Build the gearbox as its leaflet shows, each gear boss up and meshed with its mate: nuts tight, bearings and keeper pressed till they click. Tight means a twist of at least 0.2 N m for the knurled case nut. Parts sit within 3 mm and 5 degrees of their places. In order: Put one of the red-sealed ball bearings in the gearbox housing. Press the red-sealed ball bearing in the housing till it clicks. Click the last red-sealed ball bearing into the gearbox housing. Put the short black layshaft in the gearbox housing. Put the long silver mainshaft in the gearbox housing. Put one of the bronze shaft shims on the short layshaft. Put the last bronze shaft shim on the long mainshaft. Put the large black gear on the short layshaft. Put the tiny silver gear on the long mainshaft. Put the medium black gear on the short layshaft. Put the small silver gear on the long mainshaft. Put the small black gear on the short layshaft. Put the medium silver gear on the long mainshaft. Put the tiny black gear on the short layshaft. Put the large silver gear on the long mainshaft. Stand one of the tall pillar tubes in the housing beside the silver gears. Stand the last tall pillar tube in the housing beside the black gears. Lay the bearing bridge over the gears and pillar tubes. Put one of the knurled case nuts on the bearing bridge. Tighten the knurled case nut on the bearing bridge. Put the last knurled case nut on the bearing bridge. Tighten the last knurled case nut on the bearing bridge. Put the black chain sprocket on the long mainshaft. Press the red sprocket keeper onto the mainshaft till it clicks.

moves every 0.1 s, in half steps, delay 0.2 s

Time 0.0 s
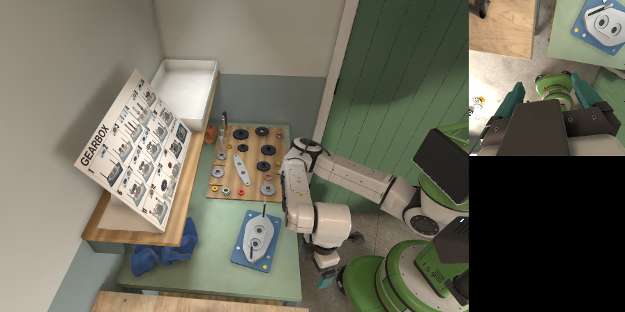C545 R551704336500600500473500596094e553672414

hold
R500494500
R500480500e500480500
R500462500e498466498
R500452500e500454500
R500452500e500454500
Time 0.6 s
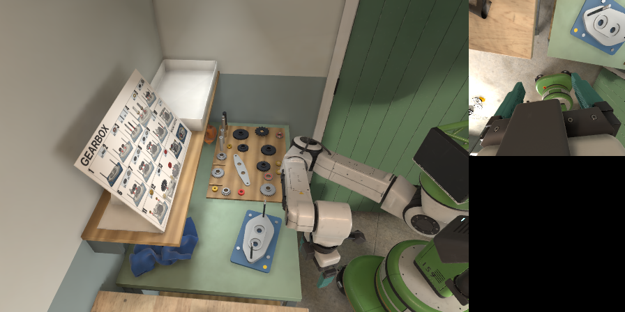C545 R551700336500600500473500596094e553668414

R500460500e500458502
R500474500e500470500
hold
hold
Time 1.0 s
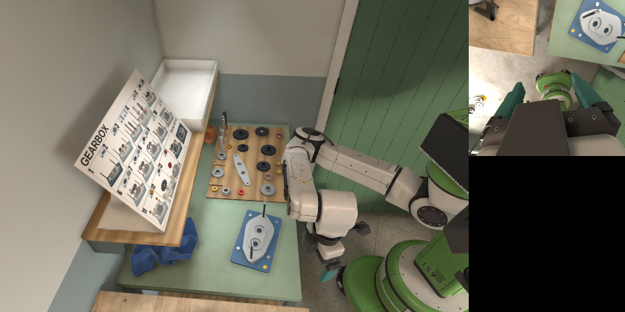C545 R551691336500600500473500596094e553659414

hold
hold
hold
hold
R500494494496500500500
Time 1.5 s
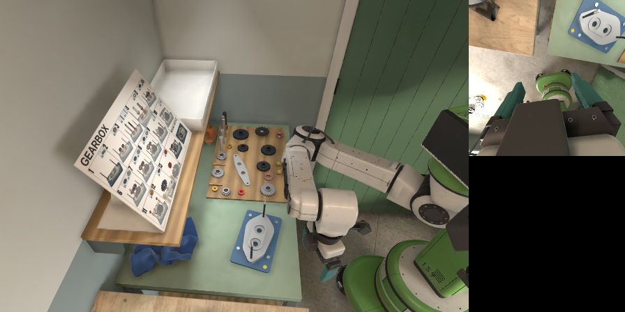C545 R551691336500600500473500596094e553659414

R497482480488502498500
R490462458474504493500
R482436437460506488500
R475404421445508484500e492506488
R467368413431508481500e494506492
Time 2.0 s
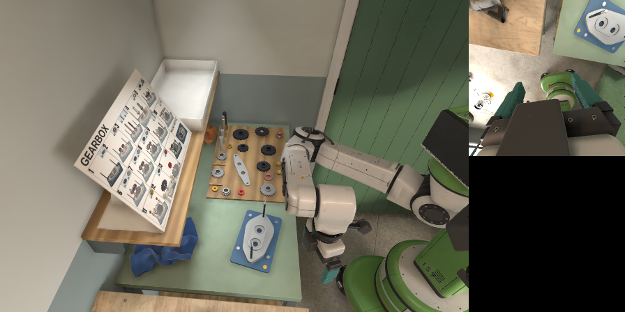C545 R549683328505598483476518595094e552661412

R459328418419510479500e491514486
R448292436407512474500e489522482
R437258468397514472500e489524480
R425236513391514470500e491524482
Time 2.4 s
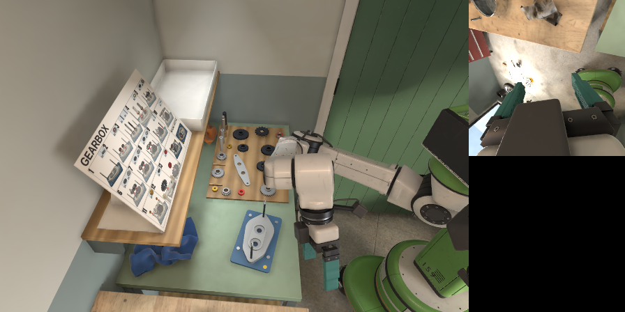C545 R540649312516572433489569572094e550663409

R415236565389514470500e493528484
R406250615389514468500e493532482
R400280656393514466500e491530480
R397322682401512466500e493530480
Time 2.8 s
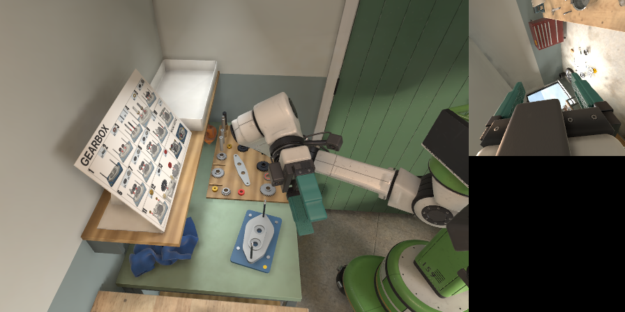C545 R523596323516501401513599503094e548667405

R401368692411510469500e495526484
R411412681425508473500e495520486
R426448651441506478500e496518488
R448472610459504482500e498514492
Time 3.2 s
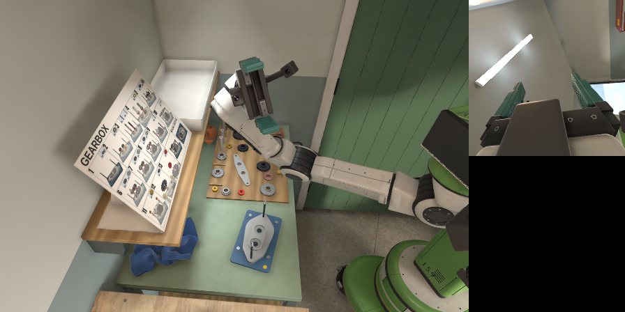C545 R505568356504445416531580449094e546671402

R470486563476502491500e498508492
R489494526488502496500e498506496
Re502506502
hold
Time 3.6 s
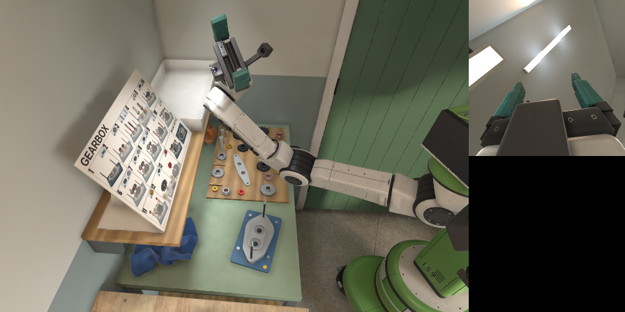C545 R495563376496426433537562430094e546673401

hold
R500500500
hold
R500494498498500500500
R502486496496498500500
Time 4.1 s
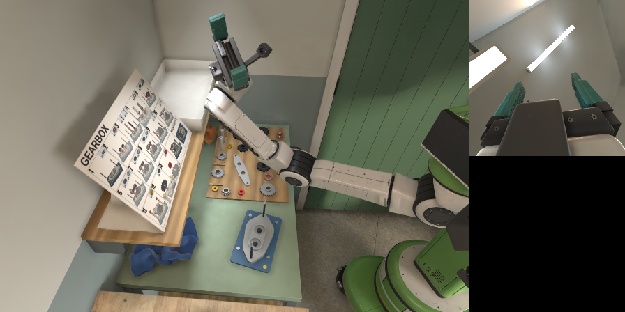C545 R495563376495425434537560429094e546673401

R504476494492498500500e489496478
R504468494486498497500e485500467
R506462492482498495500e481498463
R508456496478498495500e483500461
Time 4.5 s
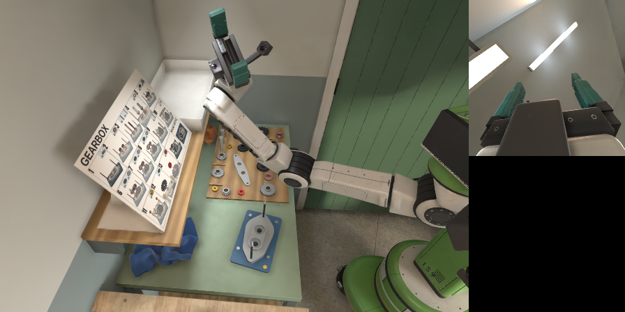C545 R495558375495422438538556426094e544672397

R510450500474496495500e482498453
R510448504470494493500e480498443
R512448512464494491500e479498433
R511450522458492490500e481500427
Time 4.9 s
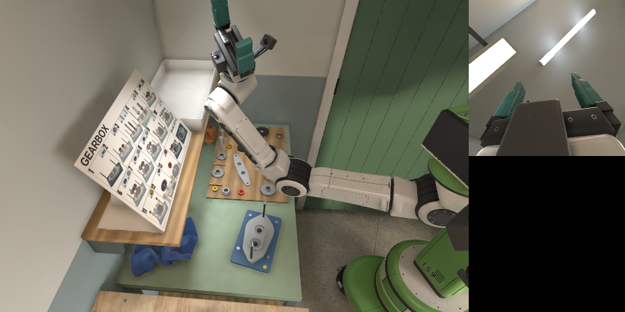C545 R497549375493412453542540419094e541672388

R511456534454490488500e483498423
R508468546450488486500e485500413
R504482558445486484500e488498405
R495502568439482482500e492498402
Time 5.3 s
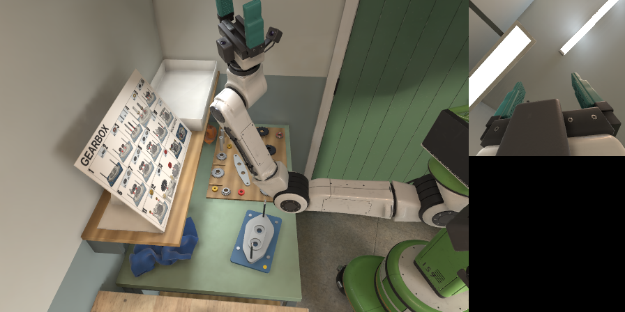C545 R499539382487402482550509414094e537671372

R487524578435480478500e498498398
R477550581431478475500
R467580581427478473500
R457614572423476471500e518500385
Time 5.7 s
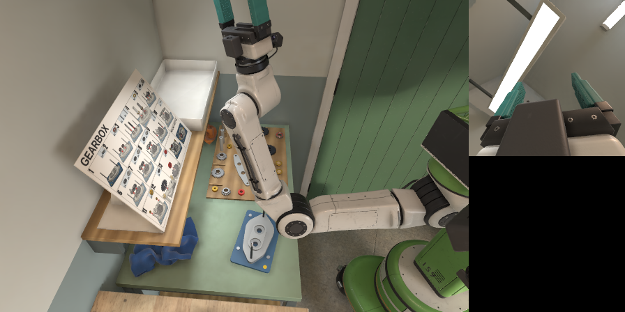C545 R496544398471407524559463428094e537672352

R452644562421476469500e527496377
R448674544419474467500e535496377
R449702524417476463500e540498385
R456724498417478459500e548500388
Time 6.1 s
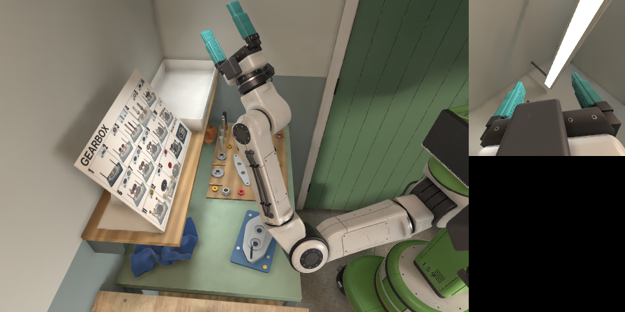C545 R486573411446441559555421472094e542673329

R467740471418480457500e554494394
R484748445420482455500e558498404
R505748422422484453500e561502412
R528744403426488449500e565502418
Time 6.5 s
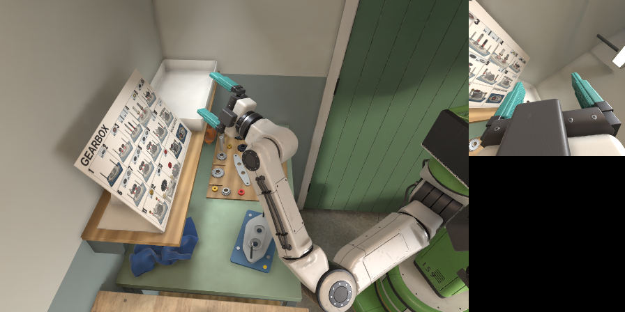C545 R479623405426500567528409530094e553674308

R550732388430490447500e569496421
R571716379436494446500e569496431
R589694375440496446500e566498440
R605670378446498446500e566500446
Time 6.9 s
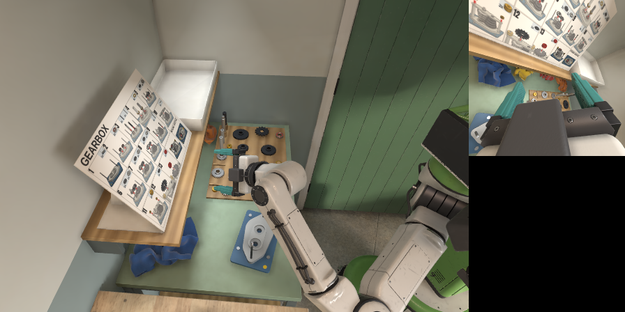C545 R489672383432556547494432573094e568675291

R614646384454502448500e566498452
R618622392460502450500e562500460
R618600402466502453500
R613578416470504455500
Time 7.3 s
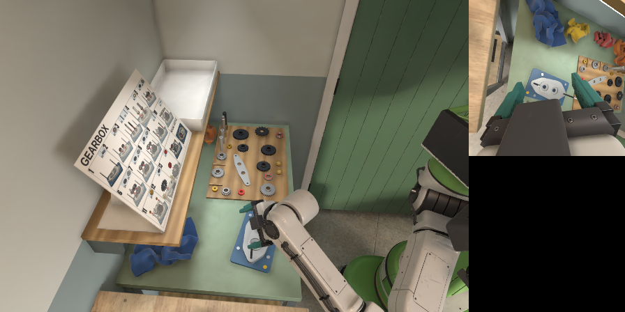C545 R513705358460589522475466591094e583676281

R603560430475504461500
R590544443481504467500
R576532455485504471500
R559522466489504478500
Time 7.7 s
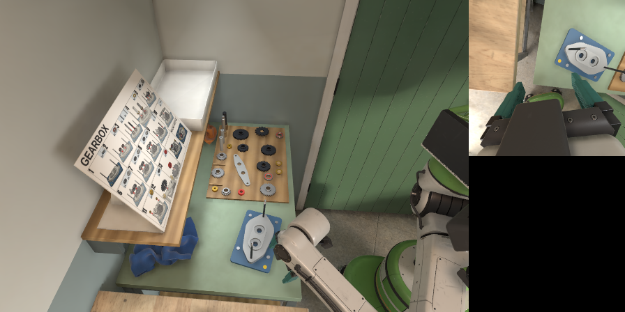C545 R535719342487599506471490595094e593676275

R541514478493502484500e514504495
R525506487496500490500e508506498
R508502496498500496500
R500500500
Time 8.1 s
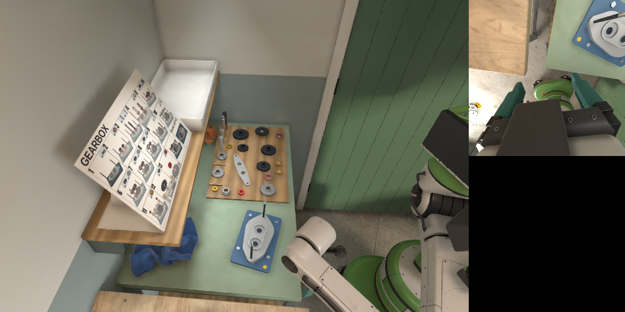C545 R546722337500600500472500596094e598677274

hold
hold
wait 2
B500498499
B498492494
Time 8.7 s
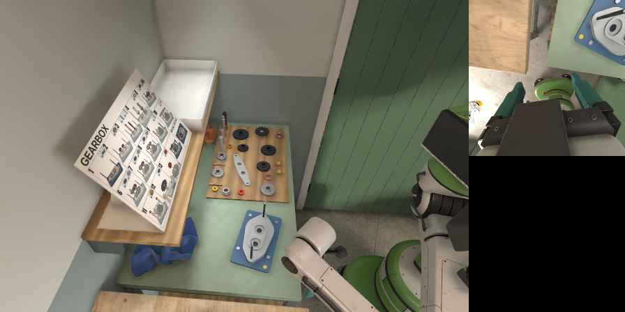C545 R545722337500600500473500596094e597677274

B496483486
B494474479
B491465473
B489458468
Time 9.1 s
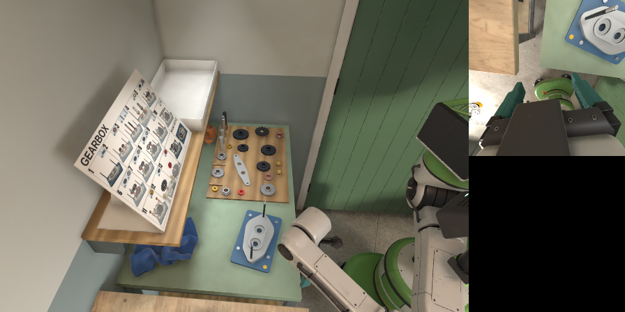C545 R543722350500600500476500597094e593677286

B488453463
B487448459
B486445457
B485444456
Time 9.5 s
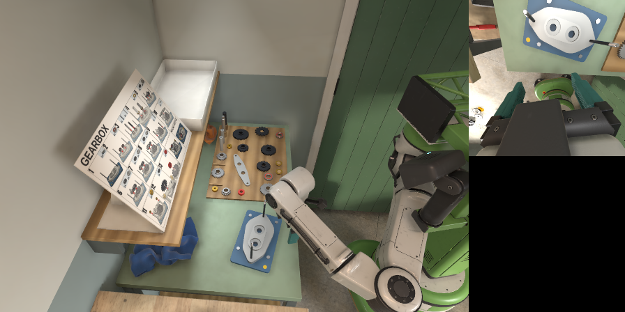C545 R541722396500600500489500599094e583677320

B485445457
B486448459
B488453462
B490458467
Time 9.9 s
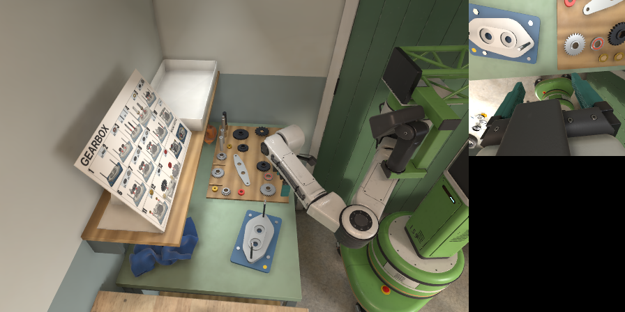C545 R543722436500600500500500600094e576677361

B492465473
B494474480
B496484487
B498493494
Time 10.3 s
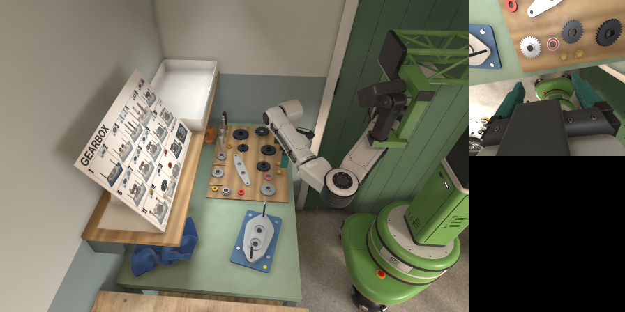C545 R548722465500600500509500600094e574677388

hold
hold
hold
R501480516e484470507
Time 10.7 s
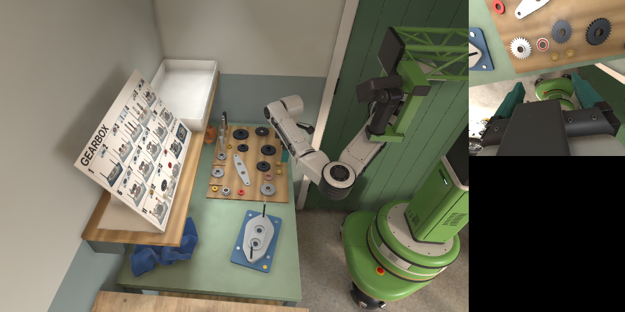C545 R549722469500600500510500600094e574677392

R505466536500500500461e463446525
R507472568e442456550
R510494596e427484581
R512512613
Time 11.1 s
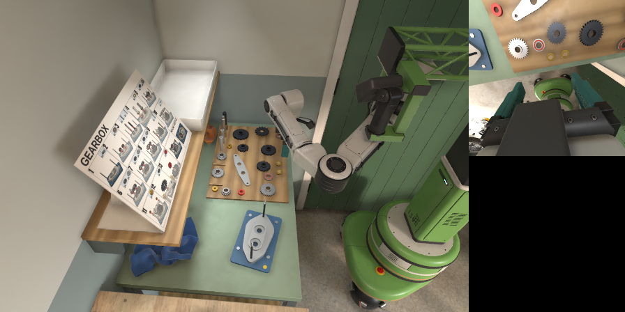C545 R550718476500600500510500600094e567669397

R512524615
R512532611
R512538611500498500500e450518606
R512544607
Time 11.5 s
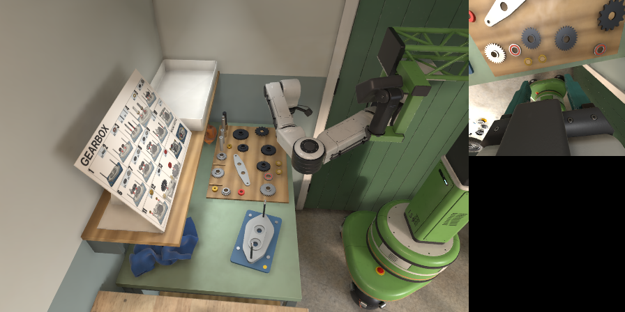C545 R552722500500600500510500600059e552672418

R512548607
R512554603
R510558600
R510566594e495532590
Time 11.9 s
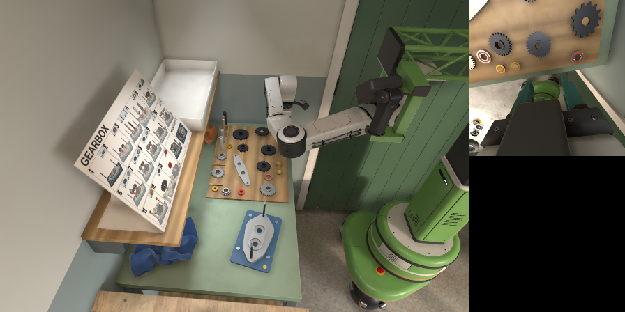C545 R554734525501600499509501600055e545677441

R509572586e503536584
R506570562e508536560
R505562536e509532532
R501538514e506518510
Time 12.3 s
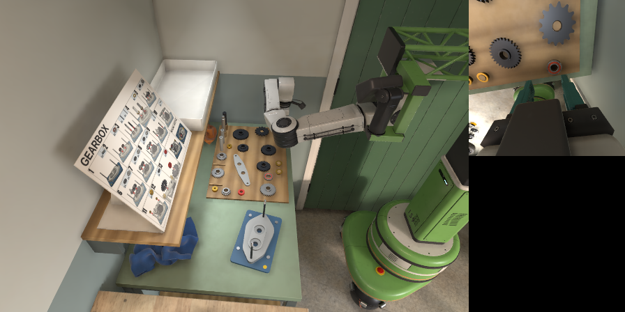C545 R556749541500600499509501600055e545685459

R500512504
hold
hold
hold
R500500500
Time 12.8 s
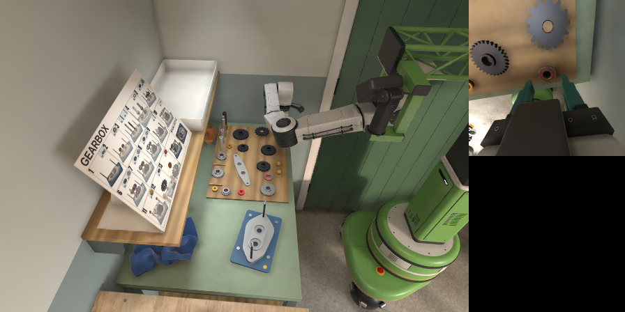C545 R556752542500600500509500600055e546687460

R500504500
R500522500500498500500
R500538500
R500544500
R500538500502500500460
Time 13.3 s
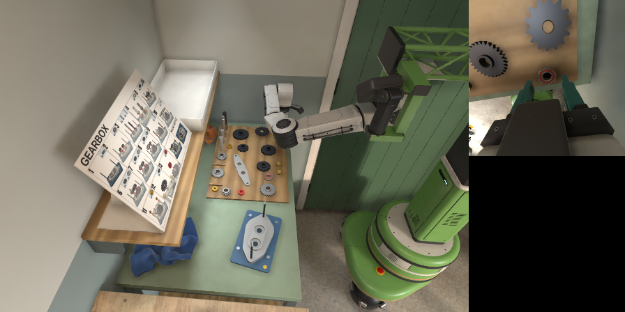C545 R556756542500600500508500600055e547690460

R500524500502500500460
R500510500500500500460
R500502500
hold
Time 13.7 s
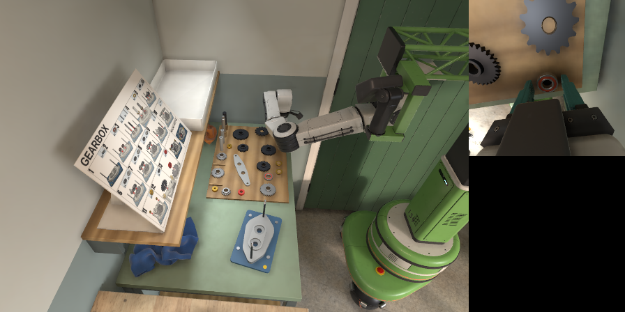C545 R556762542500600500508500600055e548693460

R500498500500500502460
R500498500500500500490
R500500500500500500490
R500500500500500500490
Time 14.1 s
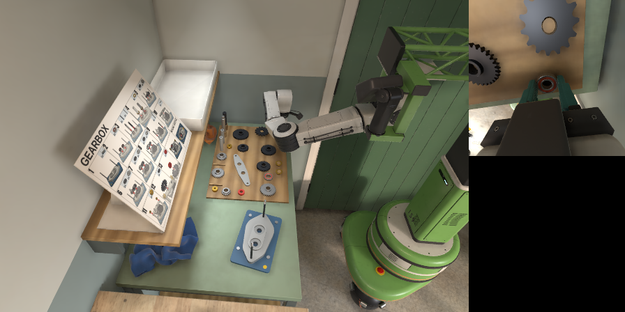C545 R556762542500600500508500600041e548693460

hold
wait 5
R502498502
hold
hold
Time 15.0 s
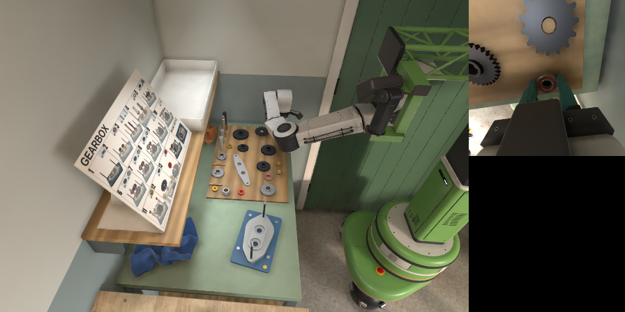C545 R556762542500600500508500600041e548693460

hold
R502484496
R504468488e490476490
R513460460500502500500e491476464
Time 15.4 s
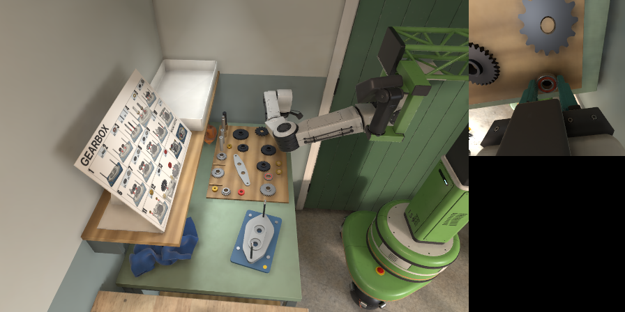C545 R556761542500600500508500600041e548693460

R523464431e496484434
R526470407500502500500e503488410
R524474397500504500500e510486398
R520478389e518482391
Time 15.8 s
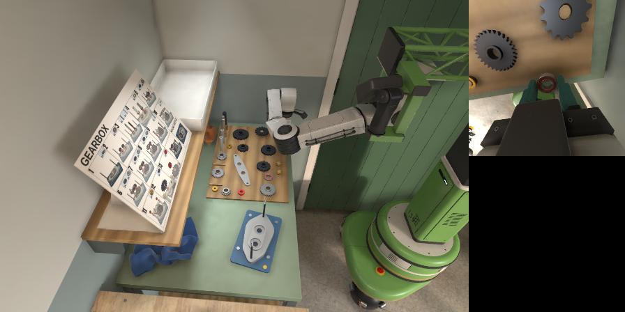C545 R560753529499600501509500600041e547688448

R514480386498504498500
R508482386
R502484386498502500500
R498484386500504500500e554468382
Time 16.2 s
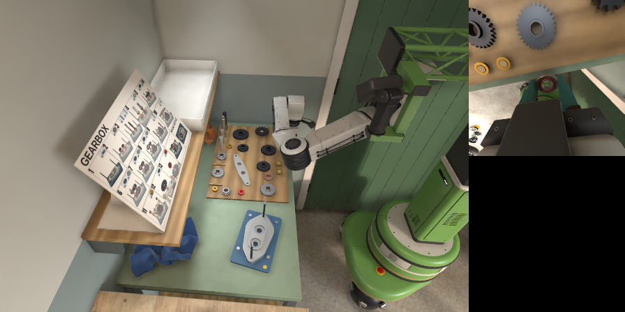C545 R563749506500600500512500599041e553685424

R494486386e562460386
R490486386498504500500
R484488385
R480488387500502500500
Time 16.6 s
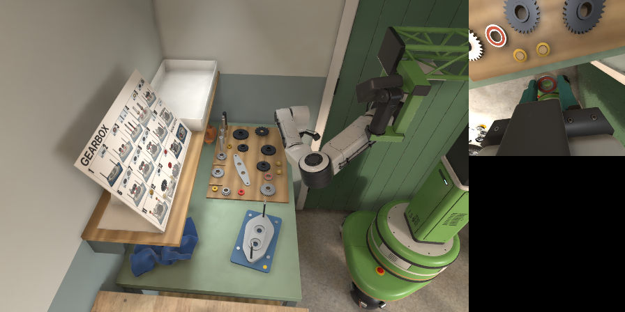C545 R562746479499600500515500599041e566678400

R476490389500504498500
R472492391e597492430
R468492391498502500500e594500442
R464494391500502500500e592506451
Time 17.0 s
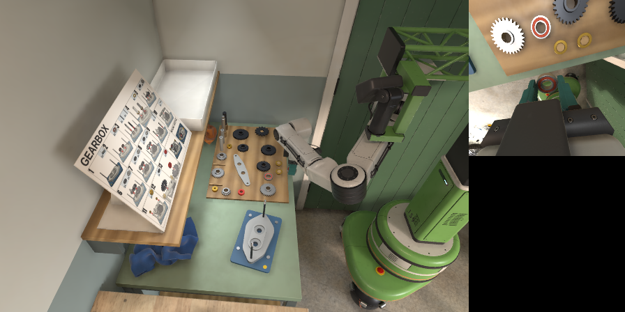C545 R557744455500600500517499599041e586673382

R460494392500504500500e581510463
R458496394500504500500
R454496396498504502500
R450498396
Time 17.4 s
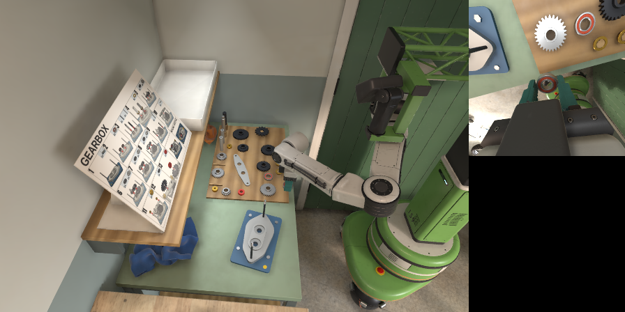C545 R550743436501600501519499598041e603674373

R448500400498502500500
R444502402500504500500e508492496
R442502402500504502500e498490500
R438504404500504502500e488496504
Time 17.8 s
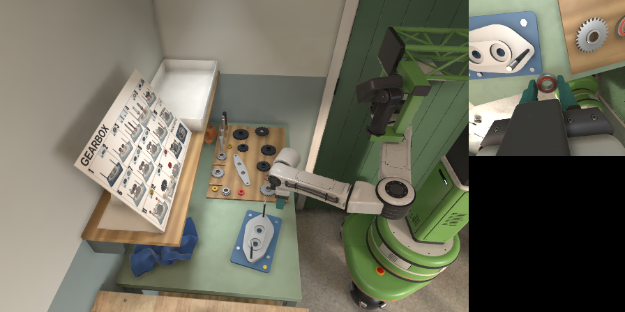C545 R539743414501600500521499598041e608672372

R435508408e478500507
R433516411498502500500
R433520417498504502500
R444528438
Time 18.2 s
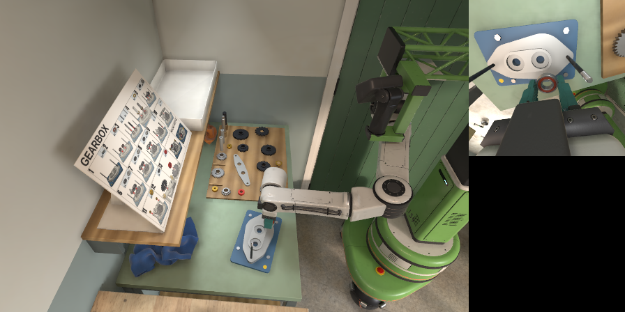C545 R525745394501600501523499597041e604672373

R460532458
R479522481
hold
hold
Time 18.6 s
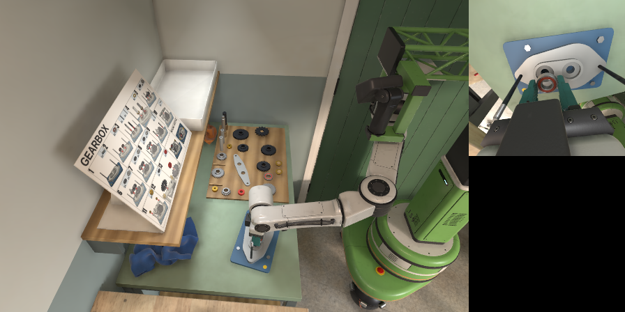C545 R517751384500600501525500597041e598676376

hold
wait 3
R498500502
hold
hold
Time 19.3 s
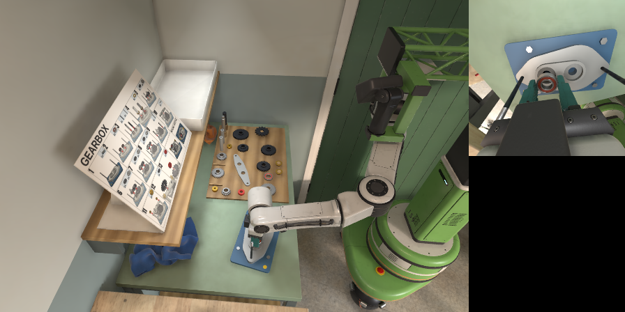C545 R517751384500600500525500597041e597676376

hold
R500514500
R500528500
R500528502
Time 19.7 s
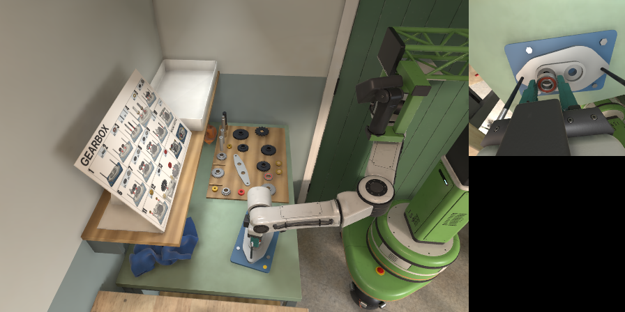C545 R516753384500600500525500597041e597677377

R500516502
R500506500
hold
hold
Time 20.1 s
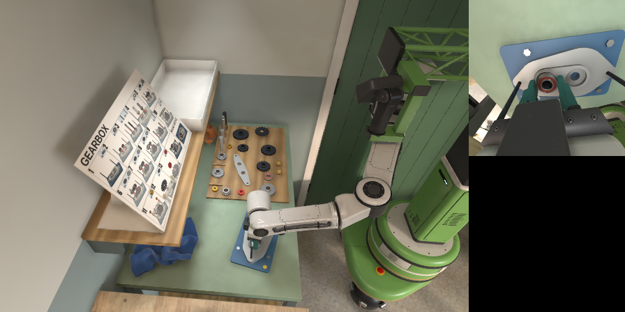C545 R516756384500600500525500597041e597679377

R500504500
R500508500
R500512500
R502512502e494500502
R502512500
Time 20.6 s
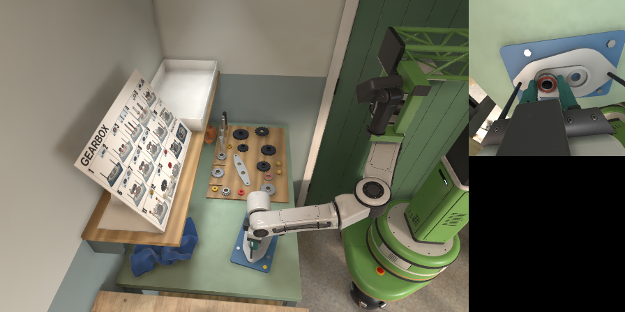C545 R516757384499600500525500597041e596680378

hold
R502510500
R502508500
R504506500
R504504500
R502502500
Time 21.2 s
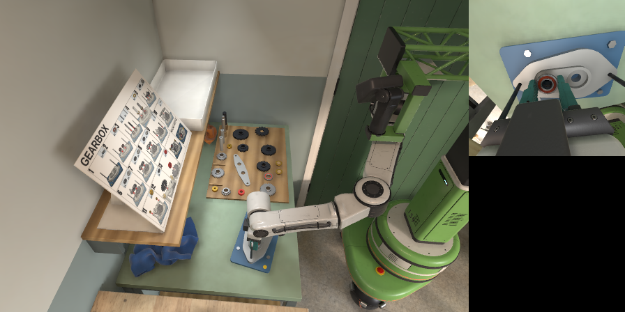C545 R516757384499600500525500597041e596679377

R502500500
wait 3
R502500500
hold
hold
R502488500
R502480500
R500486502
R500502502
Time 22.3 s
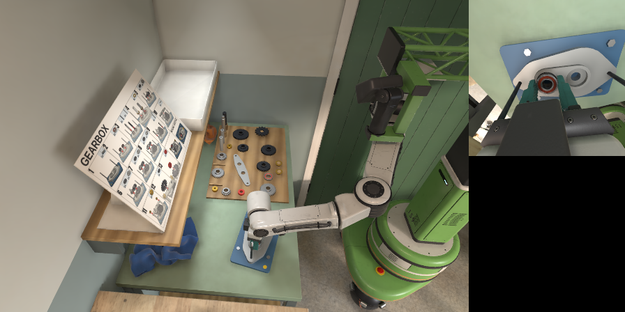C545 R516755384500600500525500597041e597678377

R500510500
R500512500
R500510500
R500508500
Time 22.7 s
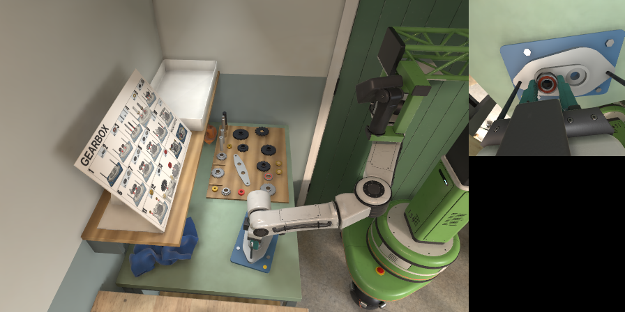C545 R516756384500600500525500597041e597679377

R500510502
R500512502
R500514502
hold
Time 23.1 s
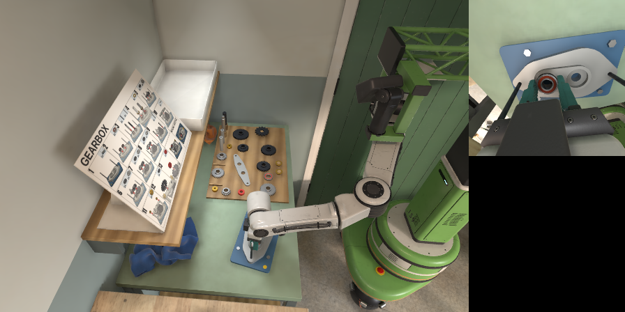C545 R516757384499600500525500597041e596679377

R502512500
R502508500
R502506500
R502504502
R502502502
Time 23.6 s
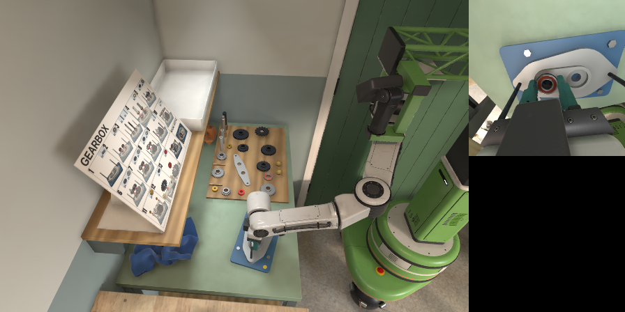C545 R516757384499600500525500597041e597679377

hold
R502500500
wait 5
R502488500
R502480500
R500486502
R500502500
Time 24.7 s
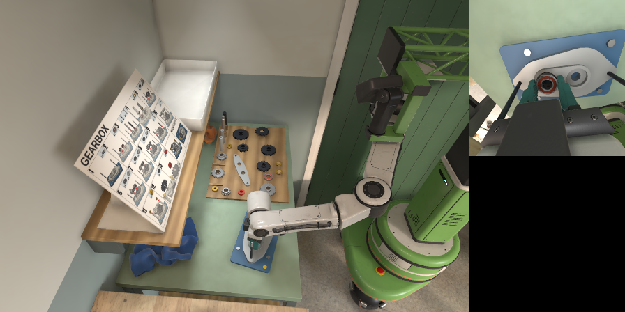C545 R516755384500600500525500597041e597678377

R500510500
R500510500
R500510500
R500508500
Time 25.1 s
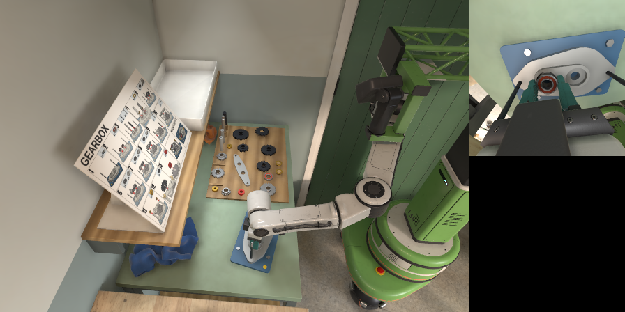C545 R516756384500600500525500597041e597679377

R500510502
R500514502e494500502
hold
hold
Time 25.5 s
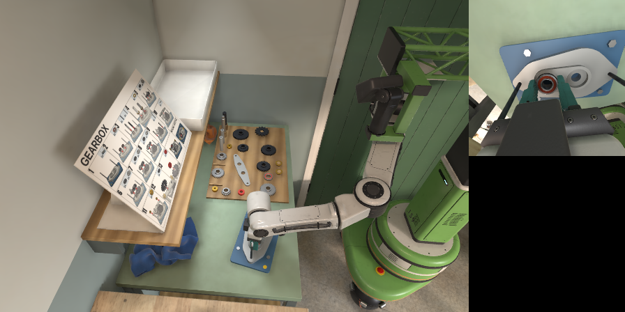C545 R516757384499600500525500597041e596679377

R502512500
R502508500
R502506500
R502504500
R502502500
R502500500
hold
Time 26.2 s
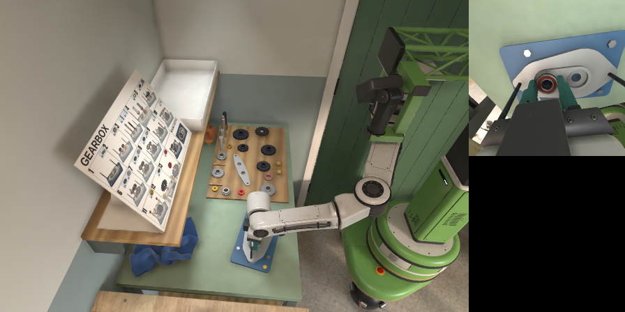C545 R516757384499600500525500597041e596679377

hold
hold
R502498500
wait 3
R500488502
R500480502
R500488500
R500504500
R500510500
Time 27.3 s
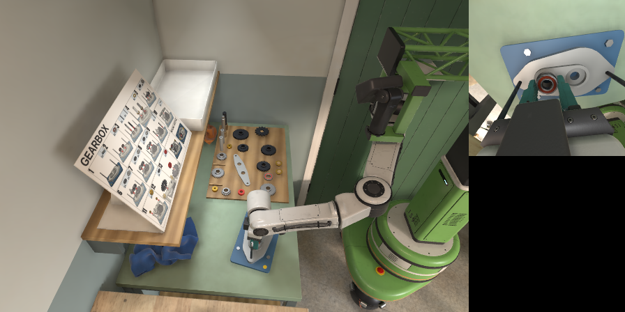C545 R516754384500600500525500597041e597677377

R500510500
R500510500
R500508500
R500510502
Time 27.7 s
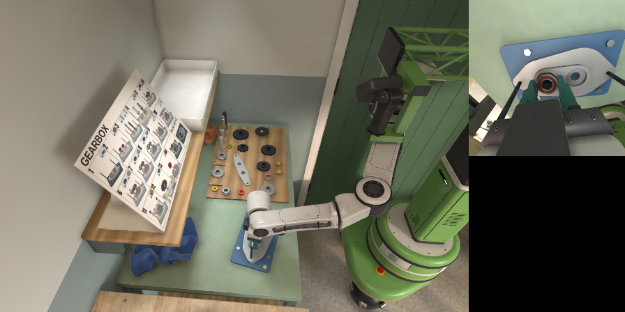C545 R516757384500600500525500597041e597679377

R500514502
R500516502
hold
R502512500
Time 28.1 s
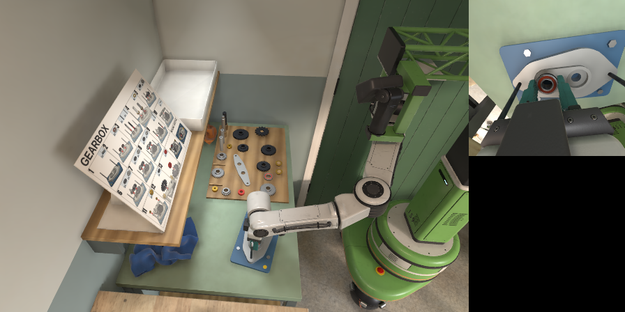C545 R516757384499600500525500597041e596679377

R502506500
R502504500
R502502500
R502500500
hold
R502498500
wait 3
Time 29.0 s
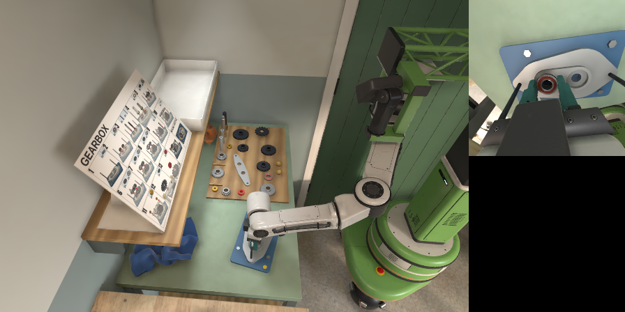C545 R516757384499600500525500597041e597679377

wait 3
R502494502502500504500
R502490502504500510500
R500490500505500522500
R500492500507500530500
R502496500507500522500e547512486
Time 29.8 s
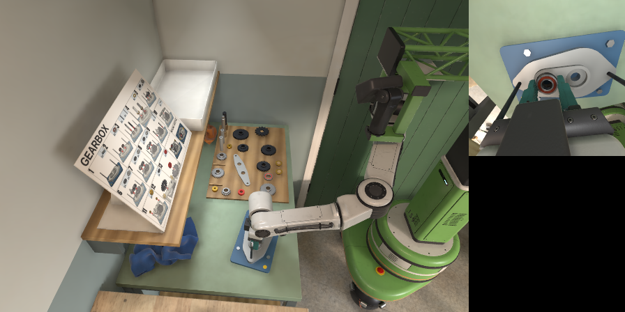C545 R516756384494600502525500597041e602680375

R500496500
hold
hold
hold
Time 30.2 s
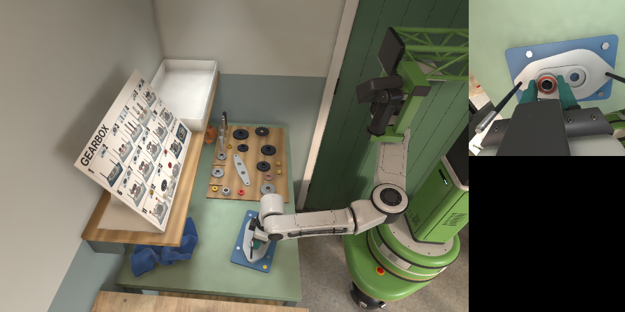C545 R516755384482598505525500597041e608682374

R500500500
hold
R500502500
hold
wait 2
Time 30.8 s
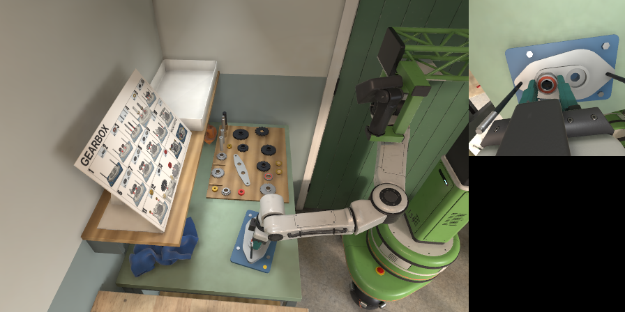C545 R516756384482598505525500597041e608682374

R500500500
R500502500
R500504500
R500506500
R500506500
R502504500
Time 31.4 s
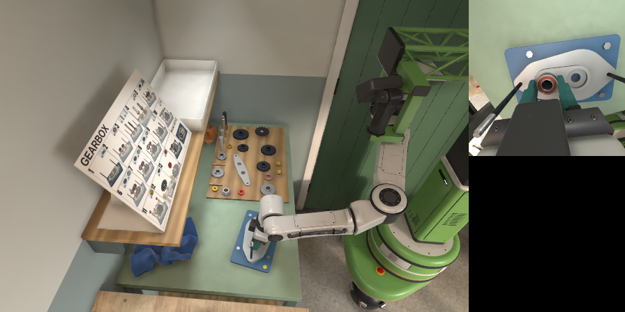C545 R516757384482598505525500597041e607682374

R502504500
hold
hold
R502502500500500500514
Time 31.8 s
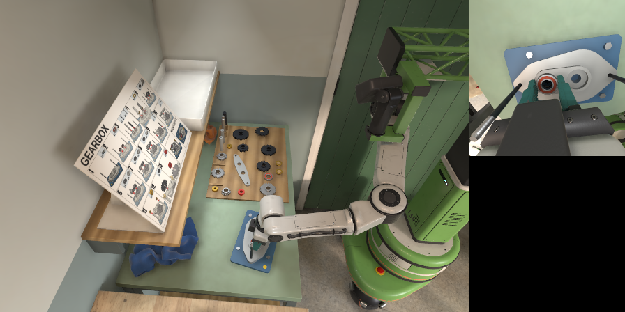C545 R516757384481598505525500597041e607683374

R502502500500500500508
hold
hold
R500500500498500498500
R500500500496500490500
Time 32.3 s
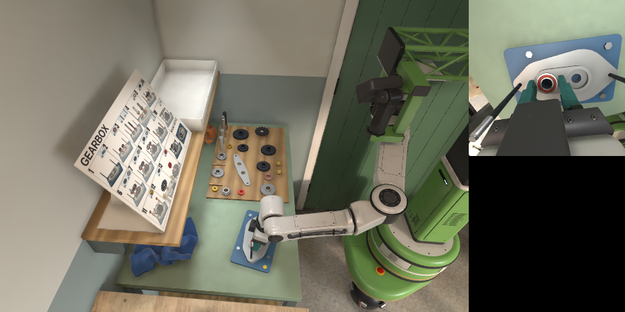C545 R516757384481598505525500597054e608683374

R500500500495500480500
R500500502493500476500
R500500502493500476500
hold
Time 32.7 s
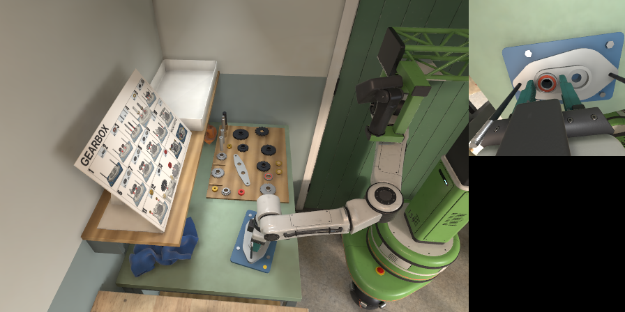C545 R516757384491600502525500597049e600680376

hold
hold
R500498500
hold
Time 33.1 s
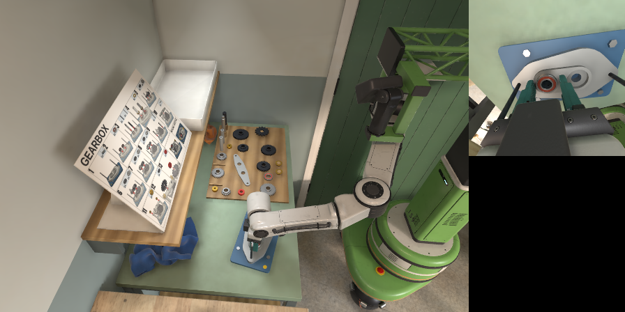C545 R516758384499600500525500597049e597679377

hold
R500500500500500498460
R500500500500500498460
R500500500500500500460
hold
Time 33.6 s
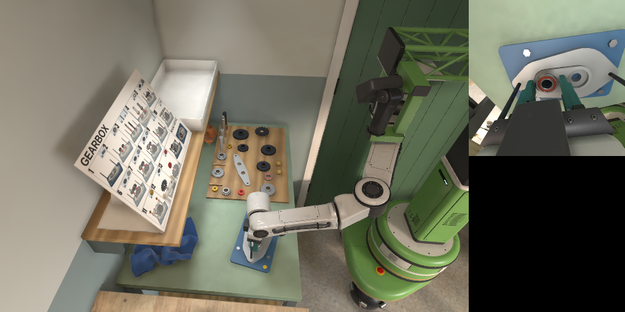C545 R516758384500600500525500597049e596679378

hold
R500498500500500500460
R500498500500500500490
R500498500500500500490
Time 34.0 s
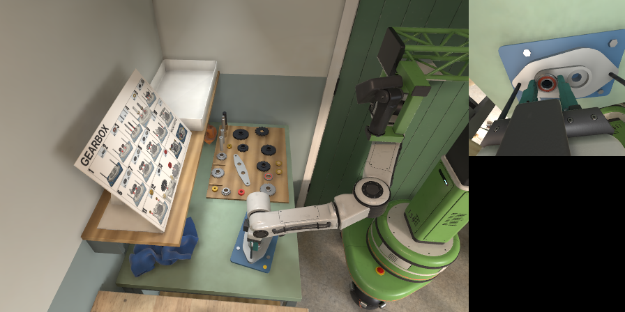C545 R516758384500600500525500597041e596679377

R500498500500500500490
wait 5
R500500500
hold
R500504500
R500506500
R500508500
R500510500
hold
hold
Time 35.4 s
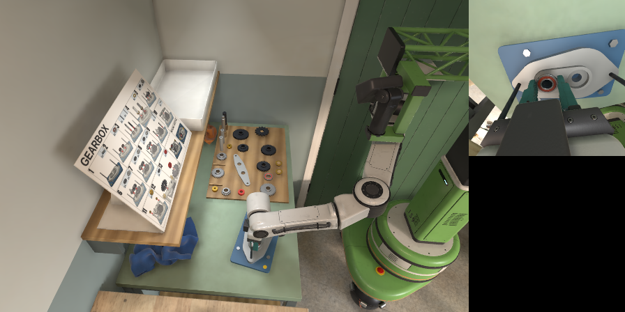C545 R516758384500600500525500597041e596680378

R500508500
R500504500
R500502500
R500500500
R500498500
hold
R500496500
hold
hold
hold
hold
R500492500
hold
hold
R500492500500500500514
R500492500500500500510
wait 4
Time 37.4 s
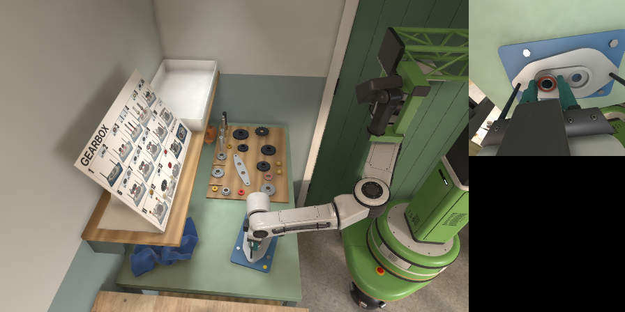C545 R516757384500600500525500597048e596679377

hold
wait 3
R500502500
hold
hold
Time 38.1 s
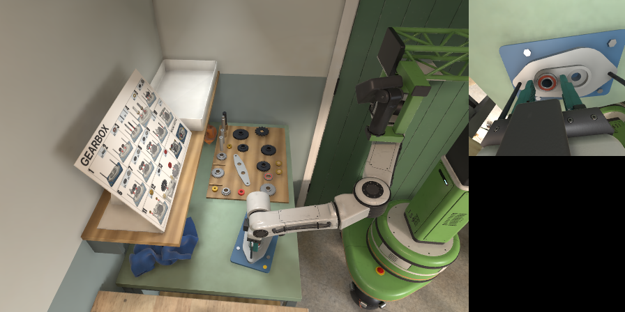C545 R516757384500600500525500597051e596679377

hold
R502472502500494500500
R502440506500486500504e504464490
R504418512500476500500
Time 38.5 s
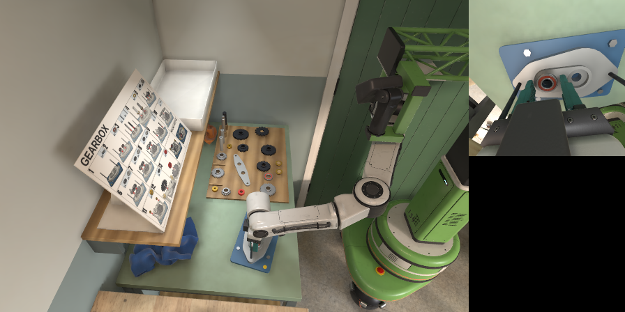C545 R516754384500600500522500598051e597679377

R505414522500468500500e510472490
R511416538500464500500e510484492
R514422555500464500500e506496496
R515436569500464500500
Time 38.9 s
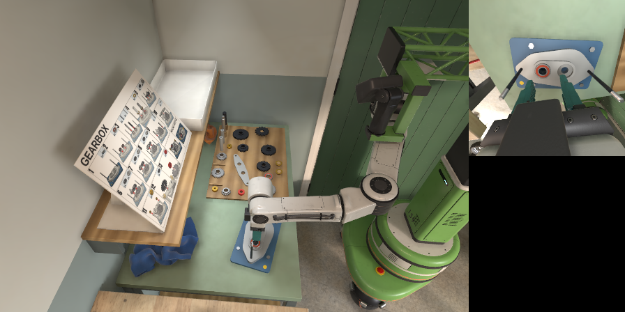C545 R517738389500600500502500600055e599672375

R519450579500462498500
R521464587500462498500
R521478591502462500500
R520490595502462500500e482506509
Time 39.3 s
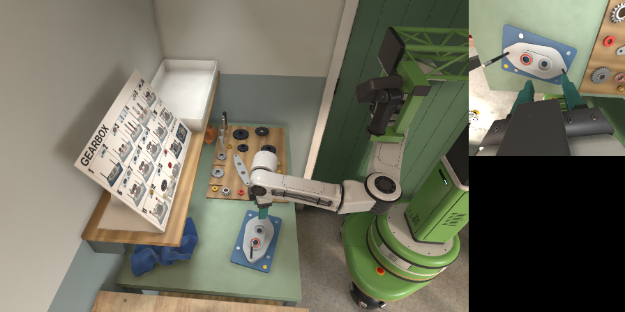C545 R521726407500600499472500596055e598671375

R522498595500462500500e476496511
R522508595500464498500e469500515
R523514593502464498500e467512519
R521520593502462500500
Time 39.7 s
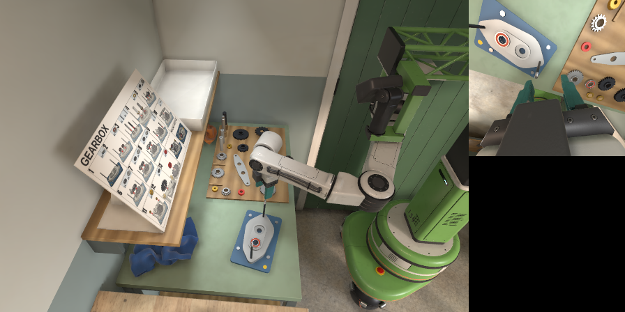C545 R525726425500600499450500587055e593671378

R523524591500462500500
R521532591500462500500
R521534589500462500500e461534535
R521540587502464500500e463534537
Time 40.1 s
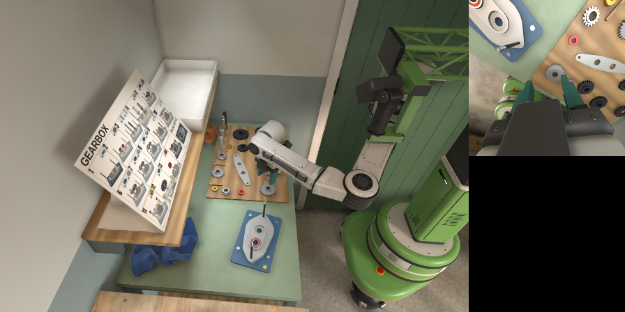C545 R530731444500600500428500570055e585677383

R521544583502464500500e464540541
R519552579500462500500e466546543
R515558571500464500500e472548543
R512558552500472500500e485544533
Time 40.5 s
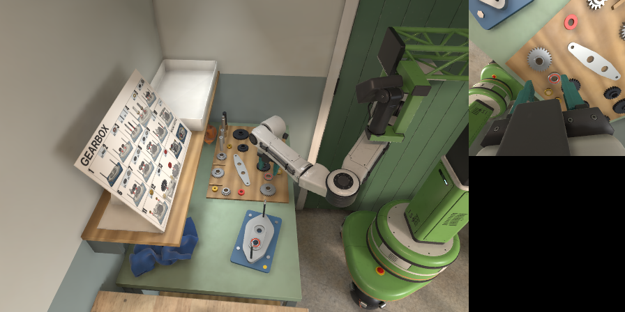C545 R534743464500600500411500545055e577685392

R509552532500480500500e495536522
R503532514
hold
R500500500
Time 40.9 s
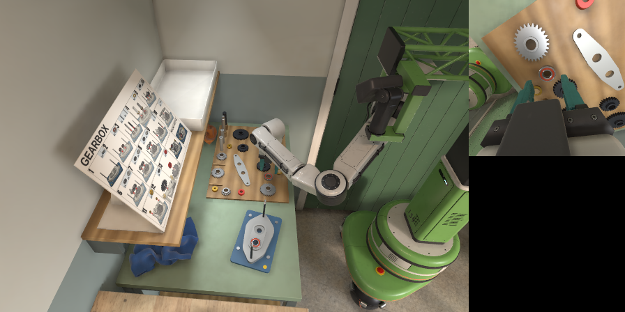C545 R536752470500600500406501534055e575693397

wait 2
R500520500
R500540500
R502546502
R500538500500498500460
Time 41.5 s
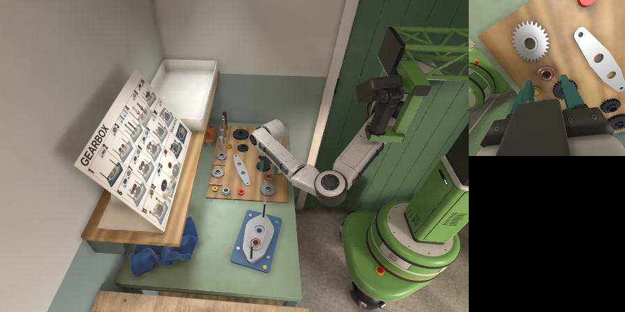C545 R535756470500600500406500534055e576695398

R500524500502498500460
R500510500500500502460
R500502500500500502460
R500500500500500500460
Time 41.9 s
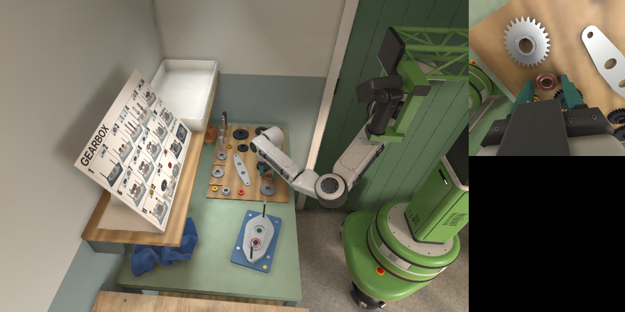C545 R535761470500600500406500533049e577698398

R500500500500500500490
R500500500500500500490
R500500500500500500490
hold
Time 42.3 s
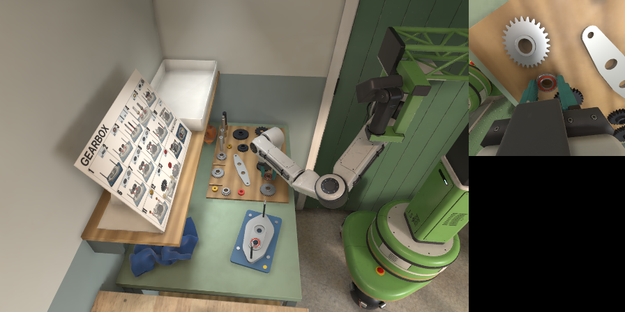C545 R535762470500600500406500533041e577698398

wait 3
R500474500e494482494
R500446496e490470490
R499418486500502500500e491456484
R495404474e497450476
R492400460500502500500e505444470
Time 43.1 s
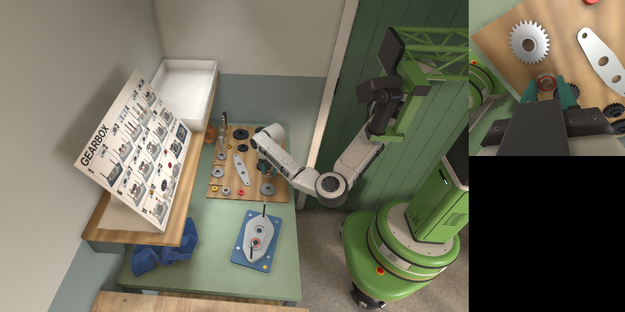C545 R535752468500600500406500534041e576693396

R488408446500502500500e515446465
R486416433500504500500e523448461
R485424421e532450459
R481436413500502498500
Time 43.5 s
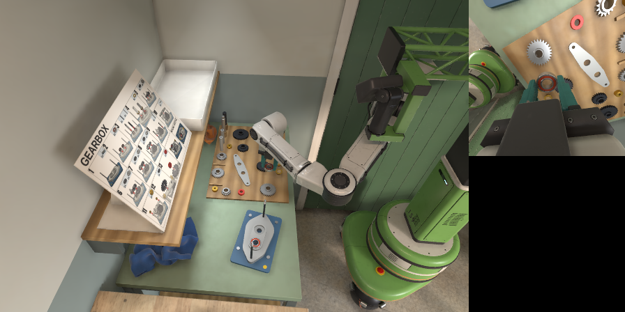C545 R533732458499600500407499536041e579681389

R479446407500502498500
R480458401500502500500
R478468397498502502500e545472468
R478486395498504500500e543478472
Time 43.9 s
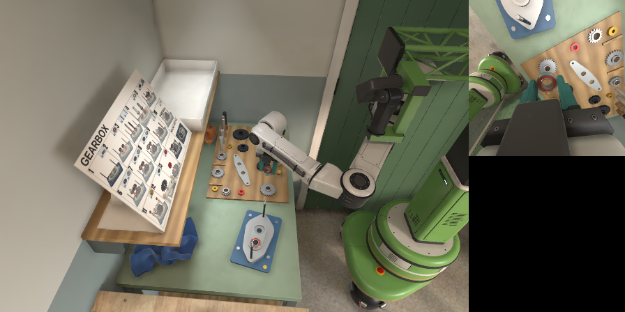C545 R529720438500600501407500537041e588674381

R478500393e539488477
R478522397500502500500e539506481
R480538403e533514487
R483562417500502500500e526526493
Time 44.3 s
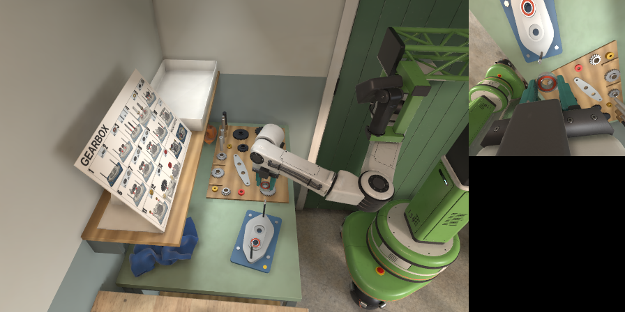C545 R524720416500600500408500539041e596672376

R487580431e518534499
R490594450498504502500e512542504
R493598466e508548508
R497586482e504544510
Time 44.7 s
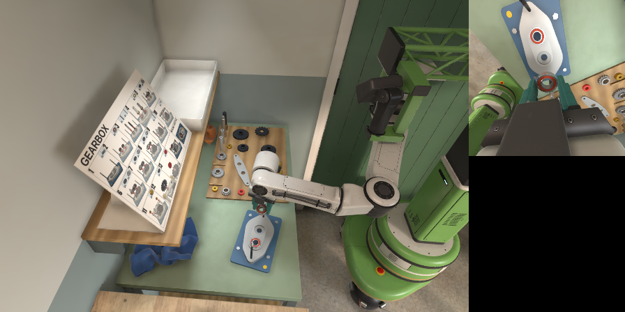C545 R522736401500600500409500541041e600679376

R498568494500500500500e500534510
R500536498
R500512500
hold
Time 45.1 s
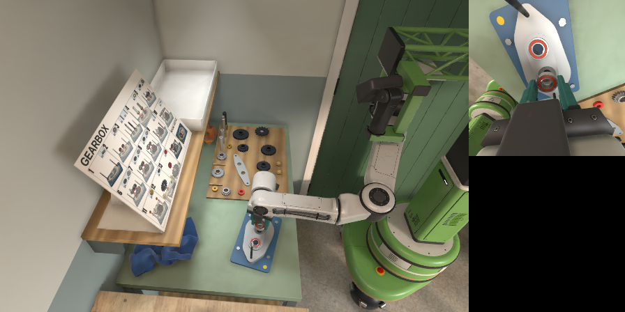C545 R521751398500600500409500541041e601686378

hold
R500510502
R500520502
R500522502
R500516500
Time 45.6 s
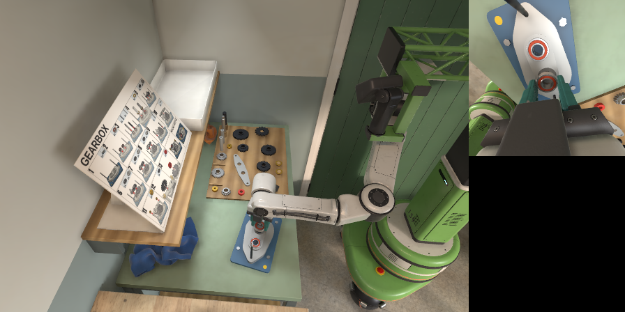C545 R521752398500600500409500541041e601687378

R500508500
hold
hold
R500500500
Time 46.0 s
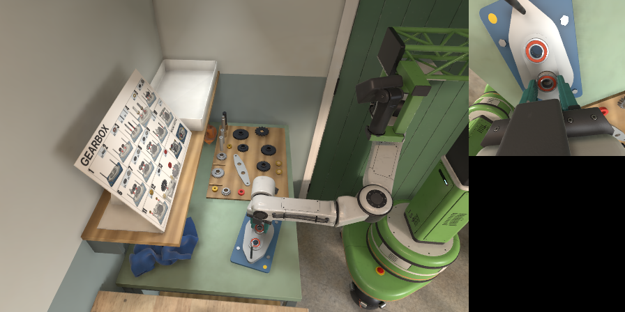C545 R521755399500600500409500541041e601688378

R498504500
R498506500
R500506500
hold
hold
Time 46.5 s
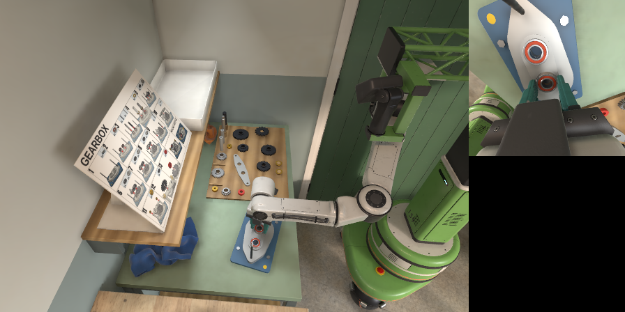C545 R521756398500600500409500541041e600689379

hold
hold
hold
R500502500
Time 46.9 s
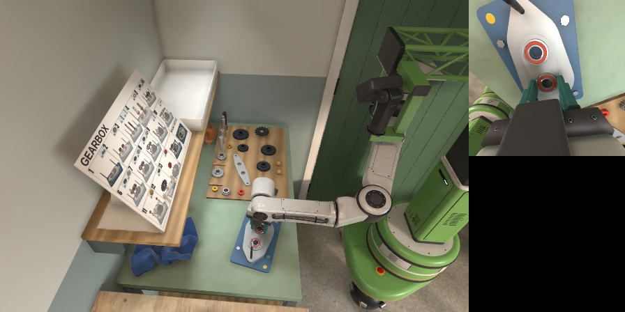C545 R521757398500600500409500541041e600689379

R500506500
R500510500
R500508500
R500508500
hold
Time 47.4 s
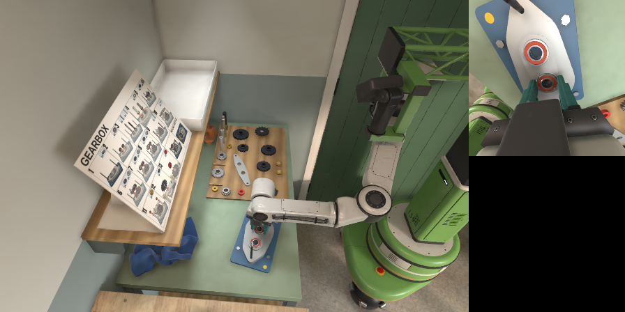C545 R521758398500600500409500541041e601690379

hold
R500504500
R500502500
R500500500
R500498500
hold
R500496500
hold
hold
R500496500500500500515
R500496500500500500510
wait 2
R500500500
hold
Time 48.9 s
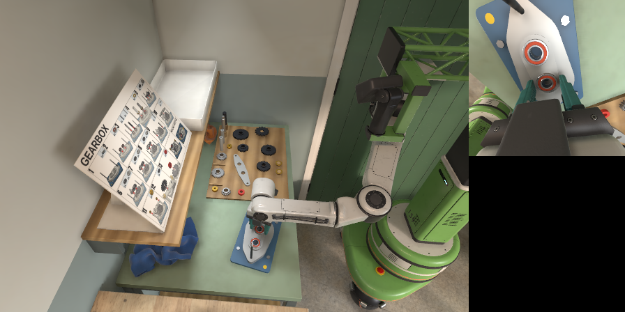C545 R521757398500600500409500541053e601690379

hold
hold
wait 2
R500468502498504500500
R500434506496508502482e501460486
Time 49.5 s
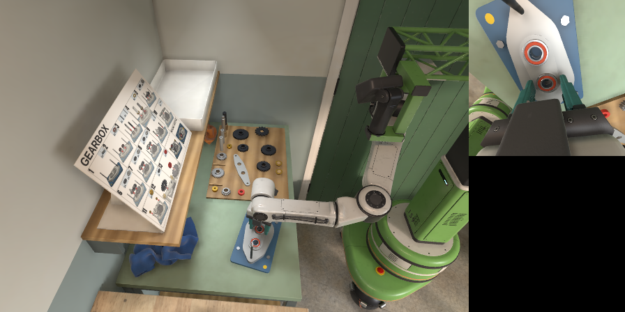C545 R521757398500600500409500542051e601690379

R497408516496514504500e495444484
R495400528494518504500
R488398546492522504500
R488404560492522504500
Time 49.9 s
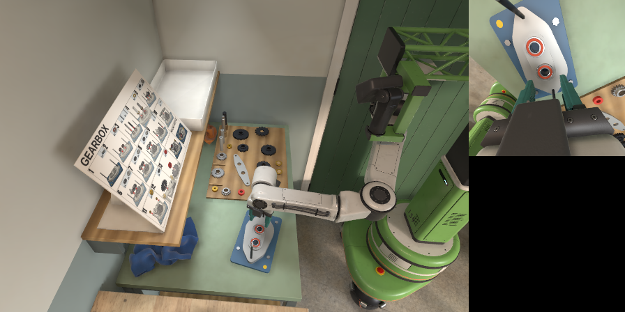C545 R520740402498600497413499550045e599680376

R483416573494520504500
R481428581494520504500
R479440591494522506500e443482530
R478448599494522506500e439496538
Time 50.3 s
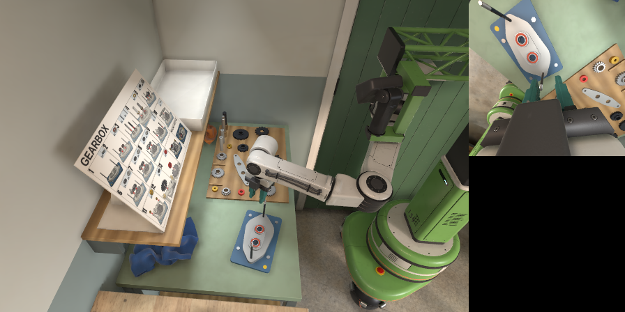C545 R516721418493599491423500564033e591671379

R478458603494520506500e434498544
R476466605494520506500e432496549
R476474607494520506500e430498557
R476478609496522508500e434492560
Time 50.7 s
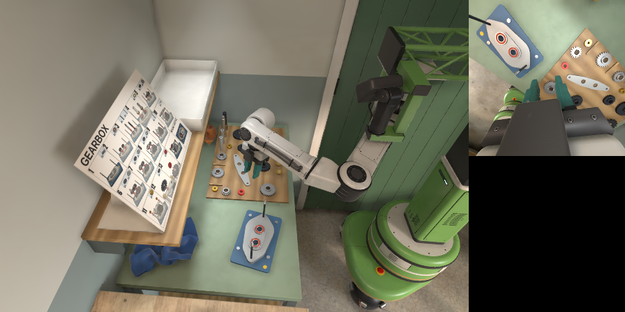C545 R512713437488599489432500574033e577670387

R476484609496522508500
R476488609496520508500e437480568
R476494611496520508500e441472570
R476496611496522508500e445478574
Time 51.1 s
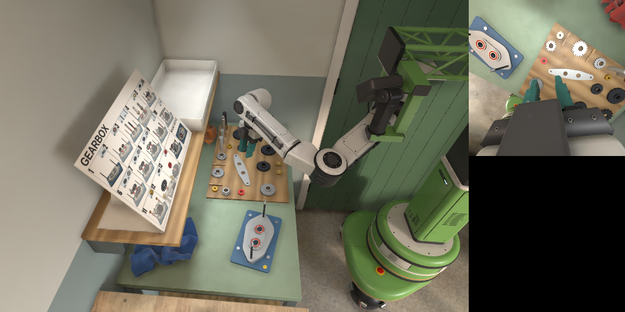C545 R506709460481597487445500583033e563667401

R476500611496522508500e449488578
R476506611496520508500e453490580
R476504609498520510500
R476506609498522508500
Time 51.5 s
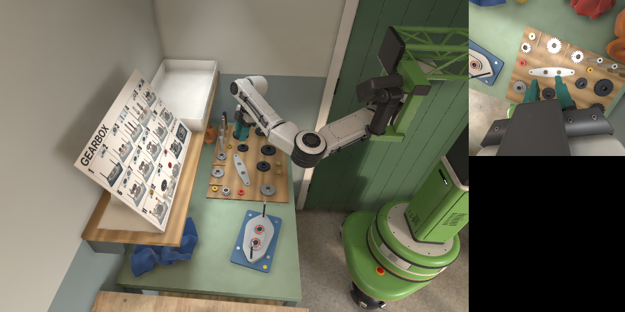C545 R501710484474596487458501591033e552663417

R476512609498522508500
R476516611498522510500e473500591
R476518609498522510500e479500585
R476518609500522510500e483500589
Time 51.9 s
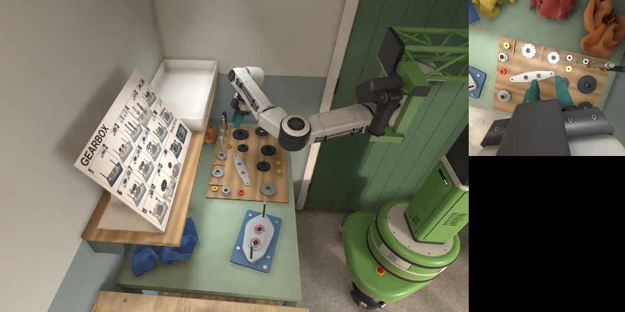C545 R495712507467594490473501596033e545663436

R476524607500520508500e489516590
R476526607500520510500
R478530607500522510500
R478536605500522510500
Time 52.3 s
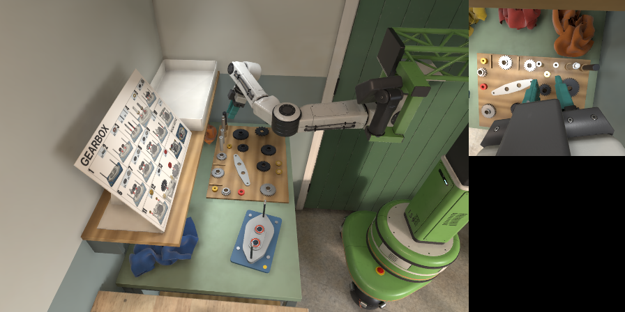C545 R490717530460591494487500599033e542665455

R476542601502522510500
R476546595502520510500
R483548573502516508500e512520566
R490546550502512506500e510518542
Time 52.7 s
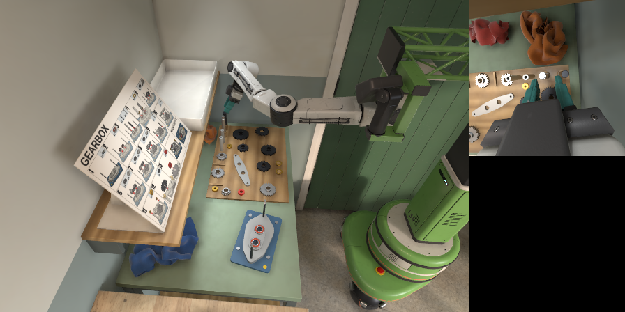C545 R485725551454589501503500600033e543670474

R493528522
hold
hold
R500500498
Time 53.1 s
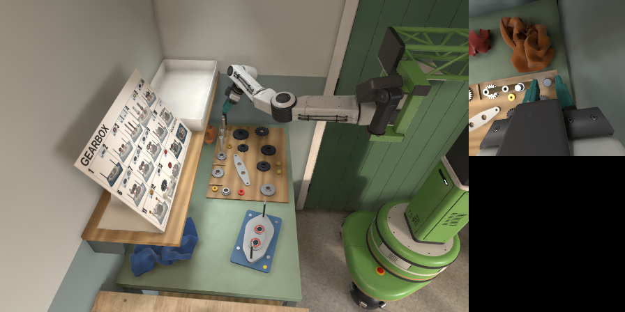C545 R484732558451587504508500600033e545672480

hold
R500504500
R500512500
R500524500
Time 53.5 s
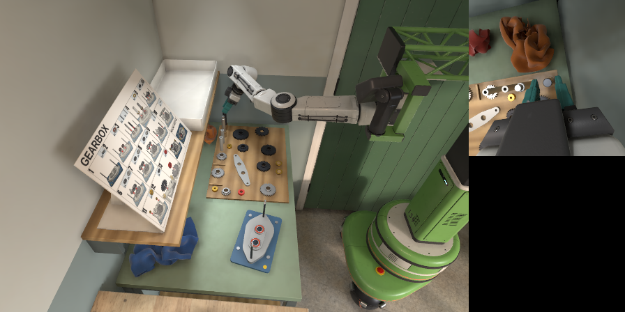C545 R484732558451587504508500600033e545673480

R500532498
R500536500
R500536500
R500528500500500500467
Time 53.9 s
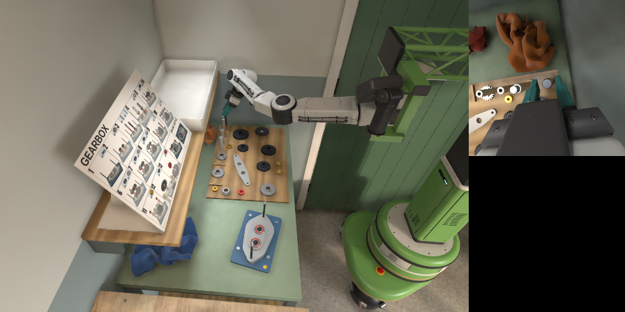C545 R483738558452587504508500600033e546676480

R500516498
R502506500
hold
hold
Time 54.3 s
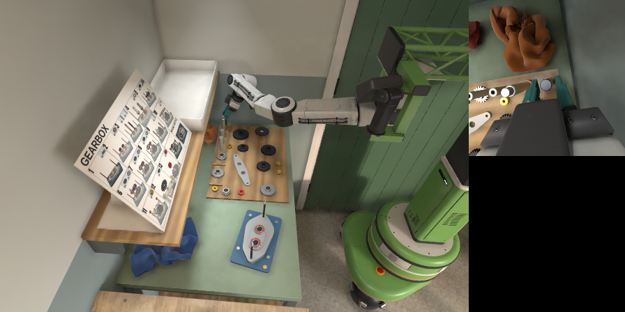C545 R484743558452587504508500600033e546679481

hold
hold
hold
hold
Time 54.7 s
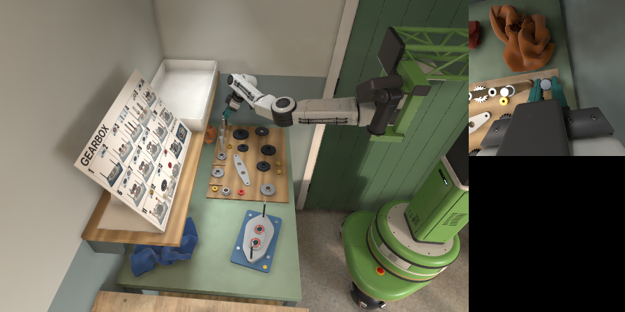C545 R484743558452587504508500600019e546679481

R500476500
R500452500
R500430500e490460494
R500422498e490454490
R502404492e489448486
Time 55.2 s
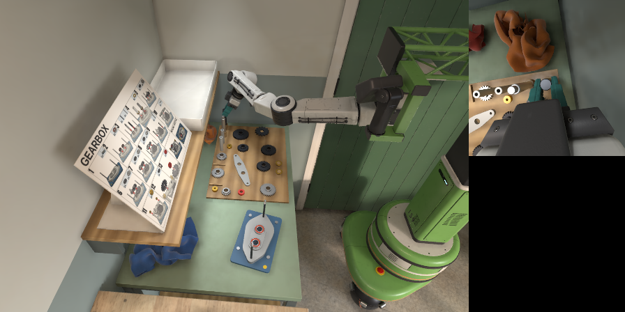C545 R484733558452587504508500600019e545674480

R505394482e489448474
R507392464e488446456
R512398446
R517412427
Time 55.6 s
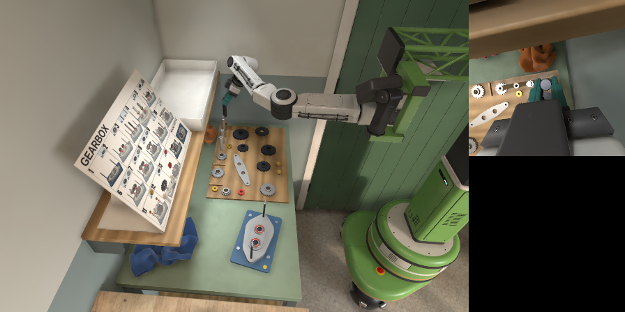C545 R484714554452587504508500600019e543663474

R519424415
R522442401
R524454395e506478394
R524468389e512484390
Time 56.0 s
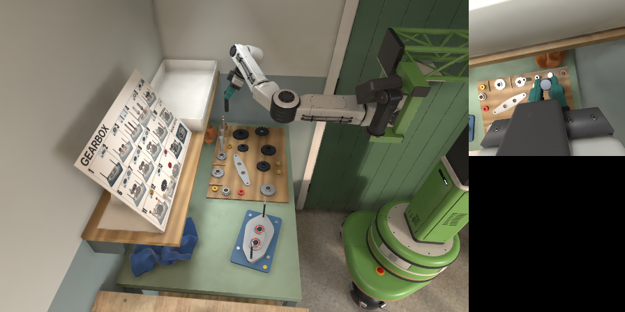C545 R489698537451587504508500600019e542657456

R526476387e518490393
R526486385e526502389
R526494385e532506393
R524500385e540510393
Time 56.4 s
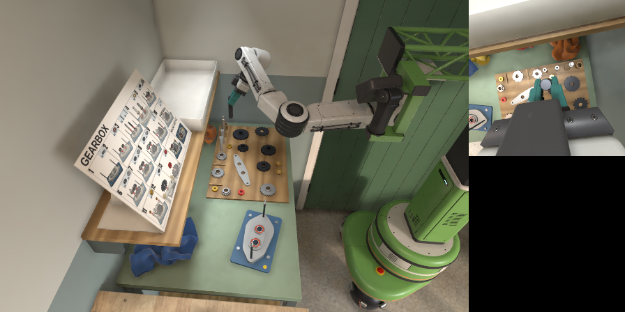C545 R495692510451587504508500600019e546655433

R526504385e546514398
R526508385
R526512385e557564412
R526516387e563572416
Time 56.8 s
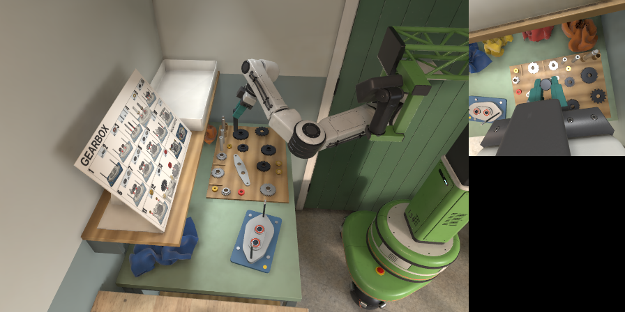C545 R500693489451587504508500600019e556658411

R526520387e571554421
R526522387e579532421
R524524389e585530425
R524528391e589532431
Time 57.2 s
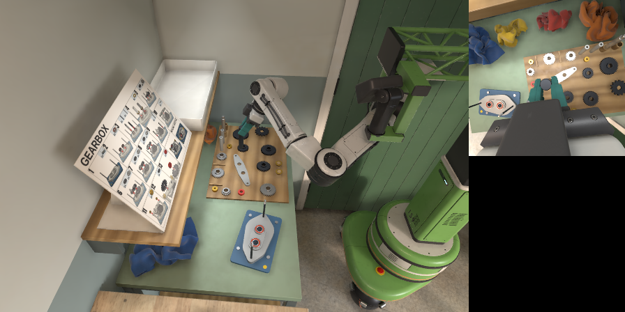C545 R505697466451587504508500600019e571670393

R526530391e592532439
R526532391e594548452
R526532391
R524538393
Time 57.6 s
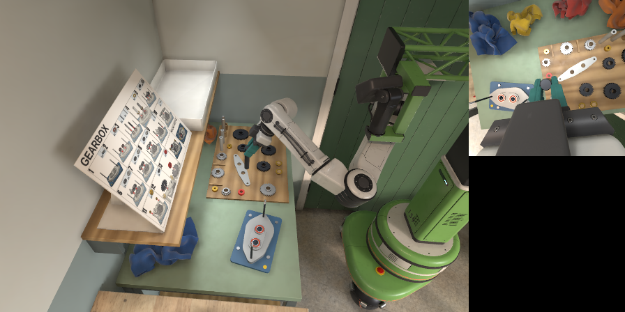C545 R510704442451587504508500600019e590678380

R524540395
R524544397
R524546397e585530485
R524552401e580528491
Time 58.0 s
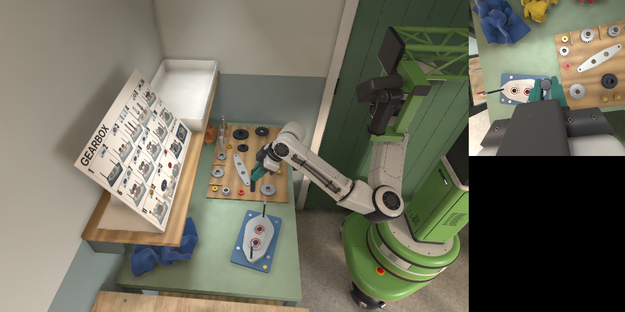C545 R516713420452587504508500600019e610688375

R524556407e570530499
R519556429e554532504
R512550452e536528507
R505532478
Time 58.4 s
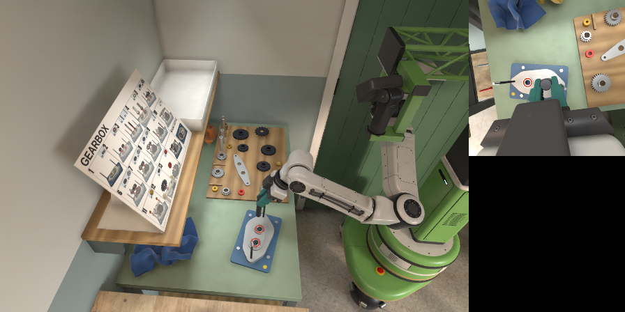C545 R520725401452587504508500600019e625694374

hold
R502498500
hold
hold
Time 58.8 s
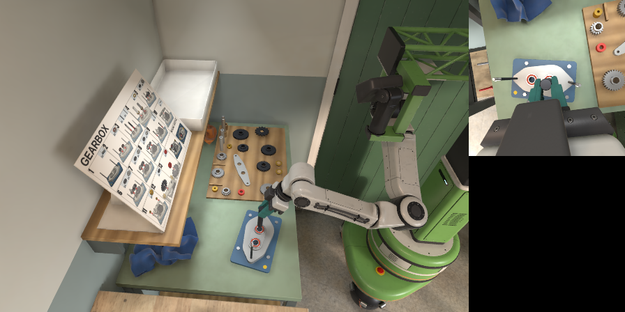C545 R521729398452587504508500600019e627696375

hold
R500514500
R500528500
R500528500
R500518500
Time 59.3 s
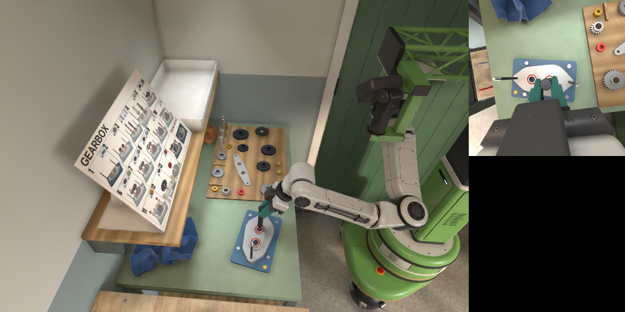C545 R521732398452587504508500600019e628698376

R500514500
R500516500
R500526500
R502536500
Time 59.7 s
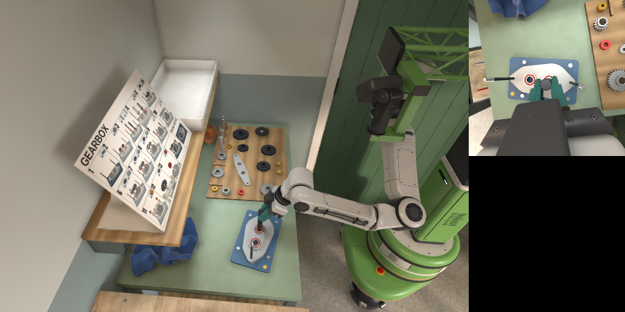C545 R521736398452587504508500600019e628701377

R502530502
R500516502
R500506500
hold
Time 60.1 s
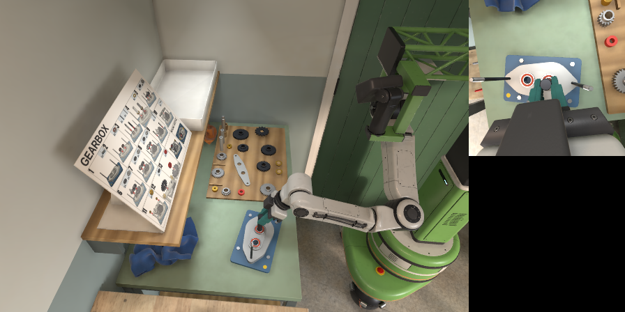C545 R521742398451587504508500600019e629704379

hold
R500500500500500500514
R500500500500500500510
hold
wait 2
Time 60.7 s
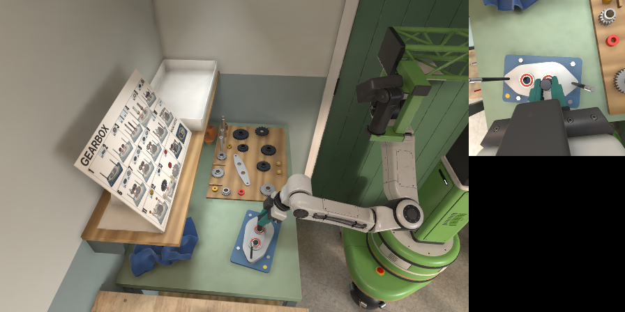C545 R521743398451587504508500600019e629704379

hold
hold
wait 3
R500472502e494478488
R500446502
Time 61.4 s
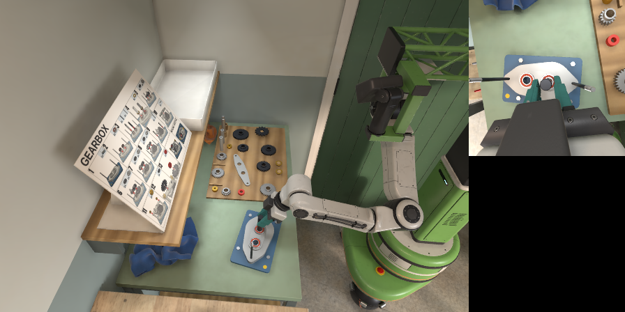C545 R521743398451587504508500600029e629704379

R498434510
R493438526500500500504
R486444558
R479452585
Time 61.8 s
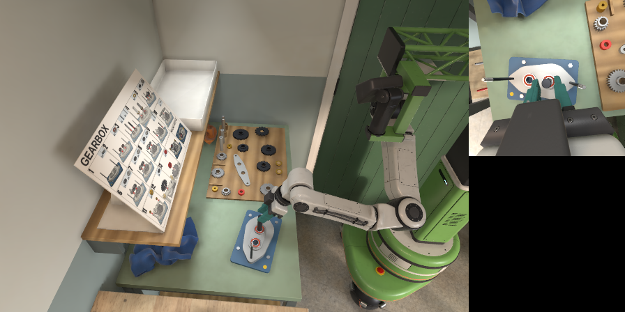C545 R520731401451587504508500600029e626698376

R474464603e426476505
R472472607
R472478609
R472482609
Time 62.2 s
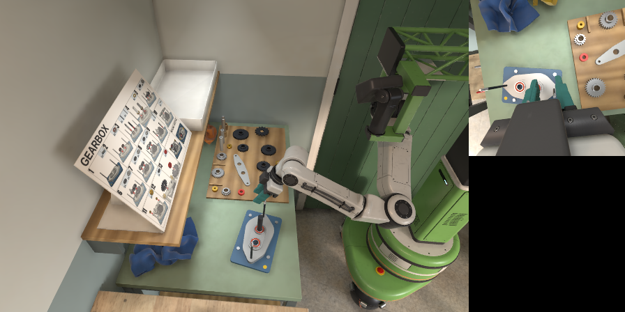C545 R515722421452587504508500600033e611693377

R472482609e407482533
R472484611e406480539
R474488611e406484548
R472490611e408488559
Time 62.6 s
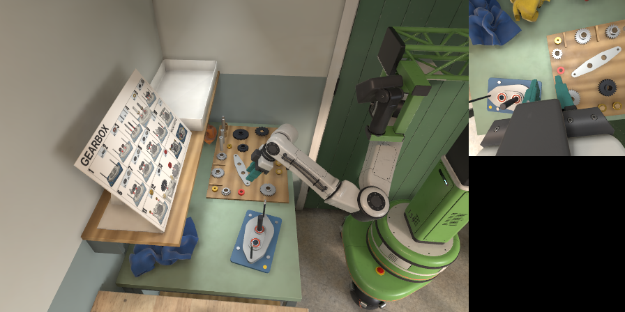C545 R509719441452587504508500600033e592690383

R472490611e411488565
R472490611e415486569
R472494609e419486577
R472496609e425488581
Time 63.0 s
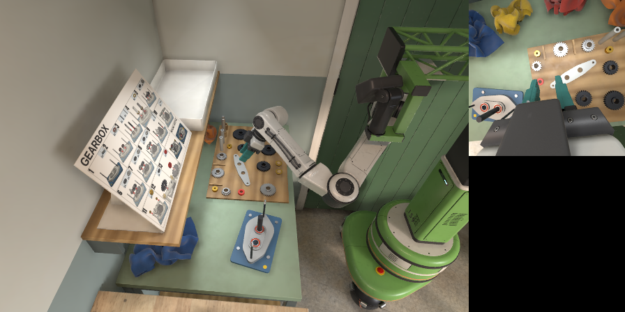C545 R502717467452587504508500600033e573687397

R472496611e431486585
R474498611e437486590
R474500611e444488592
R472502611e450488596
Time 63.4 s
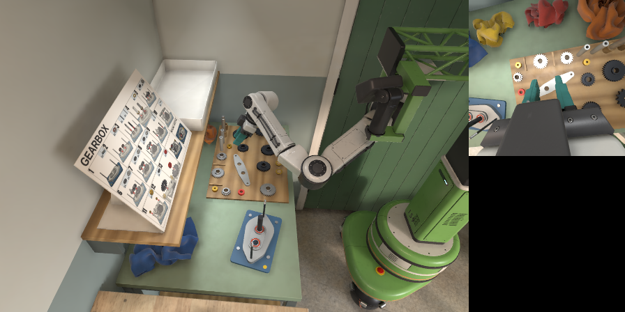C545 R497717488452588504508500600033e557684414

R472502611e456486598
R472506609
R472508609
R472512611
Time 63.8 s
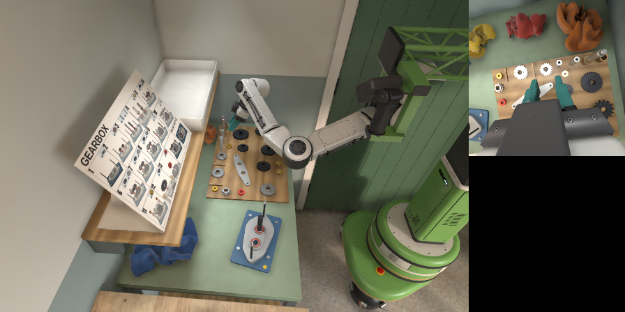C545 R491717511452588504508500600033e548681436

R474520609e484490605
R474528601e490488602
R479534577e499502580
R486536552e504512554
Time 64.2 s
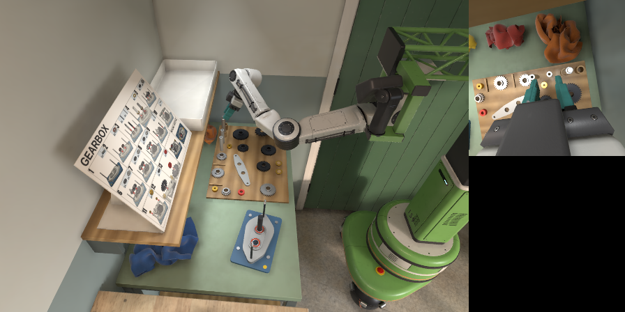C545 R485721534452588503508500600033e544679458

R493526524e503510524
hold
R500500500
R500498500
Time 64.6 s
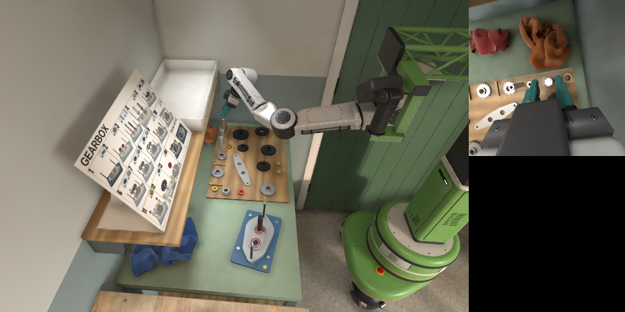C545 R482727543452588503508500600033e544681465

hold
R500504500
R500512500
R500526500
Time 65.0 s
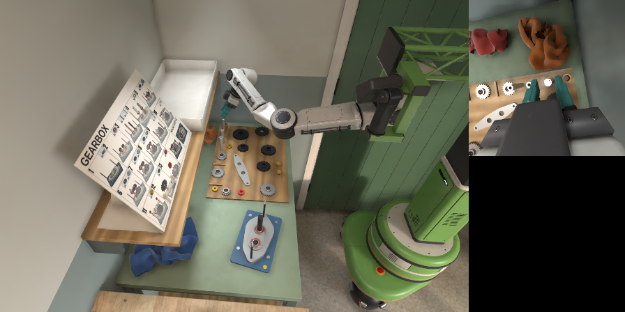C545 R482727544451587504508500600033e544681465

R500542500
R500550500
R500550500
R502540500500500500467
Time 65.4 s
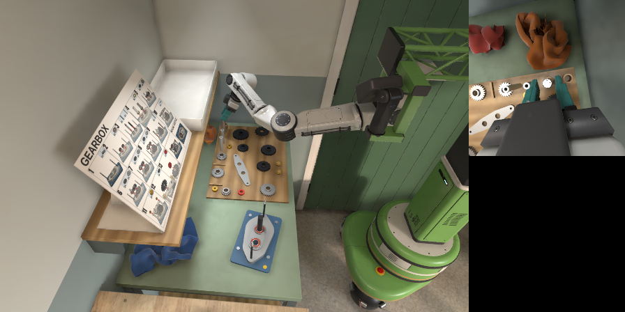C545 R482735544452587504508500600033e546685466

R500522500
hold
hold
R502500500
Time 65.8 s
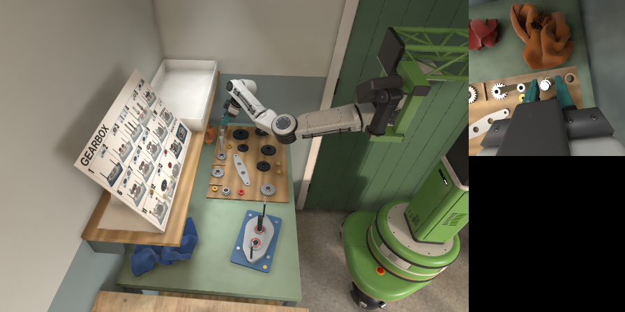C545 R482741544452587504508500600033e547688466

hold
hold
hold
hold
hold
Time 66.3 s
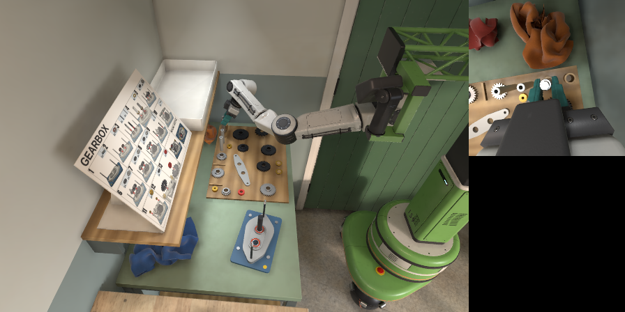C545 R482741544452587504508500600020e547688466

R500476500
R500452500e492474496
R500430500e488460496
R500422496
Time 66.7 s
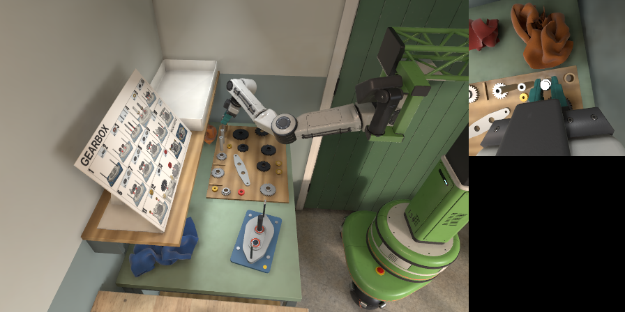C545 R482736544452588504508500600019e546686466

R503408486
R507396470
R512400448
R515412429e495464430
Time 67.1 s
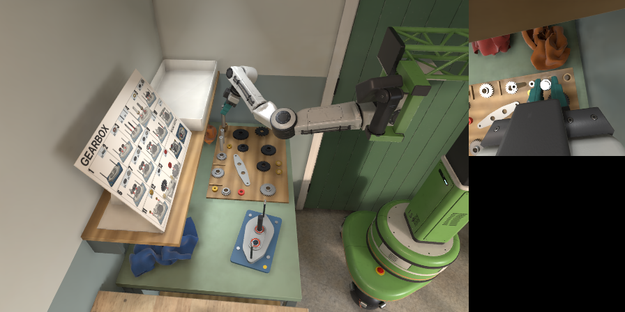C545 R483718541452587504508500600019e543677462

R517426413e499468418
R520436405e505478412
R520450397e514490404
R522458393e520496405
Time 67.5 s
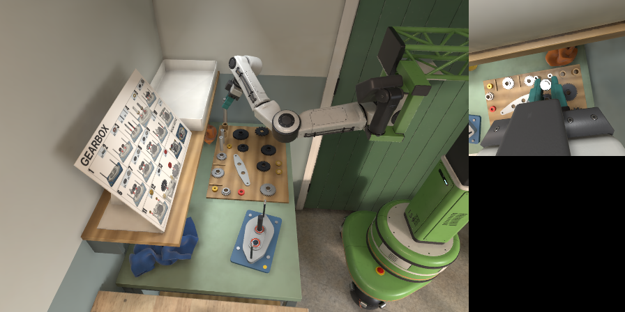C545 R487702524451587504508500600019e543671446

R522466389e526496403
R522472387e532498405
R522478385e540506403
R524484385e546510408
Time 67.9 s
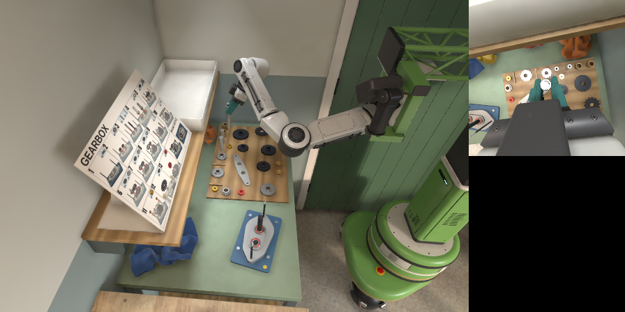C545 R491695501451587504508500600019e549671426

R524490387e551514410
R524492387e557512412
R522496385e563512414
R522500385
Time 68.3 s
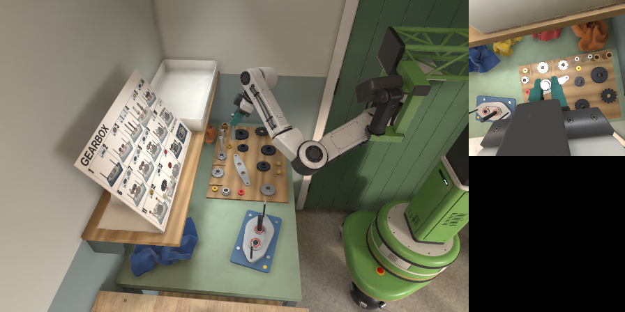C545 R497692477451587504508500600019e560673407

R524504387
R524506387
R524508387e578522439
R524512387e582520443
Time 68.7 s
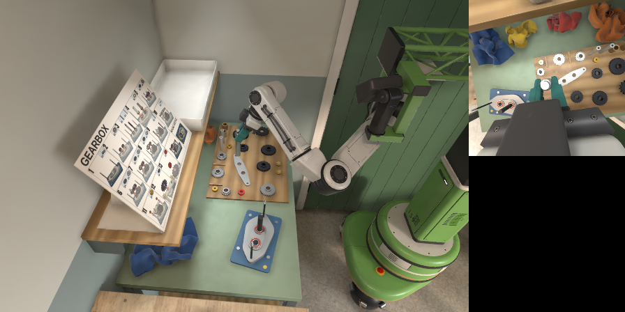C545 R502693453451587504508500600019e575678391

R524516389e582522451
R522520389e582526459
R522524389e581528465
R524528391e577528473
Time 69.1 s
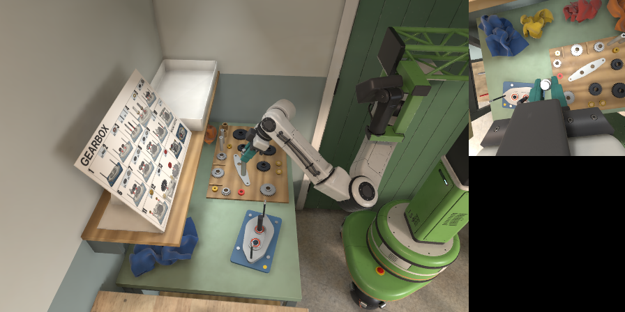C545 R507697429452587504508500600019e592683381

R524532393e575530479
R522538395e569530487
R522546397e568532491
R522554401e558534498
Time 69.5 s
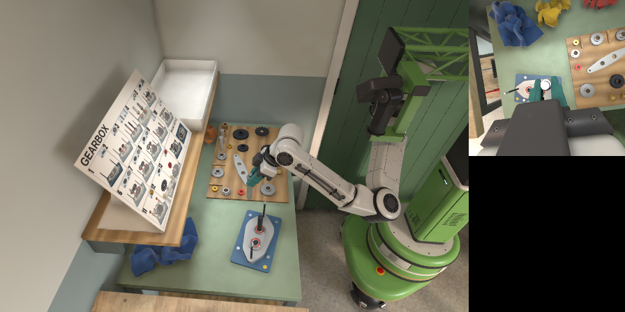C545 R511704406452587504508500600019e608690376

R519566411e554538504
R515576425e546542510
R512576450e534538511
R507564474
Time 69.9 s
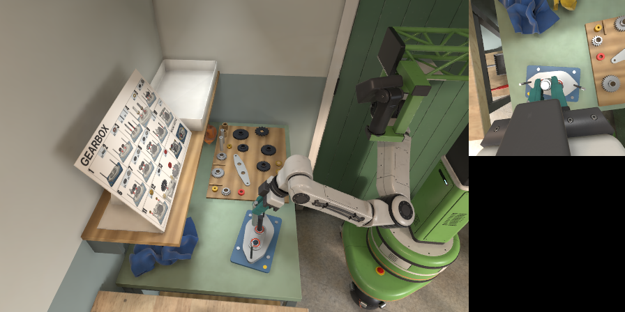C545 R516721386452587504508500600019e620698377

R502536490
hold
hold
hold
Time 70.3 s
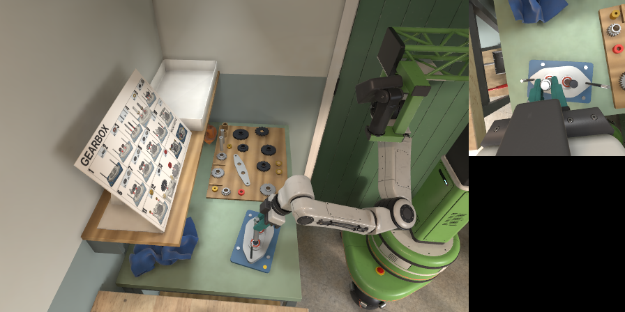C545 R516727384452587504508500600019e623703379

hold
hold
hold
R500496500
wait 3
R502512502
R502526502500500502500
R502528502
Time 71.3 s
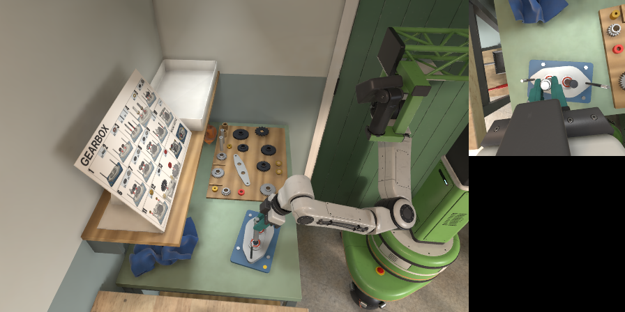C545 R516727384452587504508500600019e623703379

R500520500
R500514500
R500516500
R502526500
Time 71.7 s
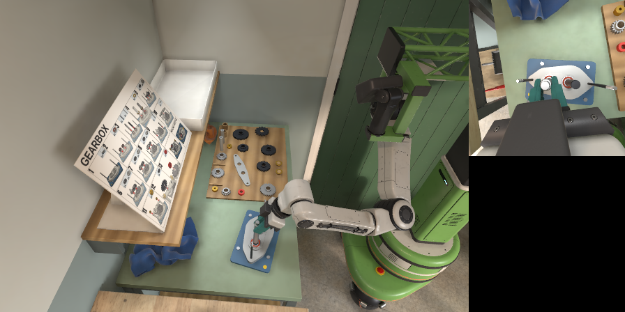C545 R516733384451587504508500600019e624706381

R502536500
R500530500
R500516500
hold
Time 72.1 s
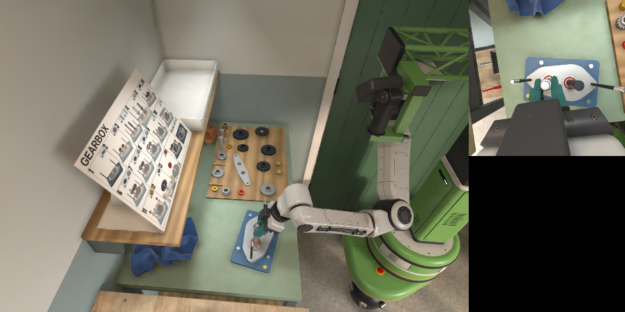C545 R516740384451587504508500600019e625710383

R502500500
hold
hold
hold
hold
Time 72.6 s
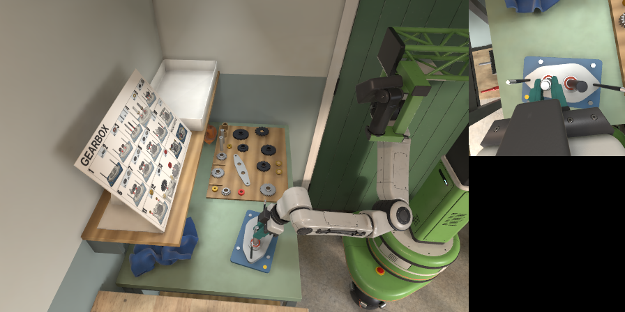C545 R516741384451587504508500600019e625710383

R500500500500500500514
R500500500500500500511
hold
hold
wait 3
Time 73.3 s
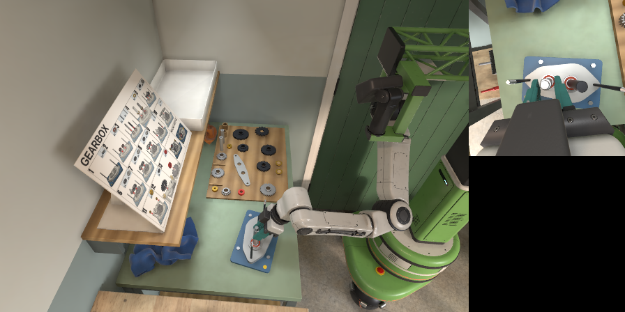C545 R516741384451587504508500600030e625711383

hold
R500472502
R500446502e493468482
R502432500
R502432506
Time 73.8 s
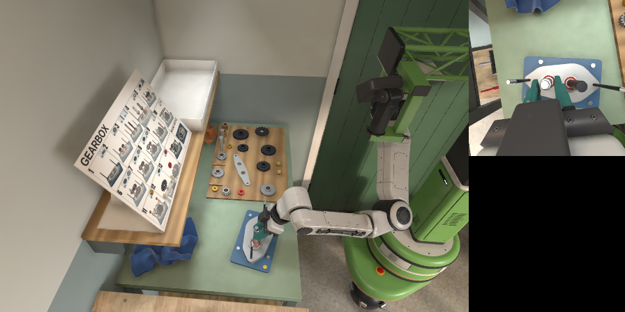C545 R516737384451587504508500600030e625708381

R509440528500494496500
R518454553500486490514
R527474577501480486500e478480493
R533488593501478486500e472488499
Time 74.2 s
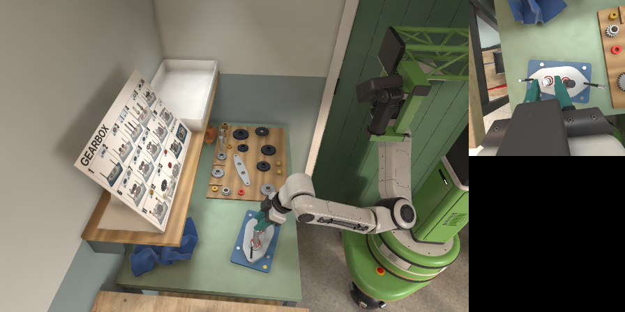C545 R518723390453589502503500600030e622701378

R536500601501478484500e464498505
R538508604501478484500e456498508
R536514603503476484500e454476500
R536516603503476484500e448450492
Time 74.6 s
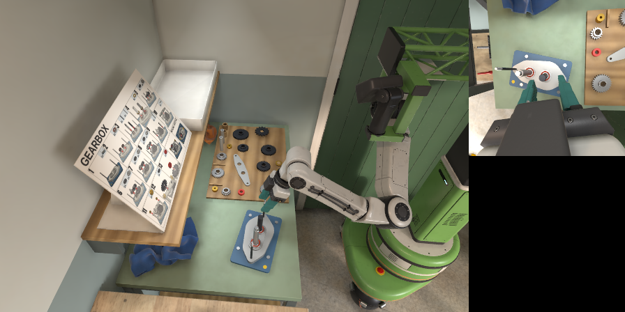C545 R525723410463593495487500599044e615700379

R536520601505478484500e440434492
R536524601505478484500e430438501
R536526601507476484500e425454513
R536528601507476484500e423472525
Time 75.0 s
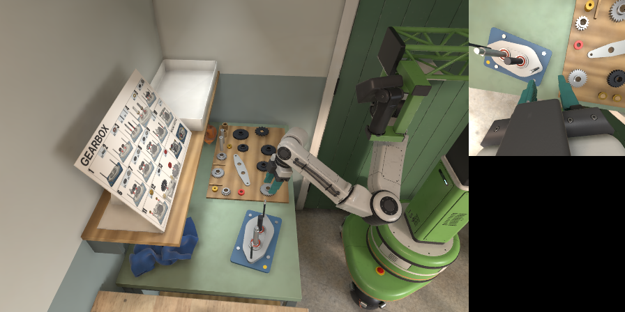C545 R532726429473596492472500596044e603689378

R536532599507476484500e423478533
R534536597509476486500e430500541
R532538595509476486500e434510548
R534544595509478486500e440516548
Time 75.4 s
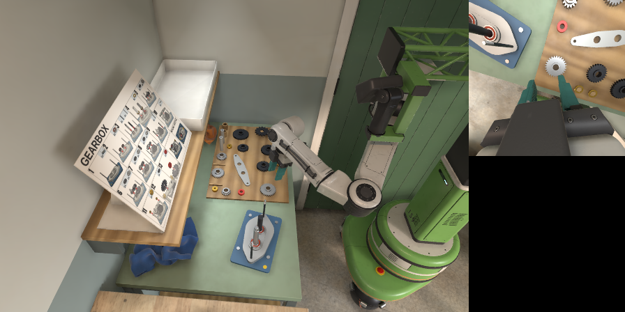C545 R539733450485599492456501590044e587684384

R533550591509478486500e452534550
R531556583511478486500e468554553
R522556563508482490500e487554540
R513550539506488494500e499542526
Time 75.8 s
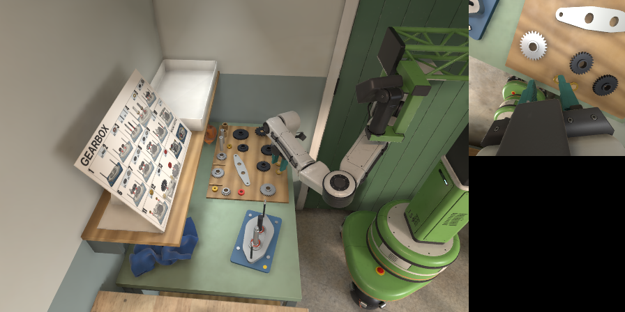C545 R547744472497600498440500580044e576691395

R507530516
R502510504
R500500500
R500500500500500500500
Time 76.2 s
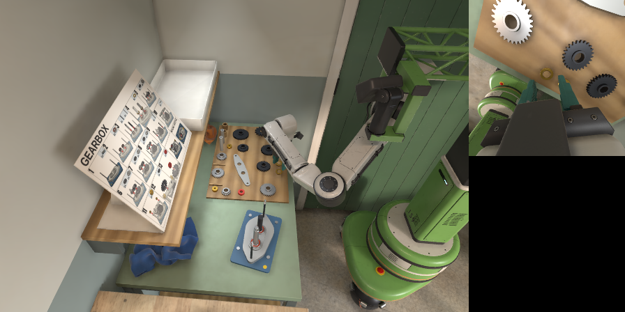C545 R548751477500600500435500576044e576697399

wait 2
R500520500
R500540500
R502546500
R502538498500500500460
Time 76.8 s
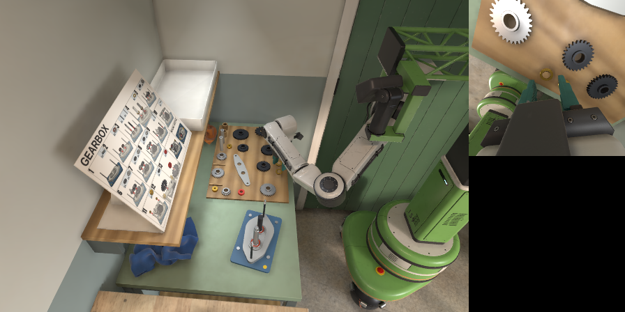C545 R548754477500600500435500576044e577699399

R500524500500500500460
R500510500500500500460
R500502500
R500500500500500500462
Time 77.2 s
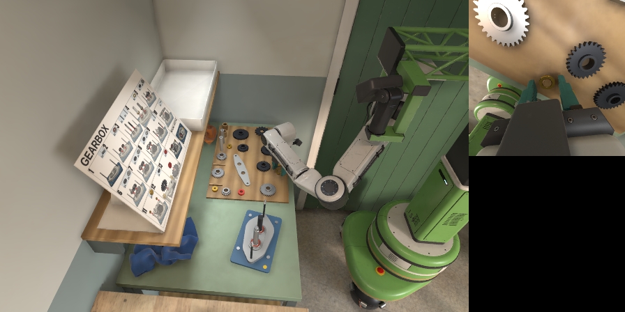C545 R548761477500600500435500576043e578702400

hold
hold
hold
hold
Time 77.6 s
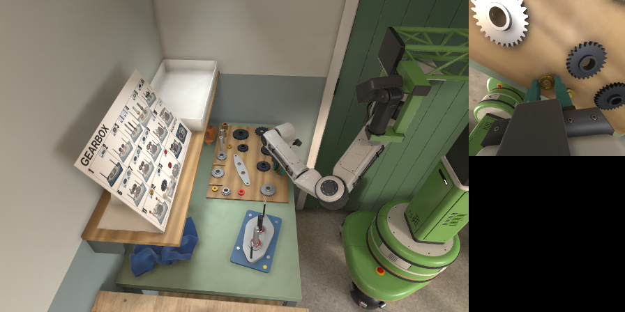C545 R548761477500600500435500576030e578702400

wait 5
R502500498
hold
R500500500
hold
hold
R500476496500498502500
R496450488500496502500e492472488
R487430463500492500500e501458470
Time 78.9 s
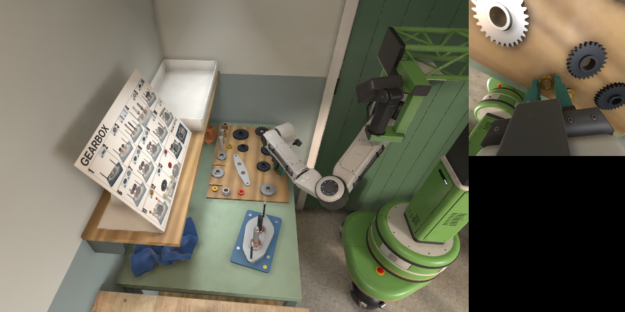C545 R549761477500600500435500576030e578701399

R476426437500488498500e518454457
R471430417500484498500e534456449
R467438409500484500500e540456447
R466446403500484500500
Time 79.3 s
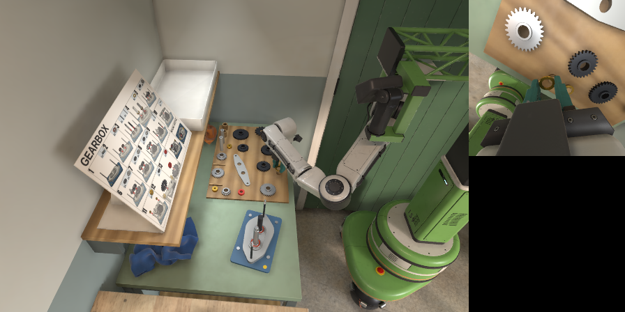C545 R545747467500600500430500572030e582692391

R464452399500484500500
R462456396498484500500
R462460396498484500500e537464467
R462466394500484500500e535464471
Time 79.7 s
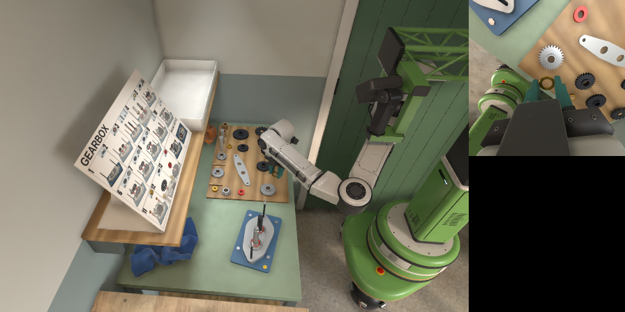C545 R538736446500600501422500563030e591685382

R462470394500484500500
R462474392500484502500
R462482392498484502500
R462492392498484500500e516482489
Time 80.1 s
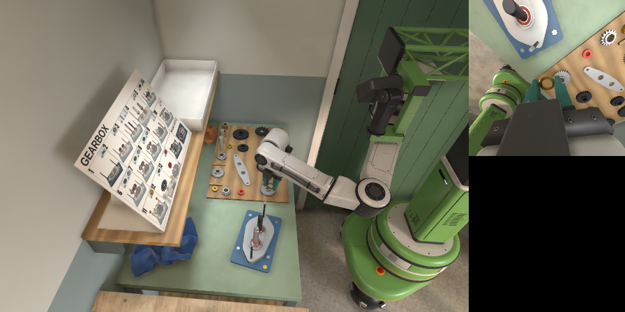C545 R530728424500600501415500553030e598679377

R464506401498486500500e506484494
R473522425500490500500
R484534453500492500500
R493528480
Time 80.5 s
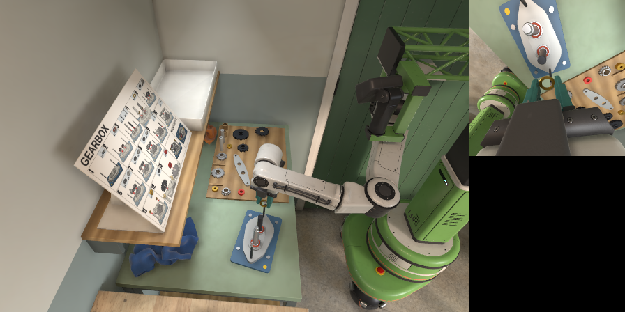C545 R522728402500600500410500544030e600677375

hold
hold
hold
hold
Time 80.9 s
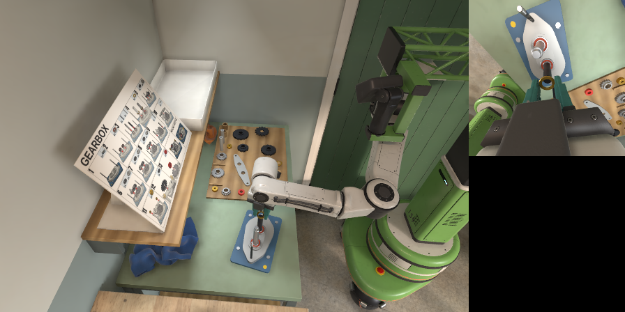C545 R521732398500600500409500542030e600679376

R500508502
R500516502
R500520502
R500520500
R500534500
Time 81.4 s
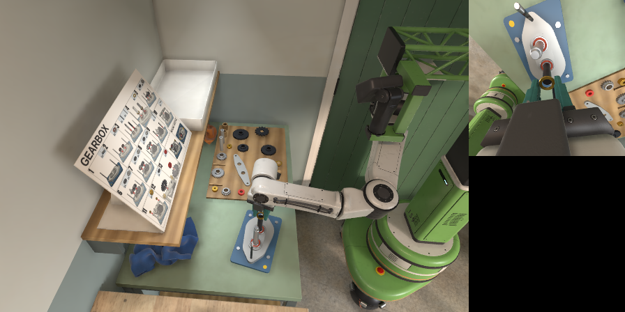C545 R521735398501600500409500542030e600680376

R502550500
R502558500e504526506
R500560500e504524506
R500558500e502526508
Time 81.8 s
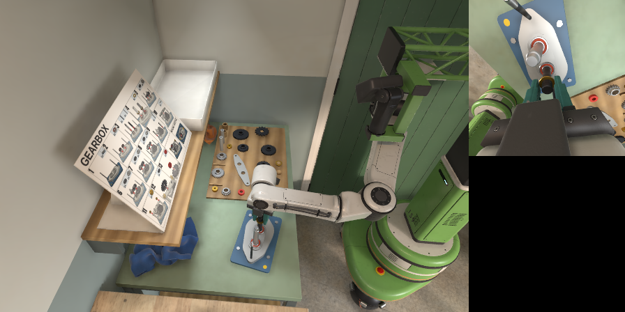C545 R521745398501600500409500542030e601685377

R500556502e504528508
R502538500
R500520500
R500506500
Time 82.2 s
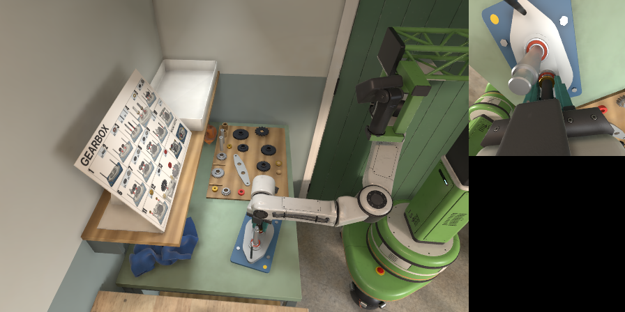C545 R521756398500600500409500542030e601690379

hold
hold
R500500500500500500515
R500500500500500500510
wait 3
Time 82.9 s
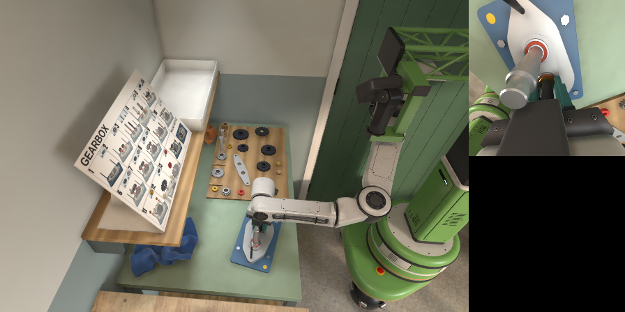C545 R521756398500600500409500542031e601691379

hold
hold
hold
R502472500
R502444500
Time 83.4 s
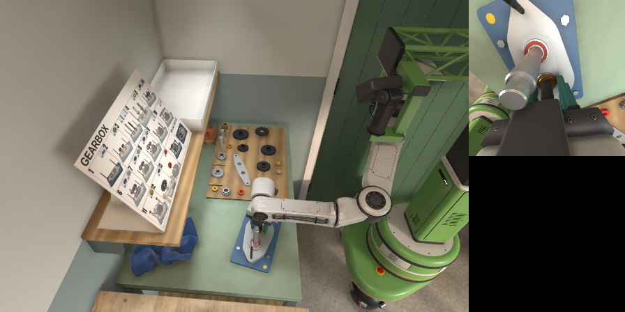C545 R521757398500600500409500542040e601691379

R500426500
R500422500e496458488
R500422502e496454488
R502426508498502502500
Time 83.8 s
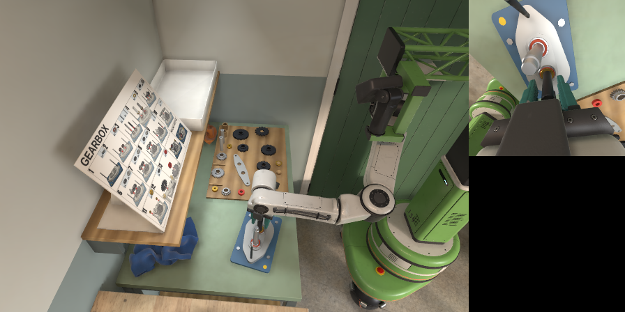C545 R521741398500600500409500542040e601684377

R509438530494514504500
R518450557490524506504
R523466581488532508500
R527482593488534508500e488484502
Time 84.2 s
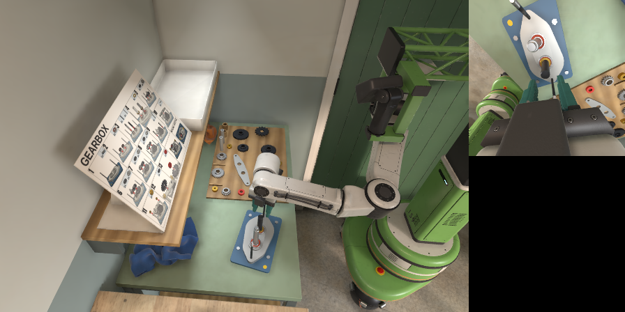C545 R523730405497600496413500550040e600677375

R530494597488536510500
R530498599488536510500
R530504601490536512500
R528508599490536512500e463498517
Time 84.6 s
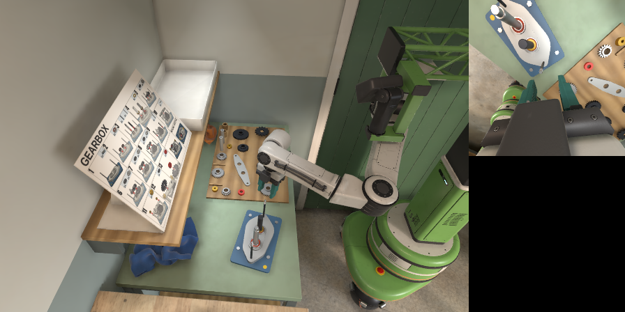C545 R529727427487598488431500573044e597675376

R528512599489536514500e457498520
R528514599491534514500e451506530
R530516597493534514500e451512534
R528518597493536514500e447512538
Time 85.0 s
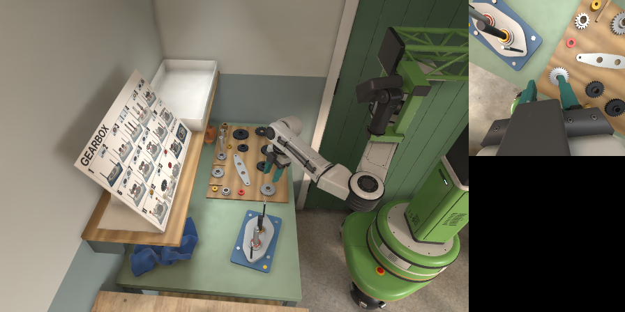C545 R534730446475596485449500586044e588676381

R528522597493536516500e442516546
R528526597495536516500e442518550
R528530595497536516500e446522554
R529534593497536516500e448526558
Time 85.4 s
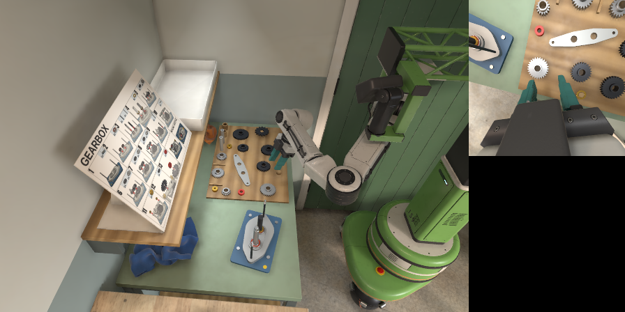C545 R540734466461592489473500596044e576679391

R529540589497536516500e454532560
R527546583499534516500e462532559
R520552563502528512500
R512550540502520508500
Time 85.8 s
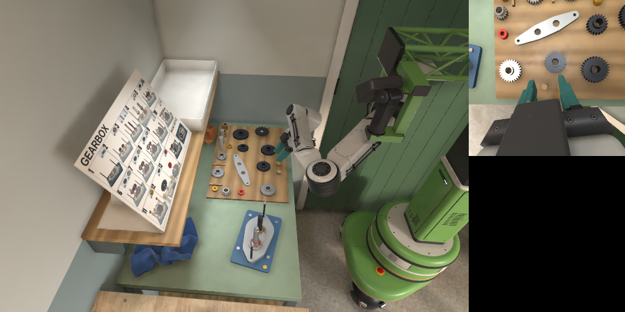C545 R546743485449586499499500600044e566685403

R505532520500510504500
R504510508500504502500
hold
hold
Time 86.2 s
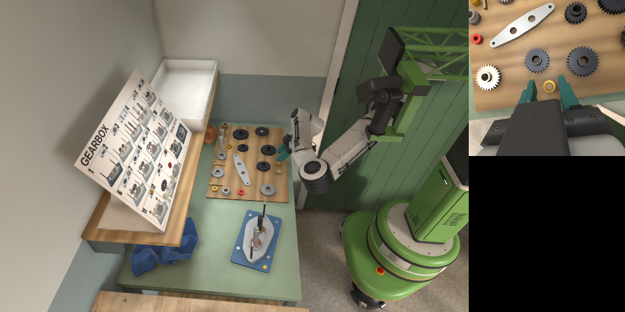C545 R548750491446584504509500600044e564689407

hold
R500520498
R500542498
R500548500e506518502
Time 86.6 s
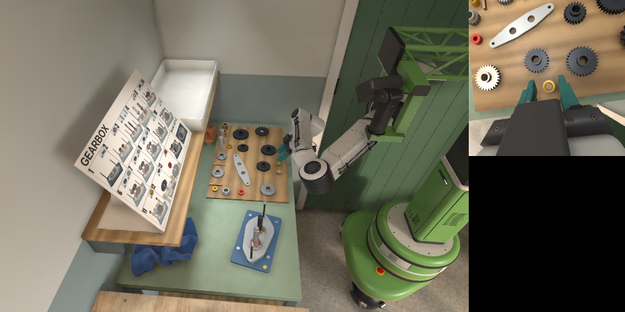C545 R547751491446584505509500600044e565690407

R500538500500500500460
R500522500500500500460
R500510500500500500460
hold
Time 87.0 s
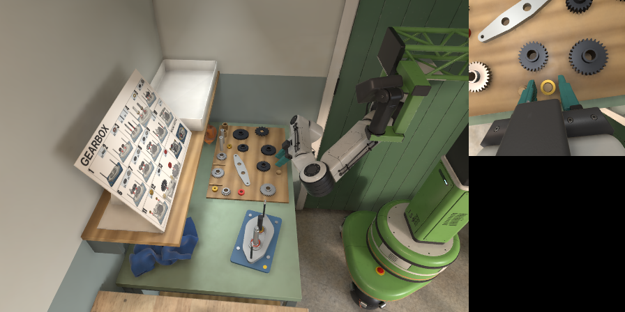C545 R547760490446584504508500600041e566693407

R502500500500500500464
hold
R500500500
hold
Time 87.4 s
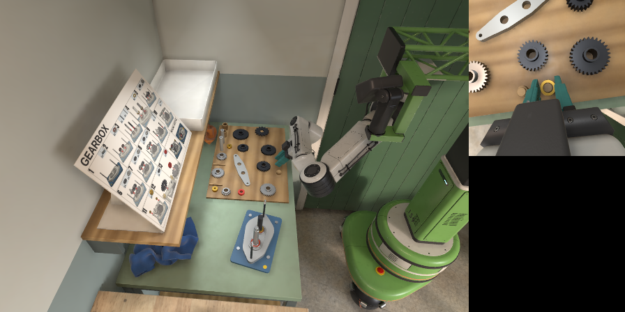C545 R547760490446584504508500600030e566694407

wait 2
R500478498
R496456490
R489440466e507450462
R480434439e524430437
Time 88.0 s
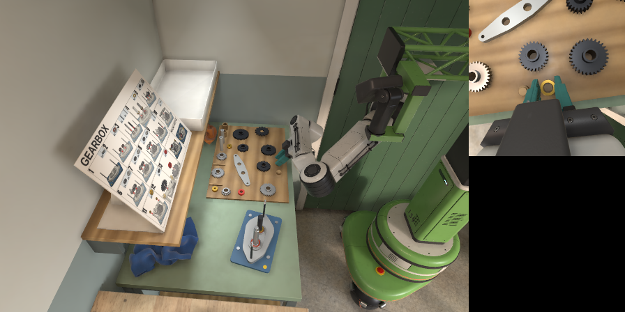C545 R547756490446584505508500600030e566691406

R475436421e545420420
R471444413e561420416
R469452407e583438415
R470456405e609480418
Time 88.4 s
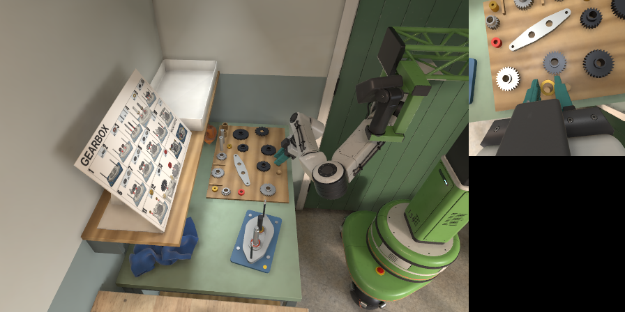C545 R542743475446584504508500600030e575676391

R470458403e621500427
R470462403e618506440
R468464401e612510454
R468466401e599506466
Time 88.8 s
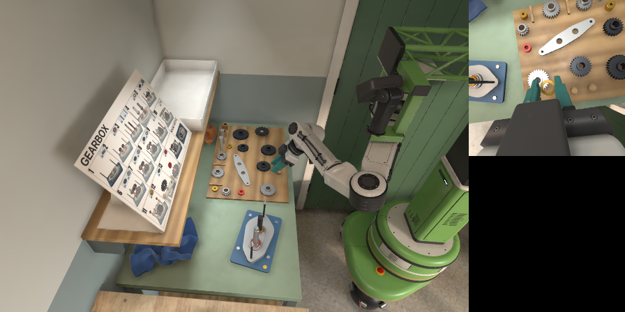C545 R536734454446584505509500600030e598673375

R468468401
R468470401
R468472399
R466474399
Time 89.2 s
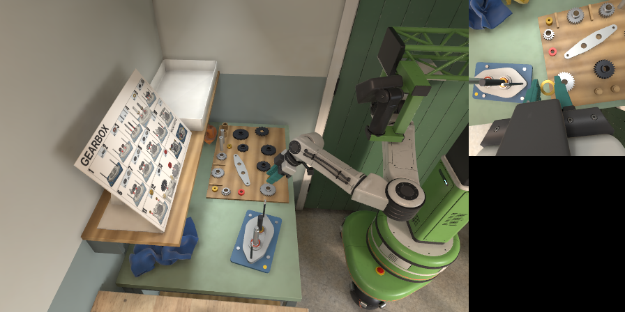C545 R530727433446584505509500600030e617670369

R466476399e540474492
R468480397e532480495
R468484397e524488497
R468490397e518504499
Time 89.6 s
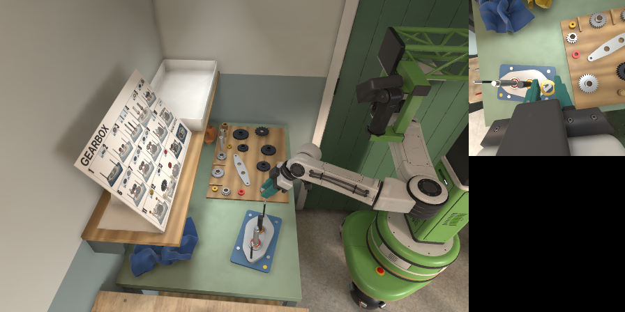C545 R522722409446584505508500600030e626665367

R468498399e508510500
R470508405e500518502
R477522429e498522502
R486530455
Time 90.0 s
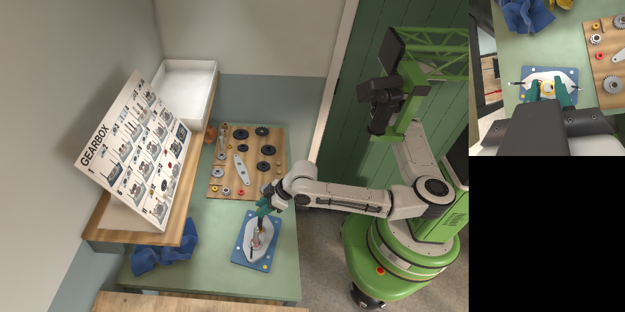C545 R516722390446584505509500600030e628667367

R495522480
hold
hold
hold
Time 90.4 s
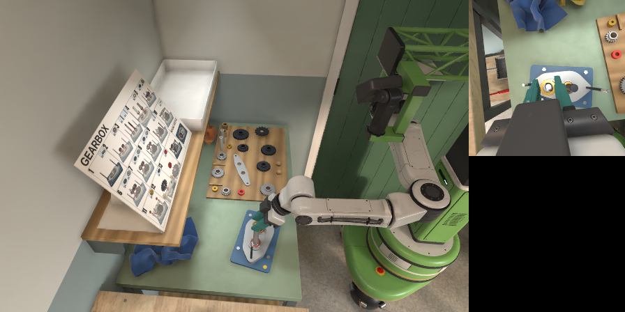C545 R514726384446584505508500600030e627670368

R500508500
R498518500
R498526500
R500528502
R500522500
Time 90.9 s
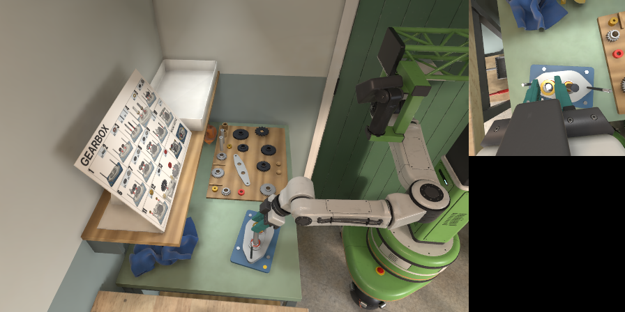C545 R514729384446584505509500600030e627672368

R500520500
R500536500e498518504
R502554500e498526506
R500562500e496534508
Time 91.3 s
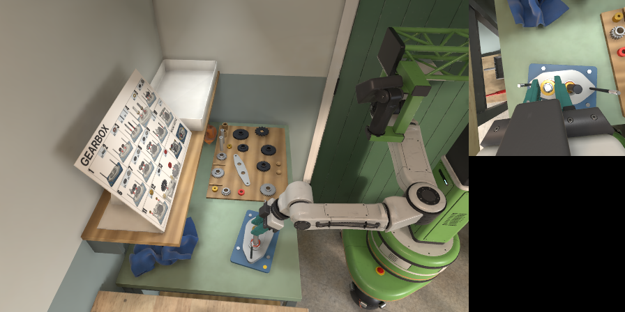C545 R514735384446584505508500600030e627676369

R500564500e498536508
R500564502e496536510
R502560500e496532510
R500540500
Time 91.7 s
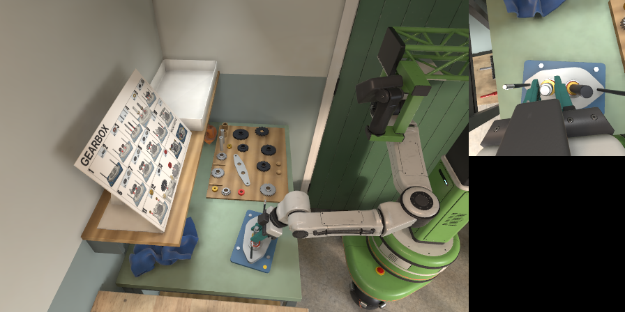C545 R514747384446584505508500600030e626683370

R500522500
hold
hold
hold
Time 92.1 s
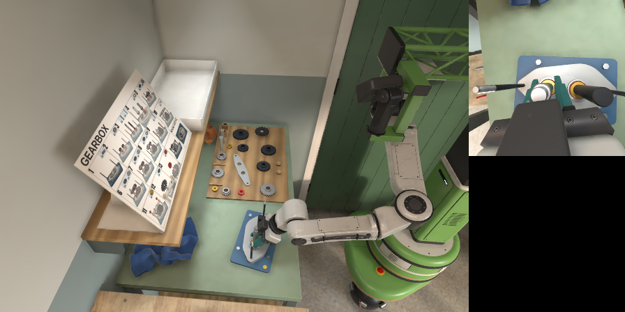C545 R514755384446584505508500600030e626687371

R502500500500500500514
R502500500500500500510
hold
hold
hold
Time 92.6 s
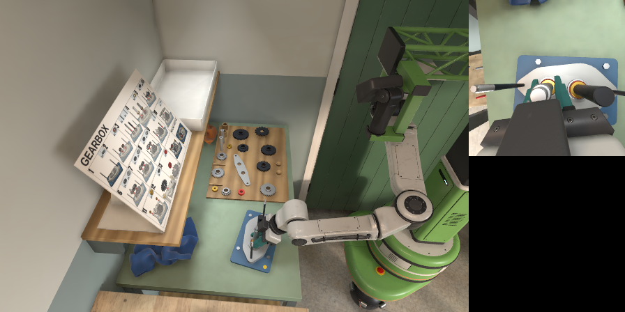C545 R514755384446584505508500600031e626687371

hold
hold
hold
R500472502
R500444502
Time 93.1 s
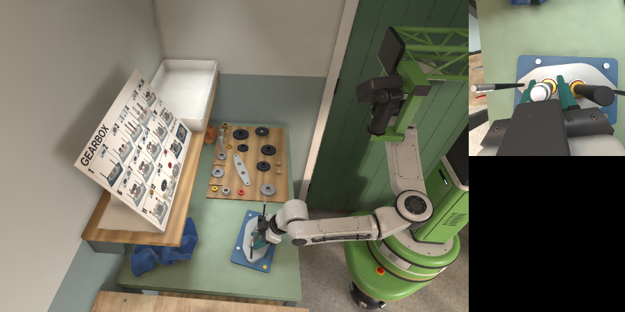C545 R514755384446584505508500600040e626687371

R500426498
R498422500e502454488
R500420500e500448488
R500420502e500450490
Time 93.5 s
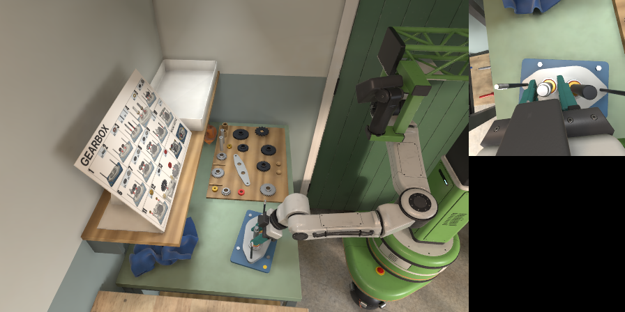C545 R514741384446584504508500600040e627679369

R500430508
R497438522500500498505
R496454556500500496500
R495468590500500494500
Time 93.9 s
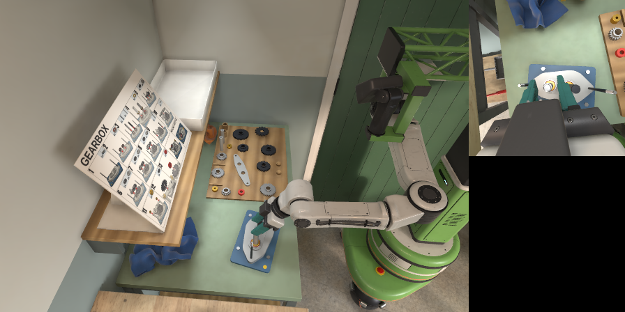C545 R514726386446584504508500600040e626670368

R494484610498500492500e444490508
R494492614498500492497e437520514
R494498614500500492500e431530519
R494500614500500492500e423536527
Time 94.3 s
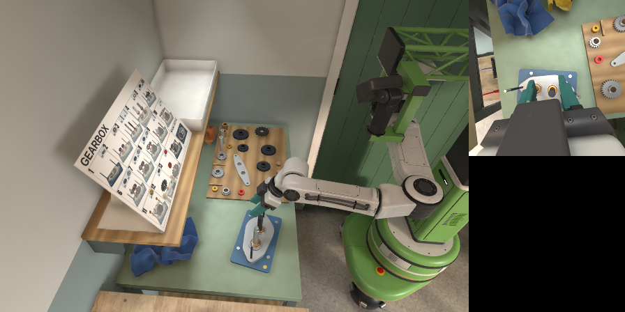C545 R513722404450586504508500600045e616668369

R494502616500500492507e421536531
R494506616498500492500e413520537
R494508616498500492500e408502541
R494510616500500492500e406498548
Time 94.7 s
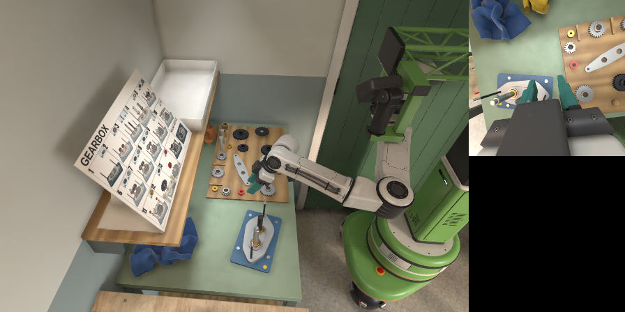C545 R511722428455589504508500600042e599674375

R494512614500500492500e408498555
R494512614500500492500e412500559
R494514614498500492500e411502569
R494514614498500492500e415504575
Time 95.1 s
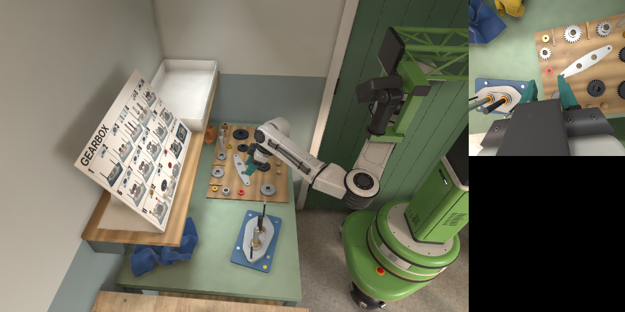C545 R510724452460592503508500600042e580674386

R494516614500500492500e421506581
R494516614500500492500e427510587
R494518614498502492500e430508595
R494520614500502492500e438508598
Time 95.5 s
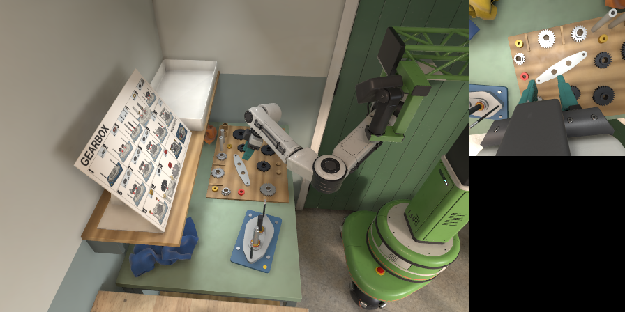C545 R508728476466594503507500600042e563675403

R494522612500500492500e446510600
R494524612500500492500e454512600
R494524614500500494500e460510607
R494526612500500494500e468512607
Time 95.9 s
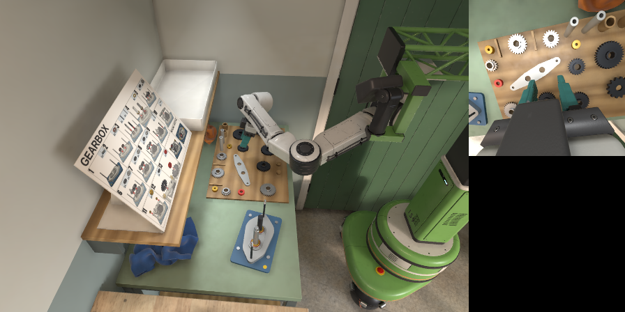C545 R506733503473596502508500600042e551677424

R494528612500500494500e476514607
R494532610500500492500e482512611
R494538608500500492500
R494542600500500494500
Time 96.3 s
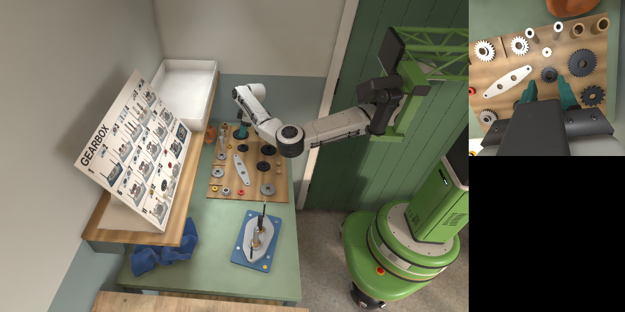C545 R505739527478598502508500600042e545680448

R495546578500500496500
R496544552500502498500
R497528524
R500510508500500500500
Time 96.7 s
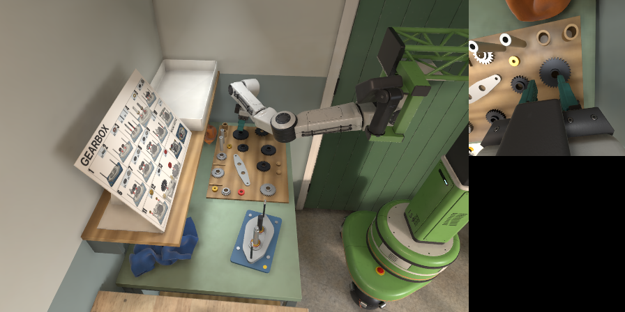C545 R503749544483598501508500600042e545684467

hold
R500500500
hold
R500510500
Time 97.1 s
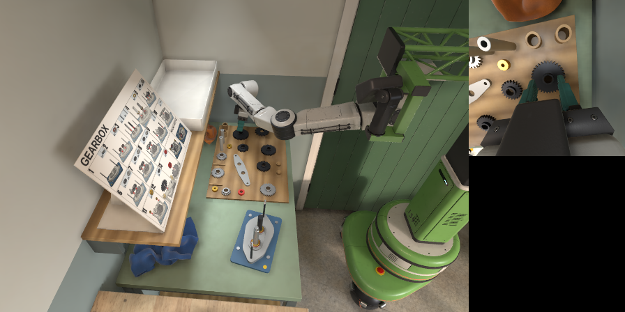C545 R503750545483598501508500600042e546684468

R498530502
R498544502e508516504
R500544500e506514506
R500530500502500500460
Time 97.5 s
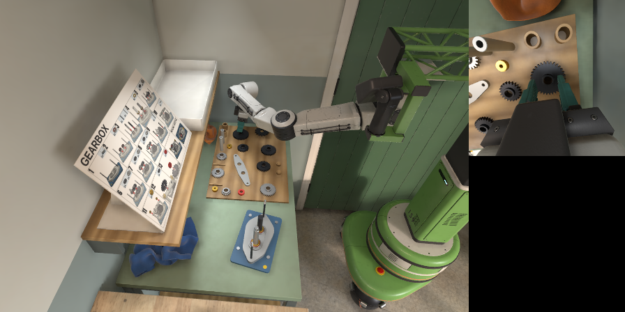C545 R503756545483598501508500600042e546687470

R500516500500500500460
R500504498500500500460
hold
hold
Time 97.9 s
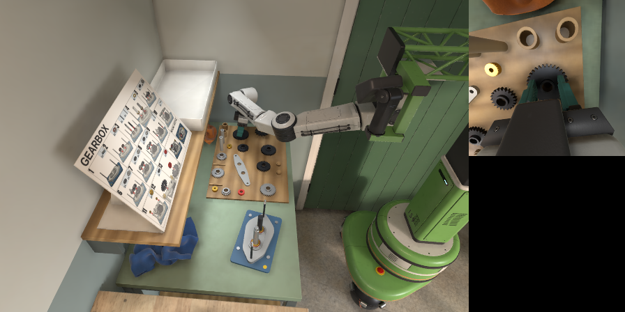C545 R503760545483599501508500600042e547688470

R500500500500500500468
hold
hold
hold
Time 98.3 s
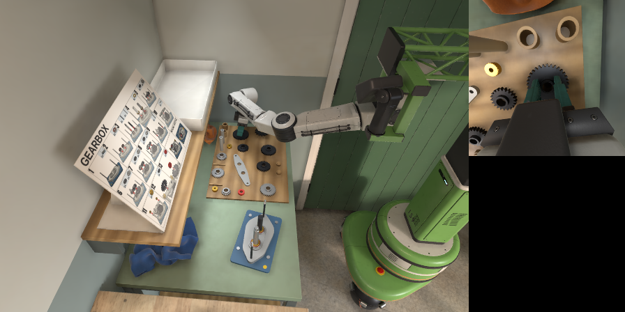C545 R503760545483599501508500600028e547688470

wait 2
R500478496
R500456488
R504436458
R509434426
R510440402e494476396
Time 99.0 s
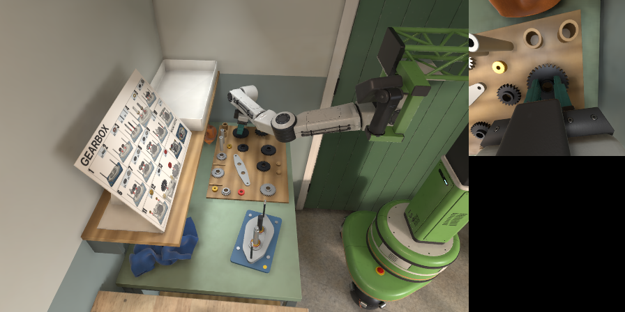C545 R504753541483598501508500600028e546686465

R512448396e502478392
R512456390e510482392
R512458388e518486395
R512462388e526486393
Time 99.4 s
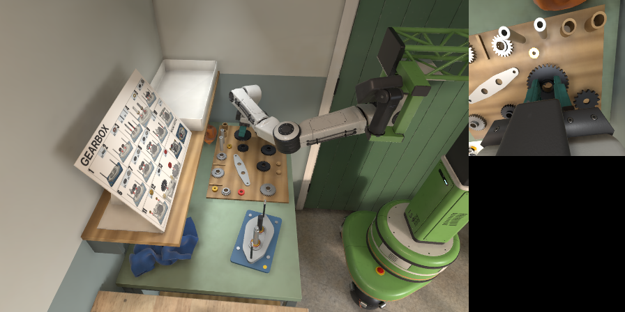C545 R506742520482598502508500600028e546682442

R512466388e532486397
R512468386e538486399
R512468386e544484402
R510470384e550486406
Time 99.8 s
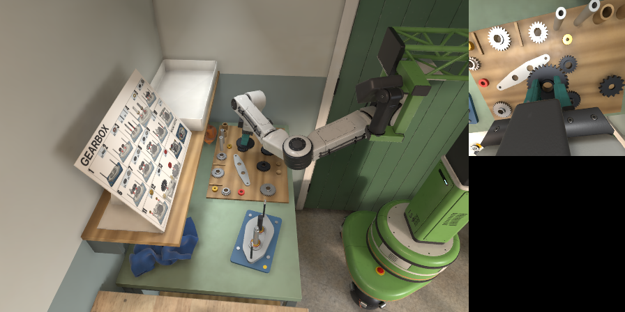C545 R509736497483598502508500600028e553679420

R512472384e555486410
R512474386e559488416
R512474386e563488422
R512478384e567488426
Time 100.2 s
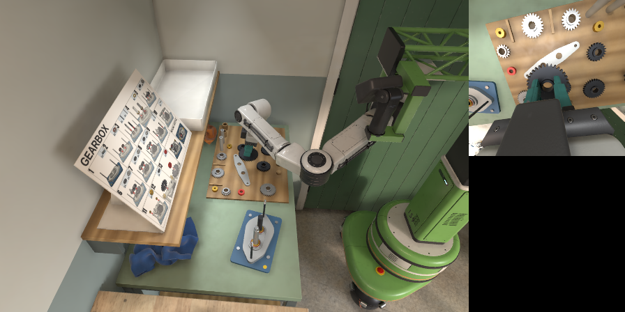C545 R511730469483598502508500600028e565677401

R512478384e571488431
R512480386e572490437
R512482386e572492445
R512486384e574494449
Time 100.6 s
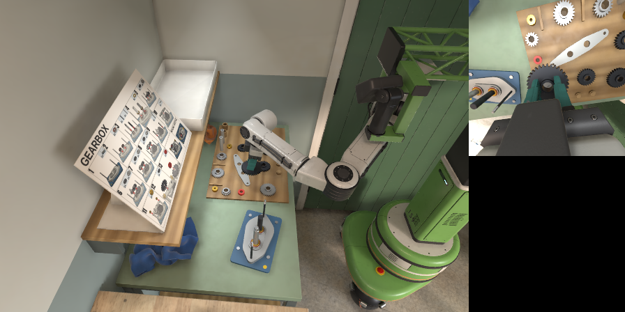C545 R514726448483598502508500600028e580675386

R512486384e572490455
R510488384e570492461
R512492384e567494467
R512502384e563498472
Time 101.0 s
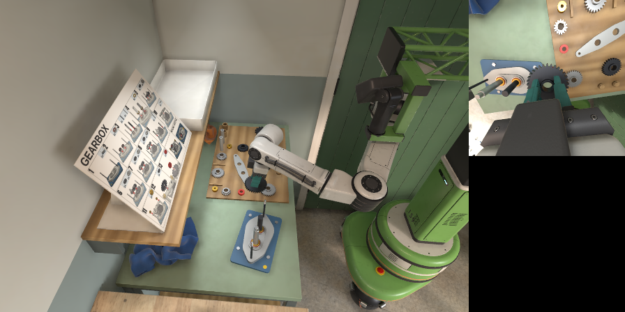C545 R516724424483598502509500600028e595673377

R512508390e557502478
R509520416e539508487
R506528446
R503520474
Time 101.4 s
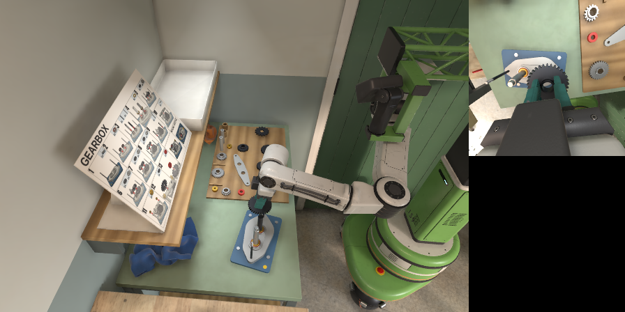C545 R519726402483598502508500600028e606674372

hold
hold
hold
hold
hold
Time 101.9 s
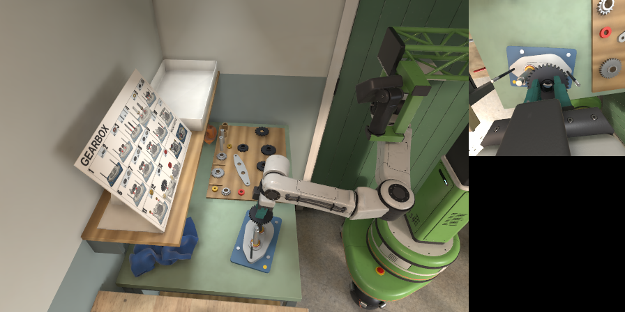C545 R519729398483599501508500600028e608676372

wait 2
R500506500
R500516500
R500518502
R500516500
R502530500
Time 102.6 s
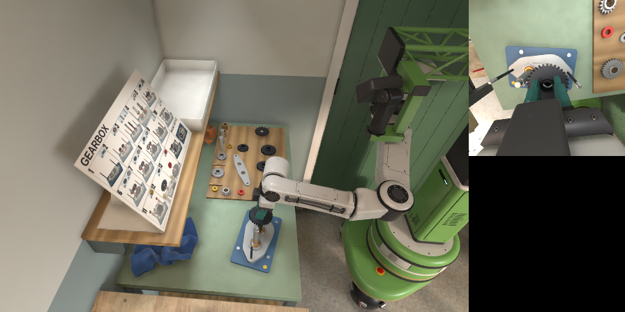C545 R519732398483598501508500600028e608677373

R502546500
R500554502
R500554500e504526506
R502554500e502524506
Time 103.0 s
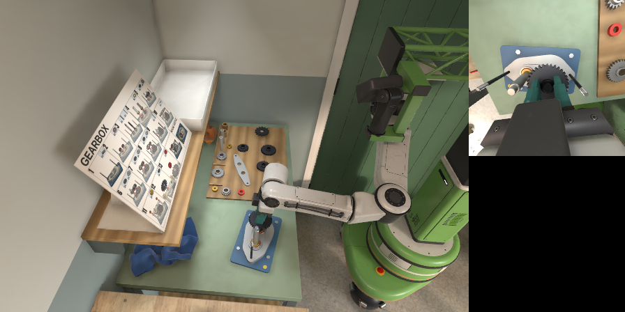C545 R519741398483598502508500600028e608683374

R502550500e504524506
R500534500e500518506
R500516500e500508504
R500504500e500504502
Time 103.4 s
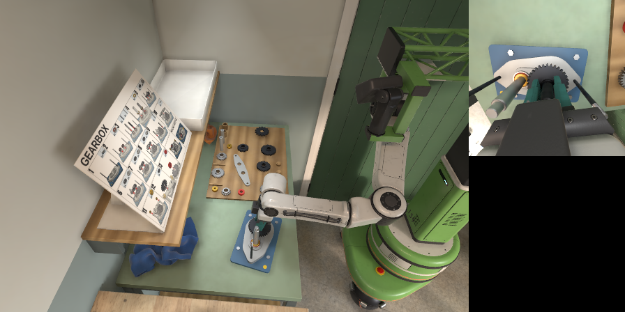C545 R519752398483599501508500600028e609688375

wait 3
R500500500500500500514
R500500500500500500510
hold
hold
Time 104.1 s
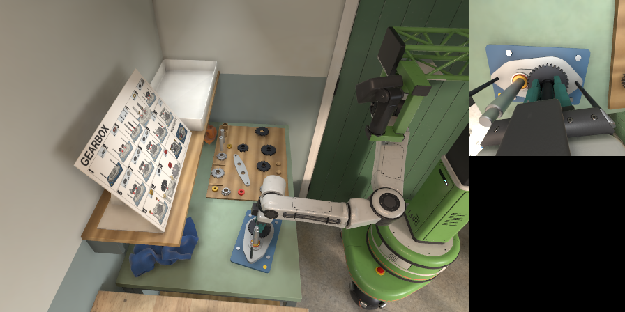C545 R519752398483598502508500600028e609688376

hold
hold
hold
hold
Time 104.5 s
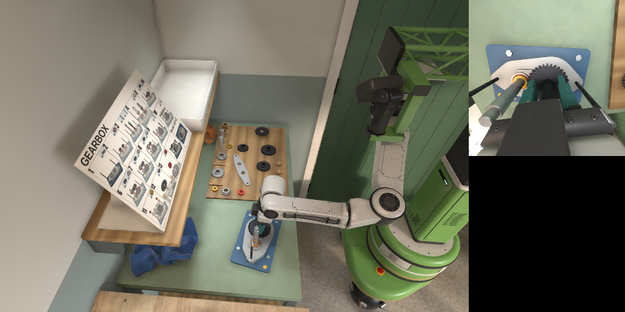C545 R519753398483598502508500600038e609688376

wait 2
R500470502
R500442500
R502424500e496458488
R502424502e496454488
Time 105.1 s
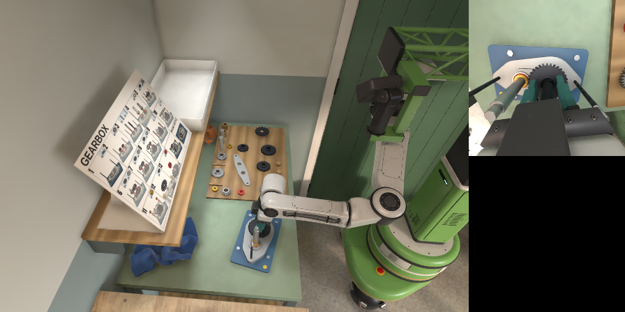C545 R519745398483598501508500600038e608686375

R496424508500500502500e492458492
R487430518500500504504e484466497
R470446545502500506500e470476505
R453464570502500510500
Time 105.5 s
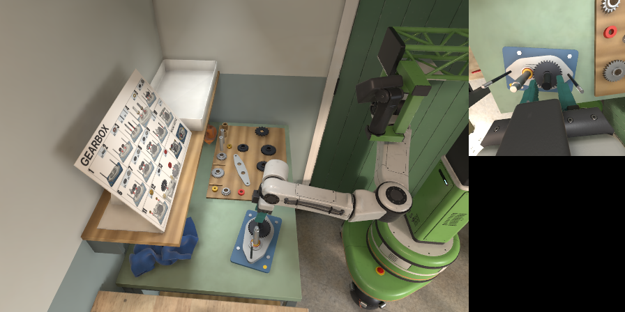C545 R518731400481598501508500600038e607677373

R441486588502500512500
R436504594502500512500
R436518596502500512500
R438524594501500514500e436516540
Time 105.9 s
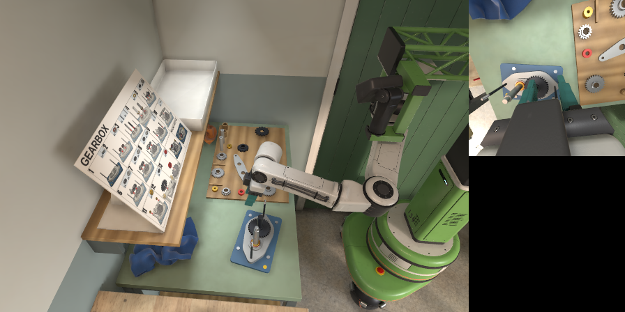C545 R506727417474597502508500600042e595677378

R439534590501500514500e438520544
R441542586499500514500e440524548
R445556584501500514500e448534550
R451564574502500512500
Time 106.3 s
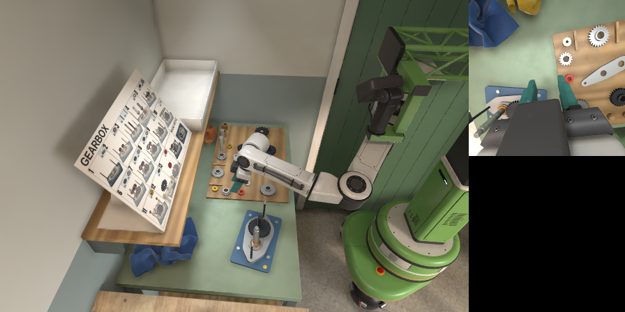C545 R493734436465594503508500600042e581681387

R464566553502500510500
R479560531500500508500
R494536512
R500512502
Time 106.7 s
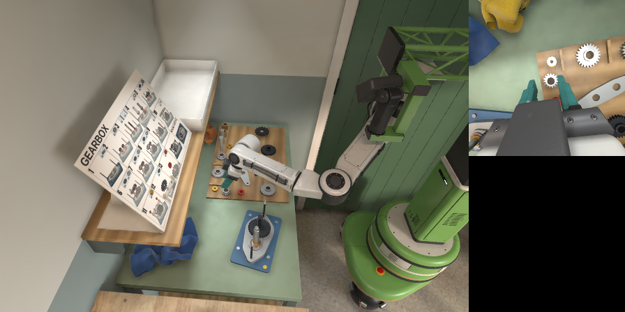C545 R485748448459591503508500600042e575689395

R500500498
R500500500
hold
R500510500
R502530500
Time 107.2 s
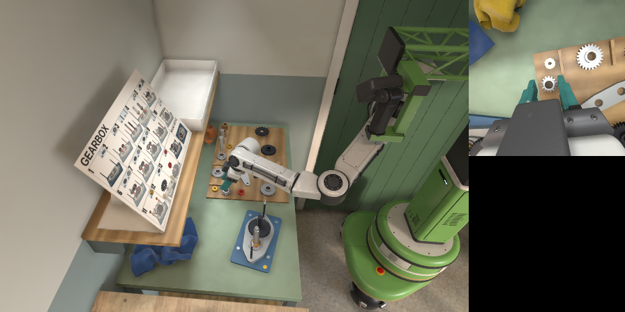C545 R485749448458591503508500600042e575690396

R502544500
R500542500e504518506
R500532500500500500460e502510504
R500516500500500500460
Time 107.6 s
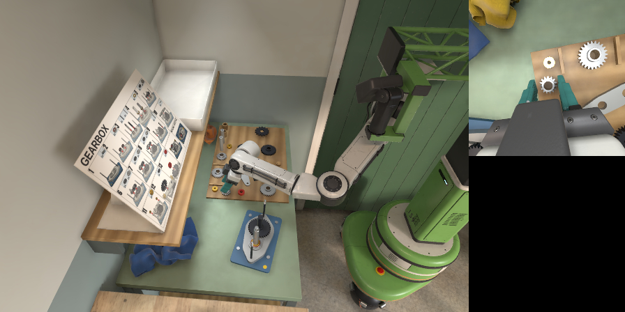C545 R485756448458591503508500600042e576694397

R502506500500500500460
hold
hold
R500498500500500500462
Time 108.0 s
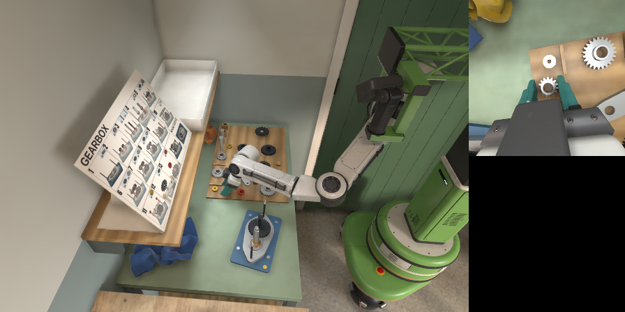C545 R485759448458591503508500600042e576695398

hold
hold
hold
R500476498
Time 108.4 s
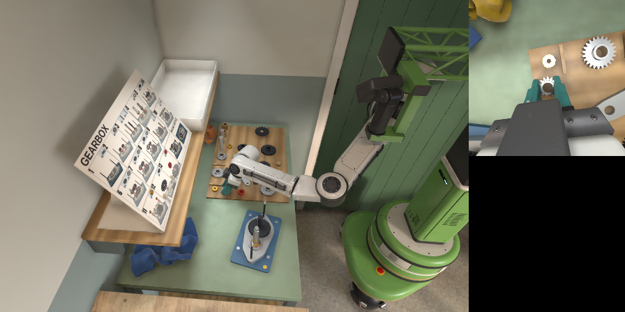C545 R485759448458591503508500600028e576695398

R504452492
R513430472500496500500
R522420451500494500500e526460457
R528422435500494500500e538458449
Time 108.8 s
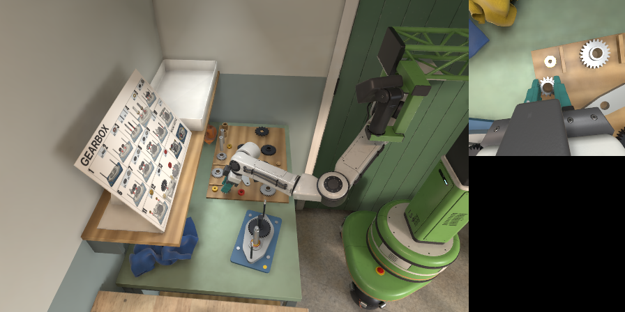C545 R486751446458591503507500600028e577691395

R533428425500494500500e546462450
R535436419500494500500e554468452
R537440417500494500500e558470454
R537446415500494500500e558470458
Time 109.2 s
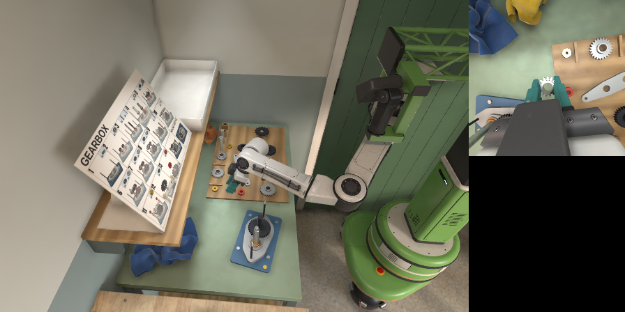C545 R494734428457590501502500600028e587684384

R539450411500494498500
R539454411500494498500
R539456409500494500500
R542462407500494500500
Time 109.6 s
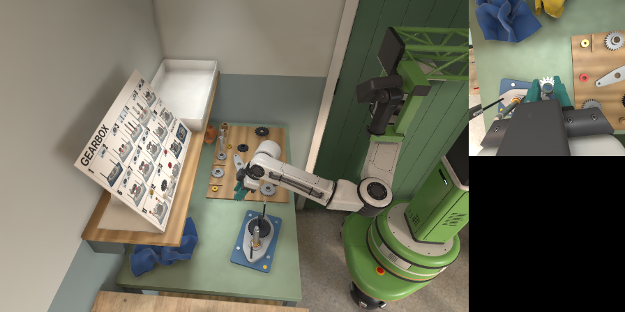C545 R502724410458591499498500600028e600678376

R542470406500494500500e567484475
R540484407500494500500e561488480
R537498415500494500500e557500486
R528516439
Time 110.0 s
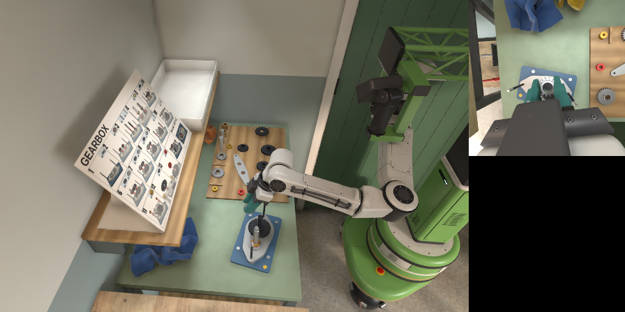C545 R511719390458591497493500600028e613676371

R515528465500498500500
R507522486
hold
hold
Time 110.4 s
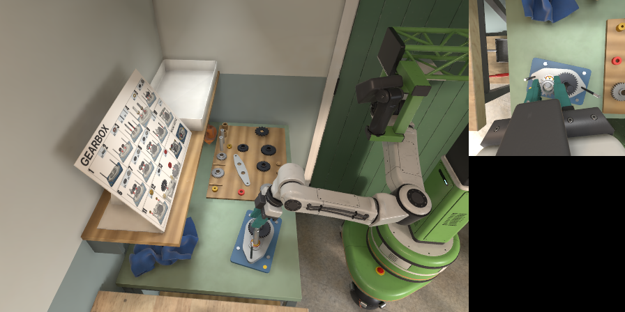C545 R514723384458591497492500600028e619679370

hold
R500508500
R500518500
R500526500
R500526500
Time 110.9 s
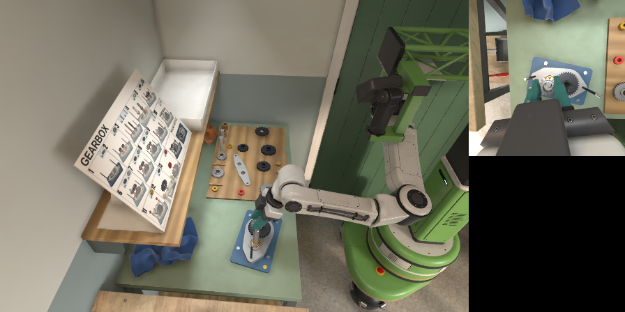C545 R514724384458591497492500600028e620680370

R502524502
R502520500
R500532500e504510502
R500548500
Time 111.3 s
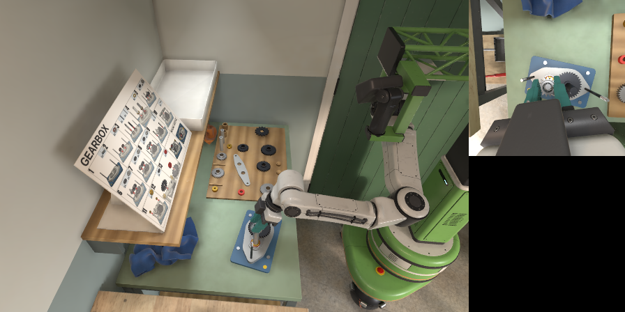C545 R514730384458591497492500600028e620683371

R500556502
R500556500
R500554500
R500552500
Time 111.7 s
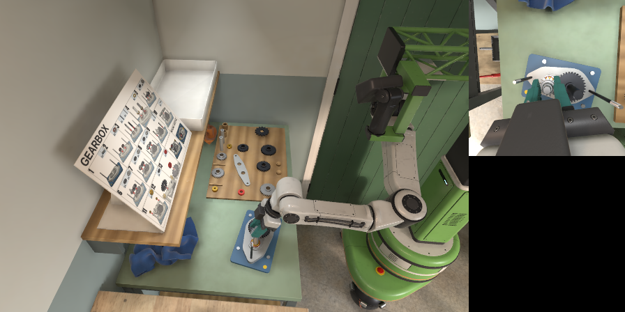C545 R514740384458591497492500600028e620688373

R502540500
R502526500
R500516500
R500510500
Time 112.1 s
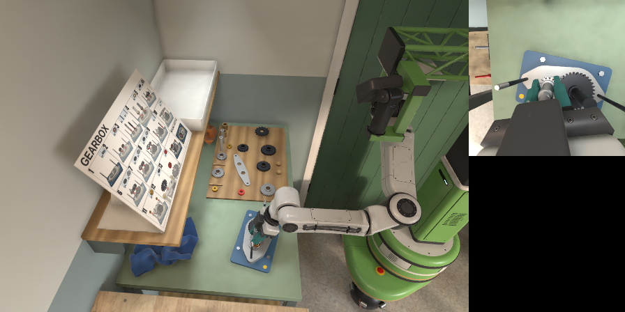C545 R514749384458591497492500600028e621694375

R500504502
hold
hold
R500500500500500500514
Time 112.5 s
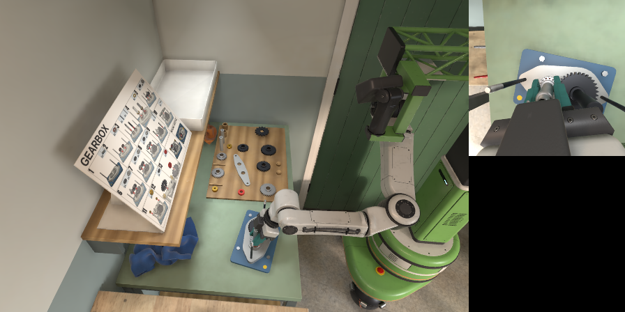C545 R514752384458591497492500600028e621694375

R500500500500500500510
hold
hold
hold
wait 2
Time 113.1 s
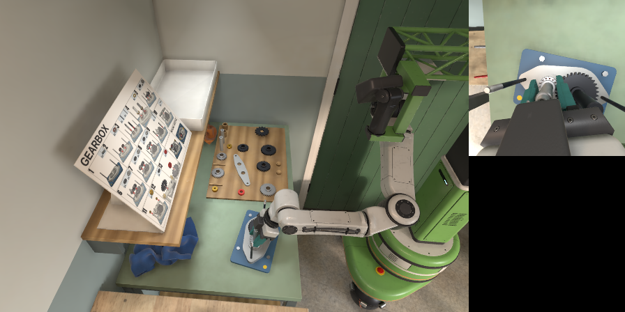C545 R514752384458591497492500600038e621694375

hold
R502470500e500480492
R502442500e499464486
R500422500e497456484
R500422502e495456486
R500420500
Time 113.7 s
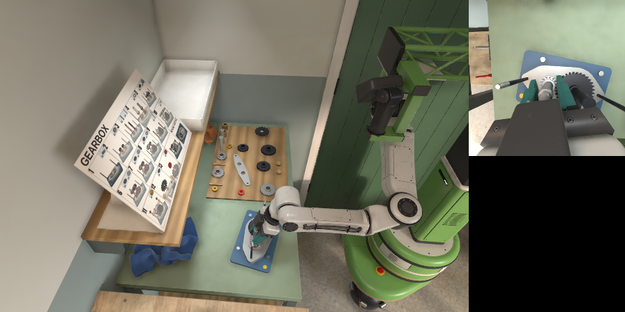C545 R514742384458591497492500600038e621689373

R502424504
R505436528500500498500
R510452558500502494504
R517470587500504490500e472472499
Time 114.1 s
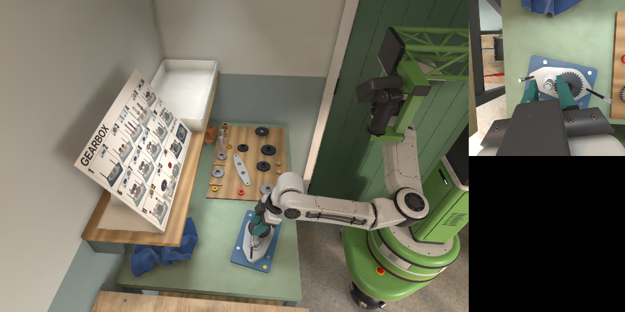C545 R515726386458591496492500600038e620680371

R522484605500504490500e466476503
R524494615500504490500e460486506
R524500615500504488500e452492510
R524506615502504488500e443496516
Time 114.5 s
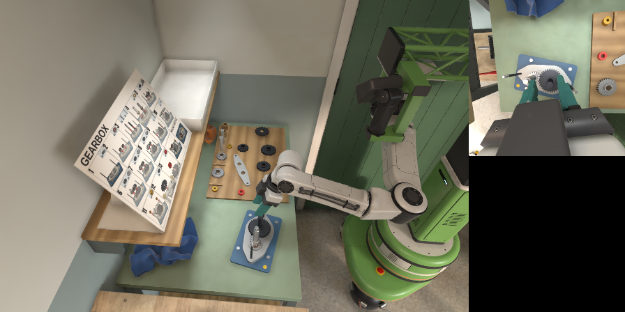C545 R519722407464593498495501600042e613676371

R522510617502504488500e435498522
R522512617500504488500e429504527
R524514615500504488500e425504533
R524516615500504488500e422506539
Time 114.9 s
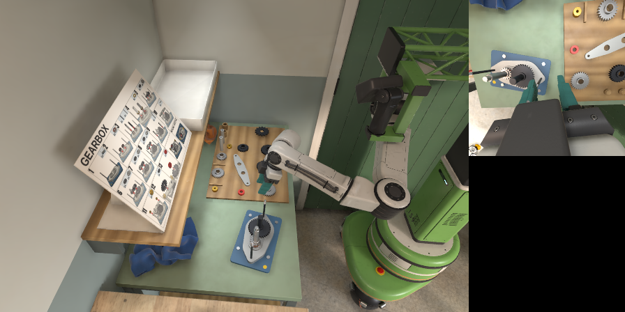C545 R522723428471596499497500600042e599675375

R524518613500504490500e420512549
R524518615500504490500e420514555
R524520613500506490500e420514563
R522524613500506488500e419516573
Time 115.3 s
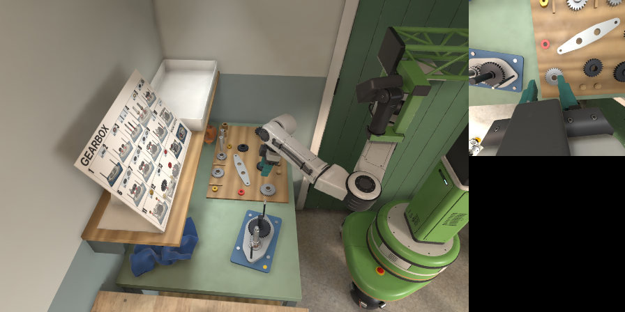C545 R527727452479598500500500600042e582677385

R522526613500504488500e423520577
R524528613500504490500e429522583
R524530611500504490500e437524586
R522532611500504490500e442526592
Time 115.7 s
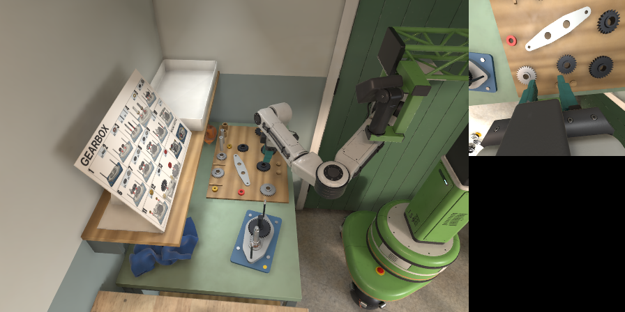C545 R532732476487599500503500600042e566681401

R522536609500504490500e450530596
R522544607500504490500e458530596
R520550599500504490500e468530593
R515552577500504492500
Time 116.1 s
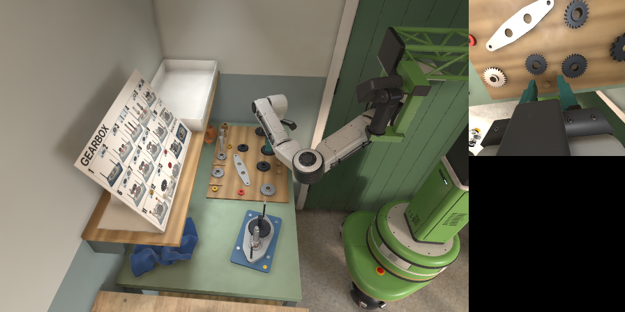C545 R536740500494600500506500600042e555687421

R510550550500502494500
R505532524
R502510508
hold
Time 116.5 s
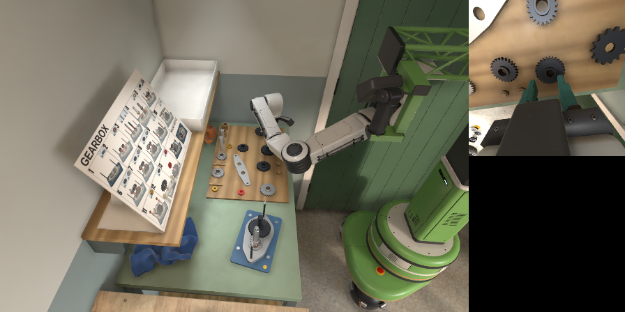C545 R539751514500600500508500600042e552693433

hold
R500520500
R500540500
R500546500
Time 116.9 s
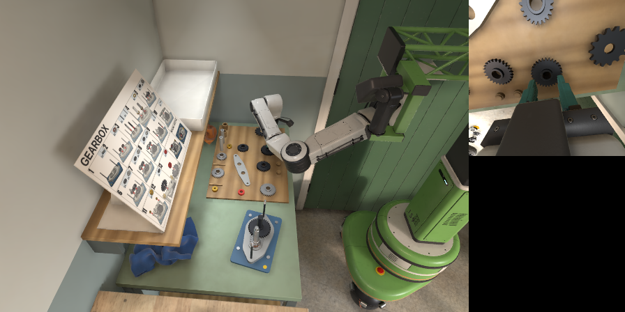C545 R539752514500600500508500600042e553694433

R500538500500500500460
R502524500500500500460
R500510500500500500460
R500502500
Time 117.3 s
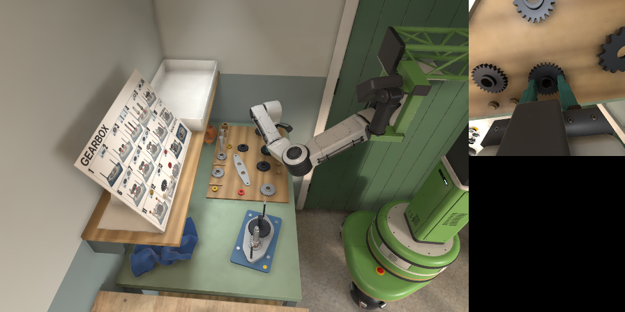C545 R539760514500600500508500600042e555698433

R500500500500500500464
hold
hold
hold
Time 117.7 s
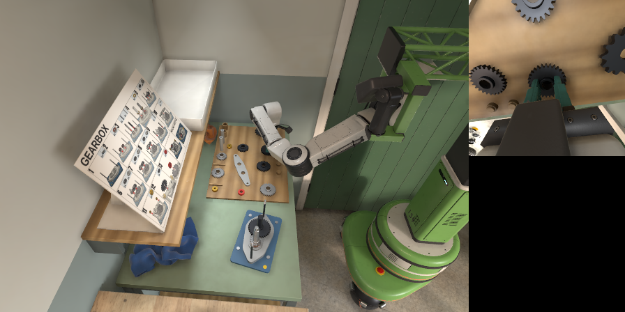C545 R539761514500600500508500600029e555698433

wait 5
R502500500
hold
hold
hold
R500478496e492482496
R498454488
R493436462
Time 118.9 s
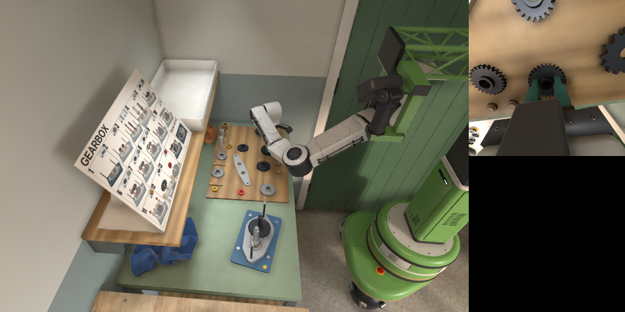C545 R539760514500600500508500600029e554697433

R490432434
R485436411
R484444401e529464411
R482452397e535464413
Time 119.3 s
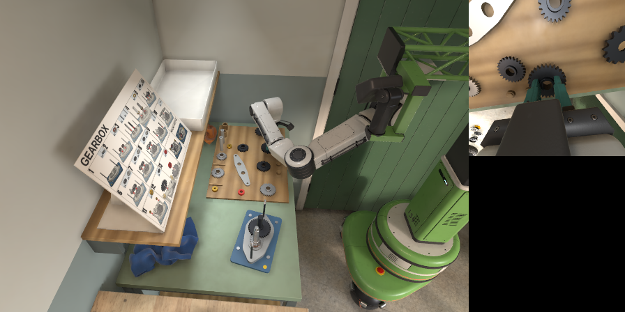C545 R537745499500600500508500600029e556690421

R484456395e541466415
R484460395e547470420
R482462393e551470424
R482464393e555474430
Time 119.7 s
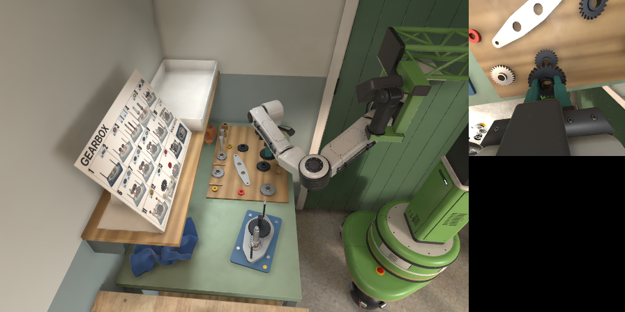C545 R534737480500600500508500600029e565684403

R482466393e557474434
R482470391e558476440
R482472391e558476446
R482474391e558476450
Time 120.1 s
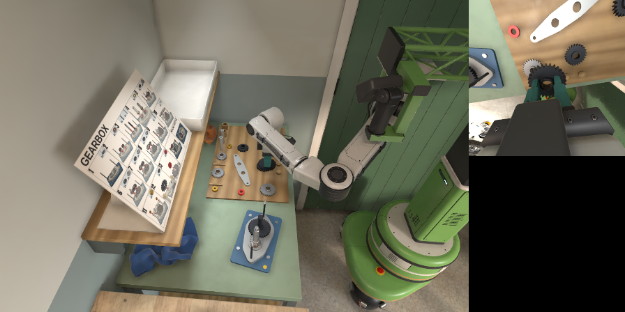C545 R530730454500600500508500600029e577678389

R480476391e556478456
R482478389e551482464
R482480389e549482468
R482484389e543482474
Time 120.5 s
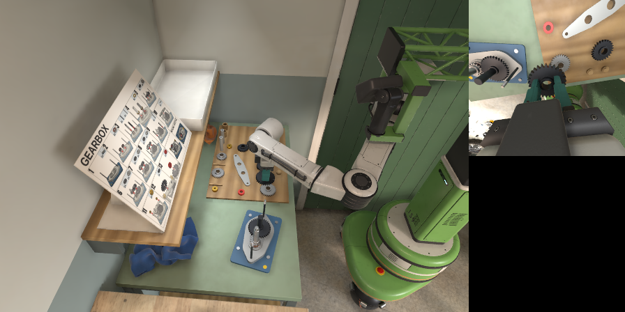C545 R527726434500600500508500600029e589674380

R480490389e537486479
R482498391e533492483
R484508397e527494487
R487520421
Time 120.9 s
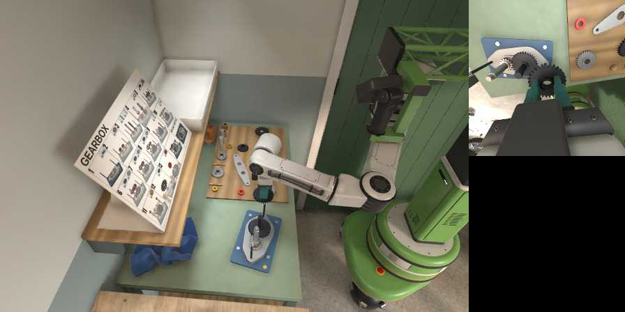C545 R523724410500600500508500600029e597672375

R492530450
R497522478
hold
hold
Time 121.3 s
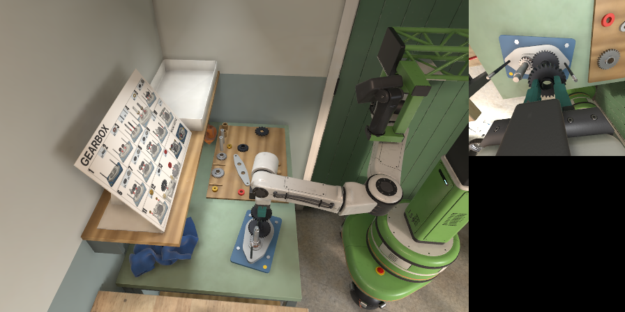C545 R521729398500600500508500600029e600673375

hold
R500506500
R498516500
R500520500
R500518500
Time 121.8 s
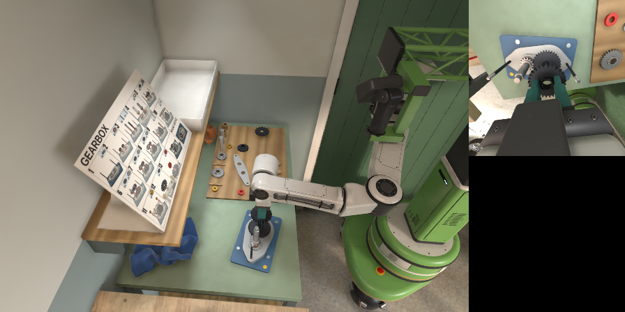C545 R521731398500600500508500600029e600674375

R500534500
R500552502
R500562502e502528506
R500558500
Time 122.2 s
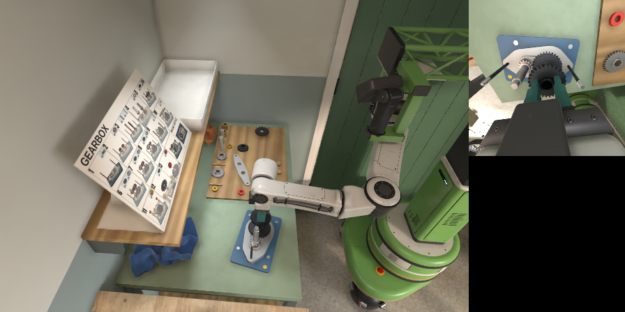C545 R521738398500600500508500600029e600679376

R502540500
R502518500
R500504500
R500500500
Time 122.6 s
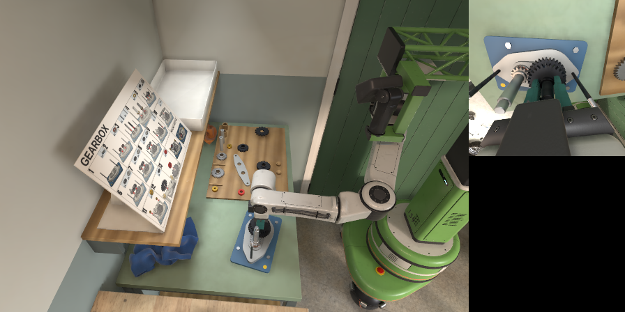C545 R521748398500600500508500600029e600683377

hold
hold
R500500500500500500514
R500500500500500500510
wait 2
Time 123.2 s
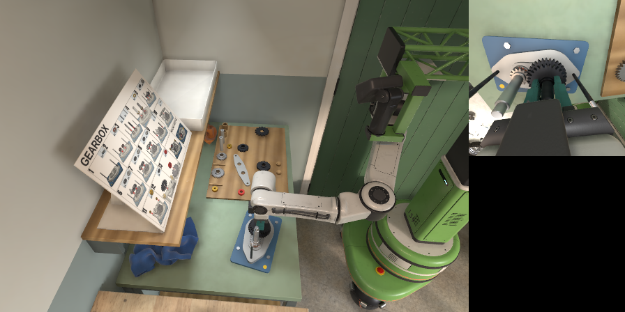C545 R521748398500600500508500600029e600683377

hold
hold
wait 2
R502472500
R502446500
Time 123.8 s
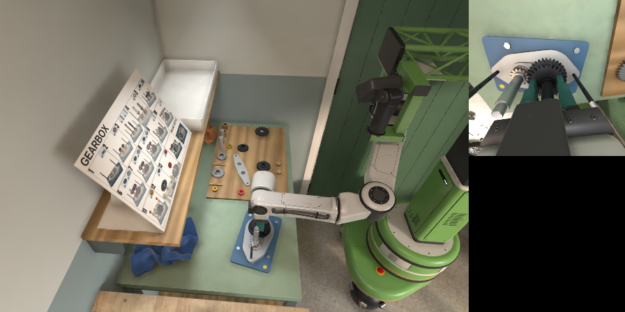C545 R521749398500600500508500600039e600683377

R500430500
R498430506e496458492
R491436526500500504500
R482448547500500506503
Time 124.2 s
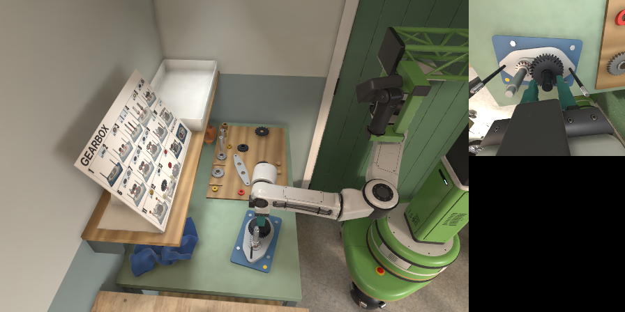C545 R521736399500600500508500600039e600677375

R471466575502498508500
R462478593502498512500
R460488603502498512500e447500528
R460494603502498512500e445500532
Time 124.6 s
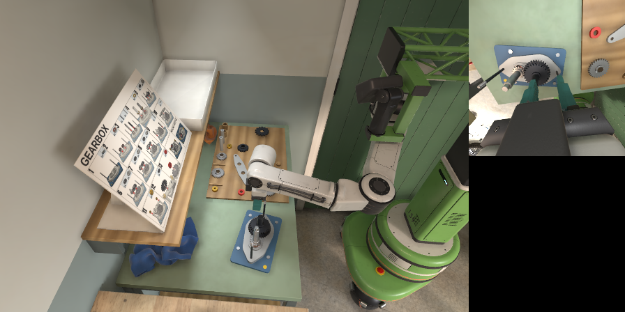C545 R515728413494600500507500600039e593674378

R460500603502498512500e443502536
R460504605502498512500
R460506605502498512500
R458508602502498512500
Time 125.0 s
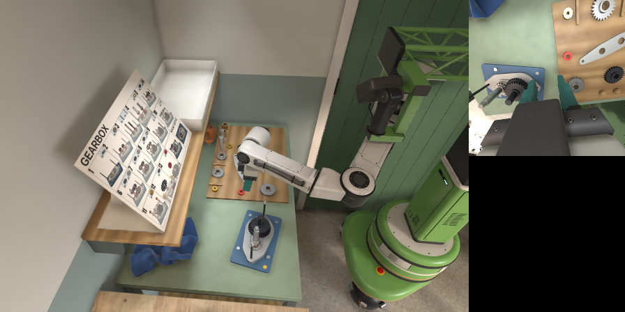C545 R506727434485599501505500600042e581675385

R460512603502498512500
R460514603500498512500e444508558
R460516603499498514500e444502562
R460518601501498514500e448506564
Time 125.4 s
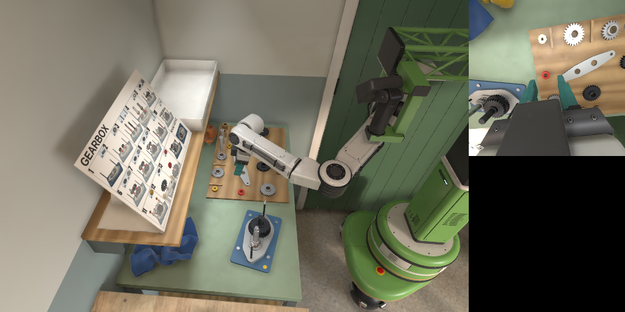C545 R497730456477597501504500600042e569677397

R460520601502496512500e451512568
R462524601502496512500e453512574
R462528601500498512500
R462532597500498512500
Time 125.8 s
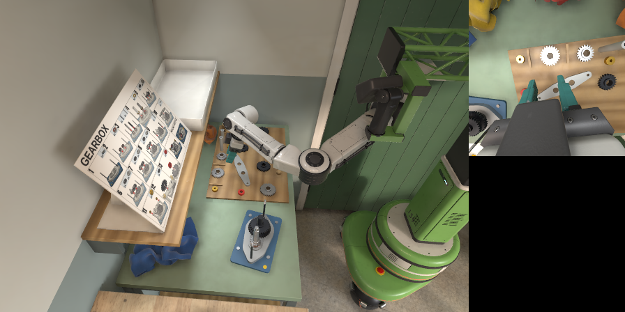C545 R489734478469595501501500600042e558679412

R462538595499498514500
R465546587501498514500e473520577
R474550565502500510500
R484546541500500506500
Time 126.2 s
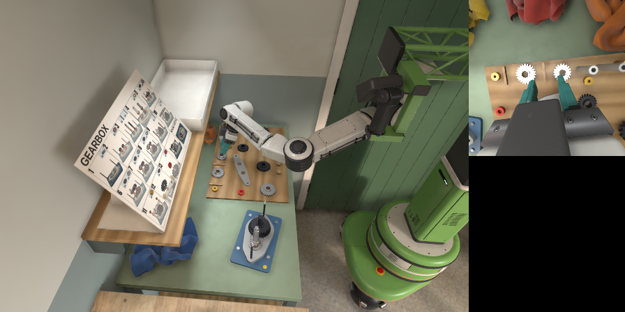C545 R480744499460591500500500600042e550683429

R493530518500500504500
hold
hold
R500498500
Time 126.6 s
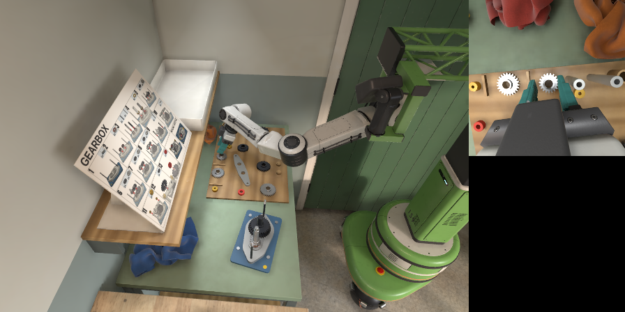C545 R479749503458591500500500600042e549686435

hold
R500510500500500500496
R500530502
R500544502
R502544502500500500506
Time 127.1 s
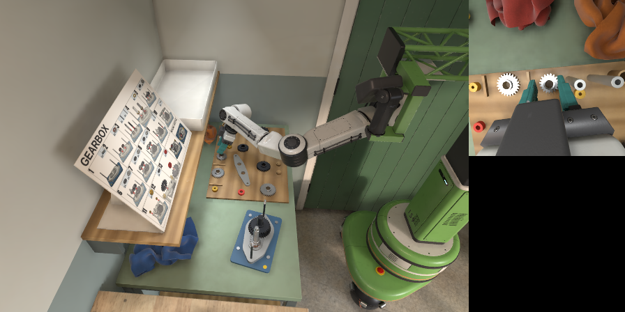C545 R478751503458591500500500600042e550688435

R500530500500500500490
R502516500500500500462
R500506500
hold
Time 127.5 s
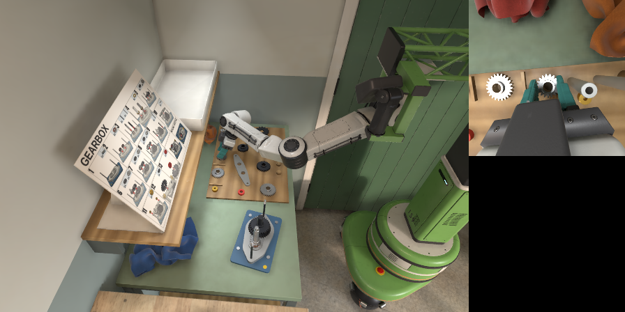C545 R478759503458591500500500600038e551691437

hold
hold
hold
hold
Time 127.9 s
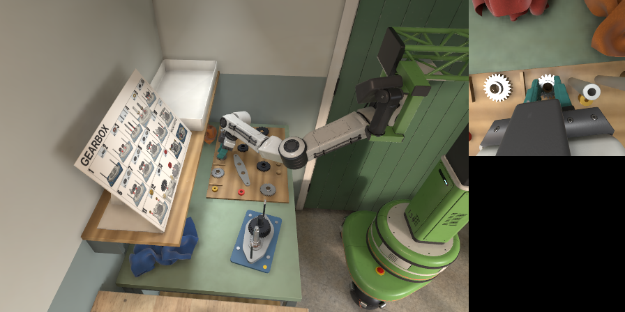C545 R478759503458591500500500600028e551692437

R502476496e496482492
R504454490e497474480
R509438464500502500500e504470454
R518436439e515472431
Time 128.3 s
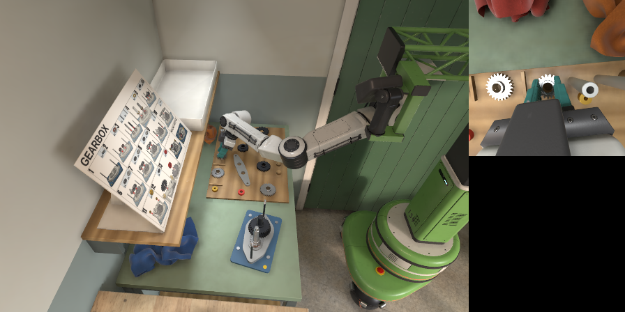C545 R479755502458591500500500600028e550689435

R523436417500502500500e525472413
R527446411500504500500e533476409
R528452405e541480409
R530454401500504500500e547478412
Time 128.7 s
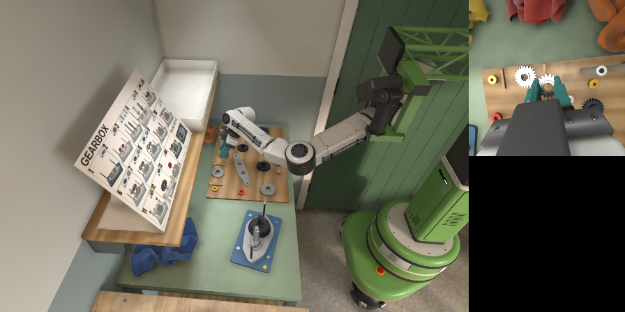C545 R484741485457590501502500600028e555683418

R530458399500504498500e553478414
R530462399500504498500e557482420
R528464399500504500500e561484424
R530466399e565484428
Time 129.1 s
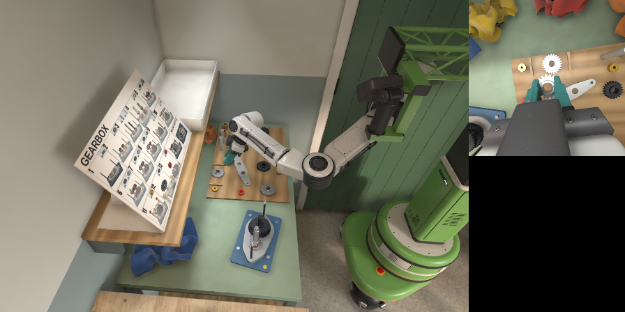C545 R490734466458591502505500600028e566679400

R530468399500504500500e569482433
R530468399
R530470397500504500500
R530472397
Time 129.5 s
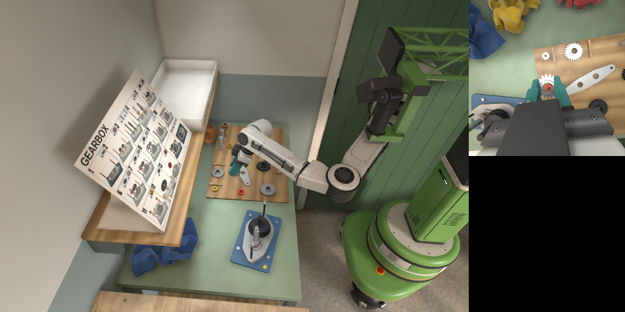C545 R496727445457590503507500600028e581676386

R530474397500502498500e574488455
R530476397500504498500e572486461
R530480395498504500500e571492467
R530482395498504500500e575496469
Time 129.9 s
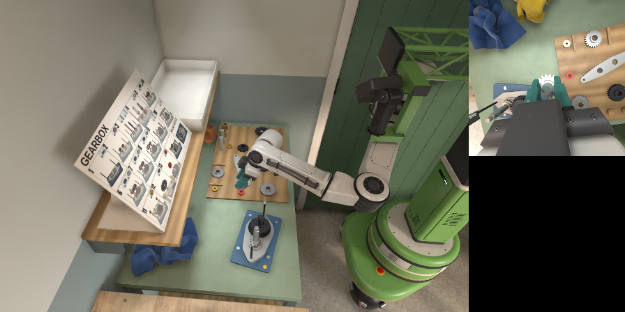C545 R503722423458591505510500600028e597674376

R532484395500504500500e567498477
R532488395e565500480
R530496397500502500500e563506484
R528506403500504500500e552510490
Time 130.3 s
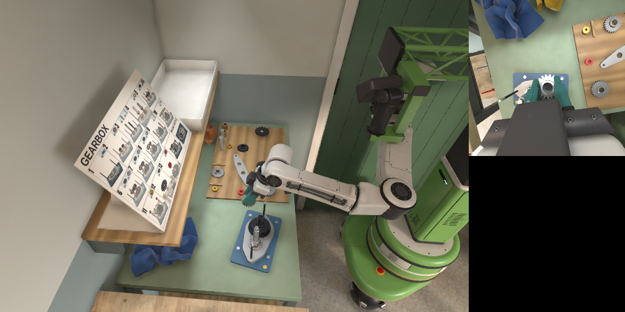C545 R510718398458591505513500599028e612674371

R521520427e538518495
R514528454e524518499
R507522480
hold
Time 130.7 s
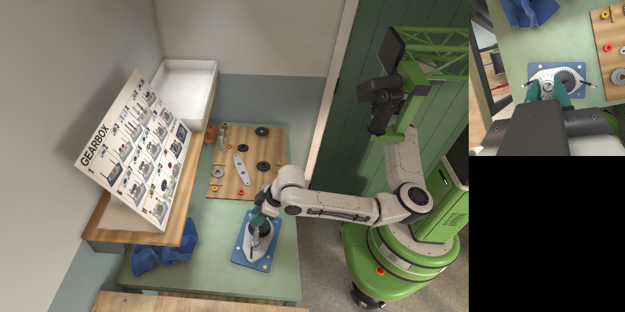C545 R514722385458591507514500599028e620677370

hold
R500498500
hold
R500504500
R500514502
R500522502
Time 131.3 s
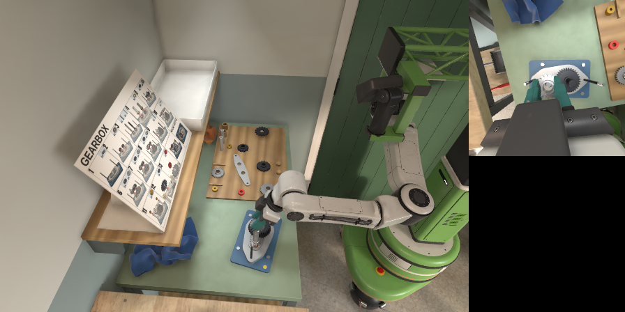C545 R514723384458591506514500599028e620677370

R500524500
R500524498
R502520500
R502528502
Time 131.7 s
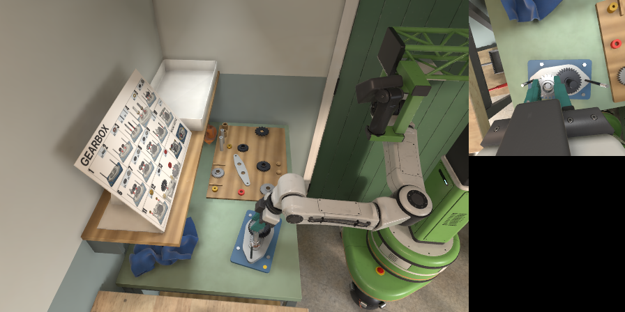C545 R514728384458591506514500599028e620681370

R500544502
R500558500e502528508
R500562500e502528508
R502554498e502524508
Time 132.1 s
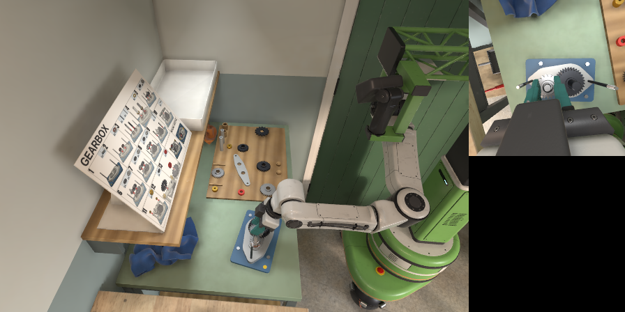C545 R514737384458591506514500599028e621686372

R500536500
R500518500
R500512500
R502508500
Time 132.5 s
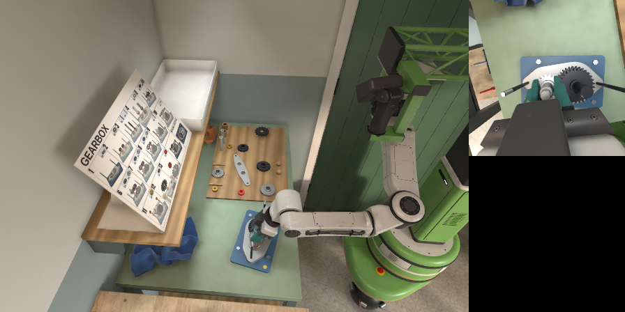C545 R514746384458591506514500599028e621690373

hold
hold
hold
R500500500500500500515
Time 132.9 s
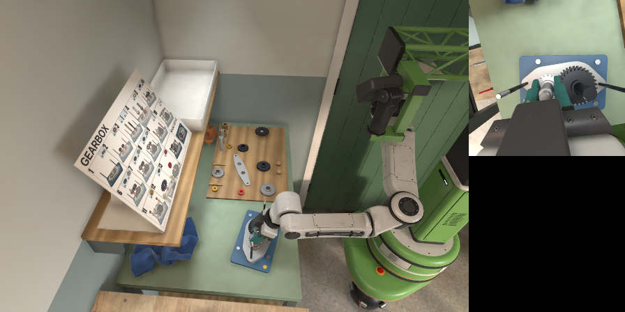C545 R514747384458591506514500599028e621690373

R500500500500500500510
hold
hold
hold
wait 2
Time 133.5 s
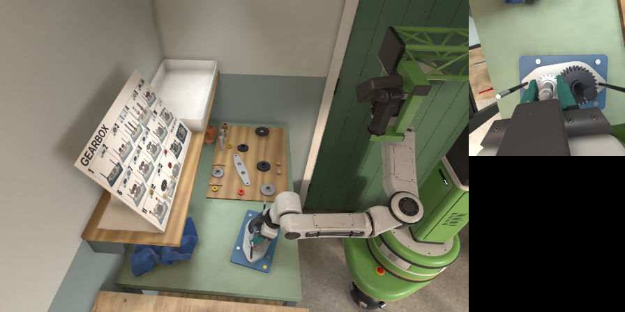C545 R514747384458591506514500599038e621690373

hold
R500472500
R500446500
R500428500
R502426502e499456486
R502428506
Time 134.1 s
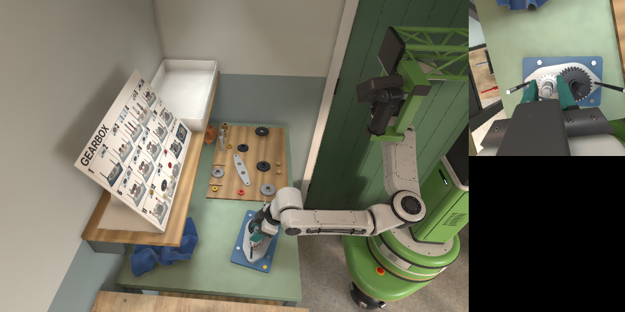C545 R514738384458591506514500599038e621686372

R501434514500500498500
R506448542500500494500
R513464573498500490504
R516480597498498488500e466466501
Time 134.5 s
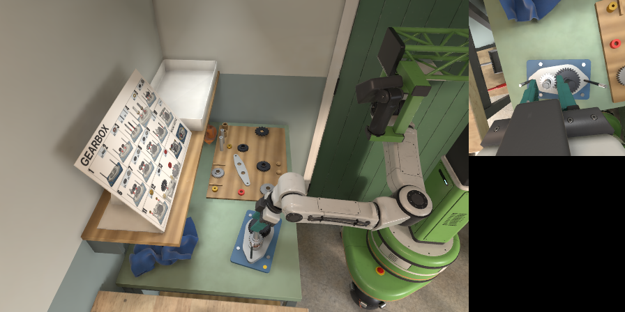C545 R515724390461592506514500599038e620678370

R518492605498498488500
R520504609498498488500
R520510609498498488500
R518512609499498486500e437492518
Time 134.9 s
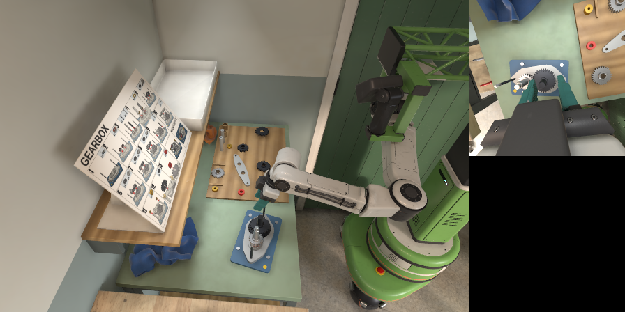C545 R518722409467594504513500599042e612673371

R518516609499500486500e429488523
R520520609499500486500
R520522609498498488500
R518524607498498488500
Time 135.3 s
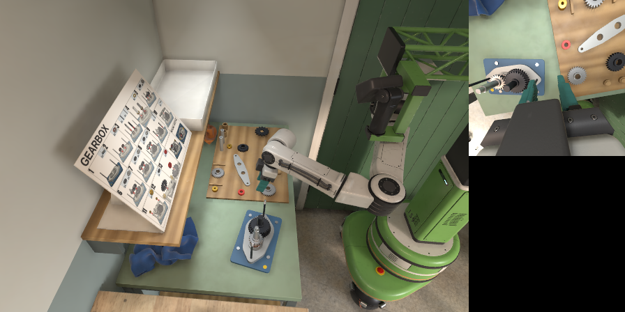C545 R522726432477597502512500599042e597672376

R518528605500498488500e422514551
R518530605501498486500e424514553
R518532605499498486500e424520561
R518538603498500488500e427524567
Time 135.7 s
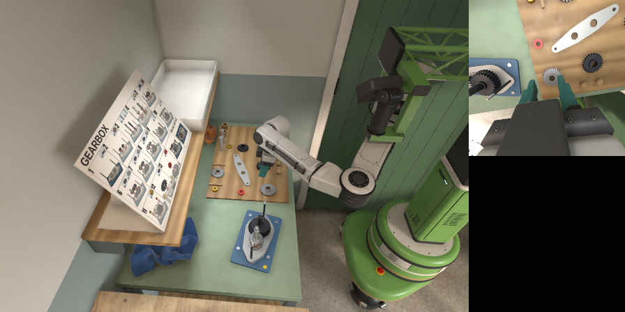C545 R526733458487599501510500600042e581675386

R518542601498500488500e433528572
R518548599500498488500e441534574
R517554591500498488500e451538574
R512556566500498490500e468536557
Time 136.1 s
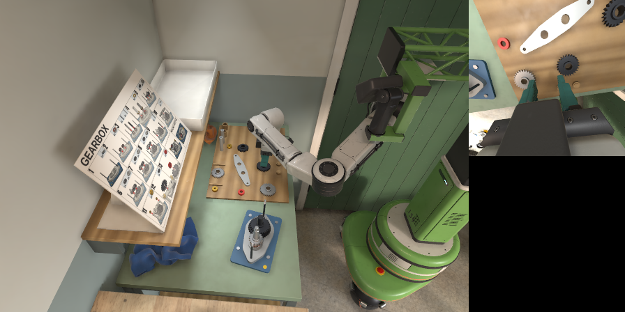C545 R529741476495600500509500600042e566680401

R508550540
R503530518500500498500
R502510506
hold
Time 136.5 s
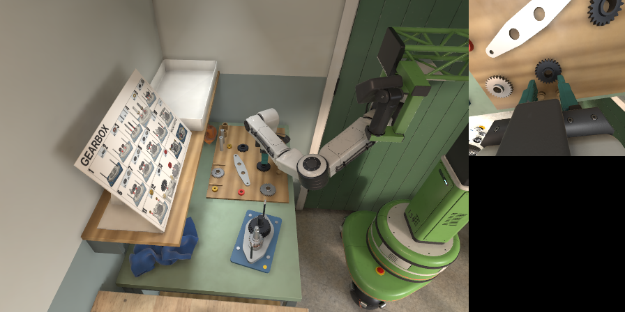C545 R531751486500600500508500600042e562687409

hold
hold
R500520500
R500540500
R500546500
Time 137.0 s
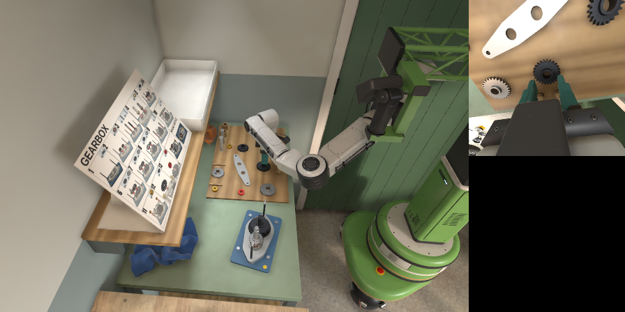C545 R531752486500600500508500600042e562688410

R500538500500500500460
R500524500500500500460
R500510500500500500460
R500502500
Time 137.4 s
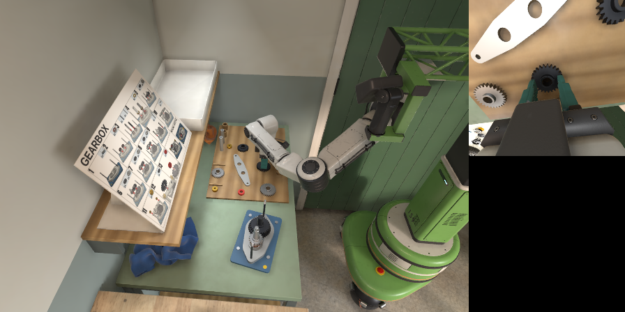C545 R531760486500600500508500600042e563692411

hold
hold
hold
hold
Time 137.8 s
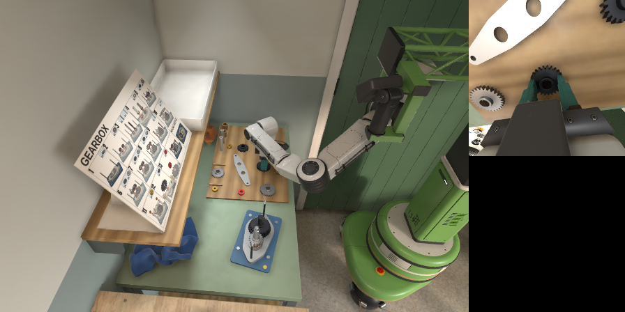C545 R531761486500600500508500600042e563692411

R500498500500500500465
hold
hold
R500474498
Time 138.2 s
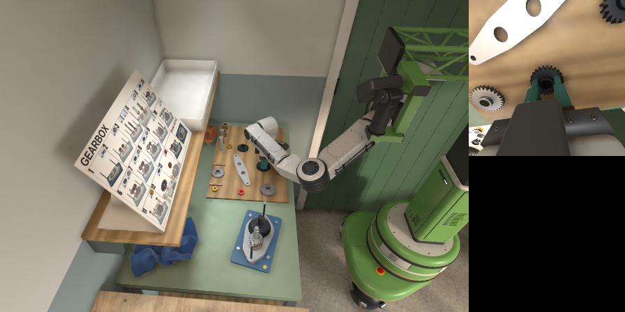C545 R531761486500600500508500600028e563692411

R498446492e494468488
R497422472e501452470
R494412450e512448456
R491416428e526452445
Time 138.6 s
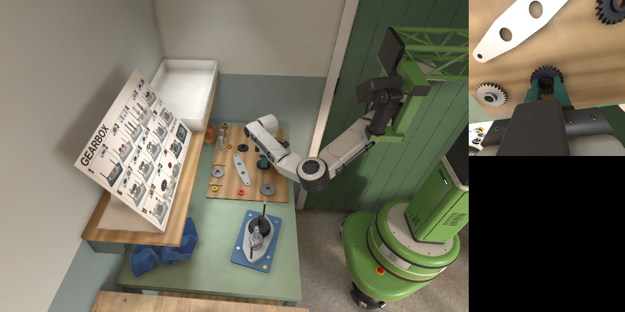C545 R531754485500600500508500600028e563687408

R489428414e538456437
R490440406e546460436
R490446402e550464440
R488454397e554470444
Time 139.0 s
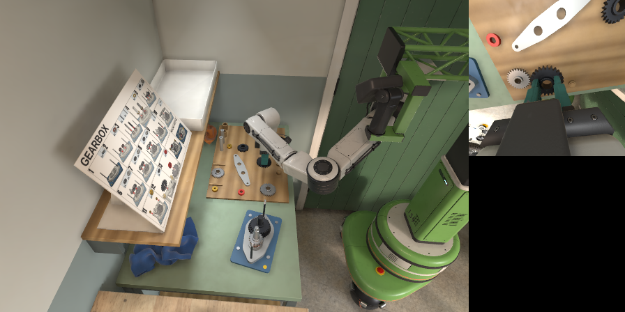C545 R529737469500600500508500600028e571677395

R486460395e556472448
R486466393e556470452
R488468391e556490460
R488472391e553498466
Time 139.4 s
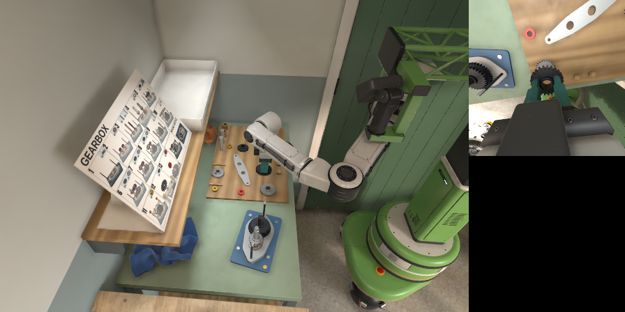C545 R527728447500600500508500600028e582671384

R486480391e549504472
R486486389
R486492389
R486502389
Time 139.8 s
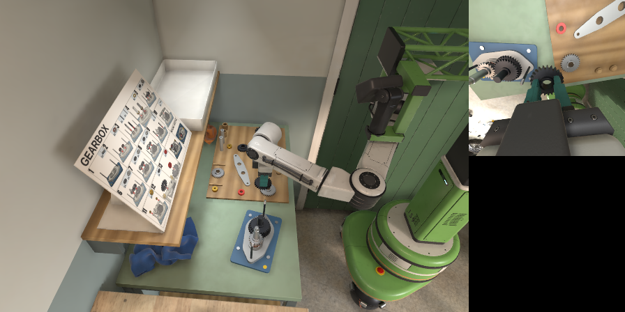C545 R524723424500600501508499600028e593672377

R488514397e529498487
R491528424e518492491
R496534456e512498494
R499524480
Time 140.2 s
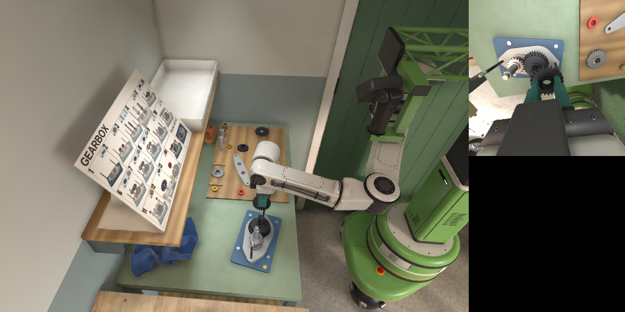C545 R521726401500600501508499600028e599671375

hold
hold
R500498502
hold
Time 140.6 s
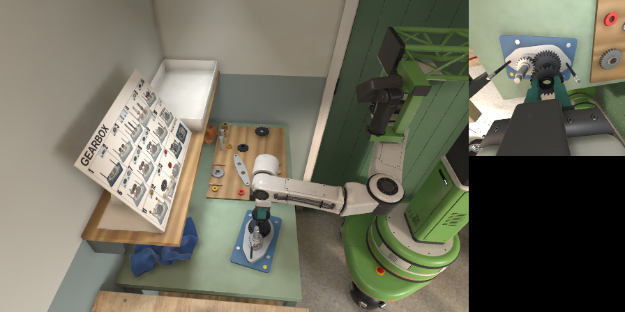C545 R521730398500600500508500600028e600672374

hold
hold
R498498502
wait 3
R502508500
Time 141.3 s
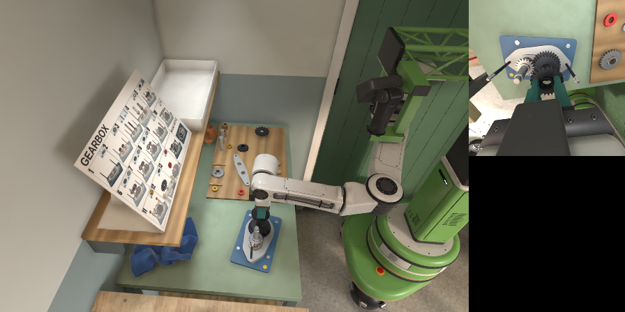C545 R521730398500600500508500600028e600672374

R502516500
R502518500
R500518500
R500526500
R500536500
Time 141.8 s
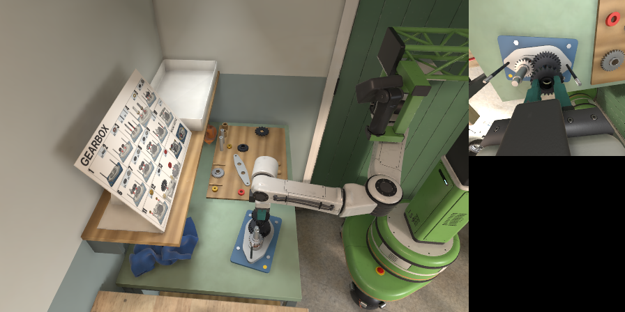C545 R521733398500600500508500600028e600674375

R500540500
R500540500
R500528502
R500516500
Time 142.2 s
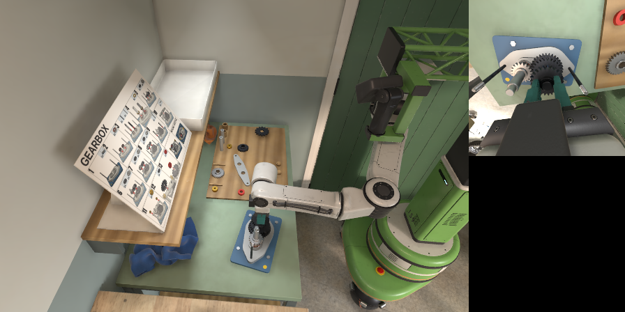C545 R521741398500600500508500600028e600679376

R500504500
hold
hold
R500500500500500500515
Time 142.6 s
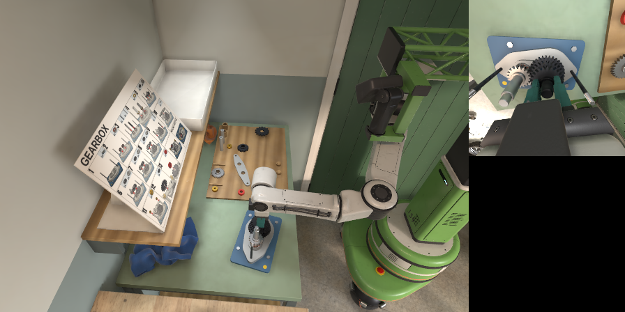C545 R521744398500600500508500600028e600680376

R500500500500500500510
hold
hold
hold
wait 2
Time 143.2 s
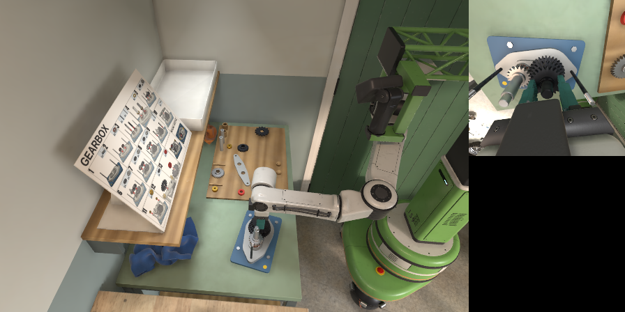C545 R521744398500600500508500600040e600680376

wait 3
R502470500e500476494
R500442502
R494430510500500502500
R485438527500500504504
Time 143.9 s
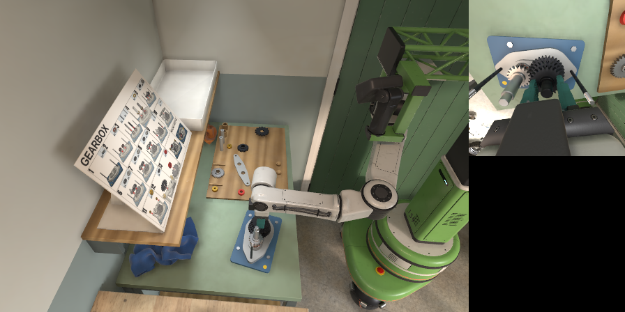C545 R521738398500600500508500600038e600676375

R470450555500500510500
R453466582501500514500
R444484598501500514500e445500528
R440494602501500514500e439500534
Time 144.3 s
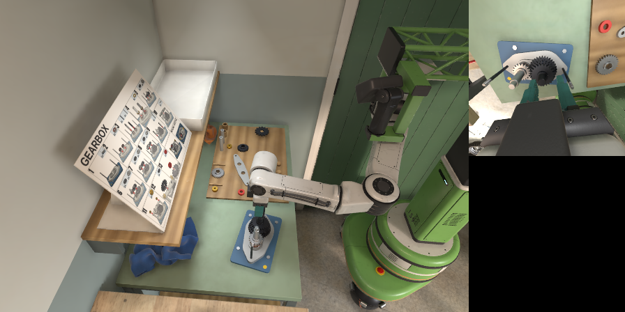C545 R516728406495600500508500600040e595673377

R442502602501500516500e439502538
R442508604503500516500
R442514602501500516500
R442518600501500516500
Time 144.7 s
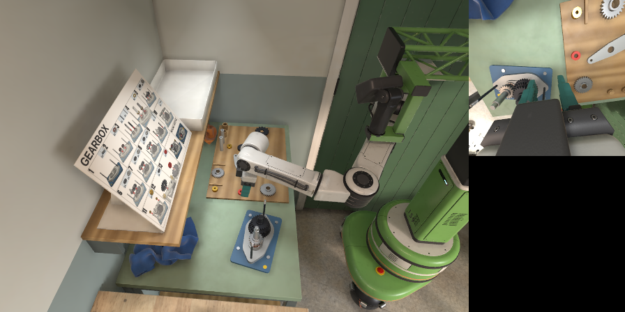C545 R504728428484599501508500600042e582674385

R442520600501500516500e444516554
R442524600501500516500e444512558
R442530598501500516500e448518562
R444536596501500516500e452520564
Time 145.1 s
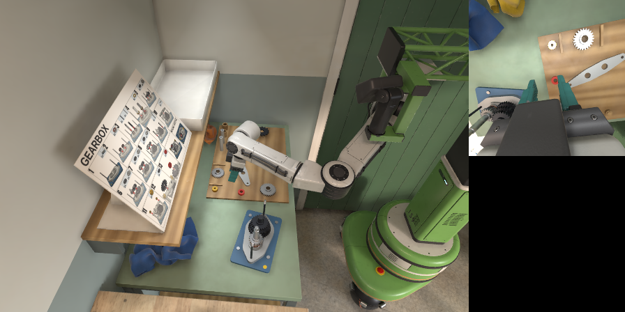C545 R491732449474596502508500600042e569677397

R446546594501500516500
R451554586501502516500
R464556565501500514500
R477552539502500510500
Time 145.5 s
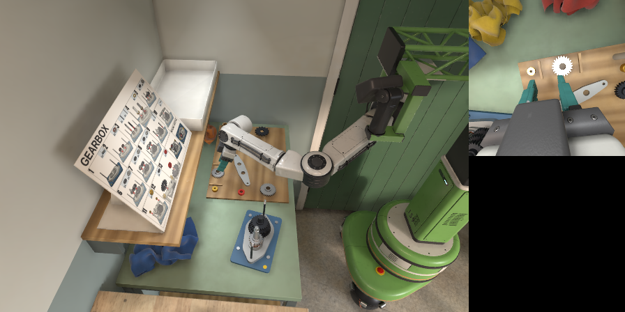C545 R479740469463593503508500600042e559682411

R489534516
R498512504
hold
hold
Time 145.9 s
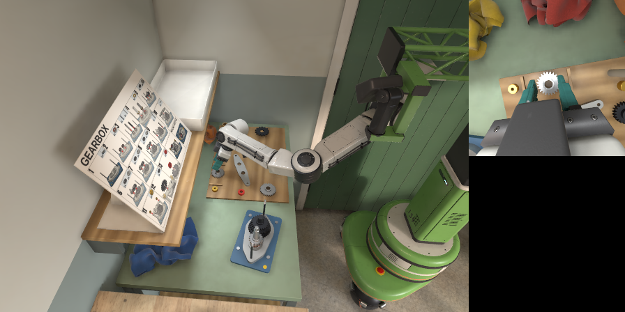C545 R475749476458591504508500600042e558687416

hold
hold
hold
R500500498
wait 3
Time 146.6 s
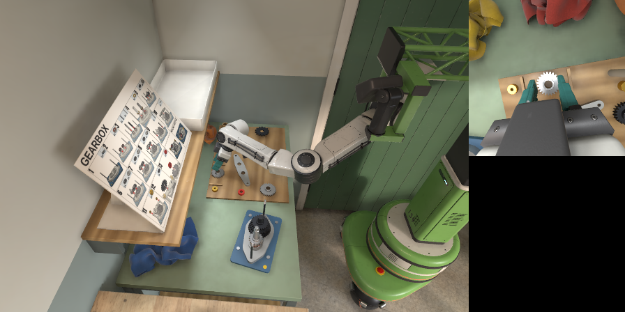C545 R475749476458591504508500600042e558687416

R500520500e500504502
R500540500e502514506
R502546500
R500538500500500500460
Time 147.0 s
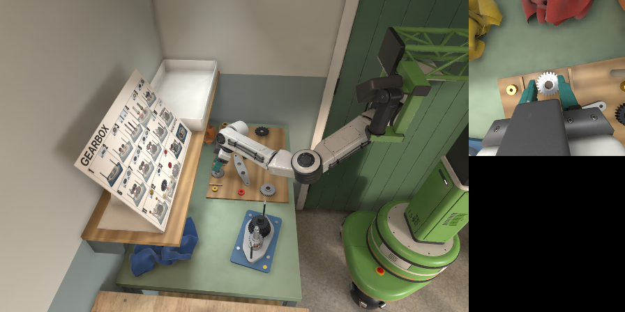C545 R475755476458591504508500600042e558688416

R500524498500500500460
R500510500500500500460
R500502500
R502500500500500500461
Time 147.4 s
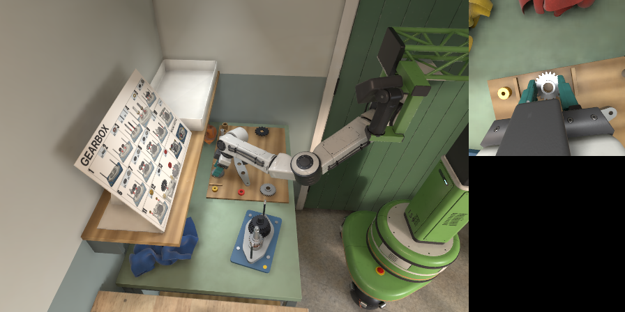C545 R475759476458591504508500600039e559691417

hold
R500498500
hold
hold
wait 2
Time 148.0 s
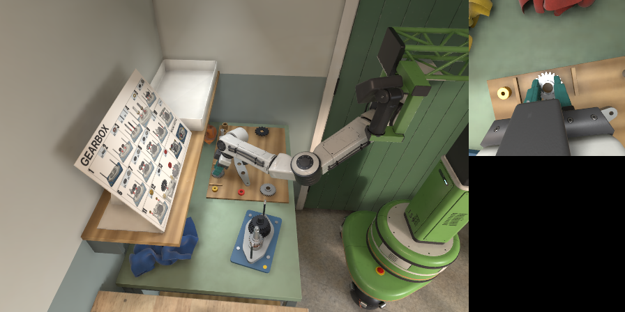C545 R475759476458591504508500600028e559692417

R502476498
R504452490
R513434466e512466458
R524428443500498500500e524462439
R533430423e537468429
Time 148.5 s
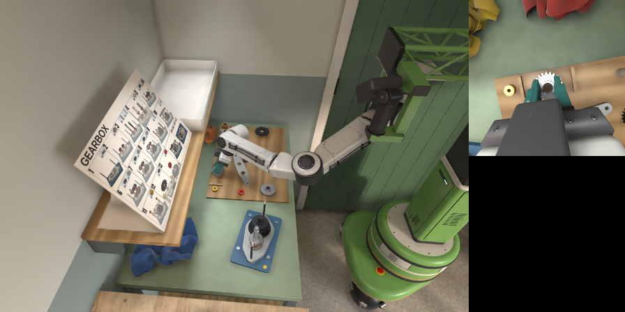C545 R477749471458591503508500600028e559688413

R537438415500498500500e547472426
R537444409e553474428
R538448407500498500500e557478432
R540454405e561476434
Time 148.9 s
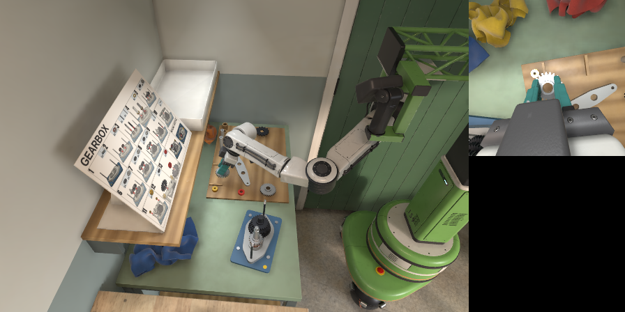C545 R483738456457590503507500600028e569681398

R540458405
R540458403500498500500
R542460404
R542464402500498498500e570480453
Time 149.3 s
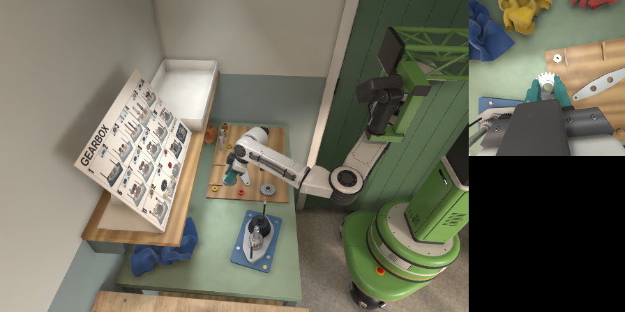C545 R493728434457590502506500600028e583678385

R542466402e572480457
R540470401500498500500e571488463
R542474402e573492467
R542476400500498500500e573492471
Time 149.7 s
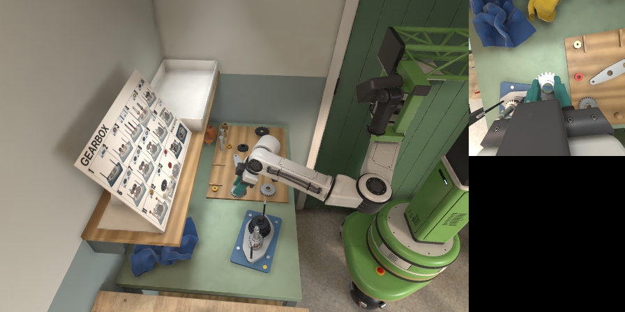C545 R501722415458591502505500600028e598674376

R542480398e569494477
R542492400500498500500e569500481
R540504407500498500500
R529518431
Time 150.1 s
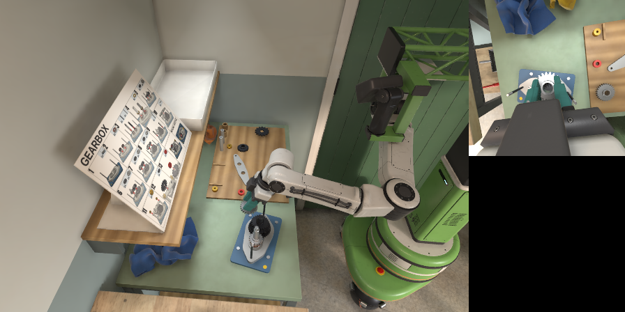C545 R511719392458591502503500600028e614674370

R518526459
R509522482
R504508494498498500500
R500498500
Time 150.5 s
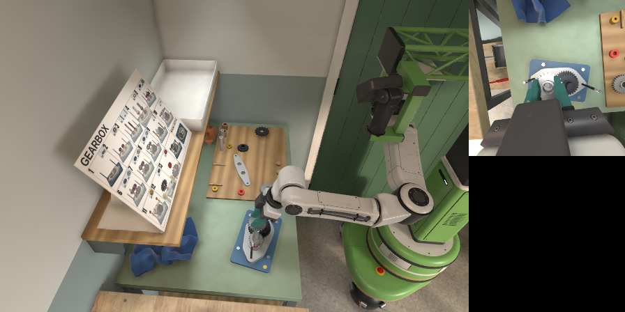C545 R514723384458591502503500600028e620677370

hold
R500498500
R500504500
R500512500
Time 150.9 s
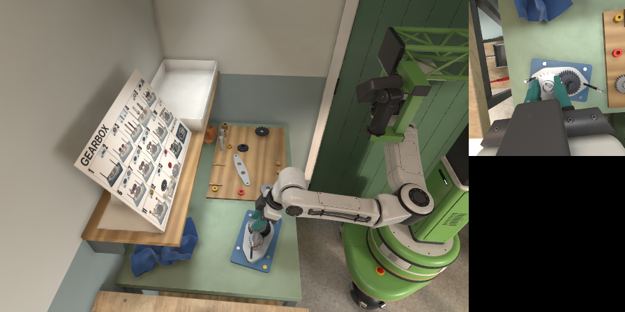C545 R514723384458591501502500600028e620677370

R500520502
R500526502
R500524500
R500520500
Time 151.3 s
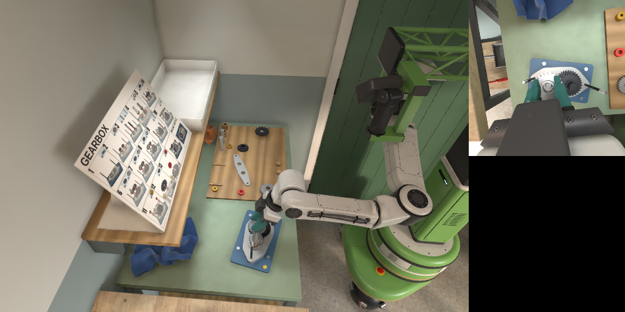C545 R514727384458591501502500600028e620679370

R500522500e502508502
R500532500e504510502
R502538500
R502540500
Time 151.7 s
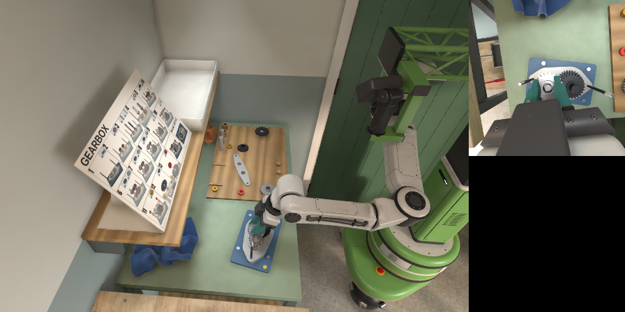C545 R514733384458591501502500600028e620682371

R500534500
R500526500
R500518500
R502512500
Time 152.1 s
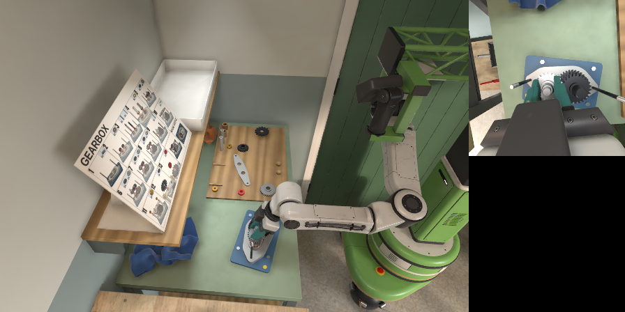C545 R514740384458591501502500600028e621686372

R502508500
hold
R500500500
hold
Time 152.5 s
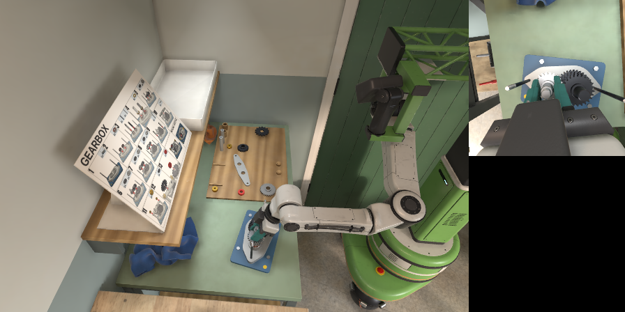C545 R514743384458591501502500600028e621688372

hold
R500500500500500500515
R500500500500500500510
hold
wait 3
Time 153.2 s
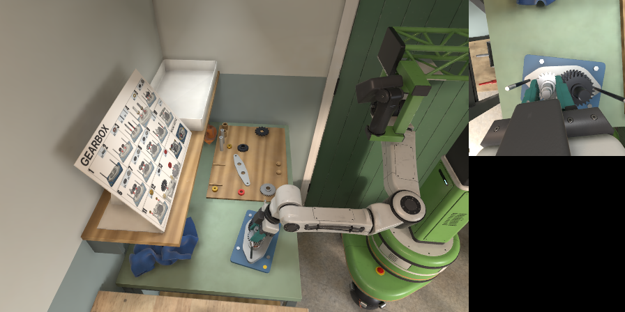C545 R514743384458591501502500600038e621688372

hold
hold
R500472500
R500446500
R500430500e498458488
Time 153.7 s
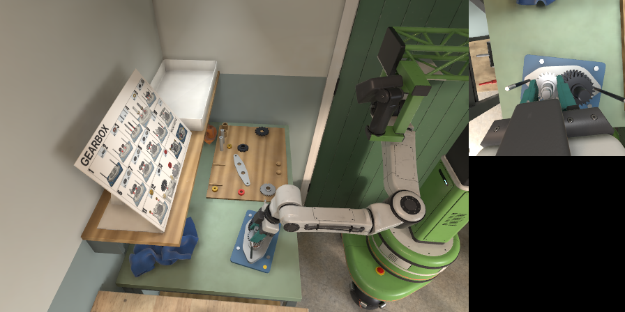C545 R514741384458591501502500600038e621687372

R500430504
R499438524500500498500
R498450548500500496504
R497468576500502492500
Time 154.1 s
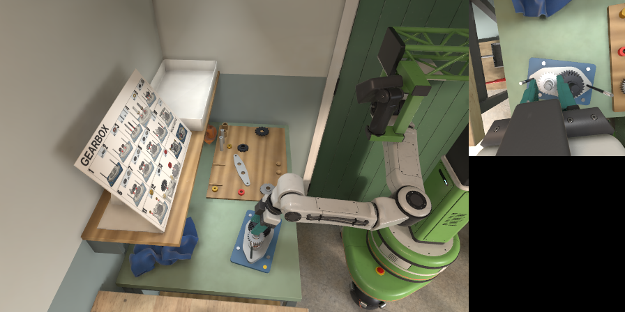C545 R514726387458591501502500600038e620679370

R496480598500502490500e450472506
R494492610500502490500e438472512
R496498612500500490500
R496504610500502490500
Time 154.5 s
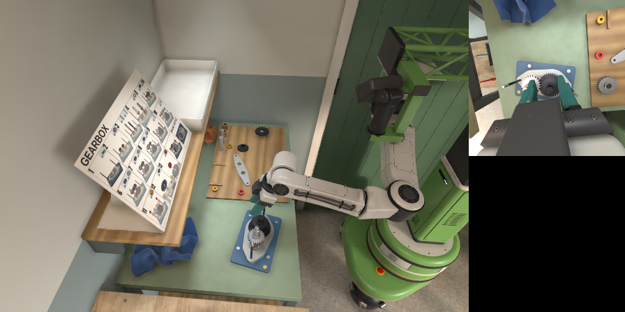C545 R513722407465594501503500600042e610673371

R496506610498502490500
R496508610498502490500e423494533
R496510612500502490500e420494539
R496512610500502490500e420496545
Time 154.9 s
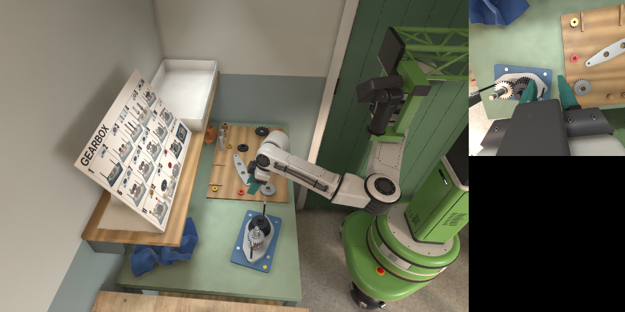C545 R512723428471596501504501600042e594672377

R496514610500500490500e420502553
R496516610500500490500e420506561
R496520610500502490500e423510565
R496520610498502490500e425510571
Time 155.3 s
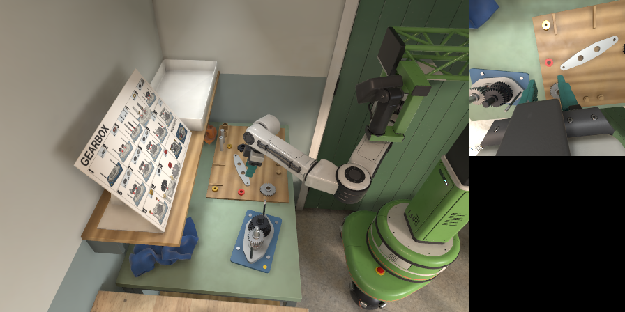C545 R511726451478597501505500600042e577672388

R496520608498502490500e429508575
R496522608500502490500e435510580
R496524606500502490500e441514584
R496526608500502490500e445514590
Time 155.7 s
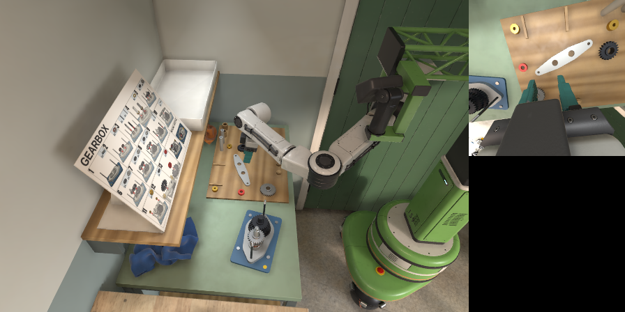C545 R509731474485599501506500600042e562674404

R496530608500502492500e450516592
R496532606500502492500e456518596
R496536604500502490500e464520597
R496540602500500490500e470520599
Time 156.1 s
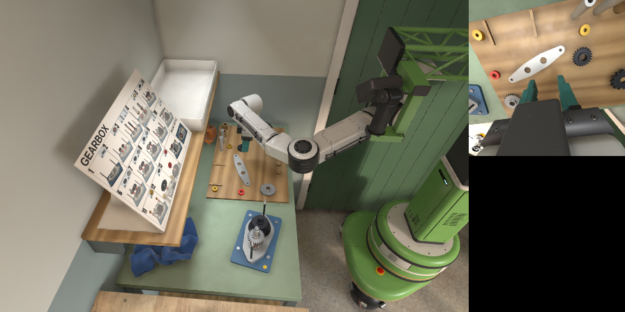C545 R508737497493600500507500600042e551677423

R496546594498500492500
R497550572498502494500
R498546546
R499528520
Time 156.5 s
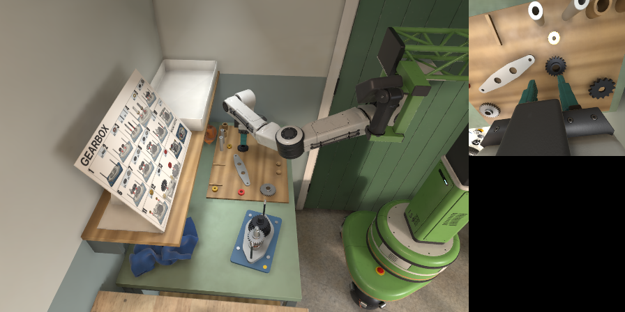C545 R507748517500600499508501600042e546682443

R500510506502500500500
hold
hold
hold
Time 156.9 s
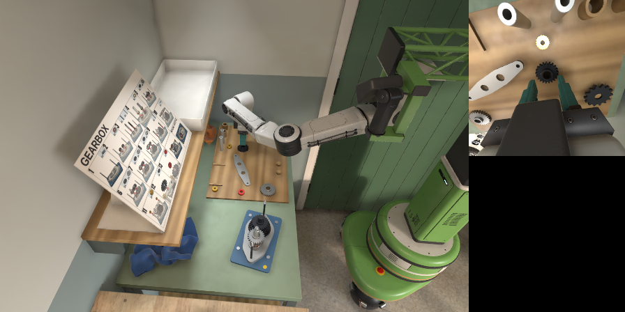C545 R507751519500600500508500600042e546684446

R500520500
R500540500
R502546500
R500536500500500500460
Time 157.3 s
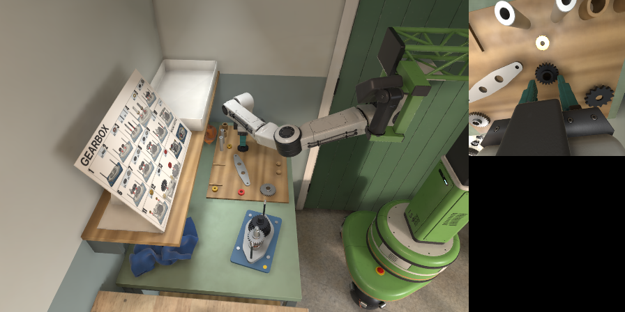C545 R507755519500600500508500600042e547687447

R500524500500500500460
R500510500500500500460
R500502500500500500461
hold
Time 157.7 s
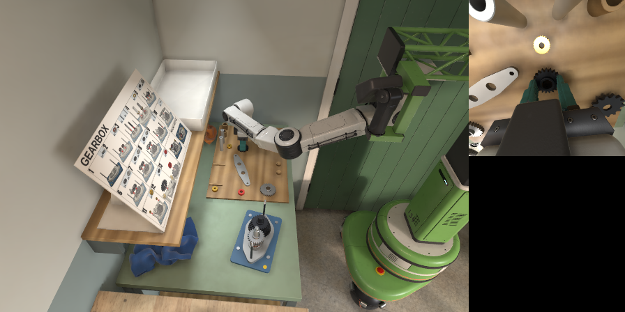C545 R507761519500600500508500600030e548690448

hold
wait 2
R500478496e496482490
R503454486
R504436458
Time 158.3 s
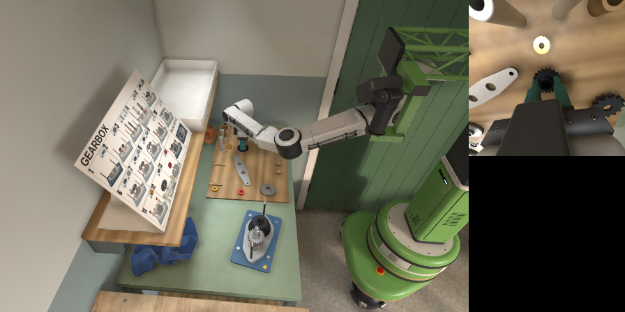C545 R507760519500600500508500600028e547688447

R509434430500500500500
R509436408e515470409
R512444398e522470405
R512452392e530474405
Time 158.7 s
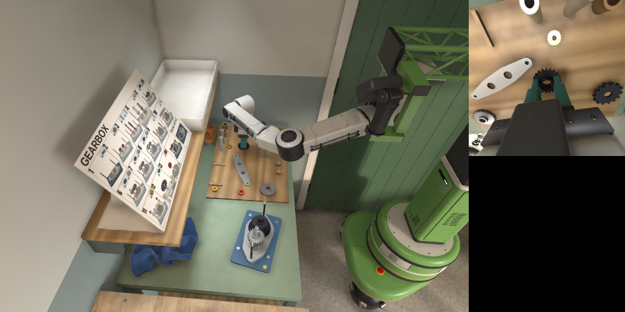C545 R508748508499600500508500600028e549682433

R512458390e535480409
R512460390e541480411
R512464388e545480416
R512466388e551480418
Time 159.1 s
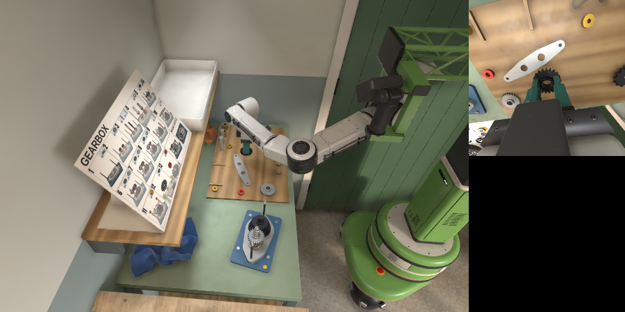C545 R511738486500600500508500600028e556678413

R512468388e555482422
R512470388e557480428
R512472386
R512474386
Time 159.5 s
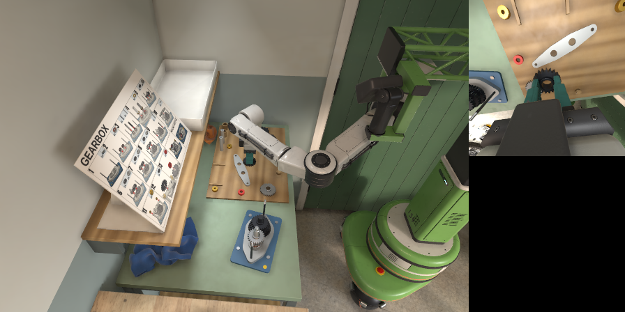C545 R514731462500600500508500600028e568674396

R512476386
R512478386e564486448
R512482386e560490456
R510486386e562498460
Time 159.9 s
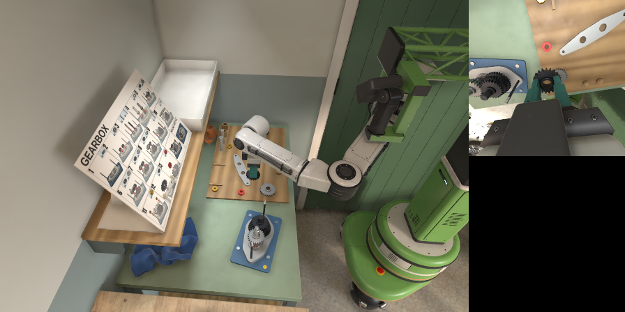C545 R517726435500600500508500600028e582671384

R512490386e557498466
R512498384e555496470
R512508390e549500476
R509522418e535508485
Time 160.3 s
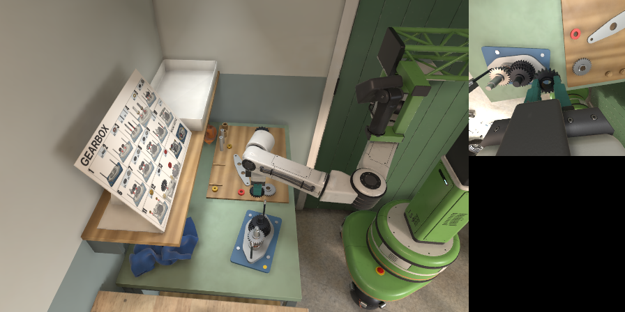C545 R519724411500600501508499600028e594671377

R506530448
R503522476
R500508492
hold
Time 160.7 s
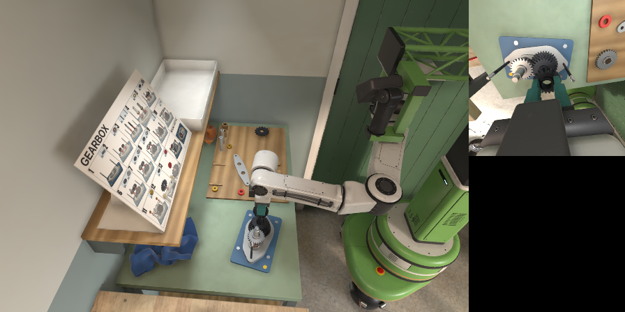C545 R521729398500600500508500600028e600673375

hold
hold
R502508500
R502516500
R502520500
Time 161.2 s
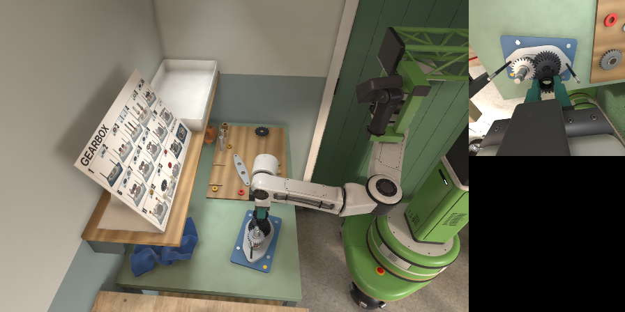C545 R521729398500600500508500600028e600674375

R500518500
R500526500
R500534500
R500530502
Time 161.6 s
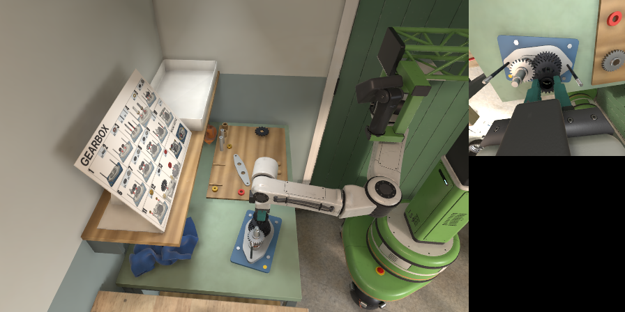C545 R521735398500600500508500600028e600676375

R500516502
R500506500
hold
hold
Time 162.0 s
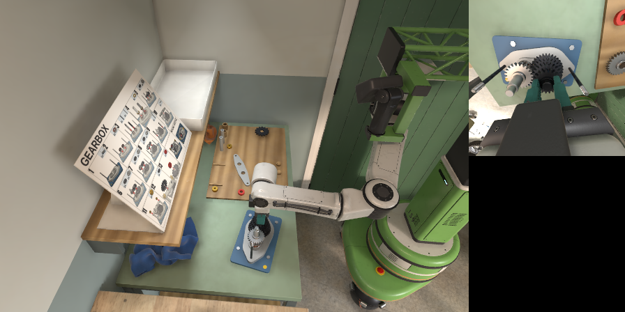C545 R521739398500600500508500600028e600679376

R500500500500500500515
R500500500500500500510
hold
hold
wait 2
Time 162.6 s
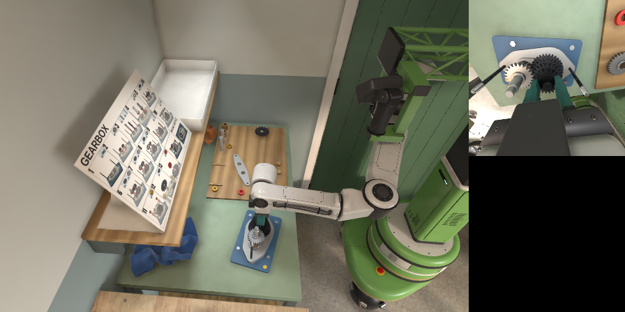C545 R521739398500600500508500600038e600679376

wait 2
R502474502
R502450506e498468494
R507438522
R512444544500500500504
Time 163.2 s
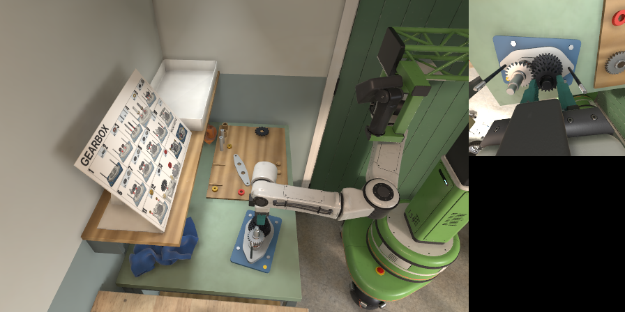C545 R521734399500600500508500600038e600676375

R517458571
R523474589e484492505
R524492599e476500511
R526506601e471510515
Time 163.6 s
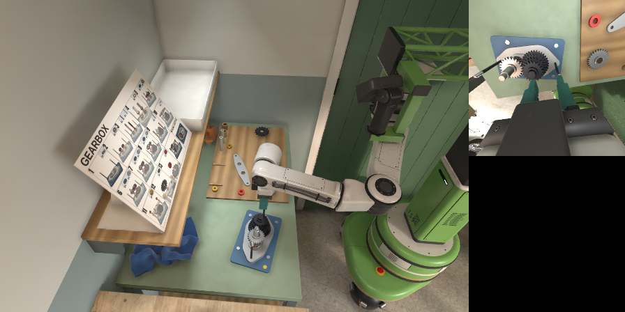C545 R524725412500600500508500600042e598672375

R526518599e469520519
R524530597e465524523
R523542591
R521554585
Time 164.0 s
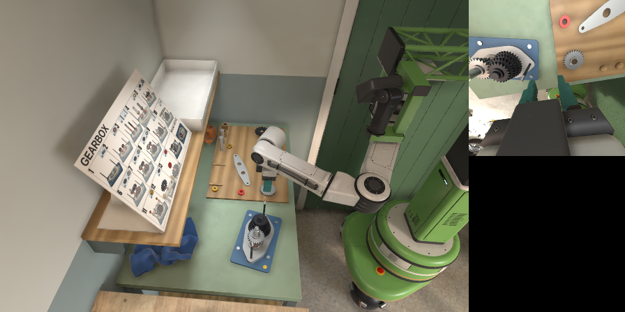C545 R529729433500600500508500600042e592676379

R517568571
R516578557
R511572536
R505558518e498526512
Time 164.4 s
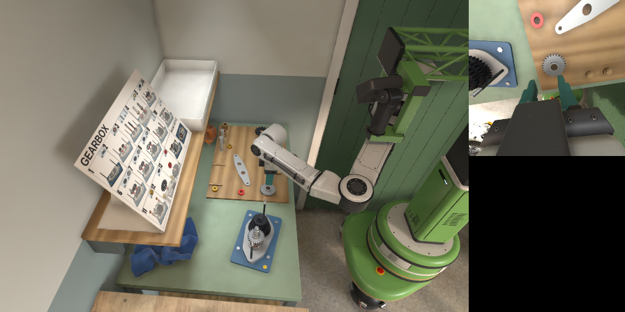C545 R533745449500600500508500600042e586685385

R502532506e500508504
Re502504502
R500500500
hold
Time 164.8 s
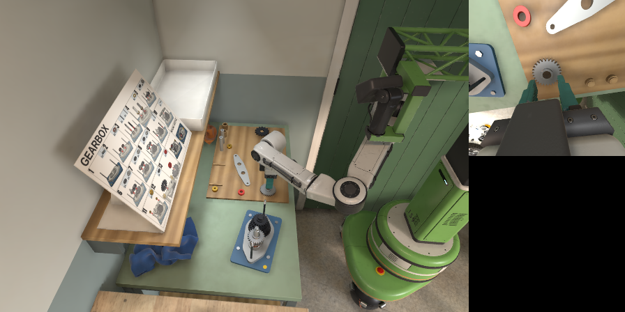C545 R534751451500600500508500600042e586689387

hold
R500520498
R498540498
R500546500
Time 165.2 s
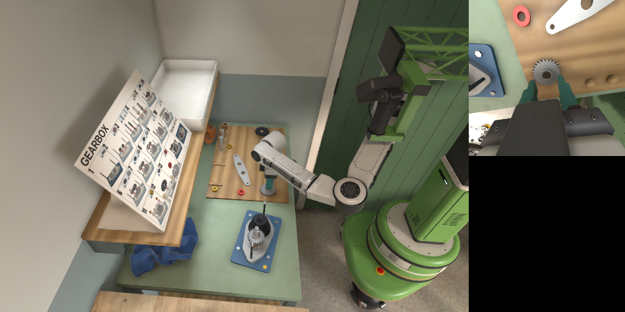C545 R534752451500600500508500600042e586690387

R500538502500500500460
R500524500500500500460
R500510500500500500460
R500502500
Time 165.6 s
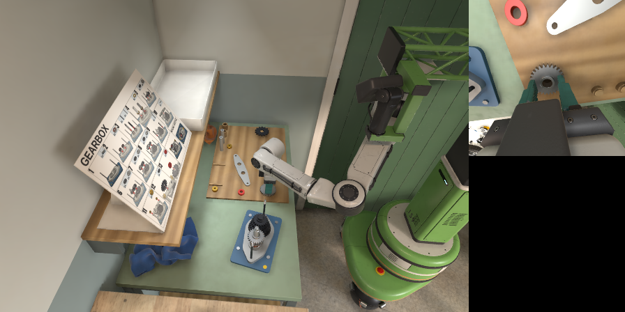C545 R533760451500600500508500600042e587694388

R500500500500500500463
hold
hold
hold
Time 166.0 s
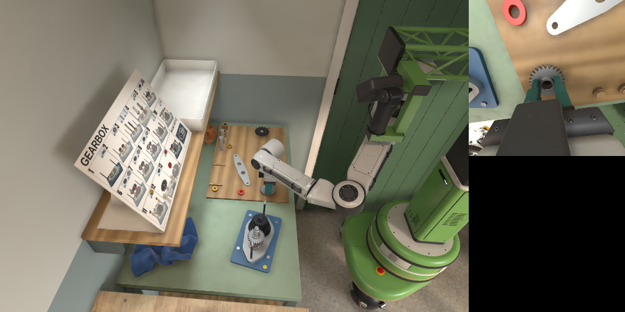C545 R533761451500600500508500600028e587695388

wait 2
R500472498
R500444494e494468488
R495416478500502500500e497448478
R490402460500504500500
R484400441
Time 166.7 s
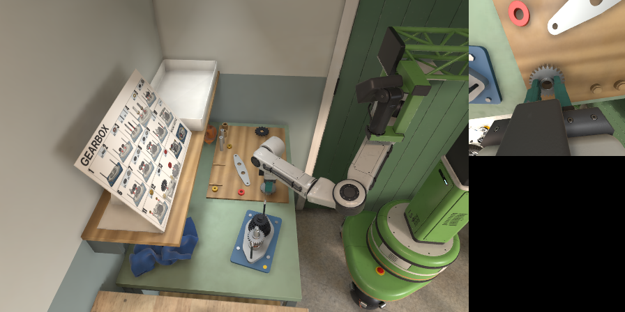C545 R533753450500600500508500600028e587689386

R481410429500504500500
R479420419
R477426413500504500500e527446473
R475434409
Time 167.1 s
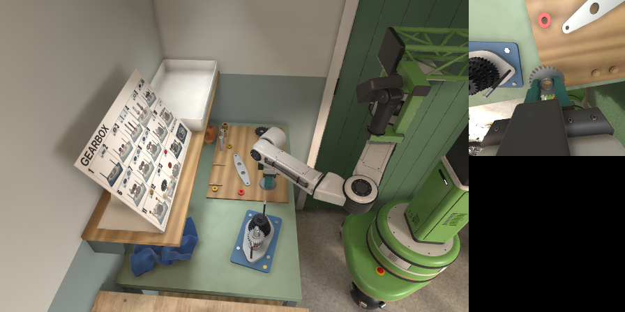C545 R530734437500600500511500599028e591678380

R474440405498504500500e523466483
R474448401e520490489
R472454397498504500500e516502493
R472466395e512500494
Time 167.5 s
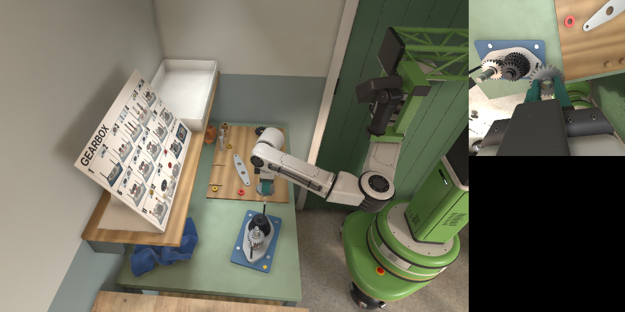C545 R525720417500600500514500599028e596671376

R472480395500502500500e508498496
R474504399500502502500
R477528413500504500500e504496498
R484546441e502502500
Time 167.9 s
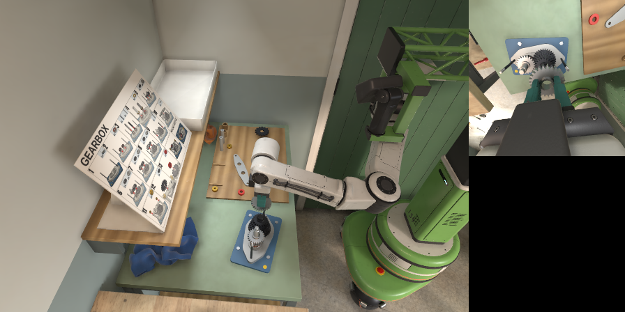C545 R519714395500600501516499599028e598671375

R491550470
R496534490
R498514498
hold
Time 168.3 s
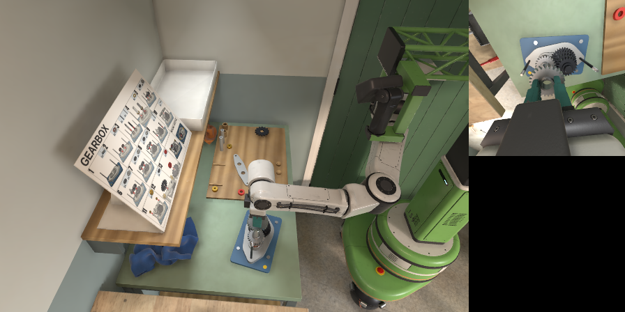C545 R516724384501600501517499598028e598673375

R500498502
hold
hold
hold
hold
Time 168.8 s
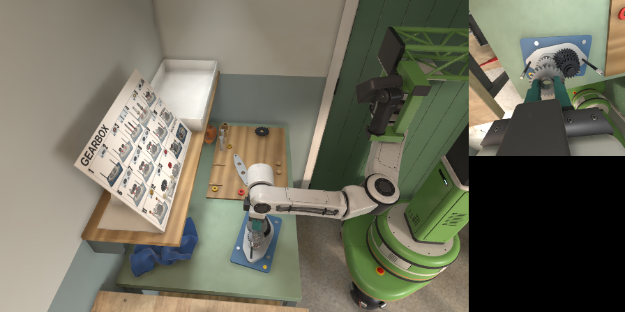C545 R516724384500600500517499598028e598673376

hold
R500506502
R500516502
R502524502500502500500
R502526500
R500522500
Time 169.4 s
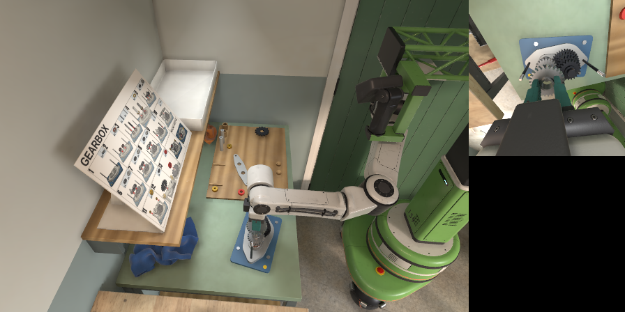C545 R516728384500600500518500598028e598675376

R500518500
R500526500
R500534500
R500532500
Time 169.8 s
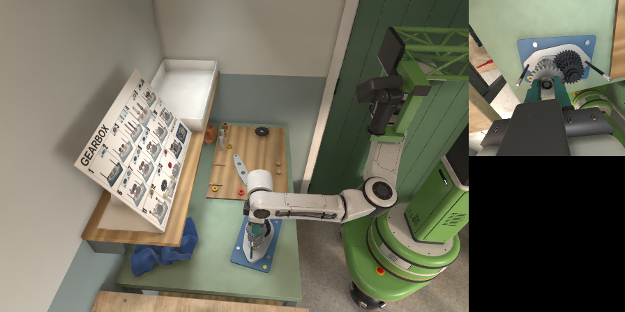C545 R516734384500600500518499598028e598678376

R500520500
R502514500
R502510500
R500504500
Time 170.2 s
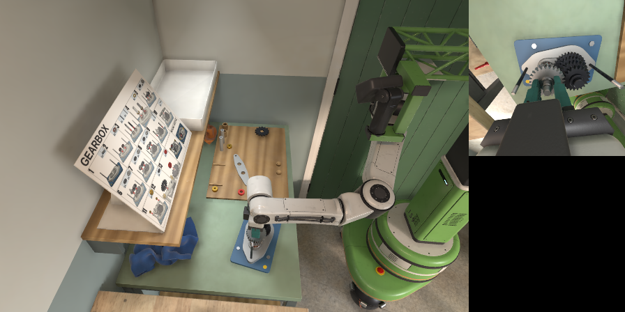C545 R516739384500600501518499598028e598681377

hold
hold
R500500500500500500514
R500500500500500500510
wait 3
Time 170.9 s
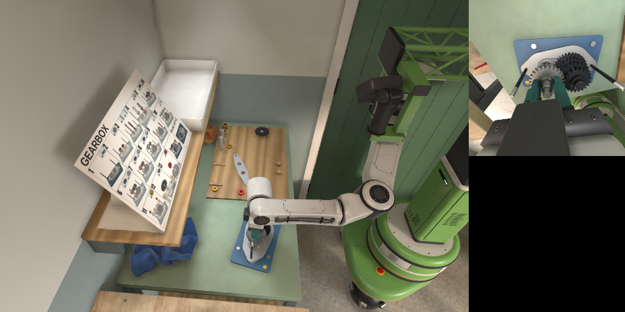C545 R516739384500600500518499598028e598682377

hold
hold
hold
R502472500e502480494
R500444502e500468492
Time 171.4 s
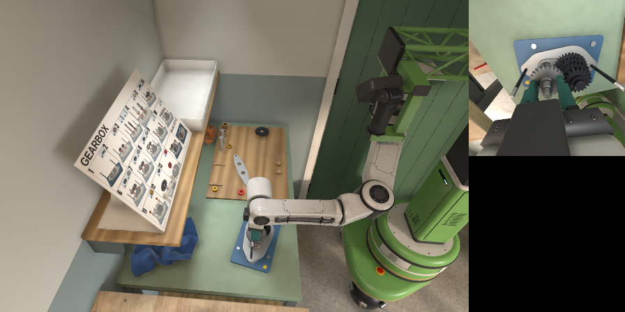C545 R516739384500600501518499598038e598682377

R498432510500500502500e498464492
R493438524500500504492
R486446554500498506500
R477456585502498510500
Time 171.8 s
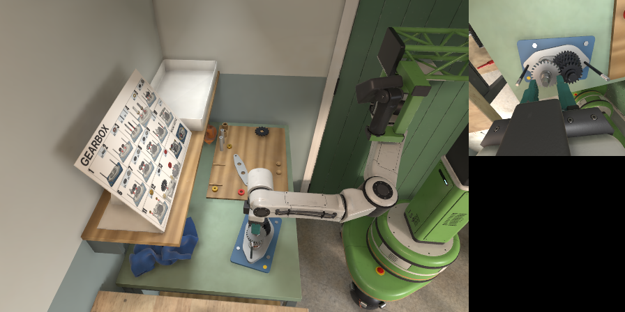C545 R515726387498600500518500598038e598675376

R472468603504498510500e469498515
R470476607504498510500e463498519
R468482609502498512500e459500522
R470488611502498512500e459504524
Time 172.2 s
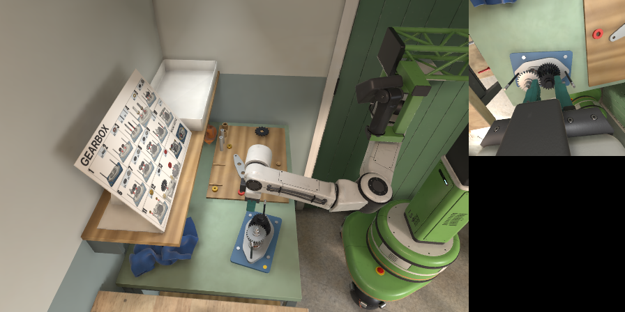C545 R510720406492600501516500599030e592674378

R470492611504498512500e453504530
R470494611504498512500
R470494611502498512500
R470496611502498512500
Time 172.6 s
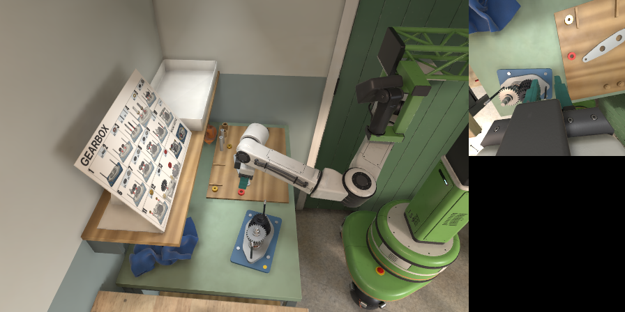C545 R502718432482598502514500599030e582675385

R470498611504498512500e446502546
R470500611504498512500e446500550
R470502609502498512500e446502556
R470504611502498512500e446502562
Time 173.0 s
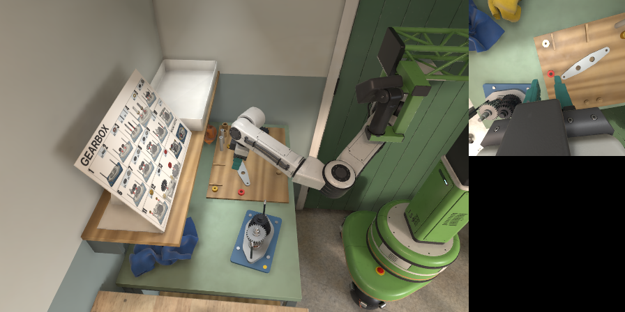C545 R496718452475597503513500599030e570675394

R470504609502498512500e448498564
R470506609502498512500
R468510609502498512500
R470514609502498512500
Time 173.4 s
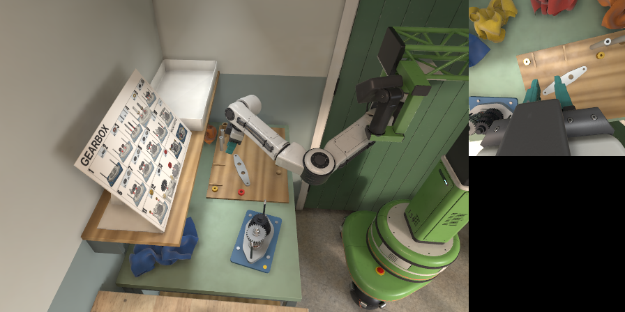C545 R490719476467594504511500599030e559675408

R470516609501498514500e459502581
R470518609501498514500e463500583
R470526607502498512500e469508587
R472534601502498512500e475514587
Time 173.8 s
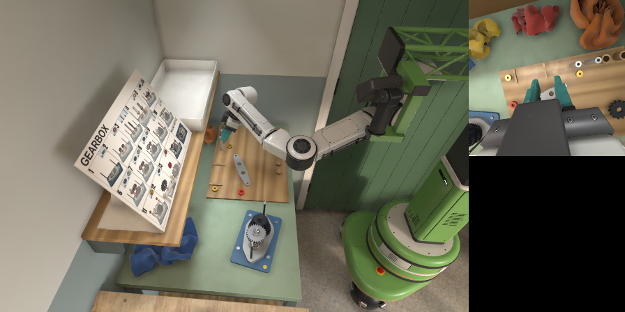C545 R482723502457590504509500600030e550676426

R479540577502498510500e486518566
R488542550502498508500e494522544
R493526522e499514520
R498510508
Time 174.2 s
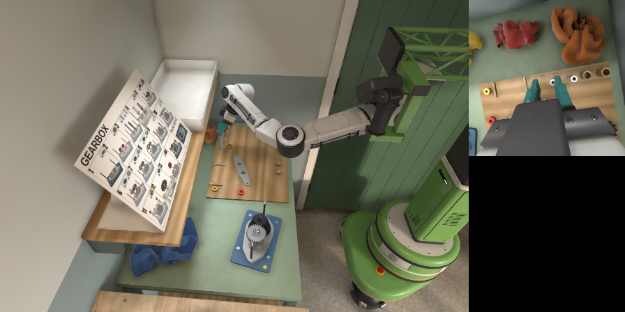C545 R478730515452588504508500600030e546680440

hold
hold
hold
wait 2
R502500498
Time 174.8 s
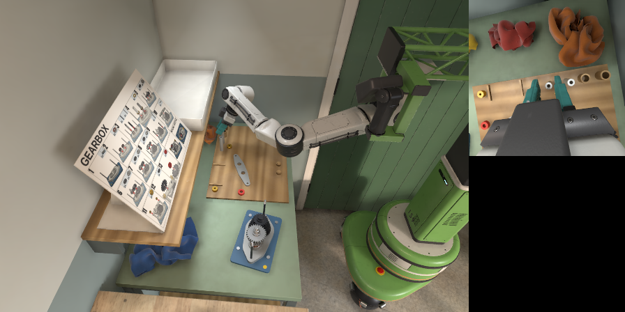C545 R478732516451587504508500600030e546680441

hold
hold
R500498500
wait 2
R500520500
R502542500
R502548500
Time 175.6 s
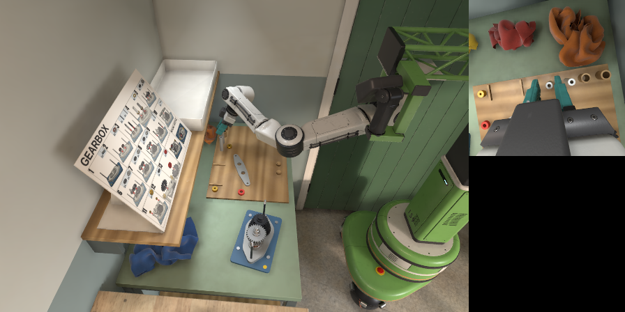C545 R478733516451587504508500600030e546681441

R500536500500500500470
R500522500
R500512500
hold
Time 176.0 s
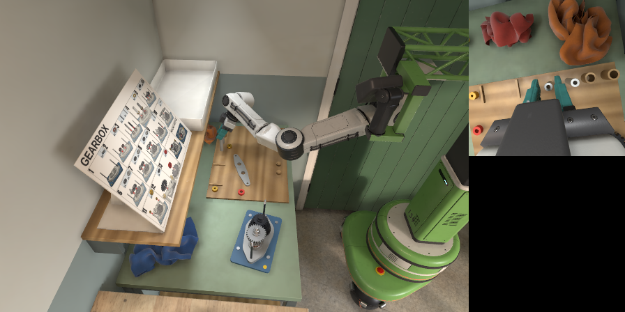C545 R478741516452588504508500600030e547686442

hold
hold
hold
hold
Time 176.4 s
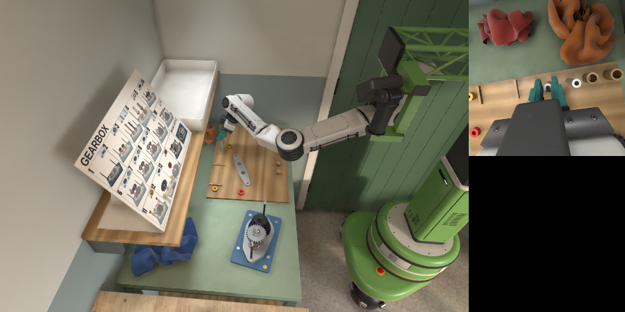C545 R478742516452587504508500600017e548686442

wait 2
R502476500
R502454500e492472496
R500438500e490460494
R500436494
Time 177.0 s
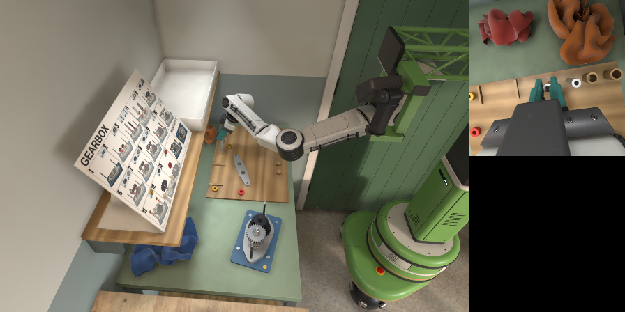C545 R478737516452587504508500600017e547684441

R507436472
R512440444
R517446419500498500500
R520452407e525482415
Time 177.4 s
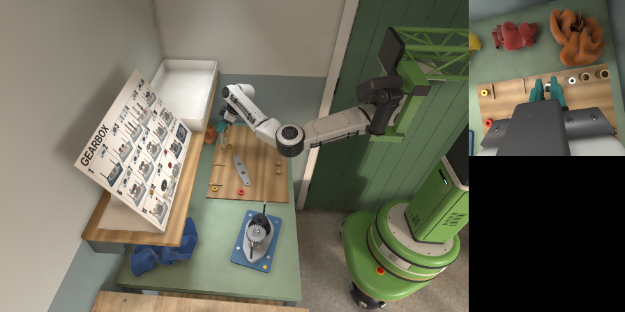C545 R479726512452587504508500600017e547677435

R522460399e531482413
R520466397500498500500e539488411
R522470395e543492418
R522472395e549492418
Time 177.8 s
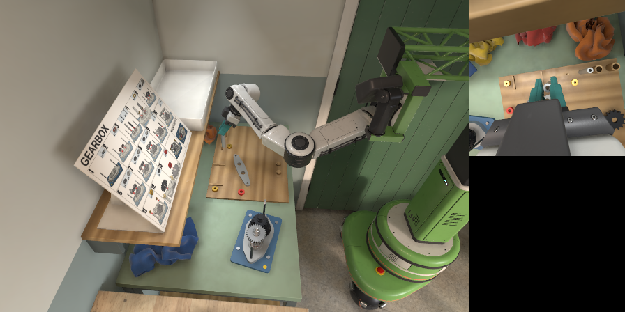C545 R483716492451587503507500600017e554674416

R522472395500498498500e553490420
R522474393
R522476393498498500500
R522478393498498500500
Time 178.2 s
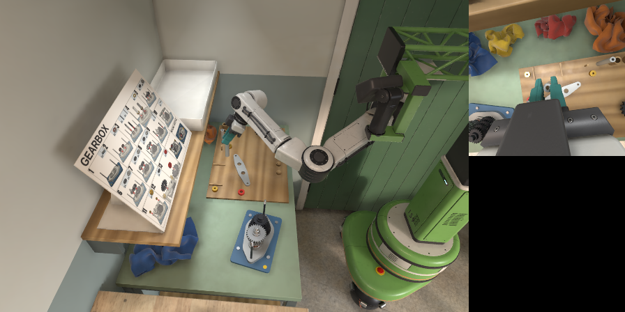C545 R489710467452587503505499600017e565673400

R522480395500498500500e564498440
R522480393e568496443
R524482393500498500500e568496449
R524484393e570500453
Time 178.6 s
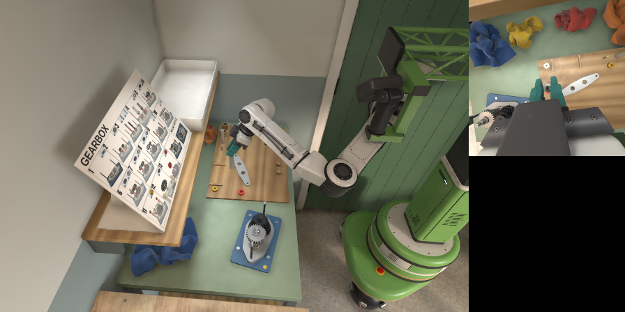C545 R493706448451587502504500600017e579673386

R522484393500498500500e568500459
R522486393500496500500e567502463
R522488393e563500468
R522488393e561500472
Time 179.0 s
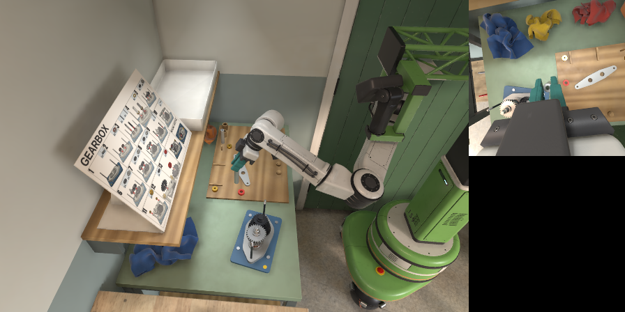C545 R498703425451587502503500600017e594673377

R522490391500498500500e559502476
R524494391e557504480
R524496391500498500500
R522500391498496500500
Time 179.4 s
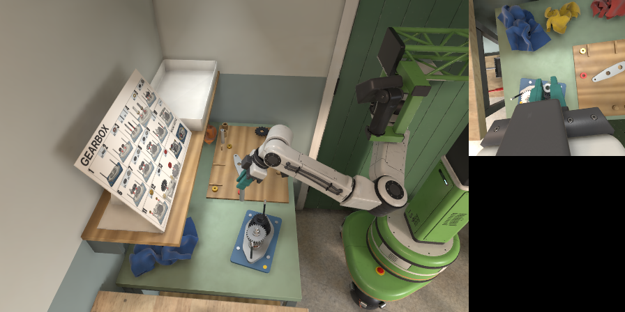C545 R503701402451587501502500600017e607673372

R522508395
R522514399e534508493
R517524423e528508495
R510530450500498500500
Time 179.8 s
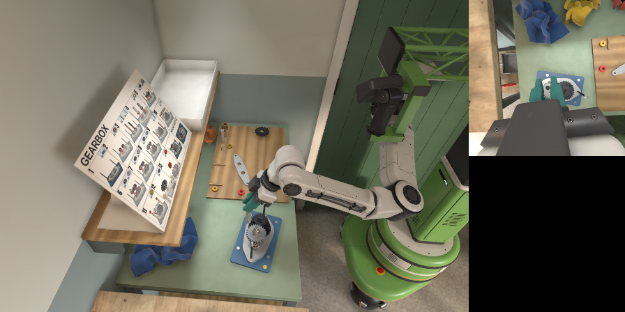C545 R508702379451587500500500600017e615675370

R505522478
R502508492
hold
hold
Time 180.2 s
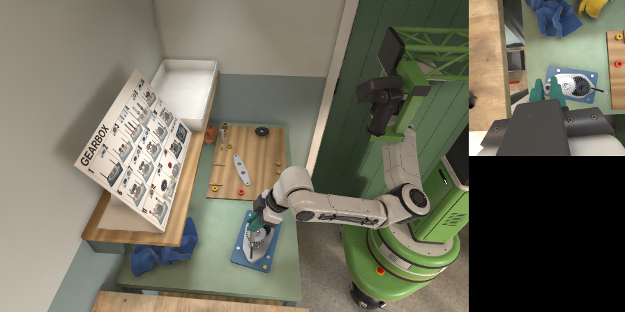C545 R510706370451587500499500600017e618677370

hold
hold
hold
R500498502
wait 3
R500508500
R500518500
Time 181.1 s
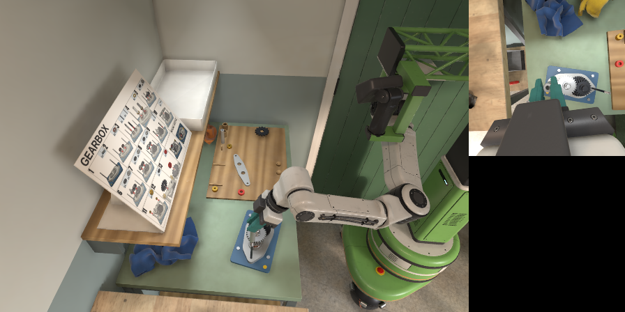C545 R509706370451587499499500600017e618677370

R500522500
R500520500
R500534500
R500550500
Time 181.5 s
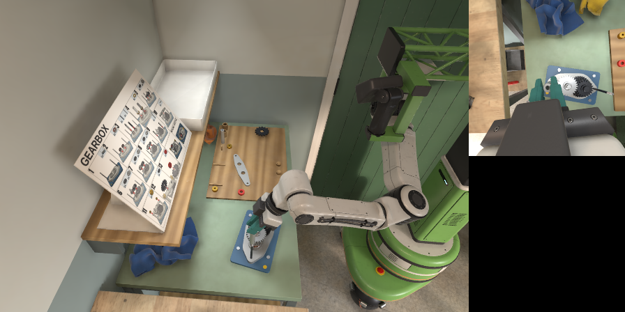C545 R509710370451587499499500600017e618680371

R500560500
R500562500
R502562500e508528508
R502560500
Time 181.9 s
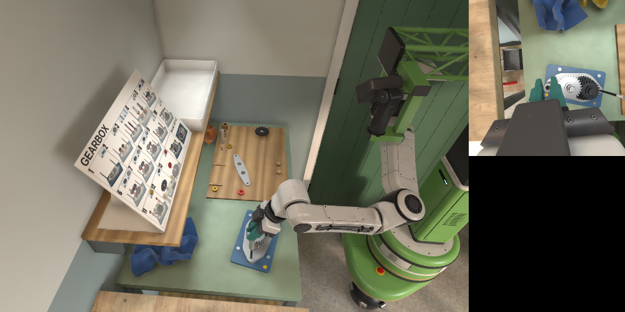C545 R509722370452587500499500600017e619687373

R502560500
R500558500
R500540500
R500520500
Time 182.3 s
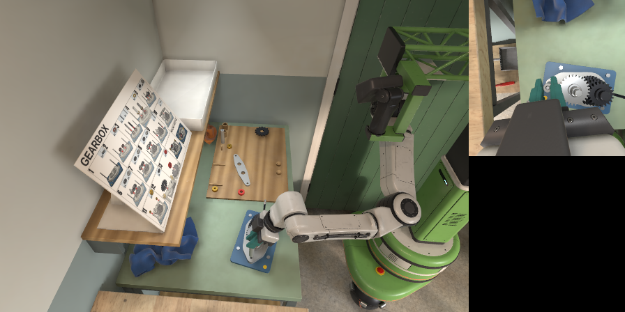C545 R509735370451587500499500600017e620694375

R500506500
hold
hold
R500500500500500500515
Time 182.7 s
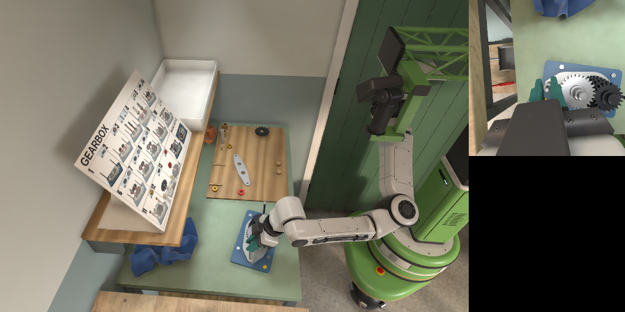C545 R509738370451587499499500600017e620695375

R500500500500500500510
hold
hold
hold
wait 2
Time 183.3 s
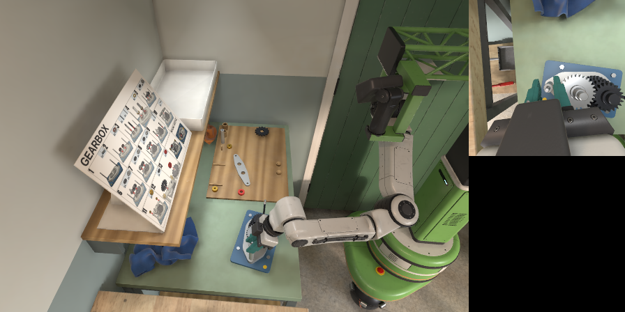C545 R509738370451587499499500600027e620695376

hold
R500472500
R500444502e496470488
R500434512e495462486
R497442528500502500504e492468490
R490454560e484478495
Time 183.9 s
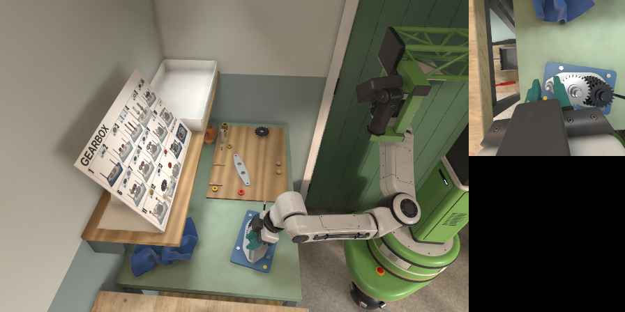C545 R509729371451587499499500600027e620690374

R485464589e474484499
R482474607500502500500e462488505
R482482611e458492508
R482488611500502500500e452494512
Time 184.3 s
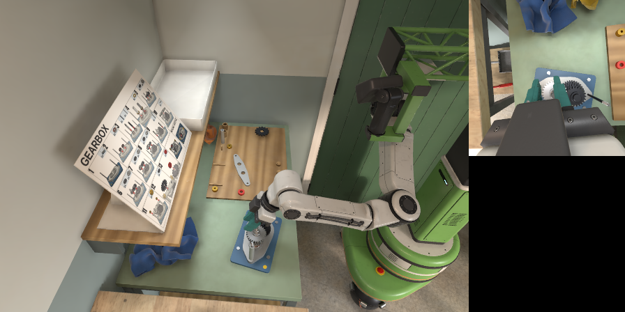C545 R506721387451587500500500600031e615687373

R482492613e447494514
R482494613500502500500e441494518
R482496613e437496524
R482498611502502500500e435496528
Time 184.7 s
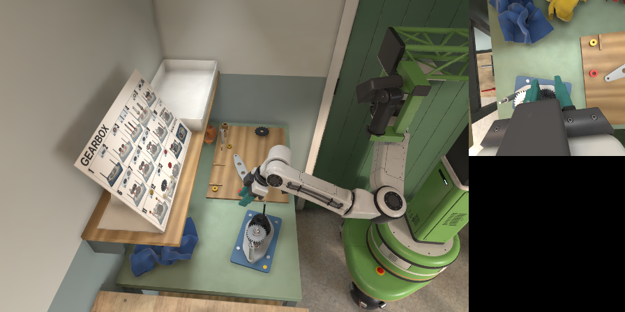C545 R502719411451587500501501600031e604685376

R480498611502504500500
R480500613
R482502613
R482504613500502500500e426494549
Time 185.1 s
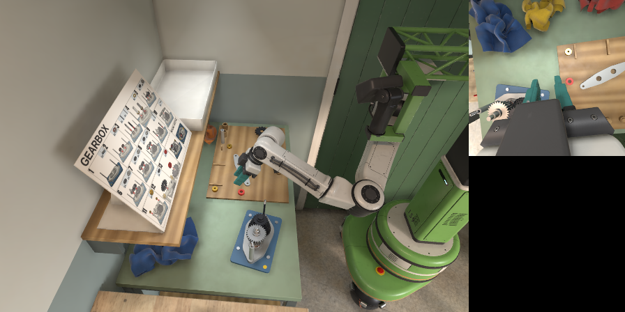C545 R497719438451587502503500600031e589685383

R482504613e426492553
R482506613500502500500e428494559
R482508611500502500500e429498567
R482508611e433498572
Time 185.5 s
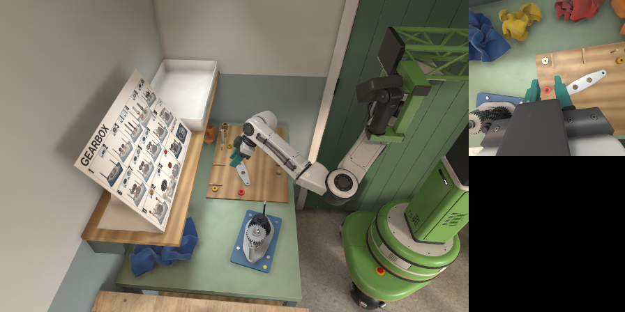C545 R494720459452588502504500600031e574684394

R482508613500502500500e437498576
R482510611e441498582
R482512611500502500500e447498582
R482516611e451500588
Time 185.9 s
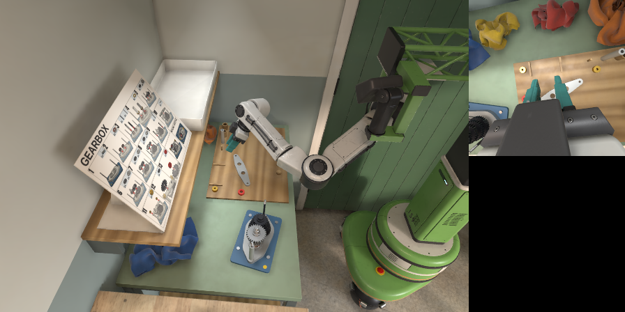C545 R490722482452588502505500600031e560683410

R482516611500502502500e457500590
R482518611500502502500e462502595
R482522609502502500500e468502597
R482530607502502500500e474502597
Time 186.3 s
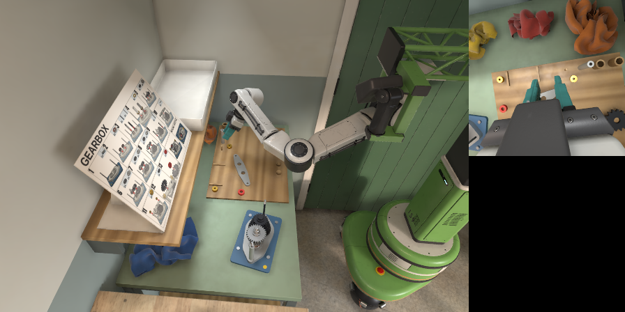C545 R485727509452588503507500600031e550683430

R484534601
R489540580500502502500
R492540554
R495526526500502500500
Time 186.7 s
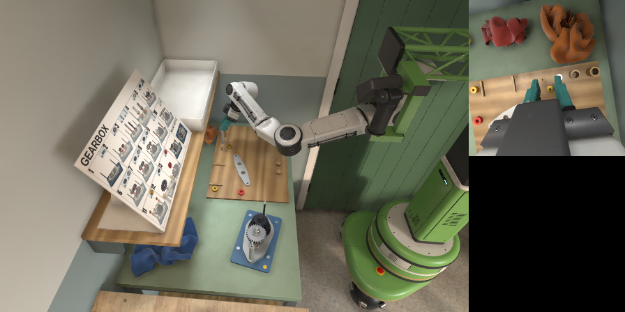C545 R482735528452587503507500600031e546684449

R498510508
hold
hold
hold
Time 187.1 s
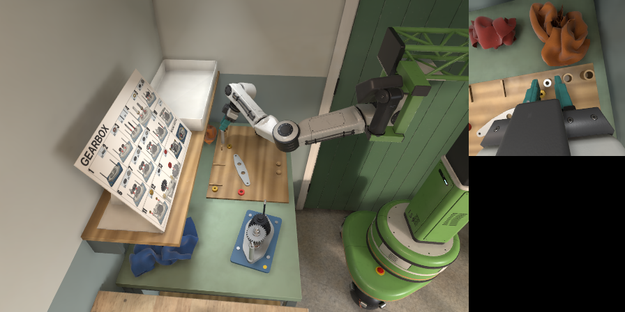C545 R481737530452588504508500600031e546686453

hold
hold
R502500498
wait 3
R500510500
R502520500
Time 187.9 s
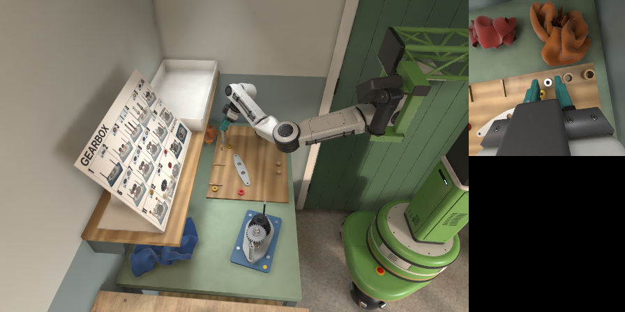C545 R481737530452588504508500600031e546686453

R502530500
R500530500
R500532500
R500528500500500500469
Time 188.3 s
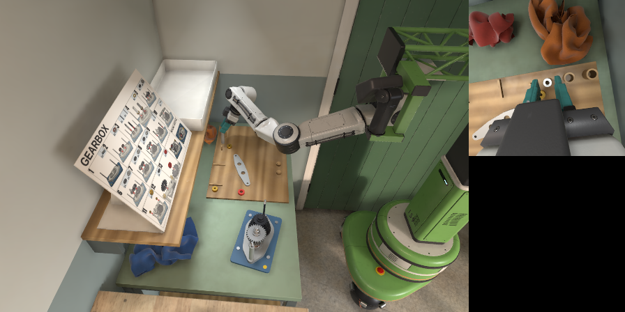C545 R481743530452588504508500600031e547689453

R500518500
R500508500
hold
hold
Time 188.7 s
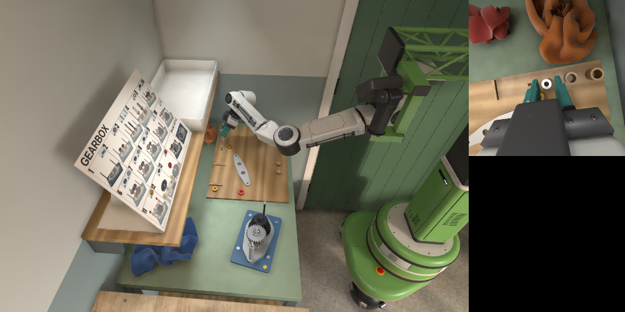C545 R481747530452588504508500600026e548691453

hold
hold
hold
hold
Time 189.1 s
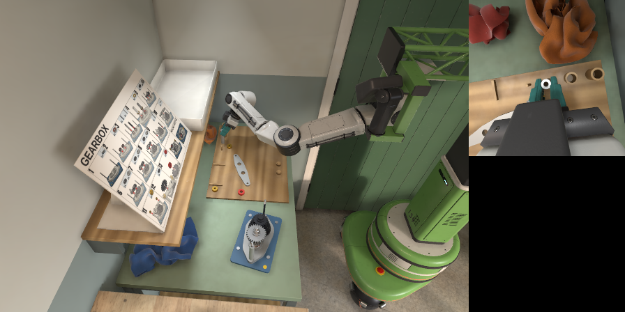C545 R481747530452588504508500600017e548691453

hold
R502478500e494482496
R502456500
R500438500
R502436494
R511432474
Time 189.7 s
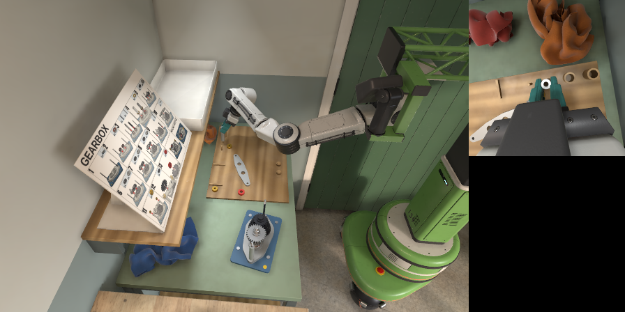C545 R481740530452588504508500600017e546687453

R518434449
R527442425e507480422
R533450413e513480410
R536456405
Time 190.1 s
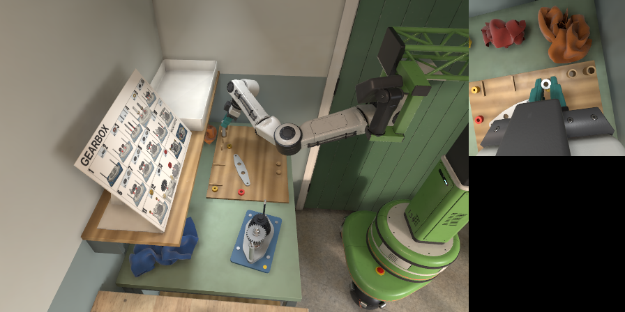C545 R485726520452587504508500600017e546682442

R536462403
R538466399
R538468399e542492406
R538470399e548490406
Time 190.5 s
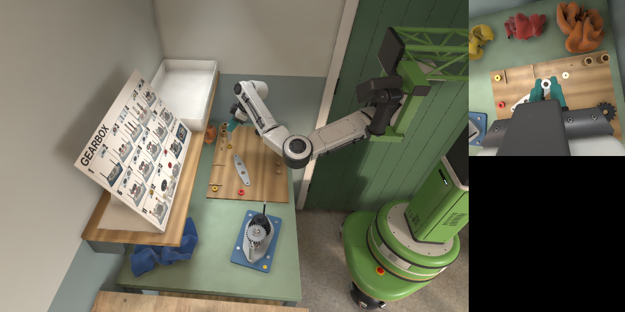C545 R493718500452587504508500600017e553681422

R538472399e553494410
R538476397e559498416
R538478397e565500418
R540480397e571498421
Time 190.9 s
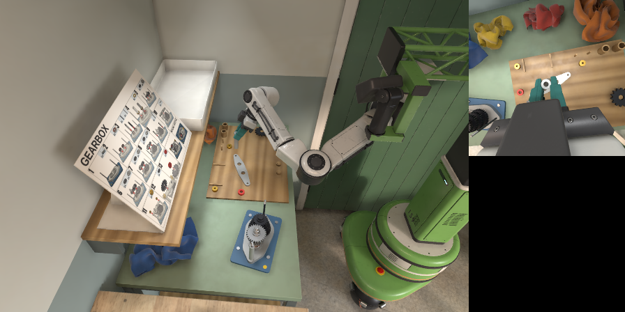C545 R501712479451587504508500600017e564680403

R540480399
R538482397
R538484397
R538486397e590504441
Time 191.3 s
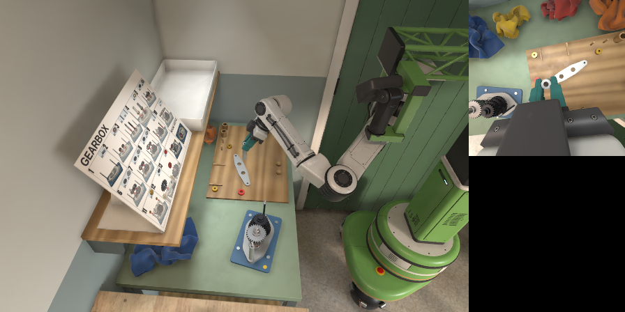C545 R509708457452587504508500600017e580680388

R538490397e594500446
R540494397
R540498397
R538504399
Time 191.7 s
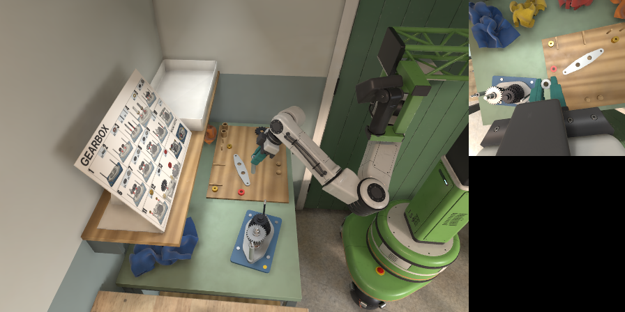C545 R518706436452587504508500600017e600681376

R536514403
R527524427e572518489
R518532455
R507522480
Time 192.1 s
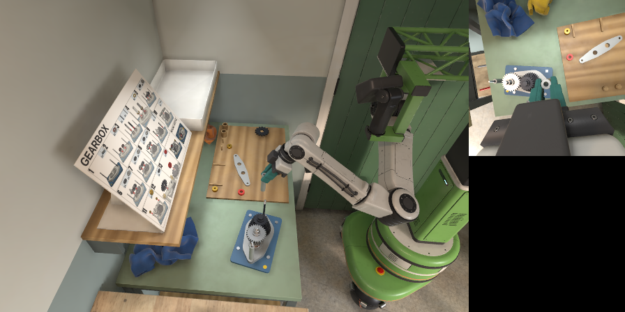C545 R525708416452587504508500600017e619686372

R502508494
hold
hold
hold
hold
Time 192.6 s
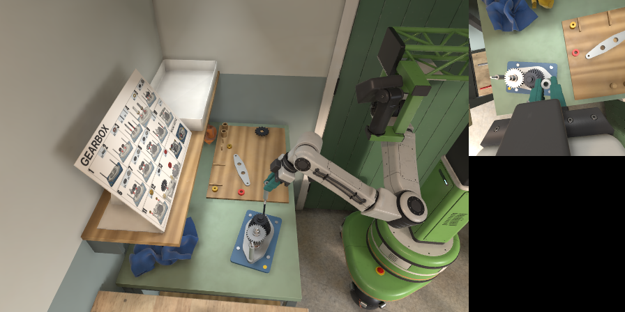C545 R526711414452588504508500600017e621688372

R502508500
R502518498
R500522498
R500520500
R500534500
R500550500
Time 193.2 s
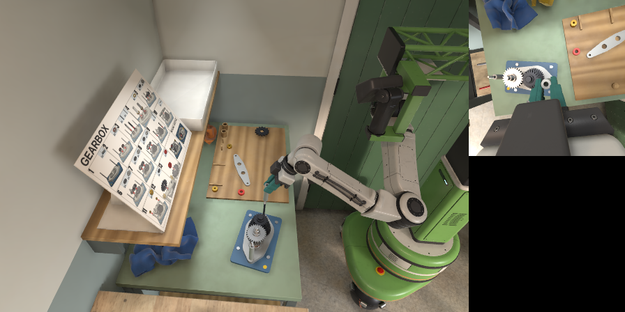C545 R526715414452588504508500600017e623690373

R500560500
R502562500e518532513
R502562500e518530513
R500560500e518532513
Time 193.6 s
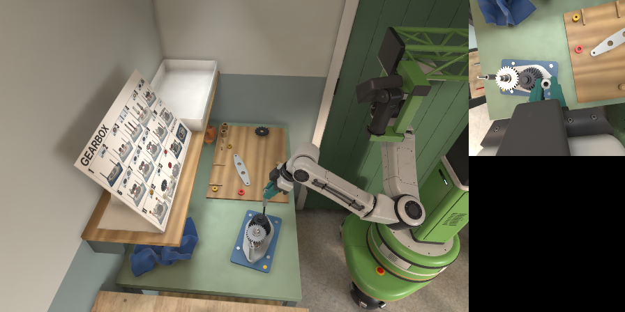C545 R526728414452588504508500600017e626698376

R500560500e515532515
R500556500e513528515
R500540500e512520510
R502520500e506510504
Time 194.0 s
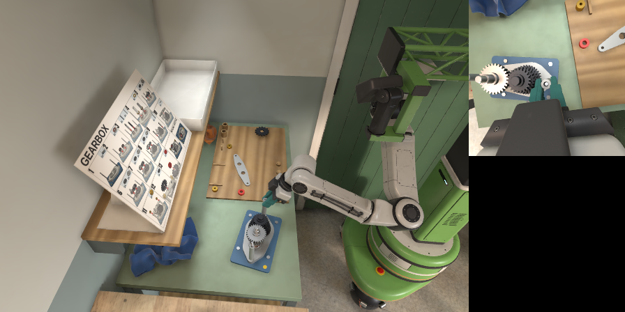C545 R526739414452588504508500600017e629704379

R502506500
hold
hold
R500500500500500500515
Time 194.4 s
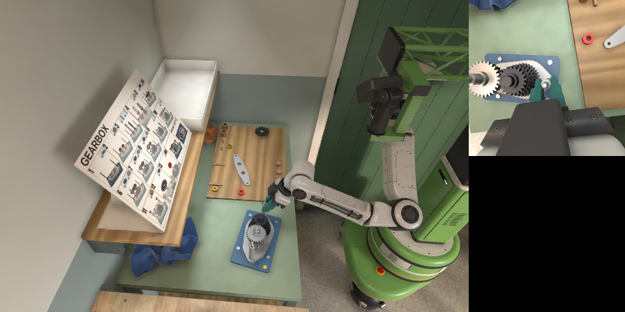C545 R526743414452587504508500600017e630705380

R500500500500500500510
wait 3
R500500500
hold
hold
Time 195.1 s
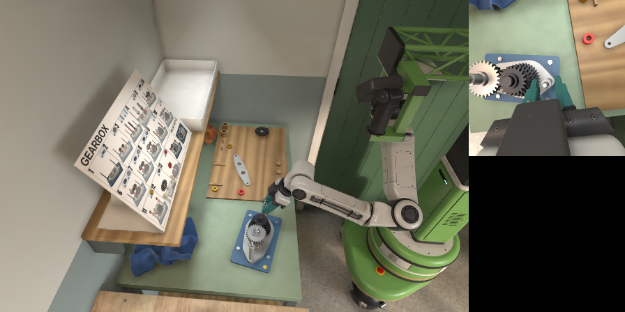C545 R526743414452588504508500600032e630706380

hold
hold
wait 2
R500472500
R500444500
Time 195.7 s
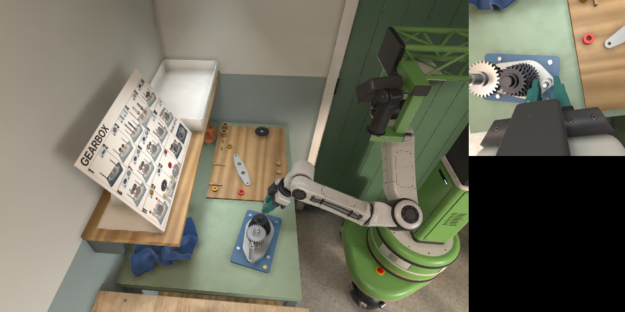C545 R526743414452587504508500600027e630706380

R500428500
R500428504500502500500
R495436520500510496500
R488450540498520492531e446452486
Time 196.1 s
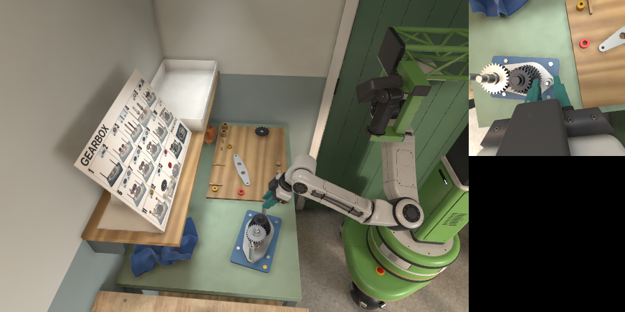C545 R526732414452587504508500600027e626699376

R482470559496530488500
R477488571497534486500
R475502579497536486500
R475510579495536486500
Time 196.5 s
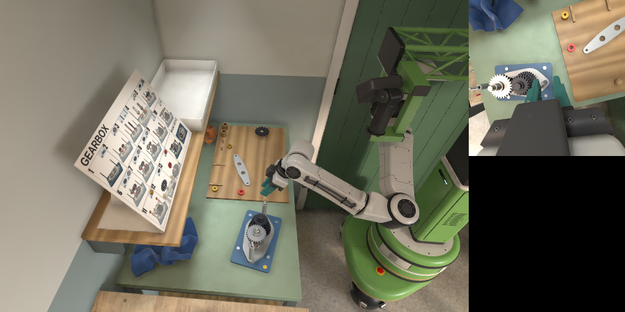C545 R522723425460591511528500596027e613691375

R477514579495534486500
R477518579492534488500e417484533
R477524577492536488500e419482537
R477526577492536488500
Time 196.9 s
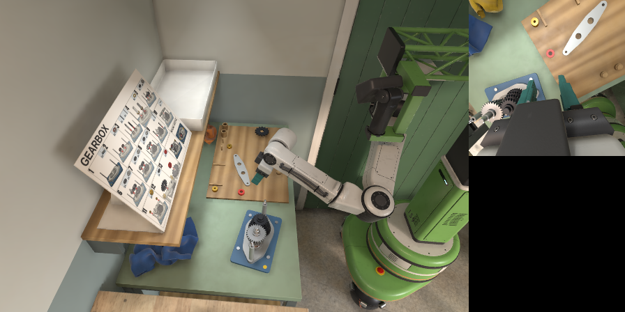C545 R518725440472595515548500588054e595688381

R477528575490534490500
R479530575490534490500
R479532573488536490500
R477536571488536492500
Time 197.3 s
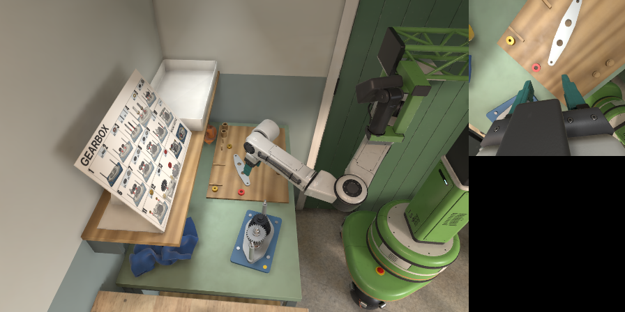C545 R513731456484598515569500572058e578686391

R479540571488534494500
R479542567488534494500e441494568
R482548563486536493500e445494570
R482554557486534493500e453502570
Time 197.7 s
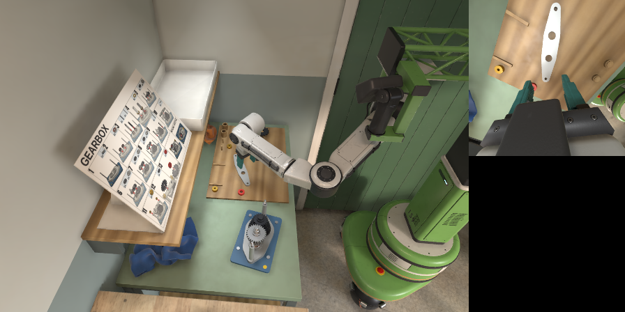C545 R508739471494599509585500552058e564685405

R486556544490528496500e468512559
R491550528494520498500
R498530512496510500500
R500510504
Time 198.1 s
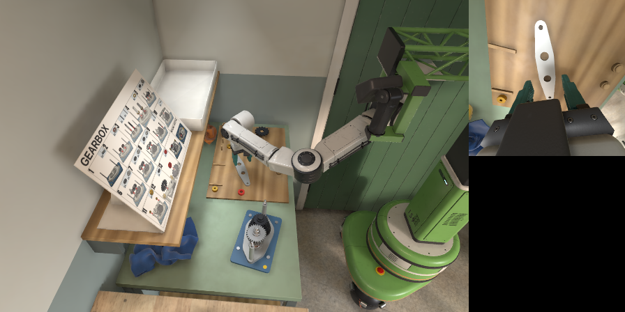C545 R504752482500600501595499530058e556686418

R500500500
hold
hold
R500520500
R500540500
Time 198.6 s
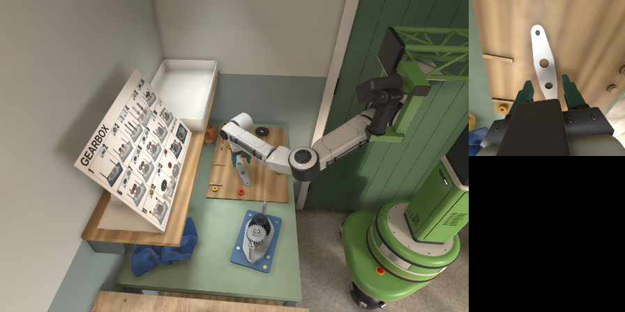C545 R504753483500600500596500529058e556687419

R500546500
R500538498500500500460
R500524500500500500460
R500510500500500502460
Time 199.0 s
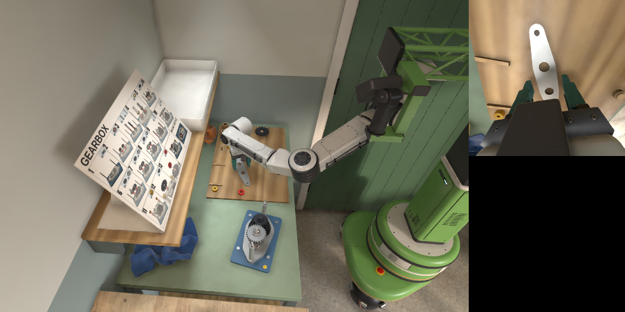C545 R504761483500600500596500529058e557692420

R500502500
R500500500500500500460
R500500500500500500490
R500500500500500500490
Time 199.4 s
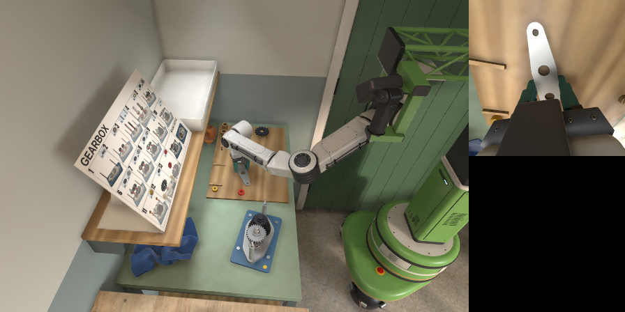C545 R504763482500600500596500529044e557692420

R500500500500500500490
hold
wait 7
R502478498500498500500
R502456492500490500500e497474486
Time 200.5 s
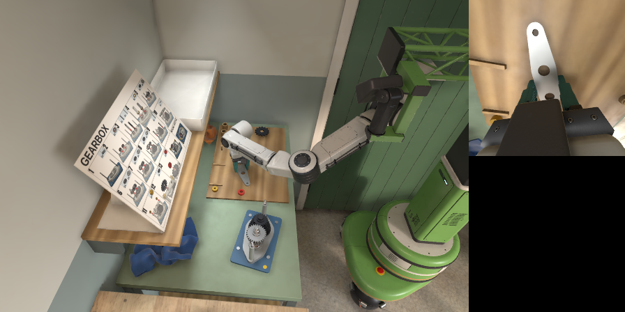C545 R504763482500600500596500529044e557692420

R505434468500466500500
R508428444500442500500
R511430426500430498500
R513438418500426498500
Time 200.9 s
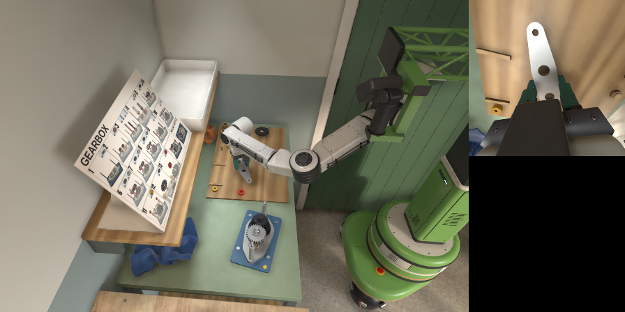C545 R505754478499600500590501544044e559687413

R513446412500426500500e540484437
R513450408500426500500e542482440
R514452406500426498500e544484444
R516456407500426498500e546488448
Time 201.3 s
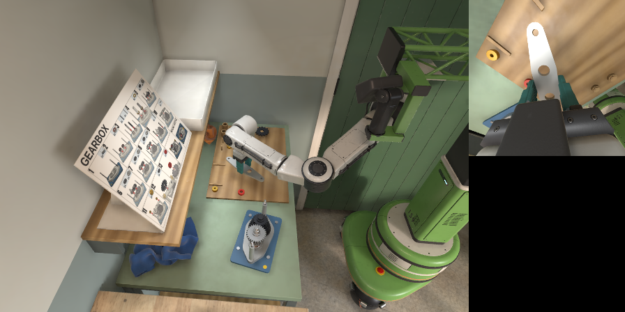C545 R508741461499600500554500584044e568684400

R516458407500426500500e548490450
R514460404500426500500e548490454
R514464402500426500500e548490458
R516466403500426498500e547490462
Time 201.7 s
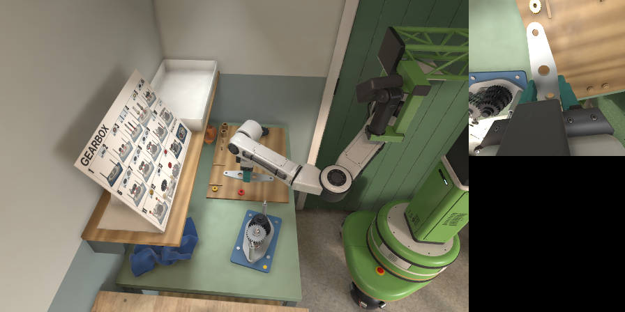C545 R511731438499600500496500600044e578682390

R516468401500426500500e545486464
R516472401498426500500e545468462
R516476399500426500500e547470464
R516482399500428500500e543482472
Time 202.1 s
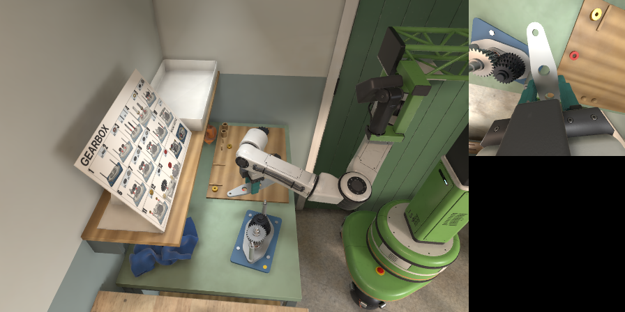C545 R514725420500600500450500587044e588678382

R514492400500428500500e541494478
R514502406500432500500e535502483
R511518430500450500500e528510489
R508528460500470500500
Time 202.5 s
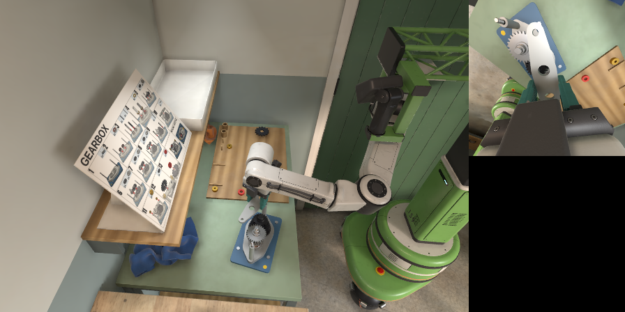C545 R518723396500600500410500544044e597676376

R503522484498486500500
hold
hold
hold
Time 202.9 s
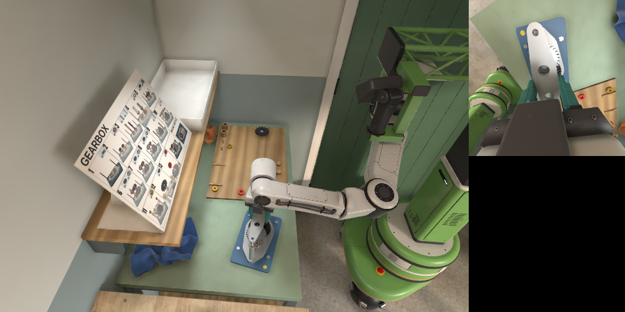C545 R519727391500600500405500530044e599679376

hold
hold
R500498502
hold
hold
R500498500
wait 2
R500510502
R500522502
R500524500498498500500
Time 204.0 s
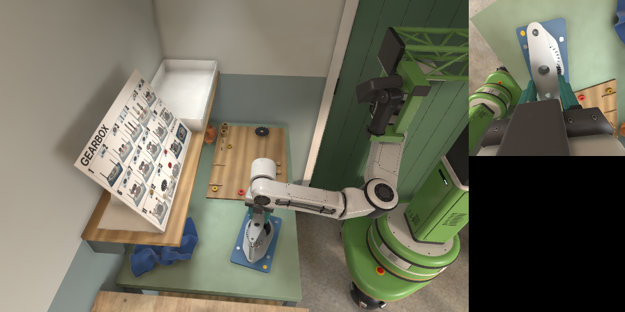C545 R518728391500600500405500531044e599679376

R500518500
R500516500
R500518500
R500520500
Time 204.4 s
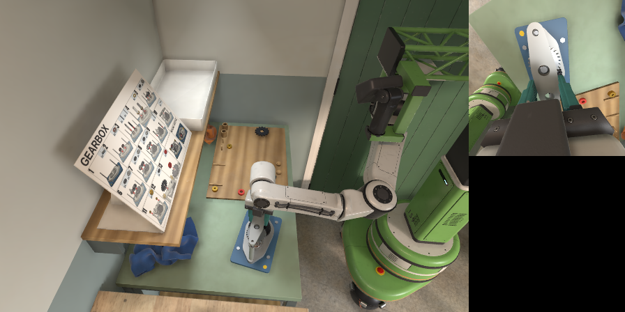C545 R518732391500600499405500530044e599682377

R500518500
R500516500
R500512500
hold
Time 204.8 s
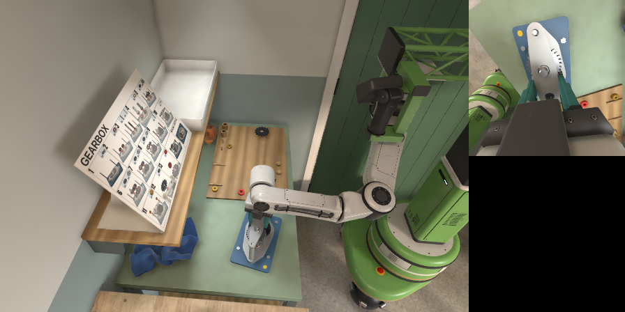C545 R518736391500600499405500530044e600684377

hold
hold
R500500500500500500514
R500500500500500500510
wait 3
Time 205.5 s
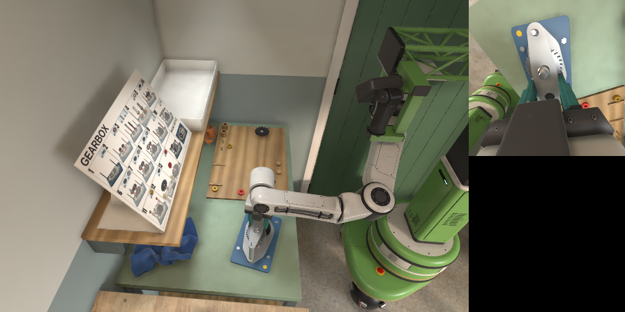C545 R518737391500600499405500530044e600684377

hold
hold
hold
hold
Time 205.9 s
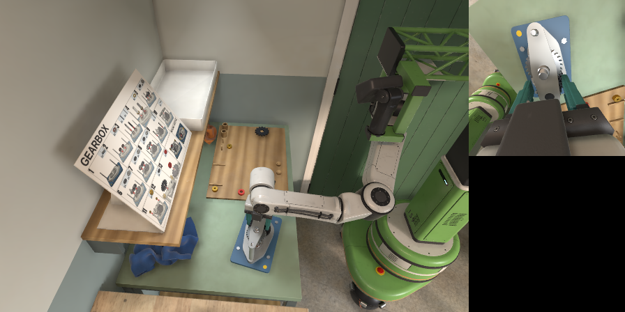C545 R518737391500600499405500530054e600684377

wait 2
R502472502
R500448504e500470492
R497440514500504502500e492464494
R493450534498508502485
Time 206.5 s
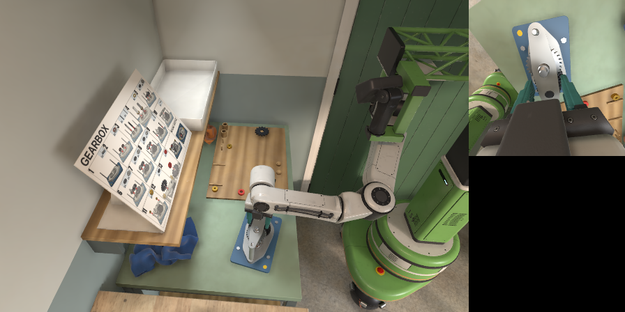C545 R518731392500600499405500530054e599681377

R486462566496512502500
R479476591494516502500
R476488605494518502500e447492526
R478496607494518502500e445494530
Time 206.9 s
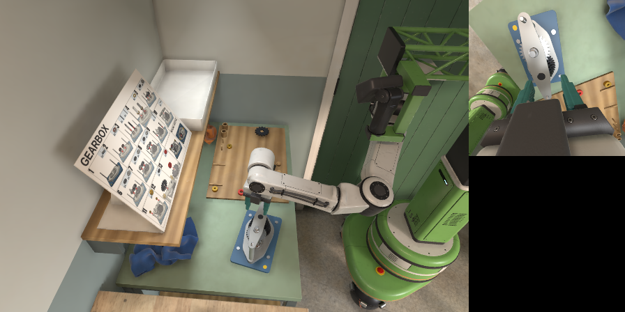C545 R515724407498600496408500540053e593678379

R478502607494520502500e441494536
R476506609494520504500
R476508609496518504500
R476510609496518504500
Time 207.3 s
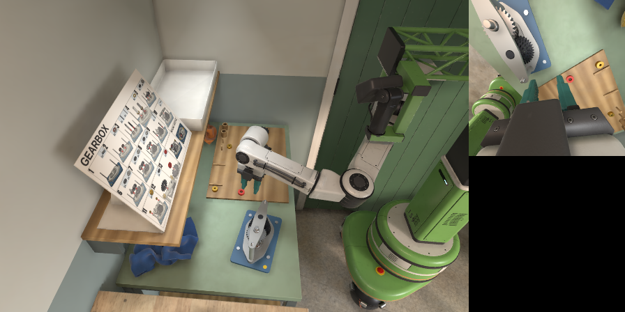C545 R510724427495600492414500551039e581676386

R476512607494520504500e440498554
R478514607494520506500e440498560
R476516605496518506500e444498562
R476518607496518504500
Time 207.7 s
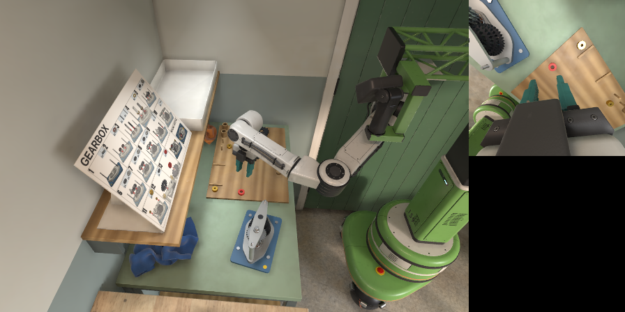C545 R505727449491599488422500562039e568677398

R476518605496520506500
R478520607496520506500
R476522605496518506500e455502578
R476526607496518506500e457500584
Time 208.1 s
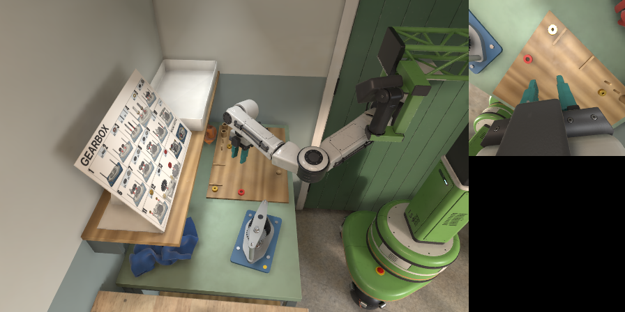C545 R500731472486598487431500572039e557678413

R476526603496520506500e463502585
R478528603496520506500e469506587
R478532603496520508500e475508589
R478536603498520508500e479510591
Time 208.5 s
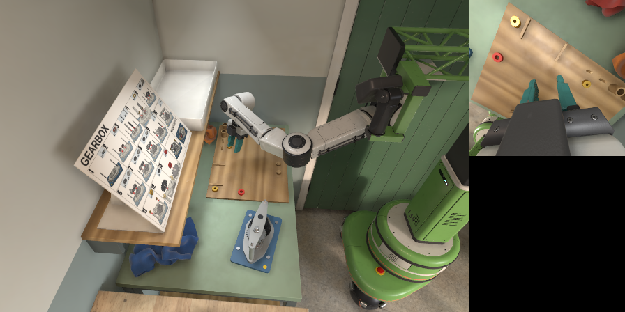C545 R494737494481597485442501581039e548678431

R478542599498518506500e485510591
R481546591498518506500
R485548569498514506500
R490548544500510504500
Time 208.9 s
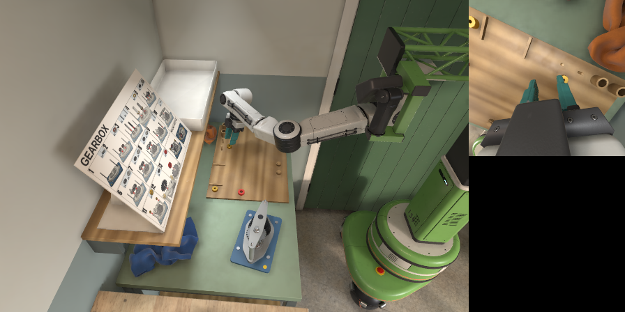C545 R489747517474596486454501589039e545680451

R493530520500506504500
hold
hold
hold
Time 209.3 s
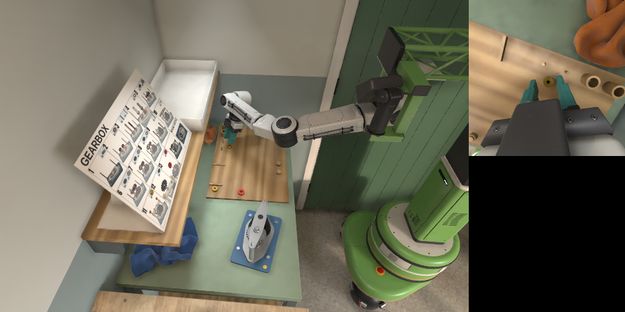C545 R488752521472595487458500591039e545683457

hold
hold
R500522500
R500542500
R502548500
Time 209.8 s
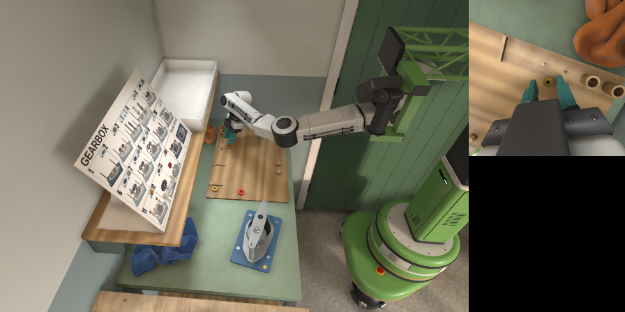C545 R488753521472595487457500590039e545684457

R500536502500500500461
R500524500
R500510500
hold
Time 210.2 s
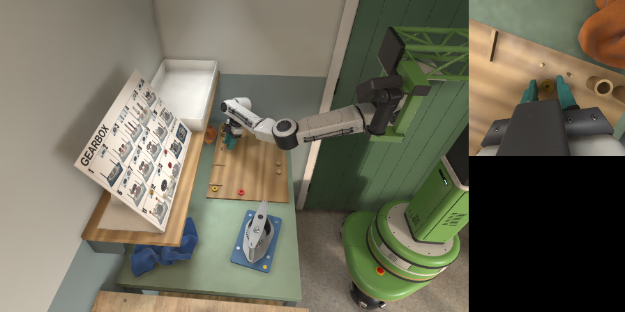C545 R488762521472595486457500590036e547689459

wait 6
R502500500
hold
hold
hold
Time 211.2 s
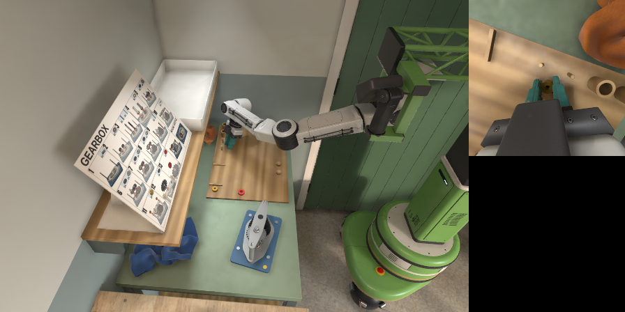C545 R488762521472595486457500590025e547689459

R502480496500498500500e494484494
R503458486500494500500
R504442460500482500500
R510442434500470500500
R513444416500462500500
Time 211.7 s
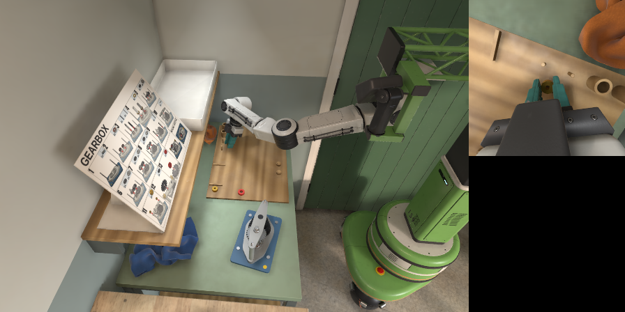C545 R489756518472595486454500589025e546685455

R515452409500460498500e505480430
R516460405500460498500e509482428
R516462403500460500500e513486428
R516464403500460500500e517490431
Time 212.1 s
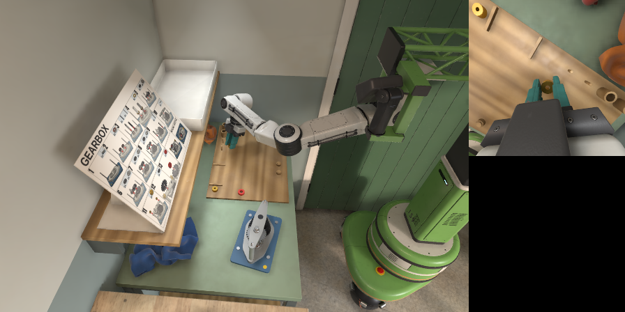C545 R492746501477595479432500574025e547681440

R516466401500460500500e519490433
R516470401498460498500e522492435
R516472401498460498500e524492437
R516472401500460500500e526488437
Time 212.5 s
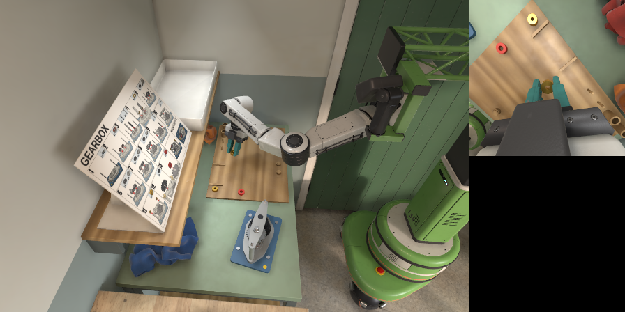C545 R495739480484595474414499551025e551680425

R514472398500460500500e526470435
R516472399500460500500e526464439
R516476401500460500500e526456443
R516478401500460500500e532466443
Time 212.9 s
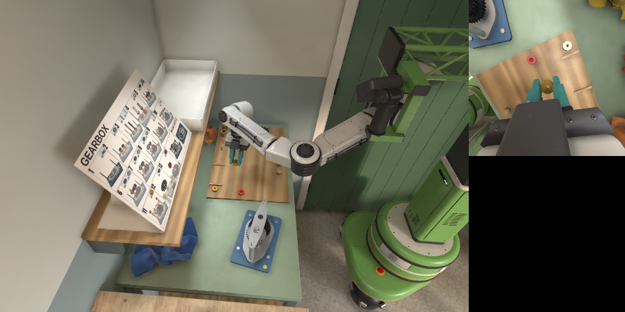C545 R498733459492595470403500524025e557674411

R516476399500460500500e534470447
R516478399500460498500e536486451
R516478399500462498500
R516482401500462500500
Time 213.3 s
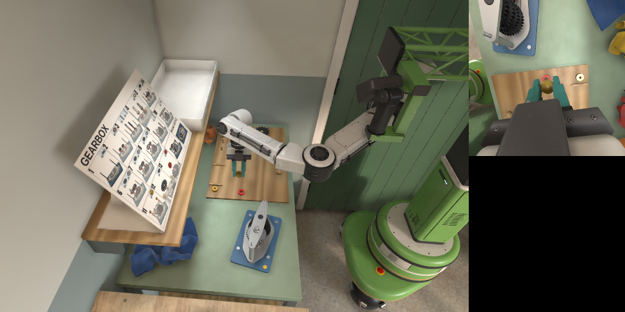C545 R502728438501595469400499495025e564669400

R516480399498460500500
R516484399498460500500
R516484399500462500500e535510469
R518486399500462500500
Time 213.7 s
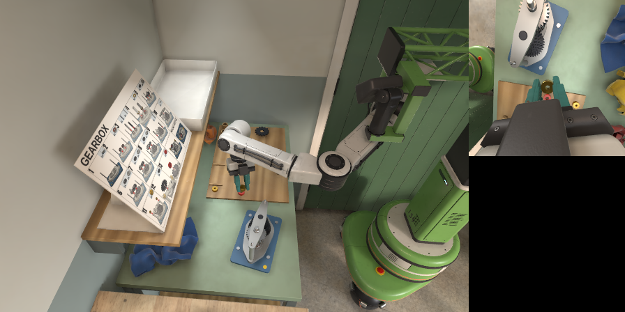C545 R505724416510595471406500467025e572668392

R518490397500460500500
R516492397498460500500
R516494397498462500500
R516500399498462500500
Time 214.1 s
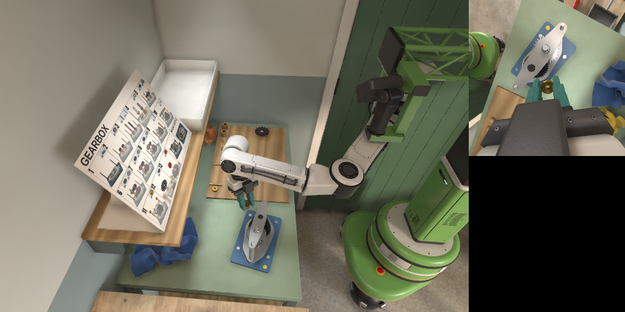C545 R509722395518595476419500441025e579670386

R516508403500462500500
R513520424500470500500e506498496
R508528450498482500500e500502500
R503520474498492502500e504502498
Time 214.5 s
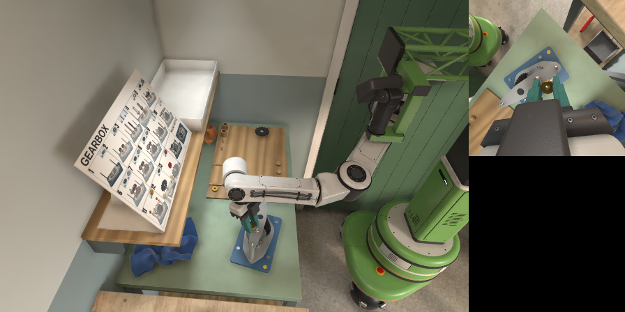C545 R512723374525595482438501421025e581669385

hold
hold
hold
hold
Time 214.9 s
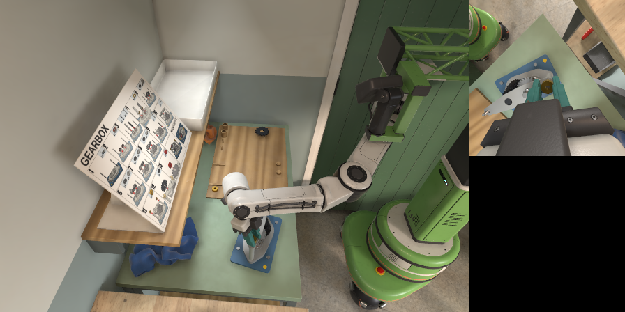C545 R513726369525595482443500418025e581670384

hold
hold
R498498502
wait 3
R500510500
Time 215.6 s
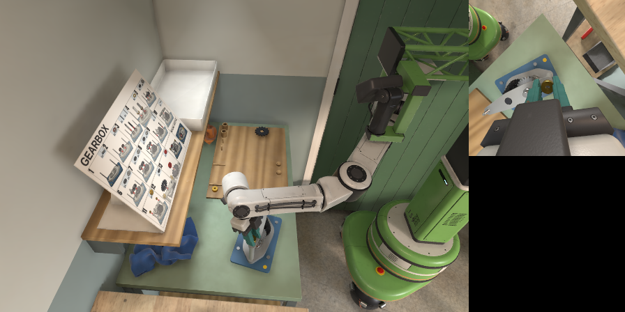C545 R513726369525595482443500418025e581670385

R500518500
R500520500
R500516502
R500514502
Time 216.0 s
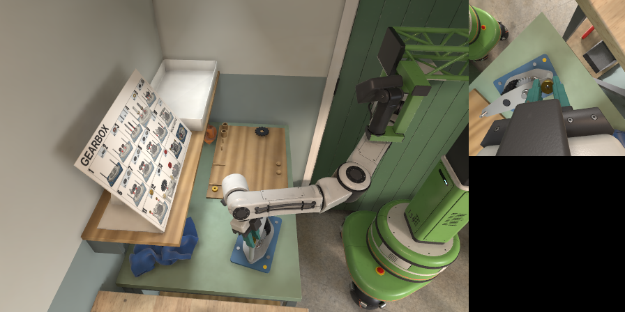C545 R513729369525595482443500418025e581671385

R500512500
R500512500
R500510500
R500506500
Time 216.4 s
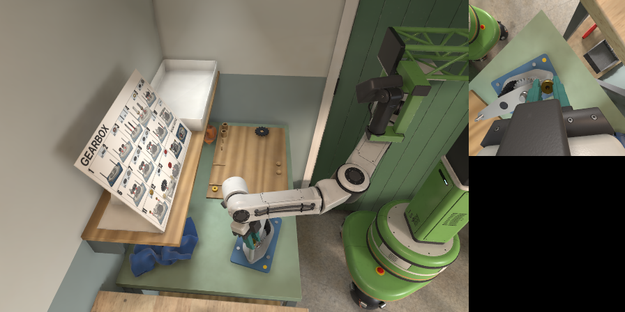C545 R513732369525595482443500418025e581673385

hold
hold
R500502502500500500515
R500502502500500500507
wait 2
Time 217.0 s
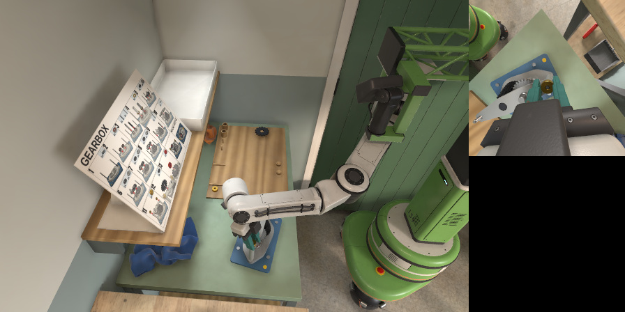C545 R513733369525595483443500418026e581673385

hold
hold
hold
hold
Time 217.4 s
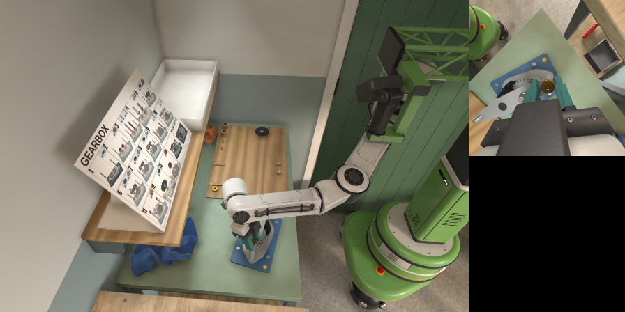C545 R513733369525595483443500418032e581673385

R498500500502494506500
R498500502507486516500
R498502502513480523500
R498504502515476525500
R496502504513476525500
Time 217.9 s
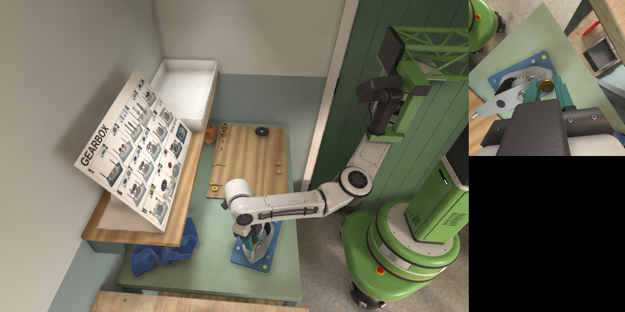C545 R513733370517598489450499413032e585676383

R496502504513476527500
R496500502509474520468
R498500500506468510500e516506493
R500500502502472502500
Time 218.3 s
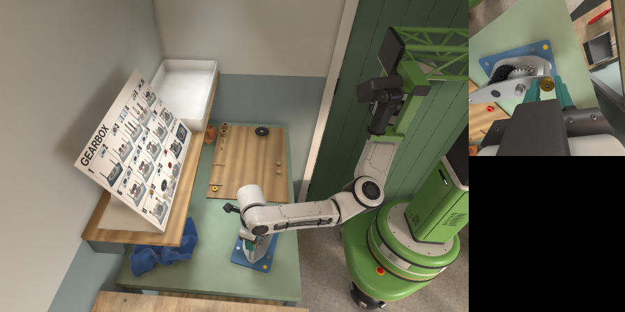C545 R511734370500600500470500405032e593681380

R502500500500484500500
hold
hold
hold
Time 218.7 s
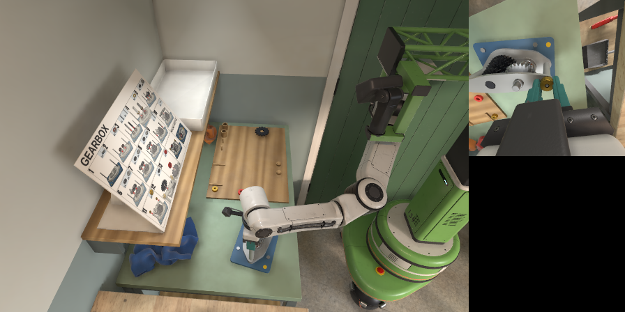C545 R511734370500600500480500402025e593681379

hold
R502500500500548500500
R502500500500594500500
R502500500500614500500
R502500500500614500500e500488496
R500500500500614500500
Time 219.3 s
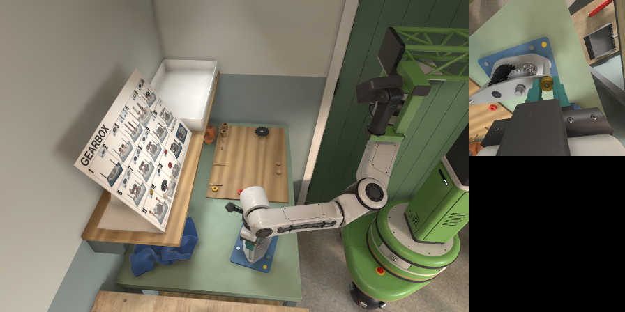C545 R511734370500600500433500426025e594681379

R500500500498614500500
R500500500498614500500e500486496
R500500498500616500500
R500500498500616500500
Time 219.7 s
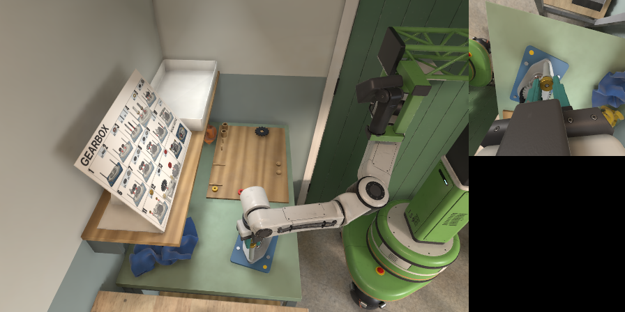C545 R512734370500600500400500499025e594678378

R498500498498614500500e500488498
R498500500498614500500
R498500500500614500500
R498500500500614500500
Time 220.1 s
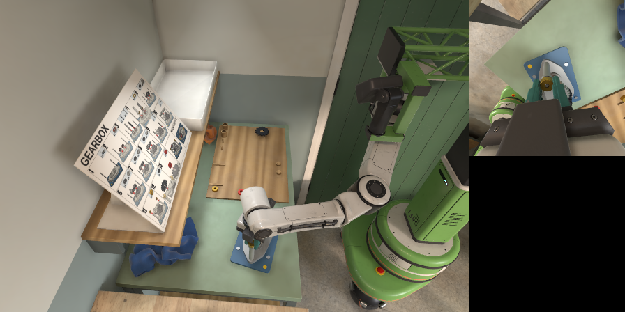C545 R512734370500600500425500566025e594676378

R496502500500616502500e500488498
R496502500500616502500
R496502500500614502500
R496502502500614502500
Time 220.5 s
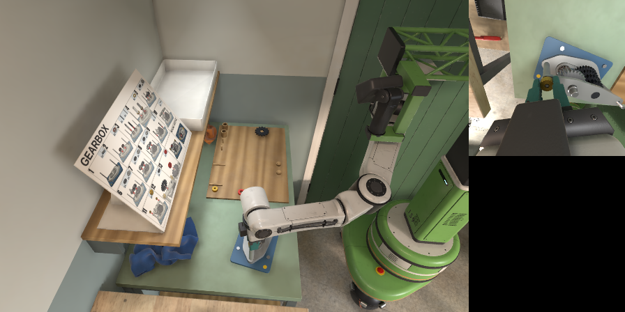C545 R512734370500600500499500600025e594674378

R496502502500616502500e500490498
R496502502500616502500
R498502502500614500500
R498502504500614500500
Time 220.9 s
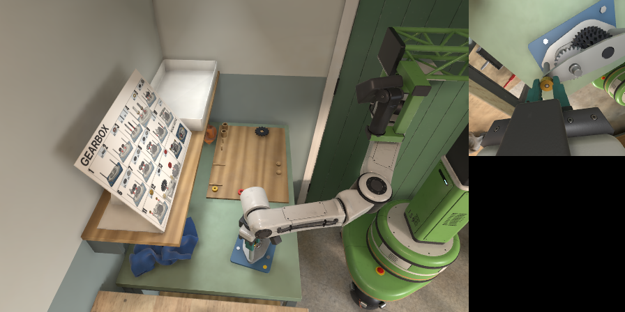C545 R512734370500600500580500560025e594673377

R498502504500616500500e500496500
R498502504502616500500
R500502504502614500500
R500502504500614500500e498496500
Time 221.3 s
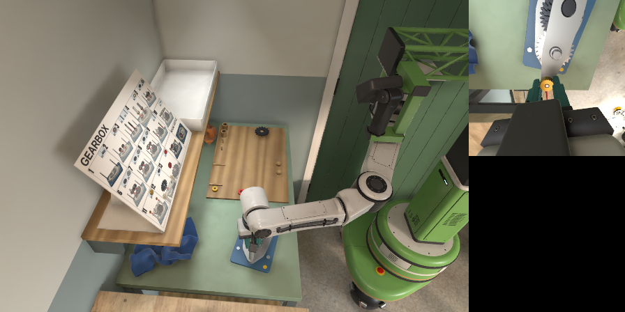C545 R512734370500600500600500491025e594672377

R500502504500612500514
R500502504502596500507
R500502504502572500500
R502502504500540500500
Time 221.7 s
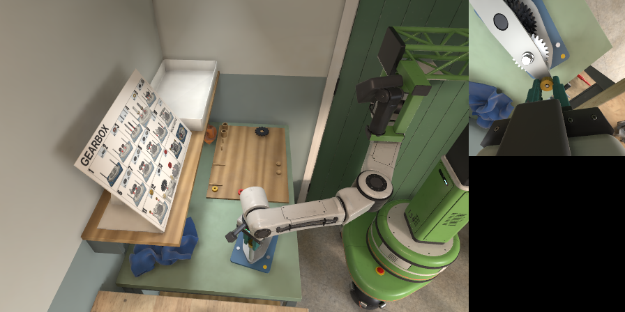C545 R511734370500600500563500422025e594672377

hold
R500500500500502500500
hold
R500498500
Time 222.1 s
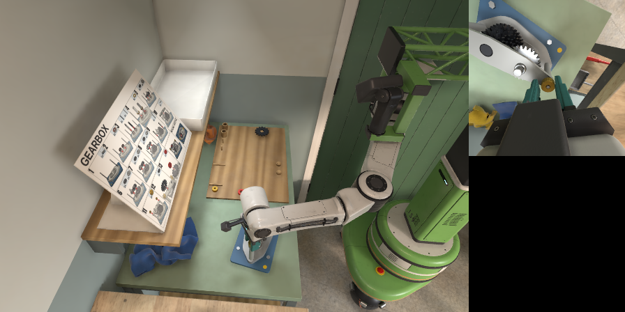C545 R512735370500600500541500409032e594672377

Re500492498
hold
hold
hold
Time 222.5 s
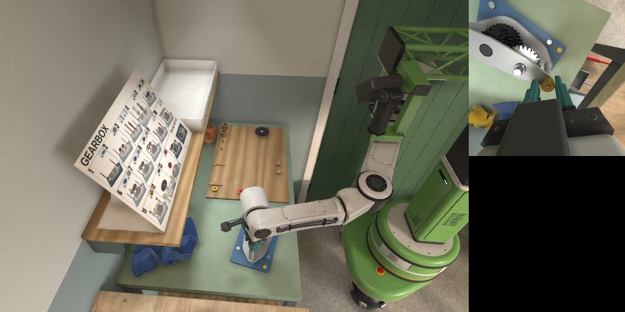C545 R511735370500600500541500409032e594671377

hold
R500500500500454500500
R500500500500408500500
R500500500500388500500e502500500
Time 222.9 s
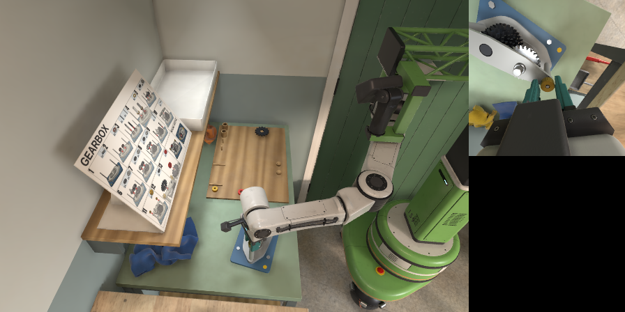C545 R511734370500600500552500414032e594671377

R500500500500386500500
R500498500500384500500
R500498502500386500500
R500500500500386500500e500506502
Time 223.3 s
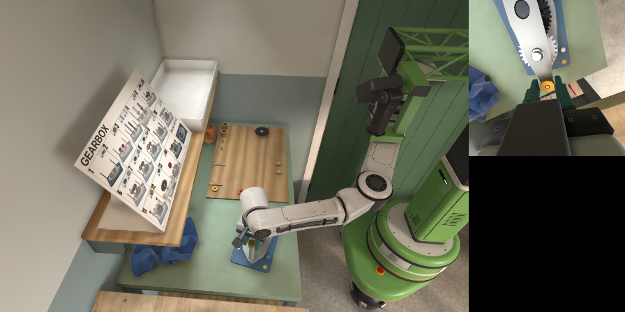C545 R511734370500600500600500490032e594672377

R502500500500386500500
R502500500500386500500e500502500
R500500500500386500500
R500498500500384500500
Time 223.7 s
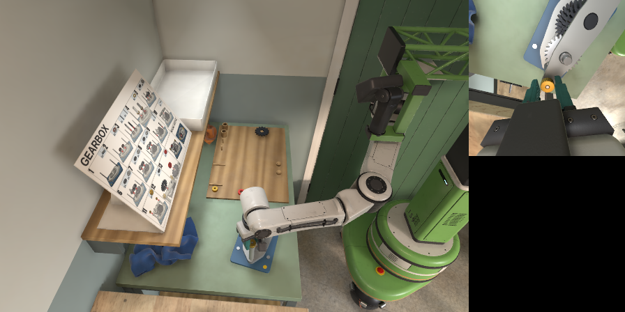C545 R512735370500600500581500559032e594674377

R500498502500384500500e502502500
R500500500500386500500
R500500500500386500500
R500500500500386500500
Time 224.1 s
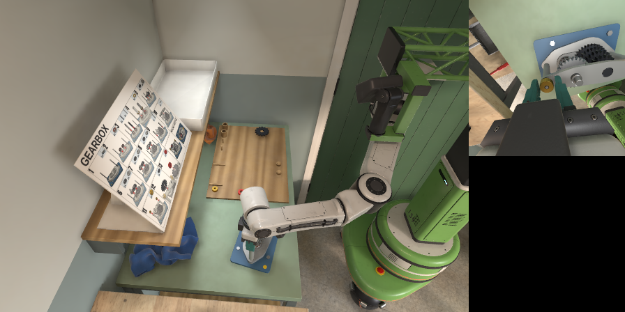C545 R511734370500600500500500600032e594674378

R500498502500386500500e500506502
R500498500500386500500
R500500500500386500500e500506502
R500500500500384500500
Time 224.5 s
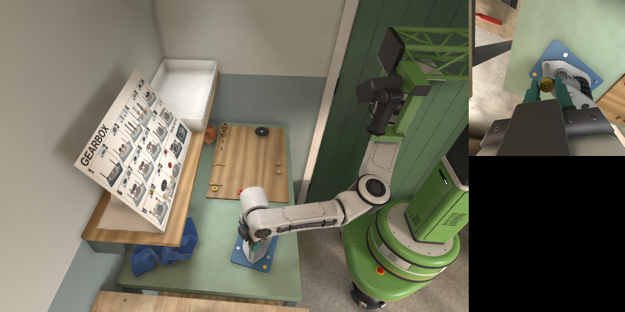C545 R511734370500600500426500567032e594676378

R502500500500384500500e498508502
R500500502500386500500
R500500500500386500500e500506502
R500498500500386502500
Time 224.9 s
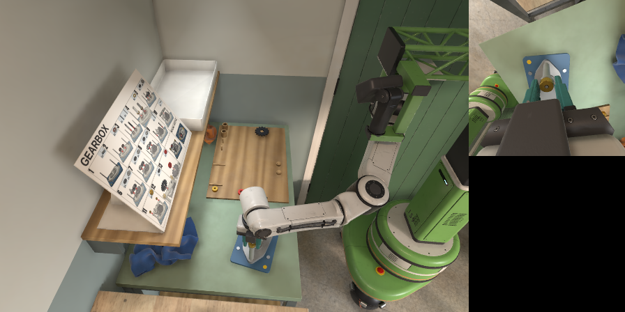C545 R512735370500600500400500501032e594678379

R502498500500386502500
R500500500500386500500e500512504
R500500500500386500468
R500498500500390500500e500506502
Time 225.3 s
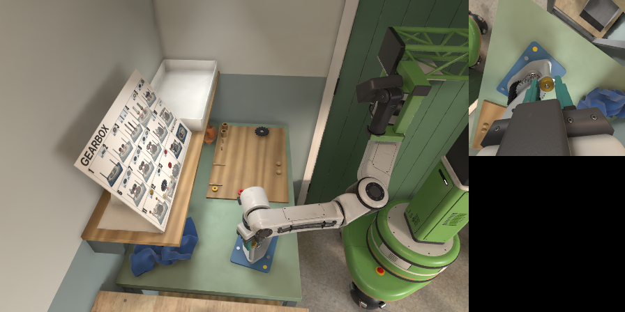C545 R512735370500600500432500426032e594681379

R500500500500402500500
R500500500500438500500
R500500502500476500500
hold
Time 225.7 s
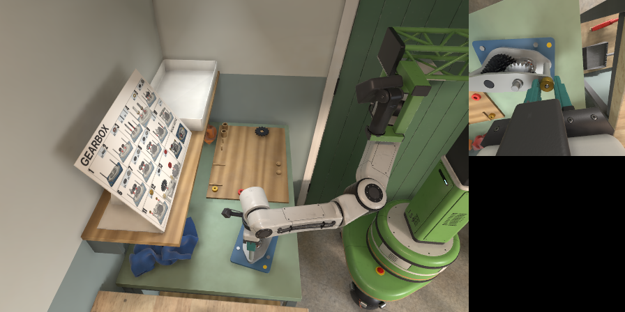C545 R511735370500600500493500400025e593682380

hold
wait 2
R502500500500546500500
R502500500500594500500e500490496
R502500500500614500500
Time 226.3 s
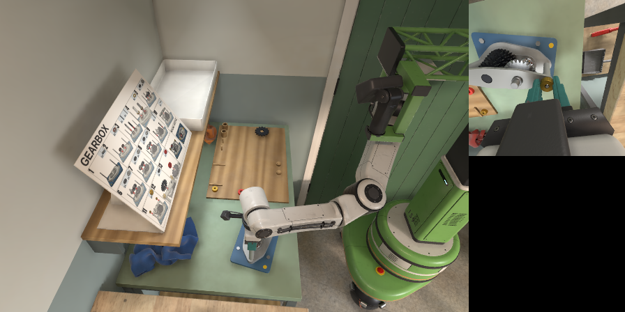C545 R511735370500600500482500402025e593682380

R500500500500614500500e504482494
R500500500500614500500
R500500500500614500500
R500500500500614500500
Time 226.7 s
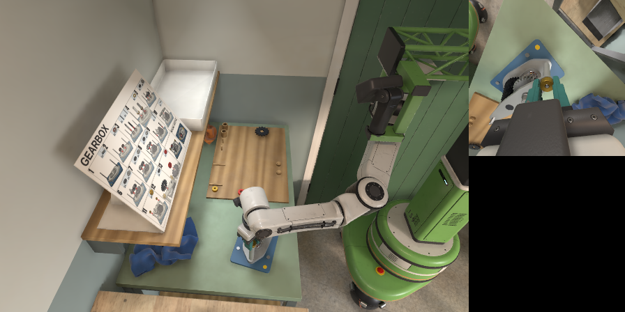C545 R512735370500600500410500456025e594679379

R500500500500614500500e498490498
R500500500500616500500
R498500500500616500500
R498498500500614500500e498488498
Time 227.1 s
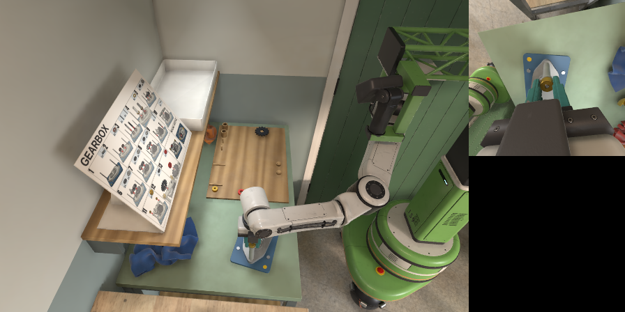C545 R512735370500600500407500537025e594678378

R498498500500614500500
R498498500500614500500
R498498500500616500500e500492500
R498498500500616502500
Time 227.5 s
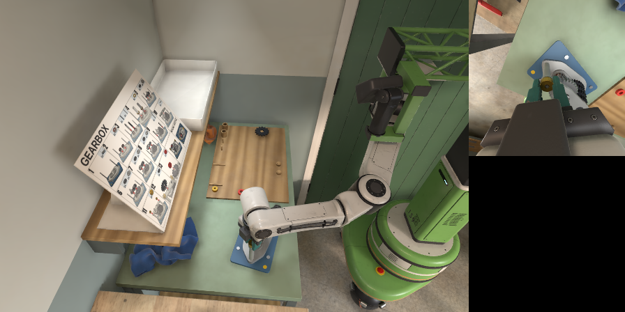C545 R512735370500600500455500589025e594676378

R498498500500614502500e498490498
R498498502500614500500
R498498502500614500500
R498498502500616502500e496492498
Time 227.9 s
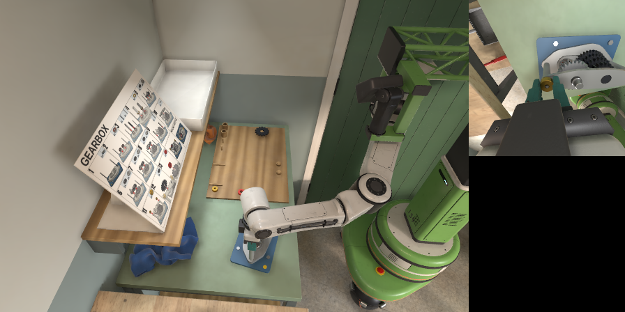C545 R512735370500600500546500589025e594674378

R498498502500616502500
R498498502500614500500
R498498502500614500500e498494500
R498498504502616500500
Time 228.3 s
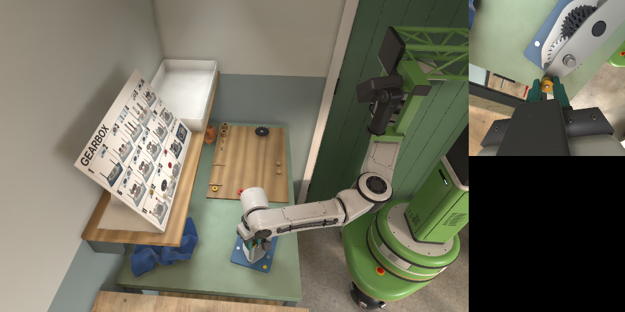C545 R512735370500600500593500536025e594673377

R498498504502616500500e502488498
R500498504500614500500
R500498504500614500514
R500498504502610500507
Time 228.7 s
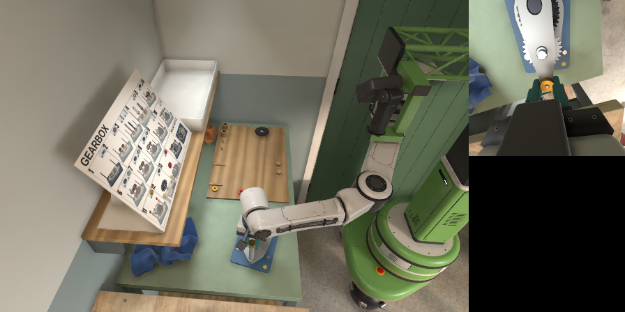C545 R512735370500600499589500455025e594671377

R500498502502598500500e500494500
R500498502500560500500
R502498500500522500500
hold
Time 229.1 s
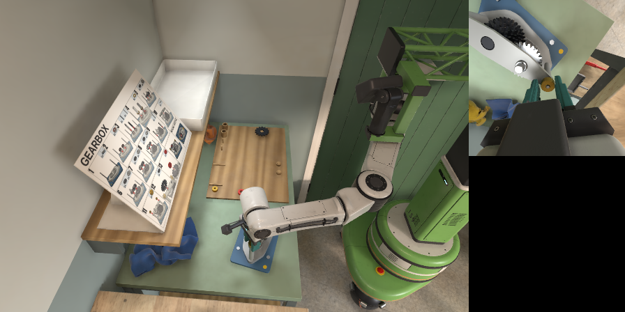C545 R511734370500600500543500410038e594671377

hold
hold
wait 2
R500498500500454500500
R500498500500408500500
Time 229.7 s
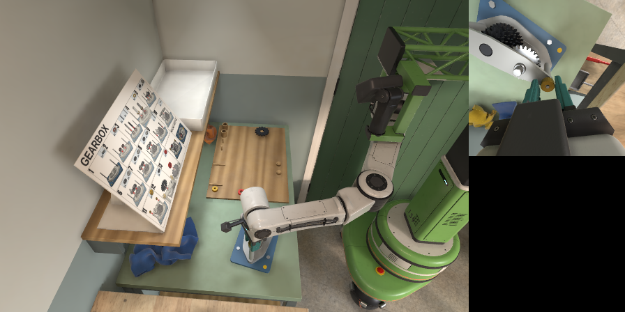C545 R512735370500600500542500409032e594671377

R500500500500388500500e496506502
R500500500500386500500
R500500500500384500500e500502500
R500500502500384500500
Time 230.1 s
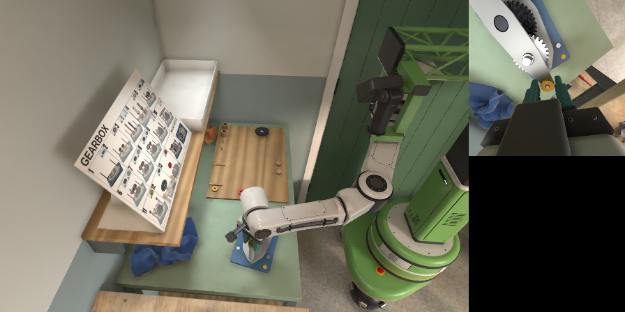C545 R512735370500600500587500451032e594672377

R500498500500386500500
R500498502500386500500e502502500
R502500500500386500500
R500500500500386500500
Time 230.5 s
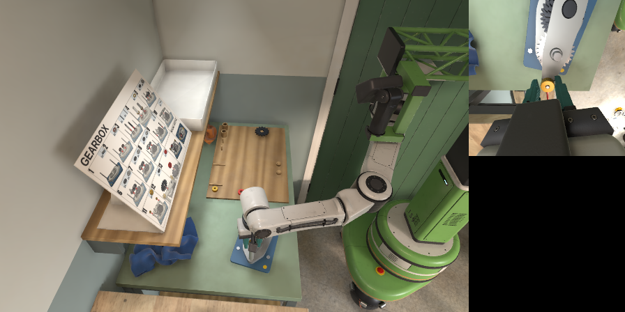C545 R511735370500600500595500532032e594673377

R500500500500386500500e498506502
R500498500500386500500
R500498500500384500500
R500500500500384500500e500506502
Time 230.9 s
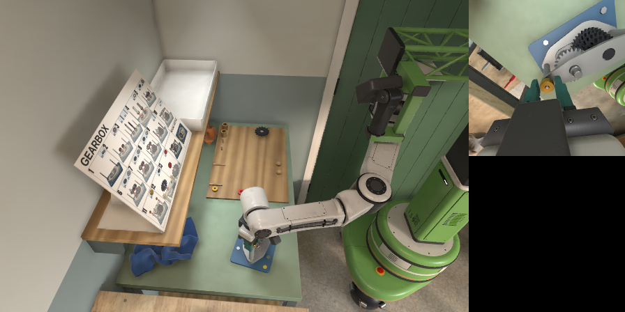C545 R511735370500600500540500592032e594674378

R500500500500386500500
R502500500500386500500e502502500
R502500500502386500500
R500498500500386500500
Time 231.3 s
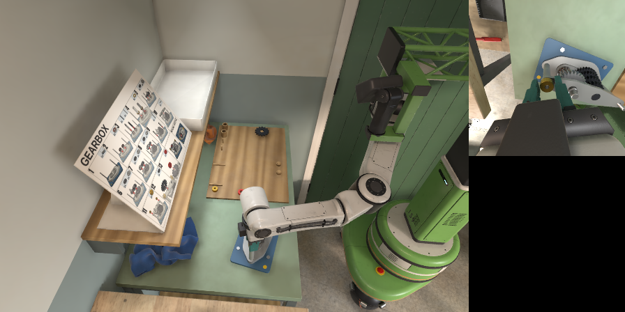C545 R512735370500600500449500586032e594676378

R500500500500386500500
R500500502500386500500e500506502
R500498500500384500500
R500498500500384500500
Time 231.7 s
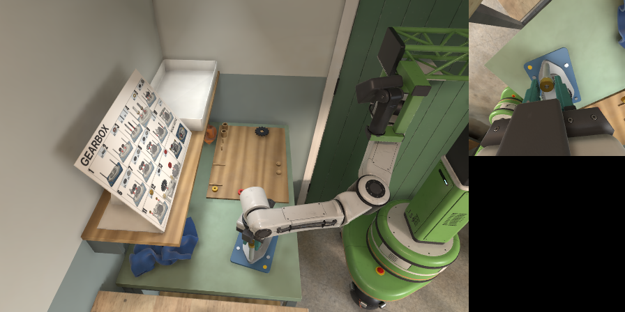C545 R512735370500600500405500531032e594678378

R500500502500386500500e500508502
R500500502500386500500
R500498500500386500500
R500500500500386500468e504508502
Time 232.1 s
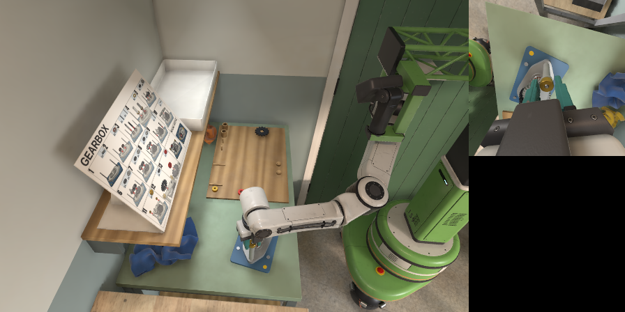C545 R511735370500600500413500450032e593679379

R500498500500392500500
R500498500500402500500
R500500500500438500500
hold
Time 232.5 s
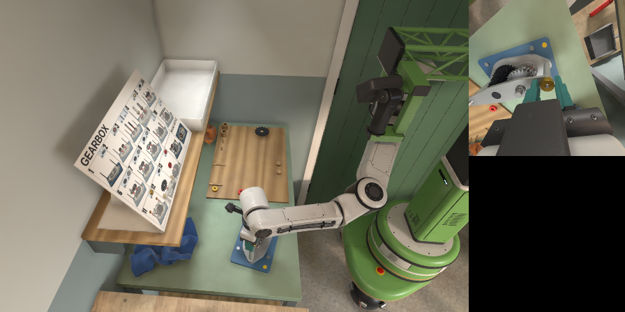C545 R511734370500600500476500403027e593682380

hold
hold
hold
hold
R502500500500546500500
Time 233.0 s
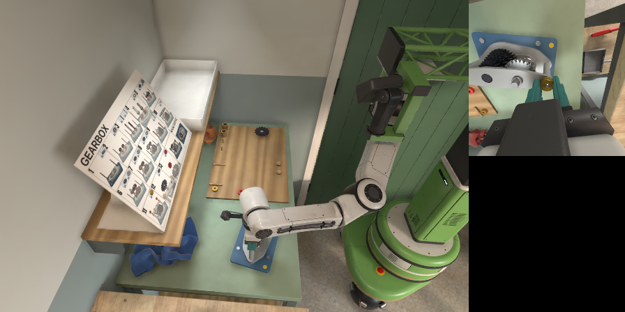C545 R511734370500600500494500400025e593682380

R502500500500592500500e504490496
R502500500500612500500
R502500500500614500500e504484494
R500500500500616500500
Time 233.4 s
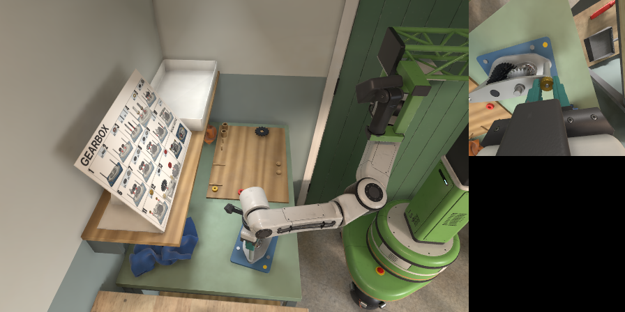C545 R511734370500600500436500423025e593681379

R500500500500616500500
R500500500500614500500
R500500500500614500500e504486496
R500500500500614500500
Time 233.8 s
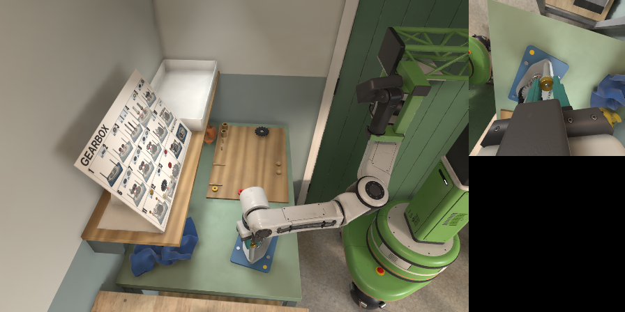C545 R512734370500600500400500495025e594679379

R498500498500616500500
R498500498500616502500
R498500500500614502500e500492498
R498500500498614502500
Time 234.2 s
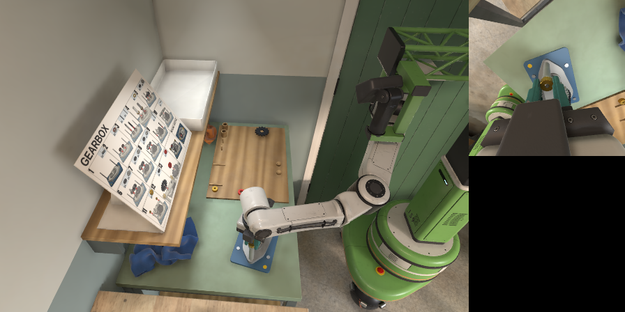C545 R512735370500600501423500564025e594677378

R498500500500614502500e498490498
R496500500500616500500
R496500500500616500500
R496500502500614502500e500492498
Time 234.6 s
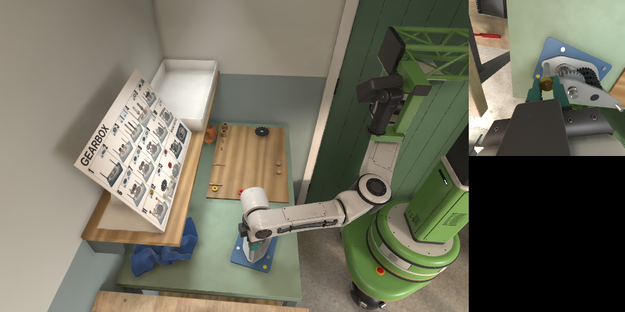C545 R512735370501600500495500600025e594675378

R496500502500614502500
R496500502500616502500
R498500502502616502500e500494498
R498500502502614500500
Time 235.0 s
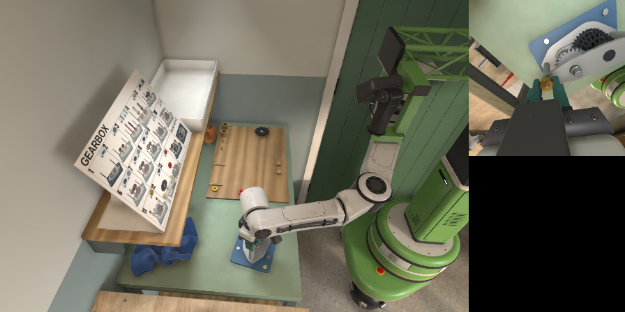C545 R512735370500600500578500563025e594674377

R498500504500614500500
R498500504500616500500e498494500
R498500504502616500500
R500500504502614500500
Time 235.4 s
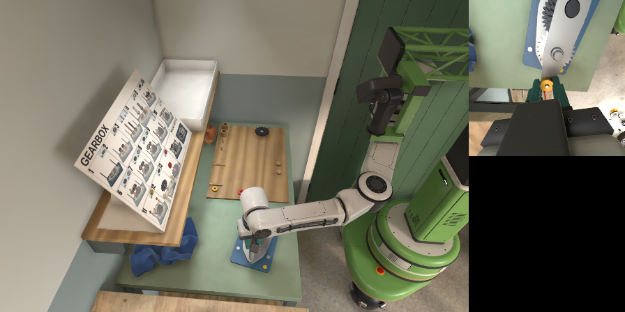C545 R512735370500600499599500485025e594672377

R500500504500614500514e496496500
R500500504500610500507
R500500504500596500500
R500500502502560498500
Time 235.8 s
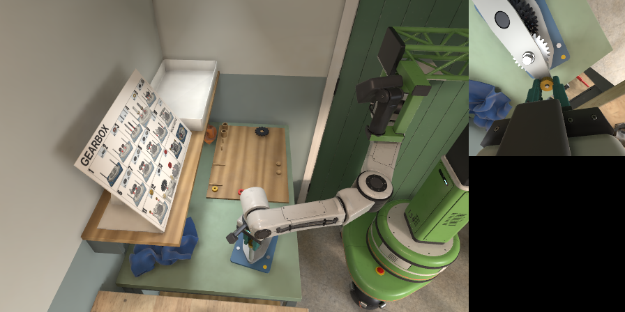C545 R511735370500600499565500424025e594671377

hold
R502500500500504500500
hold
hold
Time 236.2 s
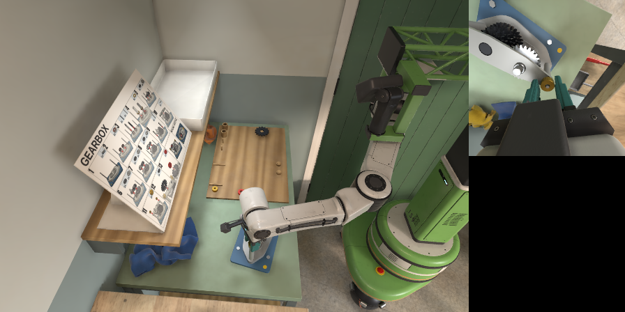C545 R512735370500600500542500409032e594672377

hold
hold
R500498500500454500500e498496500
R500498500500406500500
R500498500500386500500e500500500
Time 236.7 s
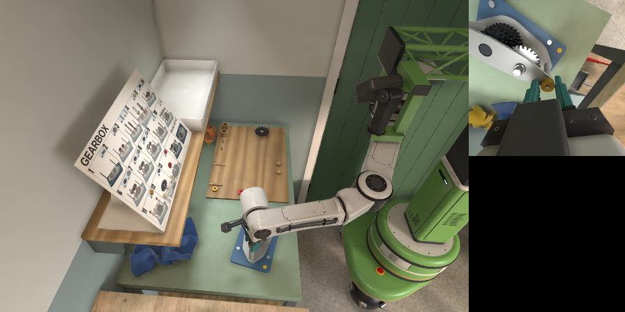C545 R512735370500600500553500415032e594672377

R500500500500386500500
R500500500500386500500
R500500502500386500500e500504500
R500500502500386500500
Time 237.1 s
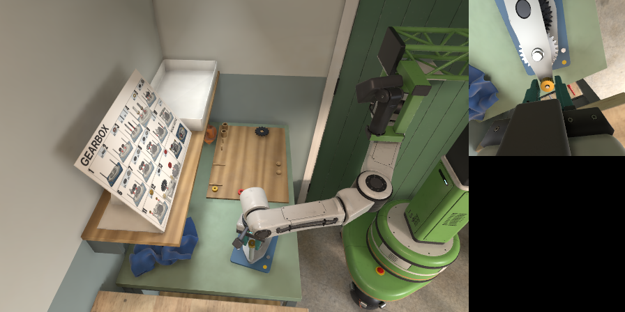C545 R512735370500600500598500481032e594673377

R500498500500386500500
R500498500500386500500e500506502
R502500500500384500500
R500498500500384500500e500500500
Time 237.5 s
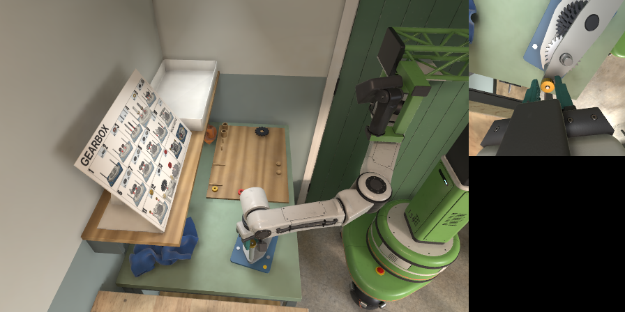C545 R511735370500600500580500560032e594674378

R500500500500386500500
R500498500500386500500
R500500500500386500500e498508502
R500500500500386500500
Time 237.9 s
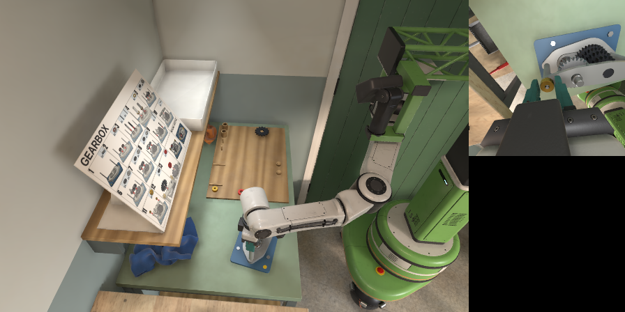C545 R511735370500600500509500600032e594675378

R500500500500386500500e496506502
R502500500500386500500
R500498500500384500500e500506502
R500498502500384500500
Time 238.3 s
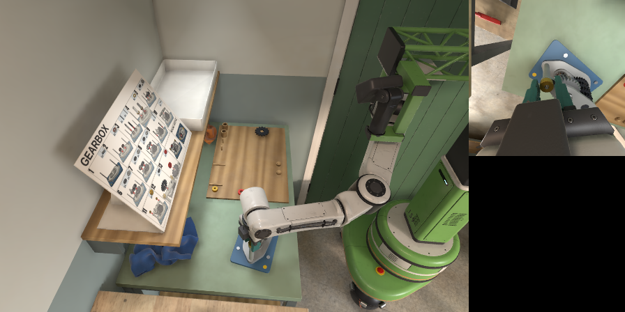C545 R512735370500600500432500574032e594677378

R500500500500386500500e500504502
R500500500500386500500
R500498500500386500500
R500500502500386500500e502510502
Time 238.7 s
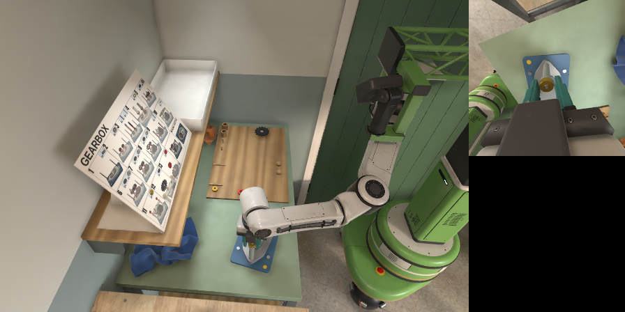C545 R511735370500600500400500499032e594678379

R500500500500386502500
R502498500500386500500
R502500500500386500468e500508502
R500500500500390500500
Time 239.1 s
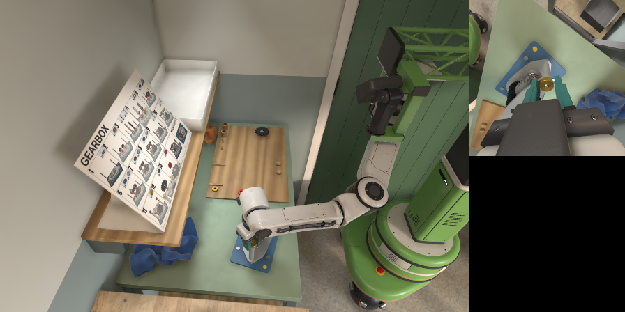C545 R512735370500600500441500419032e594681379

R500498500500402500500
R500498502500440500500
R500500500500478500500
hold
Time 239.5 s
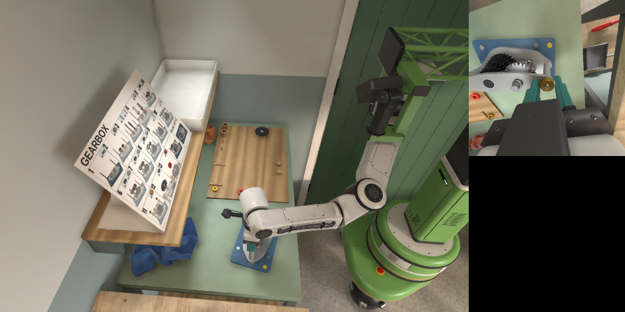C545 R511735370500600500494500400025e593682380

hold
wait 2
R500500502500546500500e504488496
R500500502500592500500
R500500500500614500500
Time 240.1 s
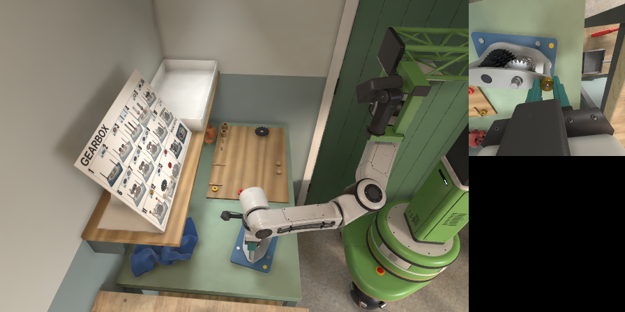C545 R511735370500600500491500400025e593681379

R500500500500614500500
R500500500500614500500e502488496
R500500500500614500500
R500500500500616500500
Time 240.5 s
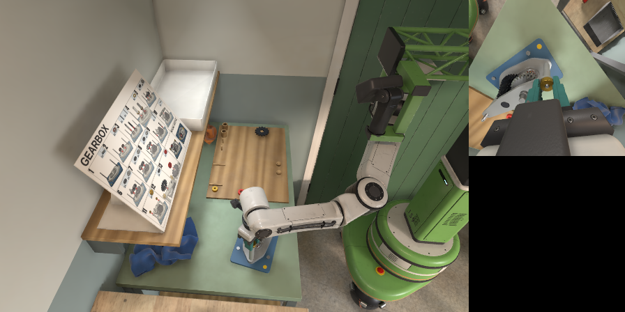C545 R512735370500600500422500438025e594679379

R500500500500616500500e498490498
R500500500500614500500
R498500500500614500500
R498500500500614500500e498488498
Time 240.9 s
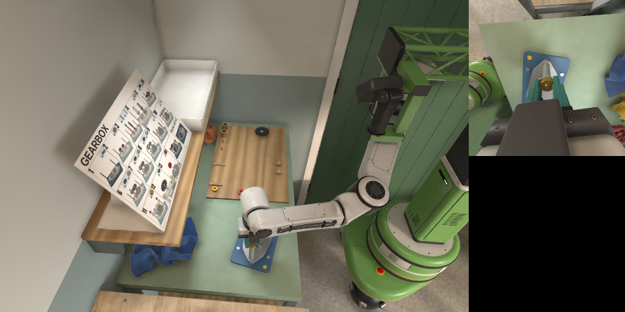C545 R512735370500600500404500526025e594678378

R498500500500614500500
R498500500500614500500
R498500500500616500500e498492500
R498500500500616500500
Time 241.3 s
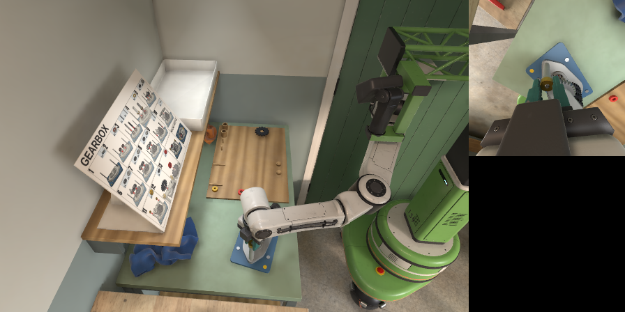C545 R512735370500600500445500584025e594676378

R498500500500614502500
R498500502500614502500e498494498
R498500502500616500500
R498500502500616500500e498492500
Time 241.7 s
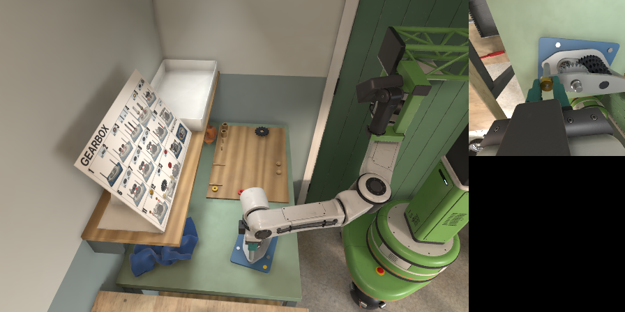C545 R512735370500600500525500597025e594674378

R498500502500614500500
R498500502500614500500e502490498
R498500502500616500500
R498500502500616500500
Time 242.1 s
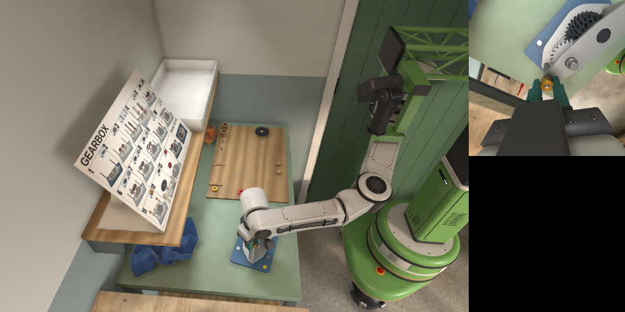C545 R512735370500600500593500537025e594673377

R498500504502614500500e502494500
R500500504502614500500
R500500502500614500514
R500500502500610500507
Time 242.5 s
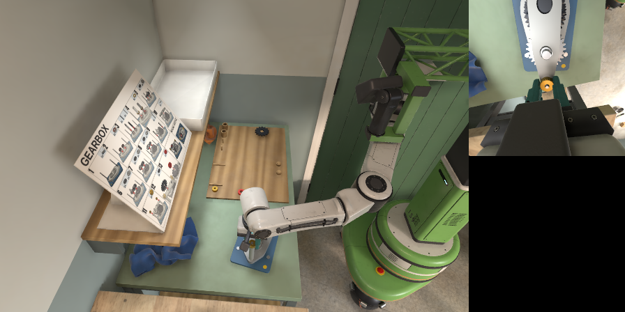C545 R512735370500600500594500465025e594672377

R500500502500598500500e498496500
R500500502500562500500
hold
hold
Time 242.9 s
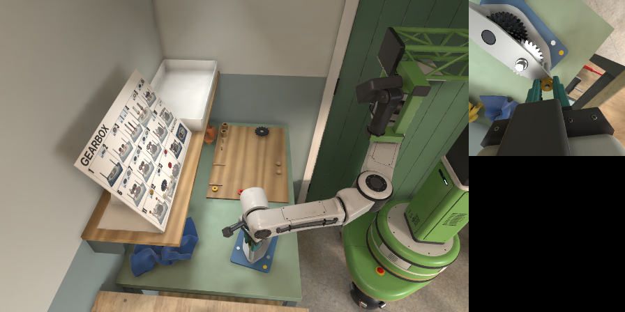C545 R511735370500600500546500411026e594671377

hold
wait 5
R502500500
hold
hold
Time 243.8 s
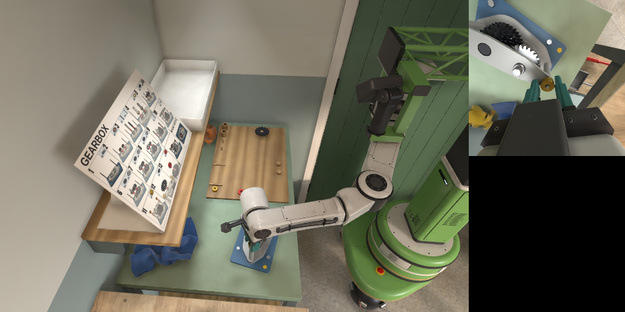C545 R512735370500600500542500409032e594671377

hold
R500498500500454500500
R500498500500408500500e500498500
R500500500500388500500
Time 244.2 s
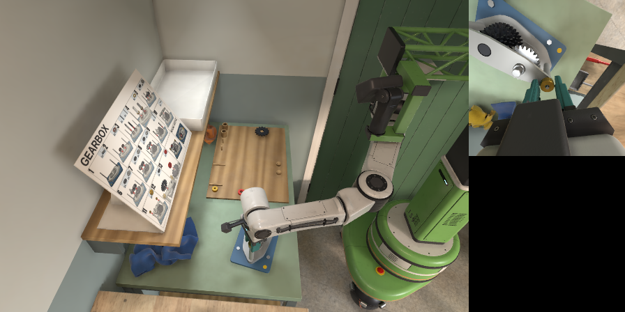C545 R512735370500600500553500415032e594672377

R500500500500386500500
R500500500502386500500
R500498500500386500500e502500500
R500500500500384500500
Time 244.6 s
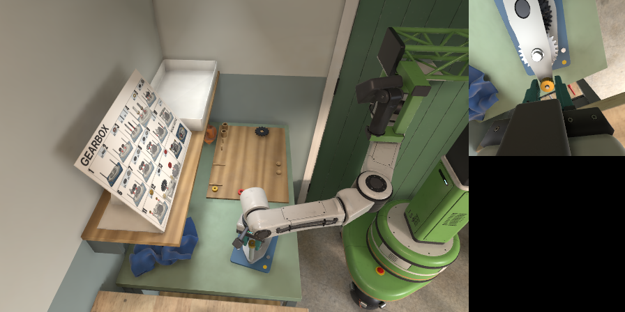C545 R512735370500600500598500481032e594673377

R500498500500384500500
R502500500500386500500e498508502
R502500502500386500500
R500500500500386500500e502500500
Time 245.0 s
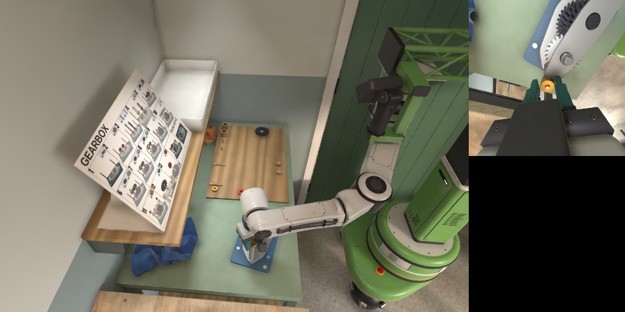C545 R512735370500600500573500568032e594674377

R500500500500386500500
R500498500500386500500
R500498502500386500500
R500500500500386500500e498506502
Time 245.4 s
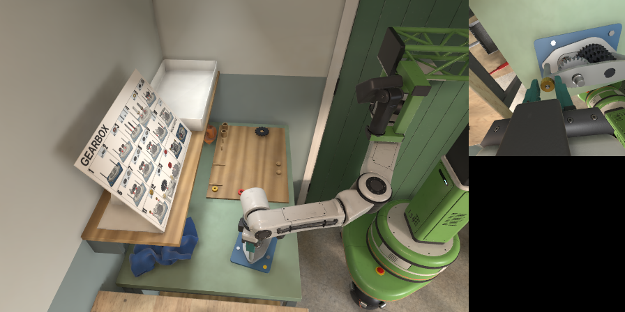C545 R512735370500600500509500600032e594675378

R500500500500386500500
R502500500500384500500e500504500
R500500500500384500500
R500498500500386500500
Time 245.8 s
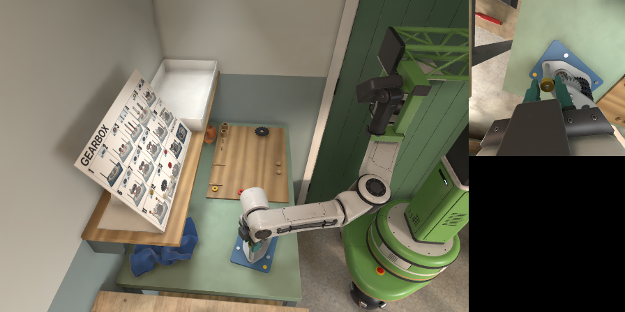C545 R512735370500600500425500566032e594676378

R500498500500386500500e500506502
R500500502500386500500
R500498500500386500468
R500500502500388500500e504506502
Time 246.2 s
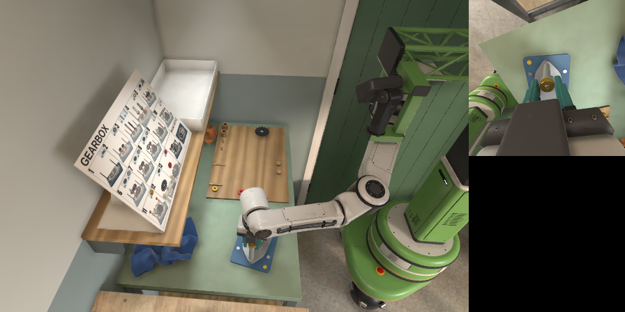C545 R512735370500600500400500499032e594678378

R500500500500398502500
R500498500500436502500
R500500500500476500500
R500500500500496500500
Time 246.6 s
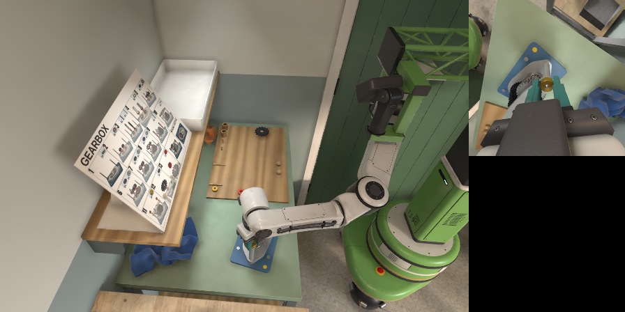C545 R512735370500600500423500436025e594680379

hold
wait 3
R500500500500546500500
R500500500500592500500
R500500500500614500500e502486496
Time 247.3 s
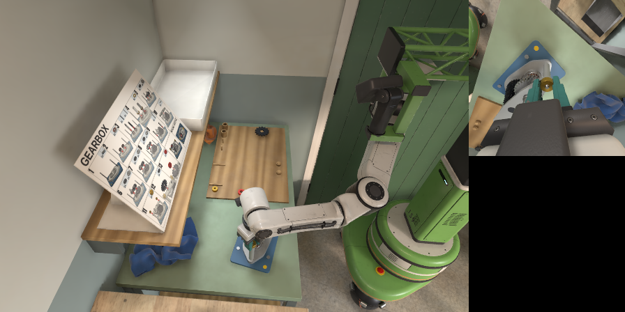C545 R512735370500600500422500438025e594680379

R500500500500614500500
R500500500500614500500
R500500500500614500500
R500500500500616500500e500488498
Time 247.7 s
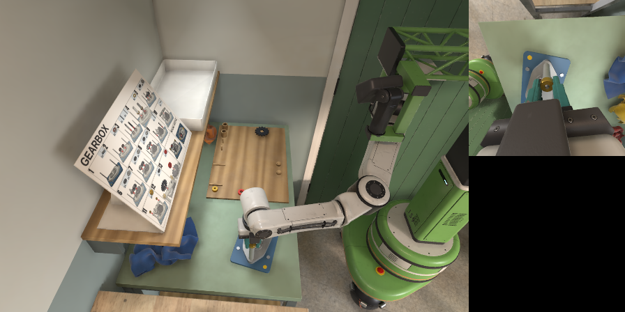C545 R512735370500600500401500514025e594678378

R500500500500616500500
R500500500500614500500
R500500500500614500500e500492498
R500500500500614500500
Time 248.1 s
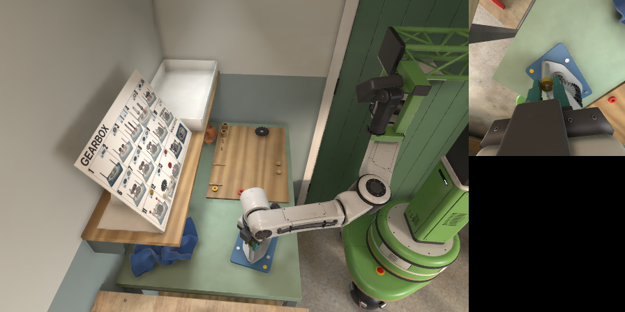C545 R512735370500600500453500588025e594676378

R500500500500614500500
R500500500500616500500e502490498
R500500500500616500500
R500500500500614500500
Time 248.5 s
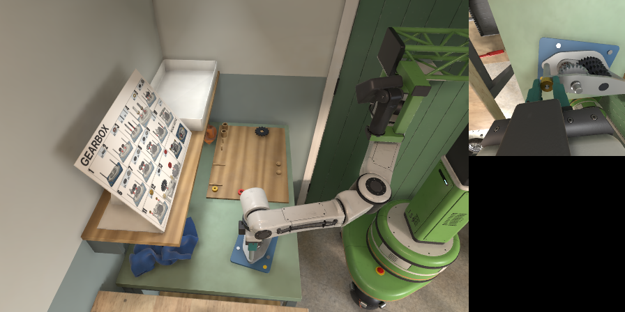C545 R512735370500600500523500597025e594674378

R500500500500614500500
R500500500500614500500e500494500
R500500500500616500500
R500500500500616500500e502488498
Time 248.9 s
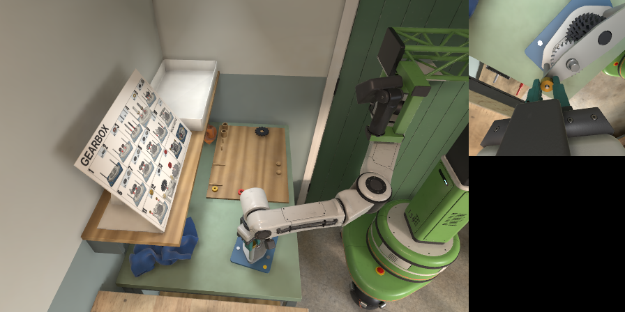C545 R512735370500600500588500548025e594673377

R500498502500616500500
R500498500500616500500
R500498500500614500500
R500498500500606500500e498496500
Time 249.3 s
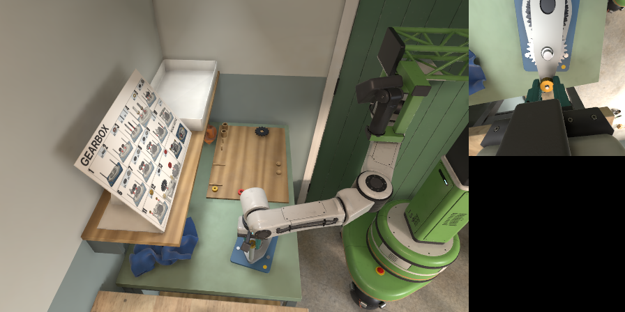C545 R512735370500600500595500468026e594672377

R500500500500590500514
R500500500500556500509
hold
hold
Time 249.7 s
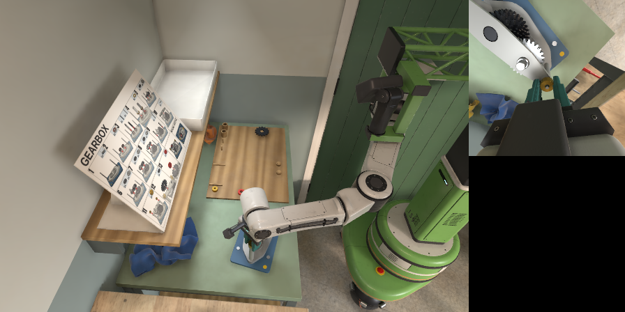C545 R512735370500600500552500415025e594672377

hold
hold
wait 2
R500498500500454500500e500498500
R500498500500408500500
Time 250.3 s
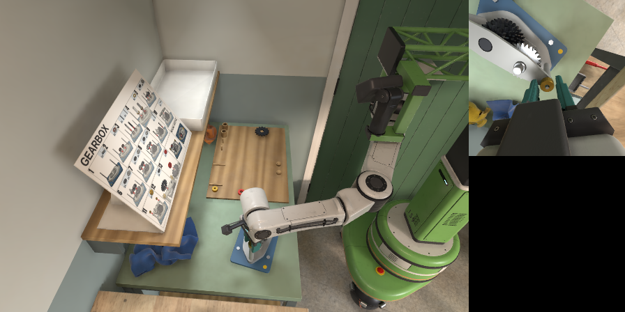C545 R512735370500600500549500413035e594672377

R500498500500388500500e500500500
R502500502500386500500
R502500500500384500500
R500500500500384500500e502500500
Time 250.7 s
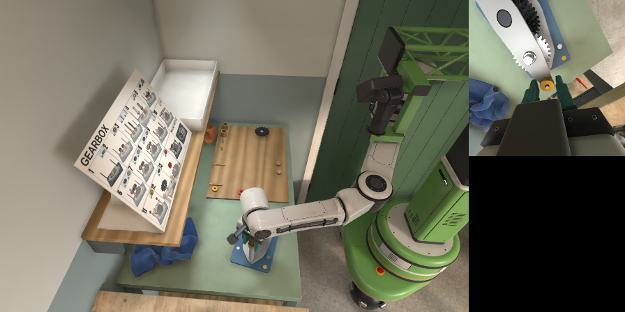C545 R512735370500600500595500468035e594672377

R500500500500386500500
R500498500500394500465
R500500500500428500500
R500500500500466500500
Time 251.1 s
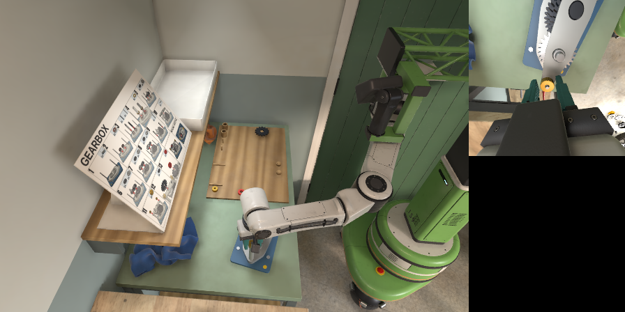C545 R512735370500600500592500539035e594673377

hold
hold
hold
hold
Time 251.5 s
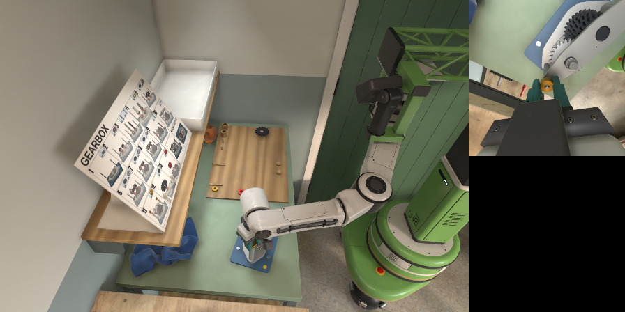C545 R512735370500600500580500560025e594674377

hold
R500498500500546500500
R500498500500594500500e498494500
R500498500500614500500
R500500500500616500500e502488498
R500500502500616500500
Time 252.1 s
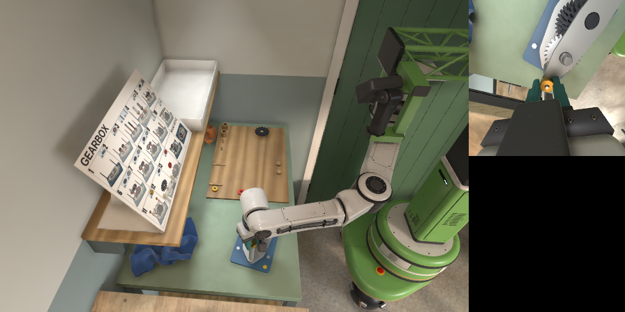C545 R512735370500600500599500512026e594673377

R500500502500616500500
R500498500500616500500
R500498500500610500500e498496500
R500498500500574500500
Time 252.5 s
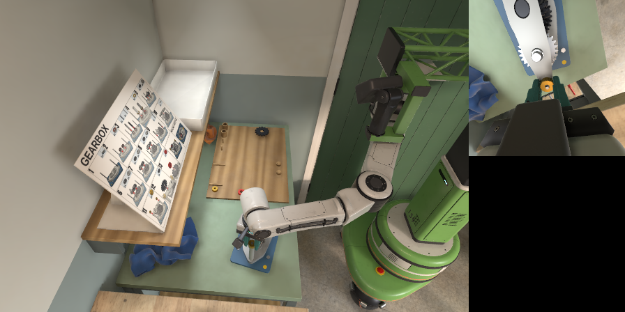C545 R512735370500600500576500435026e594672377

R500500500500532500514
R500500500500510500510
hold
hold
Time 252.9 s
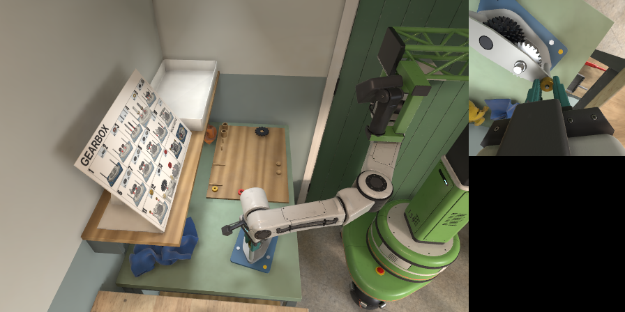C545 R511735370500600500550500414025e594672377

hold
hold
hold
hold
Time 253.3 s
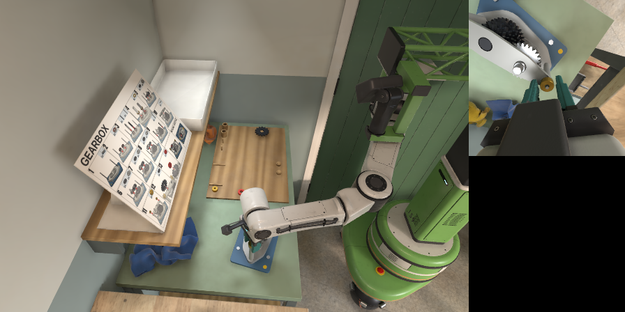C545 R511735370500600500549500413035e594672377

R500474502e498498500
R500450508500496498500e498490500
R495450528502486496500e488494506
R488466552504476494504
R481486571506468490500
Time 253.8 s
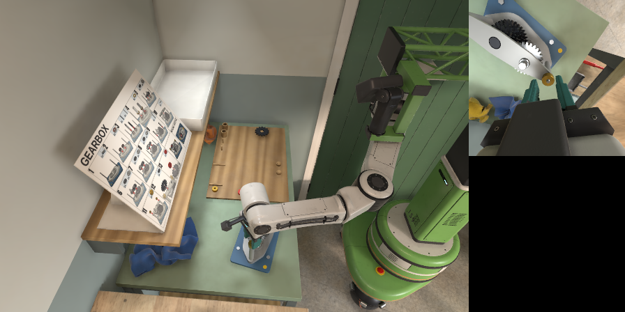C545 R511728372501600501553500415035e593671377

R479500579508464490500
R477512583508462490500
R477516583510462490500
R475520583510464492500e463520529
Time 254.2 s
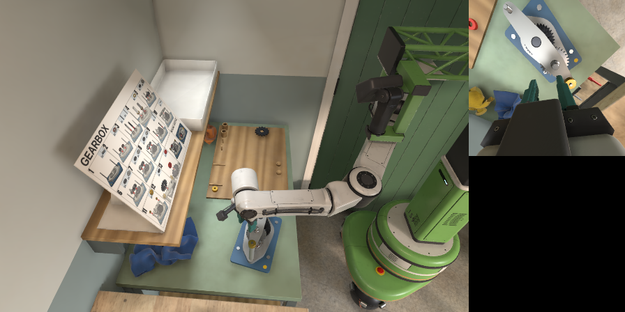C545 R506728390507599508575500434039e585673382

R477522581510464492500e469520527
R475524581510464494500e473524527
R473526581510462494500e475528529
R473526581512462496500e475530529
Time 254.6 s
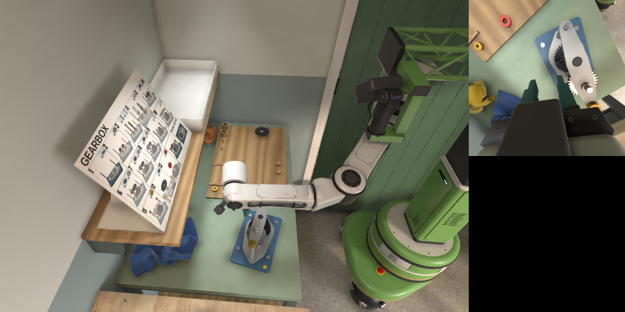C545 R500732408509598518590500456039e578677388

R473526579512464496500
R471528577512464496500
R471530577512464498500
R469530575512462498500
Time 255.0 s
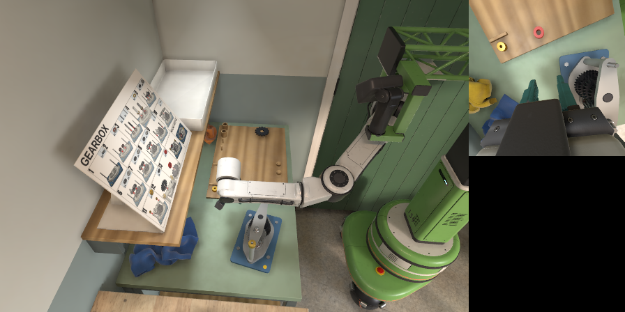C545 R495738422506596527598500478039e573684395

R467528575512462500500
R463530575512464500500e487530530
R461530573514464503500e487528530
R457530570514464503500e487526532
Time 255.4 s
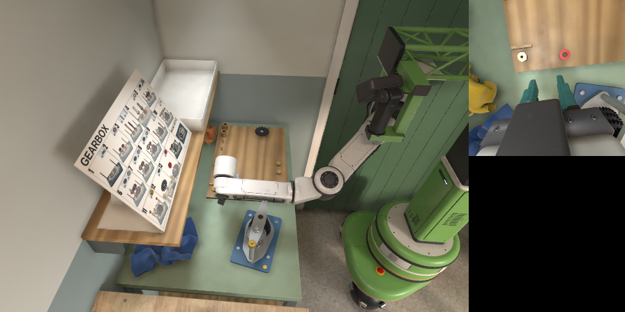C545 R488744438498593536600500505039e570691401

R454528564512464502500
R450524550510470502500
R451516534506478504500
R469508517504488502500
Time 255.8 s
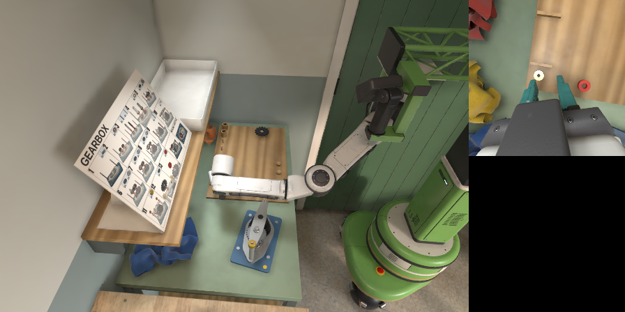C545 R478750451488590542595499530039e566695409

hold
hold
hold
R500500500
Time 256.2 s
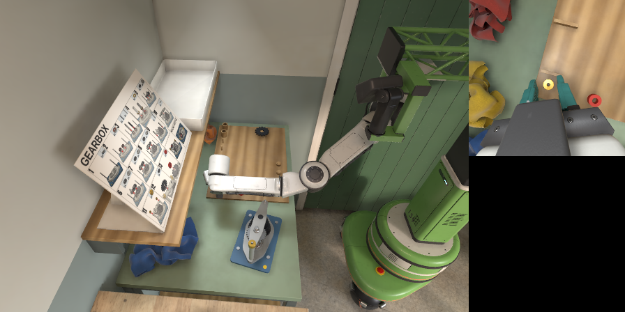C545 R474751453485589543594499535039e564696412

R500510500
R500530500
R500544500
R500542500
R500530500500500502461
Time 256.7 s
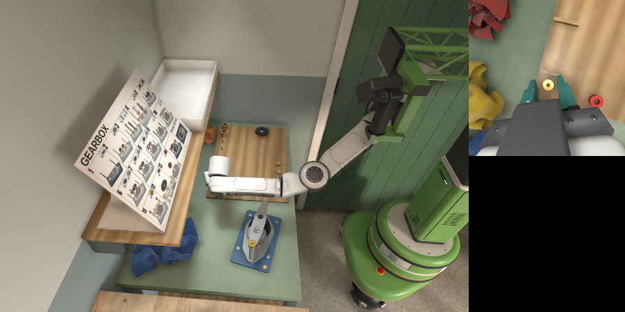C545 R474756453485589543594499535039e564698414

R500516500
hold
R500502500
R500500500
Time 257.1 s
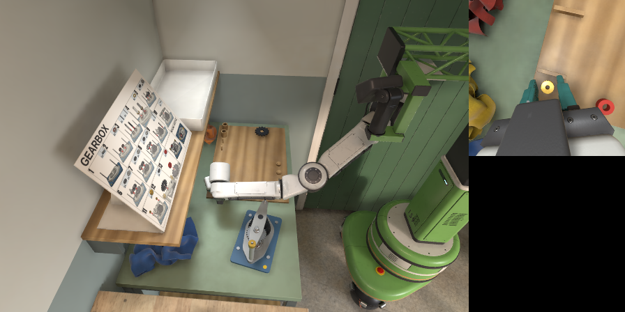C545 R474761453484589543594500535031e565700415

hold
hold
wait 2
R502474498500494500500
R508444492500486500500
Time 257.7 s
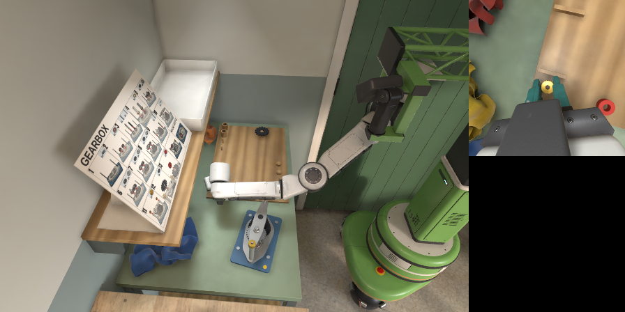C545 R474761453484589543594500535025e565700415

R527422477500468500500e541484431
R545418466500450498500
R562416450500438498500
R574416441500430500500
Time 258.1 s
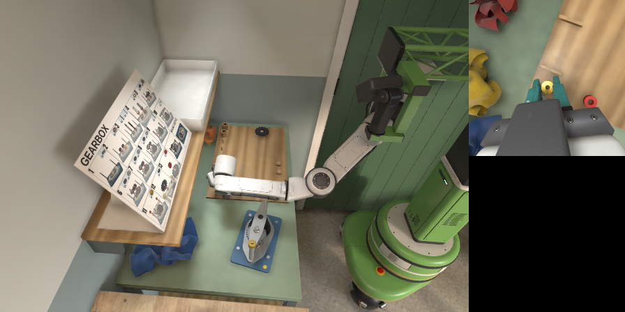C545 R481745448473589536580500559025e573698402

R587420429502426500500
R593426425502424498500e591486431
R597434422500424498500e586482441
R601442420500424498500e584484451
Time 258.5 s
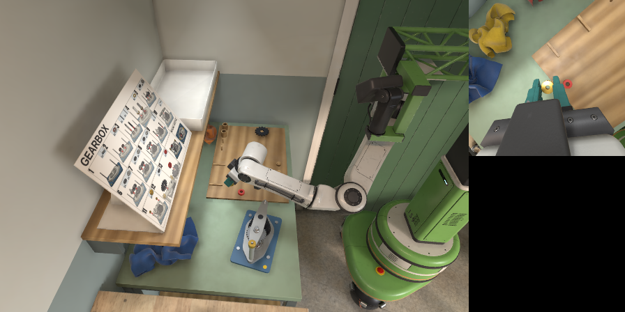C545 R499729433457589517538500592025e592696386

R599458420500424498500e579494463
R595474422500428498500e575500473
R578498437500442498500e563510484
R550522460500462498500e544518496
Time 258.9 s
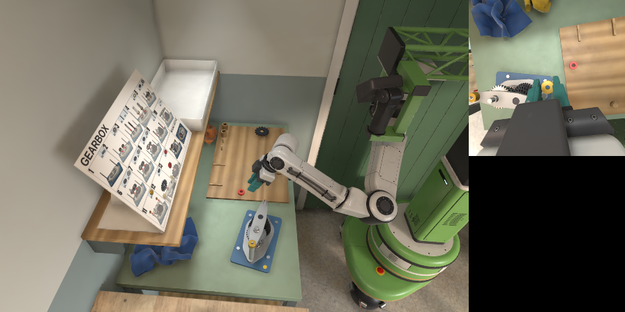C545 R519721417454589494487500599025e610695378

R525528481500478498500
R510516492
hold
R500500500
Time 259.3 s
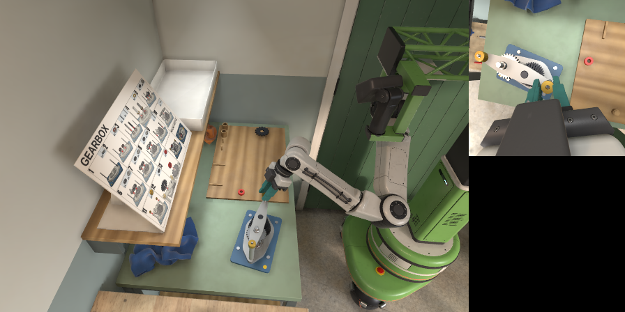C545 R524725413456589488473500596025e616698378

hold
R500500500
R500508500
R502518500
R502520500
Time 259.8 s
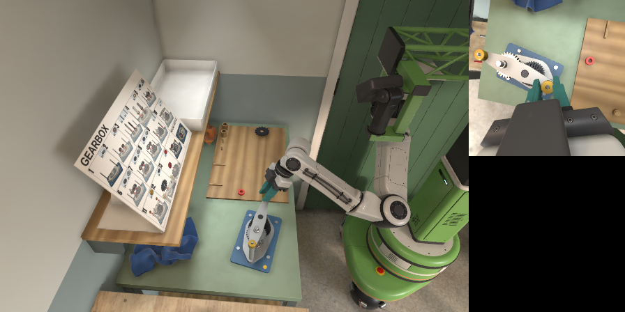C545 R524726413456589488474500596025e616698378

R500516500
R500514500
R500512500
R500510500
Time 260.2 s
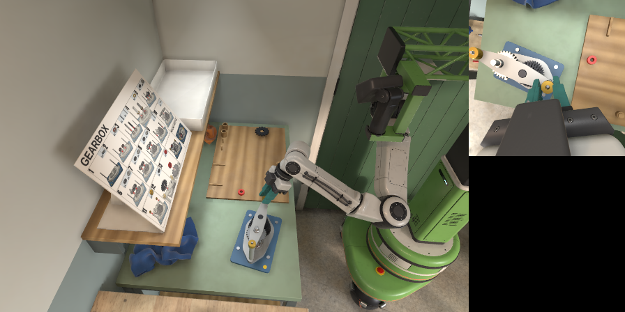C545 R524730413456589488474500596025e618701379

R500510500
hold
hold
R500502500500500500514
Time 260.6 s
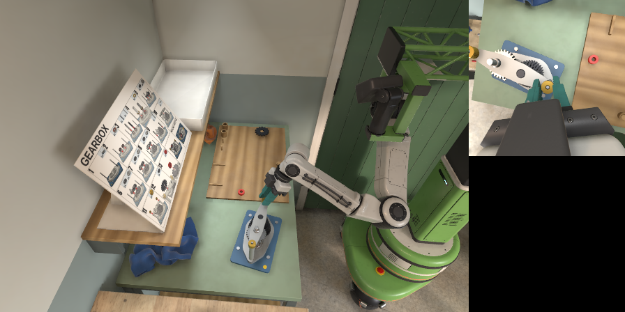C545 R524732413456589488474500596025e618702379

R500502500500500500507
hold
hold
R502500500500500498500
R502502500504494488500
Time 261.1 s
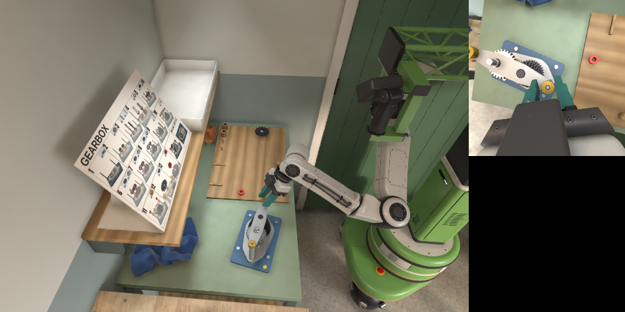C545 R524732413456589488473500596036e618702379

R504504500511486476500
R504504502513482470500
R504504502511482470500e452478502
R504504502511482470500e454466498
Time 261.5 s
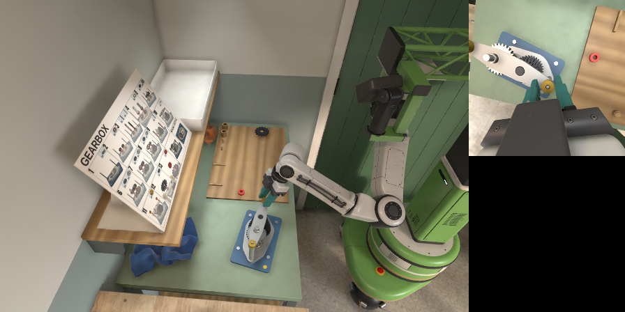C545 R525733413470595491466498594032e612700380

R506502500513482470500e458458494
R504500502513482470500e460454494
R504500502511476472500e462454497
R502500500509444482500e476458495
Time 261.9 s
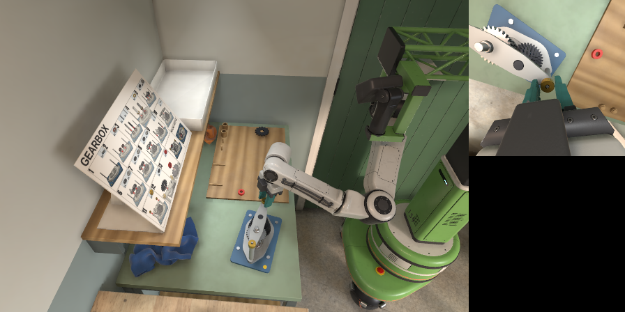C545 R526734414495600498451499587032e603692379

R502500500504408494500e492484498
R500500500502390500500e500488496
R500500500500386500500e500496498
R500498498500386500500e500500500
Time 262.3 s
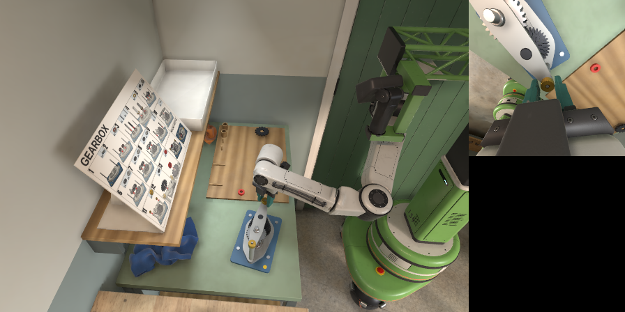C545 R526734414500600500413500549032e600687378

R500500502500386500500e500496498
R502500500500386500500e502498498
R502500500500386500500
R500500502500386500500e502526508
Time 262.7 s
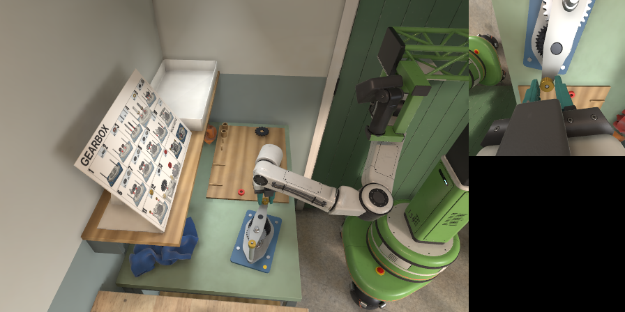C545 R526734414500600500405500469032e599686378

R500500500500392500468
R500498500500426500500
R500498500500464500500
R500500502498488500500
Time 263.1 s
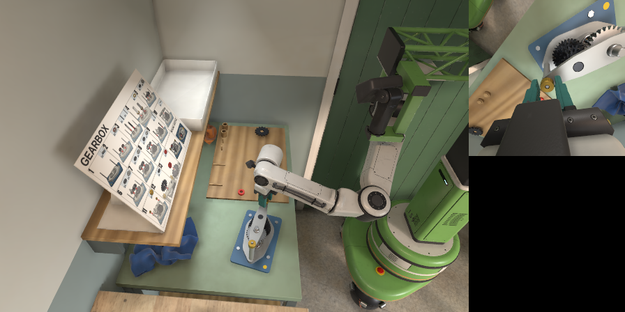C545 R526734414500600500452500413032e600691380

hold
hold
hold
hold
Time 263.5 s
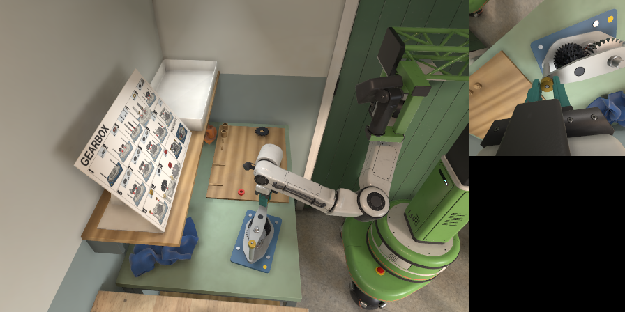C545 R526734414500600500454500411025e599692380

R500500500500546500500e502484492
R500500500500592500500
R500500500500614500500e502470488
R500500500500614500500
R500500500500614500500
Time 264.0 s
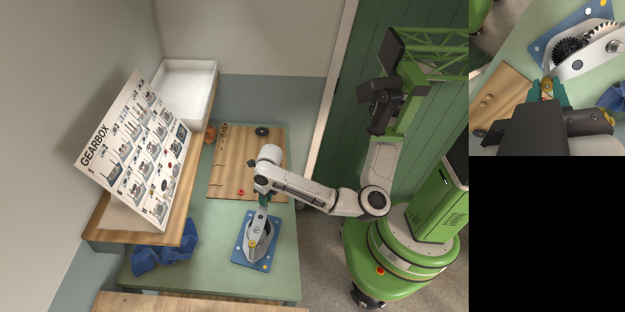C545 R526734414500600500422500438025e599687379

R500500500500614500500e500476492
R500500500500616500500
R500500500500616500500e498474494
R500500500500614500500
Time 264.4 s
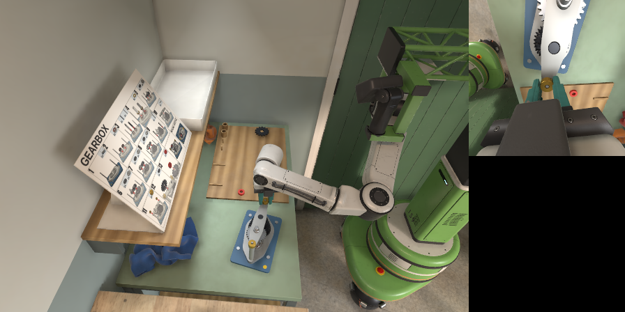C545 R526734414500600500404500527025e599683377

R500500500500614500500
R500500500500614500500e496478496
R500500500500614500500
R500500500500614500500
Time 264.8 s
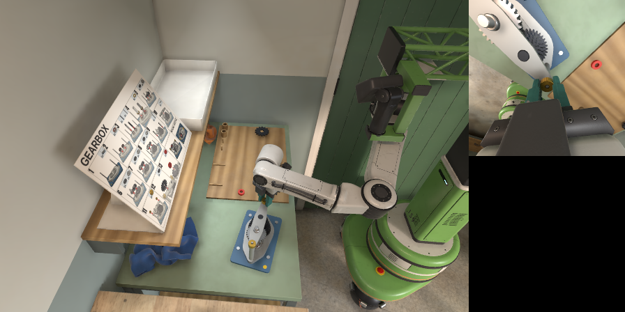C545 R526734414500600500446500584025e599678376

R500500500500616500500e500482496
R500500500500616500500
R500500500500614500500
R500500500500614500500e498484498
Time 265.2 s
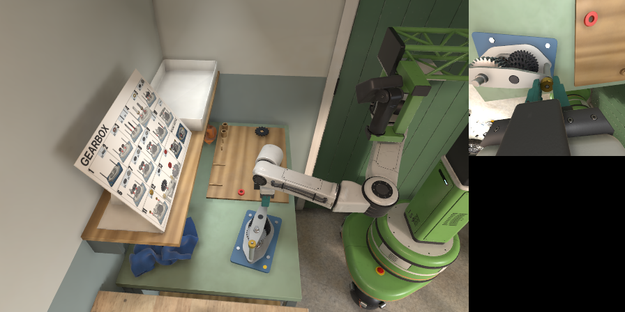C545 R526734414500600500526500596025e599675375

R500500500500614500500
R500500500500616500500
R500500500500616500500e502506500
R500502500500614500500
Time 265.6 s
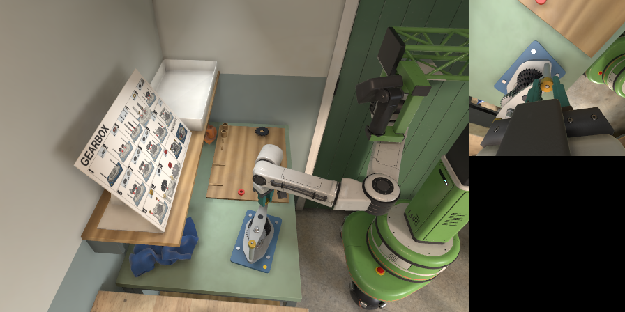C545 R526734414500600500593500536025e599672375

R500502500500614500500
R500502500500614500500
R500502500500614500500
R500502500500616500500
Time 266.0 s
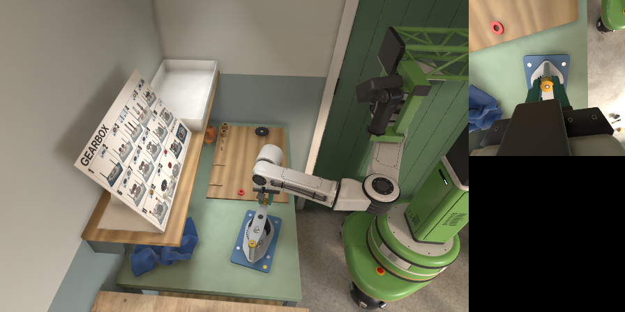C545 R526734414500600500589500455025e598672375

R500502500500616500500
R500502500500614500500
R500502500500608500515
R500502500500578500506e502508500
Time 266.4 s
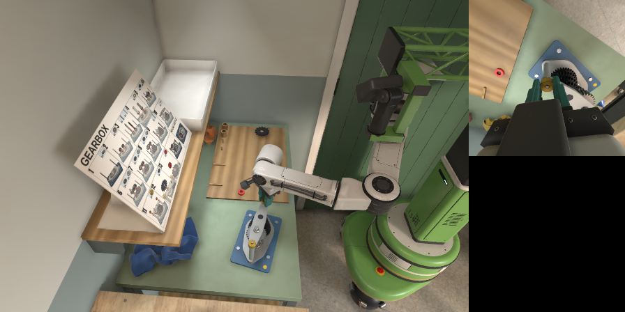C545 R526734414500600500537500407025e598671375

R500502500500542500500
R500502500500516500500
hold
hold
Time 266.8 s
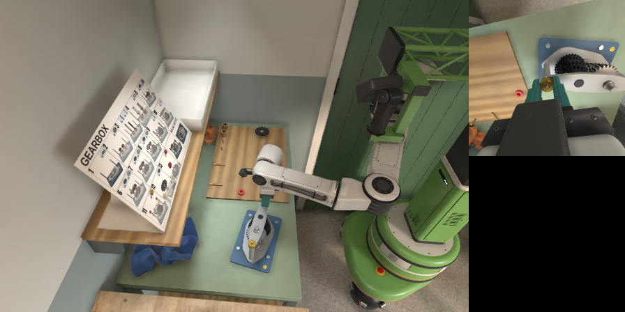C545 R526735414500600500489500401031e598672375

hold
hold
R502498500500454500500
R502498500500408500500
R500500500500388500500
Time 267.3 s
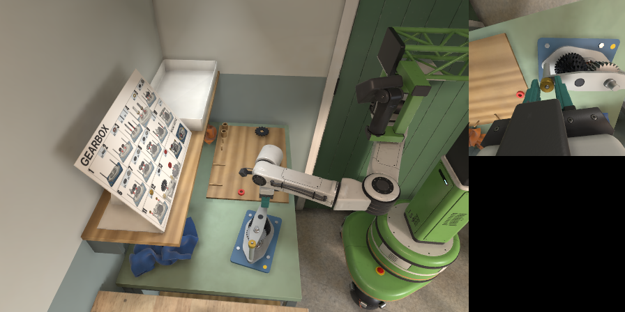C545 R526735414500600500501500400031e599673375

R500500500500386500500e502516502
R500500500500384500500
R500498500500384500500
R500500500500386500500e504516502
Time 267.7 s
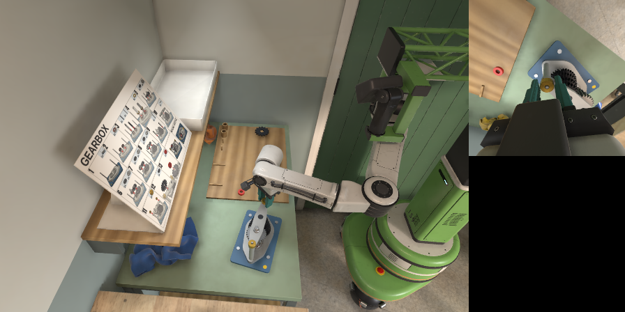C545 R526735414500600500574500433031e599677376

R500500500500386500500
R500500500500386500500
R500500502500386500500e498518506
R502498500500386500500
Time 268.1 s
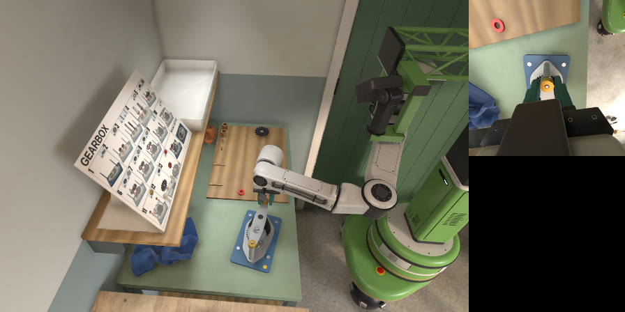C545 R526735414500600500600500510031e600681377

R500498500498386500500
R500500500500386498500
R500500502500386500500e500522508
R500500500500384500500e500512504
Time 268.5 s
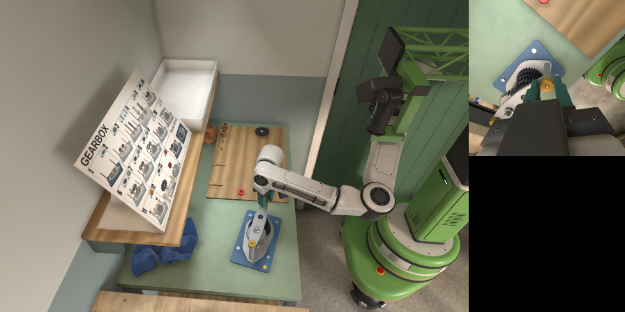C545 R526735414500600500560500580031e600686378

R500500500500384500500e500494498
R500500500500386500500
R502498500500386500500e500504502
R500500500500386500500e500494498
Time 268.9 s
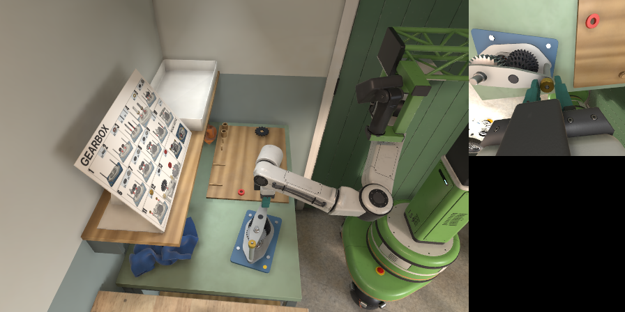C545 R526734414500600500481500598031e600687378

R500498500500386500500
R500500500500386500500e500506502
R502500502502386500500e500494498
R500498500500384500500
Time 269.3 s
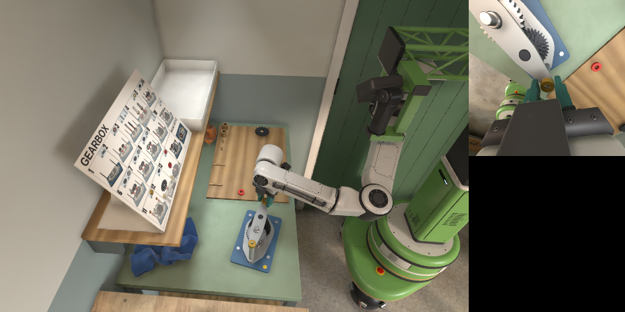C545 R526735414500600500410500543031e600688379

R500498498500384500500e500496498
R500500500500386500500e500492496
R502498500500388500469
R500500502500394500500e502518506
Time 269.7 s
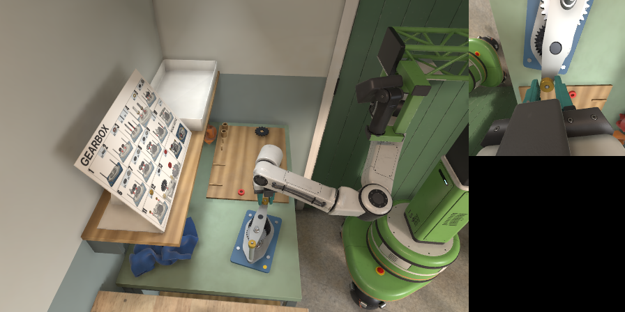C545 R526734414500600500404500471031e600686378

R500500500500408500500
R500500500500444500500
R500502500500478500500
R500500500
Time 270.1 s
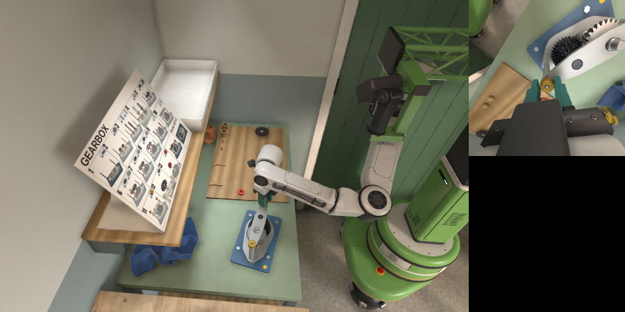C545 R526734414500600500439500420026e600690380

hold
hold
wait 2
R500500500500548500500e500486494
R500500500500594500500
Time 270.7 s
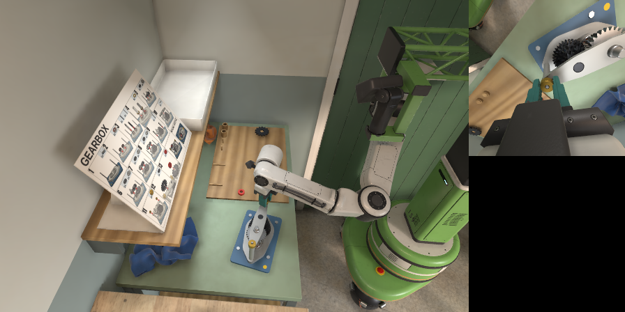C545 R526734414500600500441500419025e600690380

R500500500500612500500e500472490
R500500500500614500500
R500500500500614502500e500476492
R500500500500614500500
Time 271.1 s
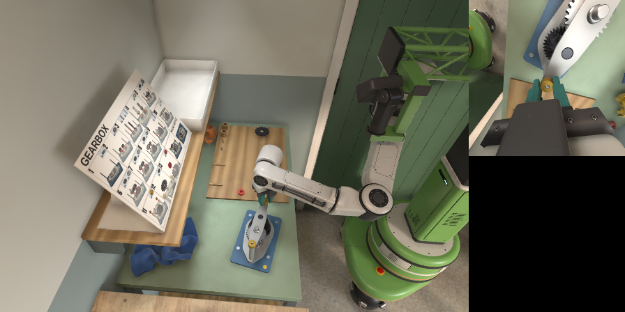C545 R526734414500600500400500491025e599685378

R500500500500616500500e498478494
R500500500500616500500
R502500500500614500500e500476494
R502500500500614500500
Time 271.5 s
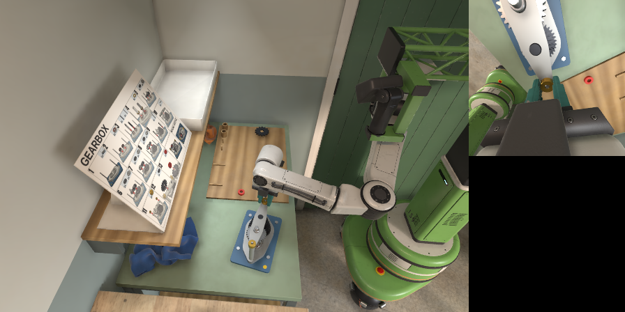C545 R526735414500600500426500568025e599681377

R502500500500614500500
R502500500500614500500e498480496
R502500500500616500500
R502500500500616500500
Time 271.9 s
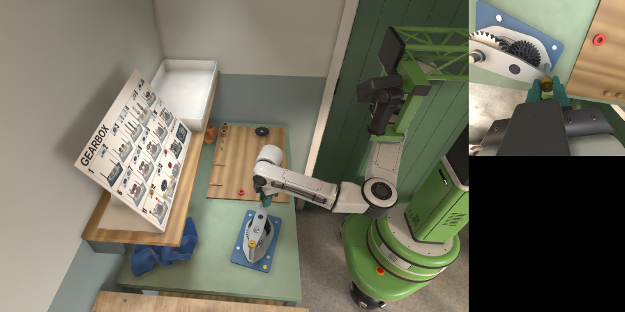C545 R526735414500600500490500599025e599677376

R502500500500614500500e498484498
R502500500500614500500
R502500500500614500500
R502500500500614500500e496486500
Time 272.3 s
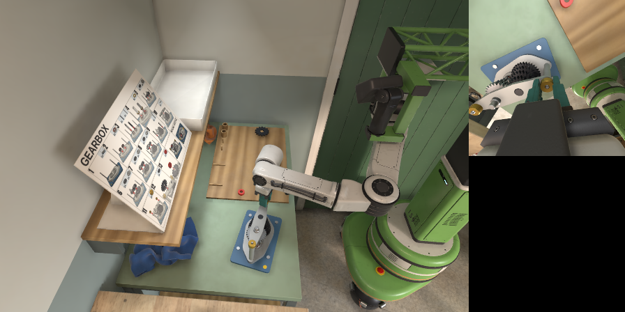C545 R526735414500600500574500567025e599673375

R502500500500616500500e502506500
R502500500500616500500
R500500500500614500500
R500500500500614500500
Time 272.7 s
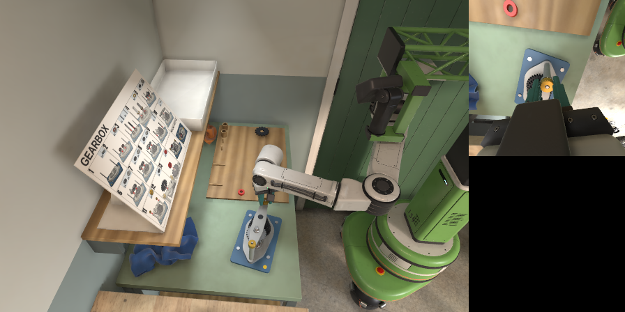C545 R526735414500600500600500500025e599673375

R500500500500614500500
R500500500500616500500
R500500500500616500500
R500498500500614500515
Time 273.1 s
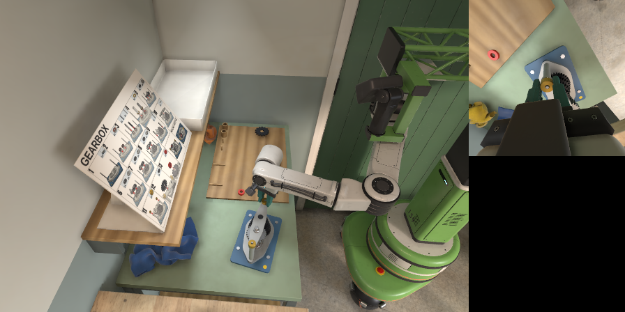C545 R526735414500600500559500419025e598672375

R500498500500606500507
R500498500500592500500e502506500
R500498500500558500500
hold
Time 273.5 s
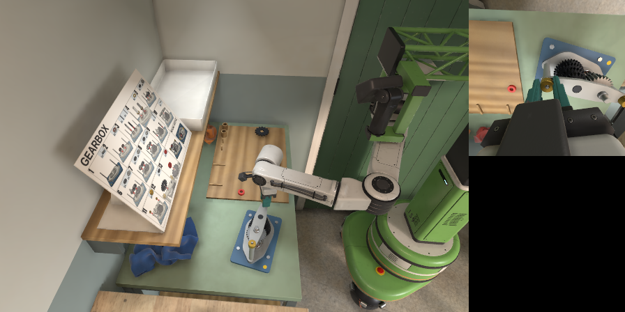C545 R526735414500600500498500400025e598672375

hold
hold
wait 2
R500500500500454500500
R500500500500408500500
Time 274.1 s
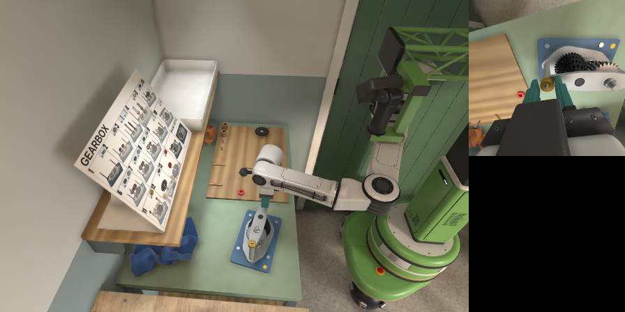C545 R526735414500600500488500401032e598672375

R500500500500386500500e504512500
R500500500500386502500
R502500500500386500500
R502500500500386500500e504518502
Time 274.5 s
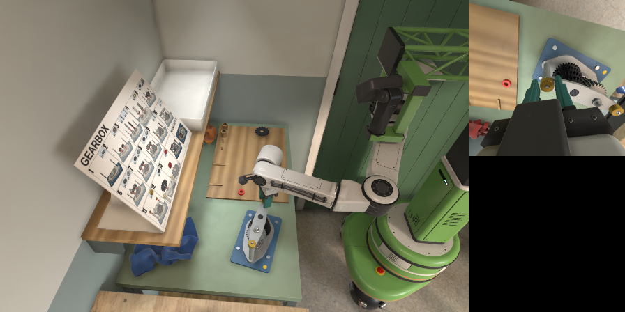C545 R526735414500600500549500413032e599675375

R500498500500386500500
R500498500500386500500
R500500500500384500500e500516504
R500500500500384500500
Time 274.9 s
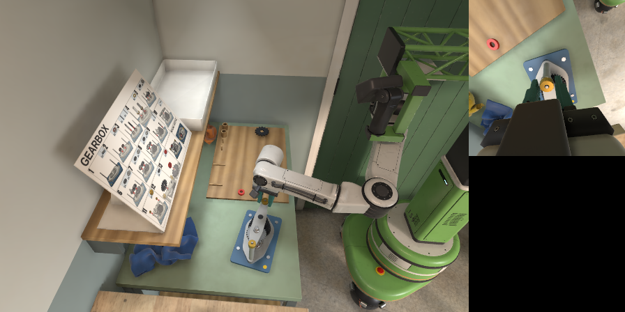C545 R526735414500600500597500477032e600680376

R500500500500386500500
R500500500500386500500e500520506
R500498500500386498500
R500498502500386500500
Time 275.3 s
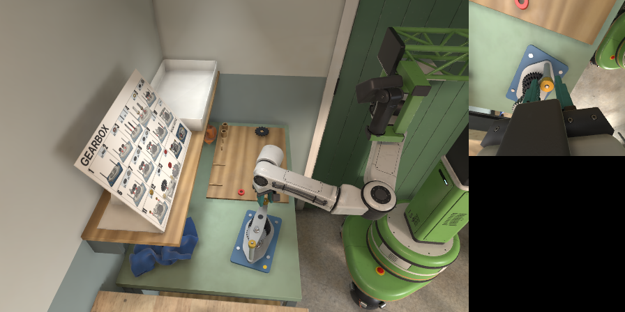C545 R526735414499600500582500557032e600684377

R500500502500386500500e500522508
R502500500500386500500e500498500
R500500498500384500500e500494498
R500500500500384500500
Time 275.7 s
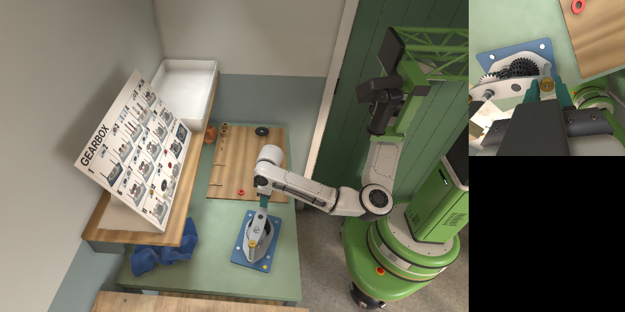C545 R526735414500600500513500599032e600687378

R500500502500386500500e498498500
R502500500500386500500e498492498
R500498498500386500500
R500500500502386500500e500500500
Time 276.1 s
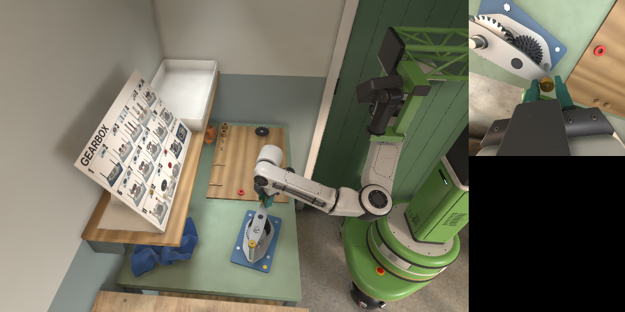C545 R526735414500600500435500576032e600686378

R500498502500386500500e500494498
R502498500500384500500e500504502
R500500502500386500500e500500500
R500500500500388500468e500496498
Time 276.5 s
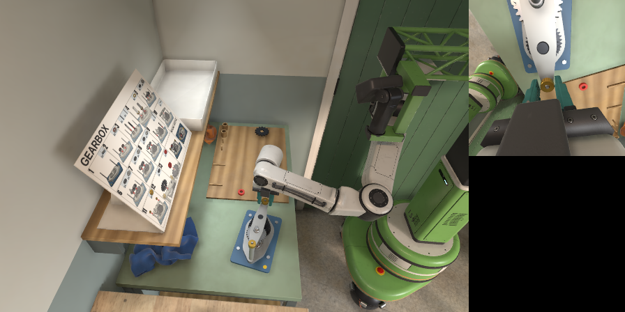C545 R526734414500600500400500503032e600688379

R500498500500394500500
R500500500500406500500e502518506
R500500500500442500500
R500500500500478502500
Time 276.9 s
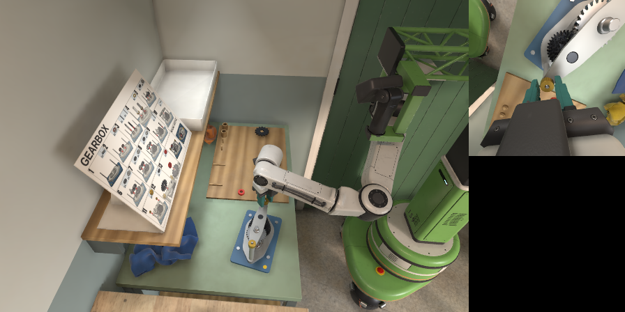C545 R526735414500600500428500431026e600689379

hold
R500500500500500500500
hold
hold
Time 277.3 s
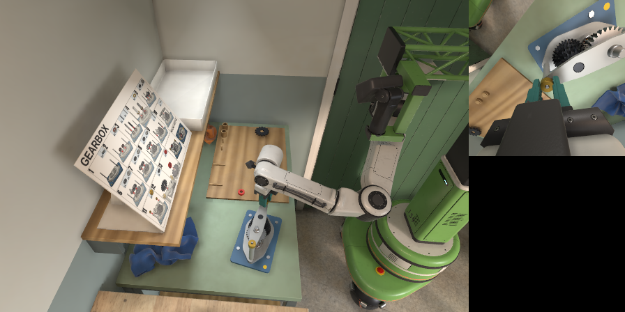C545 R526735414500600500441500419025e600690379

hold
R500500500500546500500
R500500500500594500500e498476492
R500500500500614500500
R500500500500614500500
R500500500500614500500e498474492
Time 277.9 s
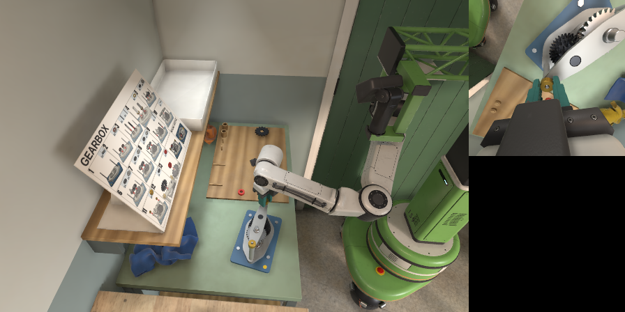C545 R526735414500600500413500451025e600686378

R500500500500614500500
R500500500500614500500
R500500500500614500500e500478494
R502500500500614500500
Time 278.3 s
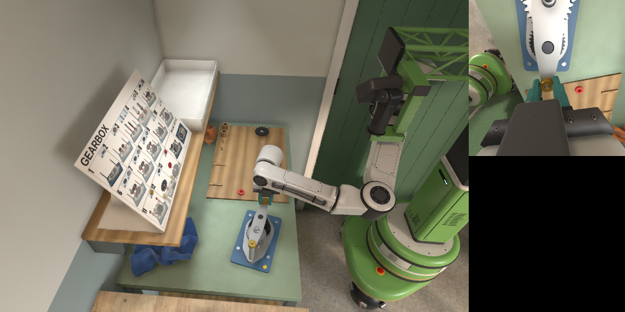C545 R526735414500600500405500531025e599682377

R502500500500616500500e498478496
R502500500500616500500
R502500500500614500500
R502500500500614500500e498478496
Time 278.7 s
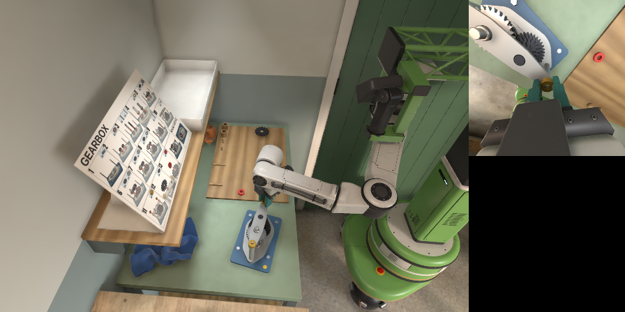C545 R526735414500600500470500595025e599677376

R502500500500614500500
R502500500500614500500
R502500500500616500500e500488498
R502500500500616500500
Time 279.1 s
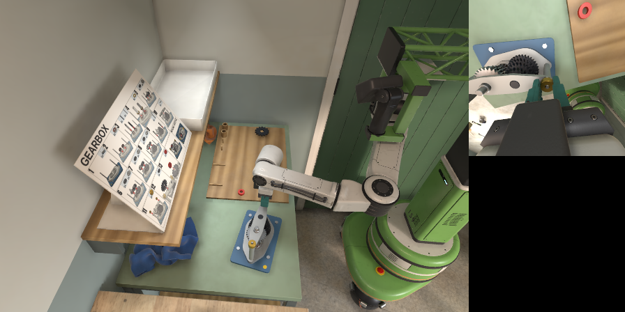C545 R526735414500600500540500591025e599674375

R502500500498614500500
R502500500498614500500e500510502
R500500500500614500500
R500500500500616500500
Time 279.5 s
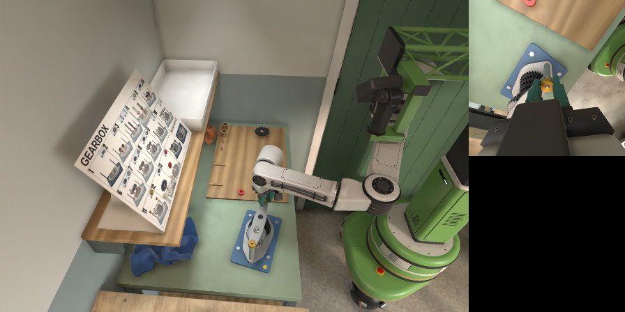C545 R526735414500600500595500531025e599673375

R500500500500616500500
R500500500500614500500e502486496
R500500500500614500500
R500500500500614500500
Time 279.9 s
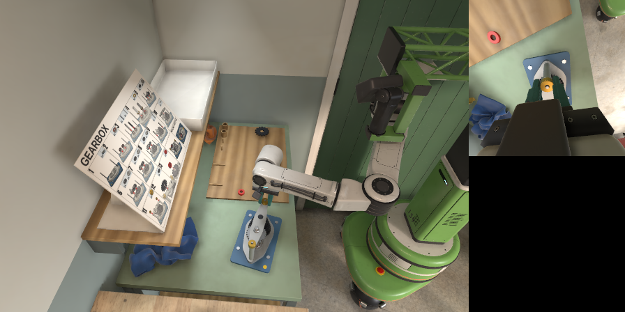C545 R526735414500600500587500450025e599672375

R500500500500614500514
R500500500500608500507e502508500
R500500500500594500500
R500500500500558500500
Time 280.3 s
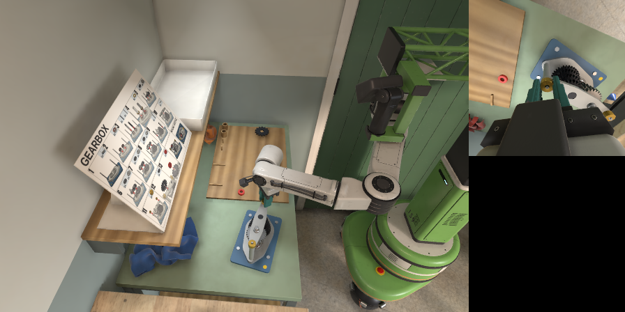C545 R526735414500600500523500403025e599671375

hold
hold
hold
R500498500500500500500
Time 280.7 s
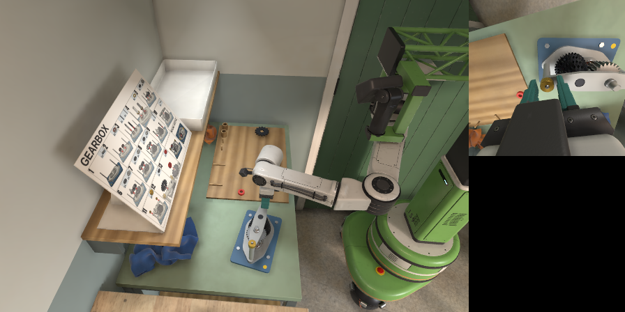C545 R526735414500600500488500401032e598672375

hold
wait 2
R502500500500454500500
R502500500500408500500
R500500500500386500500
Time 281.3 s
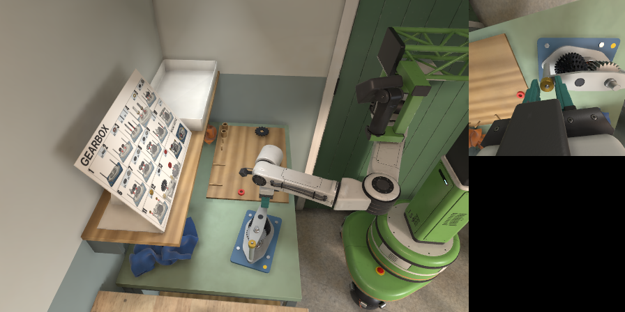C545 R526735414500600500500500400032e599672375

R500500500500386500500e502514502
R500500500500386500500
R500500500500386500500
R500500500500384500500e500518504
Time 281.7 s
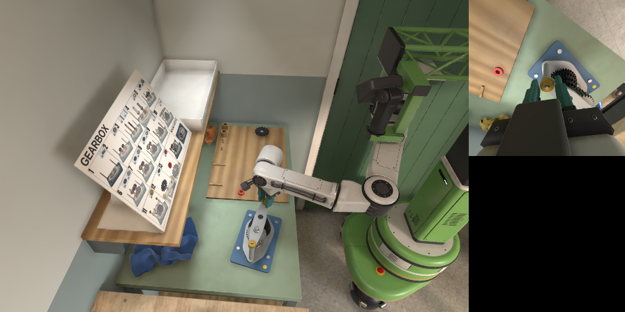C545 R526735414500600500573500432032e599676376

R500498500500384500500
R502498500500386500500
R500500500500386500500e500516504
R500500500500386500500
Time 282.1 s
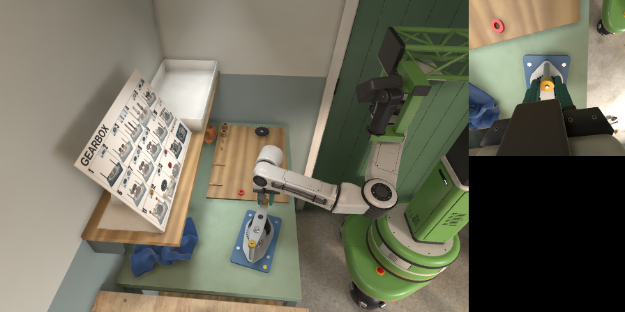C545 R526735414500600500600500509032e600681376

R500500500500386500500
R500500502500386500500
R500500502500386498500e498520508
R500498500500386498500
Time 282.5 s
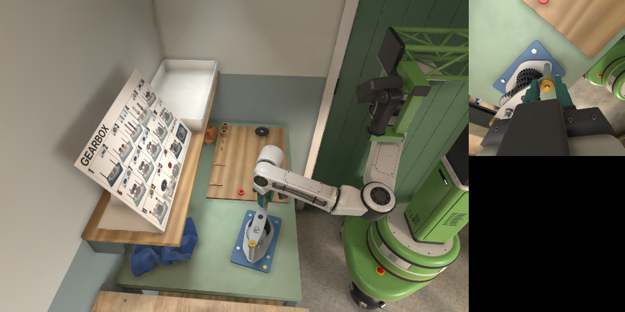C545 R526735414499600500561500580032e600685378

R500498500500384500500e502514504
R500500500500384500500e502498498
R502500500500386500500
R500500500500386500500e500496498
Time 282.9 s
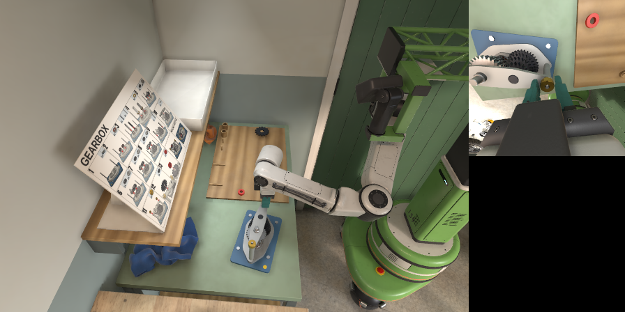C545 R526735414500600500481500598032e600687378

R500500500500386500500e498490498
R500498498500386500500
R500500500500386500500e498502502
R502500502500386500500e498494498
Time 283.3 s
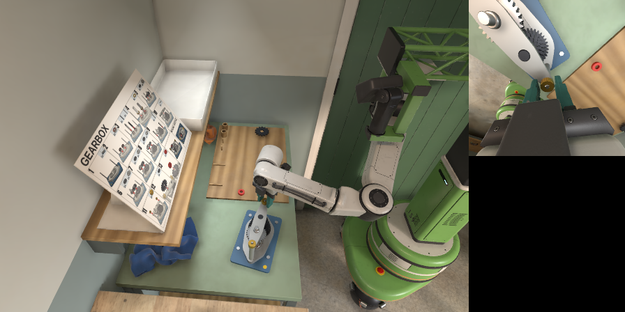C545 R526735414500600500415500552032e600687379

R502498500500384500500
R500498500500384500500e500502500
R500500500500386500468e500494498
R500498500500394500500
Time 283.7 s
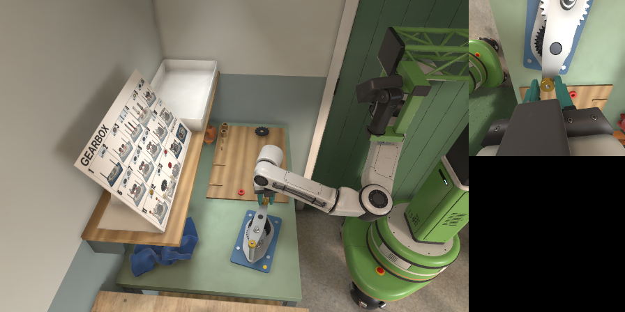C545 R526735414500600500408500462032e600688379

R500500500500408500500e504516504
R500500502500442500500
hold
hold
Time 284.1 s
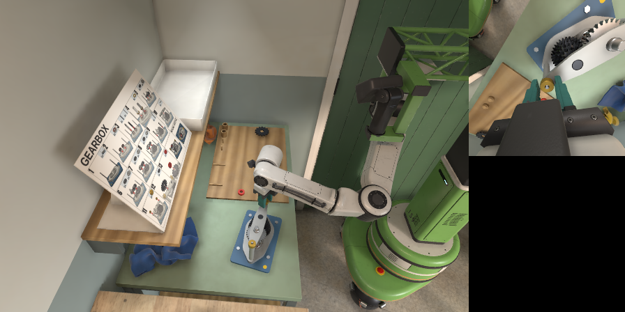C545 R526735414500600500440500420026e600689379

hold
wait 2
R500500500500546500500
R500500500500592500500e500478492
R500500500500612500500
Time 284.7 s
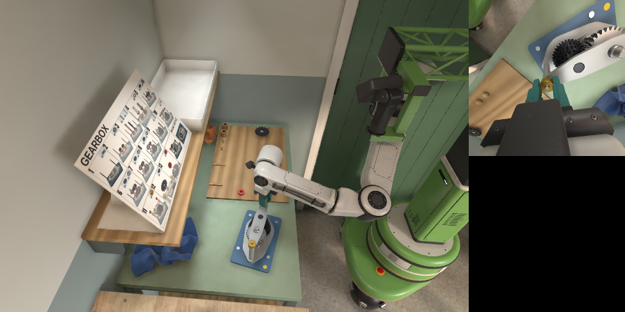C545 R526735414500600500432500427025e600689379

R500500500500614500500e500472490
R500500500500616500500
R500500502500616500500e500476492
R500500502500614500500
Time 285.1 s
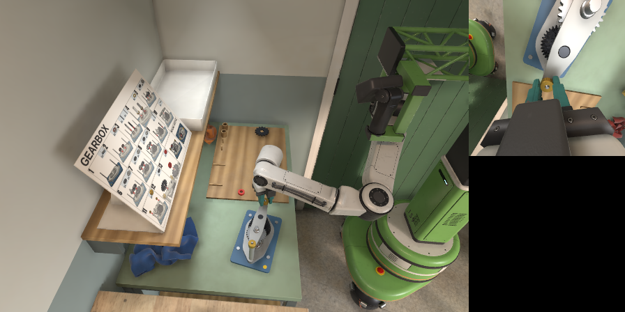C545 R526735414500600500400500490025e599683377

R502500500500614500500e500478494
R502500500500614500500
R502500500500614500500
R502500500500614500500e496480498
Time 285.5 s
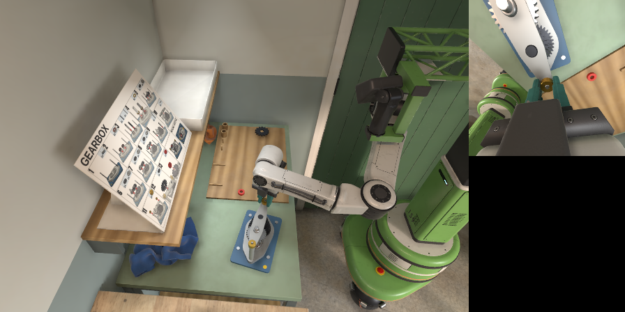C545 R526735414500600500433500575025e599679376

R502500500500616500500
R502500500500616500500
R502500500500614500500e498484498
R502500500500614500500
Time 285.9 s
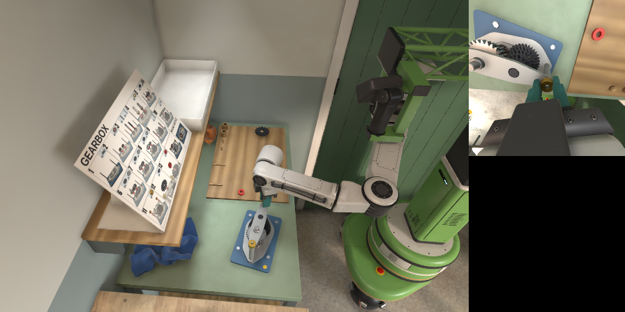C545 R526735414500600500501500600025e599676376

R502500500500614500500
R502500500500614500500e498484498
R502500500498614500500
R502500500498616500500e500512502
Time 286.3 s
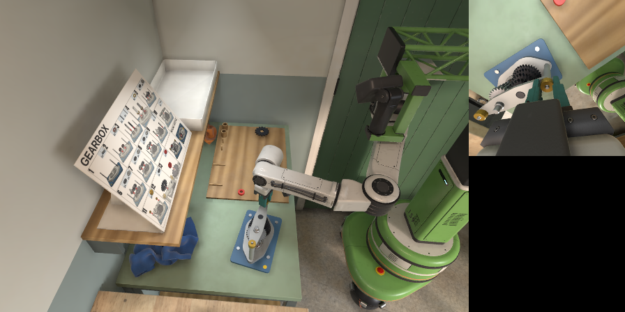C545 R526735414500600500581500559025e599672375

R502500498500616500500
R502500498500614500500
R500500498500614500500
R500500500500614500500e500488498
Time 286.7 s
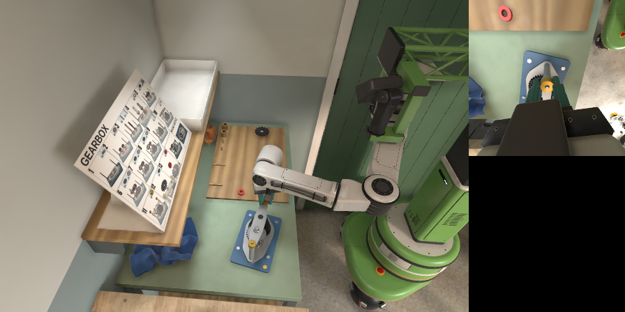C545 R526735414500600500599500490025e599673375

R500500500500614500500
R500500500500614500500
R500500500500614500514
R500500500500608500507e502508500
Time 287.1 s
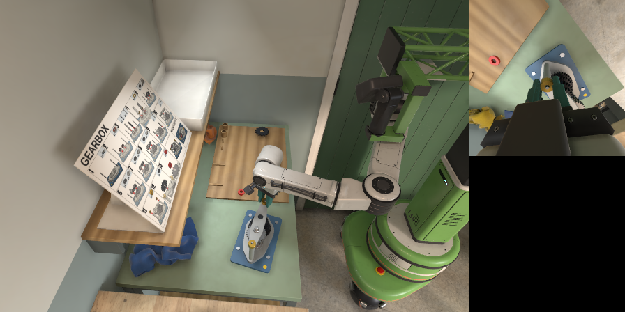C545 R526735414500600500560500420025e599672375

R500500500500594500500
R500500500500558500500
hold
hold
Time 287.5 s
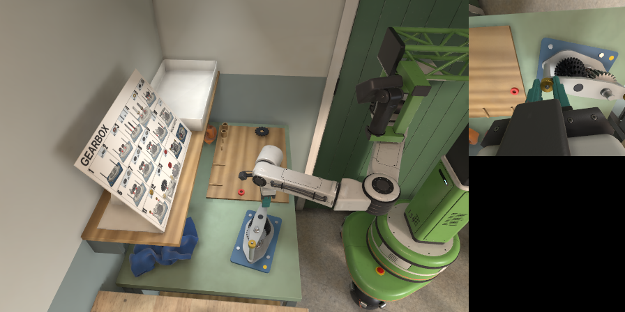C545 R526735414500600500492500400032e598672375

R500498500500500500500
hold
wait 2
R500500500500454502500
R500500500500408500500
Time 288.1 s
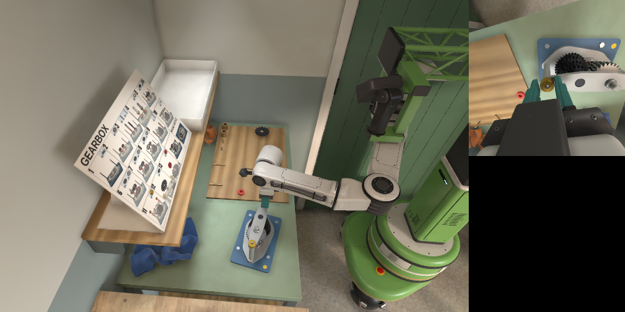C545 R526735414500600500488500401032e598672375

R500500500500386500500e502514502
R500500500500386500500
R502498500500386500500
R502500500500386500500e498514504
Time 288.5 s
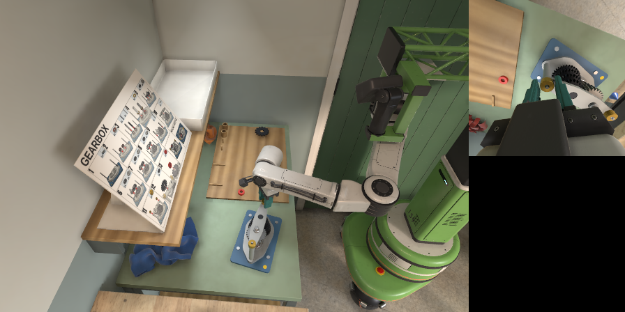C545 R526735414500600500558500418032e599675375

R500500500500384500500
R500498500500384500500
R500500500500386500500e500516504
R500500500500386500500
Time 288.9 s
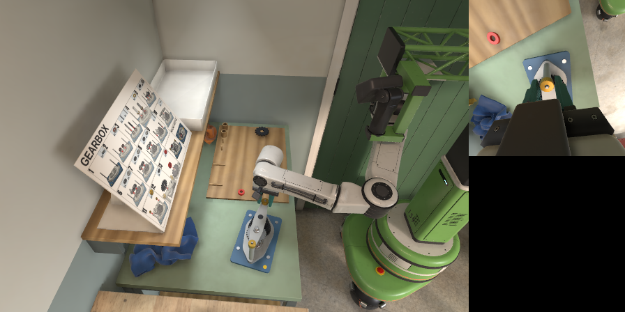C545 R526735414500600500599500488032e600679376

R500500500500386500500
R502500500500386498500e500520506
R500498500500386498500
R500498500500386500500
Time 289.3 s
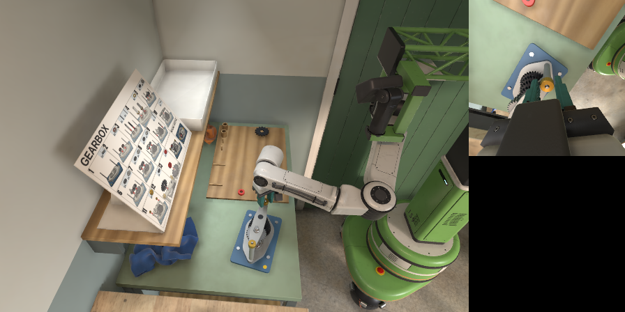C545 R526735414500600500568500573032e600683377

R500500502500386500500e500522508
R502500502500384500500
R500500500500384500500e500500500
R500500500500386500500e498494498
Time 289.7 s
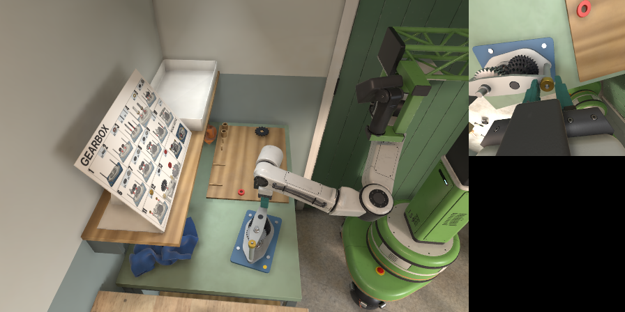C545 R526735414500600500502500600032e600688379

R500498498500386500500e498498500
R500500500500386500500e498496500
R500500500500386500500
R500500500500390500468e500510504
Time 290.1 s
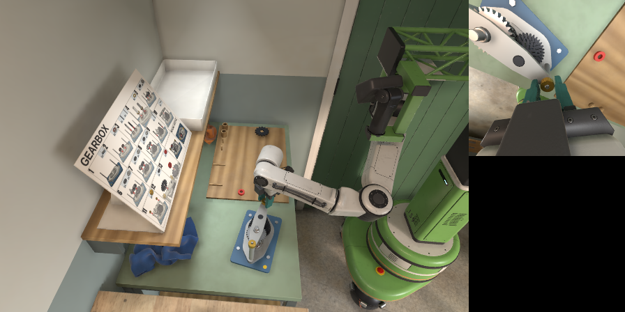C545 R526735414500600500428500569032e600687378

R500500502500416500500e500500500
R500498500500446500500e500484494
R502498500500474500500
hold
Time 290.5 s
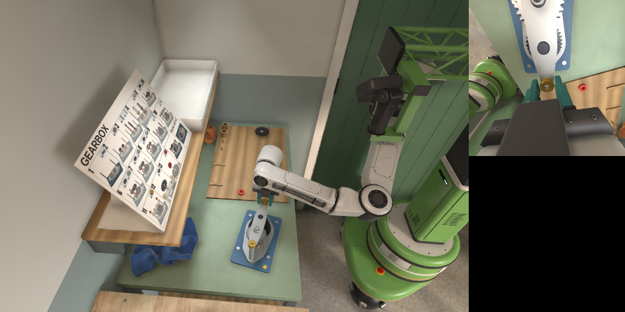C545 R526735414500600500401500514031e600687378

hold
hold
hold
R500500500500548500500e498486496
R500500500500594500500
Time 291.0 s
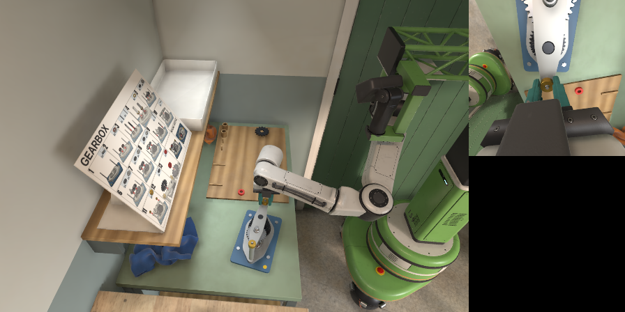C545 R526735414500600500401500514025e600687378

R500500500500612500500
R502500500500614500500e498476494
R502500500500614500500
R502500500500614500500
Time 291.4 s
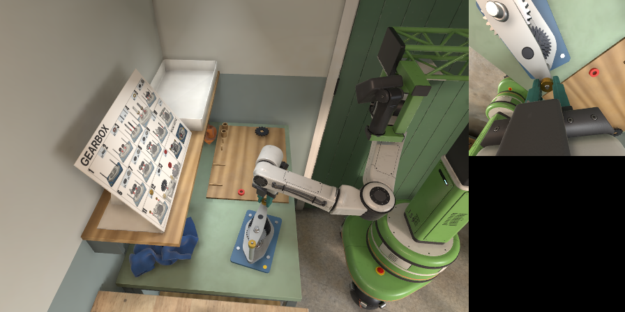C545 R526735414500600500433500575025e600682377

R502500500500616500500e496476496
R502500500500616500500
R502500500498614500500
R502500500498614500500e496482498
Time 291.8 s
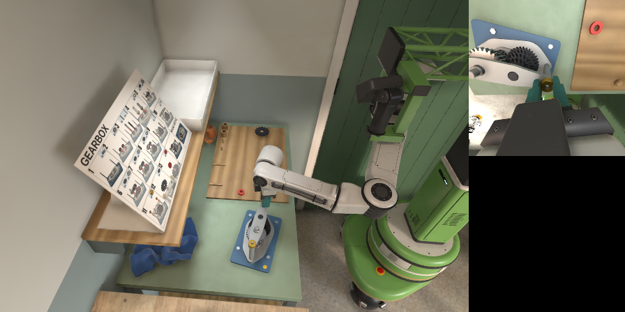C545 R526735414499600500511500599025e599678376

R502500500498614500500
R502500500498614500500
R502498500498616500500e496478498
R502498500498616500500
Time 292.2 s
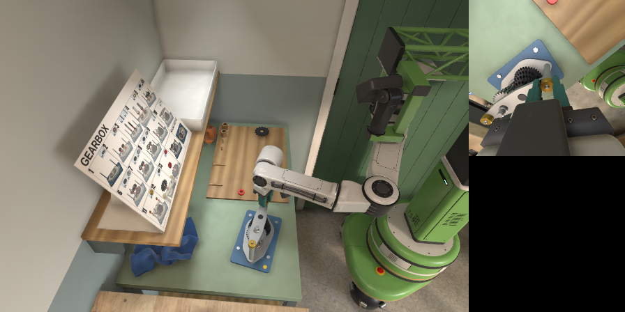C545 R526735414500600500581500559025e599675375

R502498500500616500500
R500498500500616500500e502506500
R500500500500616500500
R502500500500616500500
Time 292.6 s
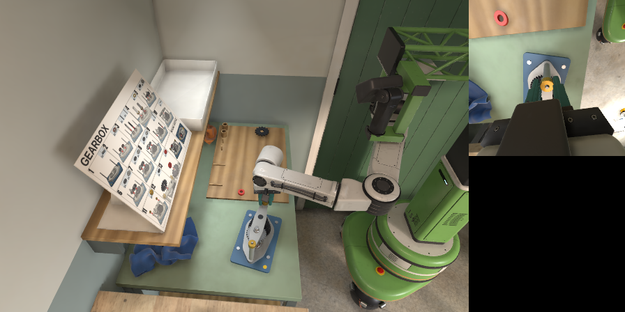C545 R526735414500600500598500480026e599673375

R502500500500616500500
R502500500500616500500
R500500500500616500500
R500500500500612500500
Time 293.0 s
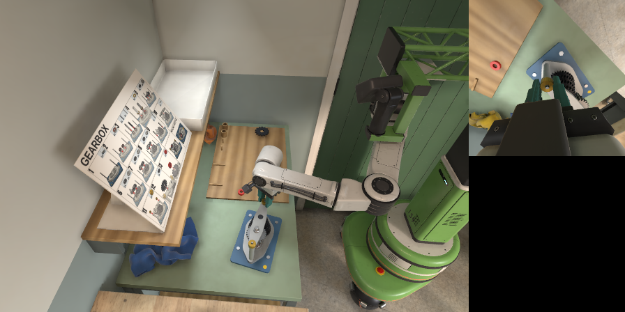C545 R526735414500600500552500414026e599672375

R500498500500582500500
R500498500500548502515
R500498500500522500509
R502498500500508500500
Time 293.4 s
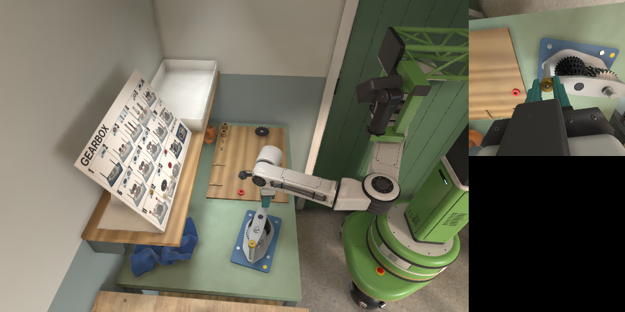C545 R526735414500600500493500400025e599672375

hold
R500500500
hold
hold
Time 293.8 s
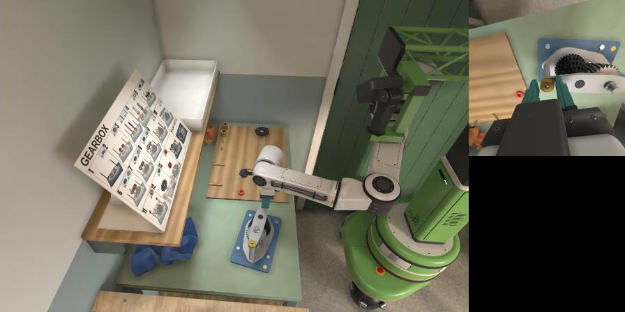C545 R526735414500600500491500400035e599672375

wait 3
R500476502e502506500
R502454508500498500500e500502500
R503450530500486500500e488500506
R504458554500474500540e476500511
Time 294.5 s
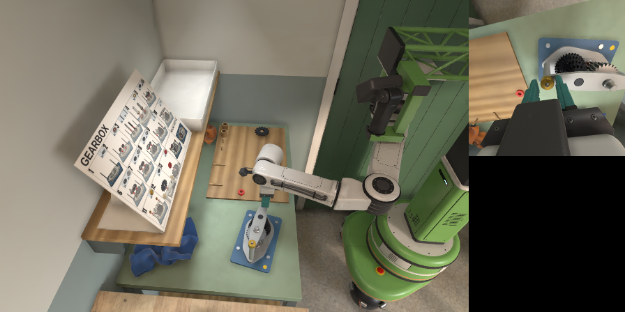C545 R526731415500600500492500400035e599672375

R505472576500466500540e465500517
R505484586500462500540e457504522
R505492592500462500540e449502528
R506496594500462500540
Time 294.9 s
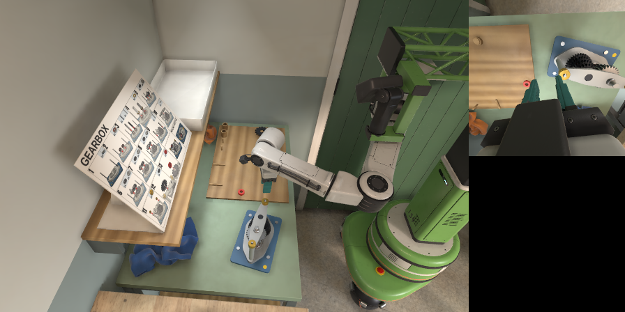C545 R527724429500600500514500401035e592672378

R506500594500462500540
R507502592500462500536
R507506590500460498500
R507506590500460500500
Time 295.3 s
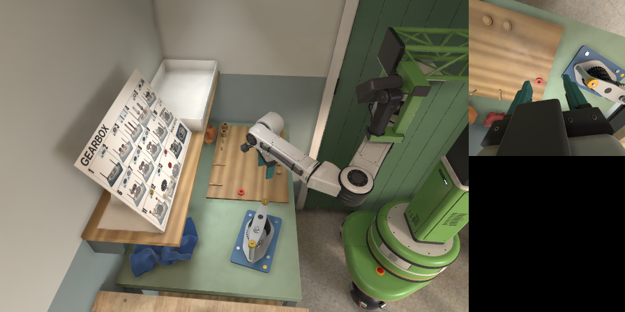C545 R528724451500600500544500410076e580674386

R505508592502462500500e446510552
R507508592502462500500
R507510592500462500500
R507512592500462500500
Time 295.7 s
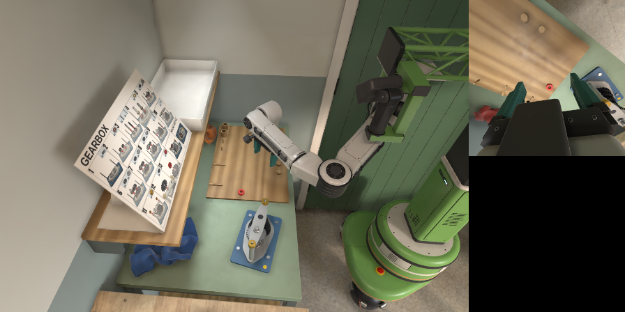C545 R529726468500600500565500424089e569677396

R505514590500462500500
R507514590500462500500
R507514592500462500500e459514571
R507516590500460500500e463514573
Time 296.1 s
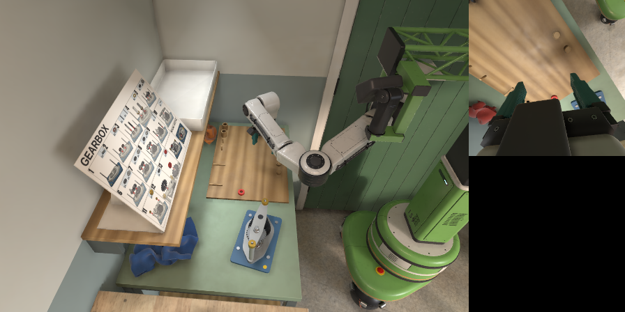C545 R530729487500600500584499445089e559681411

R505518590500460502500e467514575
R505518590502462502500e471514577
R505518590502462500500
R507520588500462500500
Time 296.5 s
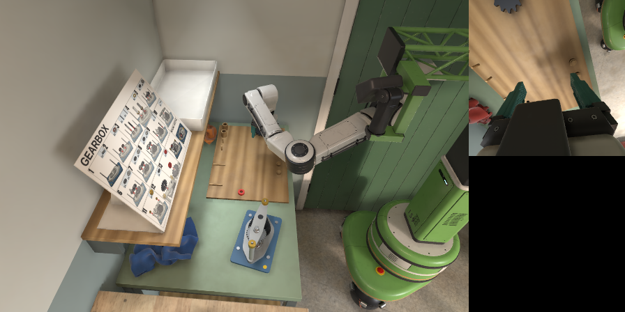C545 R531732506500600500596500471089e551684427

R507522588500462500500
R507524588500462500500
R507528588502462502500
R507530588502462502500e495512580
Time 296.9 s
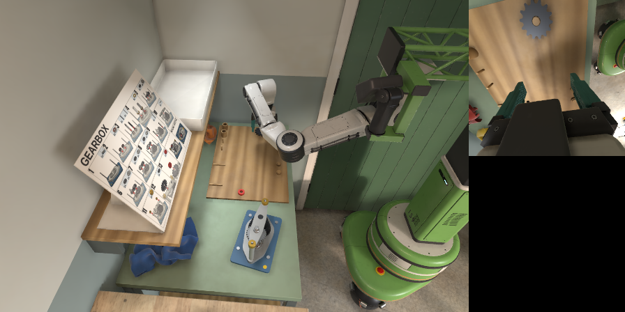C545 R532738528501600499600499502089e547688445

R505536584500462500500
R505540578500464500500
R506546562500470502500
R502544542502478502500
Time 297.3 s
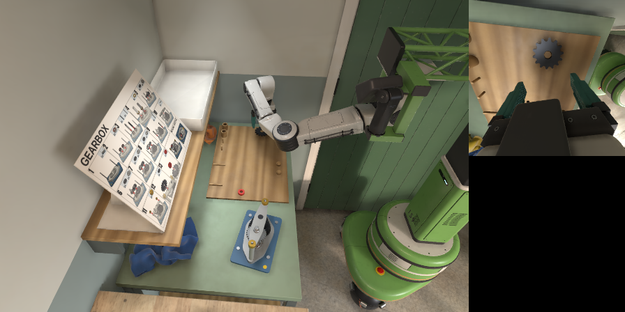C545 R533745543501600499596500526089e547691462

R499528520
R500508506
R500500500500500500500
hold
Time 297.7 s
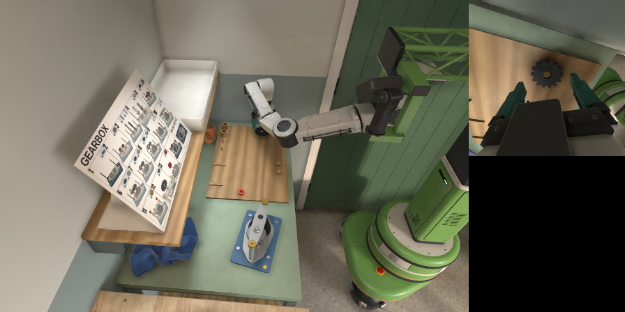C545 R533751549500600500593500536089e549694467

hold
R502520500
R502540500
R500546498
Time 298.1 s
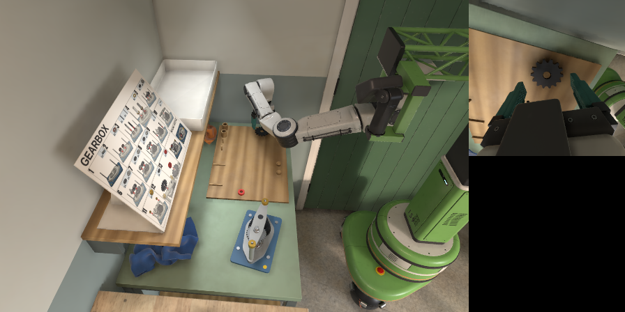C545 R533753549500600500593500536089e549695468

R500536498500498500460
R500524500500498500460
R500512500500500500460
R500502500e498494498
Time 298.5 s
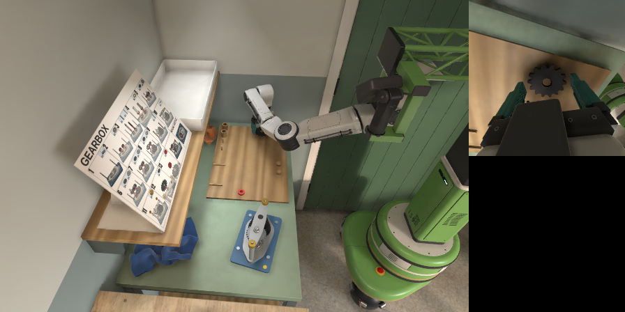C545 R533761549500600500593500537089e551699468

R500500500500500500460
R500498500500500502460
R500498500500500500490
R500498500500500500490
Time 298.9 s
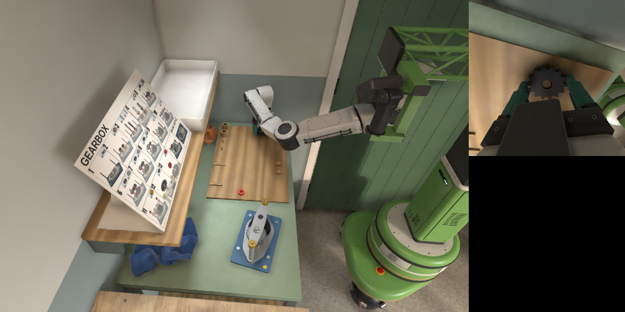C545 R533761548500600500593500536075e551698468

R500498500502500500490
hold
R500498500500500500500
hold
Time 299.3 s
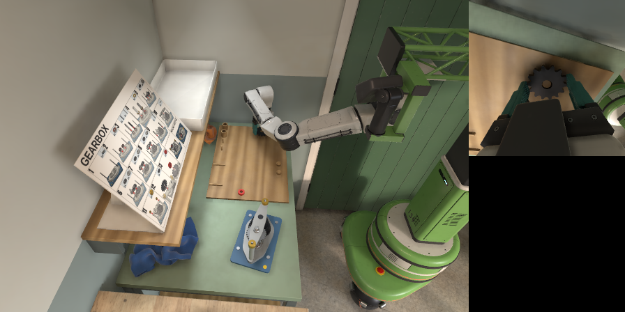C545 R533761548500600500593500536075e551698467

hold
hold
R500478496
R498456488
R496442460
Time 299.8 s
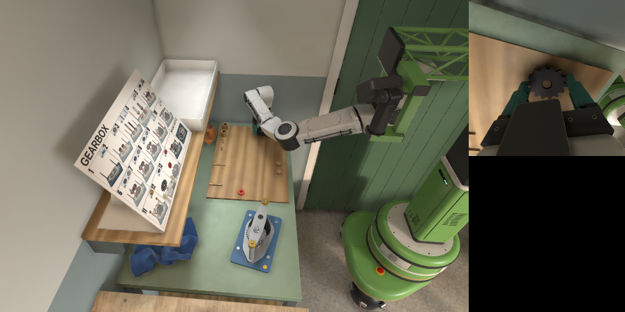C545 R533760548500600500593500536075e550698467

R493442430
R489446410e493482412
R490454400e500482406
R490460394e508488402
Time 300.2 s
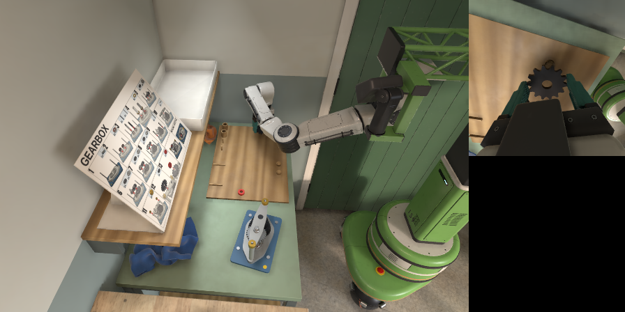C545 R532748536499600501593500536075e549694454

R490462392e514488402
R488466393e518486405
R488468391e524486407
R488470389e529486409
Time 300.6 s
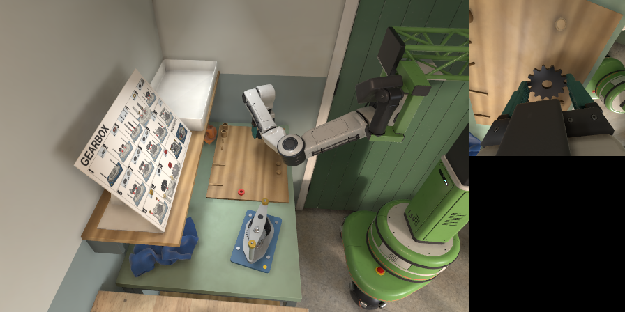C545 R530741516500600501593500536075e551691434

R488470391e532472407
R488472391e531456409
R490474390e539460411
R490474390e547474418
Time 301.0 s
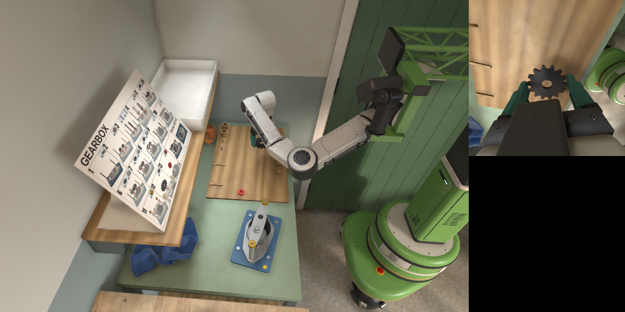C545 R527735493500600500593500536075e558686414

R488474391e551482424
R488476391e553486432
R488478389e554482436
R488480389e556480440
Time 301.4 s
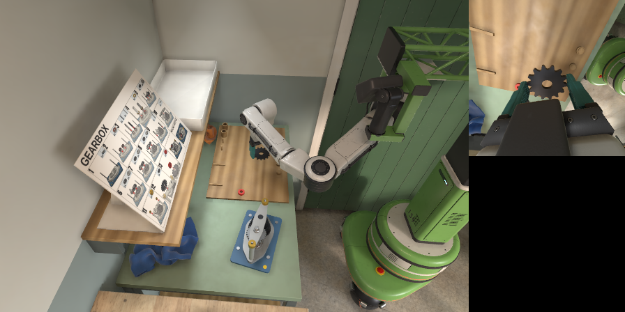C545 R525730470500600500593500536075e569682398

R486480389e556484446
R488480389e554484452
R488482389e554484456
R488484389e549482462
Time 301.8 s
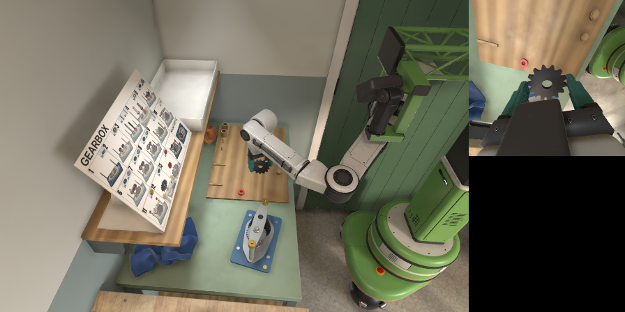C545 R523726447500600500593500536075e581678386

R488486389e545482468
R488488389e543484472
R488488387e539484475
R488492387e531486481
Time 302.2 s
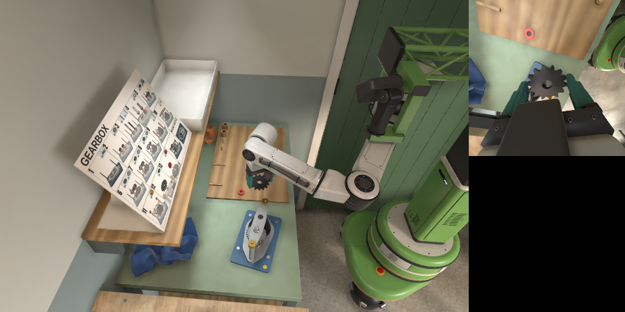C545 R520723423500600500593500536075e591675379

R488496389e527488485
R488502389e520490489
R488510395e514496493
R491520418e508504496
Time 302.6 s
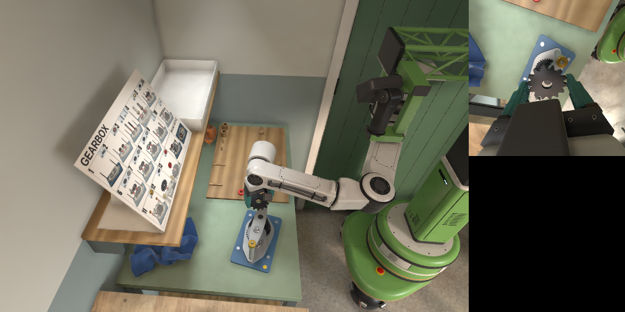C545 R518722399500600501593500536075e597672376

R494526448e502508500
R497520476e502506500
hold
hold
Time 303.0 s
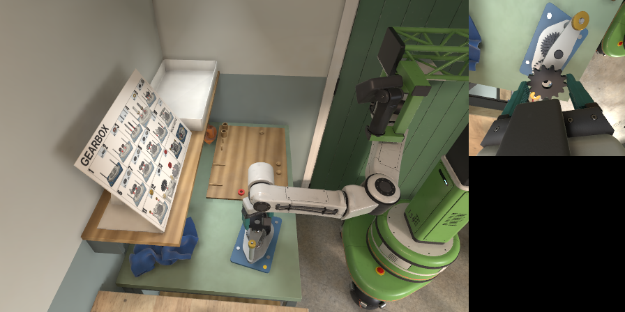C545 R516727384500600500593500536075e598673375

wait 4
R500498502
hold
hold
hold
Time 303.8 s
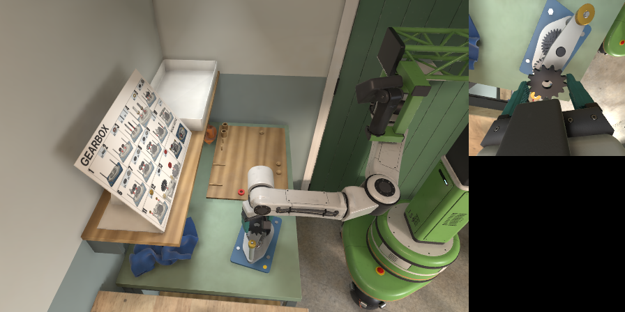C545 R516727384500600500593500536075e598673375

R500508500
R500518500
R500524500
R500524500
R500522500
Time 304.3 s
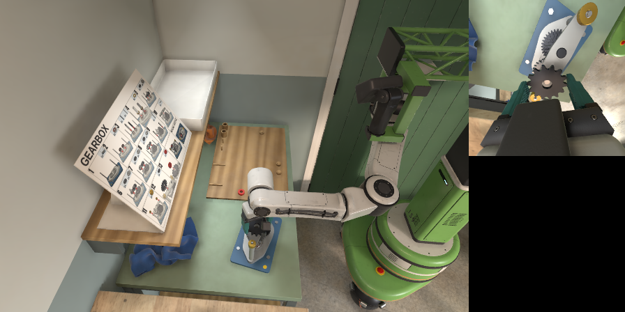C545 R516731384500600500593500536075e598675376

R500518500
R502512500
R502510500
hold
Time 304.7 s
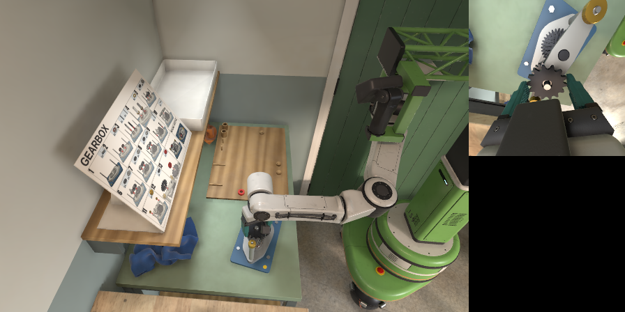C545 R516735384500600500593500536075e598678376

hold
R500500500
hold
hold
R500500500500500500514
R500500500500500500510
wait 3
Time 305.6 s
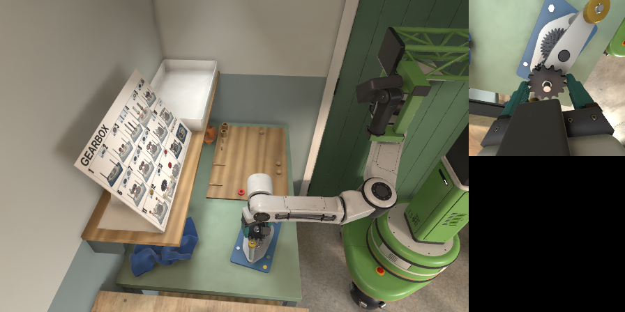C545 R516736384500600500593500536075e598678376

hold
hold
hold
R500470502
R500444508500496500500
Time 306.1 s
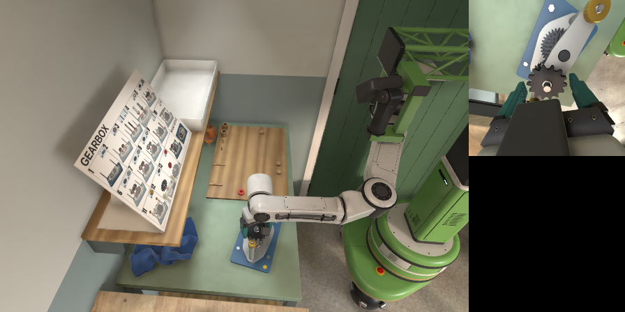C545 R516736384500600500593500536085e598678376

R495438530500484500500e492466498
R488454560500470500460
R482480595500456500460
R477504623500444500460
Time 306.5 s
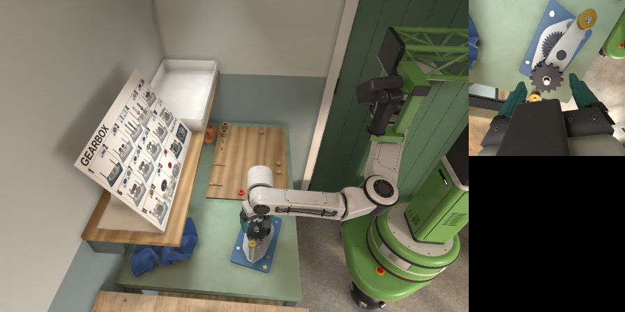C545 R515726388500600500590500544085e596673376

R475526635500440500500e443526538
R475540635500438500461e440530544
R477552631502438500500e442540550
R477562627502438500500e442548558
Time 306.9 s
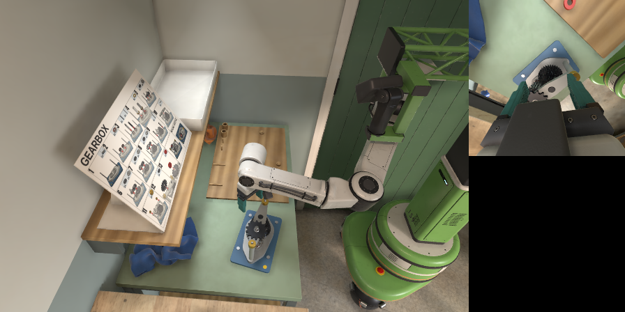C545 R510728413500600499566501575068e585678384

R480572617500440500500e448552562
R482580605500442500500e456554562
R487578576500454500500e472548549
R492566544500470502500
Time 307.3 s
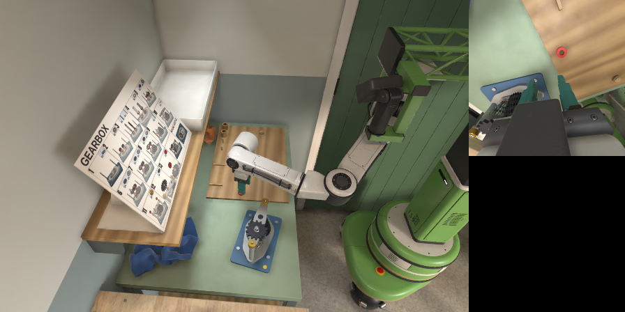C545 R506742439500600500527500596043e574688396

R495538518500484502500
hold
hold
hold
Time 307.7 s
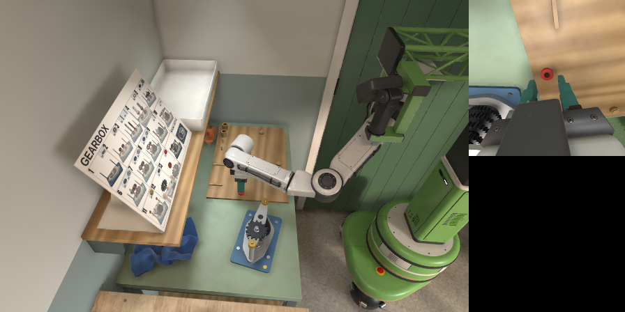C545 R504753448500600500508500600043e572694401

hold
hold
hold
R502500498
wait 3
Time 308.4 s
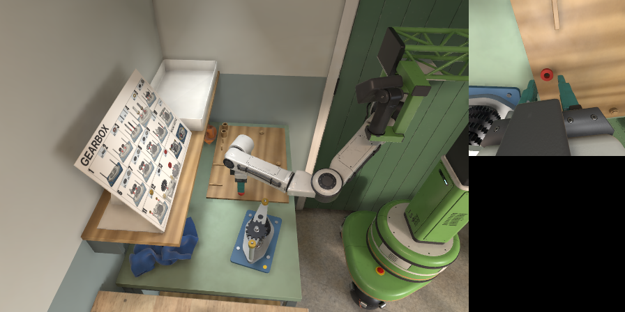C545 R504753447500600500508500600043e572694400

R500520500
R500540500
R500546500
R500538500500500500460
R500524500500500500460
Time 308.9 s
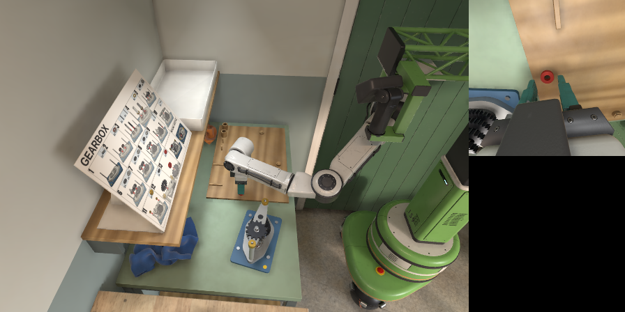C545 R504760447500600500508500600043e573697402

R500512500500500500460
R500502500
R502500500500500500467
hold
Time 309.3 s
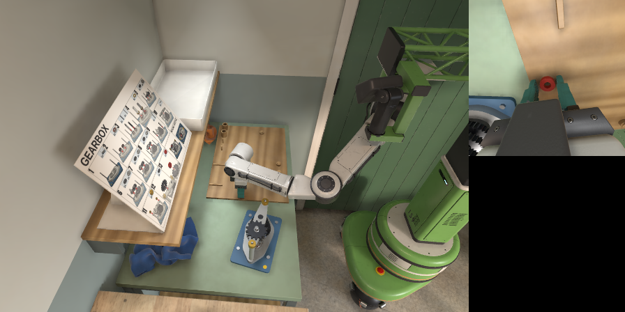C545 R504763447500600500508500600030e573699403

hold
hold
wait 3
R500472498
R502444490e499470482
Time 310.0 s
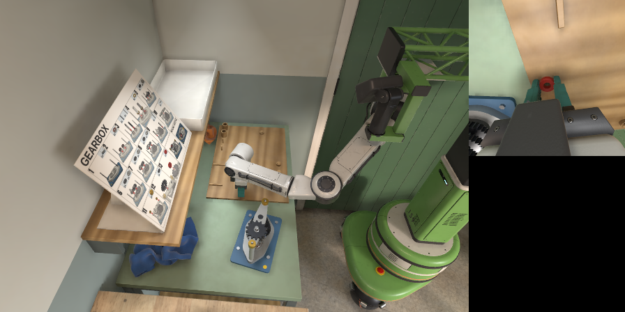C545 R504763447500600500508500600028e573699402

R505422466e507456466
R510416442
R515416425
R517424415
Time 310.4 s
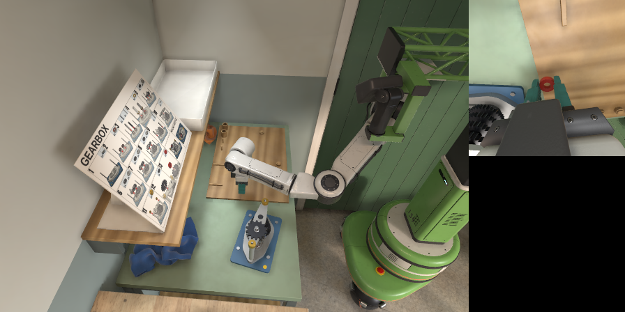C545 R505749441500600500508500600028e575691396

R517432409
R518438405e540460455
R518442401e542460458
R520446399e541464462
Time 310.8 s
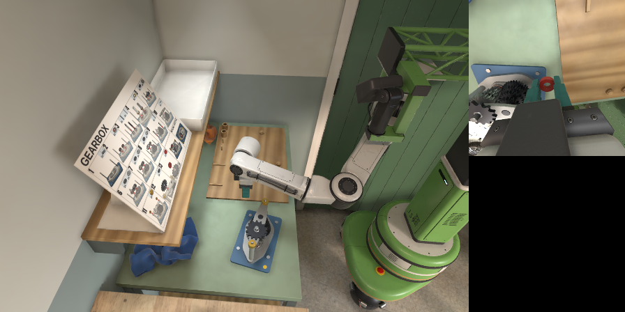C545 R509734422500600500508500600028e583684386

R520454397e543470466
R520460395e541472470
R520474395e541478474
R518490401e535486479
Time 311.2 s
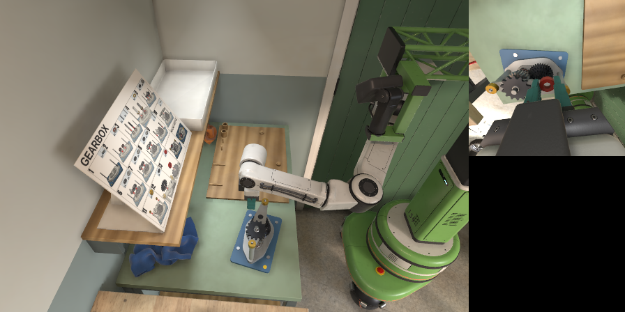C545 R513724400500600500508500600028e592677379

R513512428
R508528458
R503524482
R502510494
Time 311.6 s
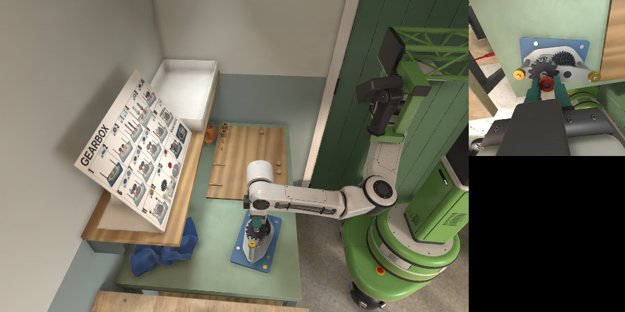C545 R516726385500600500508500600028e598676376

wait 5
R500500502
hold
hold
hold
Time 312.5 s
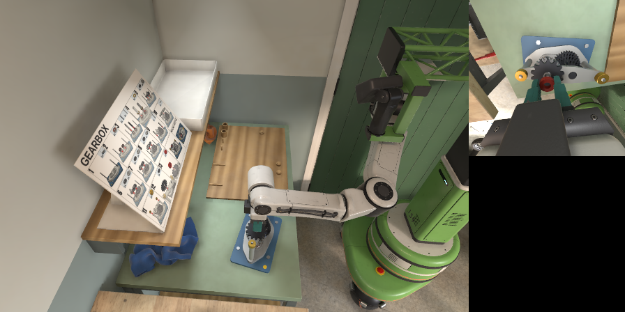C545 R516727384500600500508500600028e598677376

R500508502
R498518502
R498520500
R500516500
R500512500
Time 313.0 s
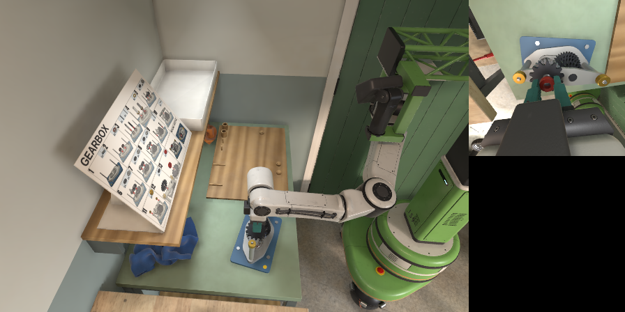C545 R516730384500600500508500600028e598679377

R500512500
hold
hold
hold
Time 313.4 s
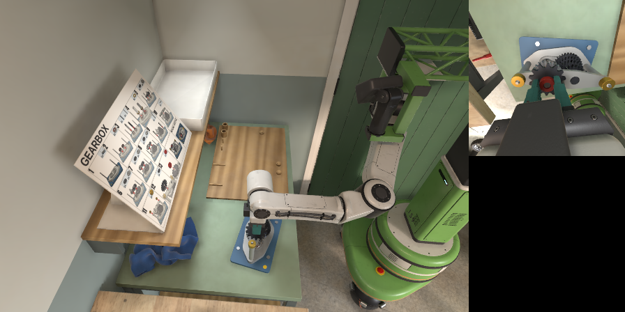C545 R516732384500600500508500600028e598680377

R500504500
R500508500
R500510500
R502510500
hold
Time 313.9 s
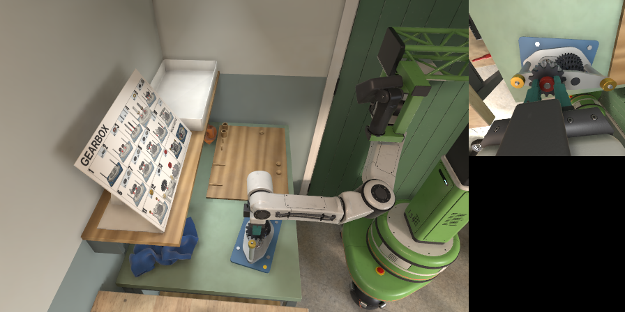C545 R516733384500600500508500600028e598681377

hold
R500508502
R500504502
R500502500
R500500500
hold
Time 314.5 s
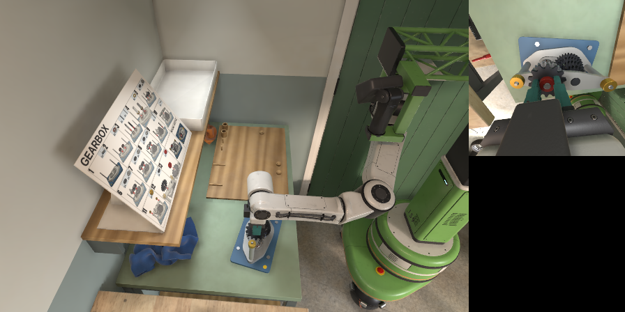C545 R516733384500600500508500600028e598681377

R500498500
hold
hold
hold
R500498500500500500515
R500498500500500500510
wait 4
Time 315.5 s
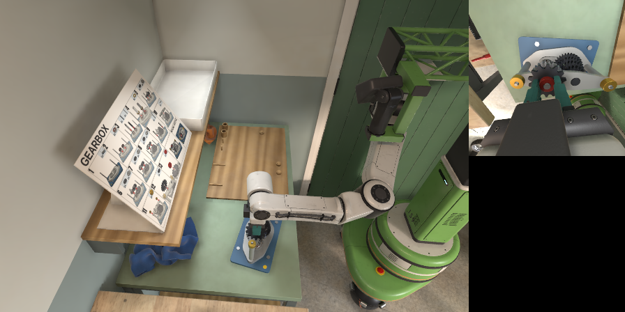C545 R516733384500600500508500600038e598681377

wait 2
R502482500
R502462500
R500440500e500462492
R500428502
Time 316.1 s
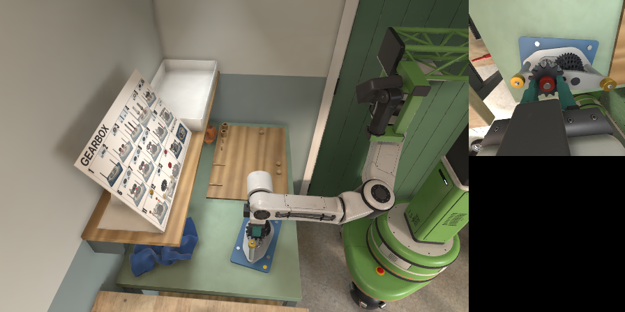C545 R516731384500600500508500600038e598679377

R500420500
R500426500
R500440500e490480502
R500456500e492496504
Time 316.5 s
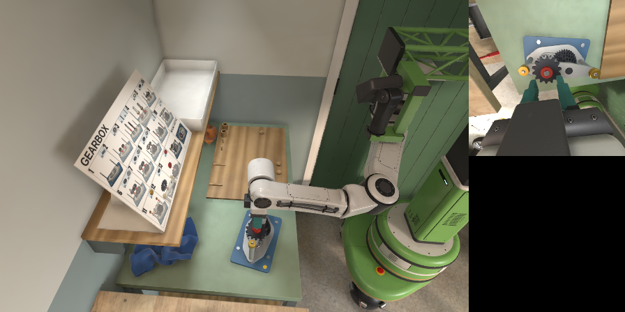C545 R516716384500600500508500600038e597670376

R500476500
hold
hold
hold
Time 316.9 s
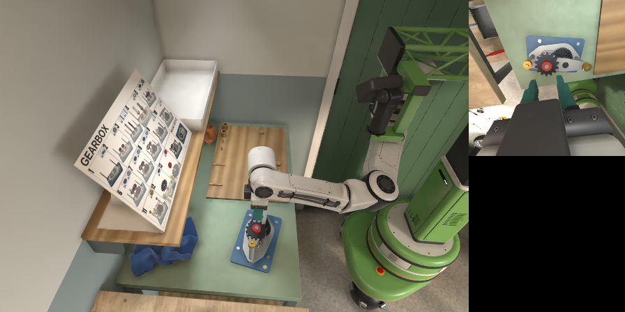C545 R516708384500600500508500600038e596669376

hold
hold
hold
hold
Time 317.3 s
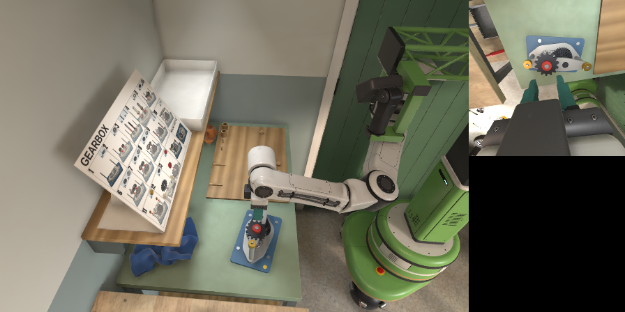C545 R516708384500600500508500600038e596669376

hold
hold
hold
hold
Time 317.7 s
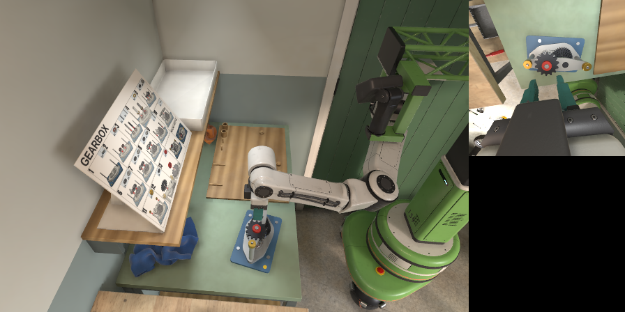C545 R516708384500600500508500600038e596669376

done
